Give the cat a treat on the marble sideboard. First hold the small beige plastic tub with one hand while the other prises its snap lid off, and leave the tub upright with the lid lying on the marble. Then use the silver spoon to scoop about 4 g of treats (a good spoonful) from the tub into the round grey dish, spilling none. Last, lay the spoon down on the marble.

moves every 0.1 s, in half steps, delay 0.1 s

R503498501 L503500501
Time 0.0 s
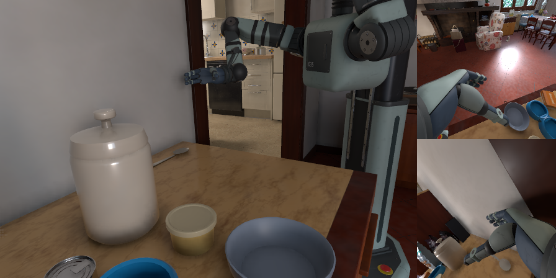C517 R493521477477504403403498523081t513490603i518589604m503590605r489590602e527480565 L547476362455573449415484551081t513510603i518411604m503411605r489410602e591431455

Lt500501500i500498500
Lt500507497i500492496m500495498r500498499
Lt500514493i500486492m500490494r500492496
Lt499517489i500481487m500483488r500488493
Lt500514488i500485489m500487490r500483488
Lt500508492i500491491m500491493
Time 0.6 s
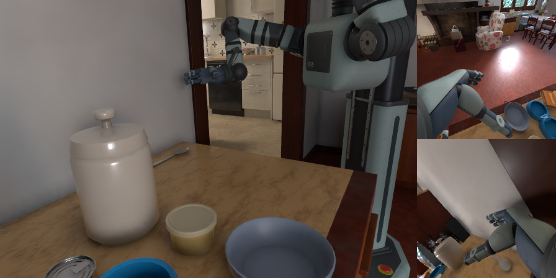C517 R493521477477504403403498523081t513490603i518589604m503590605r489590602e527480565 L547476362455573449415484551081t512527593i518394594m503395595r489398595e591431455

Lm500494495r500492493
Lm500496497r500496497
Lt500501499r500498498
Rt500499500i500502500
Rt500493497i500508496m500505498r500502499
Rt499486493i500515491m500512493r500508496
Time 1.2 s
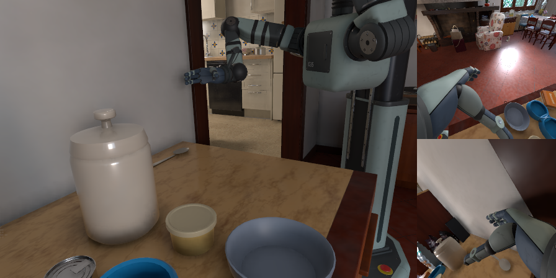C517 R493521477477504403403498523081t512489603i518590604m503590605r489590602e527480565 L547476362455573449415484551081t512531589i518390590m503390591r489389588e591431455

Rt500483489i500517489m500517489r500515490
Rt499486489i500516488m500516488r500516489
hold
Rt501496496i500505494r500508494
Rt501498498
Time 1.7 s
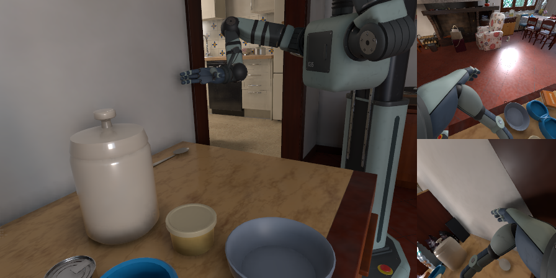C517 R493521477477504403403498523081t512470591i518609592m503610592r489608591e527480565 L547476362455573449415484551081t512531589i518390590m503390591r489389587e591431455

Rt501500499i500499500m500499500r500500499
R506508487501498502500t500504503i500493505m500496503r500494505 L499502498501504497500t500497503i500504503m500504503r500504503
R510520466504496502500t500507506i500490508m500492506r500491507 L493508497501512495500t500493506i500507506m500507506r500507506
R515534442507492503500t500510508i500489508m500490508r500490508 L484516493504520491500t500491508i500509508m500509508r500510508
R520544423509488504500t500509507i500496503m500495504r500495504 L479524492506528487500t500492506i500503502m500501500r500504504
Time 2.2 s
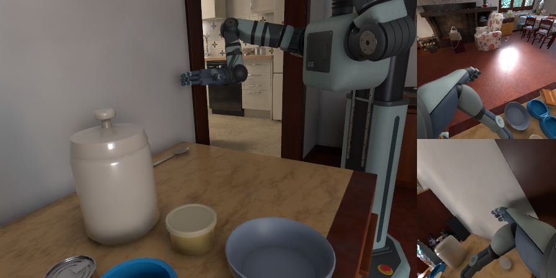C517 R494524473479505402402496520081t513474593i518602596m503605595r489604594e524483559 L546478362455575452418486555081t512527593i518395594m503394595r489394592e591431454

R522552412509486504500i500496502m500495503r500496503 L475528489507532484500t500504497i500501500m500501500r500501500
R523552410509486504500t500502501i500497501m500499500r500498501 L475528489506534483500t500503498i500502501m500503502r500502501
R523554410509486504500t500509503i500488505m500494502 L474526492506532483500t500501499i500503502
R523554410512486505500t500496497i500500501m500498502 L475526494506532483500
R522552412512486505500t500498499 L474526492507532484500t500497502
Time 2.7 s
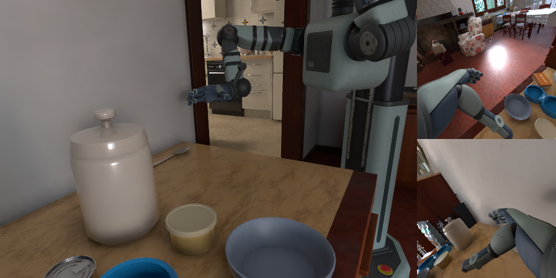C517 R500538449492513401401492507081t513484600i518592601m503597600r489598598e521492539 L538485359455584469435493576081t513525595i518400597m503399599r489399595e589431449

R524552411512486505500t500506502i500499500m500499500 L474528492507534484500t500494503i500502501m500502500
R522554412509486504500t500523506i500488503m500494501 L473526493505534485500t501482508i500511505m500507502
R524554411509486504500t500499500i500502499m500501500 L473528493504534484500t500500501i500499500m500499500
R521554418509488504500 L471528494504534484500t500496502i500501501m500500501
R518554424509490504500t500487496 L471528494505534485500t500508497i500494498m500496499
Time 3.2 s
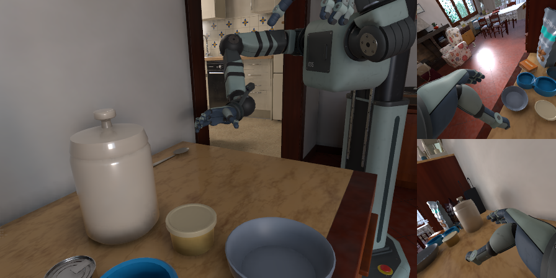C517 R506552426504522402401488493081t513490602i518592602m503596601r489598598e524502521 L531493358462592487460497591081t513516600i518404600m503402600r489399596e585432441

R514556434507494503500 L471530494505534485500
R509556448 L470530492503534486500
R505550465503498501500 L469532495502534487500i500500499
R505538476 L467530496503536489500t499500499
R503524486500500500500 L467532496503536489500
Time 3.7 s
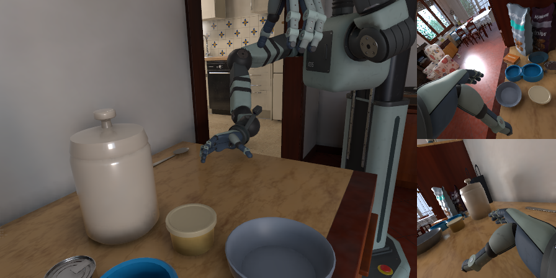C517 R508567410508526404402486488081t513481599i518597600m503598601r489598598e530515511 L522503356474596502493496600081t513521598i518401598m503400599r489399596e580434433

L468532493501536490500t500500499
L465532493501536490500
L466534494501536490500
L465536495499536491500
L464538494498536492500
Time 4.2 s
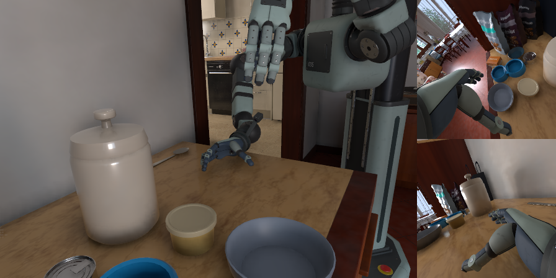C517 R508569410508526404402486488081t513481599i518597600m503598601r489598598e531517510 L513512354485598510525494597081t513521597i518401598m503400599r489399596e574439424

L461538493498536492500
L461538493496536493500
L459540494494536494500
L459542494494536494500
L457544495493536497500
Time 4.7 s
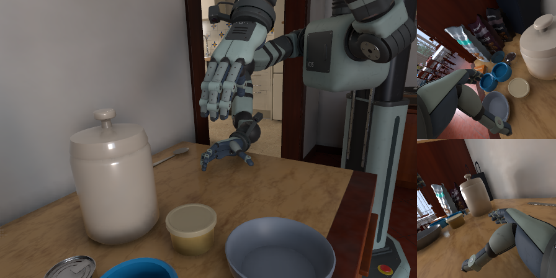C517 R508569410508526404402486488081t513481599i518597600m503598601r489598598e531516510 L502523351496599509554495584081t513521597i518401598m503400599r489399596e567447415

L456546493492536498500
L456548493490536499500
L455548494490536499500
L460552496490532499500
L470560497493526500500
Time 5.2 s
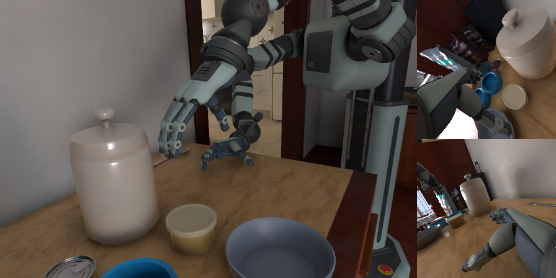C517 R508569410508526404402486488081t513481599i518597600m503598601r489598598e531516510 L491536349500600502578499563081t513521597i518401598m503400599r489399596e560460408

L483558499496516500500
L494546501
L499528503
hold
hold
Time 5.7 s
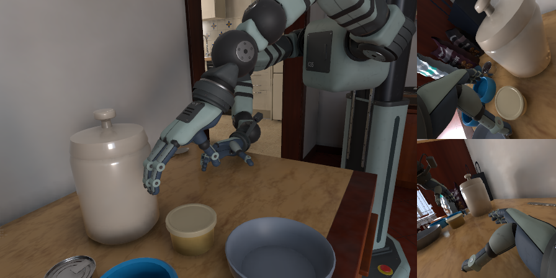C517 R508569410508526404402486488081t513481599i518597600m503598601r489598598e531516510 L488547348500600500582500557081t513521597i518401598m503400599r489399596e557467405

hold
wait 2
R502498503 L505496504
hold
R502496503
hold
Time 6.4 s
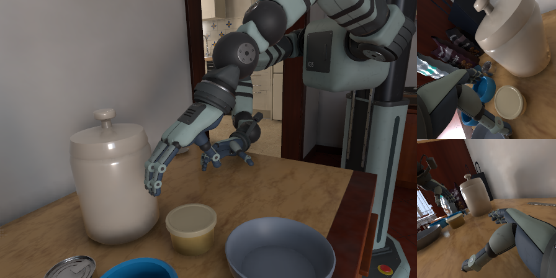C517 R509569410508526404402486488081t513481599i518597600m503598601r489598598e531516510 L488547349500600500582500557081t513521597i518401598m503400599r489399596e557467405

hold
L502510503t500499501m500502501r500501501
L501526502t500498502i500499500m500501500r500503502
L503544501t500490504i500505502m500504501
L502554499t500499500i500500501m500501501r500501501
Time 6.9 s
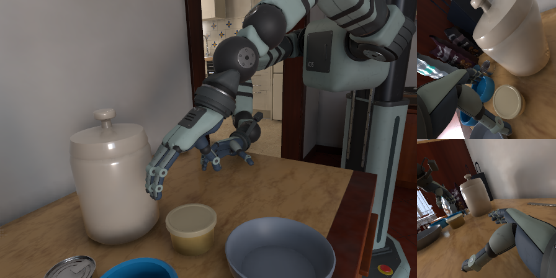C517 R509569410508526404402486488081t513481599i518597600m503598601r489598598e531516510 L488552348500600500582500557081t513518599i518401598m503402600r489402597e555470404

L504556500t500498501i500501500m500499500
L504552500t500487504i500508503m500504501
L503542501t500503499i500501501m500500501
L501532502t500497501i500502501m500502501
L502522503t500508497i500497499m500498500
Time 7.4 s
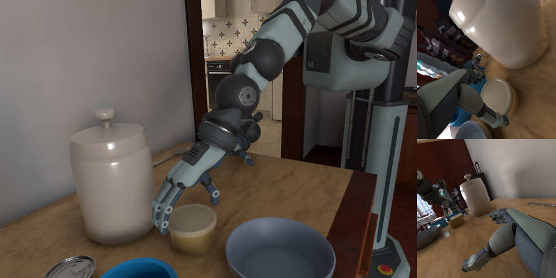C517 R509569410508526404402486488081t513481599i518597600m503598601r489598598e530516510 L489564348500600500582500557081t513513601i518405600m503403601r489401597e553478402

L502514503
L502506503
hold
hold
hold
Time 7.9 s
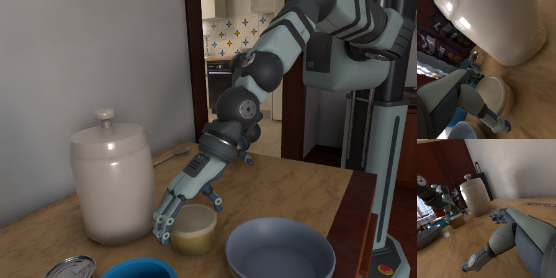C517 R509569410508526404402486488081t513481599i518597600m503598601r489598598e530516510 L489567348500600500582500557081t513518599i518403600m503402601r489401597e553479402

Lt500496502i500502502m500504502r500504502
Lt500495503i500504503m500505503r500506503
Li500505503m500505503
Li500508504m500505503r500505503
Lt500496502i500507503m500505502r500504502
Lt500495502i500501500m500506501r500504502
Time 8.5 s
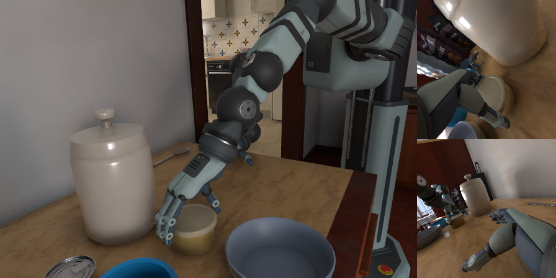C517 R509569410508526404402486488081t513481599i518597600m503598601r489598598e531516510 L489567348500600500582500557081t513513602i518410604m503410605r490409602e553479402

Lt500499500m500505500r500505501
Lm500505500r500505500
Lm500505500r500505500
Lm500505500r500504500
Lt500499500m500505500r500505500
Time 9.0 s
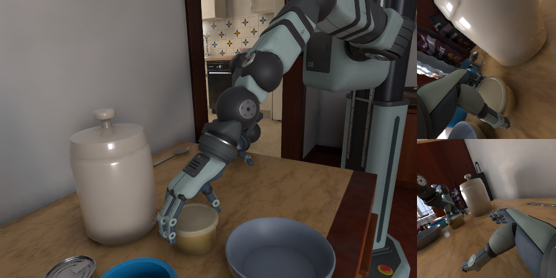C517 R509569410508526404402486488081t513481599i518597600m503598601r489598598e531516510 L489567348500600500582500557081t513513602i518410604m503418605r490416602e553479402

Lm500505500r500505500
Li500500501m500501500r500503500
Lt500485503i500508502m500503500
Lt500469504i499517504m500508500
Lt501458501i499523504m500513499
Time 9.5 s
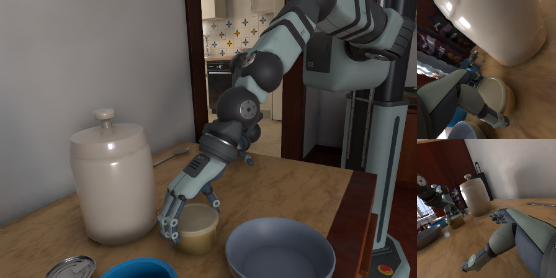C517 R509569410508526404402486488081t513481599i518597600m503598601r489598598e531516510 L489567348500600500582500557080t513508603i518413605m503420605r490420602e553479402

Lm500514499r500507500
Lt501461501i499525504m501515499
hold
hold
Lt500459501i499524503m501513499r501504500
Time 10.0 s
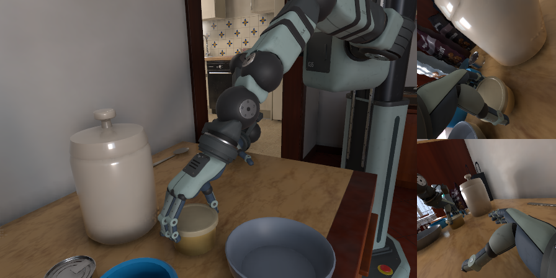C517 R509569410508526404402486488081t513481599i518597600m503598601r489598598e531516510 L489567348500600500582500557081t513510603i518414605m503421605r489422602e553479402

L501492502
L503482501
L506470510
L512460528i497523503r501501500e496466525
L518464550
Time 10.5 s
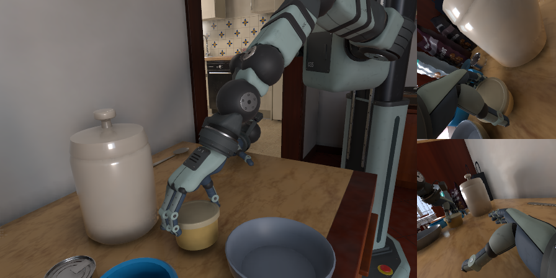C517 R509569409508526404402486488081t513481599i518597600m503598601r489598598e531516510 L490562350500600500582500557081t513511603i519414605m503422605r489422602e553474404

L526478568
L533492576
L534498577m501512499r501503501
L535498579
L534498580r501504500
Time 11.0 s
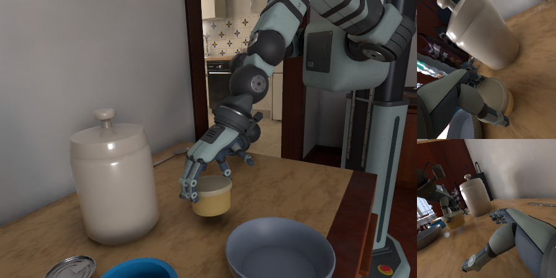C517 R508569410508526404402486488081t513481599i518597600m503598601r489598598e531516510 L497560368500600500582500557081t512511603i519414605m503422605r490422602e553462418

L534498580
L534498580
L534496577
L534498577i497523503r501502500
L530504570
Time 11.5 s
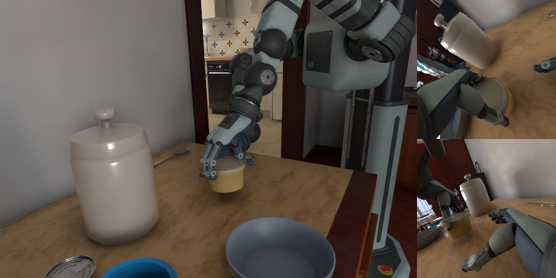C517 R509569410508526404402486488081t513481599i518597600m503598601r489598598e531516510 L506560388500600500582500557081t512511603i519414605m503422605r490422602e555455432

L525512557
L515520537
L507524519
L503524505
L503518501
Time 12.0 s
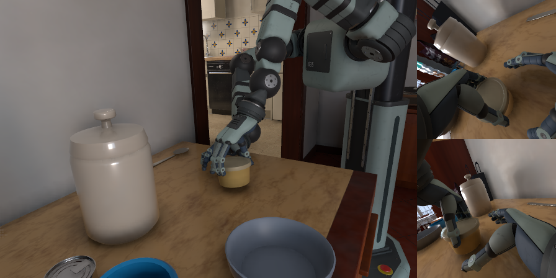C517 R509569410508526404402486488081t513481599i518597600m503598601r489598598e531516510 L509565397500600500582500557081t512511603i519414605m503422605r490422602e554457438

L503510501
L502504503
hold
hold
hold
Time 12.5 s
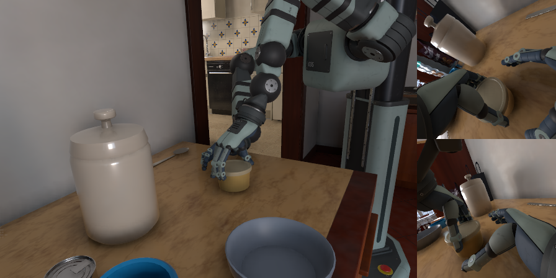C517 R509569410508526404402486488081t513481599i518597600m503598601r489598598e531516510 L509566396500600500582500557081t512511603i518414605m503422605r489422602e553458437

Lt502458501i497522503m502512499r501504501
Rt500502501i500498501m500499501r500499501
R502502496t500504501i500497501m500499500r500498501
R505508488t500501501i500498501m500499501r500499501
R507512477t500503501i500497501m500498500r500499501
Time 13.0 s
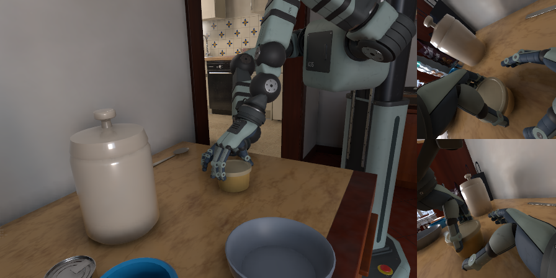C517 R509570408508526404402486488081t513484600i518595601m503597601r490597599e531517509 L509567396500600500582500557081t512511603i517414605m503421606r490422603e553458437

R506512471t500510503i500494502m500496501r500499500
R507508468t500500499i500501500m500499501
R506504471t500497499
R504500472m500501500e519522484
R503500473e519528489
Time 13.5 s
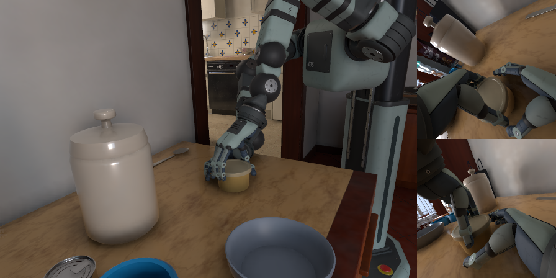C517 R510572400508526404402486488081t513484600i518595601m503596602r490596599e536523504 L509567396500600500582500557081t512511603i517414605m503421606r490422603e553458437

R503500477e517524490
R503498482
R501498490
hold
hold
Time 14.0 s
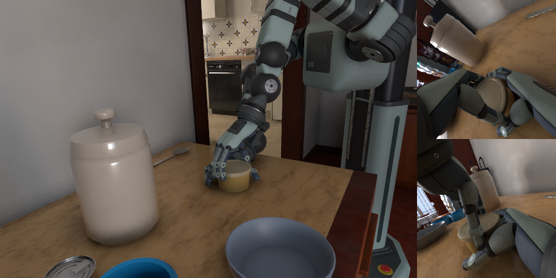C517 R510572396508526404402486488081t512483600i518595601m503595602r490596599e539526501 L509567396500600500582500557081t512511603i517414605m503421606r490422603e553458437

Rt500502501i500497502m500499501 Lt503458501
Rt500505503i500494503m500496503r500497502
Rt500506503i500497501m500495503r500496503
Rt501506502m500494502
Rt501506502m500494501r500495502
Rm500494500r500494501
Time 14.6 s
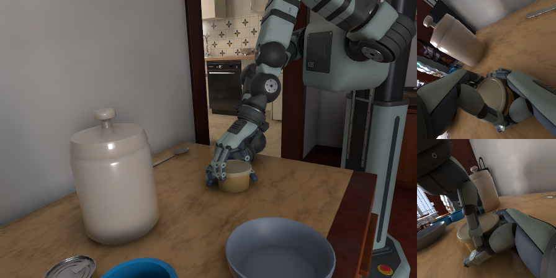C517 R510572396508526404402486488081t512490603i518593602m503589605r490591602e539526501 L509567396500600500582500557081t512511603i517414605m503421606r490422603e553458437

Rt500502501m500495500
Rm500495500r500495500
Rt501502501m500495500r500495500
Rm500495500r500495500
Rt501503501m500495500r500495500
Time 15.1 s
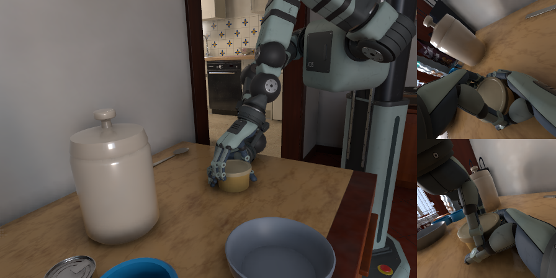C517 R510572396508526404402486488081t512491604i518593602m503581605r490583602e539526501 L509567396500600500582500557081t512511603i517414605m503421606r490422603e553458437

Rt501498499m500495500r500495500
Rm500495500r500495500
Rt501511503i500494502m500497500r500501500
Rt501528504i500486504m500494500
Rt502542500i500479504m500489499
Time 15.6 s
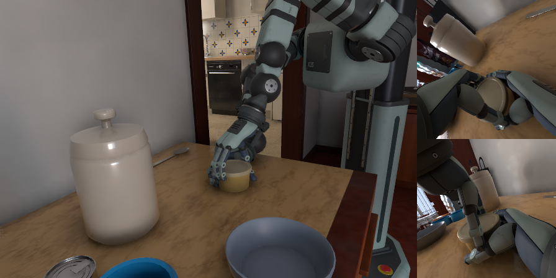C517 R510572396508526404402486488078t512494604i517591603m503577605r490579602e539526501 L509567396500600500582500557081t513511603i517414605m503421606r490422603e553458437

Rt502540499i500479504m500487499
Ri500480504m500484498
Rm500483498r500499500
Rt501536498i501485503
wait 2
R500500500
R500504500 L503504505
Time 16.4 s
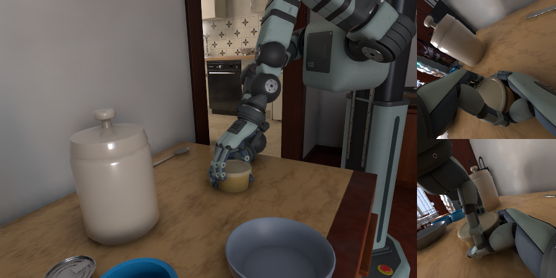C517 R510572396508525404402487488069t512500606i516584604m504578605r490580602e539526501 L509566396500600500582500557081t513511603i517414605m503421606r489422603e553458437

R503506501
R503508501 L502502503
R502510499t499536498i502486503m499483498 L502500503
L502498503
L503496505
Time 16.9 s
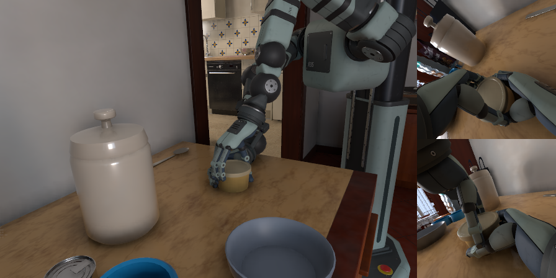C517 R510572396508525403402486488069t514499606i517584605m504578606r490580602e540527501 L509566396500600500582500557081t513510603i517413605m503421606r489421603e553458437

L500494504
L500490504t502460501
L500488504
Rt497536498 L500486504
L501484506
Rt496536498i501487502 L501484506e502496511
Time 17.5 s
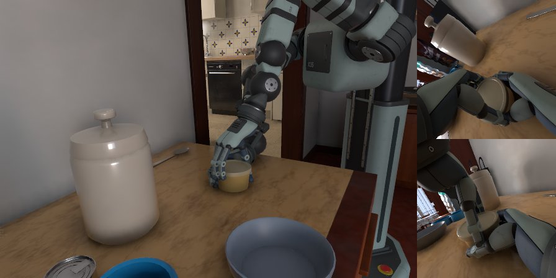C517 R510572396508525403402486488068t514499606i518583605m504578606r490580602e540527501 L509565396500600500582500557080t513510603i517414605m503421606r489421603e554457437

R502510503 L500484504
hold
Ri500490502 L499486503t499461501m501514499r501505500
R501510502
hold
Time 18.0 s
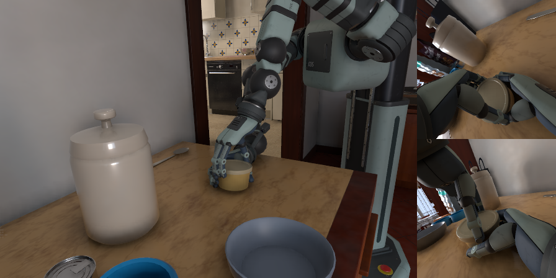C517 R511572396508525403402486488068t513501606i519583605m504579606r490580602e540527501 L509563396500600500582500557073t513506604i516419607m503424606r489423603e554456438

R499510503502500499500t502539494i498482503r500498500 Lt502458499i500521501m500514497r500504500
Rr500497500 Lt502465496i501520498m500513497r500504499
R498510501 Lm500513497
Lr500505499
Lt503468495i500516498m501512498r500506500
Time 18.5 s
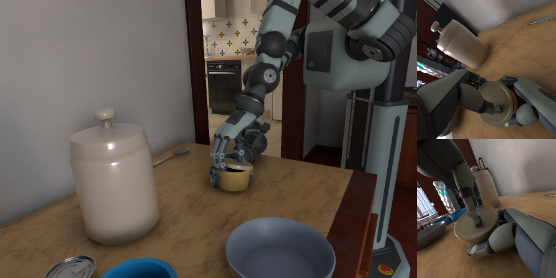C517 R511572396508525403402486489067t514502605i518584605m504579606r490578602e541527501 L509561396500600500582500557050t512491607i517429607m503428605r490428602e555455438

Lt503468494m501513498r500506500
hold
hold
Lt503468493i499515498r500502500
hold
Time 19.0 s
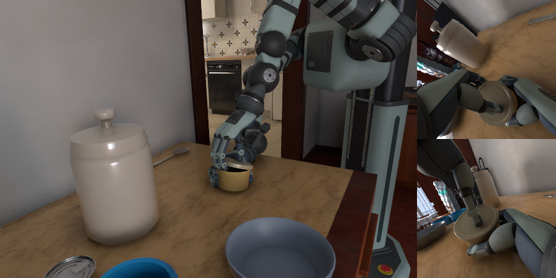C517 R511573396508525404402486489067t514502605i518584605m504579606r490577602e541527501 L509561396501600500582499557050t512491607i518430607m503428606r489431602e555455438

Lt503467493m501514497r500504500
Lt503467492i500516498m501515497r501506499
hold
Lr500505499
L507512503t502476496i499508499m500508498r500499501
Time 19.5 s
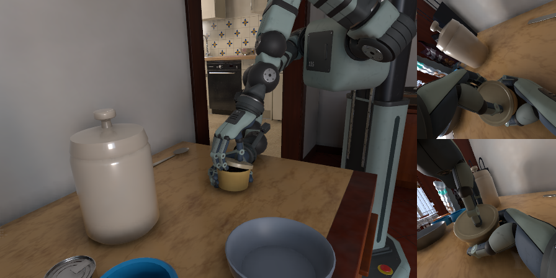C517 R511573396508525404402486489067t514502605i518584605m504579606r490577602e541527501 L509561396501600500582499557050t512492606i518431606m503428606r490433602e555455438

L507504503t501502500i500489499m500491499r500487500
L507502503t500522495i500475495m500481497r500474497
L504500502t500530493i500474494m500476496
Lt500526492i500482494m500482496r500483496
Rt500539494i500479503r499494500 Lt500512495i500493497r500491497
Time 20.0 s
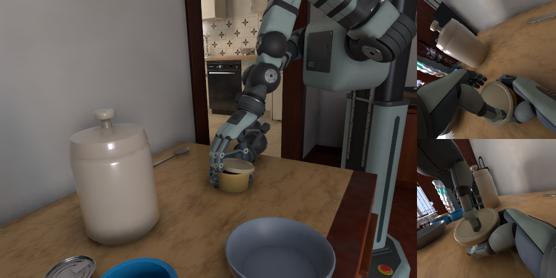C517 R510573396508526404402486489067t515502605i517584605m503578606r491577602e540527501 L509561397500600500582500557081t513516600i518404600m503405602r489407599e556454439

Lt500503498
hold
L501498502
Rr499494501
hold
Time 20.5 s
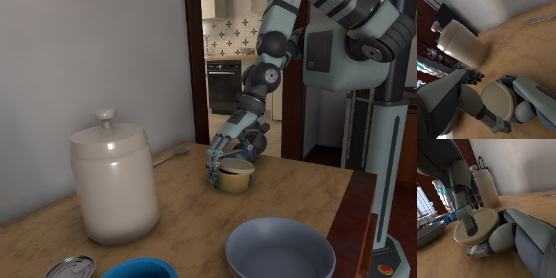C517 R510573396507526404402486489067t515501605i517584606m503578606r491576602e540527501 L509561397500600500582500557081t512519599i518402599m503402601r489402597e556454439

hold
hold
hold
L500500500
hold
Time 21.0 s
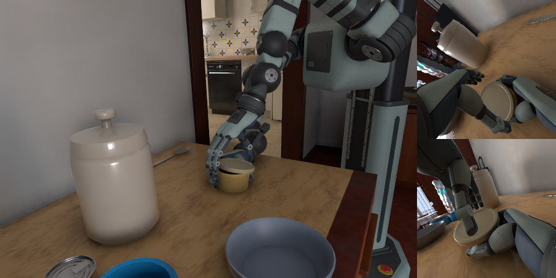C517 R510573396507526404402486489067t515501605i517584606m503578606r491576602e540527501 L509561397500600500582500557081t512519599i518402599m503402601r489402597e556454439

L500500500
hold
hold
hold
hold
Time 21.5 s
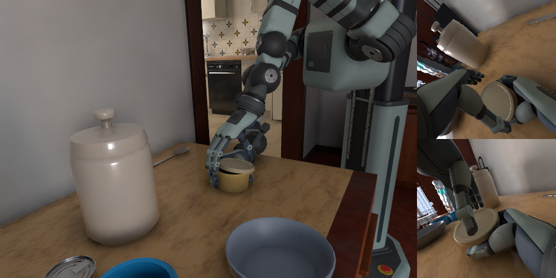C517 R510573396507526404402486489067t515501605i517584606m503578606r491576602e540527501 L509561396500600500582500557081t512519599i518402599m503402601r489402597e555454439

hold
hold
hold
hold
hold
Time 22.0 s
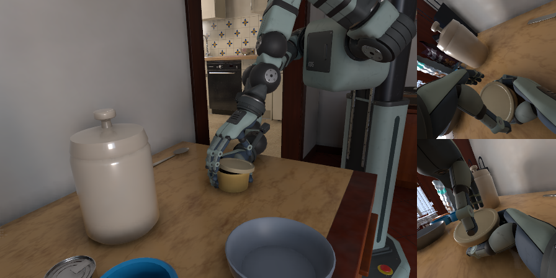C517 R510573396507526404402486489067t515501605i517584606m503578606r491576602e540527501 L509561396500600500582500557081t512519599i518402599m503402601r489402597e555454439

hold
hold
hold
hold
hold
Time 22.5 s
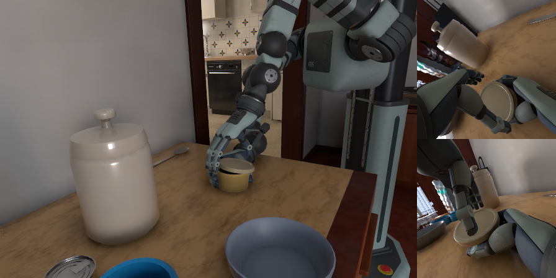C517 R510573396507526404402486489067t515501605i517584606m503578606r491576602e540527501 L509561396500600500582500557081t512519598i518402599m503402601r489402597e555454439

hold
hold
hold
hold
hold
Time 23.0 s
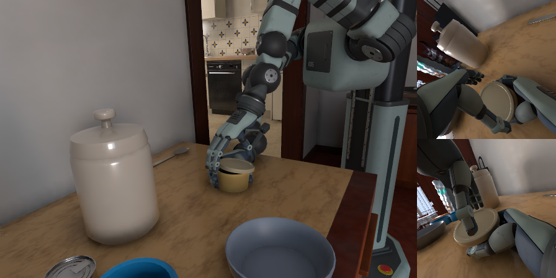C517 R510573396507526404402486489067t515501605i517584606m503578606r491576602e540527501 L509561396500600500582500557081t512519599i518402599m503402601r489402597e555454439

hold
hold
hold
hold
hold
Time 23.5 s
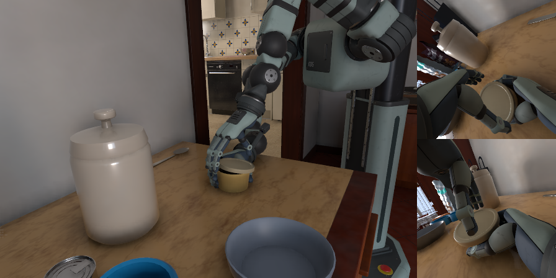C517 R510573396507526404402486489067t515501605i517584606m503578606r491576602e540527501 L509561396500600500582500557081t512519599i518402599m503402601r489402597e555454439

hold
hold
hold
hold
hold
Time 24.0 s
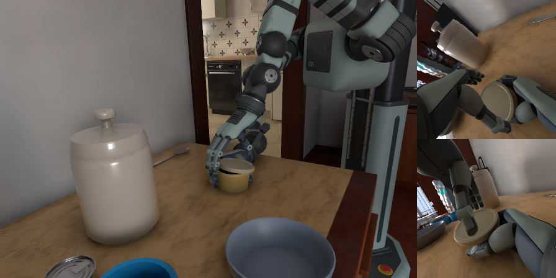C517 R510573396507526404402486489067t515501605i517584606m503578606r491576602e540527501 L509561396500600500582500557081t512519598i518402599m503402601r489402597e555454439

hold
hold
hold
hold
hold
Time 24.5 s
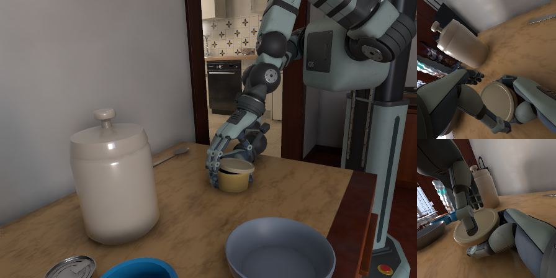C517 R510573396507526404402486489067t515501605i517584606m503578606r491576602e540527501 L509561396500600500582500557081t512519599i518402599m503402601r489402597e555454439

hold
hold
hold
hold
hold
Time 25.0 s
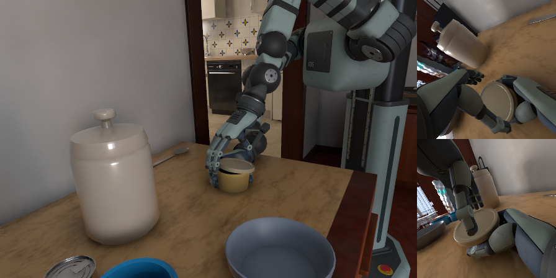C517 R510573396507526404402486489067t515501605i517584606m503578606r491576602e540527501 L509561396500600500582500557081t512519598i518402599m503402601r489402597e555454439

hold
hold
hold
hold
hold
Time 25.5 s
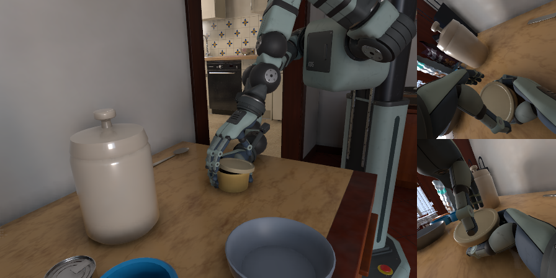C517 R510573396507526404402486489067t515501605i517584606m503578606r491576602e540527501 L509561396500600500582500557081t512519599i518402599m503402601r489402597e555454439

hold
hold
hold
hold
hold
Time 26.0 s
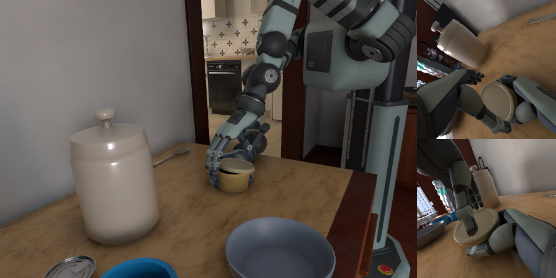C517 R510573396507526404402486489067t515501605i517584606m503578606r491576602e540527501 L509561396500600500582500557081t512519599i518402599m503402601r489402597e555454439

hold
hold
hold
hold
hold
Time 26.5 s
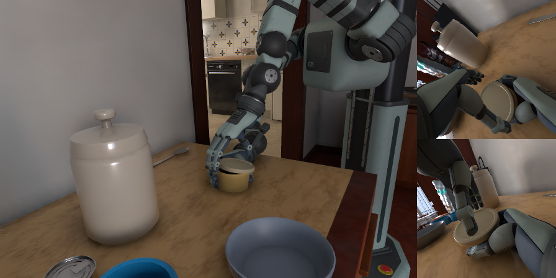C517 R510573396507526404402486489067t515501605i517584606m503578606r491576602e540527501 L509561396500600500582500557081t512519598i518402599m503402601r489402597e555454439

hold
hold
hold
hold
hold
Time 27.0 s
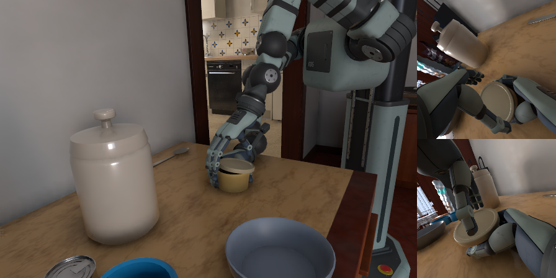C517 R510573396507526404402486489067t515501605i517584606m503578606r491576602e540527501 L509561396500600500582500557081t512519598i518402599m503402601r489402597e555454439

hold
hold
hold
hold
L507500503499500505500
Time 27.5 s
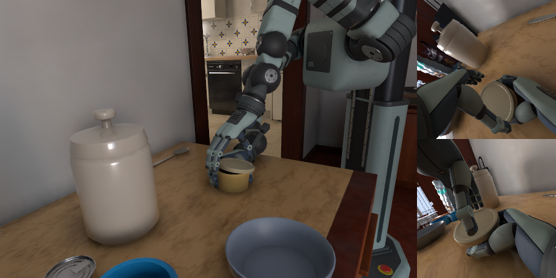C517 R510573396507526404402486489067t515501605i517584606m503578606r491576602e540527501 L509561396500600500582500557081t512519599i518402599m503402601r489402597e555454439

L512502505495500512500e500500496
L515504505491500520500e499502491
L517506506488500523500e493508497
L515510505491500517500
L508512505494500510500
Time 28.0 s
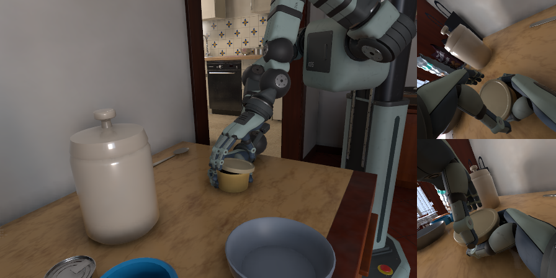C517 R510573396507526404402486489067t515501605i517584606m503578606r491575602e540527501 L512563397485599493581516556081t512519598i518402599m503402601r489402597e555456438

L502512503
L501510502
L500506500
L500502500
hold
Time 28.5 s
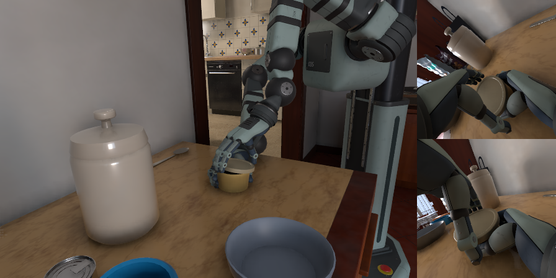C517 R510573396507526404402486489067t515501605i517584606m503578606r491575602e540527501 L512565397484598492581518556081t512519598i518402599m503402601r489402597e553458438

hold
hold
Lt500499501i500502501m500502501r500501501
Lt500496502i500506503m500506503r500505503
hold
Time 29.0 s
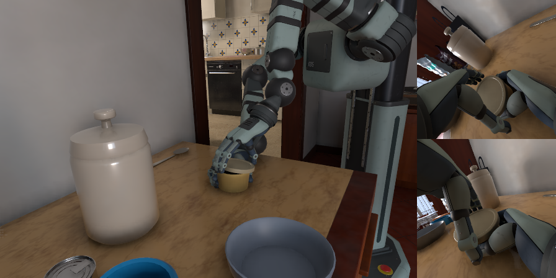C517 R510573396507526404402486489067t515501605i517584606m503578606r491575602e540527501 L512565397484598492581518556081t512518599i518403600m503403601r489402598e553458438

Lt500496502i500505503m500505503r500505503
Li500504502m500505502r500505502
Li500504502m500505501r500505502
Lt500498502i500504502m500505501r500505501
Lt500497502m500499500r500504500
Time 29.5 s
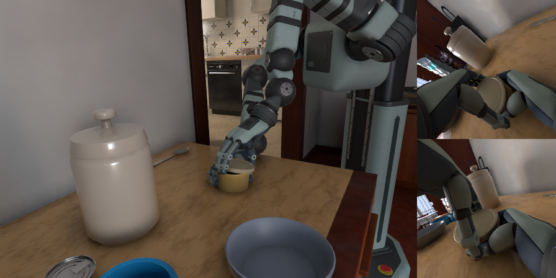C517 R510573396507526404402486489067t515501605i517584606m503578606r491575602e540527501 L512565397483598492581518556081t512514602i518411604m503411605r489411602e553458438

Lt500496502i500499499r500505500
Lt500498501i500499500m500501500
Lt500491503i500505502m500504501
Lt500484504i500510503m500507501
Lt501479504i500513504m500508501
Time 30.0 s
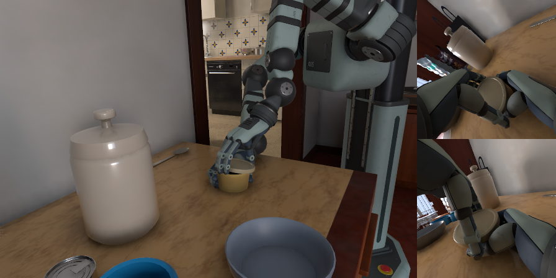C517 R510573396507526404402486489067t515501605i517584606m503578606r491575602e540527501 L512565397483598492581518556081t512511603i518411604m503411605r489416602e553458439

Lt500485503i499509503m500506501
Lt500491502i499507502m500502500
Lt500492502
hold
hold
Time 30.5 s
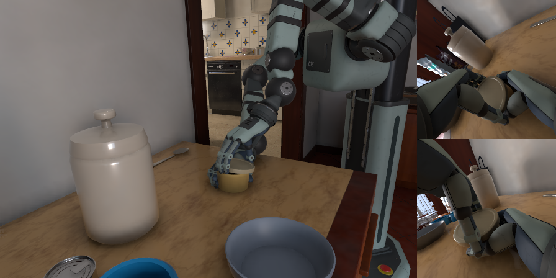C517 R510573396507526404402486489067t515501605i517584606m503578606r491575602e540527501 L512564397483598492581518556081t512510603i518412605m503414605r489416602e553458439

hold
hold
hold
hold
hold
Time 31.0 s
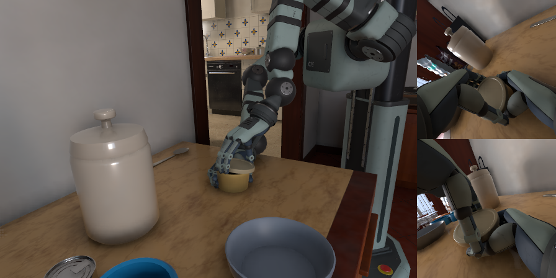C517 R510573396507526404402486489067t515501605i517584606m503578606r491575602e540527501 L512564397483598492581518556081t512510603i518412605m503414605r489416602e553458439

hold
hold
hold
hold
hold
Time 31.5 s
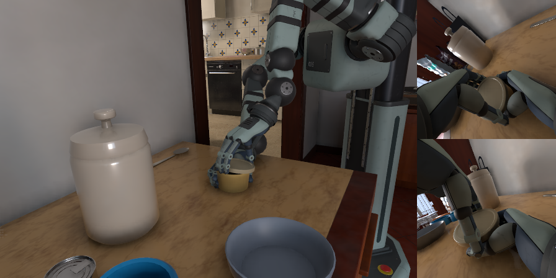C517 R510573396507526404402486489067t515501605i517584606m503578606r491575602e540527501 L512564397483598492581518556081t512510603i518412605m503414605r489416602e553458439

hold
hold
hold
hold
hold
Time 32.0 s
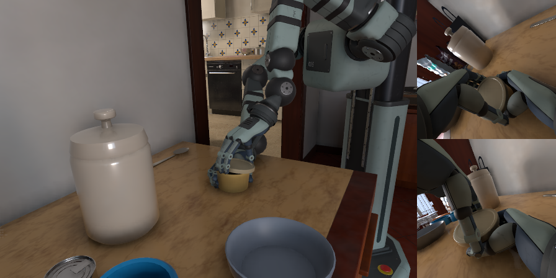C517 R510573396507526404402486489067t515501605i517584606m503578606r491575602e540527501 L512564397483598492581518556081t512510603i518412605m503414605r489416602e553458439

hold
hold
hold
hold
hold
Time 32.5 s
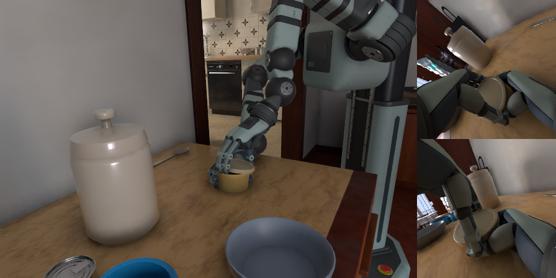C517 R510573396507526404402486489067t515501605i517584606m503578606r491575602e540527501 L512564397483598492581518556081t512510603i518412605m503414605r489416602e553458439

hold
hold
hold
Lt499492502i499507502m501502501
hold
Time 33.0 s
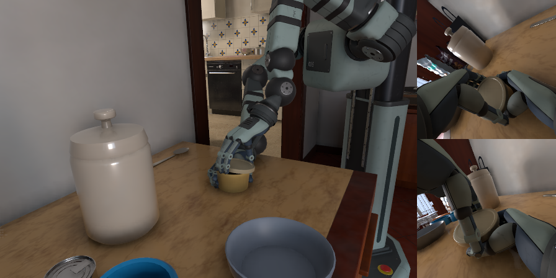C517 R510573396507526404402486489067t515501605i517584606m503578606r491575602e540527501 L512564397483598492581518556081t512510603i518412605m503414605r489416602e553458439

hold
hold
hold
hold
hold
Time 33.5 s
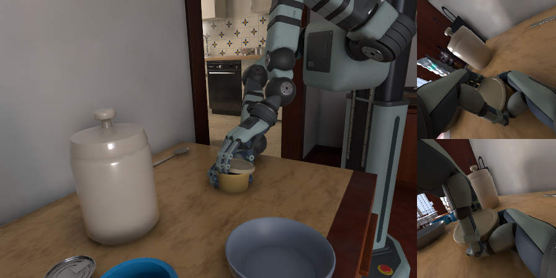C517 R510573396507526404402486489067t515501605i517584606m503578606r491575602e540527501 L512564397483598492581518556081t512510603i517412605m503414606r489416602e553458439

hold
hold
hold
hold
hold
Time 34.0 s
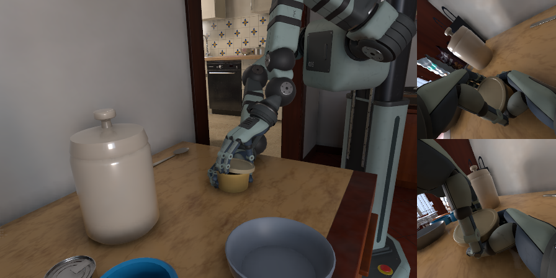C517 R510573396507526404402486489067t515501605i517584606m503578606r491575602e540527501 L512564397483598492581518556081t512510603i517412605m503414606r489416602e553458439

hold
hold
Lt501492502i500508502
hold
hold
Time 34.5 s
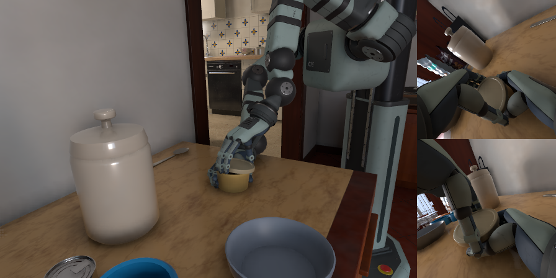C517 R510573396507526404402486489067t515501605i517584606m503578606r491575602e540527501 L512564397483598492581518556081t512510603i518413605m504414606r489416602e553458439

hold
hold
hold
hold
hold
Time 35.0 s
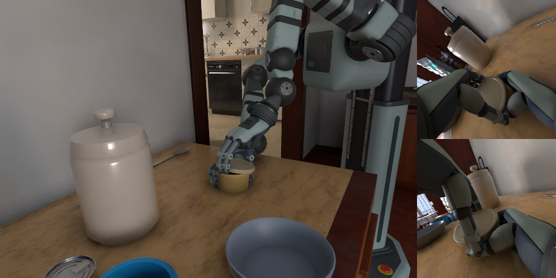C517 R510573396507526404402486489067t515501605i517584606m503578606r491575602e540527501 L512564397483598492581518556081t513510603i518414605m504414606r489416602e553458439

hold
hold
hold
R502504503 L501488502
L498474504
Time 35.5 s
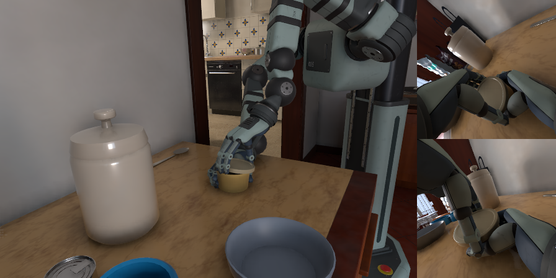C517 R510573396507526404402486489067t515501605i517584606m503578606r491575602e540527501 L512564397483598492581518556081t513510603i518414605m504414606r489416602e553457439

R502500503 L478458522t500487503i499511502m500507499r500503500e526466501
R504498502 L457454544502500499500t500486503r500505500e530464499
R502496503 L435468559503500493500t501484504i499511503e515482505
R502494503 L425490570505500488500t501482504m500505500e497504507
L419504576505500485500t501480504i499511502e483520503
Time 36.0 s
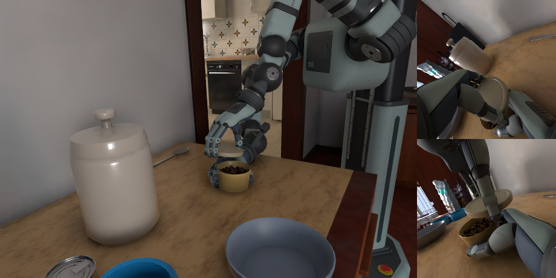C517 R511572396508526404402486488067t514500605i517584606m503578606r490575602e540526501 L502556406487599494581515556081t513511603i518415606m503416605r489419602e558451440

L419508576508500486500e475532513
L423512574506500487500t500486501i500505500m500504500r500503500e468540509
L430518567506500487500t499512498i501490498m500501500r500502500e466548502
L461516540t499511497i501492498m500504500r500504500
L488506514i501495498m500505500r500505500
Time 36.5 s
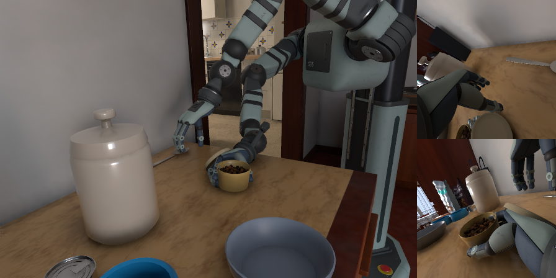C517 R510572396508526404402487488067t513500605i517584606m503577606r490574602e540526501 L482561425500600500582500557065t513498606i518420606m503423605r489423602e551460442

Li500501499m500505500r500505500
L504498502500500500500t500498499i500503499m500505500r500505500
Lt500495500i500504500m500505500r500505500
L501500502t500494500i500505500m500505500r500505500
Lt500494500i500506500m500505500r500505500
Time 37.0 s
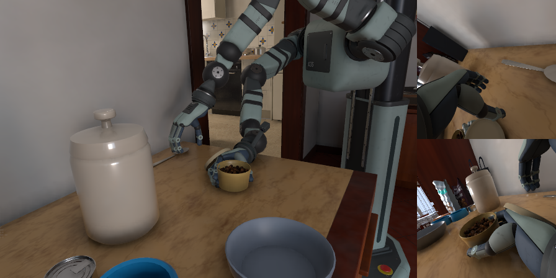C517 R510572396508526404402486488067t513500605i517584606m503577606r490574603e540526501 L482561425500600500582500557058t513498604i518424605m503430605r489431602e551460442

Lt500495500i500505500m500505500r500505500
Lt500495500i500505500m500505500r500505500
Lt500495500i500505500m500505500r500505500
Lt500495500i500505500m500505500r500505500
Lt500495500i500505500m500505500r500505500
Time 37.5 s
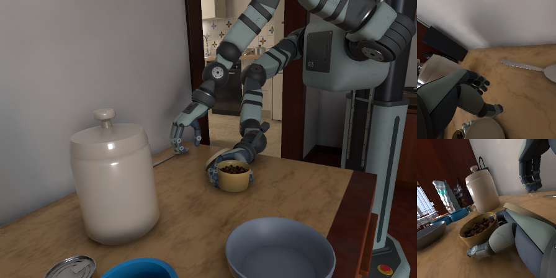C517 R510572396508526404402486488067t513500605i517584606m503577606r490574603e540526501 L482561425500600500582500557043t513490604i518432605m504438605r489438602e551460442

Lt500495500i500505500m500505500r500505500
Lt500495500i500505500m500505500r500505500
Lt500496500i500505500m500505500r500505500
Lt500495500i500505500m500505500r500505500
Lt500495500i500505500m500505500r500505500
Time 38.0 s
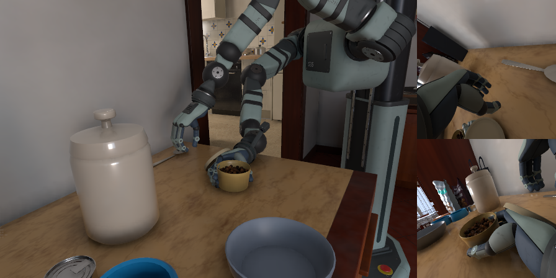C517 R510572396508526404402486488067t513500605i517584606m503577606r490574603e540526501 L482561425500600500582500557028t513483604i518439605m504445605r489446602e551460442

Lt500495500i500505500m500505500r500505500
Lt500495500i500505500m500505500r500505500
Lt500495500i500505500m500505500r500505500
Lt500495500i500505500m500505500r500505500
Lt499495500i500505500m500505500r500505500
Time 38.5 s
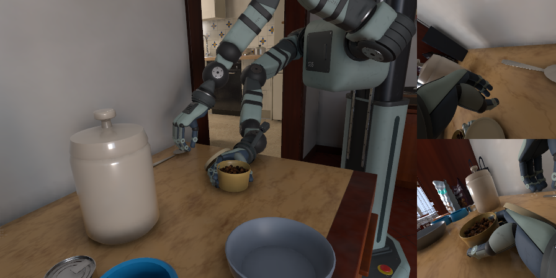C517 R510572396508526404402486488067t513500605i517584606m503577606r490574603e540526501 L482561425500600500582500557014t513476605i518447605m504453605r489453602e551460442

Lt499495500i500505500m500505500
Lt500495500i500506500
Lt500495500i500506500
Lt500495500i500506500
Lt500495500
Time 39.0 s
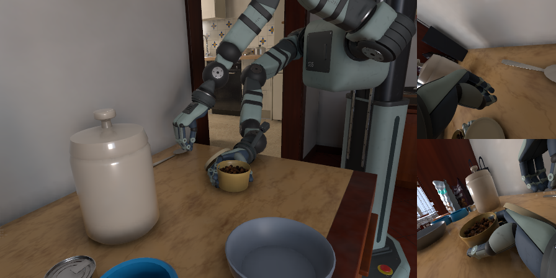C517 R510572396508526404402486488067t513500605i517584606m503577606r490574603e540526501 L482561425500600500582500557000t513468605i518456606m504459605r489458602e551460442

Lt500497499i500503499
Lt501490496i499507497m500503498
Lt502483493i499511496m500505497
Lt501488495i499508497m500503498
Lt501498499i500503499m501500500
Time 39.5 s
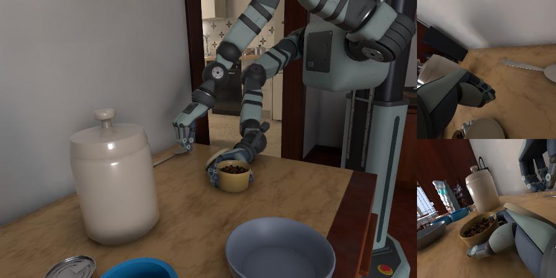C517 R510572396508526404402486488067t513500605i517584606m503577606r490574603e540526501 L482561425500600500582500557000t512463603i518458605m503460605r489458602e551460442

Li499503499m501500500
Li500502499
Lt500497499m499501500
hold
hold
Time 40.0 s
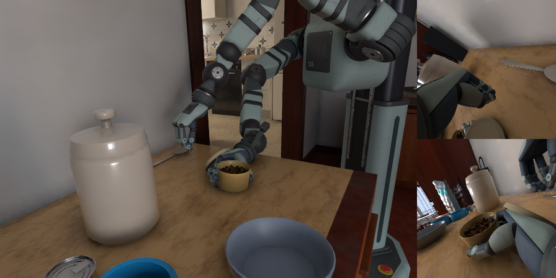C517 R510572396508526404402486488067t513500605i517584606m503577606r490574603e540526501 L482561425500600500582500557000t512466604i518460605m503459605r489458602e551460442

hold
Lt501497499
hold
hold
hold
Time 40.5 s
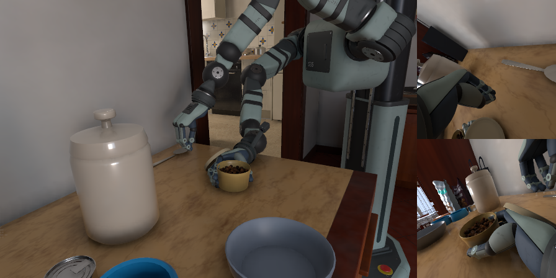C517 R510572396508526404402486488067t513500605i517584606m503577606r490574603e540526501 L482561425500600500582500557000t512467604i518460605m503460605r489458602e551460442

hold
hold
hold
Li500499500
hold
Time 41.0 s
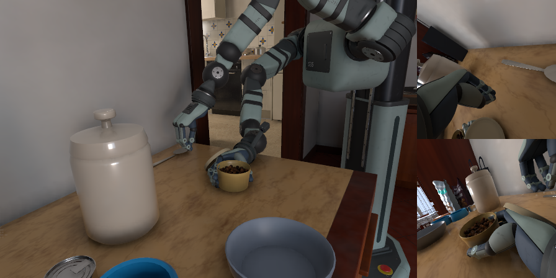C517 R510572396508526404402486488067t513500605i517584606m503577606r490574603e540526501 L482561425500600500582500557000t512467604i518460605m503460605r489458602e551460442

hold
hold
hold
hold
Lt500497499
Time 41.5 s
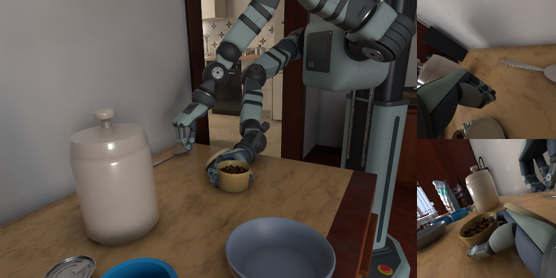C517 R510572396508526404402486488067t513500605i517584606m503577606r490574603e540526501 L482561425500600500582500557000t512467604i518460605m503460605r489458602e551460442

hold
hold
hold
hold
hold
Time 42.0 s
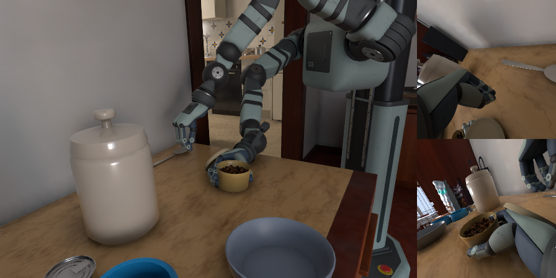C517 R510572396508526404402486488067t513500605i517584606m503577606r490574603e540526501 L482561425500600500582500557000t511467604i518460605m503460605r489458602e551460442

hold
hold
hold
hold
Li501499500
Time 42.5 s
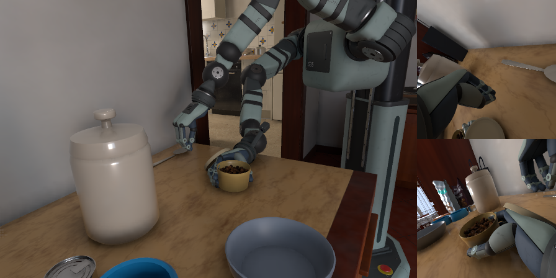C517 R510572396508526404402486488067t513500605i517584606m503577606r490574603e540526501 L482561425500600500582500557000t511467604i518460605m503460605r489458602e551460442

hold
hold
Li500499500
hold
hold
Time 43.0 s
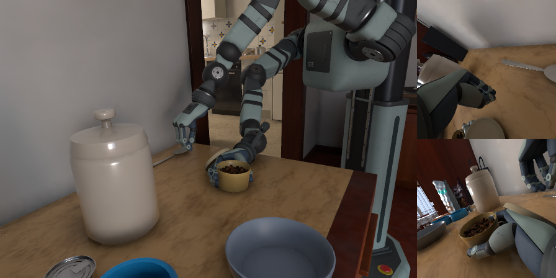C517 R510572396508526404402486488067t513500605i517584606m503577606r490574603e540526501 L482561425500600500582500557000t511467604i518460605m503460605r489458602e551460442

hold
hold
hold
hold
hold
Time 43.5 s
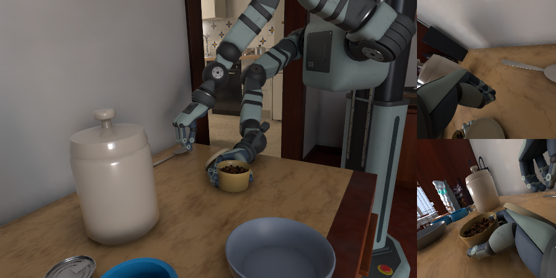C517 R510572396508526404402486488067t513500605i517584606m503577606r490574603e540526501 L482561425500600500582500557000t511467604i518460605m503460605r489458602e551460442

hold
hold
hold
hold
hold
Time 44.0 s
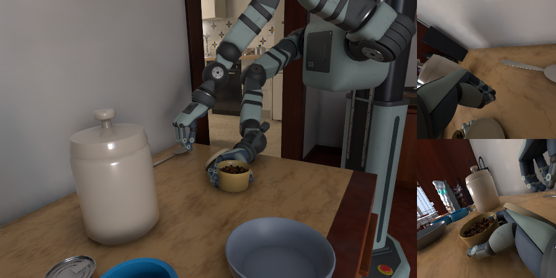C517 R510572396508526404402486488067t513500605i517584606m503577606r490574603e540526501 L482561425500600500582500557000t511467604i518460605m503460605r489458602e551460442

hold
hold
hold
hold
hold
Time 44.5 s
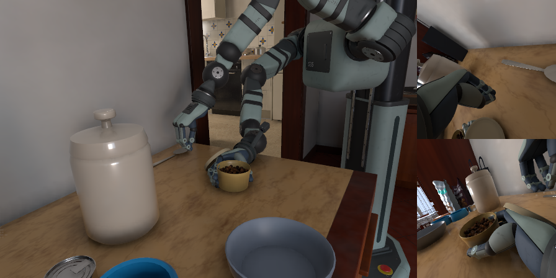C517 R510572396508526404402486488067t513500605i517584606m503577606r490574603e540526501 L482561425500600500582500557000t511467604i518460605m503460605r489458602e551460442

hold
hold
hold
hold
hold
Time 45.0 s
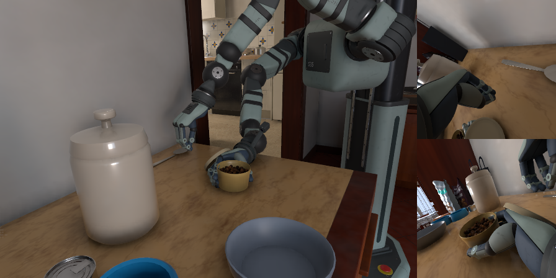C517 R510572396508526404402486488067t513500605i517584606m503577606r490574603e540526501 L482561425500600500582500557000t511467604i518460605m503460605r489458602e551460442

hold
hold
hold
hold
hold
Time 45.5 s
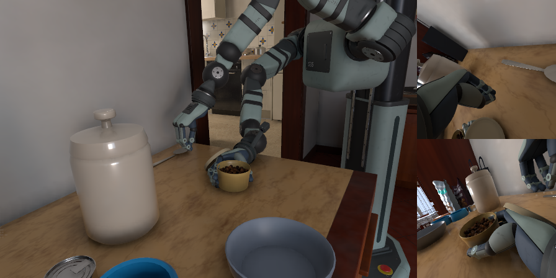C517 R510572396508526404402486488067t513500605i517584606m503577606r490574603e540526501 L482561425500600500582500557000t511467604i518460605m503460605r489458602e551460442

hold
Lt501497499
Re501512506
Re504528514
Re507538519
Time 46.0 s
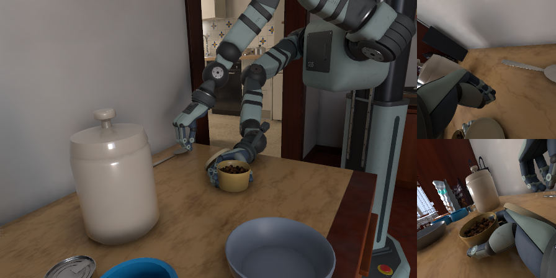C517 R510572396508526404402486488067t513500605i517584606m503577606r490574603e540528503 L482561425500600500582500557000t512466604i518459605m503460605r489458602e551460442

Re510540520
Re510538517
Re514538515
Re515536514
Re519536512
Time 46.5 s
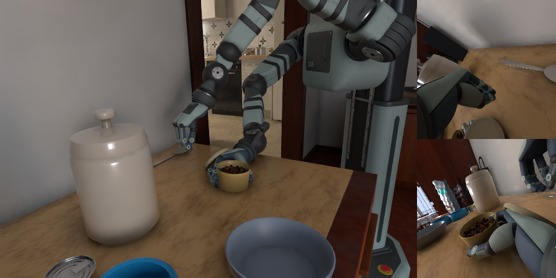C517 R510572396508526404402487488067t513500605i517584606m503577606r490574603e543538507 L482561425500600500582500557000t512466604i518459605m503460605r489458602e551460442

Re521536511
R503496501
R506492499e510510501
R513488495
R520490490
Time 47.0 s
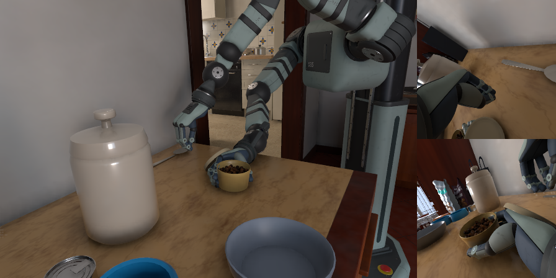C517 R511571395508526404402487488067t513500605i517584606m503577606r490574603e546543509 L482561425500600500582500557000t512466604i518459605m503460605r489458602e551460442

R524492486
R528494484 Li500501500
R530496484
R532496491
R535496496 Lt501497499i499501499
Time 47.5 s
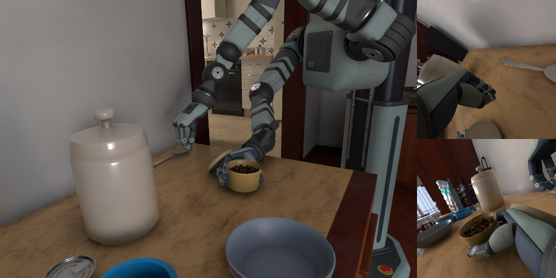C517 R517570391508526404402487489067t513500605i517584606m503577606r490574603e548543506 L482561425500600500582500557000t512466604i519458605m503460605r489458602e551460442

R536498502 Li499502499
R536496506
R537498511
R535498512
R535498512
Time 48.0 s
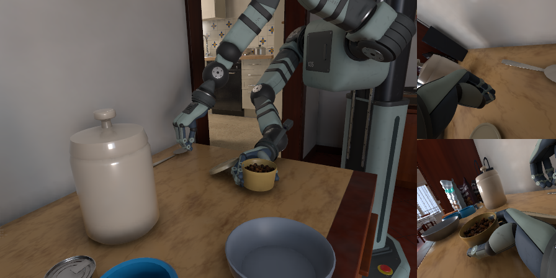C517 R526570392508526404402487489067t513500605i517584606m503577606r490574603e549545507 L482561425500600500582500557000t512466604i518458605m503460605r489458602e551460442

R534498510
R534502510e509514507
R526504508
R516506504 Lt501496499i499503499
R507504500
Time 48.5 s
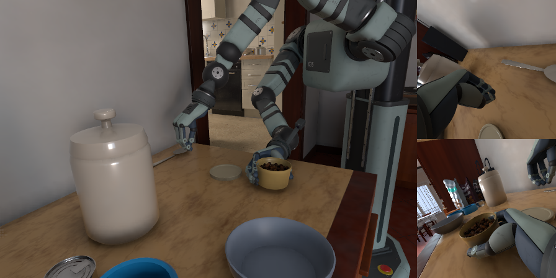C517 R534571394508526404402487489067t513500605i517584606m503577606r490574603e550548509 L482561425500600500582500557000t512466604i518458605m503460605r489458602e551461442

hold
hold
hold
Lt501497499i500503499
hold
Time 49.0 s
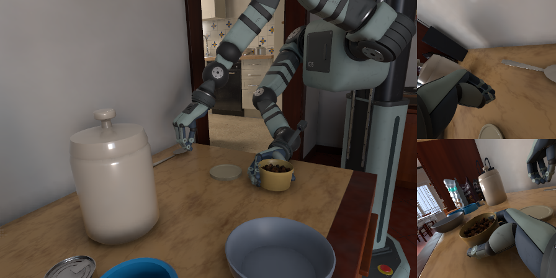C517 R534572394508526404402487489067t513500605i517584606m503577606r490574603e551548508 L482561425500600500582500557000t512465604i518458605m503460605r489458602e551461442

hold
hold
Li500502499
hold
hold
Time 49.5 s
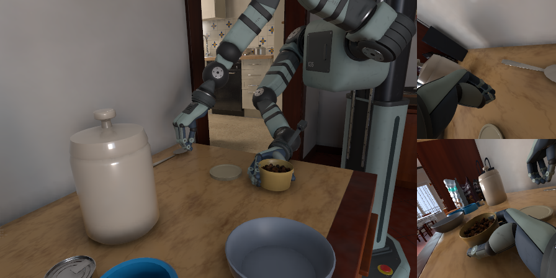C517 R534572394508526404402487488067t513500605i517584606m503577606r490574603e551548508 L482561425500600500582500557000t512465604i518458605m503460605r489458602e551461442

hold
hold
hold
hold
Li499503499
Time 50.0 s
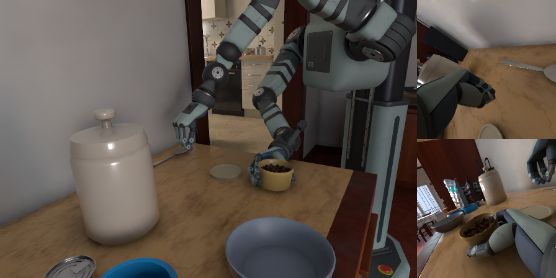C517 R534572394508526404402487489067t513500605i517584606m503577606r490574603e551548508 L482561425500600500582500557000t512465604i518458605m503460605r489458602e551461442

hold
hold
hold
hold
hold
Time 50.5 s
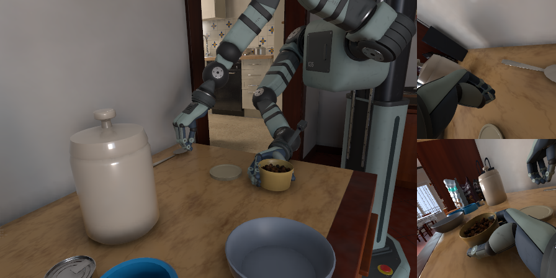C517 R534572394508526404402487489067t513500605i517584606m503577606r490574603e551548508 L482561425500600500582500557000t512465604i518458605m503460605r489458602e551461442

hold
hold
hold
hold
hold
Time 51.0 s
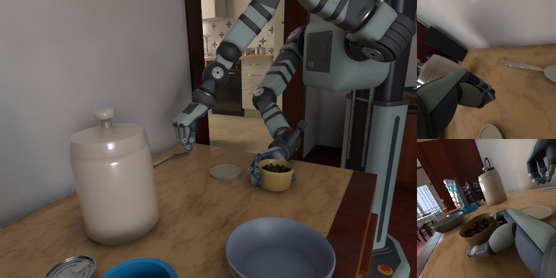C517 R534572394508526404402487489067t513500605i517584606m503577606r490574603e551548508 L482561425500600500582500557000t512465604i518458605m503460605r489458602e551461442

hold
hold
hold
hold
hold
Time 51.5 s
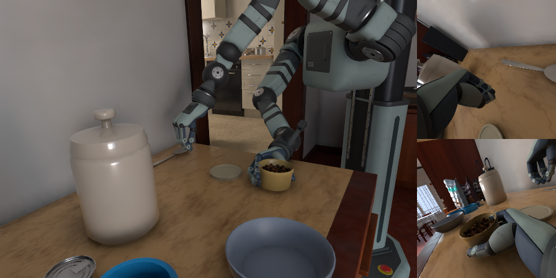C517 R534572394508526404402487489067t513500605i517584606m503577606r490574603e551548508 L482561425500600500582500557000t512465604i518458605m503460605r489458602e551461442

hold
hold
hold
hold
Li500502499
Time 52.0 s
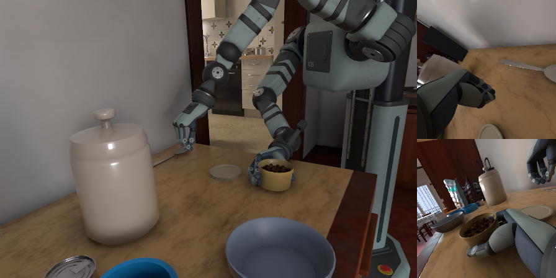C517 R534572394508526404402487489067t513500605i517584606m503577606r490574603e551548508 L482561425500600500582500557000t512465604i518458605m503460605r489458602e551461442

hold
hold
hold
hold
hold
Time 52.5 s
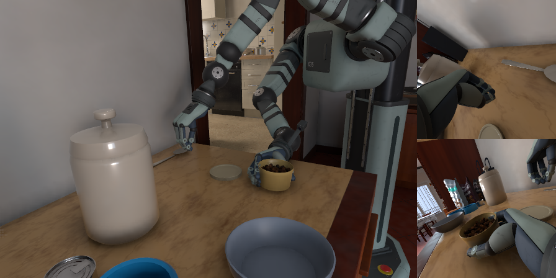C517 R534572394508526404402487489067t513500605i517584606m503577606r490574603e551548508 L482561425500600500582500557000t512465604i518458605m503460605r489458602e551461442

hold
hold
hold
hold
Li500503499
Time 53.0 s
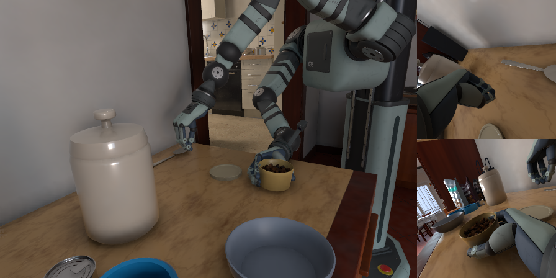C517 R534572394508526404402487489067t513500605i517584606m503577606r490574603e551548508 L482561425500600500582500557000t512465604i518458605m503460605r489458602e551461442

hold
hold
hold
hold
Li499503499
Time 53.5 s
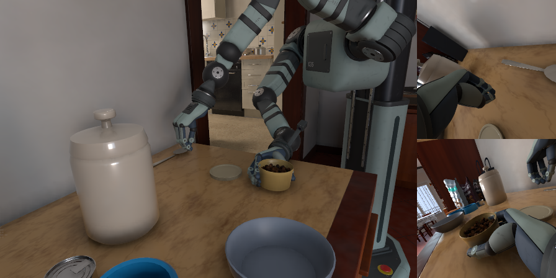C517 R534572394508526404402487489067t513500605i517584606m503577606r490574603e551548508 L482561425500600500582500557000t512465604i518458605m503460605r489458602e551461442

hold
hold
hold
hold
hold
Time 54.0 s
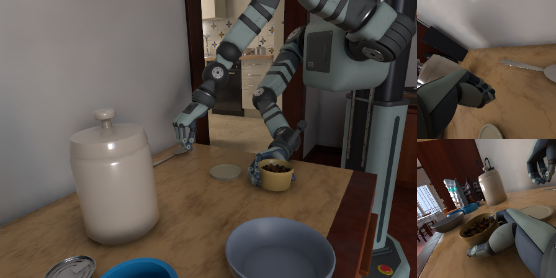C517 R534572394508526404402487489067t513500605i517584606m503577606r490574603e551548508 L482561425500600500582500557000t512465604i518458605m503460605r489458602e551461442

hold
hold
hold
hold
Li500502500
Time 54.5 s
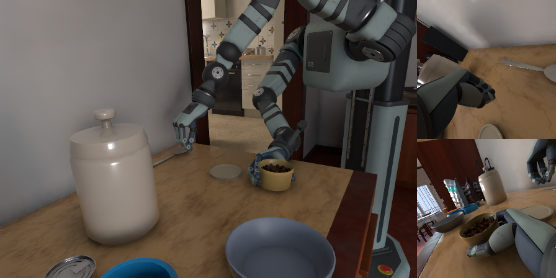C517 R534572394508526404402487489067t513500605i517584606m503577606r490574603e551548508 L482561425500600500582500557000t512465604i518458605m503460605r489458602e551461442

Lt500503501i500494502m501502497r500501499
Lt500517503i500479503m502508485r502508492
Lt499530503i497464501m502509470r503514474
Lt499537499i497465498m501502464r502509461
Lt501528498i496476497m500497476r500500464
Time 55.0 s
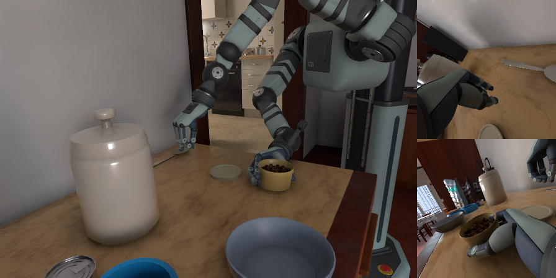C517 R534572394508526404402487489067t513500605i517584606m503577606r490574603e551548508 L482561425500600500582500557032t512492607i516426608m505469575r492472576e551461442

Lt501519496i497485496
Li498491497m500498497
Lm500498497r500499498
hold
hold
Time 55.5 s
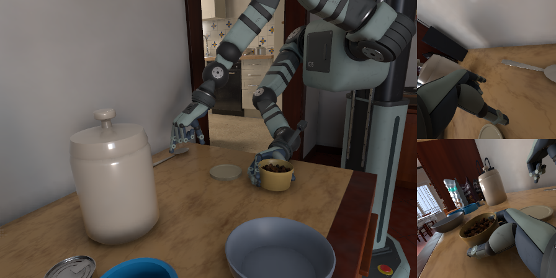C517 R534572394508526404402487489067t513500605i517584606m503577606r490574603e551548508 L482561425500600500582500557059t513510603i513413605m505464563r491467556e551461442

hold
hold
hold
L499498505500508500500t500493502i499502501
L494498510500518500500t500490499i499506500
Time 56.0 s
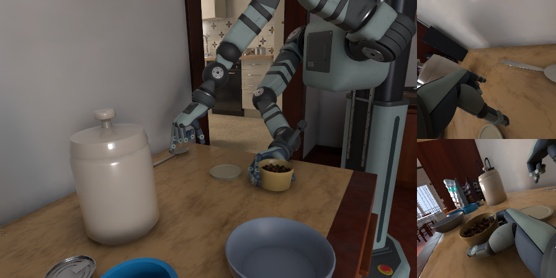C517 R534572394508526404402487489067t513500605i517584606m503577606r490574603e551548508 L482561425500600500582500557060t513510603i513413605m505463562r492467555e551461441

L490500515498526501500t500487494i500509496
L487500522498532501500t500488488i500510491
L485502523500536500500t500489488i500509488
L485500523501536502500t500490492i500509490
L487500522501536502500t501490496i501509494
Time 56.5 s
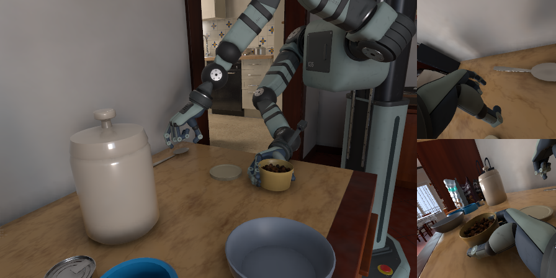C517 R534572394508526404402487489067t513500605i517584606m503577606r490574603e551548508 L478561429500600500594500533033t513491593i513429595m505463562r492467555e551461439

L487500522500536500500t501490499i501509498
L487500522500536500500t501496500i501505500
L487502522500536500500i500505500
L485500523500536500500i500504500
L485500523500536500500
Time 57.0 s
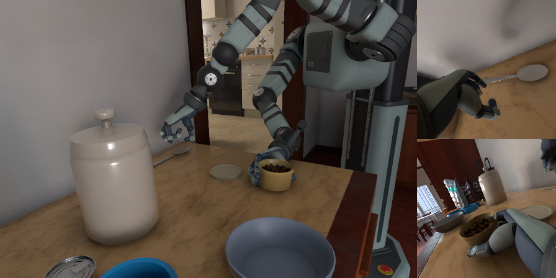C517 R534572394508526404402487489067t513500605i517584606m503577606r490574603e551548508 L475562434500600500600500501019t514482591i514440592m505463562r492467555e549464435

L487500522500536500500t500497500i500501500
L487502522500536500500t500498499i501503499
L487500522500534500500t500499500i501500500
L487500522500536500500t500499499i500502499
L485500523501536502500t500499500i499499500
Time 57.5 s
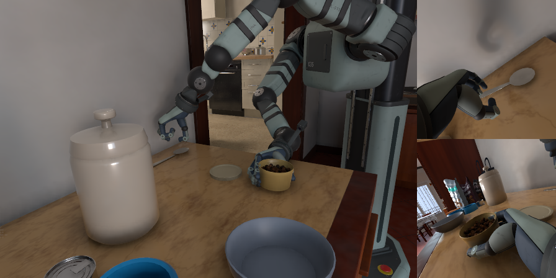C517 R534572394508526404402487489067t513500605i517584606m503577606r490574603e551548508 L471563440500600500595500469015t514481590i515442591m505463562r492467555e547469432

L485502523501536502500
L485504523500536500500
L486506520500534500500
L492516514500522500500
L498522508500510500500
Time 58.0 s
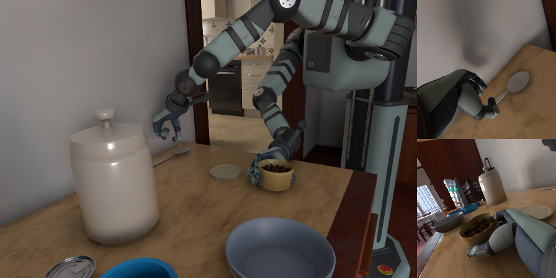C517 R534572394508526404402487489067t513500605i517584606m503577606r490574603e551548508 L466565445500600500580500440014t514479590i514442591m505463562r492467555e544479429

L503516505
hold
hold
L501498502
hold
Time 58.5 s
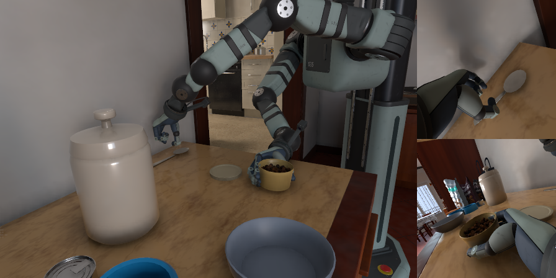C517 R534572394508526404402487489067t513500605i517584606m503577606r490574603e551548508 L466567445500600500580500439014t514479590i514442591m505463562r492467555e543481429

hold
hold
hold
hold
hold
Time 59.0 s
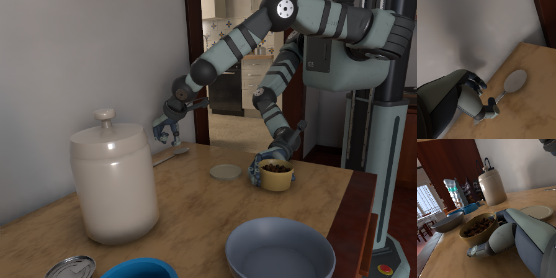C517 R534572394508526404402487489067t513500605i517584606m503577606r490574603e551548508 L466567445500600500580500440014t514479590i514442591m505463562r492467555e543481429

hold
hold
hold
hold
hold
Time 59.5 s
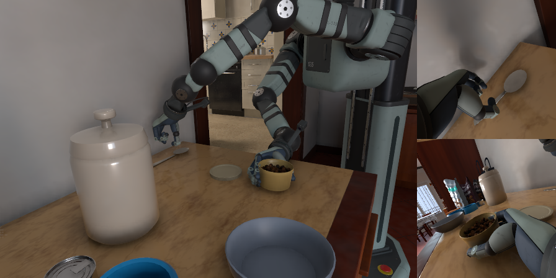C517 R534572394508526404402487489067t513500605i517584606m503577606r490574603e551548508 L466567445500600500580500440014t514479590i514442591m505463562r492467555e543481429

hold
hold
hold
hold
hold
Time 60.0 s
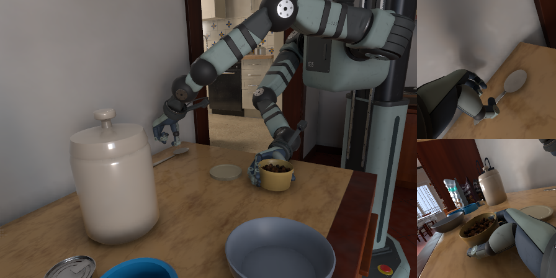C517 R534572394508526404402487489067t513500605i517584606m503577606r490574603e551548508 L466567445500600500580500440014t514479590i514442591m505463562r492467555e543481429

hold
hold
hold
hold
hold
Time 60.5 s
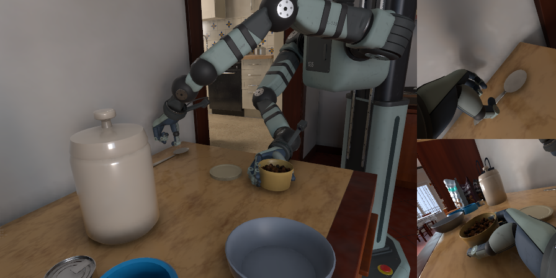C517 R534572394508526404402487489067t513500605i517584606m503577606r490574603e551548508 L466567445500600500580500440014t514479590i514442591m505463562r492467555e543481429

hold
hold
hold
hold
hold
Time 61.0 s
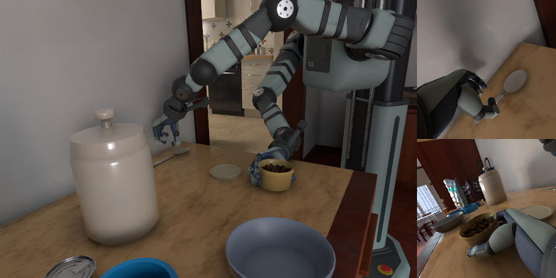C517 R534572394508526404402487489067t513500605i517584606m503577606r490574603e551548508 L466567445500600500580500440014t514479590i514442591m505463562r492467555e543481429

hold
hold
hold
hold
hold
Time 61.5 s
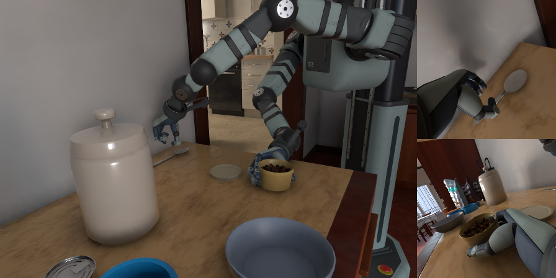C517 R534572394508526404402487489067t513500605i517584606m503577606r490574603e551548508 L466567445500600500580500440014t514479590i514442591m505463562r492467555e543481429

hold
hold
hold
hold
hold
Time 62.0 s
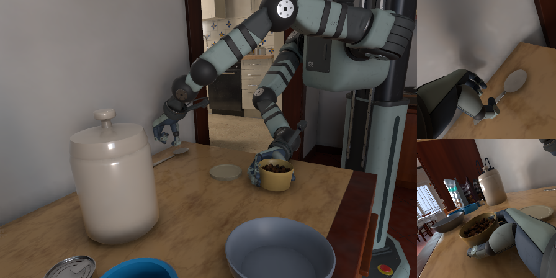C517 R534572394508526404402487489067t513500605i517584606m503577606r490574603e551548508 L466567445500600500580500440014t514479590i514442591m505463562r492467555e543481429

hold
hold
hold
hold
hold
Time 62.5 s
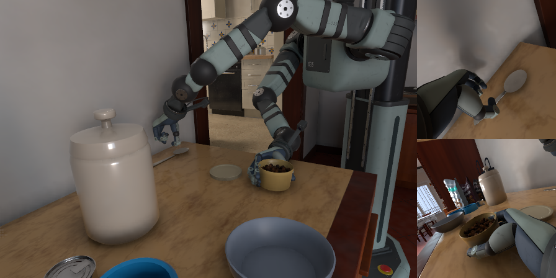C517 R534572394508526404402487489067t513500605i517584606m503577606r490574603e551548508 L466567445500600500580500440014t514479590i514442591m505463562r492467555e543481429

hold
hold
hold
hold
hold
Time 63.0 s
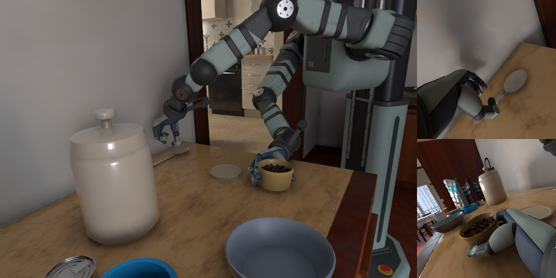C517 R534572394508526404402487489067t513500605i517584606m503577606r490574603e551548508 L466567445500600500580500440014t514479590i514442591m505463562r492467555e543481429

hold
hold
hold
hold
hold
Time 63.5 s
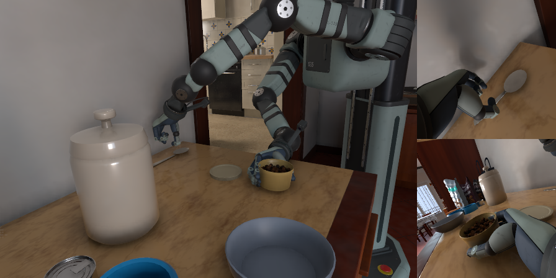C517 R534572394508526404402487489067t513500605i517584606m503577606r490574603e551548508 L466567445500600500580500440014t514479590i514442591m505463562r492467555e543481429

hold
hold
hold
hold
hold
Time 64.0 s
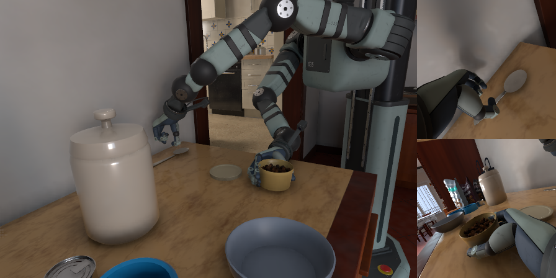C517 R534572394508526404402487489067t513500605i517584606m503577606r490574603e551548508 L466567445500600500580500440014t514479590i514442591m505463562r492467555e543481429

hold
hold
hold
hold
hold
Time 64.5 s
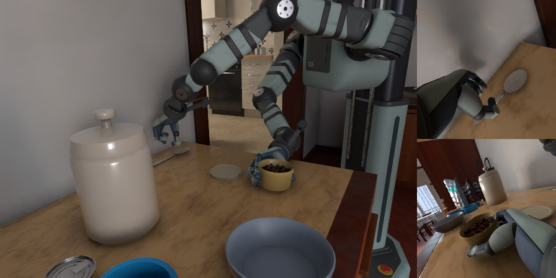C517 R534572394508526404402487489067t513500605i517584606m503577606r490574603e551548508 L466567445500600500580500440014t514479590i514442591m505463562r492467555e543481429

hold
hold
hold
hold
hold
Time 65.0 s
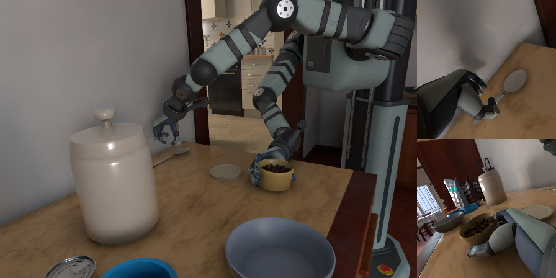C517 R534572394508526404402487489067t513500605i517584606m503577606r490574603e551548508 L466567445500600500580500440014t514479590i514442591m505463562r492467555e543481429

hold
L502510503
L502524503
L499536503
L499536503
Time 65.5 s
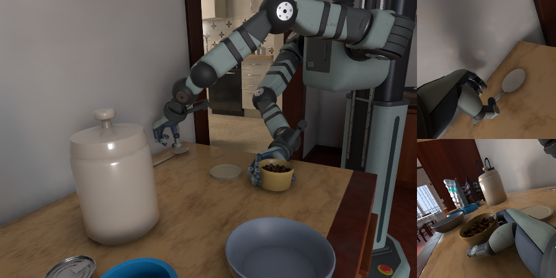C517 R534572394508526404402487489067t513500605i517584606m503577606r490574603e551548508 L466572446500600500580500439014t514479590i514442591m505463562r492467555e542484429

L502530503
L502518503
hold
hold
L503498501
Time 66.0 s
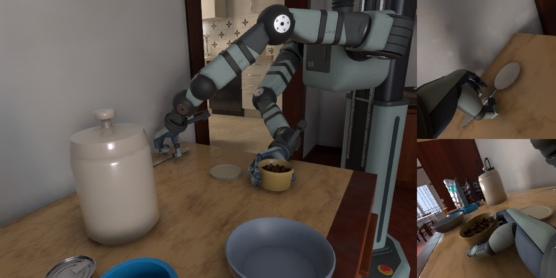C517 R534572394508526404402487489067t513500605i517584606m503577606r490574603e551548508 L466577446500600500580500440014t514479590i514442591m505463562r492467555e542488429

hold
hold
L501498502
hold
hold
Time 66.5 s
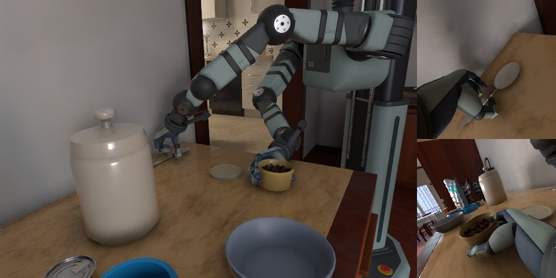C517 R534572394508526404402487489067t513500605i517584606m503577606r490574603e551548508 L466577446500600500580500439014t514479590i514442591m505463562r492467555e542488429

hold
L504502502
L504504502
L501504502
L501502502
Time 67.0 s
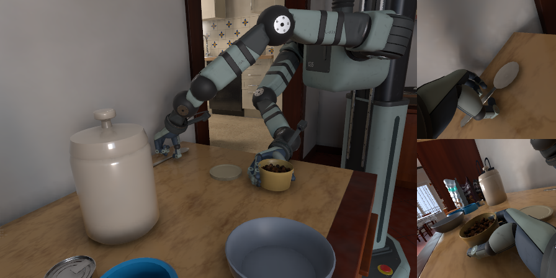C517 R534572394508526404402487489067t513500605i517584606m503577606r490574603e551548508 L466578446500600500580500440014t514479590i514442591m505463562r492467555e542489429

L504502502
L504502502
hold
hold
hold
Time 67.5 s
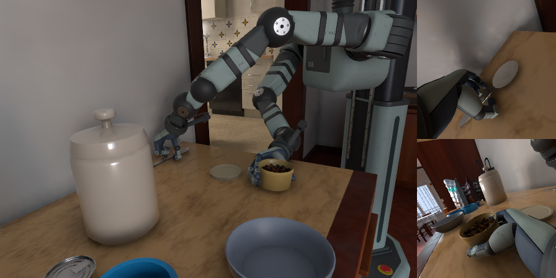C517 R534572394508526404402487489067t513500605i517584606m503577606r490574603e551548508 L466578446500600500580500440014t514479590i514442591m505463562r492467555e542490429

hold
hold
L501500502
L501502502
L503502501
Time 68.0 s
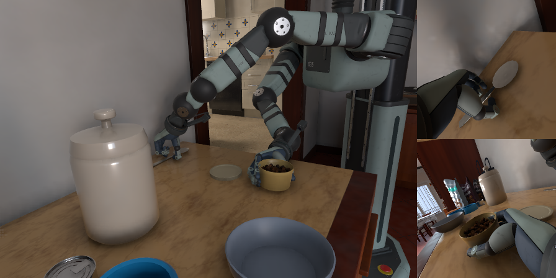C517 R534572394508526404402487489067t513500605i517584606m503577606r490574603e551548508 L466578446500600500580500439014t514479590i514442591m505463562r492467555e541490429

L504504502i500499501
hold
hold
hold
Lt500501501
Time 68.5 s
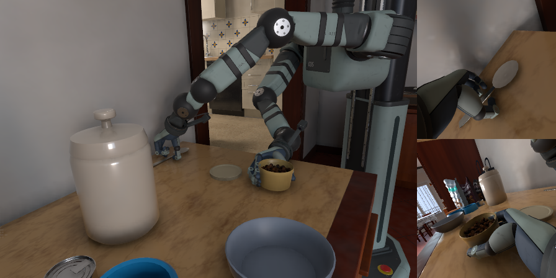C517 R534572394508526404402487489067t513500605i517584606m503577606r490574603e551548508 L466578446500600500580500440014t514479590i514442591m505463562r492467555e541490428

hold
Lt500497500i500503501
Lt500495500i500504501
hold
Li501505500
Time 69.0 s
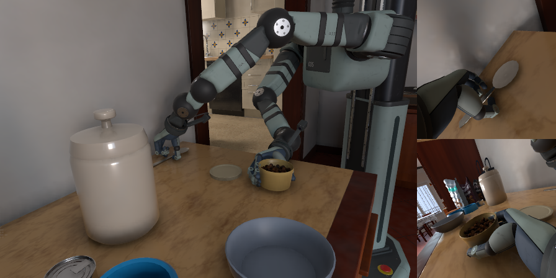C517 R534572394508526404402487489067t513500605i517584606m503577606r490574603e551548508 L466578446500600500580500440009t514476590i514445591m505463562r492467555e541490429

hold
Lt500499500i500504500
Lt500498501i500504501
Li500504501
L503504501t500497501i500504501
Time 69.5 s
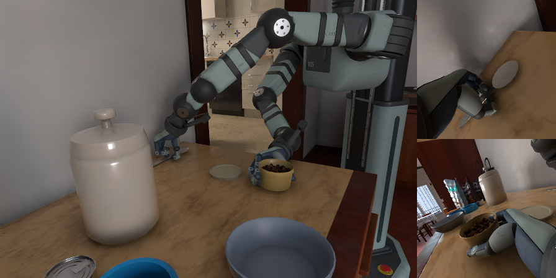C517 R534572394508526404402487489067t513500605i517584606m503577606r490574603e551548508 L466578446500600500580500440004t514473590i515450591m505463562r492467555e541490429

Li501504500
Lt501497500i501504500
Lt500497500i500502500
Lt501500499
L504504502t501497498i500503498m500500499r500499499
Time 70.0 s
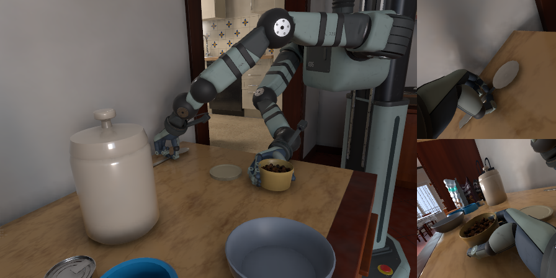C517 R534572394508526404402487489067t513500605i517584606m503577606r490574603e551548508 L466578446500600500580500439000t514471590i516453591m505463562r492467555e541490428

Li501504498m500500497r500500497
Lt501494498i501505498
Lm500500497r500500498
Li501506498m500500497r500500498
Lt501493497r500500498
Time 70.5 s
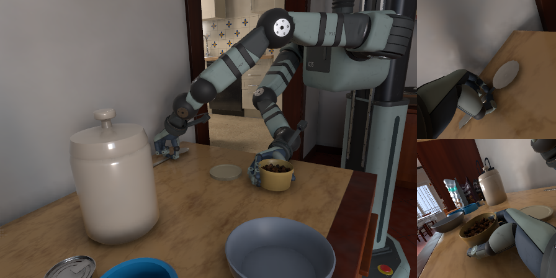C517 R534572394508526404402487489067t513500605i517584606m503577606r490574603e551548508 L466578446500600500580500440000t515471590i516454591m505463558r492466552e541490429

hold
Lm500500497r500500498
hold
hold
Lm500499498r500499498
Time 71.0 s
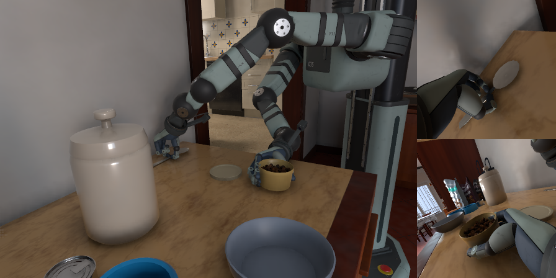C517 R534572394508526404402487489067t513500605i517584606m503577606r490574603e551548508 L466578446500600500580500440000t515471590i516454591m505463554r492466549e541490429

hold
hold
hold
Lr500499499
hold
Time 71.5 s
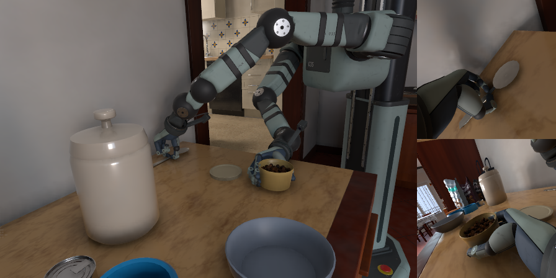C517 R534572394508526404402487489067t513500605i517584606m503577606r490574603e551548508 L466578446500600500580500440001t515471590i516454591m505462553r492465548e541490429

hold
hold
hold
hold
hold
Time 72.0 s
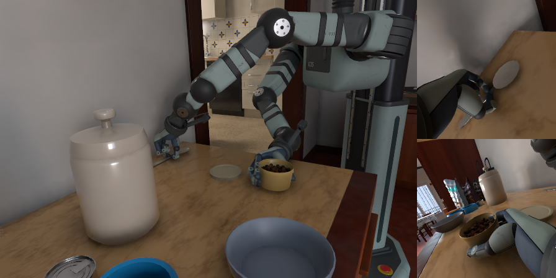C517 R534572394508526404402487489067t513500605i517584606m503577606r490574603e551548508 L466578446500600500580500440001t515471590i516454591m505462553r492464547e541490429

hold
hold
hold
hold
hold
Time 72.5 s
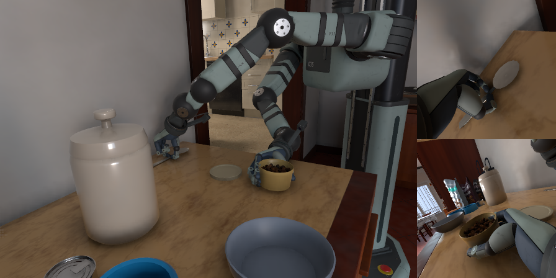C517 R534572394508526404402487489067t513500605i517584606m503577606r490574603e551548508 L466578446500600500580500440001t515471590i516454591m505462553r492464547e541490429

hold
hold
hold
hold
hold
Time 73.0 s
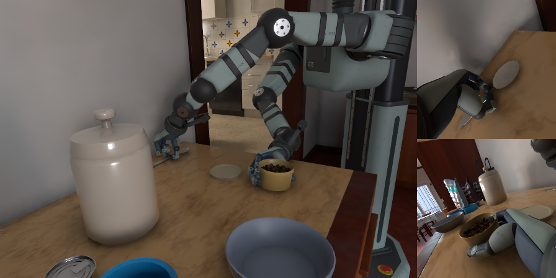C517 R534572394508526404402487489067t513500605i517584606m503577606r490574603e551548508 L466578446500600500580500440001t515471590i516454591m505462553r492464547e541490429

hold
hold
hold
hold
hold
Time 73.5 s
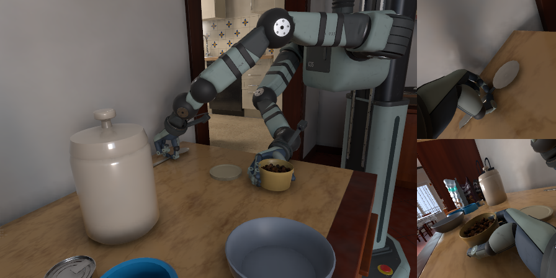C517 R534572394508526404402487489067t513500605i517584606m503577606r490574603e551548508 L466578446500600500580500440001t515471590i516454591m505462553r492464547e541490429

hold
hold
hold
hold
hold
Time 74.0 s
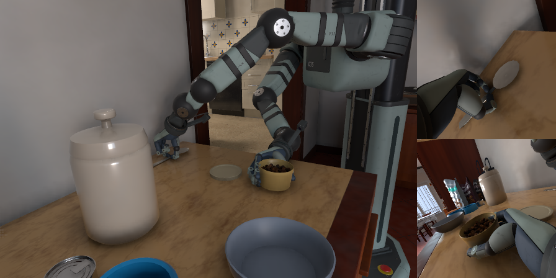C517 R534572394508526404402487489067t513500605i517584606m503577606r490574603e551548508 L466578446500600500580500440001t515471590i516454591m505462553r492464547e541490429

hold
hold
hold
hold
hold
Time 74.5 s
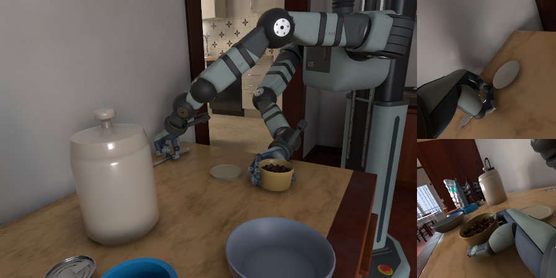C517 R534572394508526404402487489067t513500605i517584606m503577606r490574603e551548508 L466578446500600500580500440001t515471590i516454591m505462553r492464547e541490429

hold
hold
hold
hold
hold
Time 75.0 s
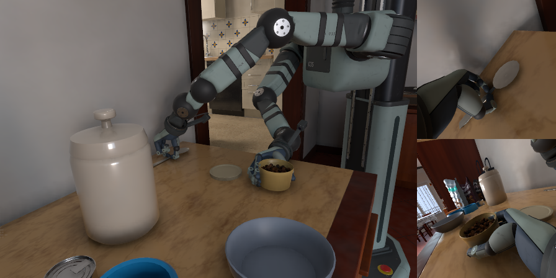C517 R534572394508526404402487489067t513500605i517584606m503577606r490574603e551548508 L466578446500600500580500440001t515471590i516454591m505462553r492464547e541490429

hold
hold
L505498501
L505490501
L503474501
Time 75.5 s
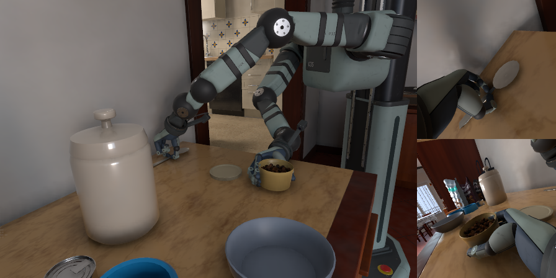C517 R534572394508526404402487489067t513500605i517584606m503577606r490574603e551548508 L466578446500600500580500440001t515471590i516454592m505462553r492464547e542489429

L504458500
L520456483t500494498i500506496r500499500
L540468465500498500500
L551482449
L557492443500498500500
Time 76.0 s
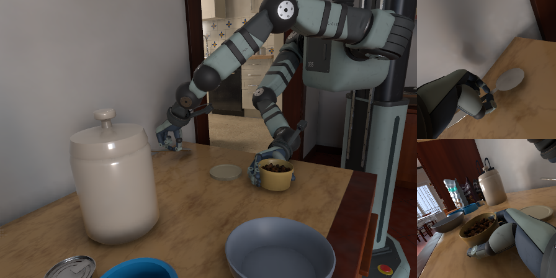C517 R534572394508526404402487488067t513500605i517584606m503577606r490574603e551548508 L471570440500600500580500440001t514471591i516454592m505462553r492464547e545478426

L558498440500498500500
L559498442500498500500
L560498441t501496497i501504497
L560498441500498500500t500497498i500503498m500500501r500501501
L560498441m500500502
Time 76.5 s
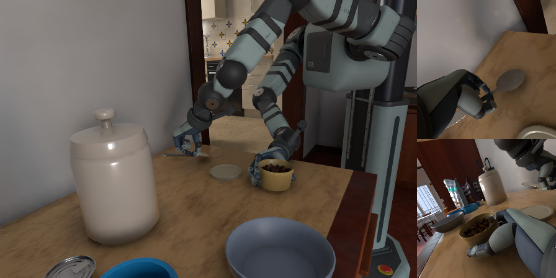C517 R534572394508526404402487488067t513500605i517584606m503577606r490574603e551548509 L486570424500600500581501442001t515472591i516454591m505462553r492464547e550470417

L560498441499498498500r500501502
L559498439499498498500m500501502
L557502443
L543516458500498500500
L527530475
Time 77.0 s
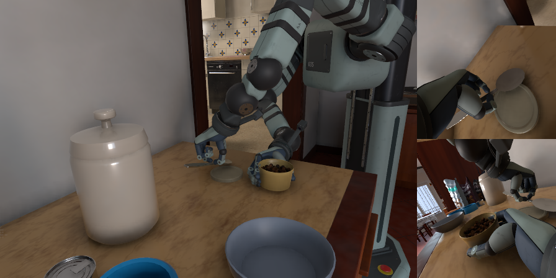C517 R534572394508526404402487488067t513500605i517584606m503577606r490574603e551548509 L501571409500600500582500443000t514472591i516454591m505463555r492465549e555467408

L513528490
L505516497
hold
L502500503
Li501503498
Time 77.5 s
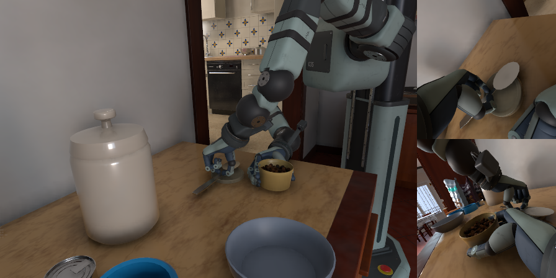C517 R534572394508526404402487489067t513500605i517584606m503577606r490574603e551548509 L503575406500600500583500444000t514472590i516454591m505463555r492465549e554470406

hold
L501500502i501504498m500499500
Lt501496498m500499499r500500499
Lt501495498m500499498
Lt501494498i501505497r500499498
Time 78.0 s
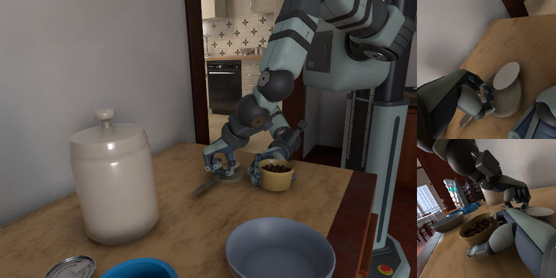C517 R534572394508526404402487489067t513500605i517584606m503577606r490574603e551548509 L503576406500600500583500444001t514472590i516454591m505463555r492465549e554470406

Li501506497
Lm500500499
hold
Lt500493497
hold
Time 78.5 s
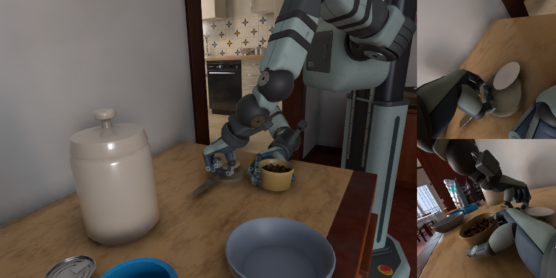C517 R534572394508526404402487489067t513500605i517584606m503577606r490574603e551548509 L503575406500600500583500444001t514472590i516454591m505462553r492464547e554470406

hold
hold
hold
hold
hold
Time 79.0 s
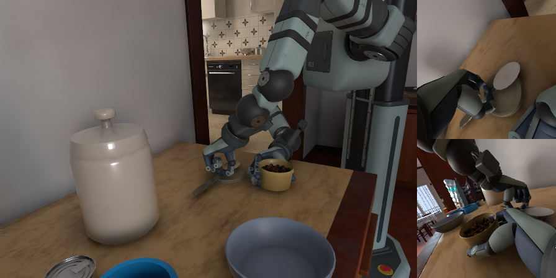C517 R534572394508526404402487489067t513500605i517584606m503577606r490574603e551548509 L503575406500600500583500444001t514472590i516454591m505462553r492464547e554470406

hold
hold
hold
hold
hold
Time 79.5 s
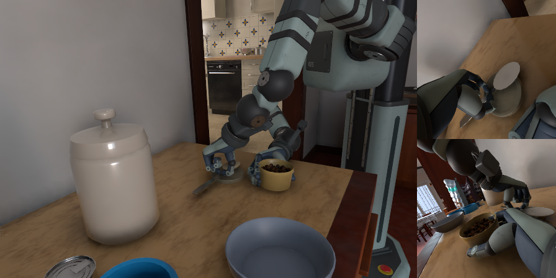C517 R534572394508526404402487489067t513500605i517584606m503577606r490574603e551548509 L503575406500600500583500444001t514472590i516454591m505462553r492464547e554470406

hold
hold
hold
hold
hold
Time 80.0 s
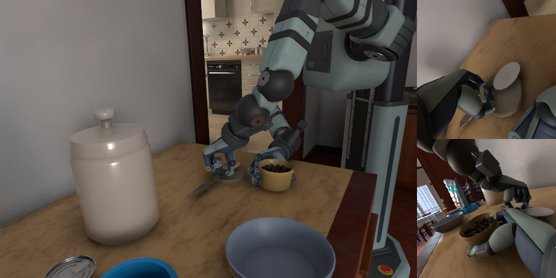C517 R534572394508526404402487489067t513500605i517584606m503577606r490574603e551548509 L503575406500600500583500444001t514472590i516454591m505462553r492464547e554470406

hold
hold
hold
hold
hold
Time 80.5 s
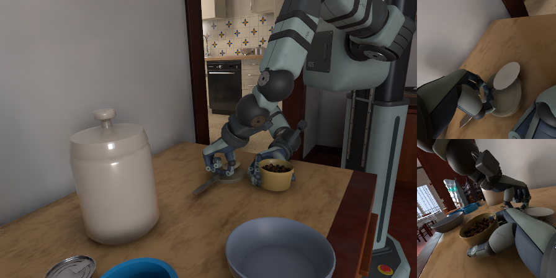C517 R534572394508526404402487489067t513500605i517584606m503577606r490574603e551548509 L503575406500600500583500444001t514472590i516454591m505462553r492464547e554470406

hold
hold
hold
hold
hold
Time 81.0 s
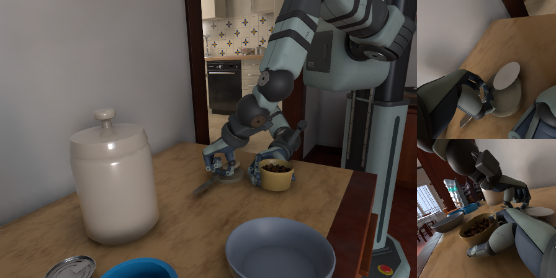C517 R534572394508526404402487489067t513500605i517584606m503577606r490574603e551548509 L503575406500600500583500444001t514472590i516454591m505462553r492464547e554470406

hold
hold
hold
hold
hold
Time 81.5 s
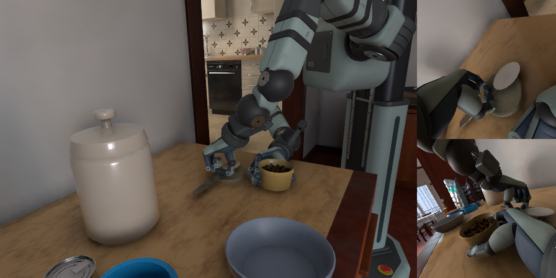C517 R534572394508526404402487489067t513500605i517584606m503577606r490574603e551548509 L503575406500600500583500444001t514472590i516454591m505462553r492464547e554470406

hold
hold
hold
hold
hold
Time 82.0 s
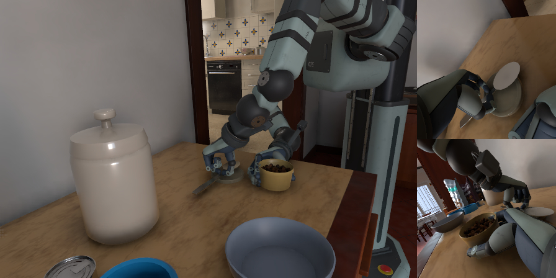C517 R534572394508526404402487489067t513500605i517584606m503577606r490574603e551548509 L503575406500600500583500444001t514472590i516454591m505462553r492464547e554470406

hold
hold
hold
Lt501496498i500503498
Lt500499500i500501500
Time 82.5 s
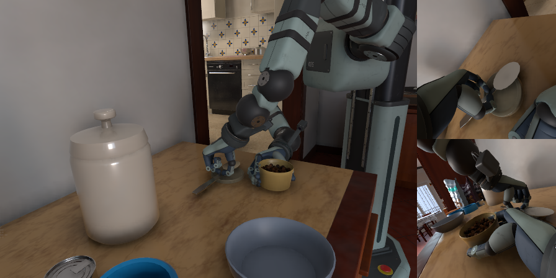C517 R534572394508526404402487489067t513500605i517584606m503577606r490574603e551548509 L503575406500600500583500444001t514472590i516454591m505462553r492464547e554470406

Lt500501500i500499500
hold
Lt500502500i500498500
Lt500502500i500498500
Lt500505500i500495500
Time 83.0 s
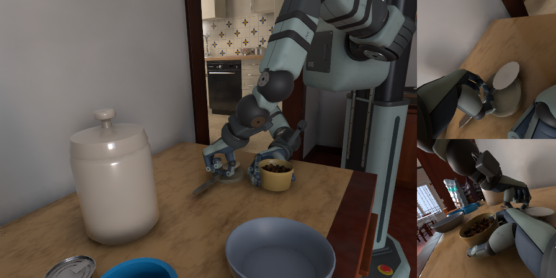C517 R534572394508526404402487489067t513500605i517584606m503577606r490574603e551548509 L503576406500600500583500443003t514473590i516453591m505462553r492464547e554471406

Lt500508501i499490500m500501504r500501504
Li498490500m500501506
Lt500504500m500501506r500501504
Lt500501499m500500505r500501504
Lm500500504r500501504
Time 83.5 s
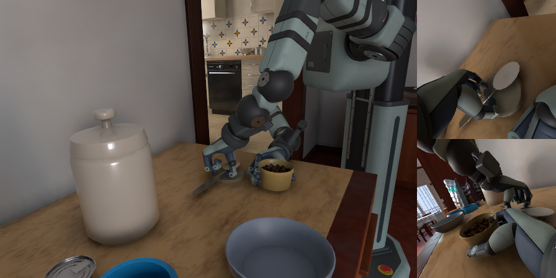C517 R534572394508526404402487489067t513500605i517584606m503577606r490574603e551548509 L503576406500600500583500444015t514481591i514442591m505464559r492465551e554471406

hold
hold
Lr500500501
hold
L501494502
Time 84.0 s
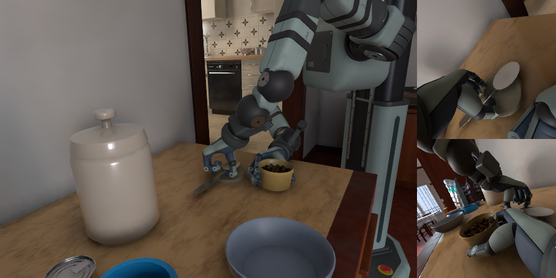C517 R534572394508526404402487489067t513500605i517584606m503577606r490574603e551548509 L503576406500600500583500444015t514480590i514441591m505464562r492466555e554471406

L501486502
L501474502
L501464502
L496460493
L484460472
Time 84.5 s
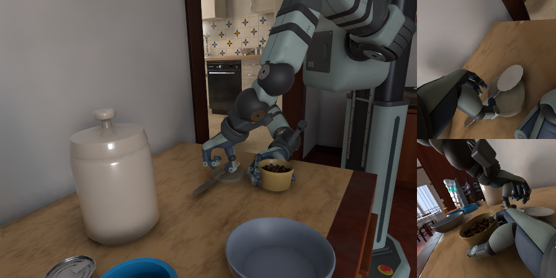C517 R534572394508526404402487488067t513500605i517584606m503577606r490574603e551548509 L503570406500600500582500443016t514480590i514441591m505464562r492466555e556466407

L476466459
L476476459
L484486472
L493492488
hold
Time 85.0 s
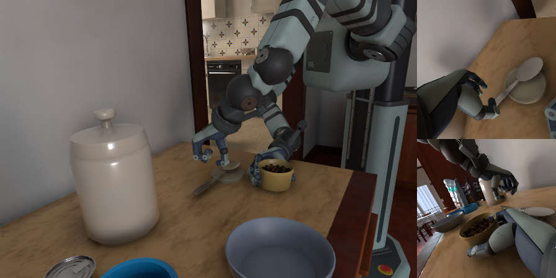C517 R534572393508526404402487488067t513500605i517584606m503577606r490574603e551548509 L497564397500600500582500443016t514480590i514441591m505464562r492466555e558467403

hold
hold
hold
hold
hold
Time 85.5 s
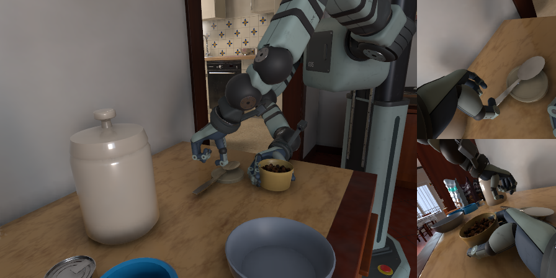C517 R534572394508526404402487489067t513500605i517584606m503577606r490574603e551548509 L497564397500600500583500444016t514480590i514441591m505464562r492466555e558467403

hold
Lt500502505i500496506m500500505
Lt500511511i501486512m499495521
Lt501522514i503476513m499473538
Lt501526508i503475506m500452536
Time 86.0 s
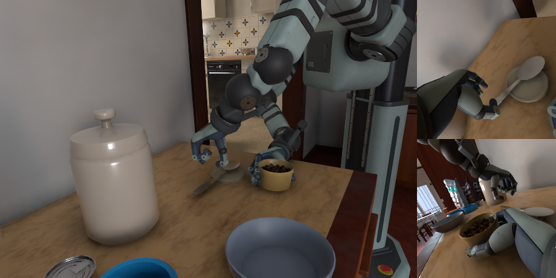C517 R534572394508526404402487489067t513500605i517584606m503577606r490574603e551548509 L497564397500600500583500444036t515491601i515426604m504458585r492466555e558467403

Lt499518502i505485500
Lt498509499m502470505
Lt498504499
Li501499500
hold
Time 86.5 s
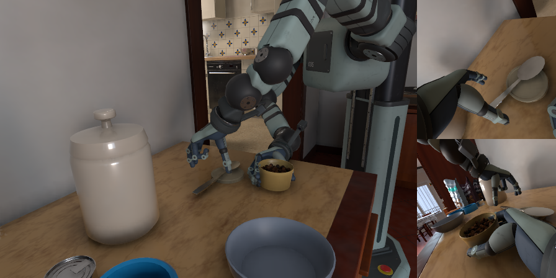C517 R534572394508526404402487489067t513500605i517584606m503577606r490574603e551548509 L497564397500600500583500444081t513510603i520411604m506411606r492466555e558467403

hold
hold
hold
hold
hold
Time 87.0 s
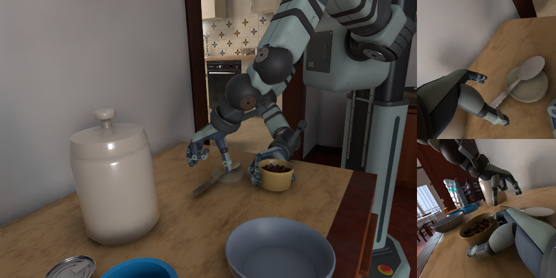C517 R534572394508526404402487489067t513500605i517584606m503577606r490574603e551548509 L497564397500600500583500444081t513510603i520411604m506411606r492466555e558467403

hold
hold
hold
hold
hold
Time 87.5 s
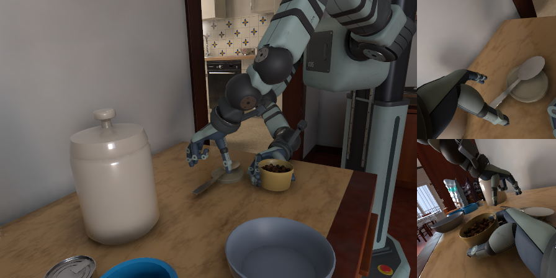C517 R534572394508526404402487489067t513500605i517584606m503577606r490574603e551548509 L497564397500600500583500444081t513510603i520411604m506411606r492466555e558467403

hold
hold
hold
hold
hold
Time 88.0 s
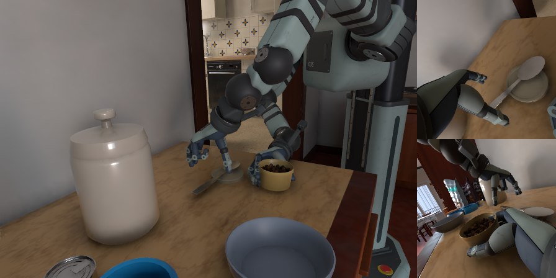C517 R534572394508526404402487489067t513500605i517584606m503577606r490574603e551548509 L497564397500600500583500444081t513510603i520411604m506411606r492466555e558467403

hold
hold
hold
hold
hold
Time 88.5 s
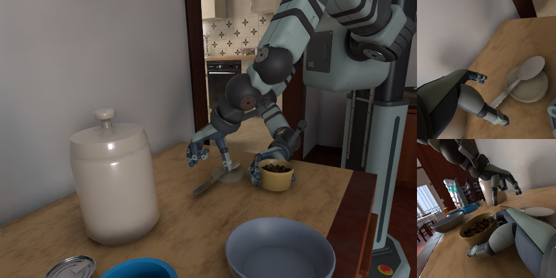C517 R534572394508526404402487489067t513500605i517584606m503577606r490574603e551548509 L497564397500600500583500444081t513510603i520411604m506411606r492466555e558467403

hold
hold
hold
hold
hold
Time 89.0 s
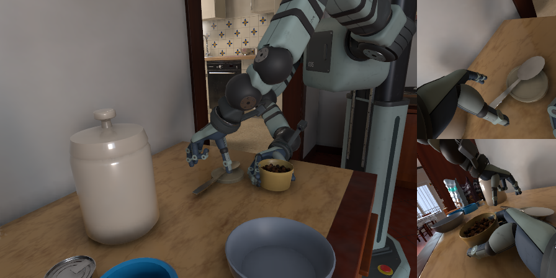C517 R534572394508526404402487489067t513500605i517584606m503577606r490574603e551548509 L497564397500600500583500444081t513510603i520411604m506411606r492466555e558467403

hold
hold
hold
hold
hold
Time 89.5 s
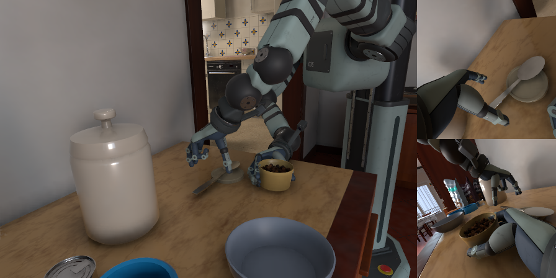C517 R534572394508526404402487489067t513500605i517584606m503577606r490574603e551548509 L497564397500600500583500444081t513510603i520411604m506411606r492466555e558467403

hold
hold
hold
hold
hold
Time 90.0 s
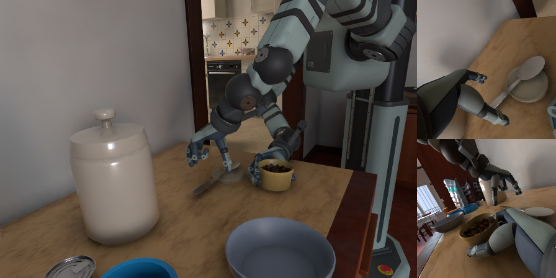C517 R534572394508526404402487489067t513500605i517584606m503577606r490574603e551548509 L497564397500600500583500444081t513510603i520411604m506411606r492466555e558467403

hold
hold
hold
hold
hold
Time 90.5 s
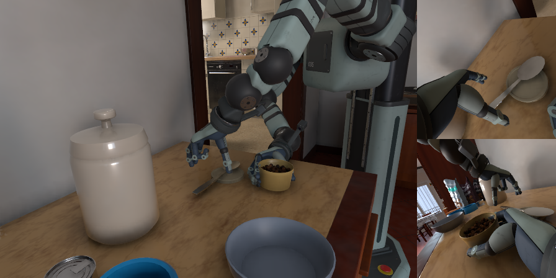C517 R534572394508526404402487489067t513500605i517584606m503577606r490574603e551548509 L497564397500600500583500444081t513510603i520411604m506411606r492466555e558467403

hold
hold
hold
hold
hold
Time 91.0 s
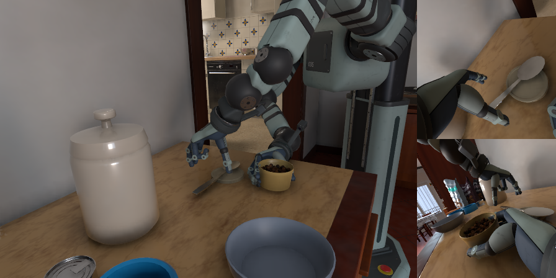C517 R534572394508526404402487489067t513500605i517584606m503577606r490574603e551548509 L497564397500600500583500444081t513510603i520411604m506411606r492466555e558467403

L502502503t500493502i500502501m500502500
L502508503t500489501i500506501m500505499
L501514502t500487501i500509501m500509500
L502518499498502501500t500488500i500510500m500510500
L503518501t500490500i500510500m500511500
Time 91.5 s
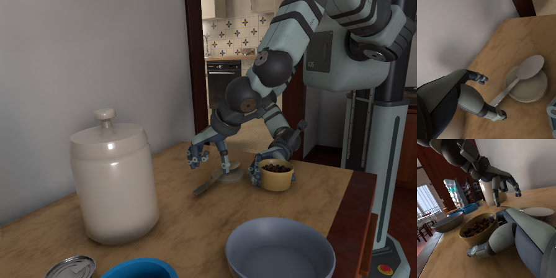C517 R534572394508526404402487489067t513500605i517584606m503577606r490574603e551548509 L497567397500600500582500443064t513497605i520420605m505419605r492466555e557469403

L502518503500502500500t500490500i500510500m500511500
L502516503t500489500i500510500m500511500
L501516502t500494500i500511500m500511500
L501514502t500496500i500511500m500511500
L501514502t500497500i500505500m500505500
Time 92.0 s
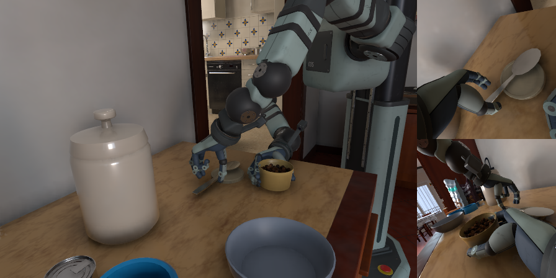C517 R534572394508526404402487489067t513500605i517584606m503577606r490574603e551548509 L497572397500600500582500442036t513485605i520437606m505437605r492466555e555473402

L501510502t500497500i500504500m500505500
L502508503t500496500i500502500
Lt500497499i500503499m500503499
Lt500499500i500501500m500501500
Lt500499500
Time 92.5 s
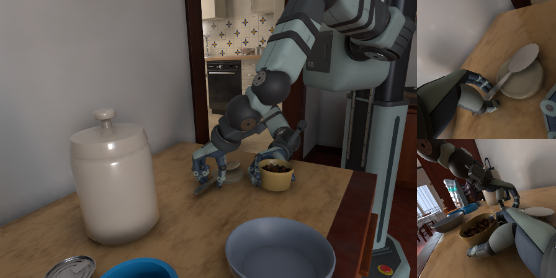C517 R534572394508526404402487489067t513500605i517584606m503577606r490574603e551548509 L497574397500600500582500442026t513480604i520442605m505442605r492466555e555475401

hold
hold
hold
hold
L503496501
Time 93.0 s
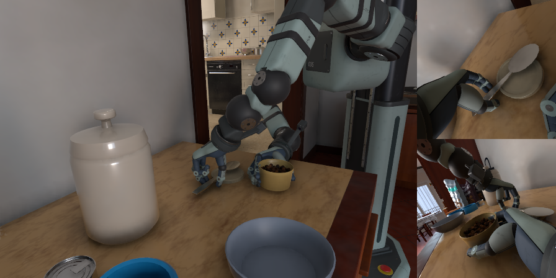C517 R534572394508526404402487489067t513500605i517584606m503577606r490574603e551548509 L497574397500600500582500442026t513480605i520441605m505441605r492466555e555475401

hold
hold
L502498503
hold
hold
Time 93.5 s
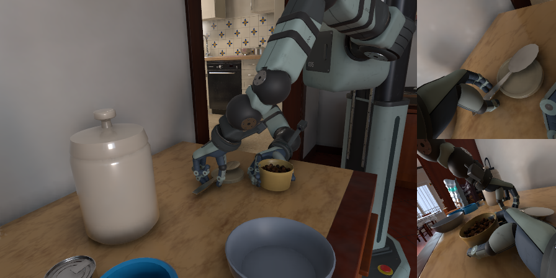C517 R534572394508526404402487489067t513500605i517584606m503577606r490574603e551548509 L498574397500600500582500442026t513480605i520441605m505441605r492466555e555474401

Lt500499500i500502500m500502500
Lt500495500i500506500m500505500
Lm500505500
Lt500495500i500506500m500505500
Lt500496500i500506500m500505500
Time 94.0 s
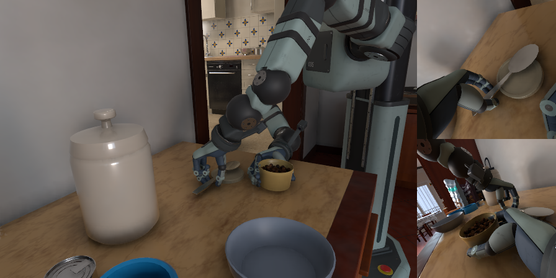C517 R534572394508526404402487489067t513500605i517584606m503577606r490574603e551548509 L498574397500600500582500442017t513476605i520446606m505446605r492466555e555474401

Lt499496500i500506500m500505500
Lt499495500i500506500m500506500
Lt500498499i500502499m500501499
Lt501492497i499504498m500503498r500500499
Lt502486495i498506497m499505497r500500497
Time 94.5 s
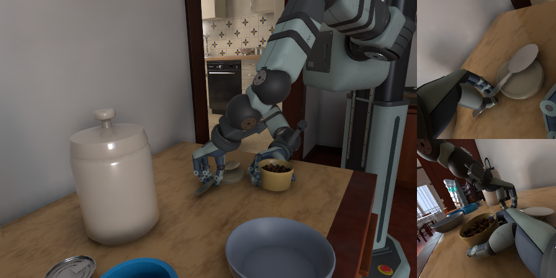C517 R534572394508526404402487489067t513500605i517584606m503577606r490574603e551548509 L498574397500600500582500442011t513474605i520451606m506450606r492466555e555474401

Lt502484495i498507497m499506497
Lm499507497
Lr500500498
Lt500492497i500504498r500500498
Li500504499r500500498
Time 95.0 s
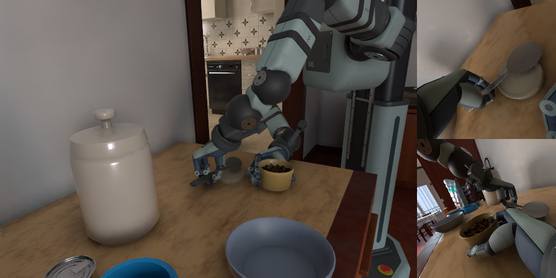C517 R534572394508526404402487488067t513500605i517584606m503577606r490574603e551548509 L498574397500600500582500442000t514463602i519455604m505456603r492466552e555474401

Lr500500498
Li499505499r500500498
Lm500502500r500499498
Lt501495498r500499498
hold
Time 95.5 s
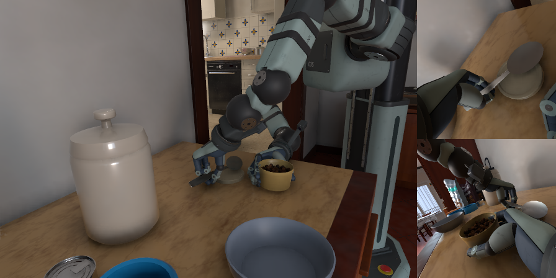C517 R534572394508526404402487489067t513500605i517584606m503577606r490574603e551548509 L498574397500600500582500442000t513463602i519456604m504457603r492465549e555474401

Lt501494498i499505498m500502499r500499499
hold
Lr500499499
hold
hold
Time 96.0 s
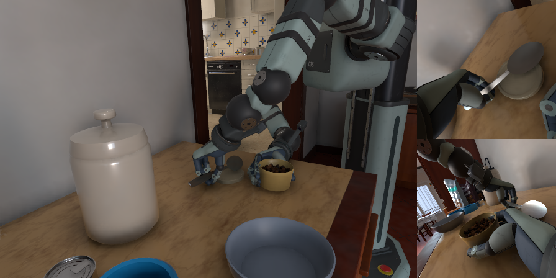C517 R534572394508526404402487489067t513500605i517584606m503577606r490574603e551548509 L498574397500600500582500442000t513463602i519456604m505458603r492464547e555474401

hold
hold
hold
hold
hold
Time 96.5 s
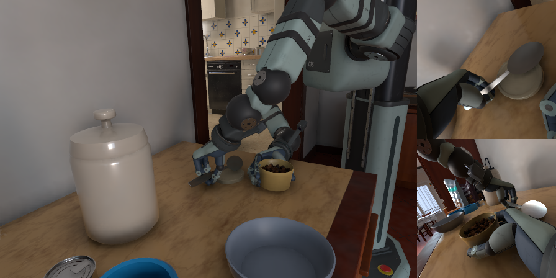C517 R534572394508526404402487489067t513500605i517584606m503577606r490574603e551548509 L498574397500600500582500442000t513463602i519456604m505458603r492464547e555474401

hold
hold
hold
hold
hold
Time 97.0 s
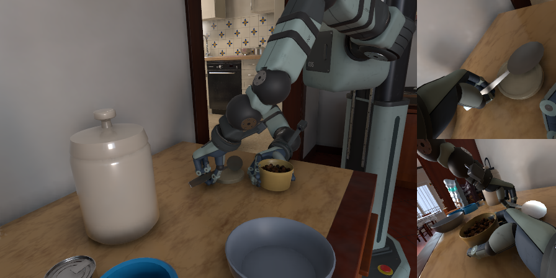C517 R534572394508526404402487489067t513500605i517584606m503577606r490574603e551548509 L498574397500600500582500442000t513463602i519456604m505458603r492464547e555474401

hold
hold
hold
hold
hold
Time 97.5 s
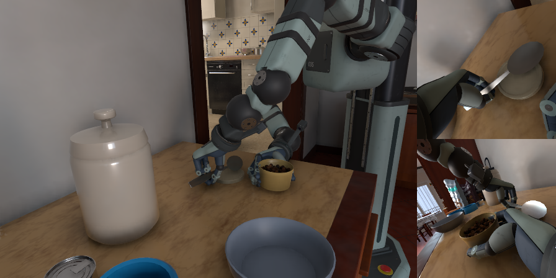C517 R534572394508526404402487489067t513500605i517584606m503577606r490574603e551548509 L498574397500600500582500442000t513463602i519456604m505458603r492464547e555474401

hold
hold
hold
hold
hold
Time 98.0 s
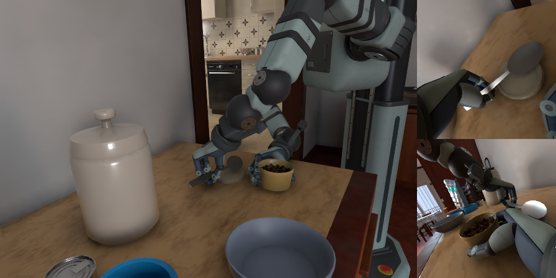C517 R534572394508526404402487489067t513500605i517584606m503577606r490574603e551548509 L498574397500600500582500442000t513463602i519456604m505458603r492464547e555474401

hold
hold
hold
hold
hold
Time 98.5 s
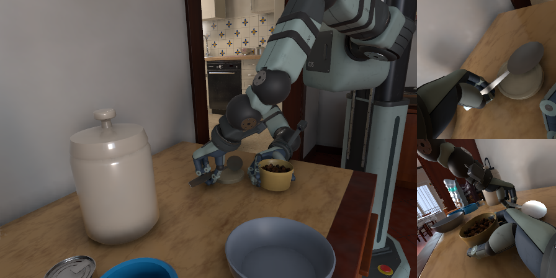C517 R534572394508526404402487489067t513500605i517584606m503577606r490574603e551548509 L498574397500600500582500442000t513463602i519456604m505458603r492464547e555474401

hold
hold
hold
hold
hold
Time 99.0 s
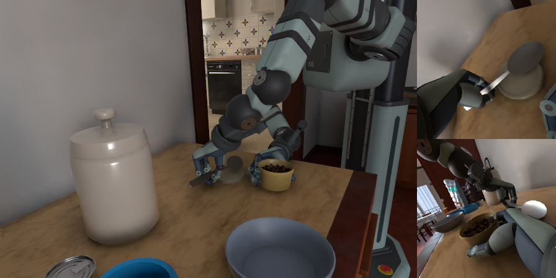C517 R534572394508526404402487489067t513500605i517584606m503577606r490574603e551548509 L498574397500600500582500442000t513463602i519456604m505458603r492464547e555474401

hold
hold
hold
hold
hold
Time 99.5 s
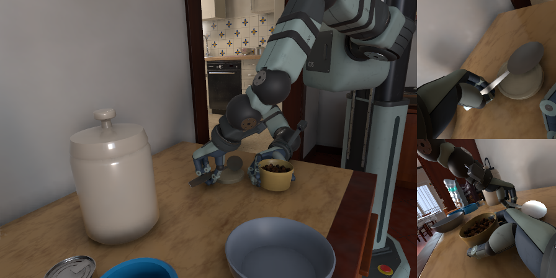C517 R534572394508526404402487489067t513500605i517584606m503577606r490574603e551548509 L498574397500600500582500442000t513463602i519456604m505458603r492464547e555474401

hold
hold
hold
hold
hold
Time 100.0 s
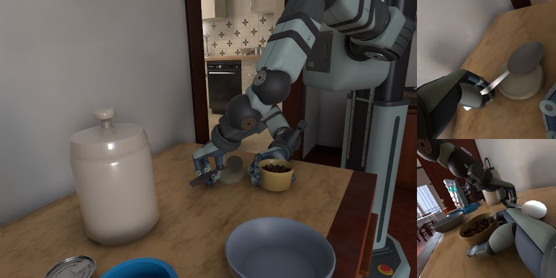C517 R534572394508526404402487489067t513500605i517584606m503577606r490574603e551548509 L498574397500600500582500442000t513463602i519456604m505458603r492464547e555474401

hold
hold
L501492502
L501486502
L501480502
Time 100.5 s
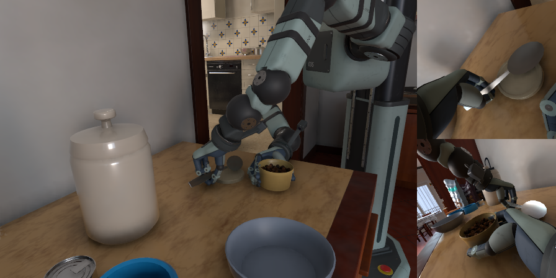C517 R534572394508526404402487489067t513500605i517584606m503577606r490574603e551548509 L497573397500600500582500442000t513463602i519456604m505458603r492464547e555474402

L502476503
L502472503
L502468503
L504462502
L503458501
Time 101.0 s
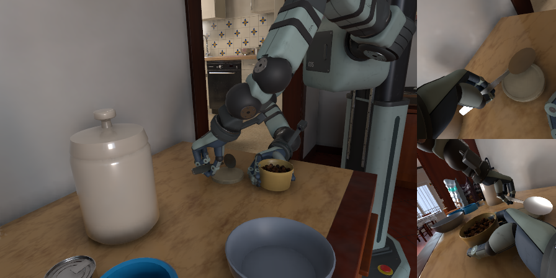C517 R534572394508526404402487488067t513500605i517584606m503577606r490574603e551548509 L497567397500600500582500442000t513463602i519456604m505458603r492464547e557468403

L503464501
L501472502
hold
L502494503
hold
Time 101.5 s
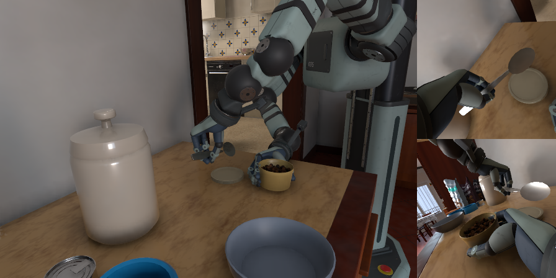C517 R534572394508526404402487489067t513500605i517584606m503577606r490574603e551548509 L497560397500600500582500442000t513463602i519456604m505458603r492464547e559465404

hold
L501496502
hold
hold
hold
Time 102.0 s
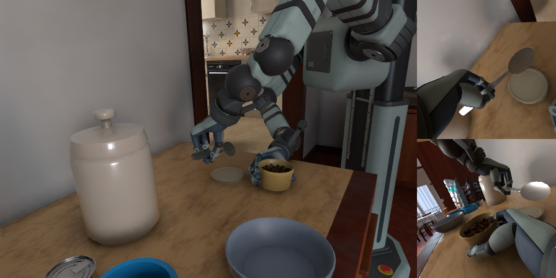C517 R534572394508526404402487488067t513500605i517584606m503577606r490574603e551548509 L497560397500600500582500442000t513463602i519456604m505458603r492464547e559464404

hold
hold
hold
hold
hold
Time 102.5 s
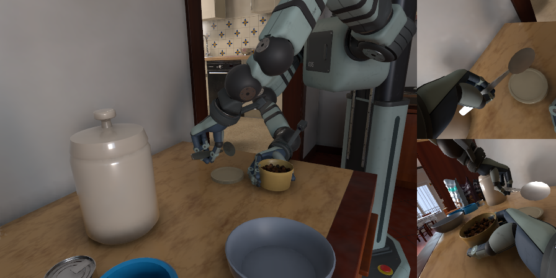C517 R534572394508526404402487489067t513500605i517584606m503577606r490574603e551548509 L497560397500600500582500442000t513463602i519456604m505458603r492464547e559464404

hold
hold
hold
hold
hold
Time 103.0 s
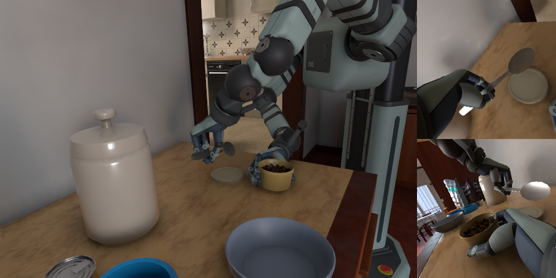C517 R534572394508526404402487489067t513500605i517584606m503577606r490574603e551548509 L497560397500600500582500442000t513463602i519456604m505458603r492464547e559465404

hold
hold
hold
hold
hold
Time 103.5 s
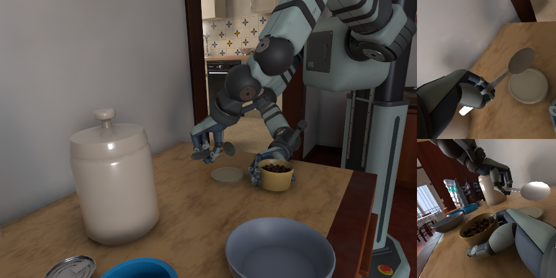C517 R534572394508526404402487489067t513500605i517584606m503577606r490574603e551548509 L497560397500600500582500442000t513463602i519456604m505458603r492464547e559465404

hold
hold
hold
hold
hold
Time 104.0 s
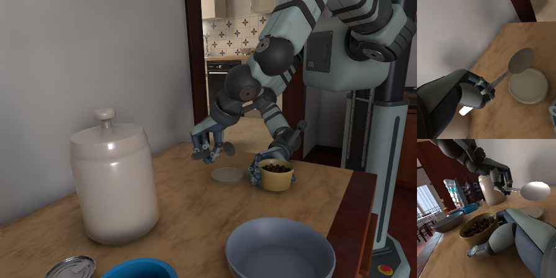C517 R534572394508526404402487489067t513500605i517584606m503577606r490574603e551548509 L497560397500600500582500442000t513463602i519456604m505458603r492464547e559465404

hold
hold
hold
hold
hold
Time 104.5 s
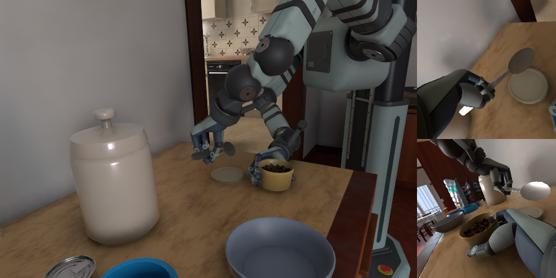C517 R534572394508526404402487489067t513500605i517584606m503577606r490574603e551548509 L497560397500600500582500442000t513463602i519456604m505458603r492464547e559464404

hold
hold
hold
hold
hold
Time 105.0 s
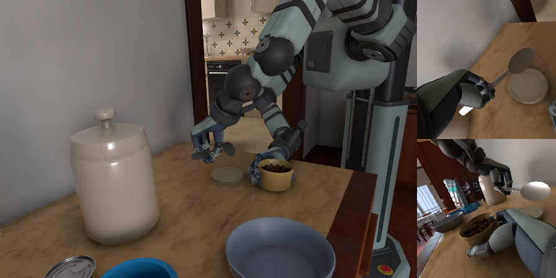C517 R534572394508526404402487489067t513500605i517584606m503577606r490574603e551548509 L497560397500600500582500442000t513463602i519456604m505458603r492464547e559465404

hold
hold
hold
hold
hold
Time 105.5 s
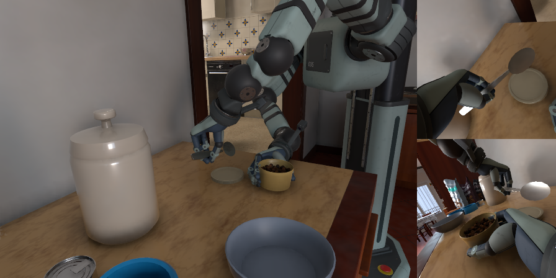C517 R534572394508526404402487489067t513500605i517584606m503577606r490574603e551548509 L497560397500600500582500442000t513463602i519456604m505458603r492464547e559465404

hold
hold
hold
hold
hold
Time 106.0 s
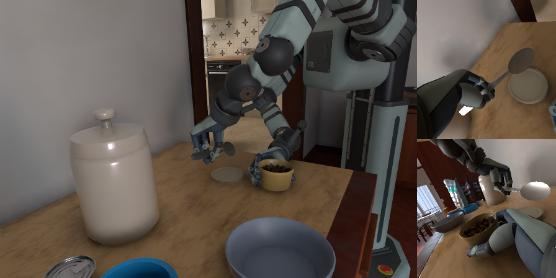C517 R534572394508526404402487489067t513500605i517584606m503577606r490574603e551548509 L497560397500600500582500442000t513463602i519456604m505458603r492464547e559465404

hold
hold
hold
hold
hold
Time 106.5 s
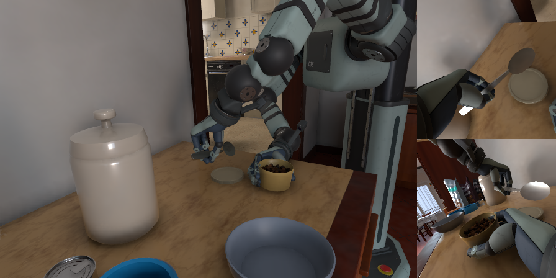C517 R534572394508526404402487489067t513500605i517584606m503577606r490574603e551548509 L497560397500600500582500442000t513463602i519456604m505458603r492464547e559465404

hold
hold
hold
hold
hold
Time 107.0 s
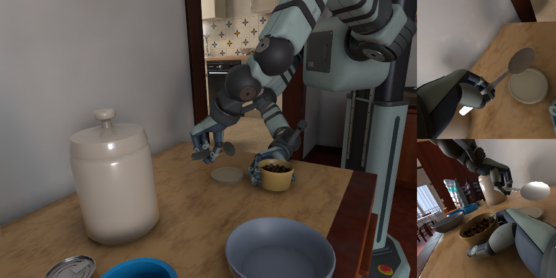C517 R534572394508526404402487489067t513500605i517584606m503577606r490574603e551548509 L497560397500600500582500442000t513463602i519456604m505458603r492464547e559465404

hold
hold
hold
hold
hold
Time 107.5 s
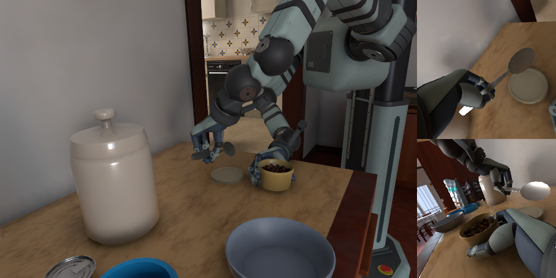C517 R534572394508526404402487489067t513500605i517584606m503577606r490574603e551548509 L497560397500600500582500442000t513463602i519456604m505458603r492464547e559465404

hold
hold
hold
hold
hold
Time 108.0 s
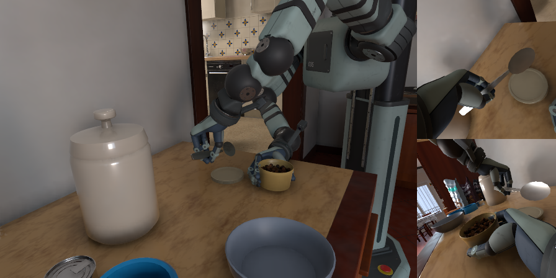C517 R534572394508526404402487489067t513500605i517584606m503577606r490574603e551548509 L497560397500600500582500442000t513463602i519456604m505458603r492464547e559465404

hold
hold
L504508502
L504520502
L504532502
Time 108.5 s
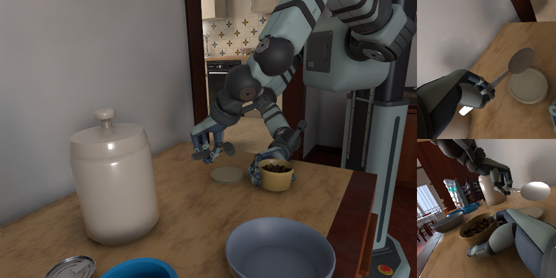C517 R534572394508526404402487489067t513500605i517584606m503577606r490574603e551548509 L498561397500600500582500442000t513463602i519456604m505458603r492464547e558466403

L504538502
L504536502
L504528502
L504522502
L502520503
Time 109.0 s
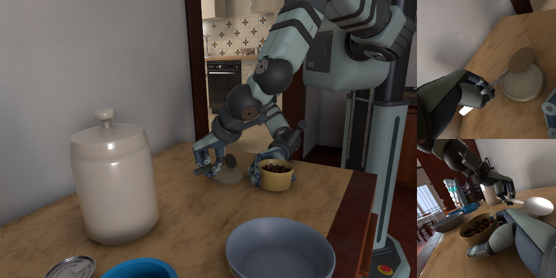C517 R534572394508526404402487489067t513500605i517584606m503577606r490574603e551548509 L498570397500600500582500442000t513463602i519456604m505458603r492464547e556472402

L502516503
L501510502t499506502i500498501m501497502r500503509
L501504502t499502502i500502501m501500502
Lm501501502
L502498503
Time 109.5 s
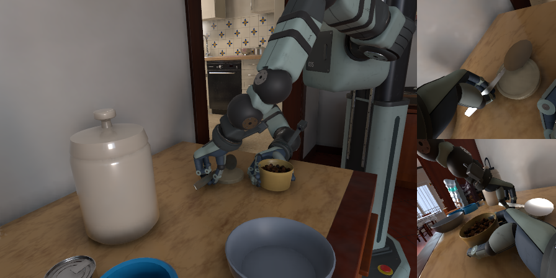C517 R534572394508526404402487489067t513500605i517584606m503577606r490574603e551548509 L498574397500600500582500442000t513466604i520456606m505456605r492467554e555474401

Lm499500500
Lt501495499i499503499m499502499r500499499
Lt501490496i499505498m499504497r500500498
Lt501494498i499503499m500503499r500500499
Lt500501500i501500500m500499500r500501501
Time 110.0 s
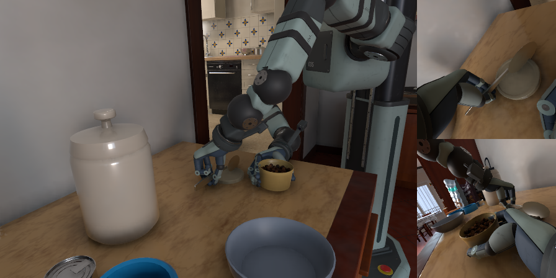C517 R534572394508526404402487489067t513500605i517584606m503577606r490574603e551548509 L498574398500600500582500442000t513464604i520458605m505458604r492466554e555474402

Lt500504501i500496500m501496501
Lt500507501i500491501m500493501r500500501
Lt500510500i500489500m500490500
Lt500511500i500490500m500489500
Lt500512500i500490499m500489500
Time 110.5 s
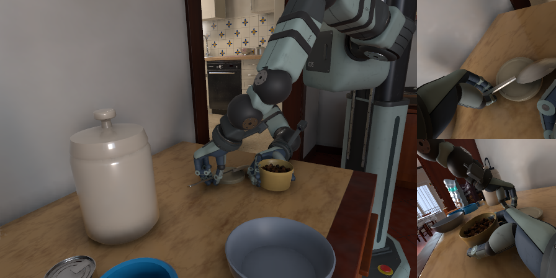C517 R534572394508526404402487489067t513500605i517584606m503577606r490574603e551548509 L498574398500600500582500442015t513474604i520447606m505448605r492467555e555474402

Lt500511500i500491500m500490500
Lt500507500i500493500
Lt500503500
hold
hold
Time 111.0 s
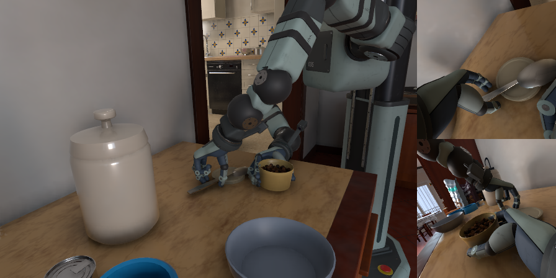C517 R534572394508526404402487489067t513500605i517584606m503577606r490574603e551548509 L498574398500600500582500442034t512484605i520438606m505438605r492467555e555474402

Lt500499500
hold
hold
hold
hold
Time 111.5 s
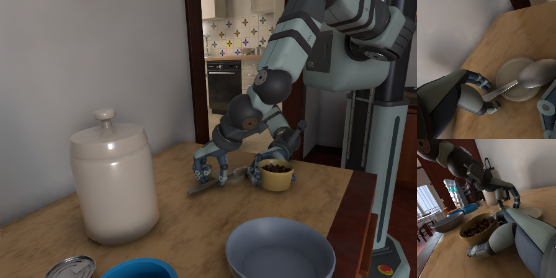C517 R534572394508526404402487489067t513500605i517584606m503577606r490574603e551548509 L498574398500600500582500442033t513484605i520438606m505438605r492467555e555474402

hold
hold
hold
hold
hold
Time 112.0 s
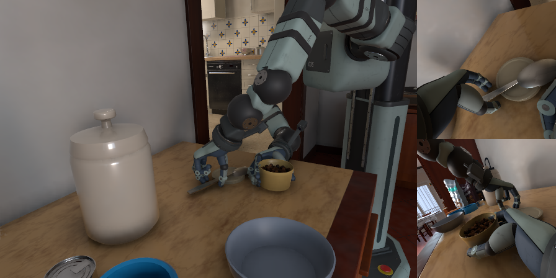C517 R534572394508526404402487489067t513500605i517584606m503577606r490574603e551548509 L498574398500600500582500442033t513484605i520438606m505438605r492467555e555474402

hold
hold
hold
hold
hold
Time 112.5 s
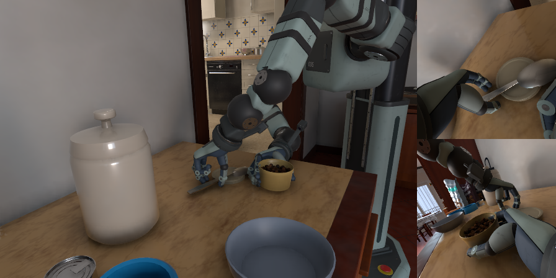C517 R534572394508526404402487489067t513500605i517584606m503577606r490574603e551548509 L498574398500600500582500442033t513484605i520438606m505438605r492467555e555474402

hold
hold
hold
hold
hold
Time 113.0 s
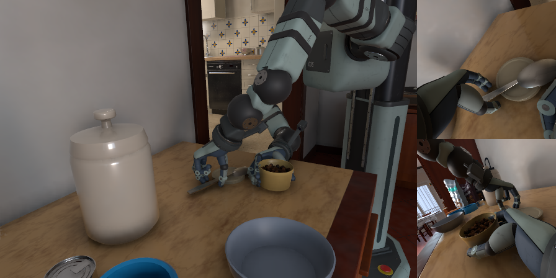C517 R534572394508526404402487489067t513500605i517584606m503577606r490574603e551548509 L498574398500600500582500442033t513484605i520438606m505438605r492467555e555474402

hold
hold
hold
hold
hold
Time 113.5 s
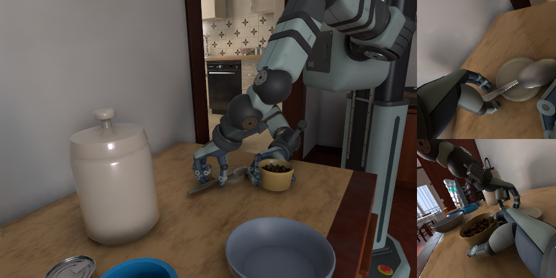C517 R534572394508526404402487489067t513500605i517584606m503577606r490574603e551548509 L498574398500600500582500442033t513484605i520438606m505438605r492467555e555474402

hold
hold
hold
hold
hold
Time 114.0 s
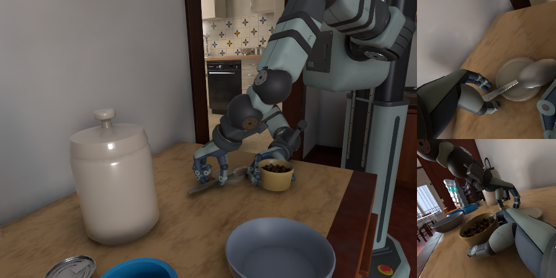C517 R534572394508526404402487489067t513500605i517584606m503577606r490574603e551548509 L498574398500600500582500442033t513484605i520438606m505438605r492467555e555474402

hold
hold
hold
hold
hold
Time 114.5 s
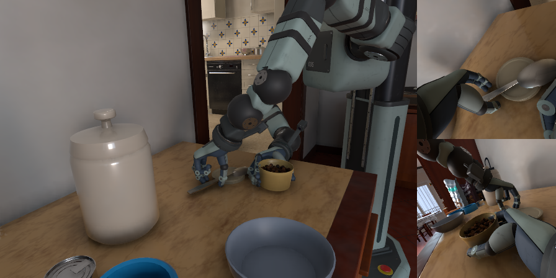C517 R534572394508526404402487489067t513500605i517584606m503577606r490574603e551548509 L498574398500600500582500442033t513484605i520438606m505438605r492467555e555474402

hold
hold
hold
hold
hold
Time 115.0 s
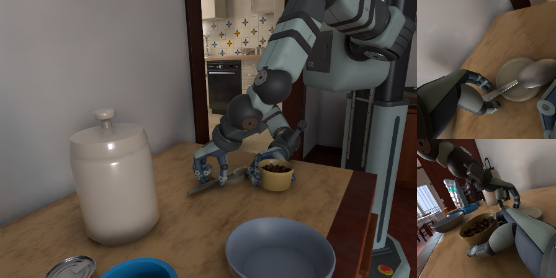C517 R534572394508526404402487489067t513500605i517584606m503577606r490574603e551548509 L498574398500600500582500442033t513484605i520438606m505438605r492467555e555474402

hold
hold
hold
hold
hold
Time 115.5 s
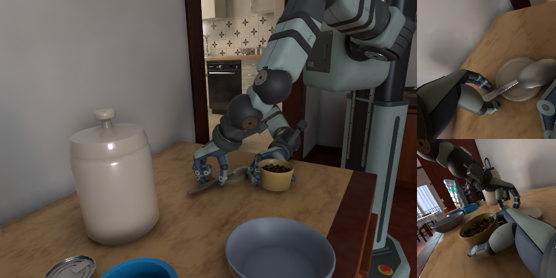C517 R534572394508526404402487489067t513500605i517584606m503577606r490574603e551548509 L498574398500600500582500442033t513484605i520438606m505438605r492467555e555474402

hold
hold
hold
hold
hold
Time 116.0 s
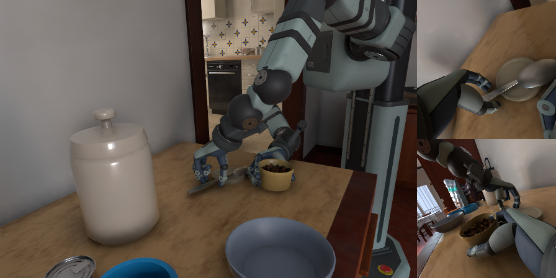C517 R534572394508526404402487489067t513500605i517584606m503577606r490574603e551548509 L498574398500600500582500442033t513484605i520438606m505438605r492467555e555474402

hold
hold
hold
hold
hold
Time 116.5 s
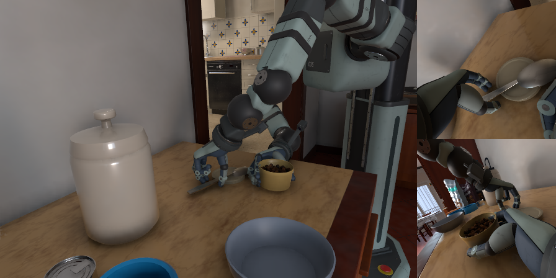C517 R534572394508526404402487489067t513500605i517584606m503577606r490574603e551548509 L498574398500600500582500442033t513484605i520438606m505438605r492467555e555474402

hold
hold
hold
hold
hold
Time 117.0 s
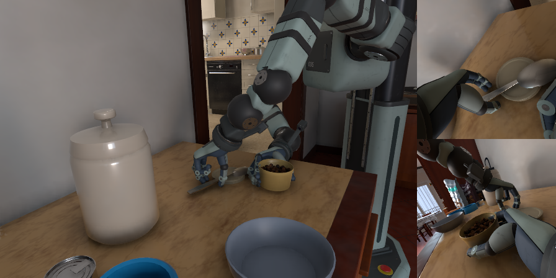C517 R534572394508526404402487489067t513500605i517584606m503577606r490574603e551548509 L498574398500600500582500442033t513484605i520438606m505438605r492467555e555474402

hold
hold
hold
hold
hold
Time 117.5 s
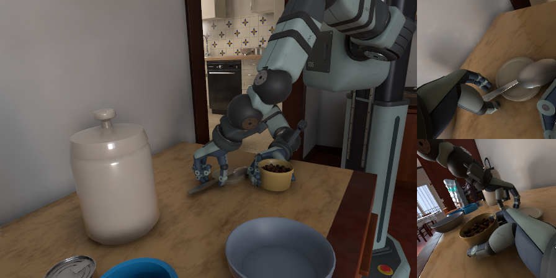C517 R534572394508526404402487489067t513500605i517584606m503577606r490574603e551548509 L498574398500600500582500442033t513484605i520438606m505438605r492467555e555474402

hold
hold
hold
hold
hold
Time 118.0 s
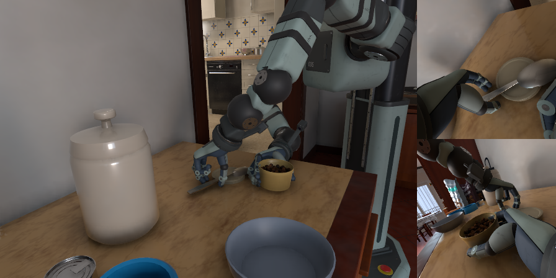C517 R534572394508526404402487489067t513500605i517584606m503577606r490574603e551548509 L498574398500600500582500442033t513484605i520438606m505438605r492467555e555474402

hold
hold
hold
hold
hold
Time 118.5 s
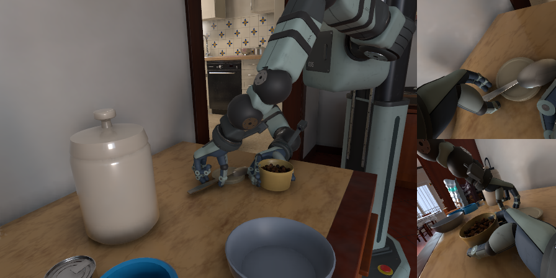C517 R534572394508526404402487489067t513500605i517584606m503577606r490574603e551548509 L498574398500600500582500442033t513484605i520438606m505438605r492467555e555474402

hold
hold
hold
hold
hold
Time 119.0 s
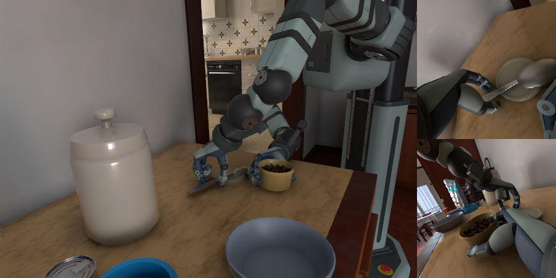C517 R534572394508526404402487489067t513500605i517584606m503577606r490574603e551548509 L498574398500600500582500442033t513484605i520438606m505438605r492467555e555474402

hold
hold
hold
hold
hold
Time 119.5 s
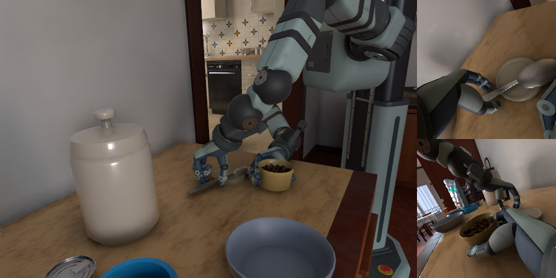C517 R534572394508526404402487489067t513500605i517584606m503577606r490574603e551548509 L498574398500600500582500442033t513484605i520438606m505438605r492467555e555474402

hold
hold
hold
hold
hold
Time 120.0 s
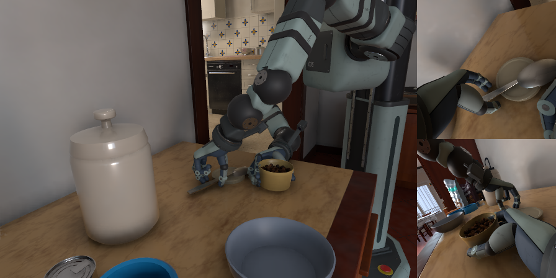C517 R534572394508526404402487489067t513500605i517584606m503577606r490574603e551548509 L498574398500600500582500442033t513484605i520438606m505438605r492467555e555474402

hold
hold
hold
hold
hold
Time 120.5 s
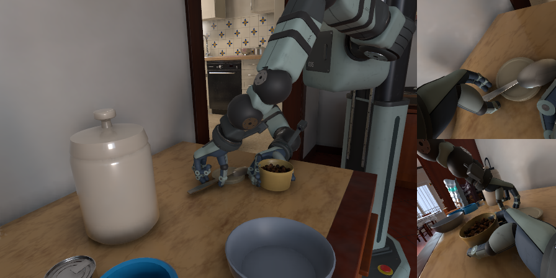C517 R534572394508526404402487489067t513500605i517584606m503577606r490574603e551548509 L498574398500600500582500442033t513484605i520438606m505438605r492467555e555474402

hold
hold
hold
hold
hold
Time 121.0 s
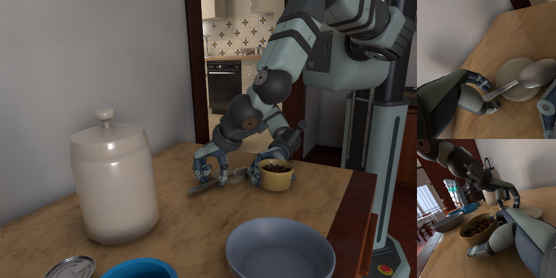C517 R534572394508526404402487489067t513500605i517584606m503577606r490574603e551548509 L498574398500600500582500442033t513484605i520438606m505438605r492467555e555474402

hold
L501496502497506499500t500498500i500503500m500502500
L501496502496514498500i500502500m500501500
L500498500495522496500t500493499i500504499m500503499r500499499
L498498501495526496500t500498500i500502500m500502500r500499500
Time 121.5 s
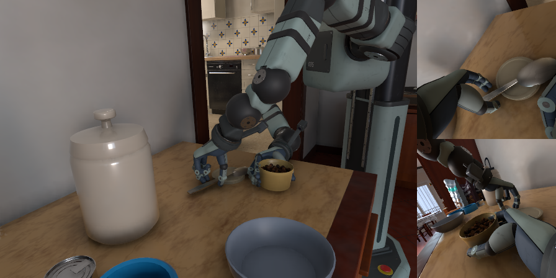C517 R534572394508526404402487489067t513500605i517584606m503577606r490574603e551548509 L498574397502600498576497435029t513481604i520440605m505439605r492466555e554475402

L498498501494530494500t500496499i500503499
L498498501494528494500t500501500i500500501r500500501
L498498501495524496500
L501498502496518498500i500499500
L501498502499510498500
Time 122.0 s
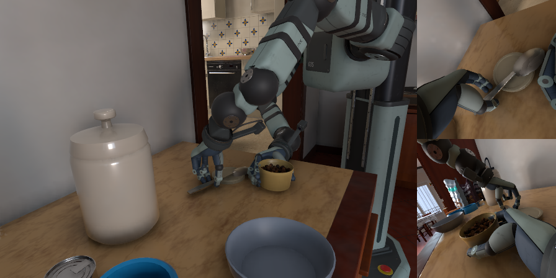C517 R534572394508526404402487489067t513500605i517584606m503577606r490574603e551548509 L497574397505600493561492421026t513479604i520441606m505441605r492466556e553480402

hold
L501498502500500500500
hold
hold
hold
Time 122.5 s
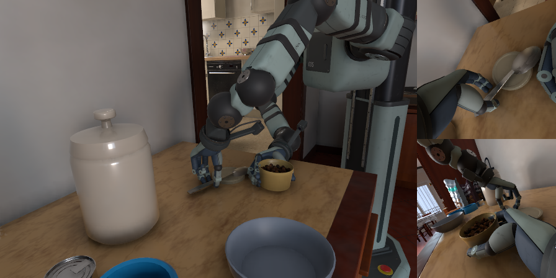C517 R534572394508526404402487489067t513500605i517584606m503577606r490574603e551548509 L497574397505600493558491419026t513480604i520441605m505441605r492466556e553481402

Lt500498500i500502500m500503500
Lt500496500i500504500m500505500
Lm500505500
Lt500497500i500504500m500505500
Lt500497500i500504500m500505500
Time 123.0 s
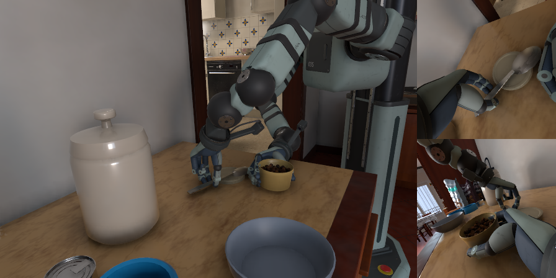C517 R534572394508526404402487489067t513500605i517584606m503577606r490574603e551548509 L497574397505600493558491419019t513476604i520445605m505446605r492466556e553481402

Lt500497500i500504500m500505500
Lt500497500i500504500m500505500
Lt500501500i500504500m500501500
Li500504500m500500499
Lt500501500i500505500
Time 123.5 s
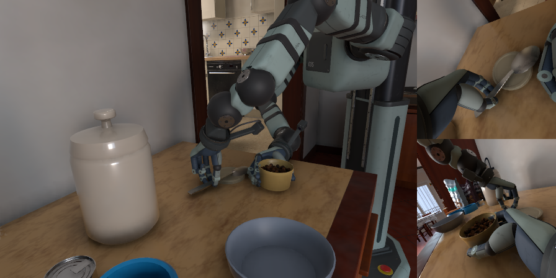C517 R534572394508526404402487489067t513500605i517584606m503577606r490574603e551548509 L497574397505600493558491419013t513475604i520450605m505450606r492466556e553481402

Lt500498500i500501500m500502500
Lt501491498i499502499m500504499r500500499
Lt501485496i499504498m500506498r500500497
Lt501485496i499505498m500507497
Lt501486496i499506498m499508497
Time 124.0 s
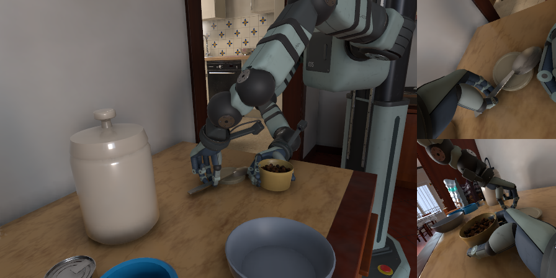C517 R534572394508526404402487489067t513500605i517584606m503577606r490574603e551548509 L497574397505600493558491419010t513474604i520452605m505451605r492466554e553481402

Li499507498r500500498
Lr500500498
Lr500500498
hold
Lr500500498
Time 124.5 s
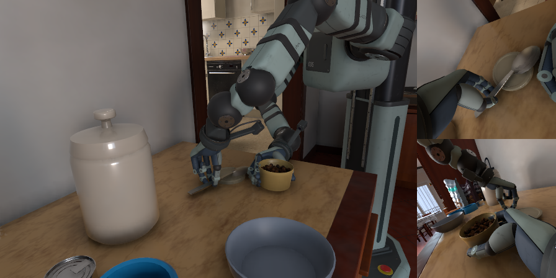C517 R534572394508526404402487488067t513500605i517584606m503577606r490574603e551548509 L497574397505600493558491419009t513474604i520452605m504452605r492466551e553481402

hold
hold
Li498506497r500499498
hold
hold
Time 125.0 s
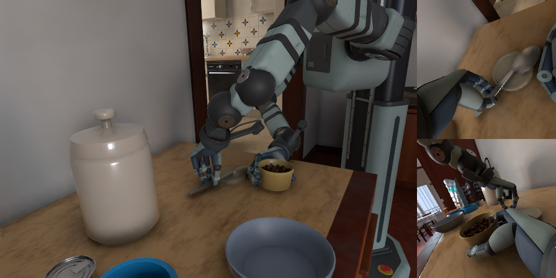C517 R534572394508526404402487489067t513500605i517584606m503577606r490574603e551548509 L497574397505600493558491419009t513474604i520452605m504452605r492465548e553481402

hold
Lr500499499
hold
hold
hold
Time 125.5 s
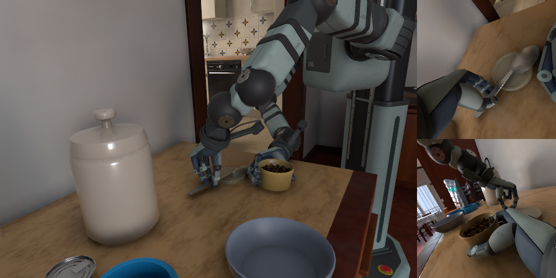C517 R534572394508526404402487489067t513500605i517584606m503577606r490574603e551548509 L497574397505600493558491419009t513474604i520452605m504452605r492464547e553481402

hold
hold
hold
hold
hold
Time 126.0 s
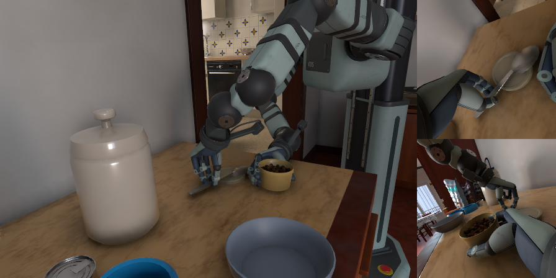C517 R534572394508526404402487489067t513500605i517584606m503577606r490574603e551548509 L497574397505600493558491419009t513474604i520452605m504452605r492464547e553481402

hold
hold
hold
hold
hold
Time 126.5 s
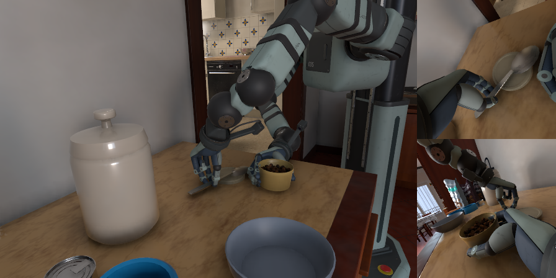C517 R534572394508526404402487489067t513500605i517584606m503577606r490574603e551548509 L497574397505600493558491419009t513474604i520452605m504452605r492464547e553481402

hold
hold
Lt500486495i499506498m500508496
hold
hold
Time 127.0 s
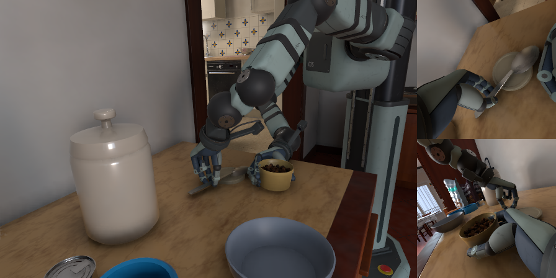C517 R534572394508526404402487489067t513500605i517584606m503577606r490574603e551548509 L497574397505600493558491419009t513474604i520452605m504452605r492464547e553481402

hold
hold
hold
hold
hold
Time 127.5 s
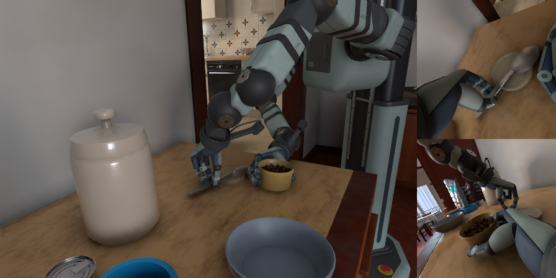C517 R534572394508526404402487489067t513500605i517584606m503577606r490574603e551548509 L497574397505600493558491419009t513474604i520452605m505452605r492464547e553481402

hold
hold
hold
hold
hold
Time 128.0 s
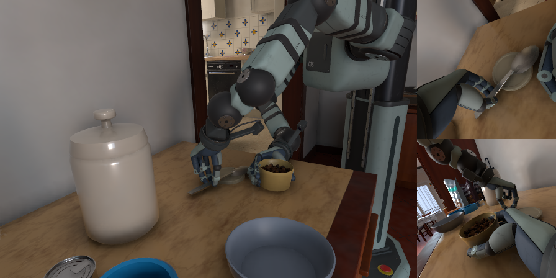C517 R534572394508526404402487489067t513500605i517584606m503577606r490574603e551548509 L497574397505600493558491419009t513474604i520452605m505452605r492464547e553481402

hold
hold
hold
hold
hold
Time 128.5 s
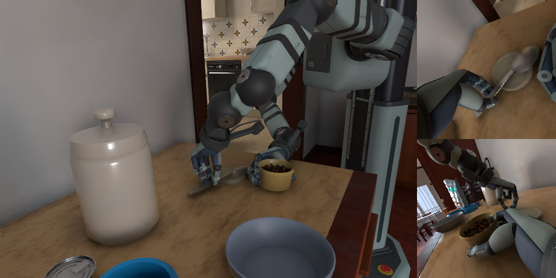C517 R534572394508526404402487489067t513500605i517584606m503577606r490574603e551548509 L497574397505600493558491419009t513474604i520452605m505452605r492464547e553481402

hold
hold
hold
hold
hold
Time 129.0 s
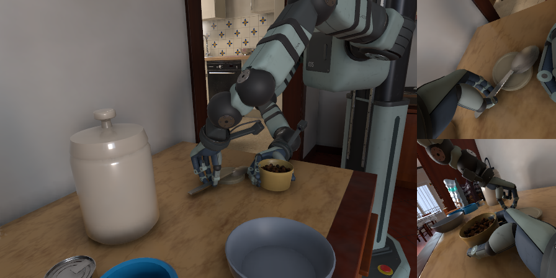C517 R534572394508526404402487489067t513500605i517584606m503577606r490574603e551548509 L497574397505600493558491419009t513474604i520452605m505452605r492464547e553481402

hold
hold
hold
hold
hold
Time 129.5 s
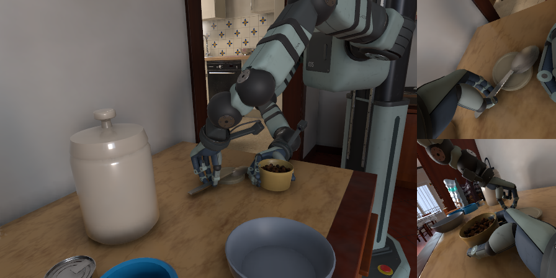C517 R534572394508526404402487489067t513500605i517584606m503577606r490574603e551548509 L497574397505600493558491419009t513474604i520452605m505452605r492464547e553481402

hold
Lt499489497i499505499m500507497
Lt500495499i500502500m500503499
Lt500501500i500500499m500499500
Li500499500
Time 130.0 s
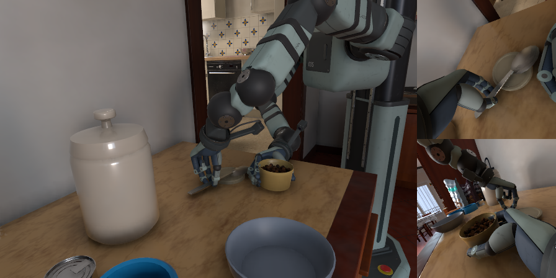C517 R534572394508526404402487489067t513500605i517584606m503577606r490574603e551548509 L497574397505600493558491419010t512475604i520452606m505452606r492464547e553481402

Lm500499500
Lt500500499i500499500m500499500
Lt500502500i500498500m500498500
Lt500504500i500496500m500496500
Lt500503500i500497500m500497500
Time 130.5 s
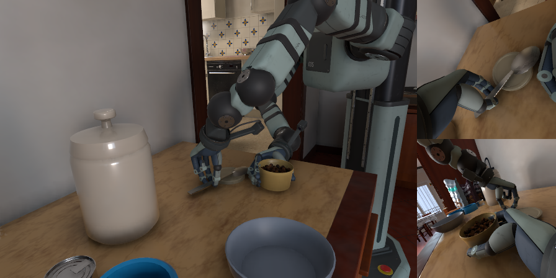C517 R534572394508526404402487489067t513500605i517584606m503577606r490574603e551548509 L497574397505600493558491419015t512477604i520450605m505449606r492464547e553481402

Lt500501500i500496500m500496500r500501504
Lt500499500r500502505
L502498503495500496500t500498500r500502506
L500498504488500491500i500499500r500501505
L500498507480500486500
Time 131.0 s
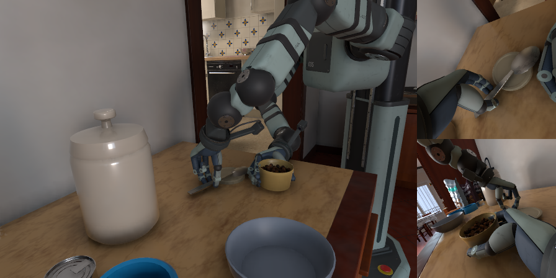C517 R534572394508526404402487488067t513500605i517584606m503577606r490574603e551548509 L497574397507599491558488419020t512478604i520445605m505445606r492466552e552480404

L500500507476500484500r500500502
L500502504476500484500
L502502503480500486500
L503504501488500491500i500499500
hold
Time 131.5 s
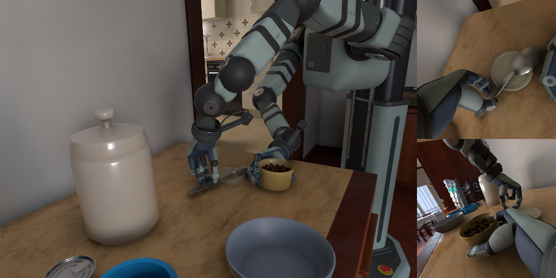C517 R534572394508526404402487489067t513500605i517584606m503577606r490574603e551548509 L497573397519594473555467423020t512477604i520445605m505445605r492466555e548478413

R501498502 Lm501499500
Li501498501
hold
hold
Lt500499500i500500501m500502500
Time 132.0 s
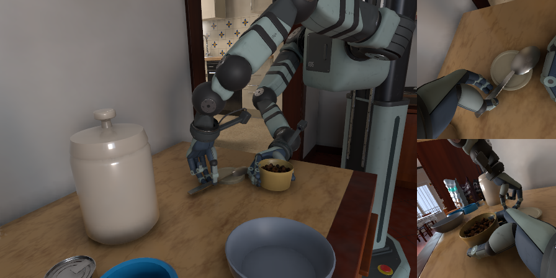C517 R534572394508526404402487489067t513500605i517584606m503577606r490574603e551548509 L497573397520594472555466424020t512477604i520446605m506444605r492466555e548478413

Lt500496500i500504500m500505500
Li500504500
Lt500496500i500505500m500505500
Lt500502500i500504500m500505500
Li500499500m500505500
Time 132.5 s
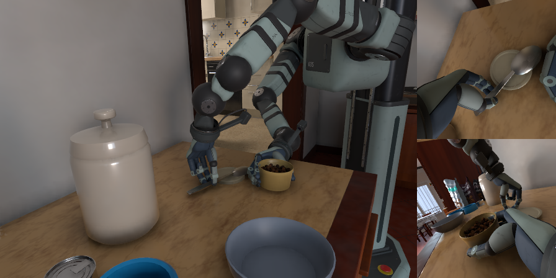C517 R534572394508526404402487488067t513500605i517584606m503577606r490574603e551548509 L497574397520594472555466424012t512475605i520451605m506450606r492466555e548478413

Lt501494499i500501500m499501499
L504500502t501485496i499502499m499502498r500500498
Lt502480494i499506498m499504497
Lt502484495m500506497r500500497
Lt501490497i499507498m500507497
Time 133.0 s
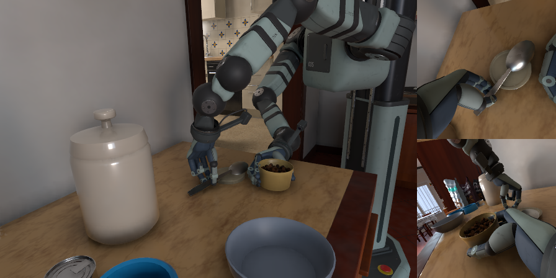C517 R534572394508526404402487488067t513500605i517584606m503577606r490574603e551548509 L497574397520594472555466424001t513466602i519454604m505452604r492466553e548478413

Lm500508497r500500498
Lr500500498
Lt501489496r500500498
Li499505498r500500498
Lr500500498
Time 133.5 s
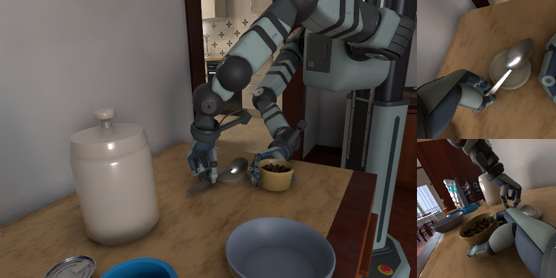C517 R534572394508526404402487489067t513500605i517584606m503577606r490574603e551548509 L497574397520594472555466424000t513468603i519456604m505455604r492466550e548478413

hold
hold
Lr500499499
hold
hold
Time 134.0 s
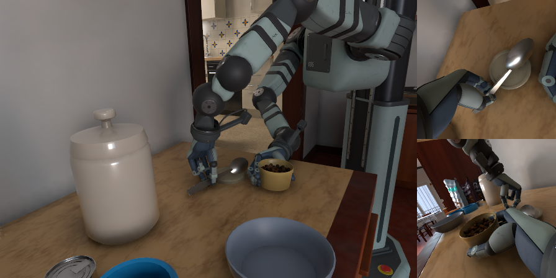C517 R534572394508526404402487489067t513500605i517584606m503577606r490574603e551548509 L497574397520594472555466424000t513468603i519456604m505455604r492465548e548478414

hold
Lm499505498r500499499
hold
hold
hold
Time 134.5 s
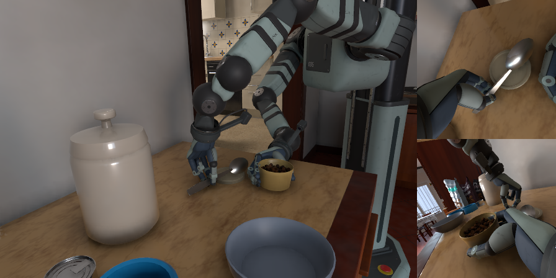C517 R534572394508526404402487489067t513500605i517584606m503577606r490574603e551548509 L497574397520594472555466424000t513468603i519456604m505455604r492464547e548478414

hold
hold
hold
hold
hold
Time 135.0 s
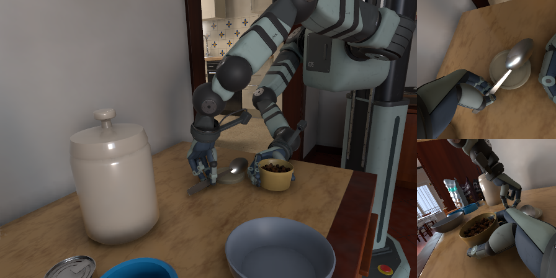C517 R534572394508526404402487489067t513500605i517584606m503577606r490574603e551548509 L497574397520594472555466424000t513468603i519456604m505455604r492464547e548478414

Lt500488496r500499500
hold
hold
hold
hold
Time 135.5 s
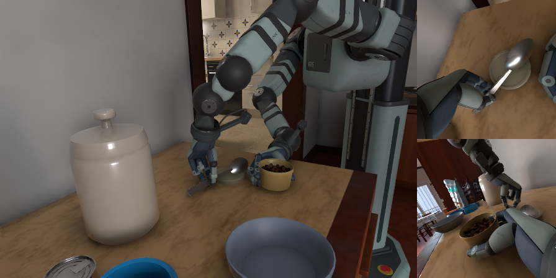C517 R534572394508526404402487489067t513500605i517584606m503577606r490574603e551548509 L497574397520594472555466424000t512468603i519456604m505455604r492463547e548478414

hold
hold
hold
hold
hold
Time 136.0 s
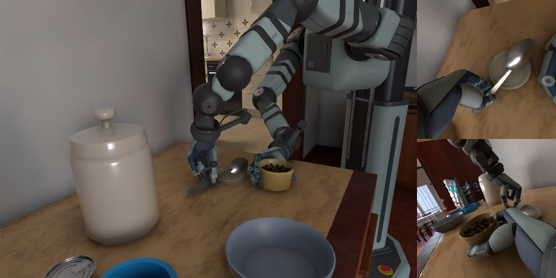C517 R534572394508526404402487489067t513500605i517584606m503577606r490574603e551548509 L497574397520594472555466424000t512468603i519456604m505455604r492463547e548478414

hold
hold
hold
hold
hold
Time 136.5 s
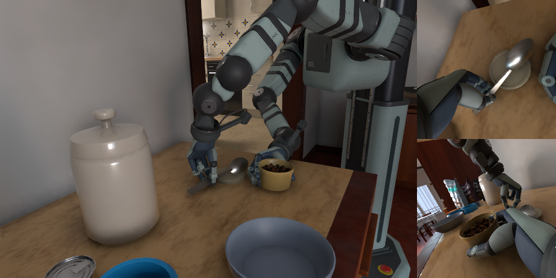C517 R534572394508526404402487489067t513500605i517584606m503577606r490574603e551548509 L497574397520594472555466424000t512468603i519456604m505455604r492463547e548478414

hold
hold
hold
hold
Lt499488495
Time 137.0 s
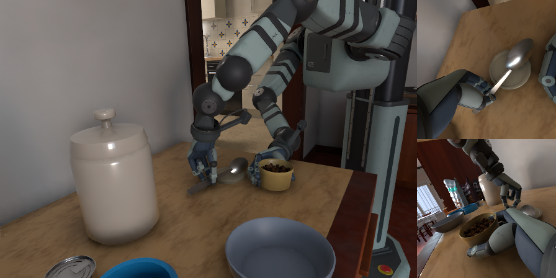C517 R534572394508526404402487489067t513500605i517584606m503577606r490574603e551548509 L497574397520594472555466424000t512468603i519456604m505455604r492463547e548478414

hold
hold
hold
hold
hold
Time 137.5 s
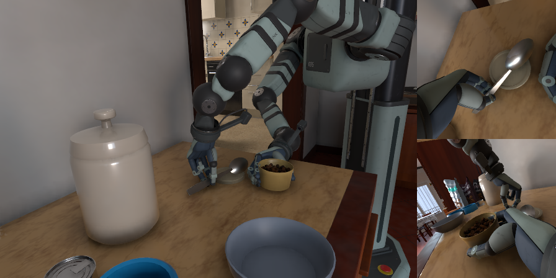C517 R534572394508526404402487489067t513500605i517584606m503577606r490574603e551548509 L497574397520594472555466424000t512468603i519456604m505455604r492463547e548478414

hold
hold
hold
hold
hold
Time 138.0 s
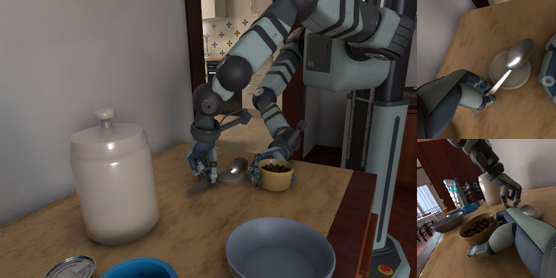C517 R534572394508526404402487489067t513500605i517584606m503577606r490574603e551548509 L497574397520594472555466424000t512468603i519456604m505455604r492463547e548478414

hold
hold
hold
hold
hold
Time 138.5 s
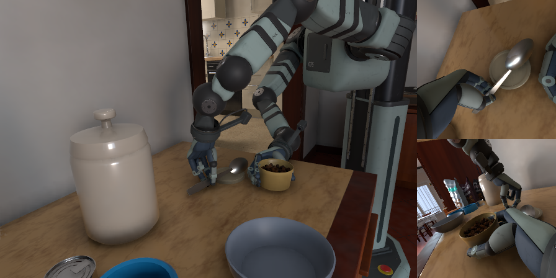C517 R534572394508526404402487489067t513500605i517584606m503577606r490574603e551548509 L497574397520594472555466424000t512468603i519456604m505455604r492463547e548478414

hold
hold
hold
hold
hold
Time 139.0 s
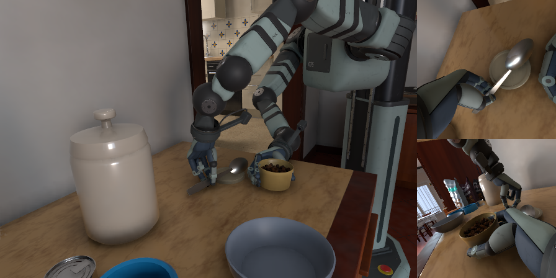C517 R534572394508526404402487489067t513500605i517584606m503577606r490574603e551548509 L497574397520594472555466424000t512468603i519456604m505455604r492463547e548478414

hold
hold
hold
hold
hold
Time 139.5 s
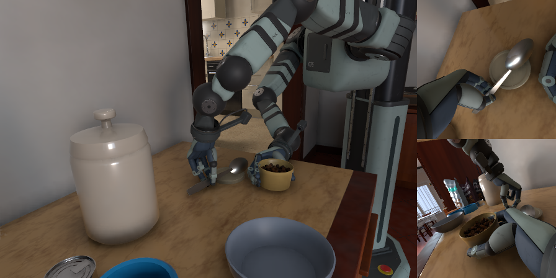C517 R534572394508526404402487489067t513500605i517584606m503577606r490574603e551548509 L497574397520594472555466424000t512468603i519456604m505455604r492463547e548478414

hold
hold
hold
hold
hold
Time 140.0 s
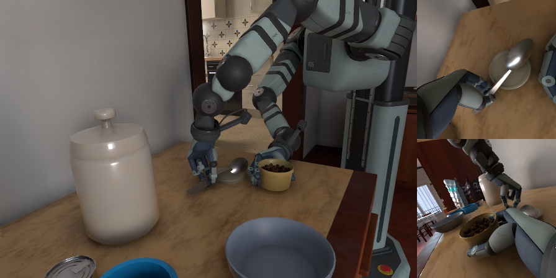C517 R534572394508526404402487489067t513500605i517584606m503577606r490574603e551548509 L497574397520594472555466424000t512468603i519456604m505455604r492463547e548478414

hold
hold
hold
hold
hold
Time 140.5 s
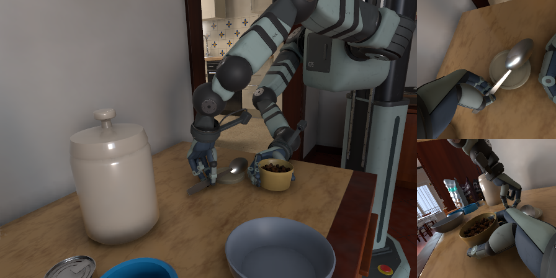C517 R534572394508526404402487489067t513500605i517584606m503577606r490574603e551548509 L497574397520594472555466424000t512468603i519456604m505455604r492463547e548478414

hold
hold
hold
hold
hold
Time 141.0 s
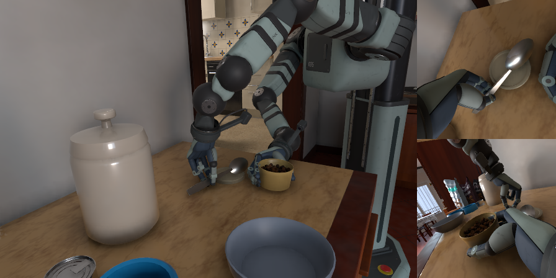C517 R534572394508526404402487489067t513500605i517584606m503577606r490574603e551548509 L497574397520594472555466424000t512468603i519456604m505455604r492463547e548478414

hold
hold
Lt499489496i499506498
hold
hold
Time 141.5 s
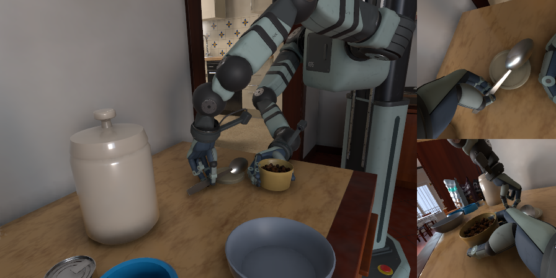C517 R534572394508526404402487489067t513500605i517584606m503577606r490574603e551548509 L497574397520594472555466424000t511468603i519456604m505455604r492463547e548478414

hold
hold
hold
hold
hold
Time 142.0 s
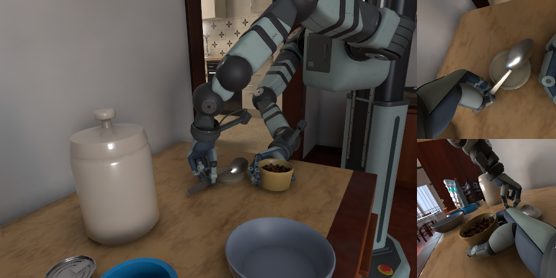C517 R534572394508526404402487489067t513500605i517584606m503577606r490574603e551548509 L497574397520594472555466424000t511468603i519456604m505455604r492463547e548478414

hold
hold
hold
hold
hold
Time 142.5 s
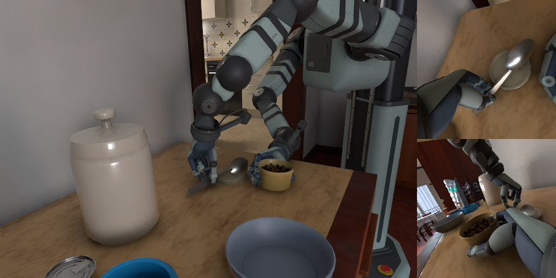C517 R534572394508526404402487489067t513500605i517584606m503577606r490574603e551548509 L497574397520594472555466424000t511468603i519456604m505455604r492463547e548478414

hold
L501494502
L501484502
L503472501t500487496i499507497
L505462501502498503500
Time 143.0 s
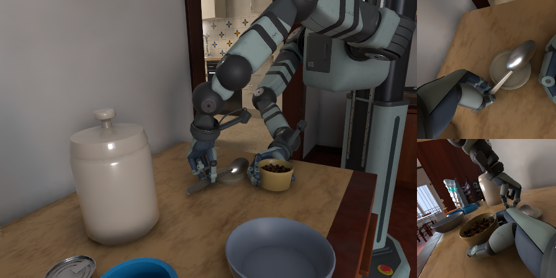C517 R534572394508526404402487489067t513500605i517584606m503577606r490574603e551548509 L497572397520594472555466424000t511468603i519456604m505455604r492463547e548476414

L508452498505496509500
L512446493508492514500
L518446487511490519500
L521448485513488522500
L525456483515486526500
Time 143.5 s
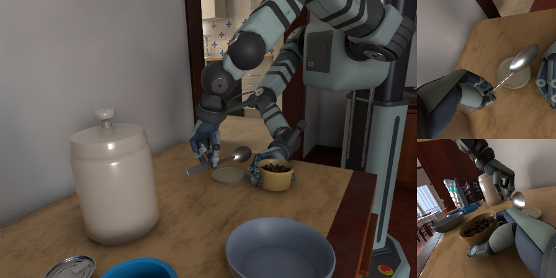C517 R534572394508526404402487488067t513500605i517584606m503577606r490574603e551548509 L499560395511597479563477426000t511468604i520457604m505455604r492463547e555464410

L528468481516484528500
L533476481519484528500
L532482479518484526500
L533486481516486528500
L533490481516486528500
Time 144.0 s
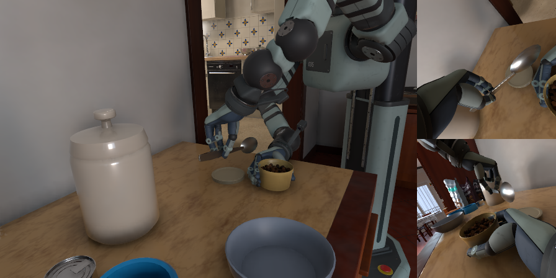C517 R534572394508526404402487488067t513500605i517584606m503577606r490574603e551548509 L506554390488599495575505434000t511468604i520457604m505455604r492463547e566459400

L534492482516486528500
L534492482516484528500t501487495i498507497m500506498
L532494483516484528500
L532498483516486528500
L533500485517486529500
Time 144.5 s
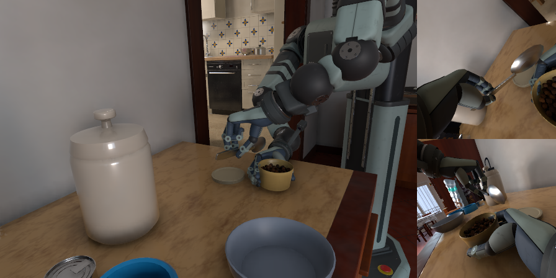C517 R534572394508526404402487488067t513500605i517584606m503577606r490574603e550548509 L513552385464593506578533447000t511468604i520457604m505455605r492463547e577462386

L534502487517484529500
L533504490518484526500
L533506490518486526500e558558445
L532506491516486528500t502486494e574566444
L533506490517486529500e583574448
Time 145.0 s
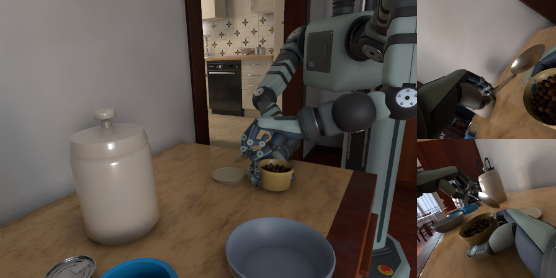C517 R534572394508526404402487488067t513500605i517584606m503577606r490574603e550548509 L521553381439578513571562467000t511468604i520458604m505455605r492463547e592475372

L533506492517486529500e584580457
L532508491516484528500e589588466
L531508493516484528500e595594476
L531508493516486528500
L528506493513488522500
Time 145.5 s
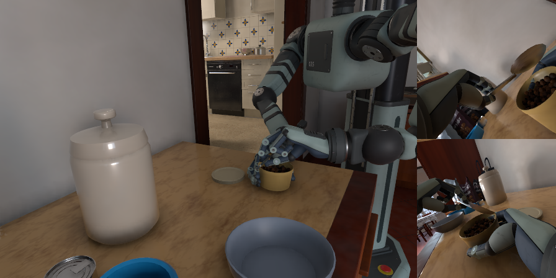C517 R534572394508526404402487488067t513500605i517584606m503577606r490574603e550548509 L528555379419557514556582487000t511468604i520458604m505455605r492463547e615497364

L521504492510490517500
L512500497
L507496500502498503500
hold
hold
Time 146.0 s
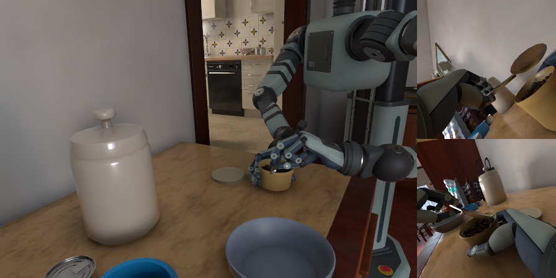C517 R534572394508526404402487489067t513500605i517584606m503577606r490574603e550548509 L531555378414550513550586493000t511468604i520458604m505454605r492463547e626507365

Lt503486494m500507496
hold
hold
hold
hold
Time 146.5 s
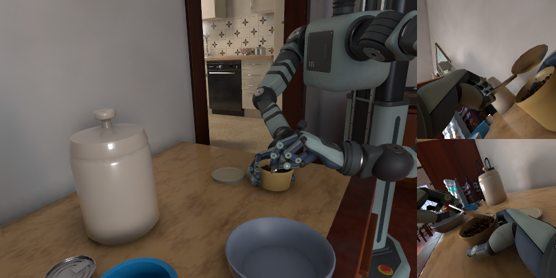C517 R534572394508526404402487488067t513500605i517584606m503577606r490574603e550548509 L531556378414550513550586493000t511468603i520458604m506455605r492463547e626507365

hold
hold
hold
Lt504486495m499506497
hold
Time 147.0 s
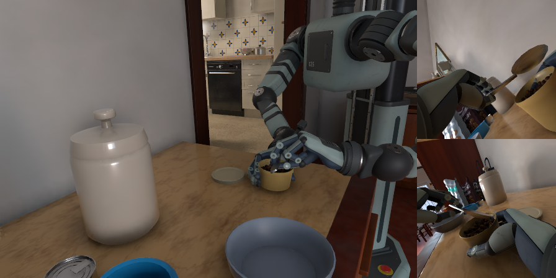C517 R534572394508526404402487488067t513500605i517584606m503577606r490574603e550548509 L531556378414550513550586493000t511468603i520458604m506455605r492463547e626507365

hold
hold
hold
hold
hold
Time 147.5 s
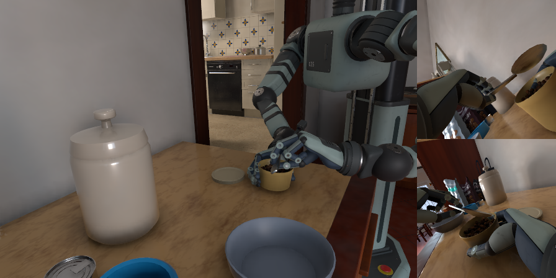C517 R534572394508526404402487488067t513500605i517584606m503577606r490574603e550548509 L531556378414550513550586493000t512468604i520458604m506455605r492463547e626507365

hold
hold
hold
hold
hold
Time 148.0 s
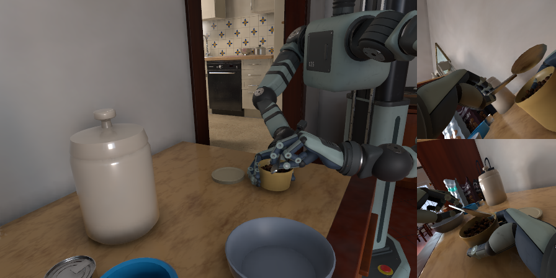C517 R534572394508526404402487488067t513500605i517584606m503577606r490574603e550548509 L531556378414550513550586493000t512468604i520458604m506455605r492463547e626507365

hold
hold
hold
hold
hold
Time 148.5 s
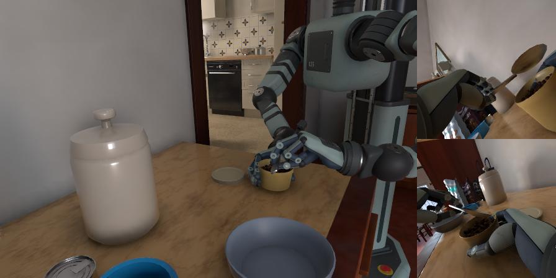C517 R534572394508526404402487488067t513500605i517584606m503577606r490574603e550548509 L531556378414550513550586493000t512468604i520458604m506455605r492463547e626507365

hold
hold
hold
hold
hold
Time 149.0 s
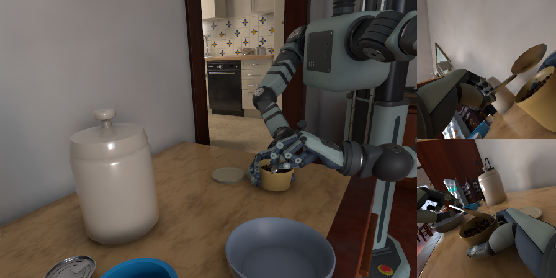C517 R534572394508526404402487488067t513500605i517584606m503577606r490574603e550548509 L531556378414550513550586493000t512468604i520458604m506455605r492463547e626507365

hold
hold
hold
hold
hold
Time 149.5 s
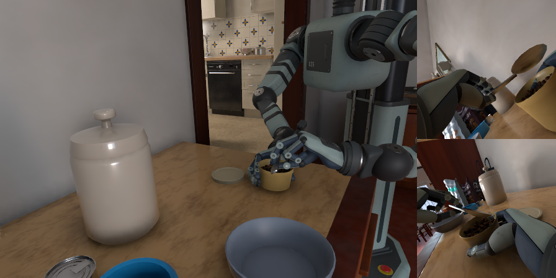C517 R534572394508526404402487488067t513500605i517584606m503577606r490574603e550548509 L531556378414550513550586493000t512468604i520458604m506455605r492463547e626507365

hold
hold
Lt504485494
hold
hold
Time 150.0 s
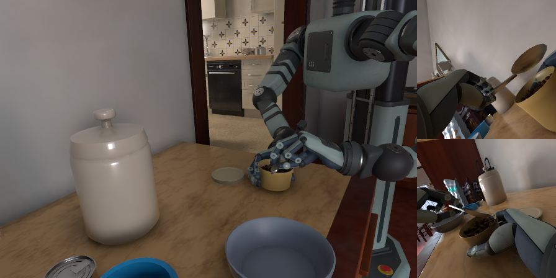C517 R534572394508526404402487488067t513500605i517584606m503577606r490574603e550548509 L531556378414550513550586493000t512468604i520458604m506455605r492463547e626507365

hold
hold
hold
hold
hold
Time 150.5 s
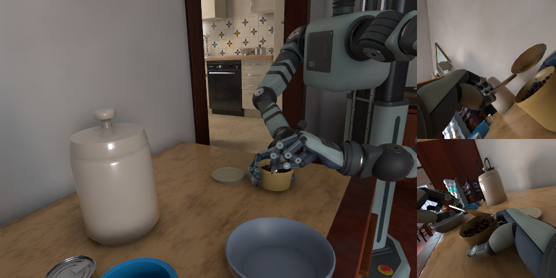C517 R534572394508526404402487488067t513500605i517584606m503577606r490574603e550548509 L531556378414550513550586493000t512468604i520458604m506455605r492463547e626507365

hold
hold
hold
hold
hold
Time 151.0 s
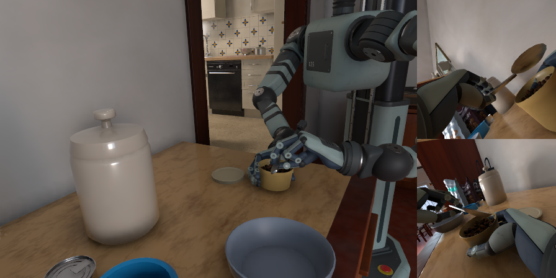C517 R534572394508526404402487488067t513500605i517584606m503577606r490574603e550548509 L531556378414550513550586493000t512468604i520458604m506455605r492463547e626507365

hold
hold
hold
hold
hold
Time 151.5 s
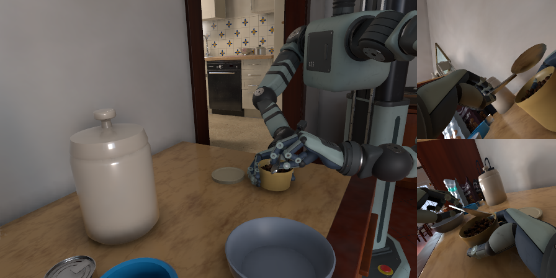C517 R534572394508526404402487488067t513500605i517584606m503577606r490574603e550548509 L531556378414550513550586493000t512468604i520458604m506455605r492463547e626507365

hold
hold
hold
L500504504503500498500
L499510505510500497500
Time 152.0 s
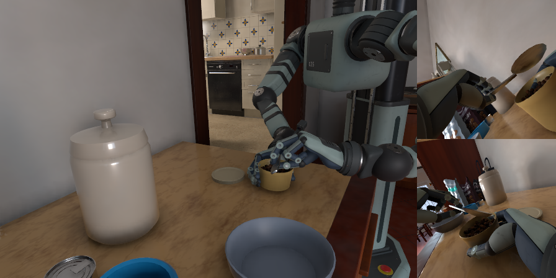C517 R534572394508526404402487488067t513500605i517584606m503577606r490574603e550548509 L531556378415550513550586493000t512468604i520458604m506455605r492463547e626507366

L499514505516498495500
L499518505520498495500
L497520507519498493500
L497520507518500494500
L498516504
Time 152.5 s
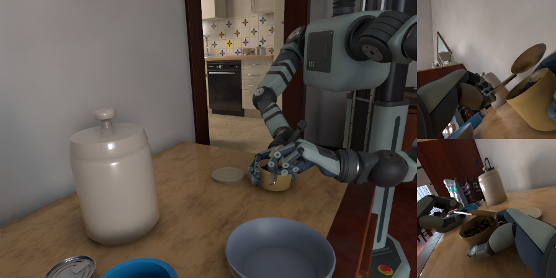C517 R534572394508526404402487488067t513500605i517584606m503577606r490574603e550548509 L529561379417552519554584507000t512468604i520458604m506455605r492463547e633516368

L499512503503500498500
L501508502
hold
L504500502
hold
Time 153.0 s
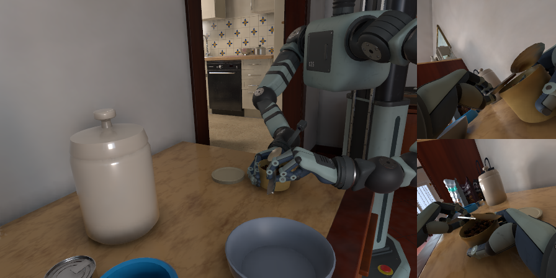C517 R534572394508526404402487489067t513500605i517584606m503577606r490574603e550548509 L529564379418553521555583509000t512468604i520458604m506455605r492463547e634519369

hold
L501498502
hold
hold
hold
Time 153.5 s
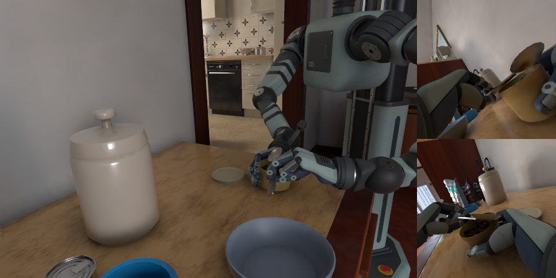C517 R534572394508526404402487489067t513500605i517584606m503577606r490574603e550548509 L529564379418553521555583509000t512468604i520458604m506455605r492463547e634519369

hold
hold
hold
hold
hold
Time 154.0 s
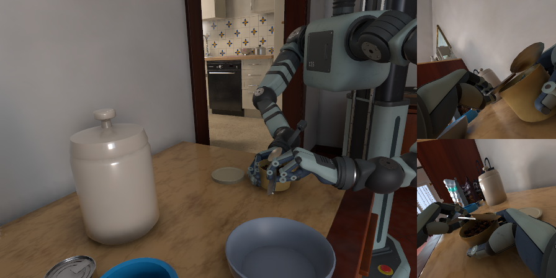C517 R534572394508526404402487489067t513500605i517584606m503577606r490574603e550548509 L529564379418553521555583509000t512468604i520458604m506455605r492463547e634519369

hold
hold
hold
hold
hold
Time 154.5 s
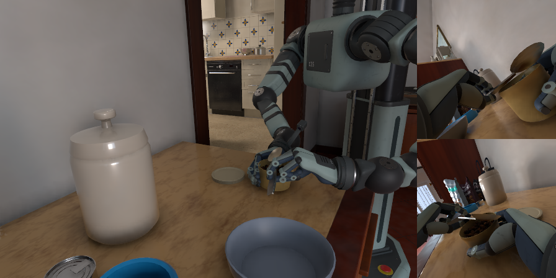C517 R534572394508526404402487489067t513500605i517584606m503577606r490574603e550548509 L529564379418553521555583509000t512468604i520458604m506455605r492463547e634519369

hold
Lt505485494i498505498m499507497
hold
hold
hold
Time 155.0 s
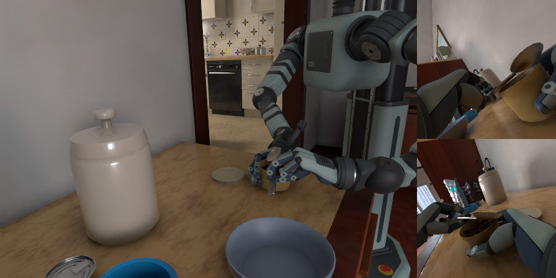C517 R534572394508526404402487489067t513500605i517584606m503577606r490574603e550548509 L529564379418553521555583509000t513468604i519457605m506455604r492463547e634519369

hold
hold
hold
hold
hold
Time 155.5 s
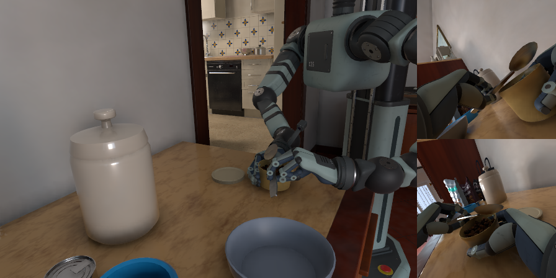C517 R534572394508526404402487489067t513500605i517584606m503577606r490574603e550548509 L529564379418553521555583509000t513468604i519457605m506456604r492463547e634519369

Lt502491497i499504498m499503498
Lt500499500i500501500m500501500
Lt500501500i500499500m500499500
hold
Lt501500500i500499500m500499500
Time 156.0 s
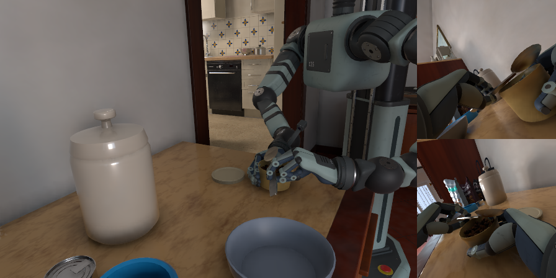C517 R534572394508526404402487489067t513500605i517584606m503577606r490574603e550548509 L529564379418553521555583509003t513470604i519456605m505454605r492463547e634519369

Lt501500500i500498500m500499500
Lt501504500i500495500m500495500
Lt500509500i500490501m500489500r500502504
Lt500512500i501487501m500484500r500503505
Lt499512500i501486500m500486500r500502506
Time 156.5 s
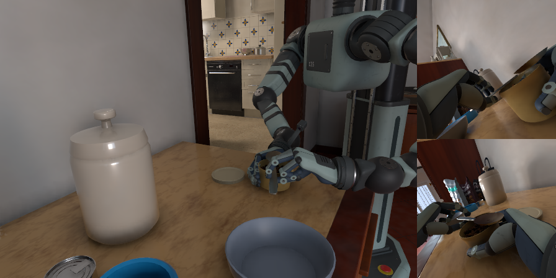C517 R534572394508526404402487489067t513500605i517584606m503577606r490574603e550548509 L529564379418553521555583509021t513478604i519446605m506444605r492465550e634519369

Lt499512500i500487500m500489500r500501505
Lt500512500i500488500m500491500
Lt500512500i500488500m500490500
hold
Lt500504500i500495500
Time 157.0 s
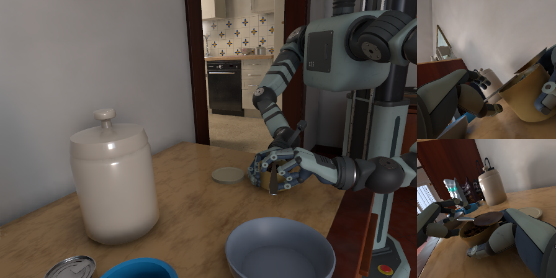C517 R534572394508526404402487489067t513500605i517584606m503577606r490574603e550548509 L529564379418553521555583509053t513494604i520428605m506428605r492466555e634519369

hold
hold
hold
hold
hold
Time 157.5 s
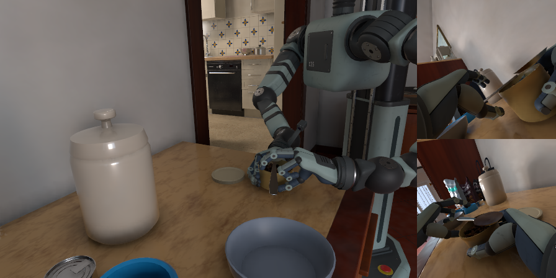C517 R534572394508526404402487488067t513500605i517584606m503577606r490574603e550548509 L529564379418553521555583509058t513496604i520425605m506426605r492466555e634519369

hold
L501496502497504502500
L501494502493506504500
L503492501491508508500
L504490502489510509500
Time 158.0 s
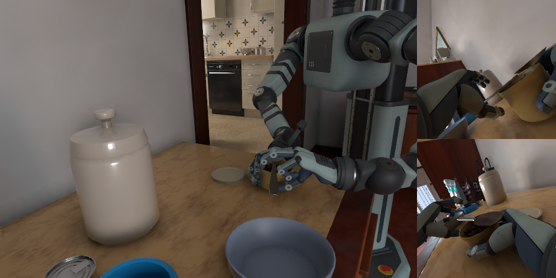C517 R534572394508526404402487489067t513500605i517584606m503577606r490574603e550548509 L529563379417552522554584505058t513496604i520425605m506426605r492466555e634520370

L504490502488512507500
L501488502488512507500
L501490502488512507500
L501490502488510507500
L501492502490508506500
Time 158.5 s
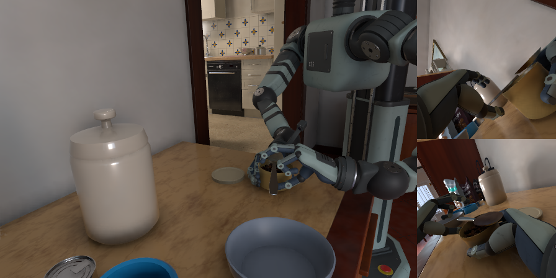C517 R534572394508526404402487489067t513500605i517584606m503577606r490574603e550548509 L529561379416548525548588491058t513496604i520425605m506426605r492466555e633520369

L501494502493506504500
hold
hold
hold
hold
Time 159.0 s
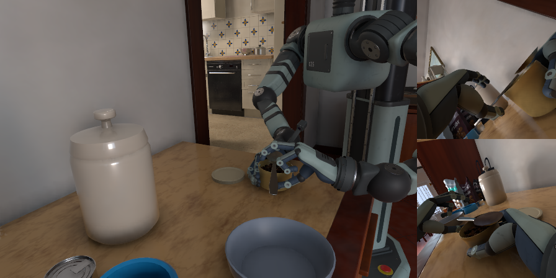C517 R534572394508526404402487489067t513500605i517584606m503577606r490574603e550548509 L529561379416547526545588486058t513496604i520425605m506426605r492466555e632520369

hold
hold
hold
hold
hold
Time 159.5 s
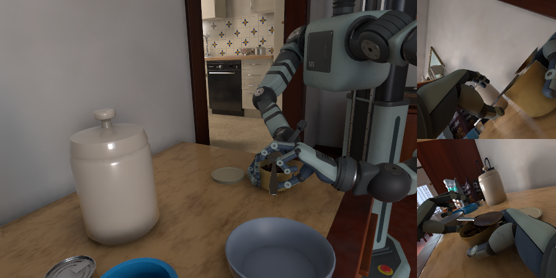C517 R534572394508526404402487489067t513500605i517584606m503577606r490574603e550548509 L529561379416547526545588486058t513496604i520425605m506426605r492466555e632520369

hold
hold
hold
hold
hold
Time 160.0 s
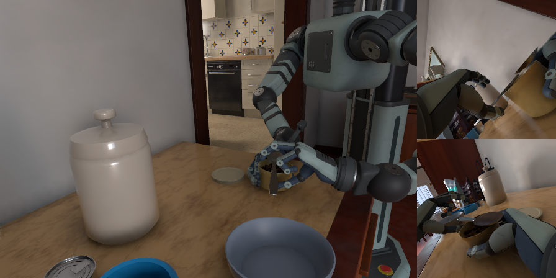C517 R534572394508526404402487489067t513500605i517584606m503577606r490574603e550548509 L529561379416547526545588486058t513496604i520425605m506426605r492466555e632520369

hold
hold
hold
hold
hold
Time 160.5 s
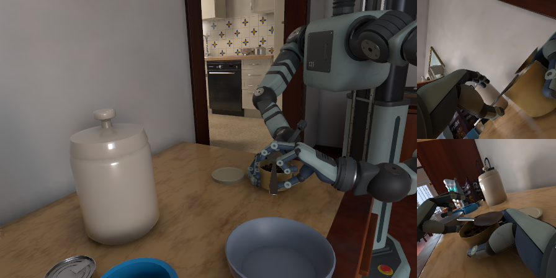C517 R534572394508526404402487489067t513500605i517584606m503577606r490574603e550548509 L529561379416547526545588486058t513496604i520425605m506426605r492466555e632520369

hold
hold
hold
hold
Li498506500m498505500
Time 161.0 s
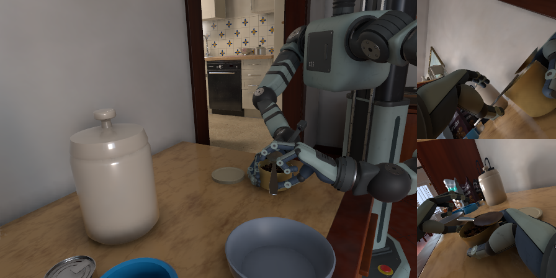C517 R534572394508526404402487489067t513500605i517584606m503577606r490574603e550548509 L529561379416547526545588486058t513496604i520425605m506426605r492466555e632520369

Lm497504501
Li501505500m497506500
Li501508500m499507499
Li501508499m500507498
Li500507499m500507498
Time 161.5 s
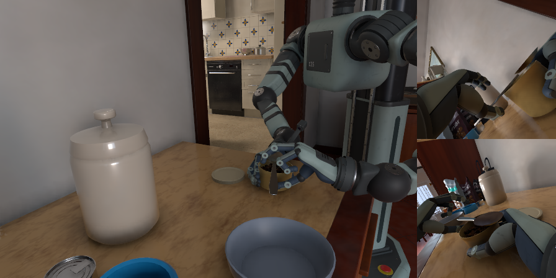C517 R534572394508526404402487489067t513500605i517584606m503577606r490574603e550548509 L529561379416547526545588486050t513496604i520434606m503434605r492466555e632520369

Li500507499m500507498
Li499507499m500506499
Li499507498m501505499
Li499507498m501505499
Li500506499m500505499
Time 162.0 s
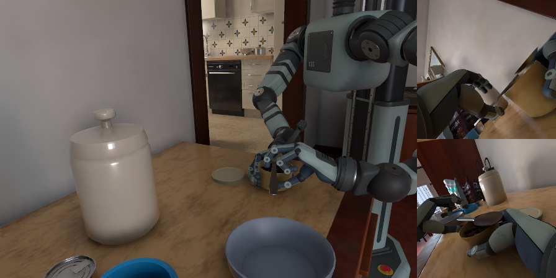C517 R534572394508526404402487489067t513500605i517584606m503577606r490574603e550548509 L529561379416547526545588486039t513496604i519446603m503443602r492466555e632520369

Li500505499m500505499
Li500505499m500505499
Li499505499m500505499
Li499505499m500505499
Li499505499m500505499
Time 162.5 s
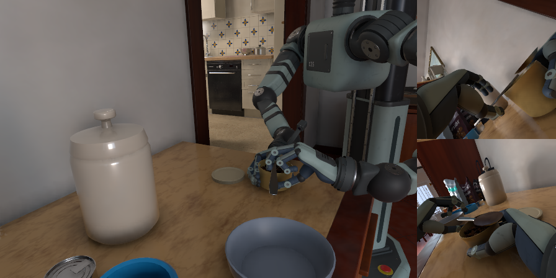C517 R534572394508526404402487489067t513500605i517584606m503577606r490574603e550548509 L529561379416547526545588486031t513496604i518454602m503451601r492466555e632520369

Li500505498m501505498
Li500505498m501505498
Li500505498m500505498
Li499505498m500505498
Li499504498m500505498
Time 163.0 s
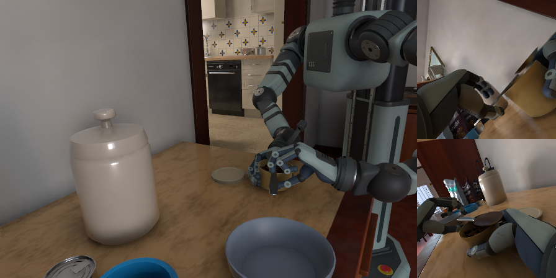C517 R534572394508526404402487489067t513500605i517584606m503577606r490574603e550548509 L529561379416547526545588486023t513496604i518462599m504459598r492466555e632520369

Lm500504498
hold
hold
hold
hold
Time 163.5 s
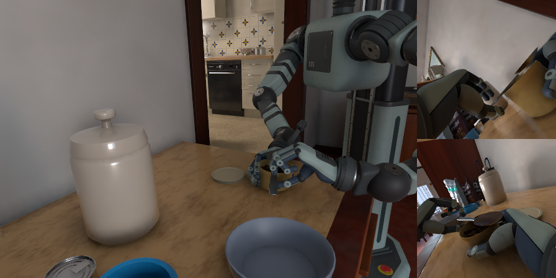C517 R534572394508526404402487489067t513500605i517584606m503577606r490574603e550548509 L529561379416547526545588486020t513496604i517465597m504463596r492466555e632520369

hold
hold
hold
hold
hold
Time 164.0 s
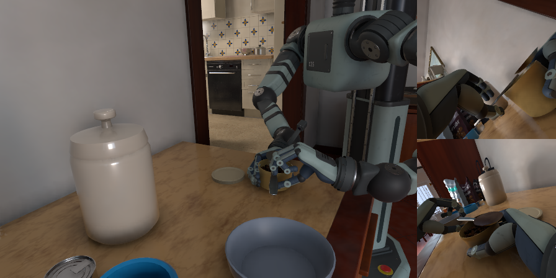C517 R534572394508526404402487489067t513500605i517584606m503577606r490574603e550548509 L529561379416547526545588486020t513496604i517465597m504463596r492466555e632520369

hold
hold
hold
hold
hold
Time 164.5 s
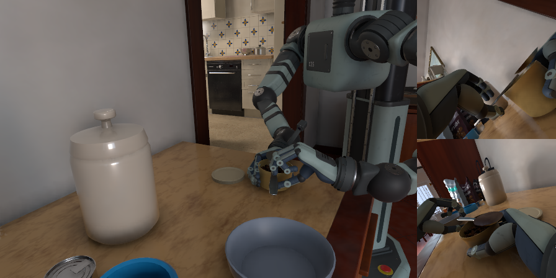C517 R534572394508526404402487489067t513500605i517584606m503577606r490574603e550548509 L529561379416547526545588486020t513496604i517465597m504463596r492466555e632520369

hold
hold
hold
hold
hold
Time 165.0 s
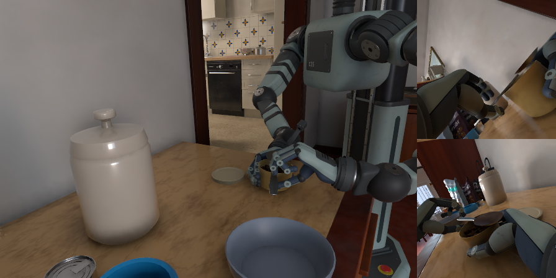C517 R534572394508526404402487489067t513500605i517584606m503577606r490574603e550548509 L529561379416547526545588486020t513496604i517465597m504463596r492466555e632520369

hold
hold
hold
hold
hold
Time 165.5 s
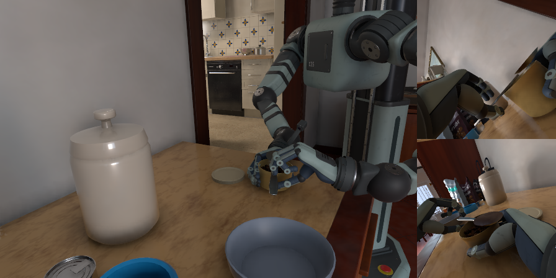C517 R534572394508526404402487489067t513500605i517584606m503577606r490574603e550548509 L529561379416547526545588486020t513496604i517465597m504463596r492466555e632520369

hold
hold
hold
hold
hold
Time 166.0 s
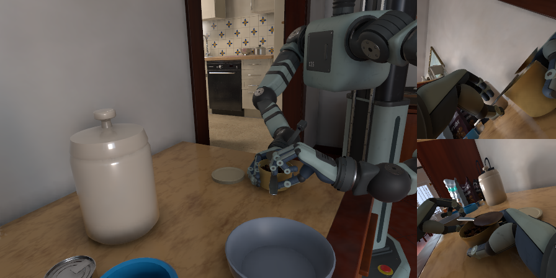C517 R534572394508526404402487489067t513500605i517584606m503577606r490574603e550548509 L529561379416547526545588486020t513496604i517465597m504463596r492466555e632520369

hold
hold
hold
hold
hold
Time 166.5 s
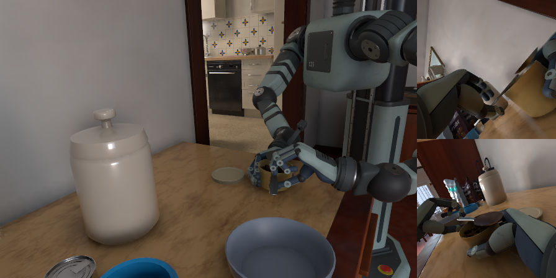C517 R534572394508526404402487489067t513500605i517584606m503577606r490574603e550548509 L529561379416547526545588486020t513496604i517465597m504463596r492466555e632520369

hold
hold
hold
hold
hold
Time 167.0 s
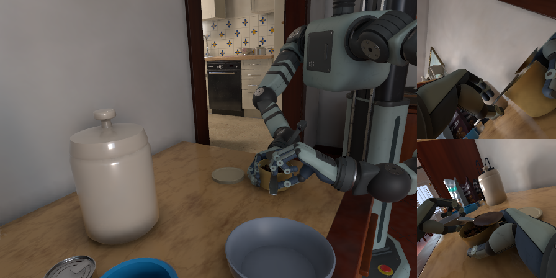C517 R534572394508526404402487489067t513500605i517584606m503577606r490574603e550548509 L529561379416547526545588486020t513496604i517465597m504463596r492466555e632520369

hold
hold
hold
hold
hold
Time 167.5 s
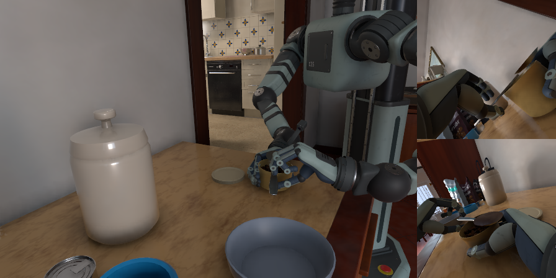C517 R534572394508526404402487489067t513500605i517584606m503577606r490574603e550548509 L529561379416547526545588486020t513496604i517465597m504463596r492466555e632520369

hold
hold
hold
hold
hold
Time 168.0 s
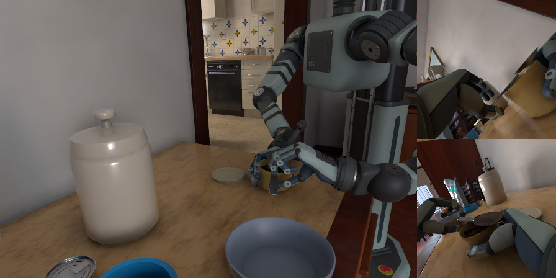C517 R534572394508526404402487489067t513500605i517584606m503577606r490574603e550548509 L529561379416547526545588486020t513496604i517465597m504463596r492466555e632520369

hold
hold
hold
hold
hold
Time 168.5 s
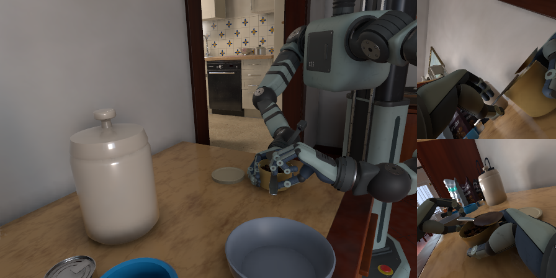C517 R534572394508526404402487489067t513500605i517584606m503577606r490574603e550548509 L529561379416547526545588486020t513496604i517465597m504463596r492466555e632520369

hold
hold
hold
hold
hold
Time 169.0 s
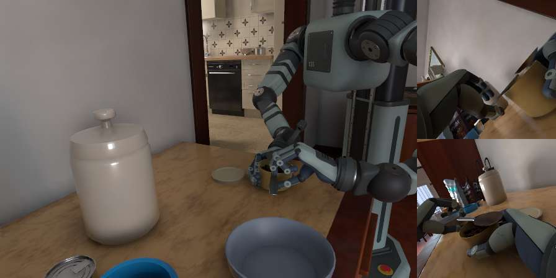C517 R534572394508526404402487489067t513500605i517584606m503577606r490574603e550548509 L529561379416547526545588486020t513496604i517465597m504463596r492466555e632520369

hold
hold
hold
hold
hold
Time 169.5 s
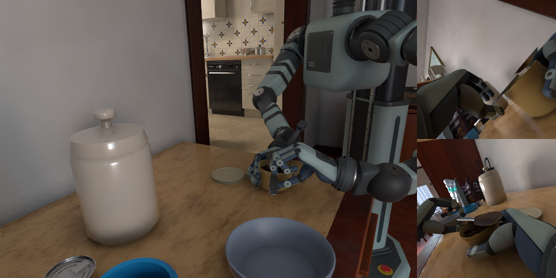C517 R534572394508526404402487489067t513500605i517584606m503577606r490574603e550548509 L529561379416547526545588486020t513496604i517465597m504463596r492466555e632520369

hold
hold
hold
hold
hold
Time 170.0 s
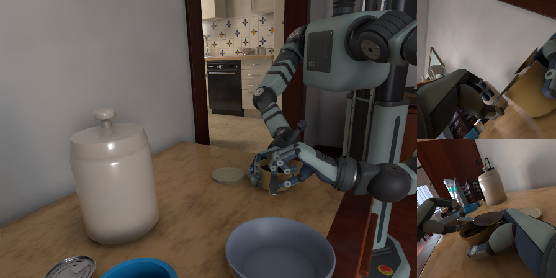C517 R534572394508526404402487489067t513500605i517584606m503577606r490574603e550548509 L529561379416547526545588486020t513496604i517465597m504463596r492466555e632520369

hold
hold
hold
L501498502502500499500
L501500502506500499500
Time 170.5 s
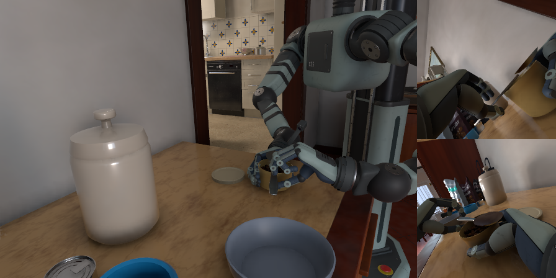C517 R534572394508526404402487489067t513500605i517584606m503577606r490574603e550548509 L529561379416547527545588486020t513496604i517465597m504463596r492466555e632520369

L499502503508500498500
L499504503511500498500
L501504502508500498500
L501502502506500499500
L501500502
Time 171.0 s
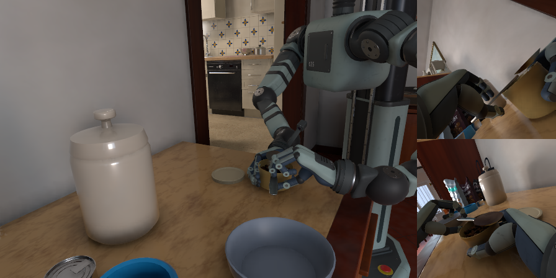C517 R534572394508526404402487489067t513500605i517584606m503577606r490574603e550548509 L529562379417547530547588493020t513496604i517465597m504463596r492466555e633523370

hold
hold
hold
hold
Lt502487500i500502498m501502498
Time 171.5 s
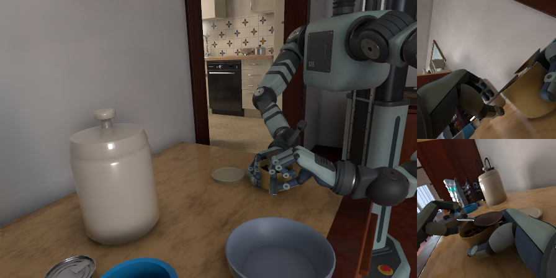C517 R534572394508526404402487489067t513500605i517584606m503577606r490574603e550548509 L529562379417547530547588493020t513496604i517465597m504463596r492466555e633523370

Lt500491501
Lt500489501
Lt500491501
Lt501489500
Lt502488499
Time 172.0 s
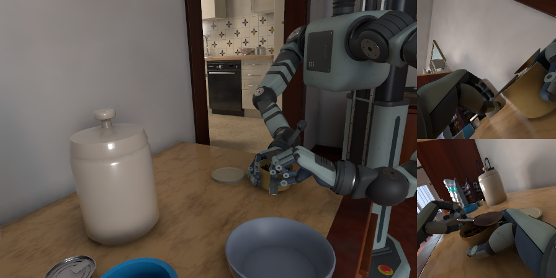C517 R534572394508526404402487489067t513500605i517584606m503577606r490574603e550548509 L529562379417547530547588493002t514481606i517467596m504465594r492466555e633523370

Lt502488498
Lt501486497
Lt500485496i500502499
Lt500485496i500503499m500502499
Lt499484495i500504498m501503498
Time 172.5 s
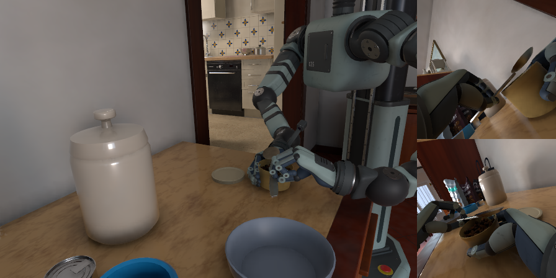C517 R534572394508526404402487489067t513500605i517584606m503577606r490574603e550548509 L529562379417547530547588493000t514475605i517465597m504464595r492466555e633523370

Lm501504497
Li499505496m500505496
hold
hold
hold
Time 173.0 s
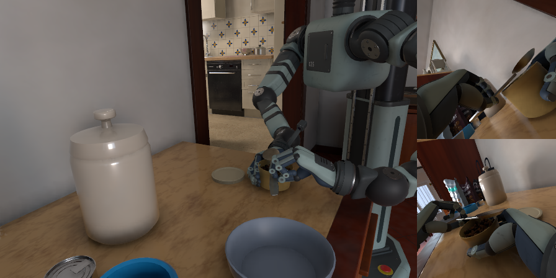C517 R534572394508526404402487489067t513500605i517584606m503577606r490574603e550548509 L529562379417547530547588493000t513475605i517465597m504464594r492466555e633523370

hold
hold
hold
hold
hold
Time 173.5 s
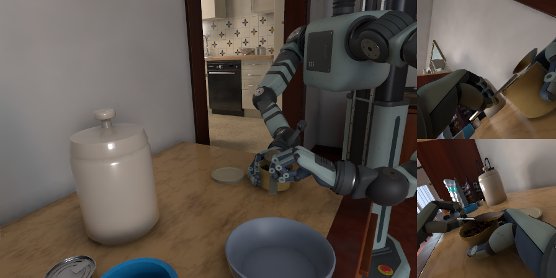C517 R534572394508526404402487489067t513500605i517584606m503577606r490574603e550548509 L529562379417547530547588493000t513475605i517465596m504464594r492466555e633523370

hold
hold
hold
hold
hold
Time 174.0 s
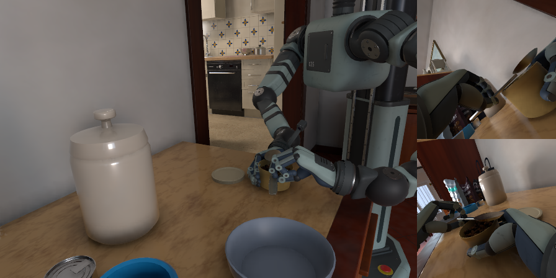C517 R534572394508526404402487489067t513500605i517584606m503577606r490574603e550548509 L529562379417547530547588493000t513475605i517465596m504464594r492466555e633523370

hold
hold
hold
hold
hold
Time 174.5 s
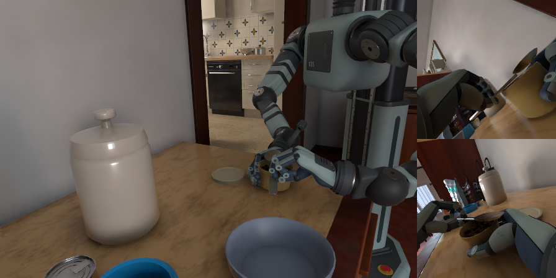C517 R534572394508526404402487489067t513500605i517584606m503577606r490574603e550548509 L529562379417547530547588493000t513475605i517465596m504464594r492466555e633523370

hold
hold
hold
hold
hold
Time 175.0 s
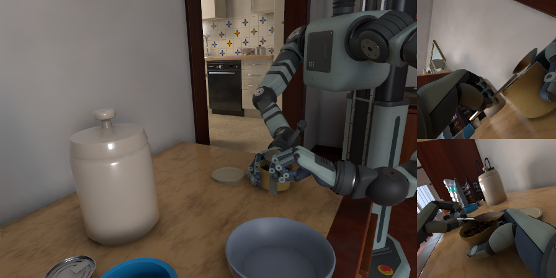C517 R534572394508526404402487489067t513500605i517584606m503577606r490574603e550548509 L529562379417547530547588493000t513475605i517465596m504464594r492466555e633523370

hold
hold
hold
hold
hold
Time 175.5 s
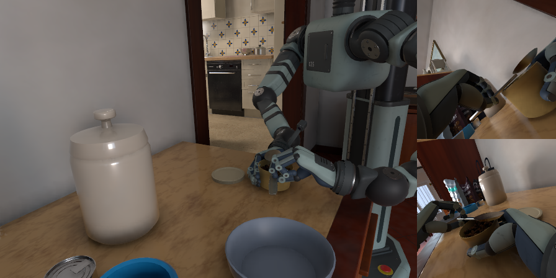C517 R534572394508526404402487489067t513500605i517584606m503577606r490574603e550548509 L529562379417547530547588493000t513475605i517465596m504464594r492466555e633523370

hold
hold
hold
hold
hold
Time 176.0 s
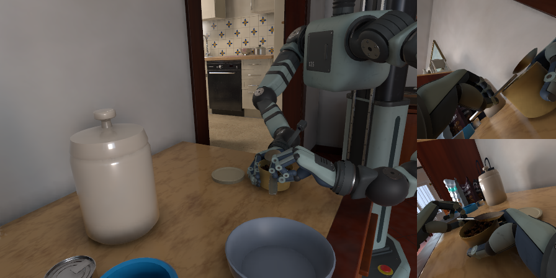C517 R534572394508526404402487489067t513500605i517584606m503577606r490574603e550548509 L529562379417547530547588493000t513475605i517465596m504464594r492466555e633523370

hold
hold
hold
hold
hold
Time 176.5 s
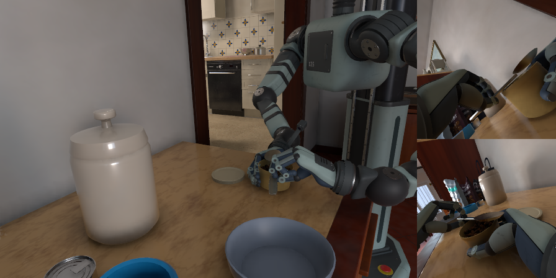C517 R534572394508526404402487489067t513500605i517584606m503577606r490574603e550548509 L529562379417547530547588493000t513475605i517465596m504464594r492466555e633523370

hold
hold
hold
hold
hold
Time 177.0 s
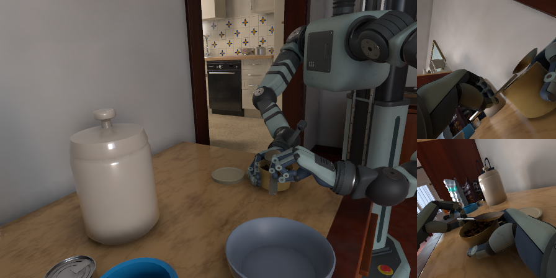C517 R534572394508526404402487489067t513500605i517584606m503577606r490574603e550548509 L529562379417547530547588493000t513475605i517465596m504464594r492466555e633523370

hold
hold
hold
hold
hold
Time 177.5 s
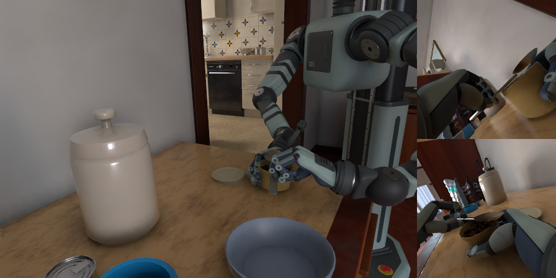C517 R534572394508526404402487489067t513500605i517584606m503577606r490574603e550548509 L529562379417547530547588493000t513475605i517465596m504464594r492466555e633523370

hold
hold
hold
hold
hold
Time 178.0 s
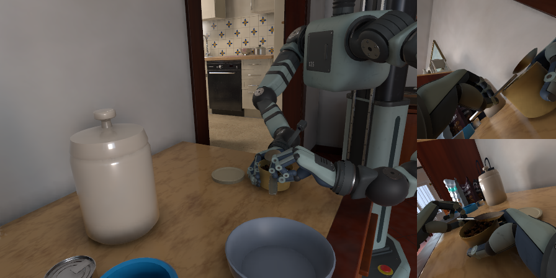C517 R534572394508526404402487489067t513500605i517584606m503577606r490574603e550548509 L529562379417547530547588493000t513475605i517465596m504464594r492466555e633523370

hold
hold
hold
hold
hold
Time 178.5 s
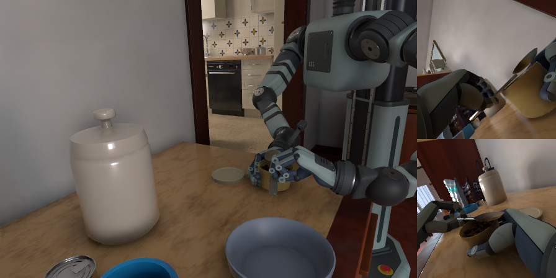C517 R534572394508526404402487489067t513500605i517584606m503577606r490574603e550548509 L529562379417547530547588493000t513475605i517465596m504464594r492466555e633523370

hold
hold
hold
hold
hold
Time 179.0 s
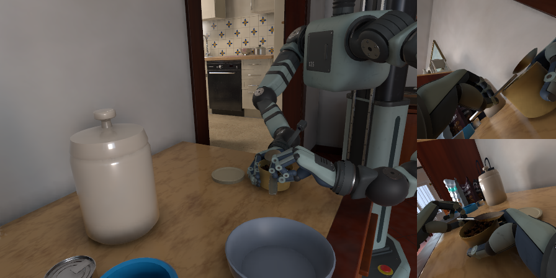C517 R534572394508526404402487489067t513500605i517584606m503577606r490574603e550548509 L529562379417547530547588493000t513475605i517465596m504464594r492466555e633523370

hold
hold
hold
hold
hold
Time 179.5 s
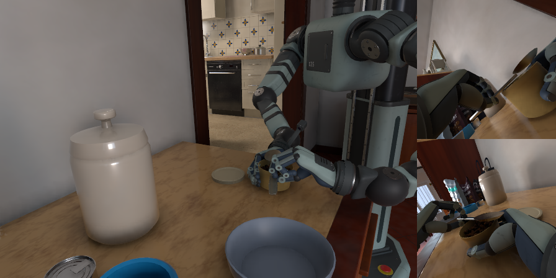C517 R534572394508526404402487489067t513500605i517584606m503577606r490574603e550548509 L529562379417547530547588493000t513475605i517465596m504464594r492466555e633523370

hold
hold
hold
hold
hold
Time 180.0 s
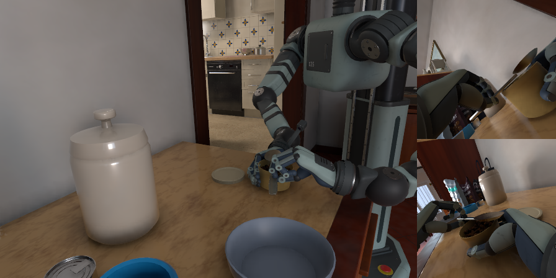C517 R534572394508526404402487489067t513500605i517584606m503577606r490574603e550548509 L529562379417547530547588493000t513475605i517465596m504464594r492466555e633523370

hold
hold
hold
hold
hold
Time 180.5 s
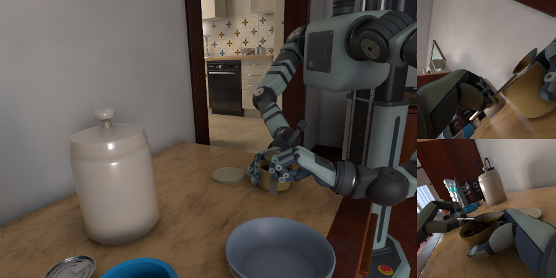C517 R534572394508526404402487489067t513500605i517584606m503577606r490574603e550548509 L529562379417547530547588493000t513475605i517465596m504464594r492466555e633523370

hold
hold
hold
hold
hold
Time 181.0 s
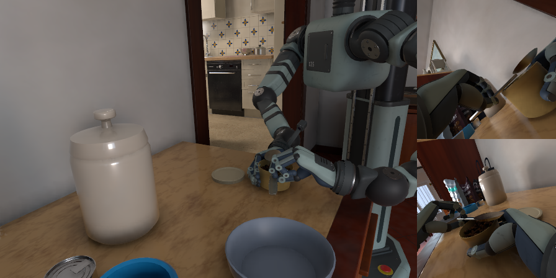C517 R534572394508526404402487489067t513500605i517584606m503577606r490574603e550548509 L529562379417547530547588493000t513475605i517465596m504464594r492466555e633523370

hold
hold
hold
hold
hold
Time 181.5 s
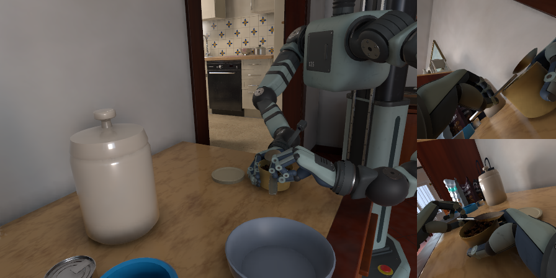C517 R534572394508526404402487489067t513500605i517584606m503577606r490574603e550548509 L529562379417547530547588493000t513475605i517465596m504464594r492466555e633523370

hold
hold
hold
hold
hold
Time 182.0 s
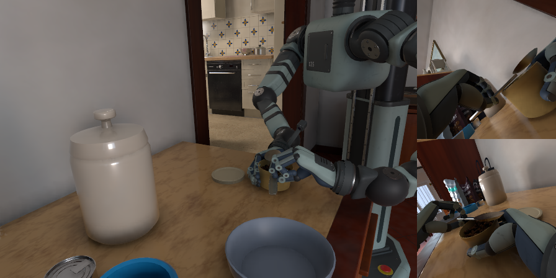C517 R534572394508526404402487489067t513500605i517584606m503577606r490574603e550548509 L529562379417547530547588493000t513475605i517465596m504464594r492466555e633523370

hold
hold
hold
hold
hold
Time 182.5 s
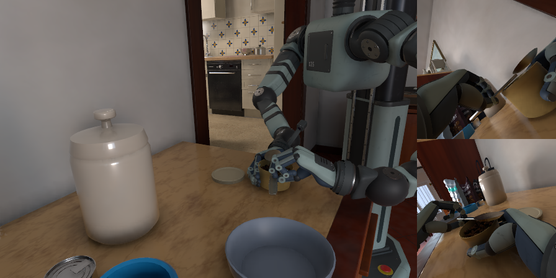C517 R534572394508526404402487489067t513500605i517584606m503577606r490574603e550548509 L529562379417547530547588493000t513475605i517465596m504464594r492466555e633523370

hold
hold
hold
hold
hold
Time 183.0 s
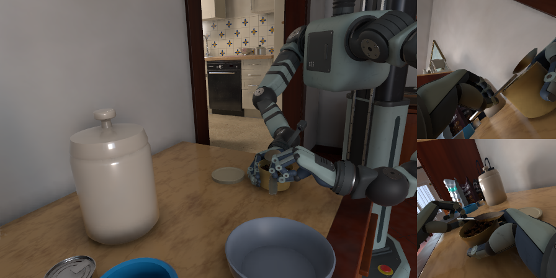C517 R534572394508526404402487489067t513500605i517584606m503577606r490574603e550548509 L529562379417547530547588493000t513475605i517465596m504464594r492466555e633523370

hold
hold
hold
hold
hold
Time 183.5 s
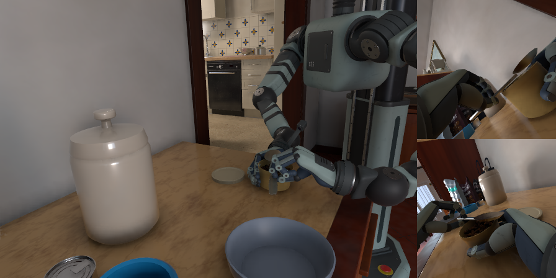C517 R534572394508526404402487489067t513500605i517584606m503577606r490574603e550548509 L529562379417547530547588493000t513475605i517465596m504464594r492466555e633523370

hold
hold
hold
hold
hold
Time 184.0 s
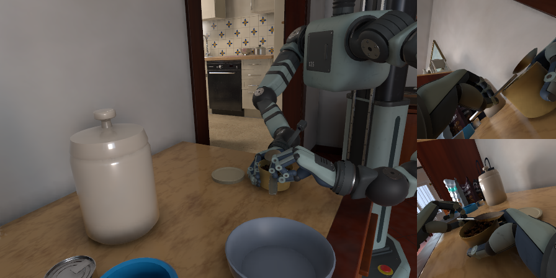C517 R534572394508526404402487489067t513500605i517584606m503577606r490574603e550548509 L529562379417547530547588493000t513475605i517465596m504464594r492466555e633523370

hold
hold
hold
hold
hold
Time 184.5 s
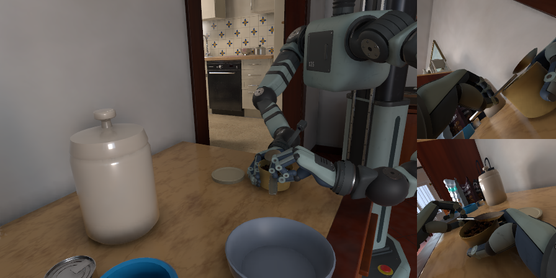C517 R534572394508526404402487489067t513500605i517584606m503577606r490574603e550548509 L529562379417547530547588493000t513475605i517465596m504464594r492466555e633523370

hold
hold
hold
hold
hold
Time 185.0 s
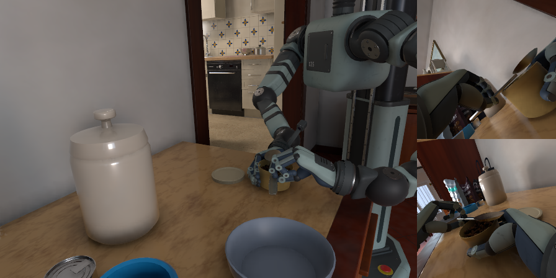C517 R534572394508526404402487489067t513500605i517584606m503577606r490574603e550548509 L529562379417547530547588493000t513475605i517465596m504464594r492466555e633523370

hold
hold
hold
hold
hold
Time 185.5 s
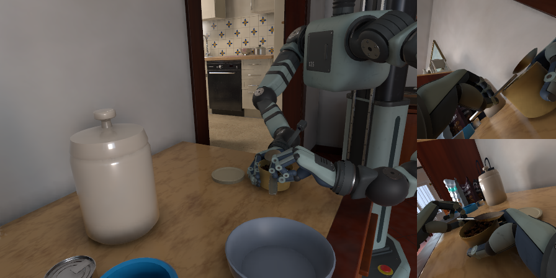C517 R534572394508526404402487489067t513500605i517584606m503577606r490574603e550548509 L529562379417547530547588493000t513475605i517465596m504464594r492466555e633523370

hold
hold
hold
hold
hold
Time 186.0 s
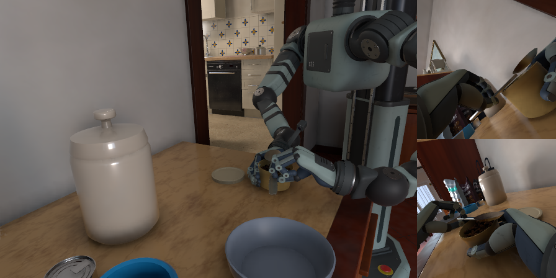C517 R534572394508526404402487489067t513500605i517584606m503577606r490574603e550548509 L529562379417547530547588493000t513475605i517465596m504464594r492466555e633523370

hold
hold
hold
hold
hold
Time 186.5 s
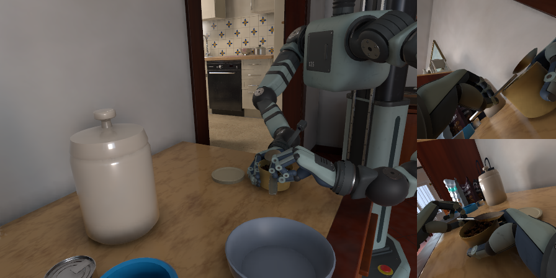C517 R534572394508526404402487489067t513500605i517584606m503577606r490574603e550548509 L529562379417547530547588493000t513475605i517465596m504464594r492466555e633523370

hold
hold
hold
hold
hold
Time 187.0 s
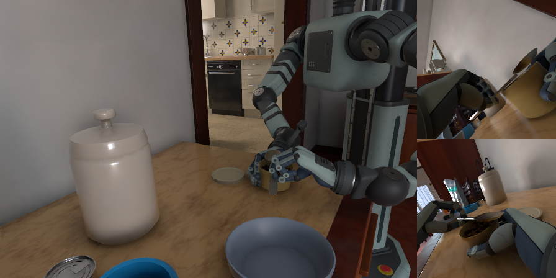C517 R534572394508526404402487489067t513500605i517584606m503577606r490574603e550548509 L529562379417547530547588493000t513475605i517465596m504464594r492466555e633523370

hold
hold
hold
hold
hold
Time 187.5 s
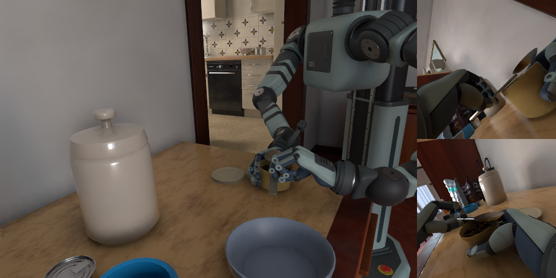C517 R534572394508526404402487489067t513500605i517584606m503577606r490574603e550548509 L529562379417547530547588493000t513475605i517465596m504464594r492466555e633523370

hold
hold
hold
hold
hold
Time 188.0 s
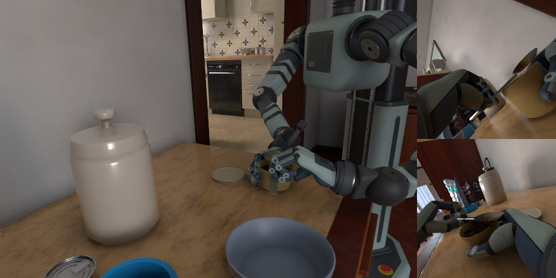C517 R534572394508526404402487489067t513500605i517584606m503577606r490574603e550548509 L529562379417547530547588493000t513475605i517465596m504464594r492466555e633523370

hold
hold
hold
hold
hold
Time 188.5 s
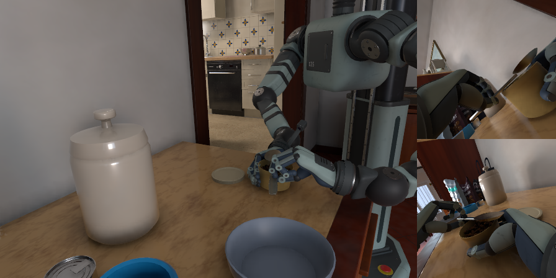C517 R534572394508526404402487489067t513500605i517584606m503577606r490574603e550548509 L529562379417547530547588493000t513475605i517465596m504464594r492466555e633523370

hold
hold
hold
hold
hold
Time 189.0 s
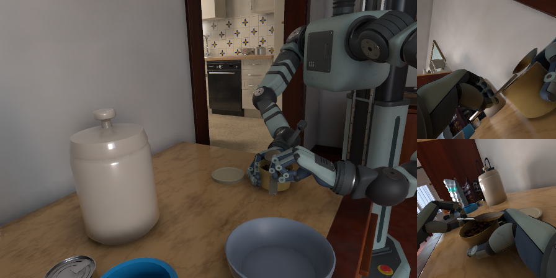C517 R534572394508526404402487489067t513500605i517584606m503577606r490574603e550548509 L529562379417547530547588493000t513475605i517465596m504464594r492466555e633523370

hold
hold
hold
hold
hold
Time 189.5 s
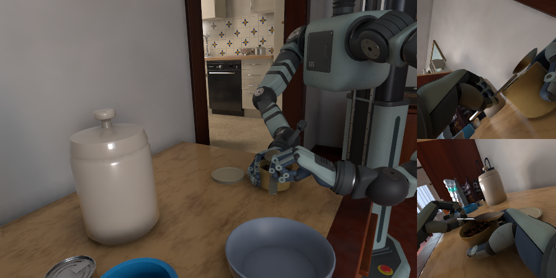C517 R534572394508526404402487489067t513500605i517584606m503577606r490574603e550548509 L529562379417547530547588493000t513475605i517465596m504464594r492466555e633523370

hold
hold
hold
hold
hold
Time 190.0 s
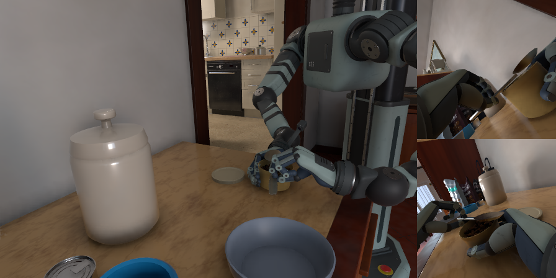C517 R534572394508526404402487489067t513500605i517584606m503577606r490574603e550548509 L529562379417547530547588493000t513475605i517465596m504464594r492466555e633523370

hold
hold
hold
hold
hold
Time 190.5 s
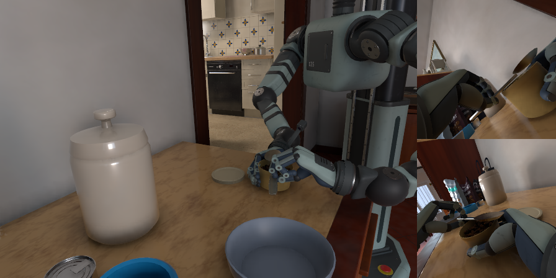C517 R534572394508526404402487489067t513500605i517584606m503577606r490574603e550548509 L529562379417547530547588493000t513475605i517465596m504464594r492466555e633523370

hold
hold
hold
hold
hold
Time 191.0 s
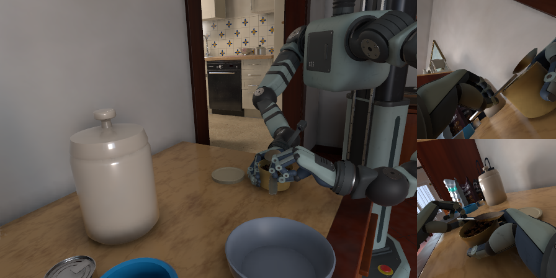C517 R534572394508526404402487489067t513500605i517584606m503577606r490574603e550548509 L529562379417547530547588493000t513475605i517465596m504464594r492466555e633523370

hold
hold
hold
hold
hold
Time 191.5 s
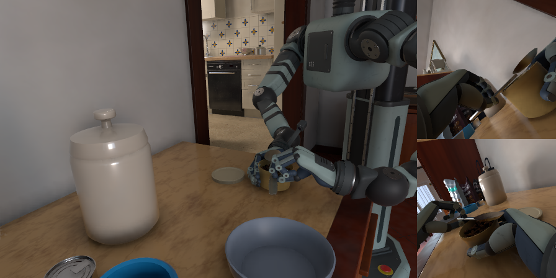C517 R534572394508526404402487489067t513500605i517584606m503577606r490574603e550548509 L529562379417547530547588493000t513475605i517465596m504464594r492466555e633523370

hold
hold
hold
hold
hold
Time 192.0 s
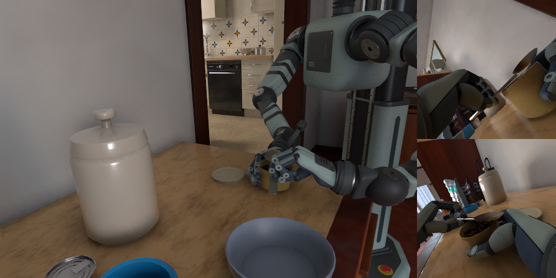C517 R534572394508526404402487489067t513500605i517584606m503577606r490574603e550548509 L529562379417547530547588493000t513475605i517465596m504464594r492466555e633523370

hold
hold
hold
hold
hold
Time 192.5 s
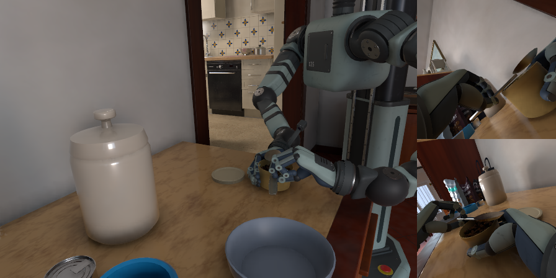C517 R534572394508526404402487489067t513500605i517584606m503577606r490574603e550548509 L529562379417547530547588493000t513475605i517465596m504464594r492466555e633523370

hold
hold
R503494501504500500500 L502484499498500501500
R502492499509500499500 L500470496495500503500
R499488498512500497500 L498456489491500505500
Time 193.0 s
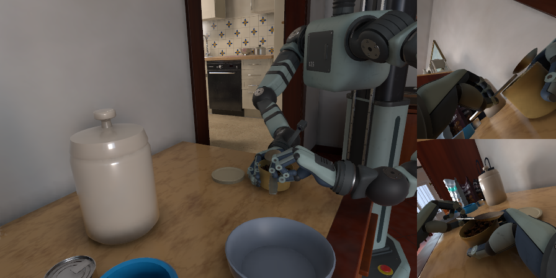C517 R534572393508528404402487488067t513500605i517584606m503577606r490574603e550547509 L529560379417546530546588493000t513475605i517465596m504464594r492466555e632520369

R499486498516500495500 L500448484490500506500
R501484497519500496500 L498446473483500510500
R501484497519500496500 L497450464476502514500
R501484497519500496500 L497456455471502517500
R501484497519500496500 L496462454469500518500
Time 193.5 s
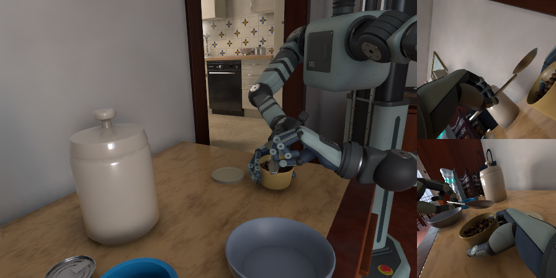C517 R534569392509543410401493487067t513500605i517584606m503577606r490574603e546543509 L527547370412542523537590476000t513475605i517465596m504464594r492466555e629512367

R500484496519500496500 L496468454467500519500
R501484497517500497500 L497476455468500517500
R502486499515500498500 L499484463475500513500
R502488499511498498500 L498488473483500510500
R501492502506498499500 L499492487490500506500
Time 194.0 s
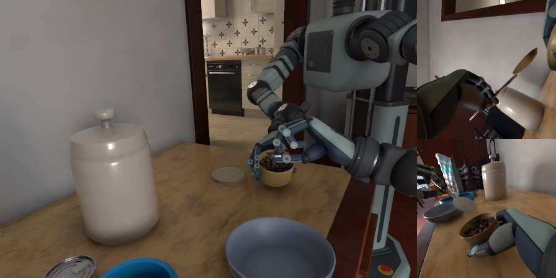C517 R534566391510555417401498486067t513500605i517584606m503577606r490574603e545541507 L526542359407535514525586455000t513476605i517465596m504464594r492466555e628517368

hold
hold
R501498502
hold
hold
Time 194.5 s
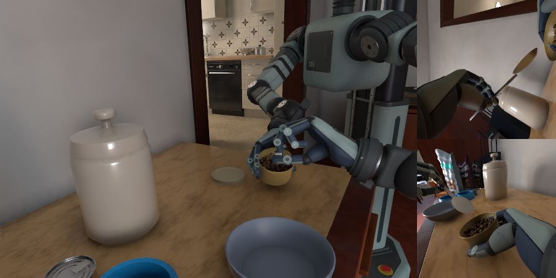C517 R534566391511556418401498485067t513500605i517584606m503577606r490574603e545541507 L525542358407533513524585453000t513476605i517465596m504464594r492466555e628518368

hold
hold
hold
hold
hold
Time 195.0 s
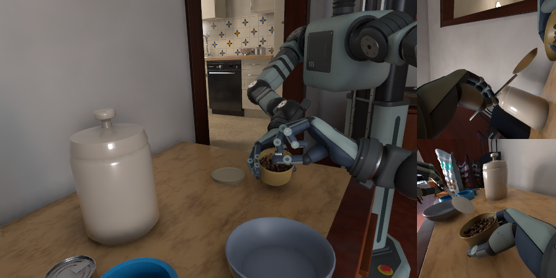C517 R534566391511556418401499485067t513500605i517584606m503577606r490574603e545541507 L525542358407533513524585453000t513476605i517465596m504464594r492466555e628518368

hold
hold
hold
hold
hold
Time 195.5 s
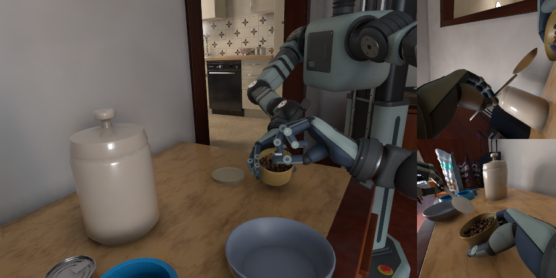C517 R534566391511556418401498486067t513500605i517584606m503577606r490574603e545541507 L525542358407533513524585453000t513476605i517465596m504464594r492466555e628518368

hold
hold
hold
hold
hold
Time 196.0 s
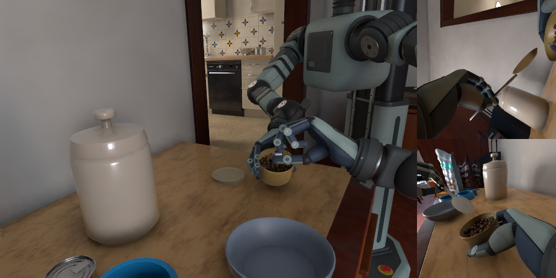C517 R534566391511556418401498486067t513500605i517584606m503577606r490574603e545541507 L525542358407533513524585453000t513476605i517465596m504464594r492466555e628518368

hold
hold
hold
hold
hold
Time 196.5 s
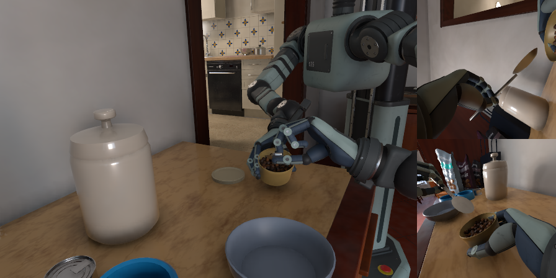C517 R534566391511556418401498486067t513500605i517584606m503577606r490574603e545541507 L525542358407533513524585453000t513476605i517465596m504464594r492466555e628518368

L503506510492500502500
L506516518486500504500
L509522523488500503500
L507524524494500501500
L506522522500500500500
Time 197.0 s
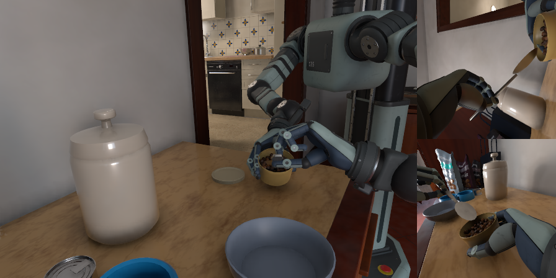C517 R534566391511556418401498486067t513500605i517584606m503577606r490574603e545541507 L526546361406533510523582447000t513476605i517465596m504464594r492466555e628519368

L506518522506500499500
L507518519514500496500
L506518518523500496500
L504520514529500494500
L503520510531500493500
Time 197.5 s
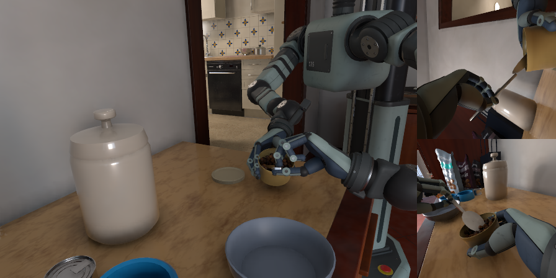C517 R534566391511556418401499486067t513500605i517584606m503577606r490574603e545541507 L527551365407533514525587457000t513475605i517465596m504464594r492466555e630524370

L503518501534500491500
L500512493535500493500
L498506485534500494500
L498500480531500493500
L497498483526500494500
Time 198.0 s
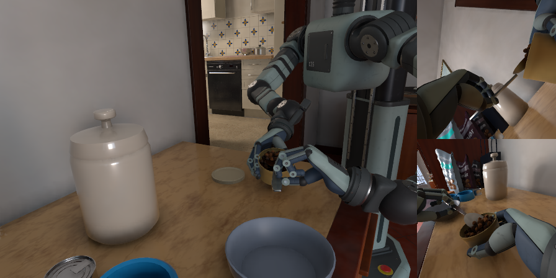C517 R534566391511556418401498486067t513500605i517584606m503577606r490574603e545541507 L527555364409534525531594485000t513476605i517465596m504464594r492466555e630532373

L499498491520500495500i499504497
L502498499512500497500
hold
hold
hold
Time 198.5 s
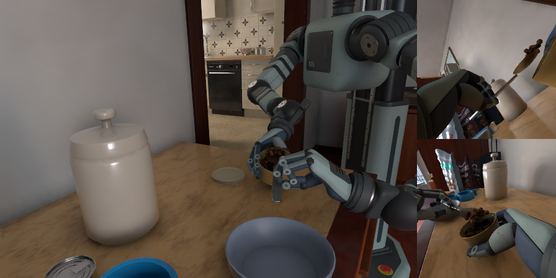C517 R534566391511556418401498485067t513500605i517584606m503577606r490574603e545541507 L526555362410533529534594497000t513476605i517465596m504464594r492466555e630533374

hold
hold
hold
hold
hold
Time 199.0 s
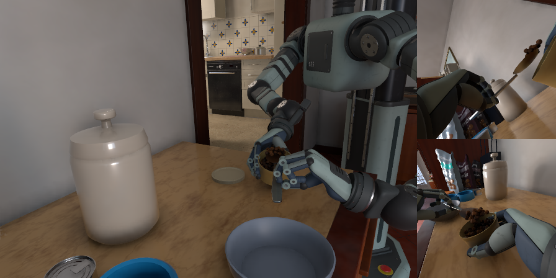C517 R534566391511556418401498486067t513500605i517584606m503577606r490574603e545541507 L526555362410533529534594497000t513476605i517465596m504464594r492466555e630533374

hold
hold
hold
hold
hold
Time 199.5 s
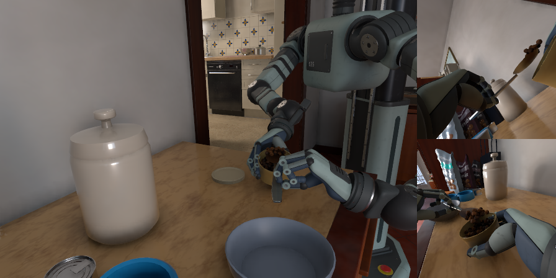C517 R534566391511556418401498486067t513500605i517584606m503577606r490574603e545541507 L526555362410533529534594497000t513476605i517465596m504464594r492466555e630533374

hold
hold
hold
hold
hold
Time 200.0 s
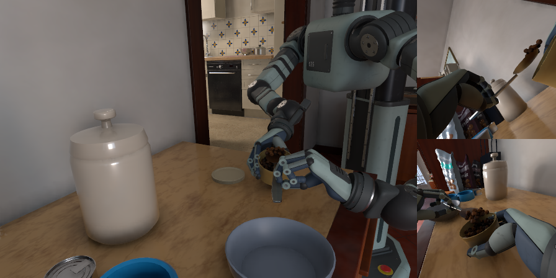C517 R534566391511556418401498486067t513500605i517584606m503577606r490574603e545541507 L526555362410533529534594497000t513476605i517465596m504464594r492466555e630533374

hold
hold
hold
hold
hold
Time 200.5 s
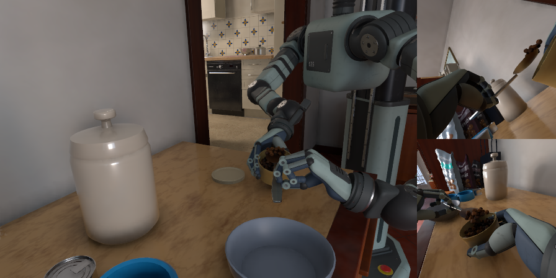C517 R534566391511556418401498486067t513500605i517584606m503577606r490574603e545541507 L526555362410533529534594497000t513476605i517465596m504464594r492466555e630533374

hold
L501494502497500502500
L501490502492500502500
L501486502486500504500
L501484502483500503500
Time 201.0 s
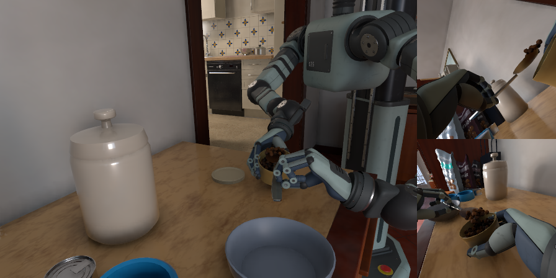C517 R534566391511556418401498486067t513500605i517584606m503577606r490574603e545541507 L526554362410533527532594492000t513476605i517465596m504464594r492466555e630532373

L503484501481500504500
L503484501481500504500
L501484502481500504500
L501484502481500504500
L501486502486500504500
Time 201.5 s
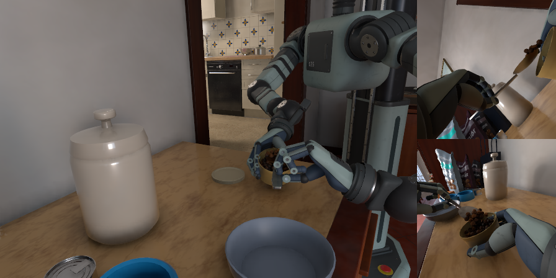C517 R534566391511556418401498486067t513500605i517584606m503577606r490574603e545541507 L526551361409534522529593476000t513476605i517465596m504464594r492466555e629527371

L504490502489500502500
L502496503498500501500
L501500502506500499500
L502508503512500497500
L502510503517500497500
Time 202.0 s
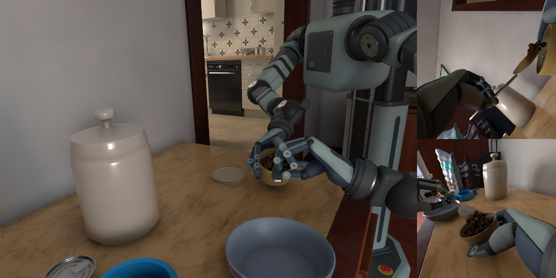C517 R534566391511556418401498486067t513500605i517584606m503577606r490574603e545541507 L526551361409534522529593476000t513476605i517465596m504464594r492466555e629527371

L502512503519500496500
L502510503519500496500
L502510503519500496500
L502510503519500496500
L502508503514500496500
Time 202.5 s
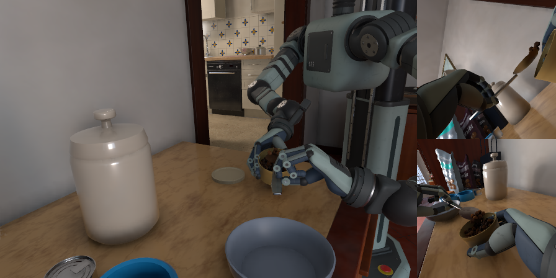C517 R534566391511556418401498486067t513500605i517584606m503577606r490574603e545541507 L526554362410533527532594491000t513476605i517465596m504464594r492466555e630532373

L502506503511500498500
hold
hold
hold
hold
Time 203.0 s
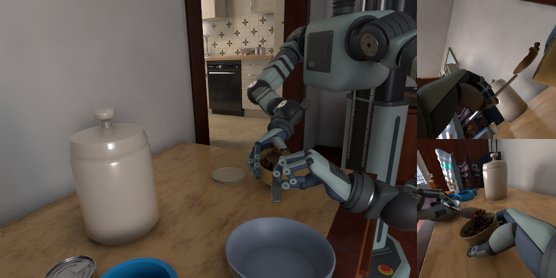C517 R534566391511556418401498486067t513500605i517584606m503577606r490574603e545541507 L526555362410533529533594497000t513476605i517465596m504464594r492466555e630533374

hold
hold
hold
hold
hold
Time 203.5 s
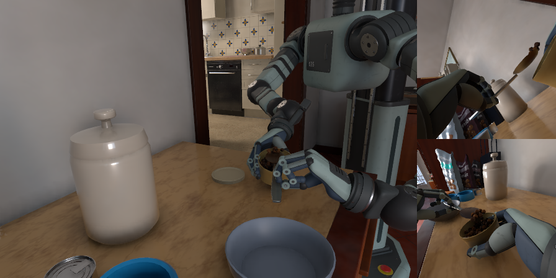C517 R534566391511556418401498486067t513500605i517584606m503577606r490574603e545541507 L526555362410533529533594496000t513476605i517465596m504464594r492466555e630533374

hold
hold
hold
hold
hold
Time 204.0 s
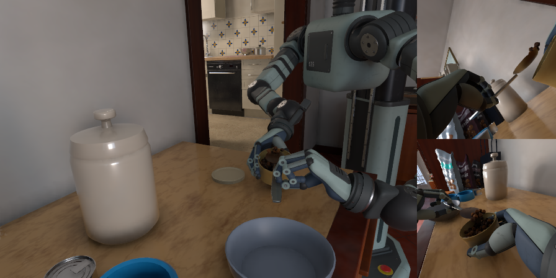C517 R534566391511556418401498486067t513500605i517584606m503577606r490574603e545541507 L526555362410533529533594496000t513476605i517465596m504464594r492466555e630533374

hold
hold
hold
hold
hold
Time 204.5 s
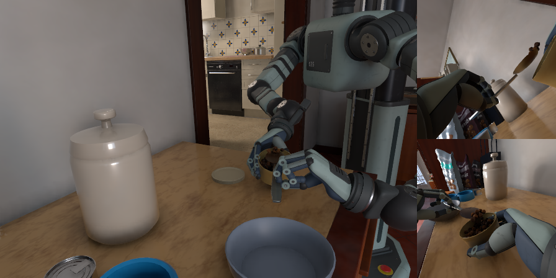C517 R534566391511556418401498486067t513500605i517584606m503577606r490574603e545541507 L526555362410533529533594496000t513476605i517465596m504464594r492466555e630533374

hold
hold
hold
hold
hold
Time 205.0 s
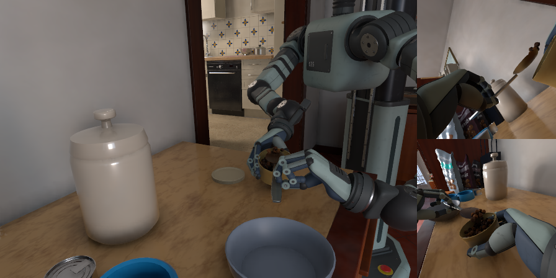C517 R534566391511556418401498486067t513500605i517584606m503577606r490574603e545541507 L526555362410533529533594496000t513476605i517465596m504464594r492466555e630533374

hold
hold
hold
hold
hold
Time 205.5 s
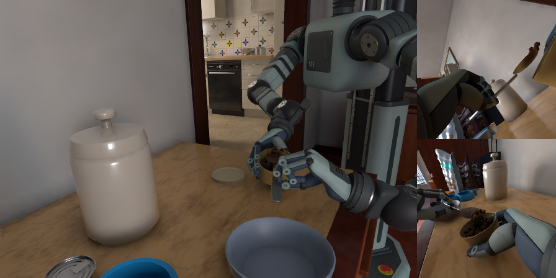C517 R534566391511556418401498486067t513500605i517584606m503577606r490574603e545541507 L526555362410533529533594496000t513476605i517465596m504464594r492466555e630533374

hold
hold
hold
hold
hold
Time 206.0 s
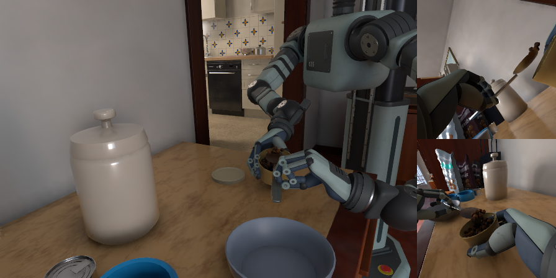C517 R534566391511556418401498486067t513500605i517584606m503577606r490574603e545541507 L526555362410533529533594496000t513476605i517465596m504464594r492466555e630533374

hold
hold
hold
hold
hold
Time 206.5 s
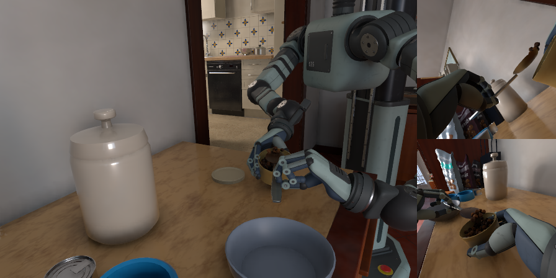C517 R534566391511556418401498486067t513500605i517584606m503577606r490574603e545541507 L526555362410533529533594496000t513476605i517465596m504464594r492466555e630533374

hold
hold
hold
hold
hold
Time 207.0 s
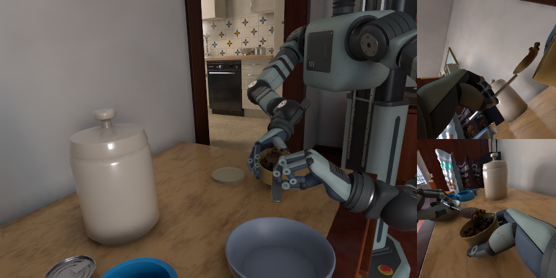C517 R534566391511556418401498486067t513500605i517584606m503577606r490574603e545541507 L526555362410533529533594496000t513476605i517465596m504464594r492466555e630533374

hold
hold
hold
hold
hold
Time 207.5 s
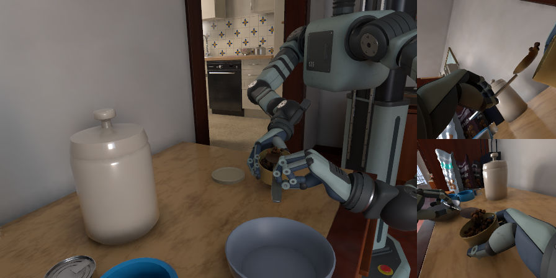C517 R534566391511556418401498486067t513500605i517584606m503577606r490574603e545541507 L526555362410533529533594496000t513476605i517465596m504464594r492466555e630533374

hold
hold
hold
hold
hold
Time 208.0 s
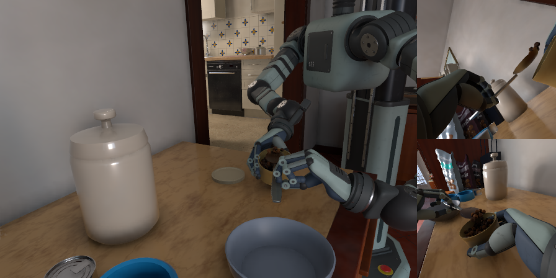C517 R534566391511556418401498486067t513500605i517584606m503577606r490574603e545541507 L526555362410533529533594496000t513476605i517465596m504464594r492466555e630533374

hold
hold
hold
hold
hold
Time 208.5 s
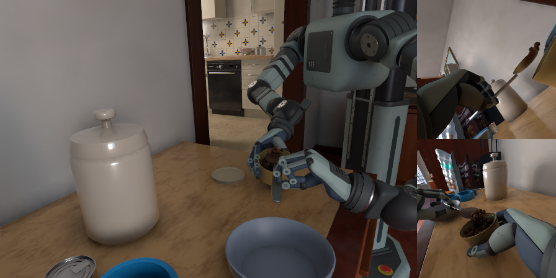C517 R534566391511556418401498486067t513500605i517584606m503577606r490574603e545541507 L526555362410533529533594496000t513476605i517465596m504464594r492466555e630533374

hold
hold
hold
hold
hold
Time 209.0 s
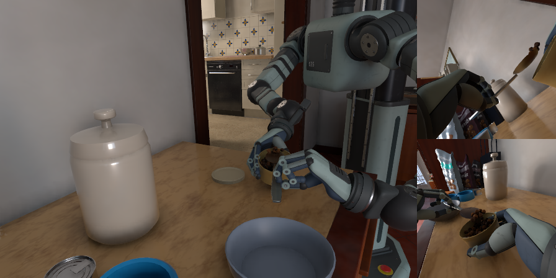C517 R534566391511556418401498486067t513500605i517584606m503577606r490574603e545541507 L526555362410533529533594496000t513476605i517465596m504464594r492466555e630533374

hold
hold
hold
hold
hold
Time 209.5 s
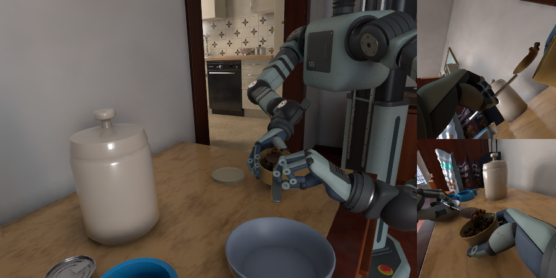C517 R534566391511556418401498486067t513500605i517584606m503577606r490574603e545541507 L526555362410533529533594496000t513476605i517465596m504464594r492466555e630533374

hold
hold
hold
hold
hold
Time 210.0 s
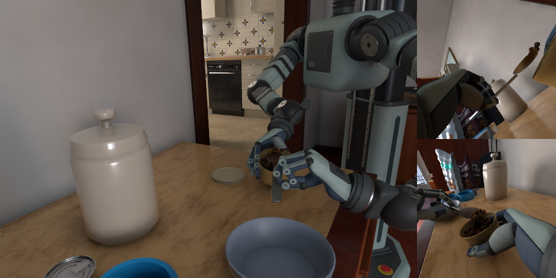C517 R534566391511556418401498486067t513500605i517584606m503577606r490574603e545541507 L526555362410533529533594496000t513476605i517465596m504464594r492466555e630533374

hold
hold
hold
hold
hold
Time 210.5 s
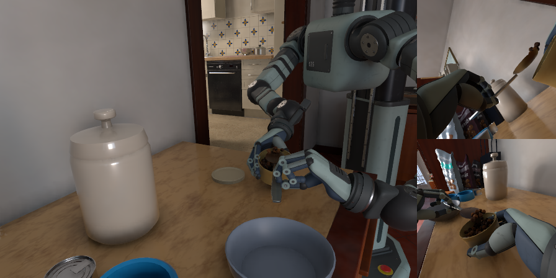C517 R534566391511556418401498486067t513500605i517584606m503577606r490574603e545541507 L526555362410533529533594496000t513476605i517465596m504464594r492466555e630533374

hold
hold
hold
hold
hold
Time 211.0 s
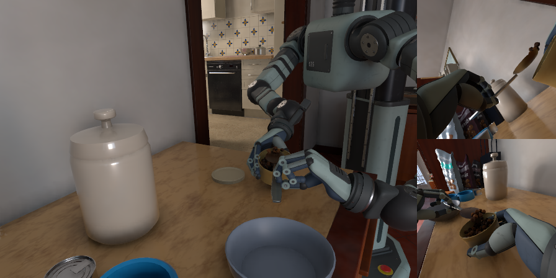C517 R534566391511556418401498486067t513500605i517584606m503577606r490574603e545541507 L526555362410533529533594496000t513476605i517465596m504464594r492466555e630533374

hold
hold
hold
hold
hold
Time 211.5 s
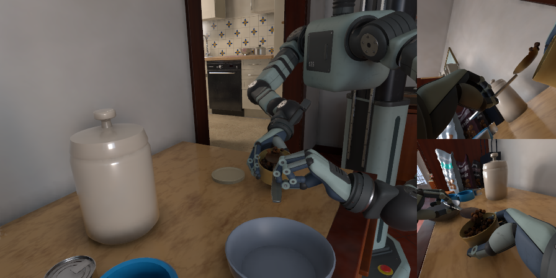C517 R534566391511556418401498486067t513500605i517584606m503577606r490574603e545541507 L526555362410533529533594496000t513476605i517465596m504464594r492466555e630533374

hold
hold
hold
hold
hold
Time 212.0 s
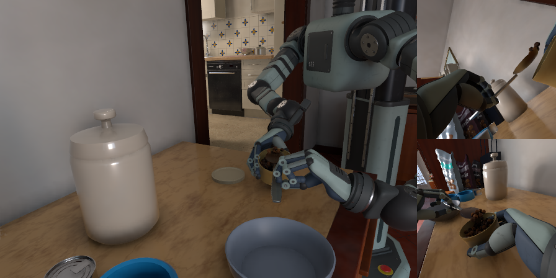C517 R534566391511556418401498486067t513500605i517584606m503577606r490574603e545541507 L526555362410533529533594496000t513476605i517465596m504464594r492466555e630533374

hold
hold
hold
hold
hold
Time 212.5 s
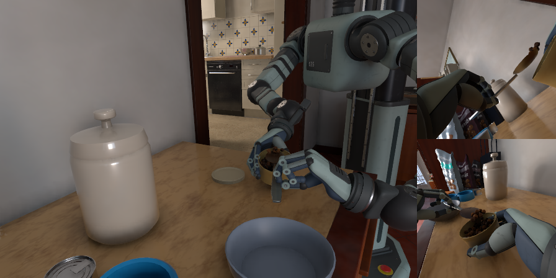C517 R534566391511556418401498486067t513500605i517584606m503577606r490574603e545541507 L526555362410533529533594496000t513476605i517465596m504464594r492466555e630533374

hold
hold
hold
hold
hold
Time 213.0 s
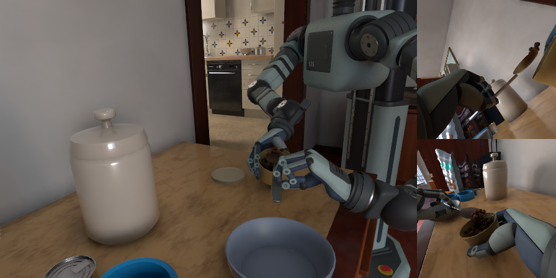C517 R534566391511556418401498486067t513500605i517584606m503577606r490574603e545541507 L526555362410533529533594496000t513476605i517465596m504464594r492466555e630533374

hold
hold
hold
hold
hold
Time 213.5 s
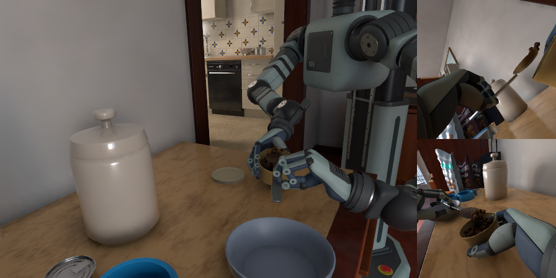C517 R534566391511556418401498486067t513500605i517584606m503577606r490574603e545541507 L526555362410533529533594496000t513476605i517465596m504464594r492466555e630533374

hold
hold
hold
hold
hold
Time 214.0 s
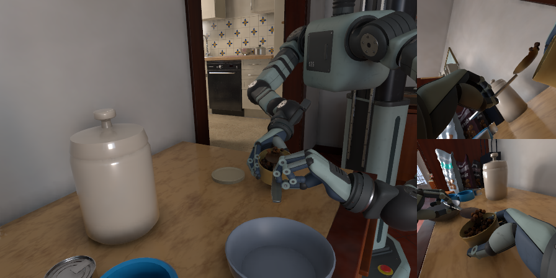C517 R534566391511556418401498486067t513500605i517584606m503577606r490574603e545541507 L526555362410533529533594496000t513476605i517465596m504464594r492466555e630533374

hold
hold
hold
hold
hold
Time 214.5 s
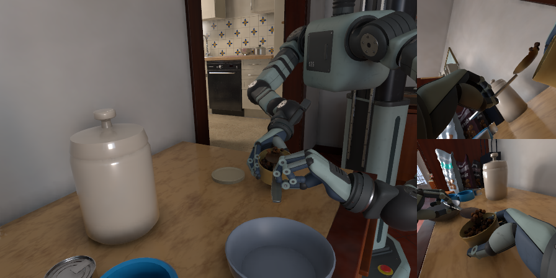C517 R534566391511556418401498486067t513500605i517584606m503577606r490574603e545541507 L526555362410533529533594496000t513476605i517465596m504464594r492466555e630533374

hold
hold
hold
hold
hold
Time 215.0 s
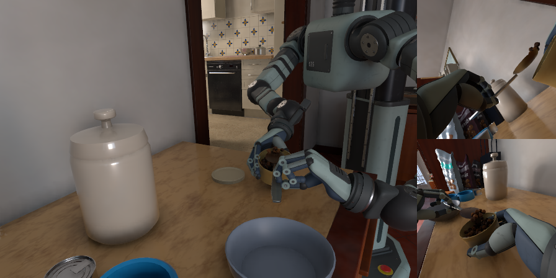C517 R534566391511556418401498486067t513500605i517584606m503577606r490574603e545541507 L526555362410533529533594496000t513476605i517465596m504464594r492466555e630533374

hold
hold
hold
hold
hold
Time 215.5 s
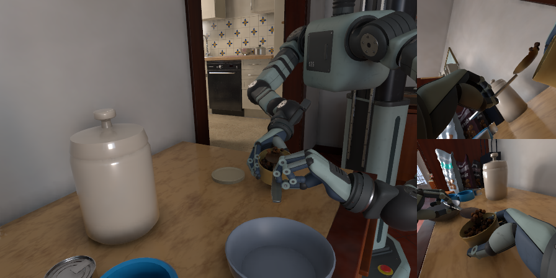C517 R534566391511556418401498486067t513500605i517584606m503577606r490574603e545541507 L526555362410533529533594496000t513476605i517465596m504464594r492466555e630533374

hold
hold
L502498496506500499500
L502500487511498498500
L505500474512490497500
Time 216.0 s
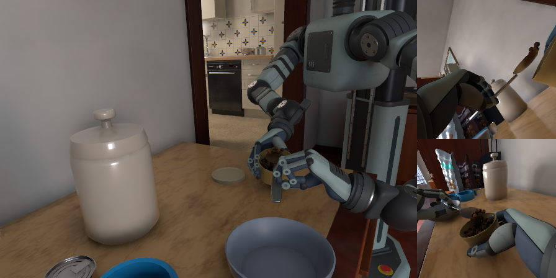C517 R534566391511556418401498486067t513500605i517584606m503577606r490574603e545541507 L526556361410532530534594500000t513476605i517465596m504464594r492466555e630534375

L510500462511482498500
L515498454506474499500
L517498450502470499500
L518498452500468500500
L518498452500466500500
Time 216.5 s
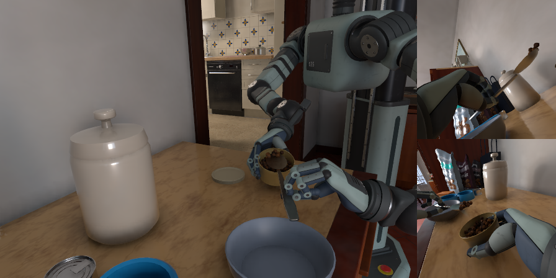C517 R534566391511556418401498485067t513500605i517584606m503577606r490574603e545541507 L529556349406532514534593511000t513476605i517465596m504464594r492466555e633534376

L518498452500466500500
L519498449500466500500
L519498449498466501500
L518498452498466501500
L518498452500468500500e504518511
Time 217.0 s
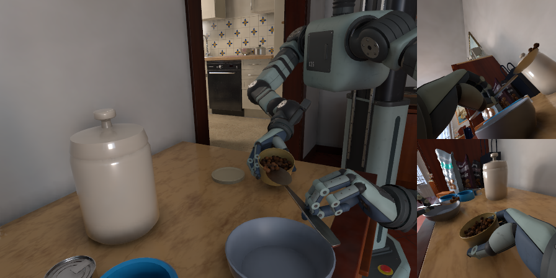C517 R534566391511556418401498485067t513500605i517584606m503577606r490574603e545541507 L533556335407532485529593521000t513476605i517465596m504464594r492466555e635535377

L517498450501468502500e500520512
R502500503497500502500 L517498450501468502500e494518510
R502502503492500502500 L515498451500466500500
R501506506489500502500 L515498451500466500500
R502508508485500502500 L515498451500468500500
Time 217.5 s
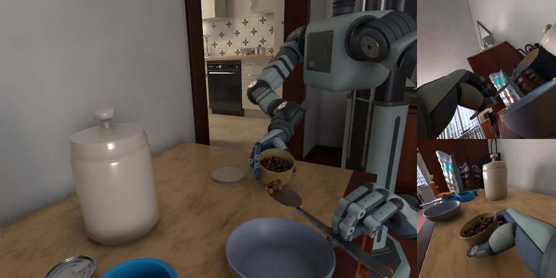C517 R534567391511552415401497486067t513500605i517584606m503577606r490574603e545541508 L537557319416532456520593529000t513476605i517465596m504464594r492466555e634540379

R504508507483500503500 L516498456496470498500
R503508505484500505500 L513498462492472491500
R503508505486500504500 L506498475488480484500
R502510508485500502500 L499498491482490478500
R502510508483502503500 L497498502481496476500
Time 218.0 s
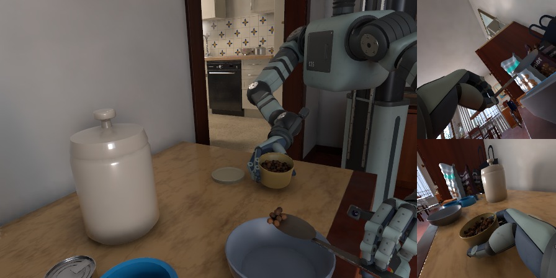C517 R534569392509542410401493486067t513500605i517584606m503577606r490574603e546543509 L540557310429535439522594527000t513476605i517465596m504464594r492466555e632540379

R502508508484502505500 L495496508480498475500
R504508507484500505500 L494492510482498474500
R502508508483500503500 L491488512482500474500
R503506505488500503500 L491484512482500474500
R503502505490500503500 L490480511482498474500
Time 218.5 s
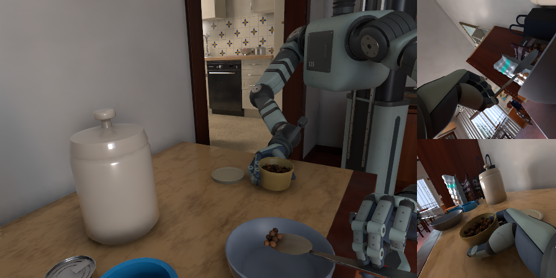C517 R534572394508528404401487488067t513500605i517584606m503577606r490574603e549546509 L538556311440539431546588510000t513476605i517465596m504464594r492466555e633531374

R502500503494500501500 L490480511482496474500
L491480512482498474500e500462484
L491482512480498475500
L491480512480498475500
L491480512482498474500
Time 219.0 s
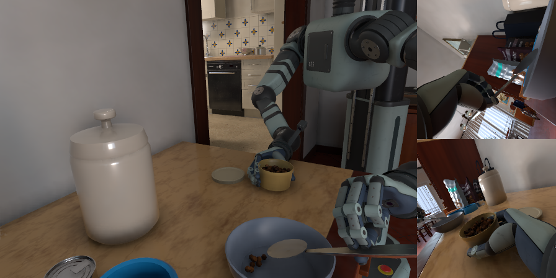C517 R534572394508526404402487489067t513500605i517584606m503577606r490574603e550547508 L536552313450540423564577498000t513476605i517465596m504464594r492466555e633520369

L491480512482498474500
L493484511485498479500
L493488509489498486500
L499492505495498491500
hold
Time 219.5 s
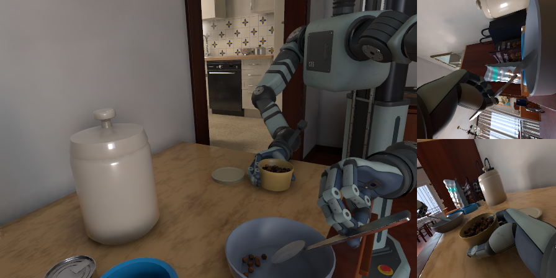C517 R534572394508526404402487489067t513500605i517584606m503577606r490574603e550547508 L533549315459538417577563490000t513476605i517465596m504464594r492466555e630512367

hold
L502494503
hold
hold
hold
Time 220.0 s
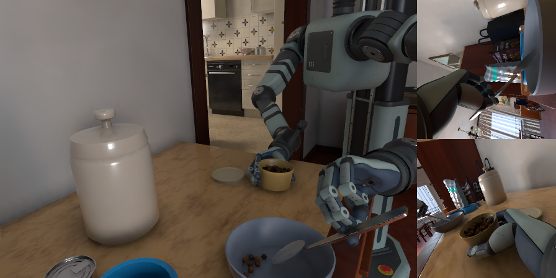C517 R534572394508526404402487489067t513500605i517584606m503577606r490574603e550547508 L533549315459538417578562490000t513476605i517465596m504464594r492466555e631512367

hold
hold
hold
L504494502
hold
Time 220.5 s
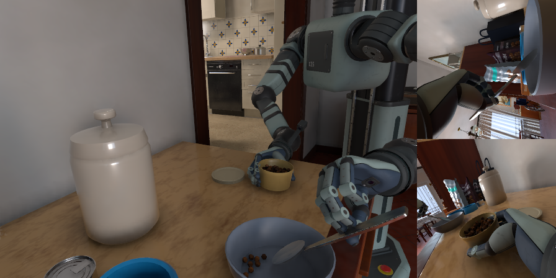C517 R534572394508526404402487489067t513500605i517584606m503577606r490574603e550547508 L534549315459538417578562490000t513476605i517465596m504464594r492466555e631512367

hold
hold
hold
hold
hold
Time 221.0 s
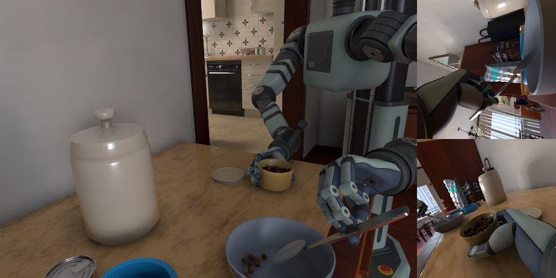C517 R534572394508526404402487489067t513500605i517584606m503577606r490574603e550547508 L534549315459538417578562490000t513476605i517465596m504464594r492466555e631512367

hold
hold
hold
hold
hold
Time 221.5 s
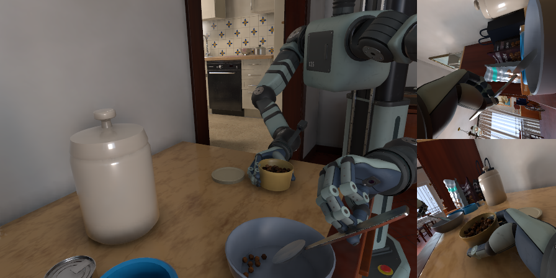C517 R534572394508526404402487489067t513500605i517584606m503577606r490574603e550547508 L534549315459538417578562490000t513476605i517465596m504464594r492466555e631512367

hold
hold
hold
hold
hold
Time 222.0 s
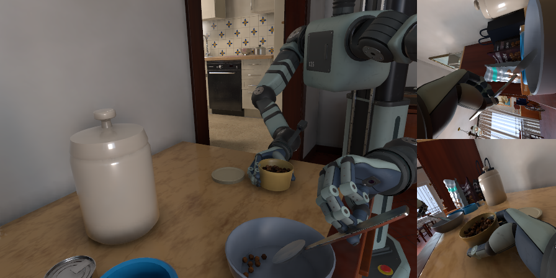C517 R534572394508526404402487489067t513500605i517584606m503577606r490574603e550547508 L534549315459538417578562490000t513476605i517465596m504464594r492466555e631512367

hold
hold
hold
hold
hold
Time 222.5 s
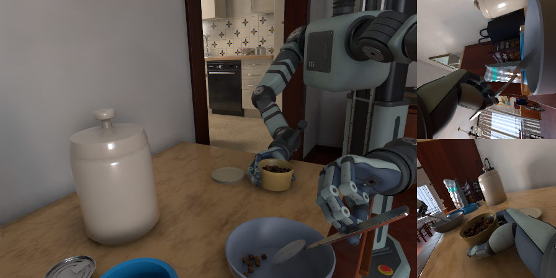C517 R534572394508526404402487489067t513500605i517584606m503577606r490574603e550547508 L534549315459538417578562490000t513476605i517465596m504464594r492466555e631512367

hold
hold
hold
hold
hold
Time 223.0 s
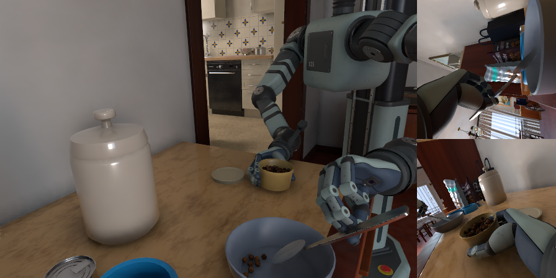C517 R534572394508526404402487489067t513500605i517584606m503577606r490574603e550547508 L534549315459538417578562490000t513476605i517465596m504464594r492466555e631512367

hold
hold
hold
hold
hold
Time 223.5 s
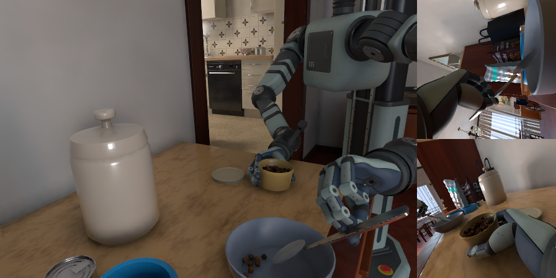C517 R534572394508526404402487489067t513500605i517584606m503577606r490574603e550547508 L534549315459538417578562490000t513476605i517465596m504464594r492466555e631512367

hold
hold
hold
hold
hold
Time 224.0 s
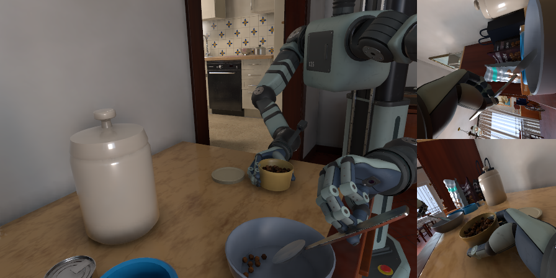C517 R534572394508526404402487489067t513500605i517584606m503577606r490574603e550547508 L534549315459538417578562490000t513476605i517465596m504464594r492466555e631512367

hold
hold
hold
hold
hold
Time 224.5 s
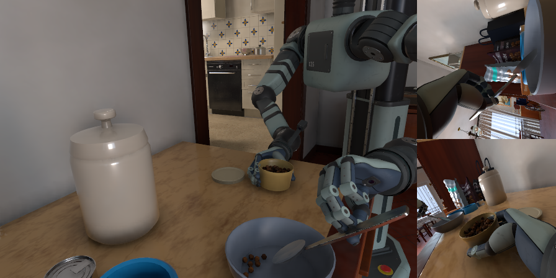C517 R534572394508526404402487489067t513500605i517584606m503577606r490574603e550547508 L534549315459538417578562490000t513476605i517465596m504464594r492466555e631512367

hold
hold
hold
hold
hold
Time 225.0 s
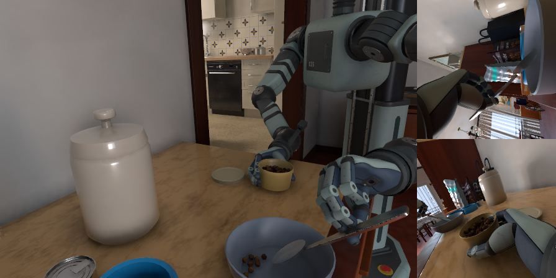C517 R534572394508526404402487489067t513500605i517584606m503577606r490574603e550547508 L534549315459538417578562490000t513476605i517465596m504464594r492466555e631512367

hold
hold
hold
hold
hold
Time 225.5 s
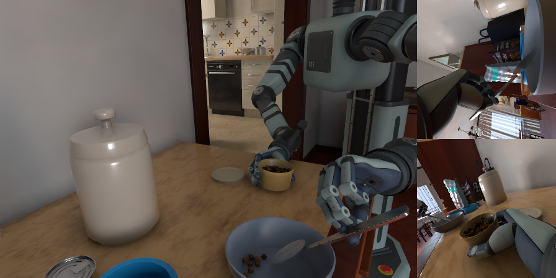C517 R534572394508526404402487489067t513500605i517584606m503577606r490574603e550547508 L534549315459538417578562490000t513476605i517465596m504464594r492466555e631512367

hold
hold
hold
hold
hold
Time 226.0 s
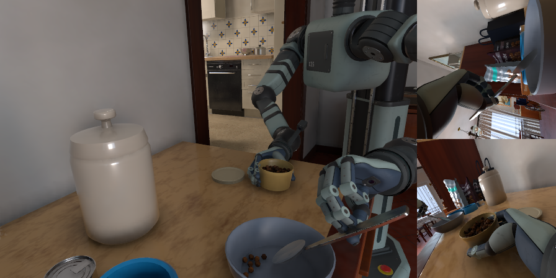C517 R534572394508526404402487489067t513500605i517584606m503577606r490574603e550547508 L534549315459538417578562490000t513476605i517465596m504464594r492466555e631512367

hold
hold
hold
hold
hold
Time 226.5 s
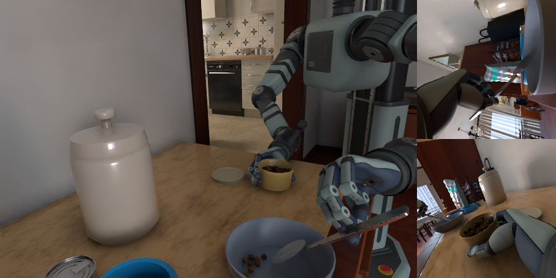C517 R534572394508526404402487489067t513500605i517584606m503577606r490574603e550547508 L534549315459538417578562490000t513476605i517465596m504464594r492466555e631512367

hold
hold
hold
hold
hold
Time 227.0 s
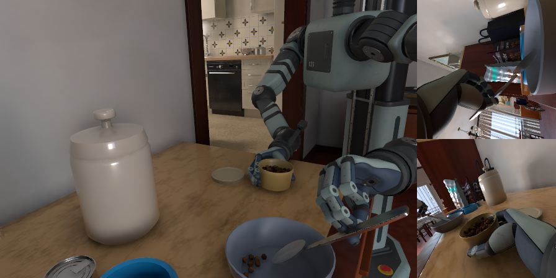C517 R534572394508526404402487489067t513500605i517584606m503577606r490574603e550547508 L534549315459538417578562490000t513476605i517465596m504464594r492466555e631512367

hold
hold
hold
hold
hold
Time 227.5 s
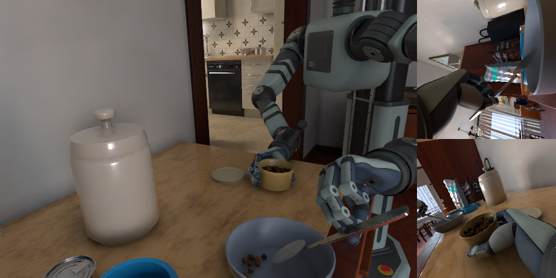C517 R534572394508526404402487489067t513500605i517584606m503577606r490574603e550547508 L534549315459538417578562490000t513476605i517465596m504464594r492466555e631512367

hold
hold
hold
hold
hold
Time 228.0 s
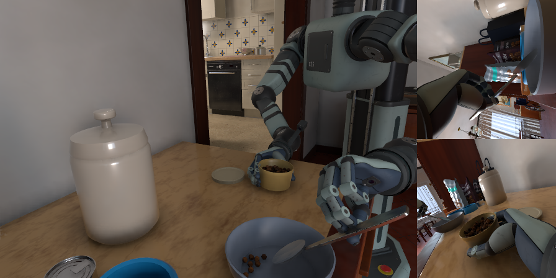C517 R534572394508526404402487489067t513500605i517584606m503577606r490574603e550547508 L534549315459538417578562490000t513476605i517465596m504464594r492466555e631512367

hold
hold
hold
hold
hold
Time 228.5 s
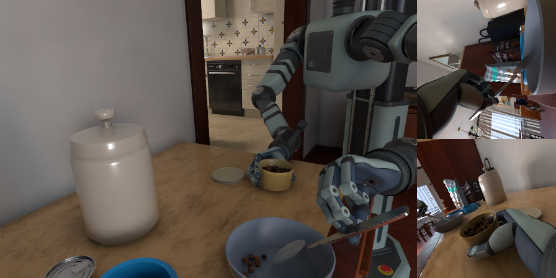C517 R534572394508526404402487489067t513500605i517584606m503577606r490574603e550547508 L534549315459538417578562490000t513476605i517465596m504464594r492466555e631512367

hold
hold
hold
hold
hold
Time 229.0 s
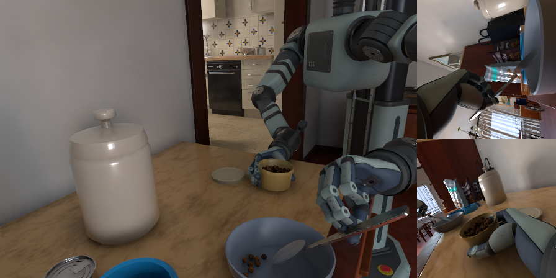C517 R534572394508526404402487489067t513500605i517584606m503577606r490574603e550547508 L534549315459538417578562490000t513476605i517465596m504464594r492466555e631512367

hold
hold
hold
hold
hold
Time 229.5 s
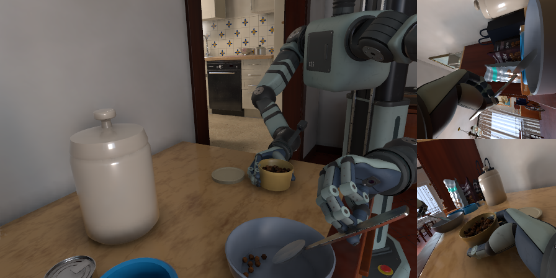C517 R534572394508526404402487489067t513500605i517584606m503577606r490574603e550547508 L534549315459538417578562490000t513476605i517465596m504464594r492466555e631512367

hold
hold
Rt502539495i500481503r500496500 L508494498507498503500
Rt501524499i500489502m501493499r500503500 L513492495513498506500
Rt500499500i500502499m501508499r500513499e495492496 L511492496510498506500
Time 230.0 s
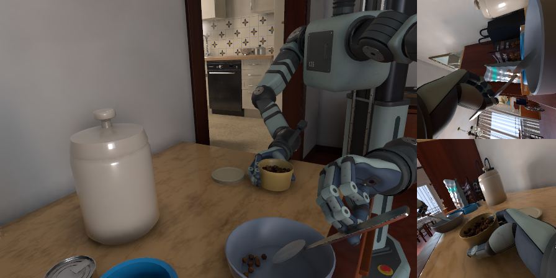C517 R534572394508526404402487489069t513500605i517585605m503577606r489574603e550547508 L534548314459540418577563493000t513476605i517465596m504464594r492466555e633513368

Rt500485496i500509496m501516497r500520497e487478489
Rt500482494i500511495m500518496r500518496e482468485
R501498502t500484494i501510495r500510497e484468484 L503496501502500499500
Rt500494497i500504498m500505498e488478488 L510492494512496505500
Ri500501500m500501500 L520486486525492511500
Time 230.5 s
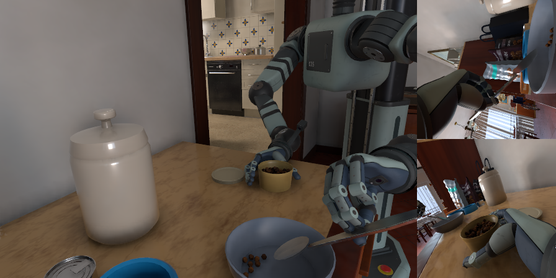C517 R534572394508526404402486489081t513482599i518596600m503596602r489596599e546541506 L536548313460544420576565498000t513476605i517465596m504464594r492466555e635514368

R501496502t500501501i500499501 L521482485531490514500
R501494502 L517484490533492516500
R499492503i500499500 L495490515529492513500
R500490504 L469496542525492511500
R499484517 L448500566518494508500
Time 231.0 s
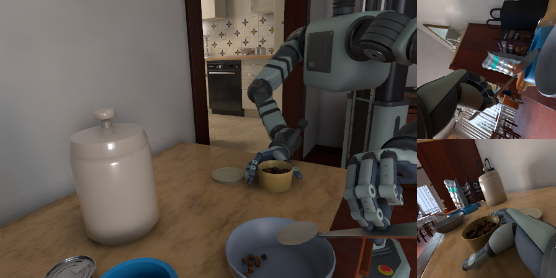C517 R534571394507526404402487489081t513483600i518595601m503596602r489596599e545540506 L537546313459559430567571520000t513476605i517465596m504464594r492466555e638516370

R499480533 L437504577515496505500
R498474548 L433506584514496503500
R498470555 L435506583512496505500
R492468565502504499500 L437506582512496505500
R486466578505510497500 L435508583514496503500
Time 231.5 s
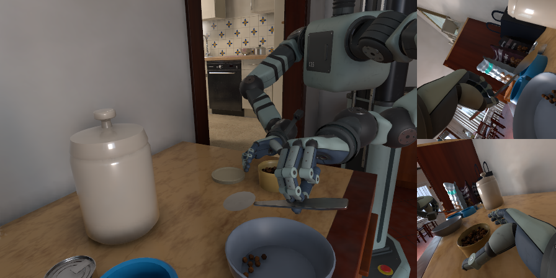C517 R533565404507526404401487489081t513483600i518595601m503596602r489596599e536535516 L520548333459566436563571532000t513476605i517465596m504464594r492466555e614498364

R480464588509518495500 L434510585514496503500
R477464595510522494500 L434508585514496503500
R476464596512524493500 L436508584512496505500
R474464597512524493500 L437508582513496506500
R474464597512524493500 L443516576512496505500
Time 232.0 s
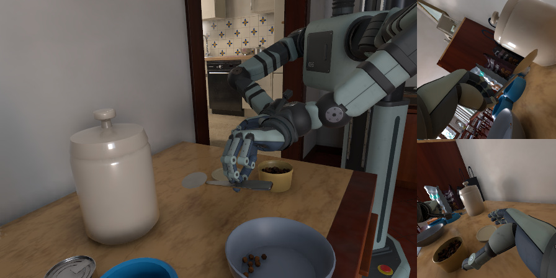C517 R527557427492535407400493505081t513483600i518595601m503596602r489596599e527526529 L503551354459571443559568543000t513476605i517465596m504464594r492466555e591493368

R476466596512524493500 L452524564511496503500
R477466595511524491500e472382491 L461532551510498501500
R476466596512524493500e480366502 L467536543508498502500
R472464598512526493500e487394533 L471538541507498503500
R474466597512526493500e492440561 L472538540507498503500
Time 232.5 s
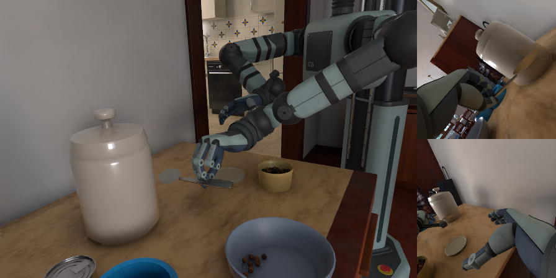C517 R518548455474547416404499528081t513483600i518595601m503596602r489596599e521499533 L491561370459575448556566551000t513476605i517465596m504464594r492466555e580504373

R478470585510522494500e494472569 L471538538
R485478565507516496500e499494566 L475538533505500501500
R494488536503508498500e501506546 L484532521
R498494513e500510519 L494524510
R503498501e499508503 L500514504
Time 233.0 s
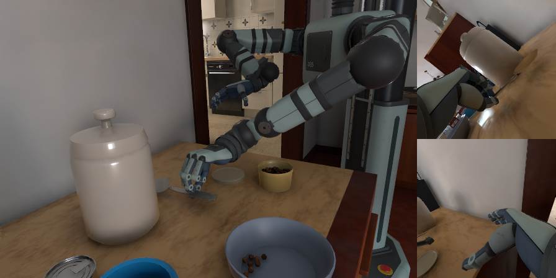C517 R514543469467553422408500539081t513483600i518595601m503596602r489596599e521494546 L485569376459576451555564554000t513476605i517465596m504464594r492466555e573510378

Re500506500 L501510502
hold
hold
Lm500503498
L503498501
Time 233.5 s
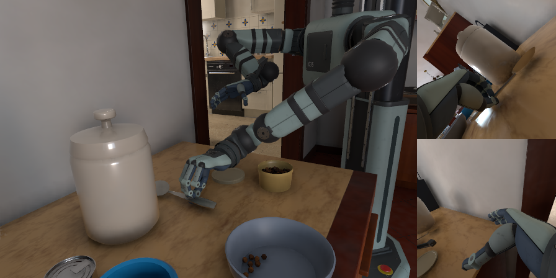C517 R514543469467553422408500539081t513483600i518595601m503596602r489596599e521494546 L485572376458576451555564554000t513476605i518465596m504465594r492466555e572511379

Lt500487497i499504498m500502499
Lt500495499i500501499m500501500
Lt500501500i500499500m500500499
Lm500499500
Lt500501500i500499500
Lm500498501
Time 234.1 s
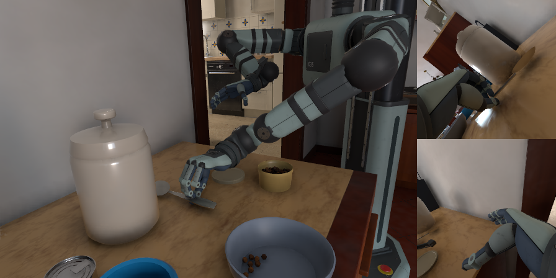C517 R514543469467553422408500539081t513483600i518595601m503596602r489596599e521494546 L485572376458576451555564553001t513477605i518464596m504464594r492466555e572511378

Lt500503499i501495502m500495502
Lt500506499i502488505m500489505
Lt500505500i502483507m501485508
Lt500502500i501485506m501485508
Li500490504m501489505
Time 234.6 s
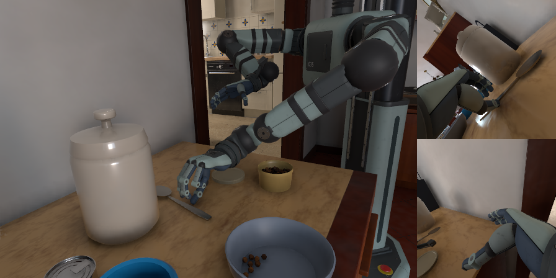C517 R514543469467553422408500539081t513483600i518595601m503596602r489596599e521494546 L485571376458576451555564554021t513481605i520447603m505448602r492466555e572511378

Li500494502m500493503
Lt499500500m500496501
Li500498500
hold
Li500499500m500499500
Lt500500499
hold
L501496502
Lt500500501
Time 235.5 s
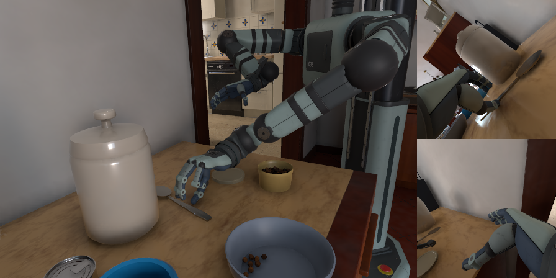C517 R514543469467553422408500539081t513483600i518595601m503596602r489596599e521494546 L485571376459577451555564553028t512481604i520441605m505440605r492466555e572511378

Lt500500501
hold
L501496502
hold
L502496503
L506498506
L508498509
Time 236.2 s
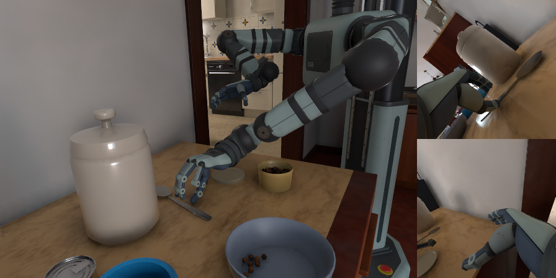C517 R514543469467553422408500539081t513483600i518595601m503596602r489596599e521494546 L485571377459577451555564553028t512481605i520441605m505440605r492466555e572511378

L513498513
L516496519
L517496520
L517494520
L518482522
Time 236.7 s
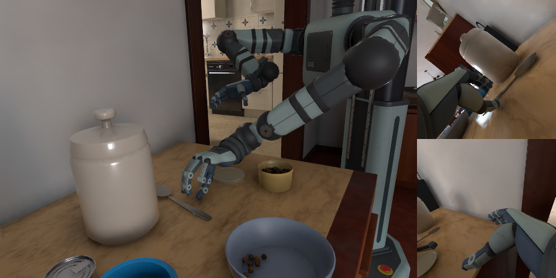C517 R514543469467553422408500539081t513483600i518595601m503596602r489596599e521494546 L489571381458576451555564553028t512481605i520441605m505440605r492466555e572510378

L518468522
L518454522
L518448519
L515452517
L510464513
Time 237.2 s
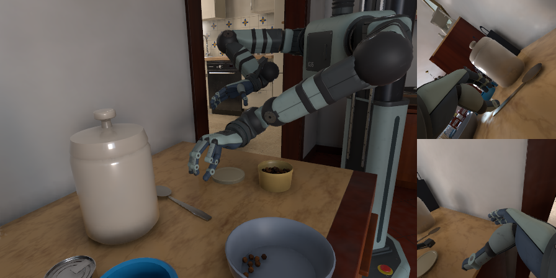C517 R514543469467553422408500539081t513483600i518595601m503596602r489596599e521494546 L493560386458576451555564553028t512481605i520441605m505440605r492466555e577508375

L507480508
hold
L501498502
hold
hold
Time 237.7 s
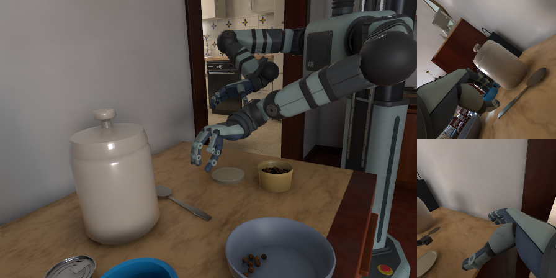C517 R514543469467553422408500539081t513483600i518595601m503596602r489596599e521494546 L493558386458576451555564553028t512481605i520441605m505440605r492466555e578508374

hold
hold
L501500502
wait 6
Re499508503 Le498514504
hold
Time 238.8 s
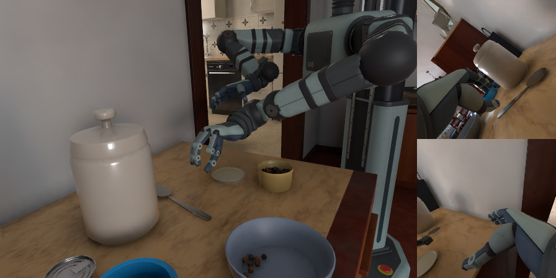C517 R514543469467553422408500539081t513483600i518595601m503596602r489596599e521494546 L493558387458576451555564553028t512481605i520441605m505440605r492466555e577509375

hold
L501498502e492516507
L501498502500498500500e490520511
Le488518512
Le486514511
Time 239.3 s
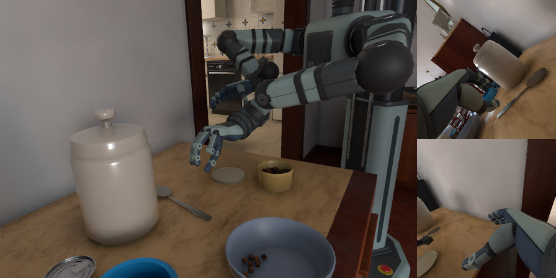C517 R514543469467553422408500539081t513483600i518595601m503596602r489596599e521494546 L493558386458576451554564554028t512481605i520441605m505440605r492466555e576512376

Le485514514
Le483514515
L504498502t500501500i500499500m500499500e487516513
L512494505506504499500t500505500i500495500m500496500e503510501
L524490505513506499500t500508500i500492500m500492500e524502486
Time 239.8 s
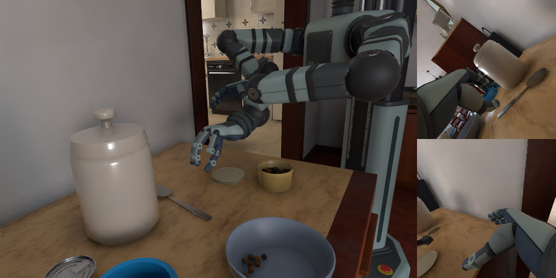C517 R513543469467553422408500539081t513483600i518595601m503596602r489596599e521494546 L494558387458577452555563554031t512482605i520439605m505439605r492466555e574516378

L537482504523508500500t500510500i500490500m500490500e545496471
L547480505531512500500t500511500i500489500m500489500e561484466
L551478507535514500500t500512500i500489500m500489500e565470461
L552476509535514500500t500511500i500490500m500489500
L552480509535514500500m500493500
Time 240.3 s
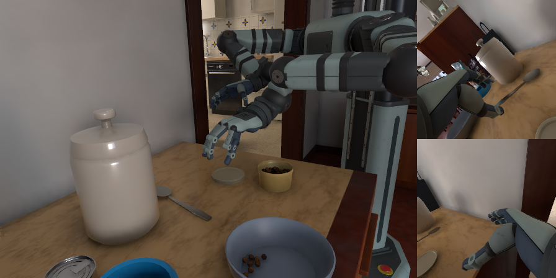C517 R514543469467553422408500539081t513483600i518595601m503596602r489596599e521494546 L505554388455586479561548563063t512498605i520423606m505423605r492466555e590511369

L552486509534514498500
L551488507535514500500
L549490508535514500500
L551494507535516500500
L551496507535516500500
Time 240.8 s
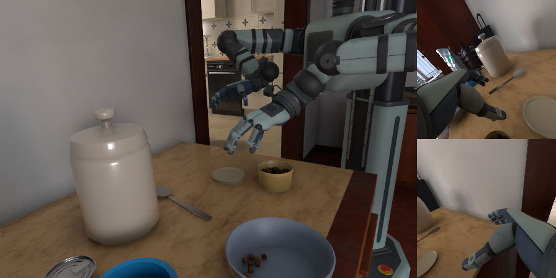C517 R514543469467553422408500539081t513483600i518595601m503596602r489596599e521495546 L519552391455588515570525567070t512502605i520420605m505419605r492466555e614502364

L551496507535514500500
L551498507535514500500
L548500506535514500500
L548500506533514501500
L541498506528512500500
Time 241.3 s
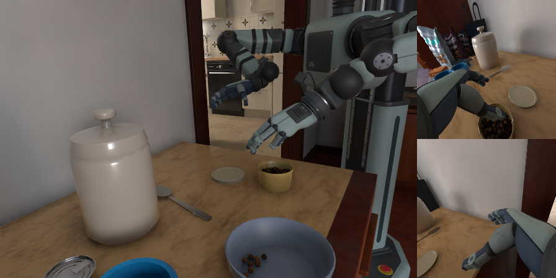C517 R514543469467553422408500539081t513483600i518595601m503596602r489596599e521495546 L530551393458579544578506563070t512502605i520420605m505419605r492466555e635496367

L534498506521510499500
L518498503513506499500
hold
L501498502
hold
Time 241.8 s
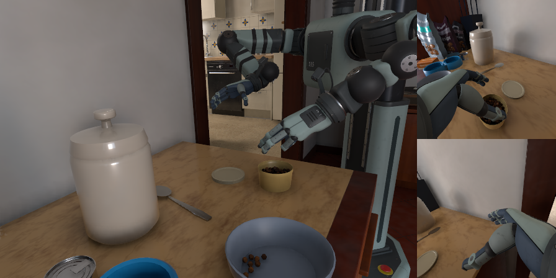C517 R514543469467553422408500539081t513483600i518595601m503596602r489596599e521495546 L535551394461574554580499559070t512502605i520420605m505419605r492466555e640494369

hold
Lt500503500i500495499m500498500r500500501
Lt500512497i499486495m500491498r500501510
Lt499521491i498477489m499480492r498482534
Lt500523487i498478487m498478490r496444539
Lt500518488i499484489m498480489r497427521
Lt501509492m499488492r500444501
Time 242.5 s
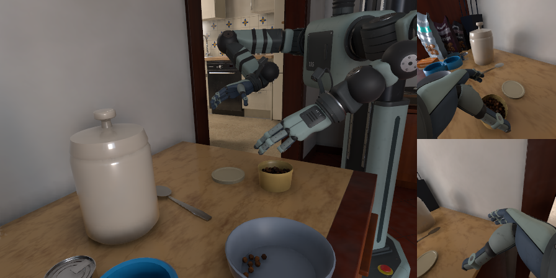C517 R514543469467553422408500539081t513483600i518595601m503596602r489596599e521495546 L535551394461575554580499559081t512525596i518396594m504398597r489435597e640494369

Lt501504495i500496497
Lr501488494
Lt500499500i500501501m500502501r500498500
L502508503t500496504i500505504m500506505r500504504
L502520503t500492507i500508507m500509507r500510507
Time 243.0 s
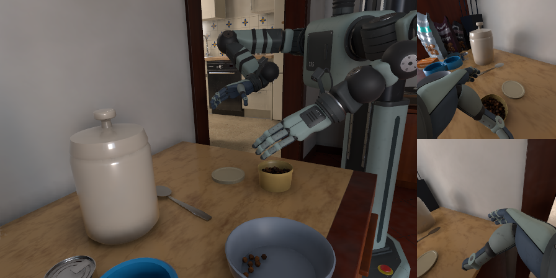C517 R514543469467553422408500539081t513483600i518595601m503596602r489596599e521495546 L535551394461574554580499559081t513530589i518391590m503391592r489392590e640494369

L502534503t500490508i500510508m500510508r500511508
L505542504t500491507i500511508r500505503
L505544504t500494504i500506504m500505503r500504503
L502538503t500495502i500505502m500504502
L502534503t500501499i500504502
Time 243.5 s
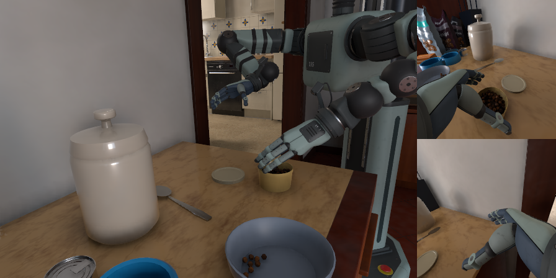C517 R514543469467553422408500539081t513483600i518595601m503596602r489596599e521495546 L535561395461574554581499559081t513518599i518404600m503402601r489403598e637496368

L502528503t500505496i500501500m500501500
L501520502t500502499m500501501
L501514502t500497502i500499500
L501508502i500503501m500501500
Lt500501499i499500500
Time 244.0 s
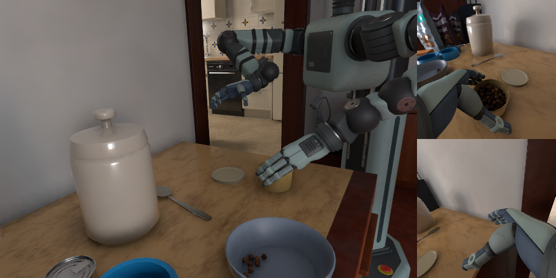C517 R514543469467553422408500539081t513483600i518595601m503596602r489596599e521495546 L535567395461574554580499559081t513517600i518406601m503405602r490404599e634498367

Lt500499500
L502498503t500496501i500501500m500501500
Lt500501499i501500500m500499500r500502501
Lt500499500i500503502m500502502r500506503
Lt500498502i500502502m500503503
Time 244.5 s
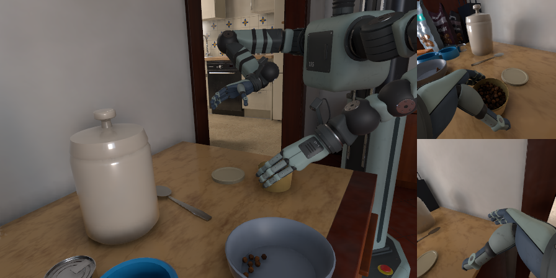C517 R514543469467553422408500539081t513483600i518595601m503596602r489596599e521495546 L535567395461574554580499559081t513517599i518407602m503405602r490406600e634498367

Lt500498502i500504503m500504503r500506502
Lt500498502i500505503m500505502r500505500
Lt500496502i500506502m500506501r500505500
Lt500493502i500501500m500505500r500505500
Lt500493502i500498499m500505500r500505500
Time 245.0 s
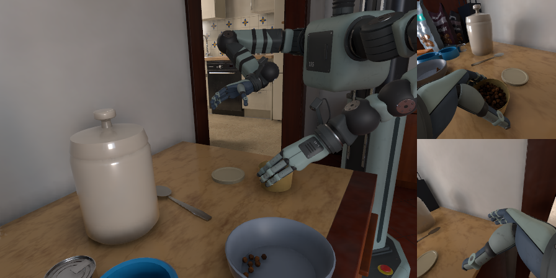C517 R514543469467553422408500539081t513483600i518595601m503596602r489596599e521495546 L535567395461574554580499559081t513510603i518412605m504414605r490416602e634498367

Li500497499m500505500r500505500
Lt500496501i500497499m500505500r500505500
Lt500494501m500505500r500505500
Lt500493500m500499500r500505500
Lt500497500i500501500m500501500r500498500
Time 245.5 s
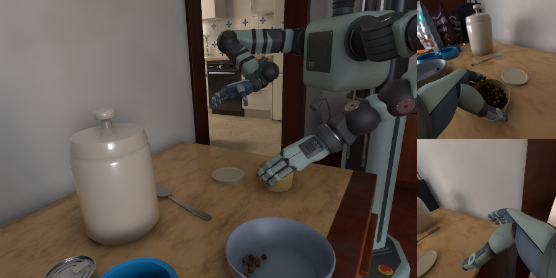C517 R514543469467553422408500539081t513483600i518595601m503596602r489596599e521495546 L535567395461574554580499559078t513503604i518409603m504418605r490422602e634498367

Lt500490502i500505502m500504500
Lt500483502i500509503m500507500
Lt500479502i500511503m500507500
Lt500480500m500511500r500503500
Li499510503
hold
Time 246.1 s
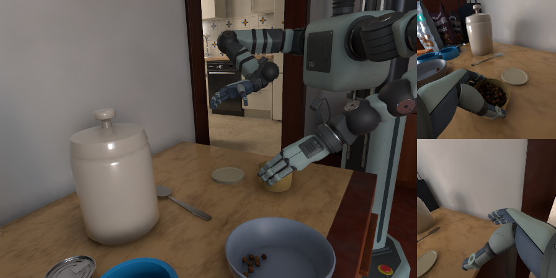C517 R514543469467553422408500539081t513483600i518595601m503596602r489596599e521495546 L535567395461574554580499559072t513500605i518414605m503417605r490420602e634498367

Lr500503500
hold
hold
L501490502
L501480502
L495468496t500480500m500510500r500503501
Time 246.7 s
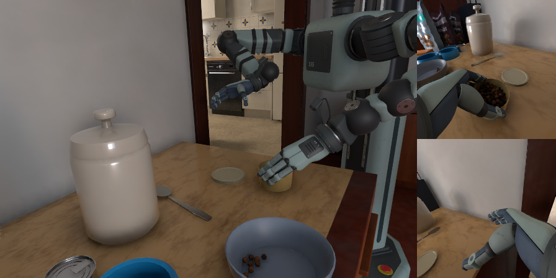C517 R514543469467553422408500539081t513483600i518595601m503596602r489596599e521495546 L535566395461575554580499559072t513500605i517414605m503418605r489421602e635497367

L488460488
L471468471
L452484454
L440494445
L438496442
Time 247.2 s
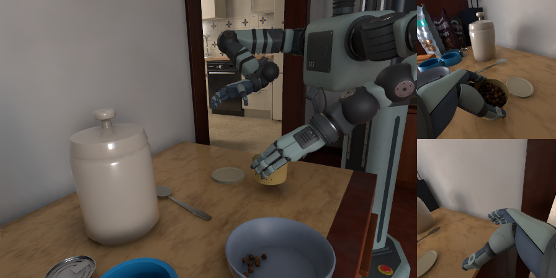C517 R514543469467553422408500539081t513483600i518595601m503596602r489596599e521495546 L528560387461574554580499559072t513500605i517414605m503418605r489421602e630499366

L440496442
L442496441
L440496442
L440496442
L440498442
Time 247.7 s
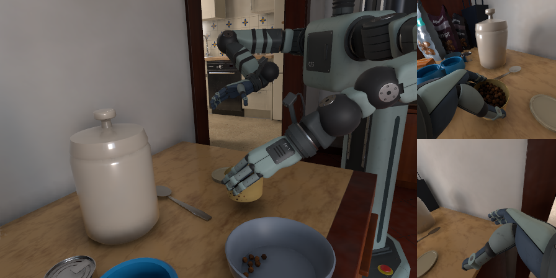C517 R514543469467553422408500539081t513483600i518595601m503596602r489596599e521495546 L511560372461574554581499559072t513500605i517414605m503418605r489421603e616503364

L440498442
L440498442e428522508
L441498444
L443500443
L445498447
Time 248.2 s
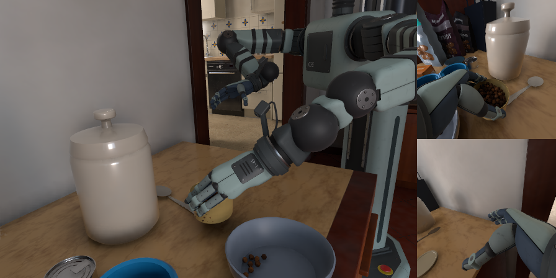C517 R514543469467553422408500539081t513483600i518595601m503596602r489596599e521495546 L493561355461574555581499559072t513500605i517414605m503418605r489421603e597507367

L462510464498498501500
L483520482
L496524493
L502522499
L503516501
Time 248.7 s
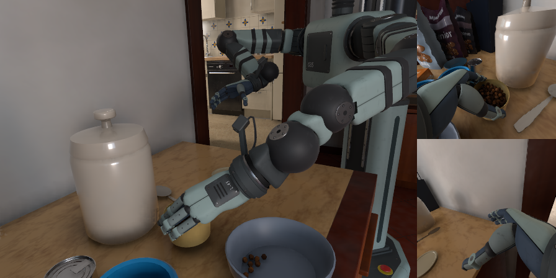C517 R514543469467553422408500539081t513483600i518595601m503596602r489596599e521495546 L488565349461574554580499559072t513500605i517414605m503418605r489421603e587510370

L503510501
L501504502
hold
hold
L502502503t500484500i500508502m501508500r501502500
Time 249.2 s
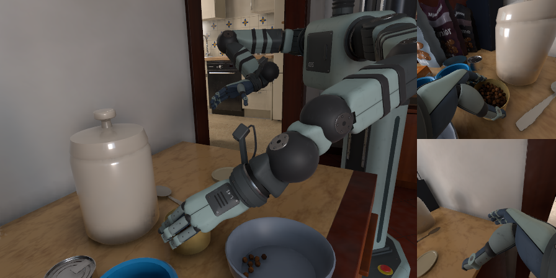C517 R514543469467553422408500539081t513483600i518595601m503596602r489596599e521495546 L488567349460574554580500560072t513500605i517414605m503418605r489421603e587511370

Lt500494501i500503501m500503500r500501500
Lt500500501i500499500m499500500r500499500
L502500503t500501500m499499500
Lm500499500r500499500
Lt500499500i499499500m500499500r500498500
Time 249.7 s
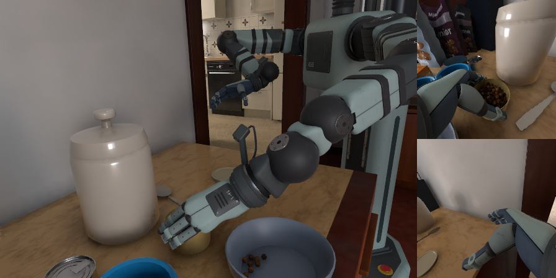C517 R514543469467553422408500539081t513483600i518595601m503596602r489596599e521495546 L488568349460574554580500560076t513503605i518412605m503417605r489420602e587511370

Lt500501500i499497498m500497500r500497500
Lt500507499i499492496m500493500r500492500
Lt500513496i500489493m500491498r500487498
Lt500512495i501490494m501490496r500487496
Li501495497
Li500499500
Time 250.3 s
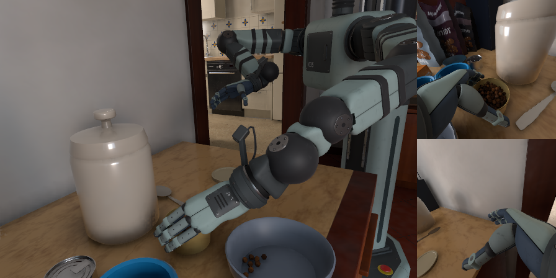C517 R514543469467553422408500539081t513483600i518595601m503596602r489596599e521495546 L488568349460575554580500560081t513516600i518400598m503405602r489405599e587511370

Lt502501499i500502501
Li500503502
Lt501501500i500503502
Lt498501500
hold
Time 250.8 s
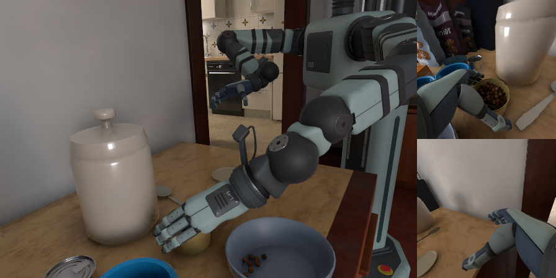C517 R514543469467553422408500539081t513483600i518595601m503596602r489596599e521495546 L488568349460574554580500560081t514517600i518403600m503403601r489404599e587511370

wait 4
L502494503
L503490501
L504474500
L507458496
L510442497
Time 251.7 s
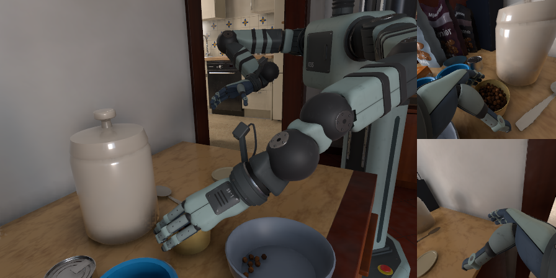C517 R514543469467553422408500539081t513483600i518595601m503596602r489596599e521495546 L488565349460575554580500560081t513518600i517404600m503403601r489404599e588509369

L513436499
L529432506
L549432515
L565436524
L577440531
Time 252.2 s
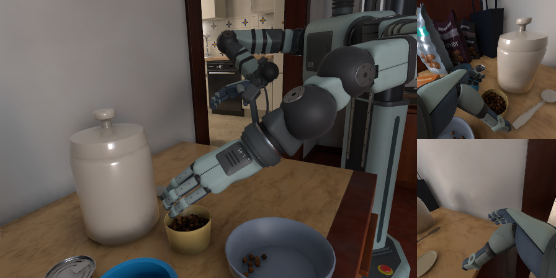C517 R513543469467553422408500539081t513483600i518595601m503596602r489596599e521495546 L495549350460575553580500560081t513518600i517404600m503403601r489404599e602501365

L580444536
L579446535
L567454530
L554464524
L530478515
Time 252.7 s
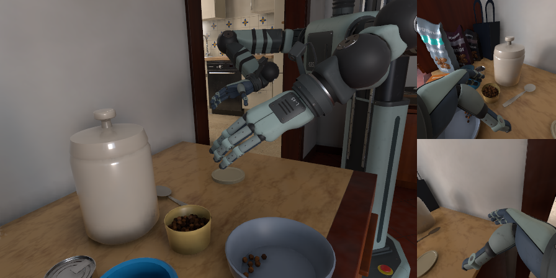C517 R514543469467553422408500539081t513483600i518595601m503596602r489596599e521495546 L514536357460575553580500560081t513518600i517404600m503403601r489404599e622499364

hold
hold
L501498502
hold
hold
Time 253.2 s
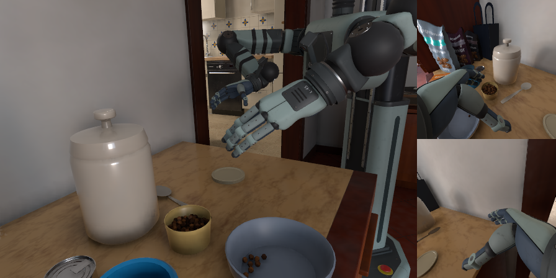C517 R513543469467553422408500539081t513483600i518595601m503596602r489596599e521495546 L517534358460575554580499560081t513518600i517404600m503403601r489404599e623499365

hold
hold
hold
hold
hold
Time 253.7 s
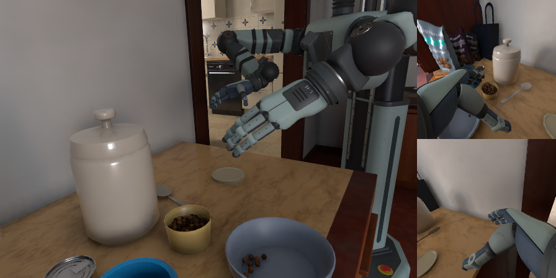C517 R514543469467553422408500539081t513483600i518595601m503596602r489596599e521495546 L517534358460575554580500560081t513518600i517404600m503403601r489404599e623499365

hold
hold
hold
hold
hold
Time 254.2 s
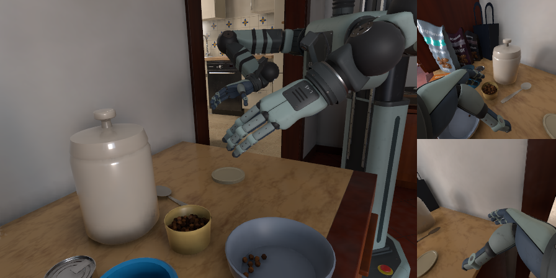C517 R514543469467553422408500539081t513483600i518595601m503596602r489596599e521495546 L517534358460575554580500560081t513518600i517404600m503403601r489404599e623499365

done
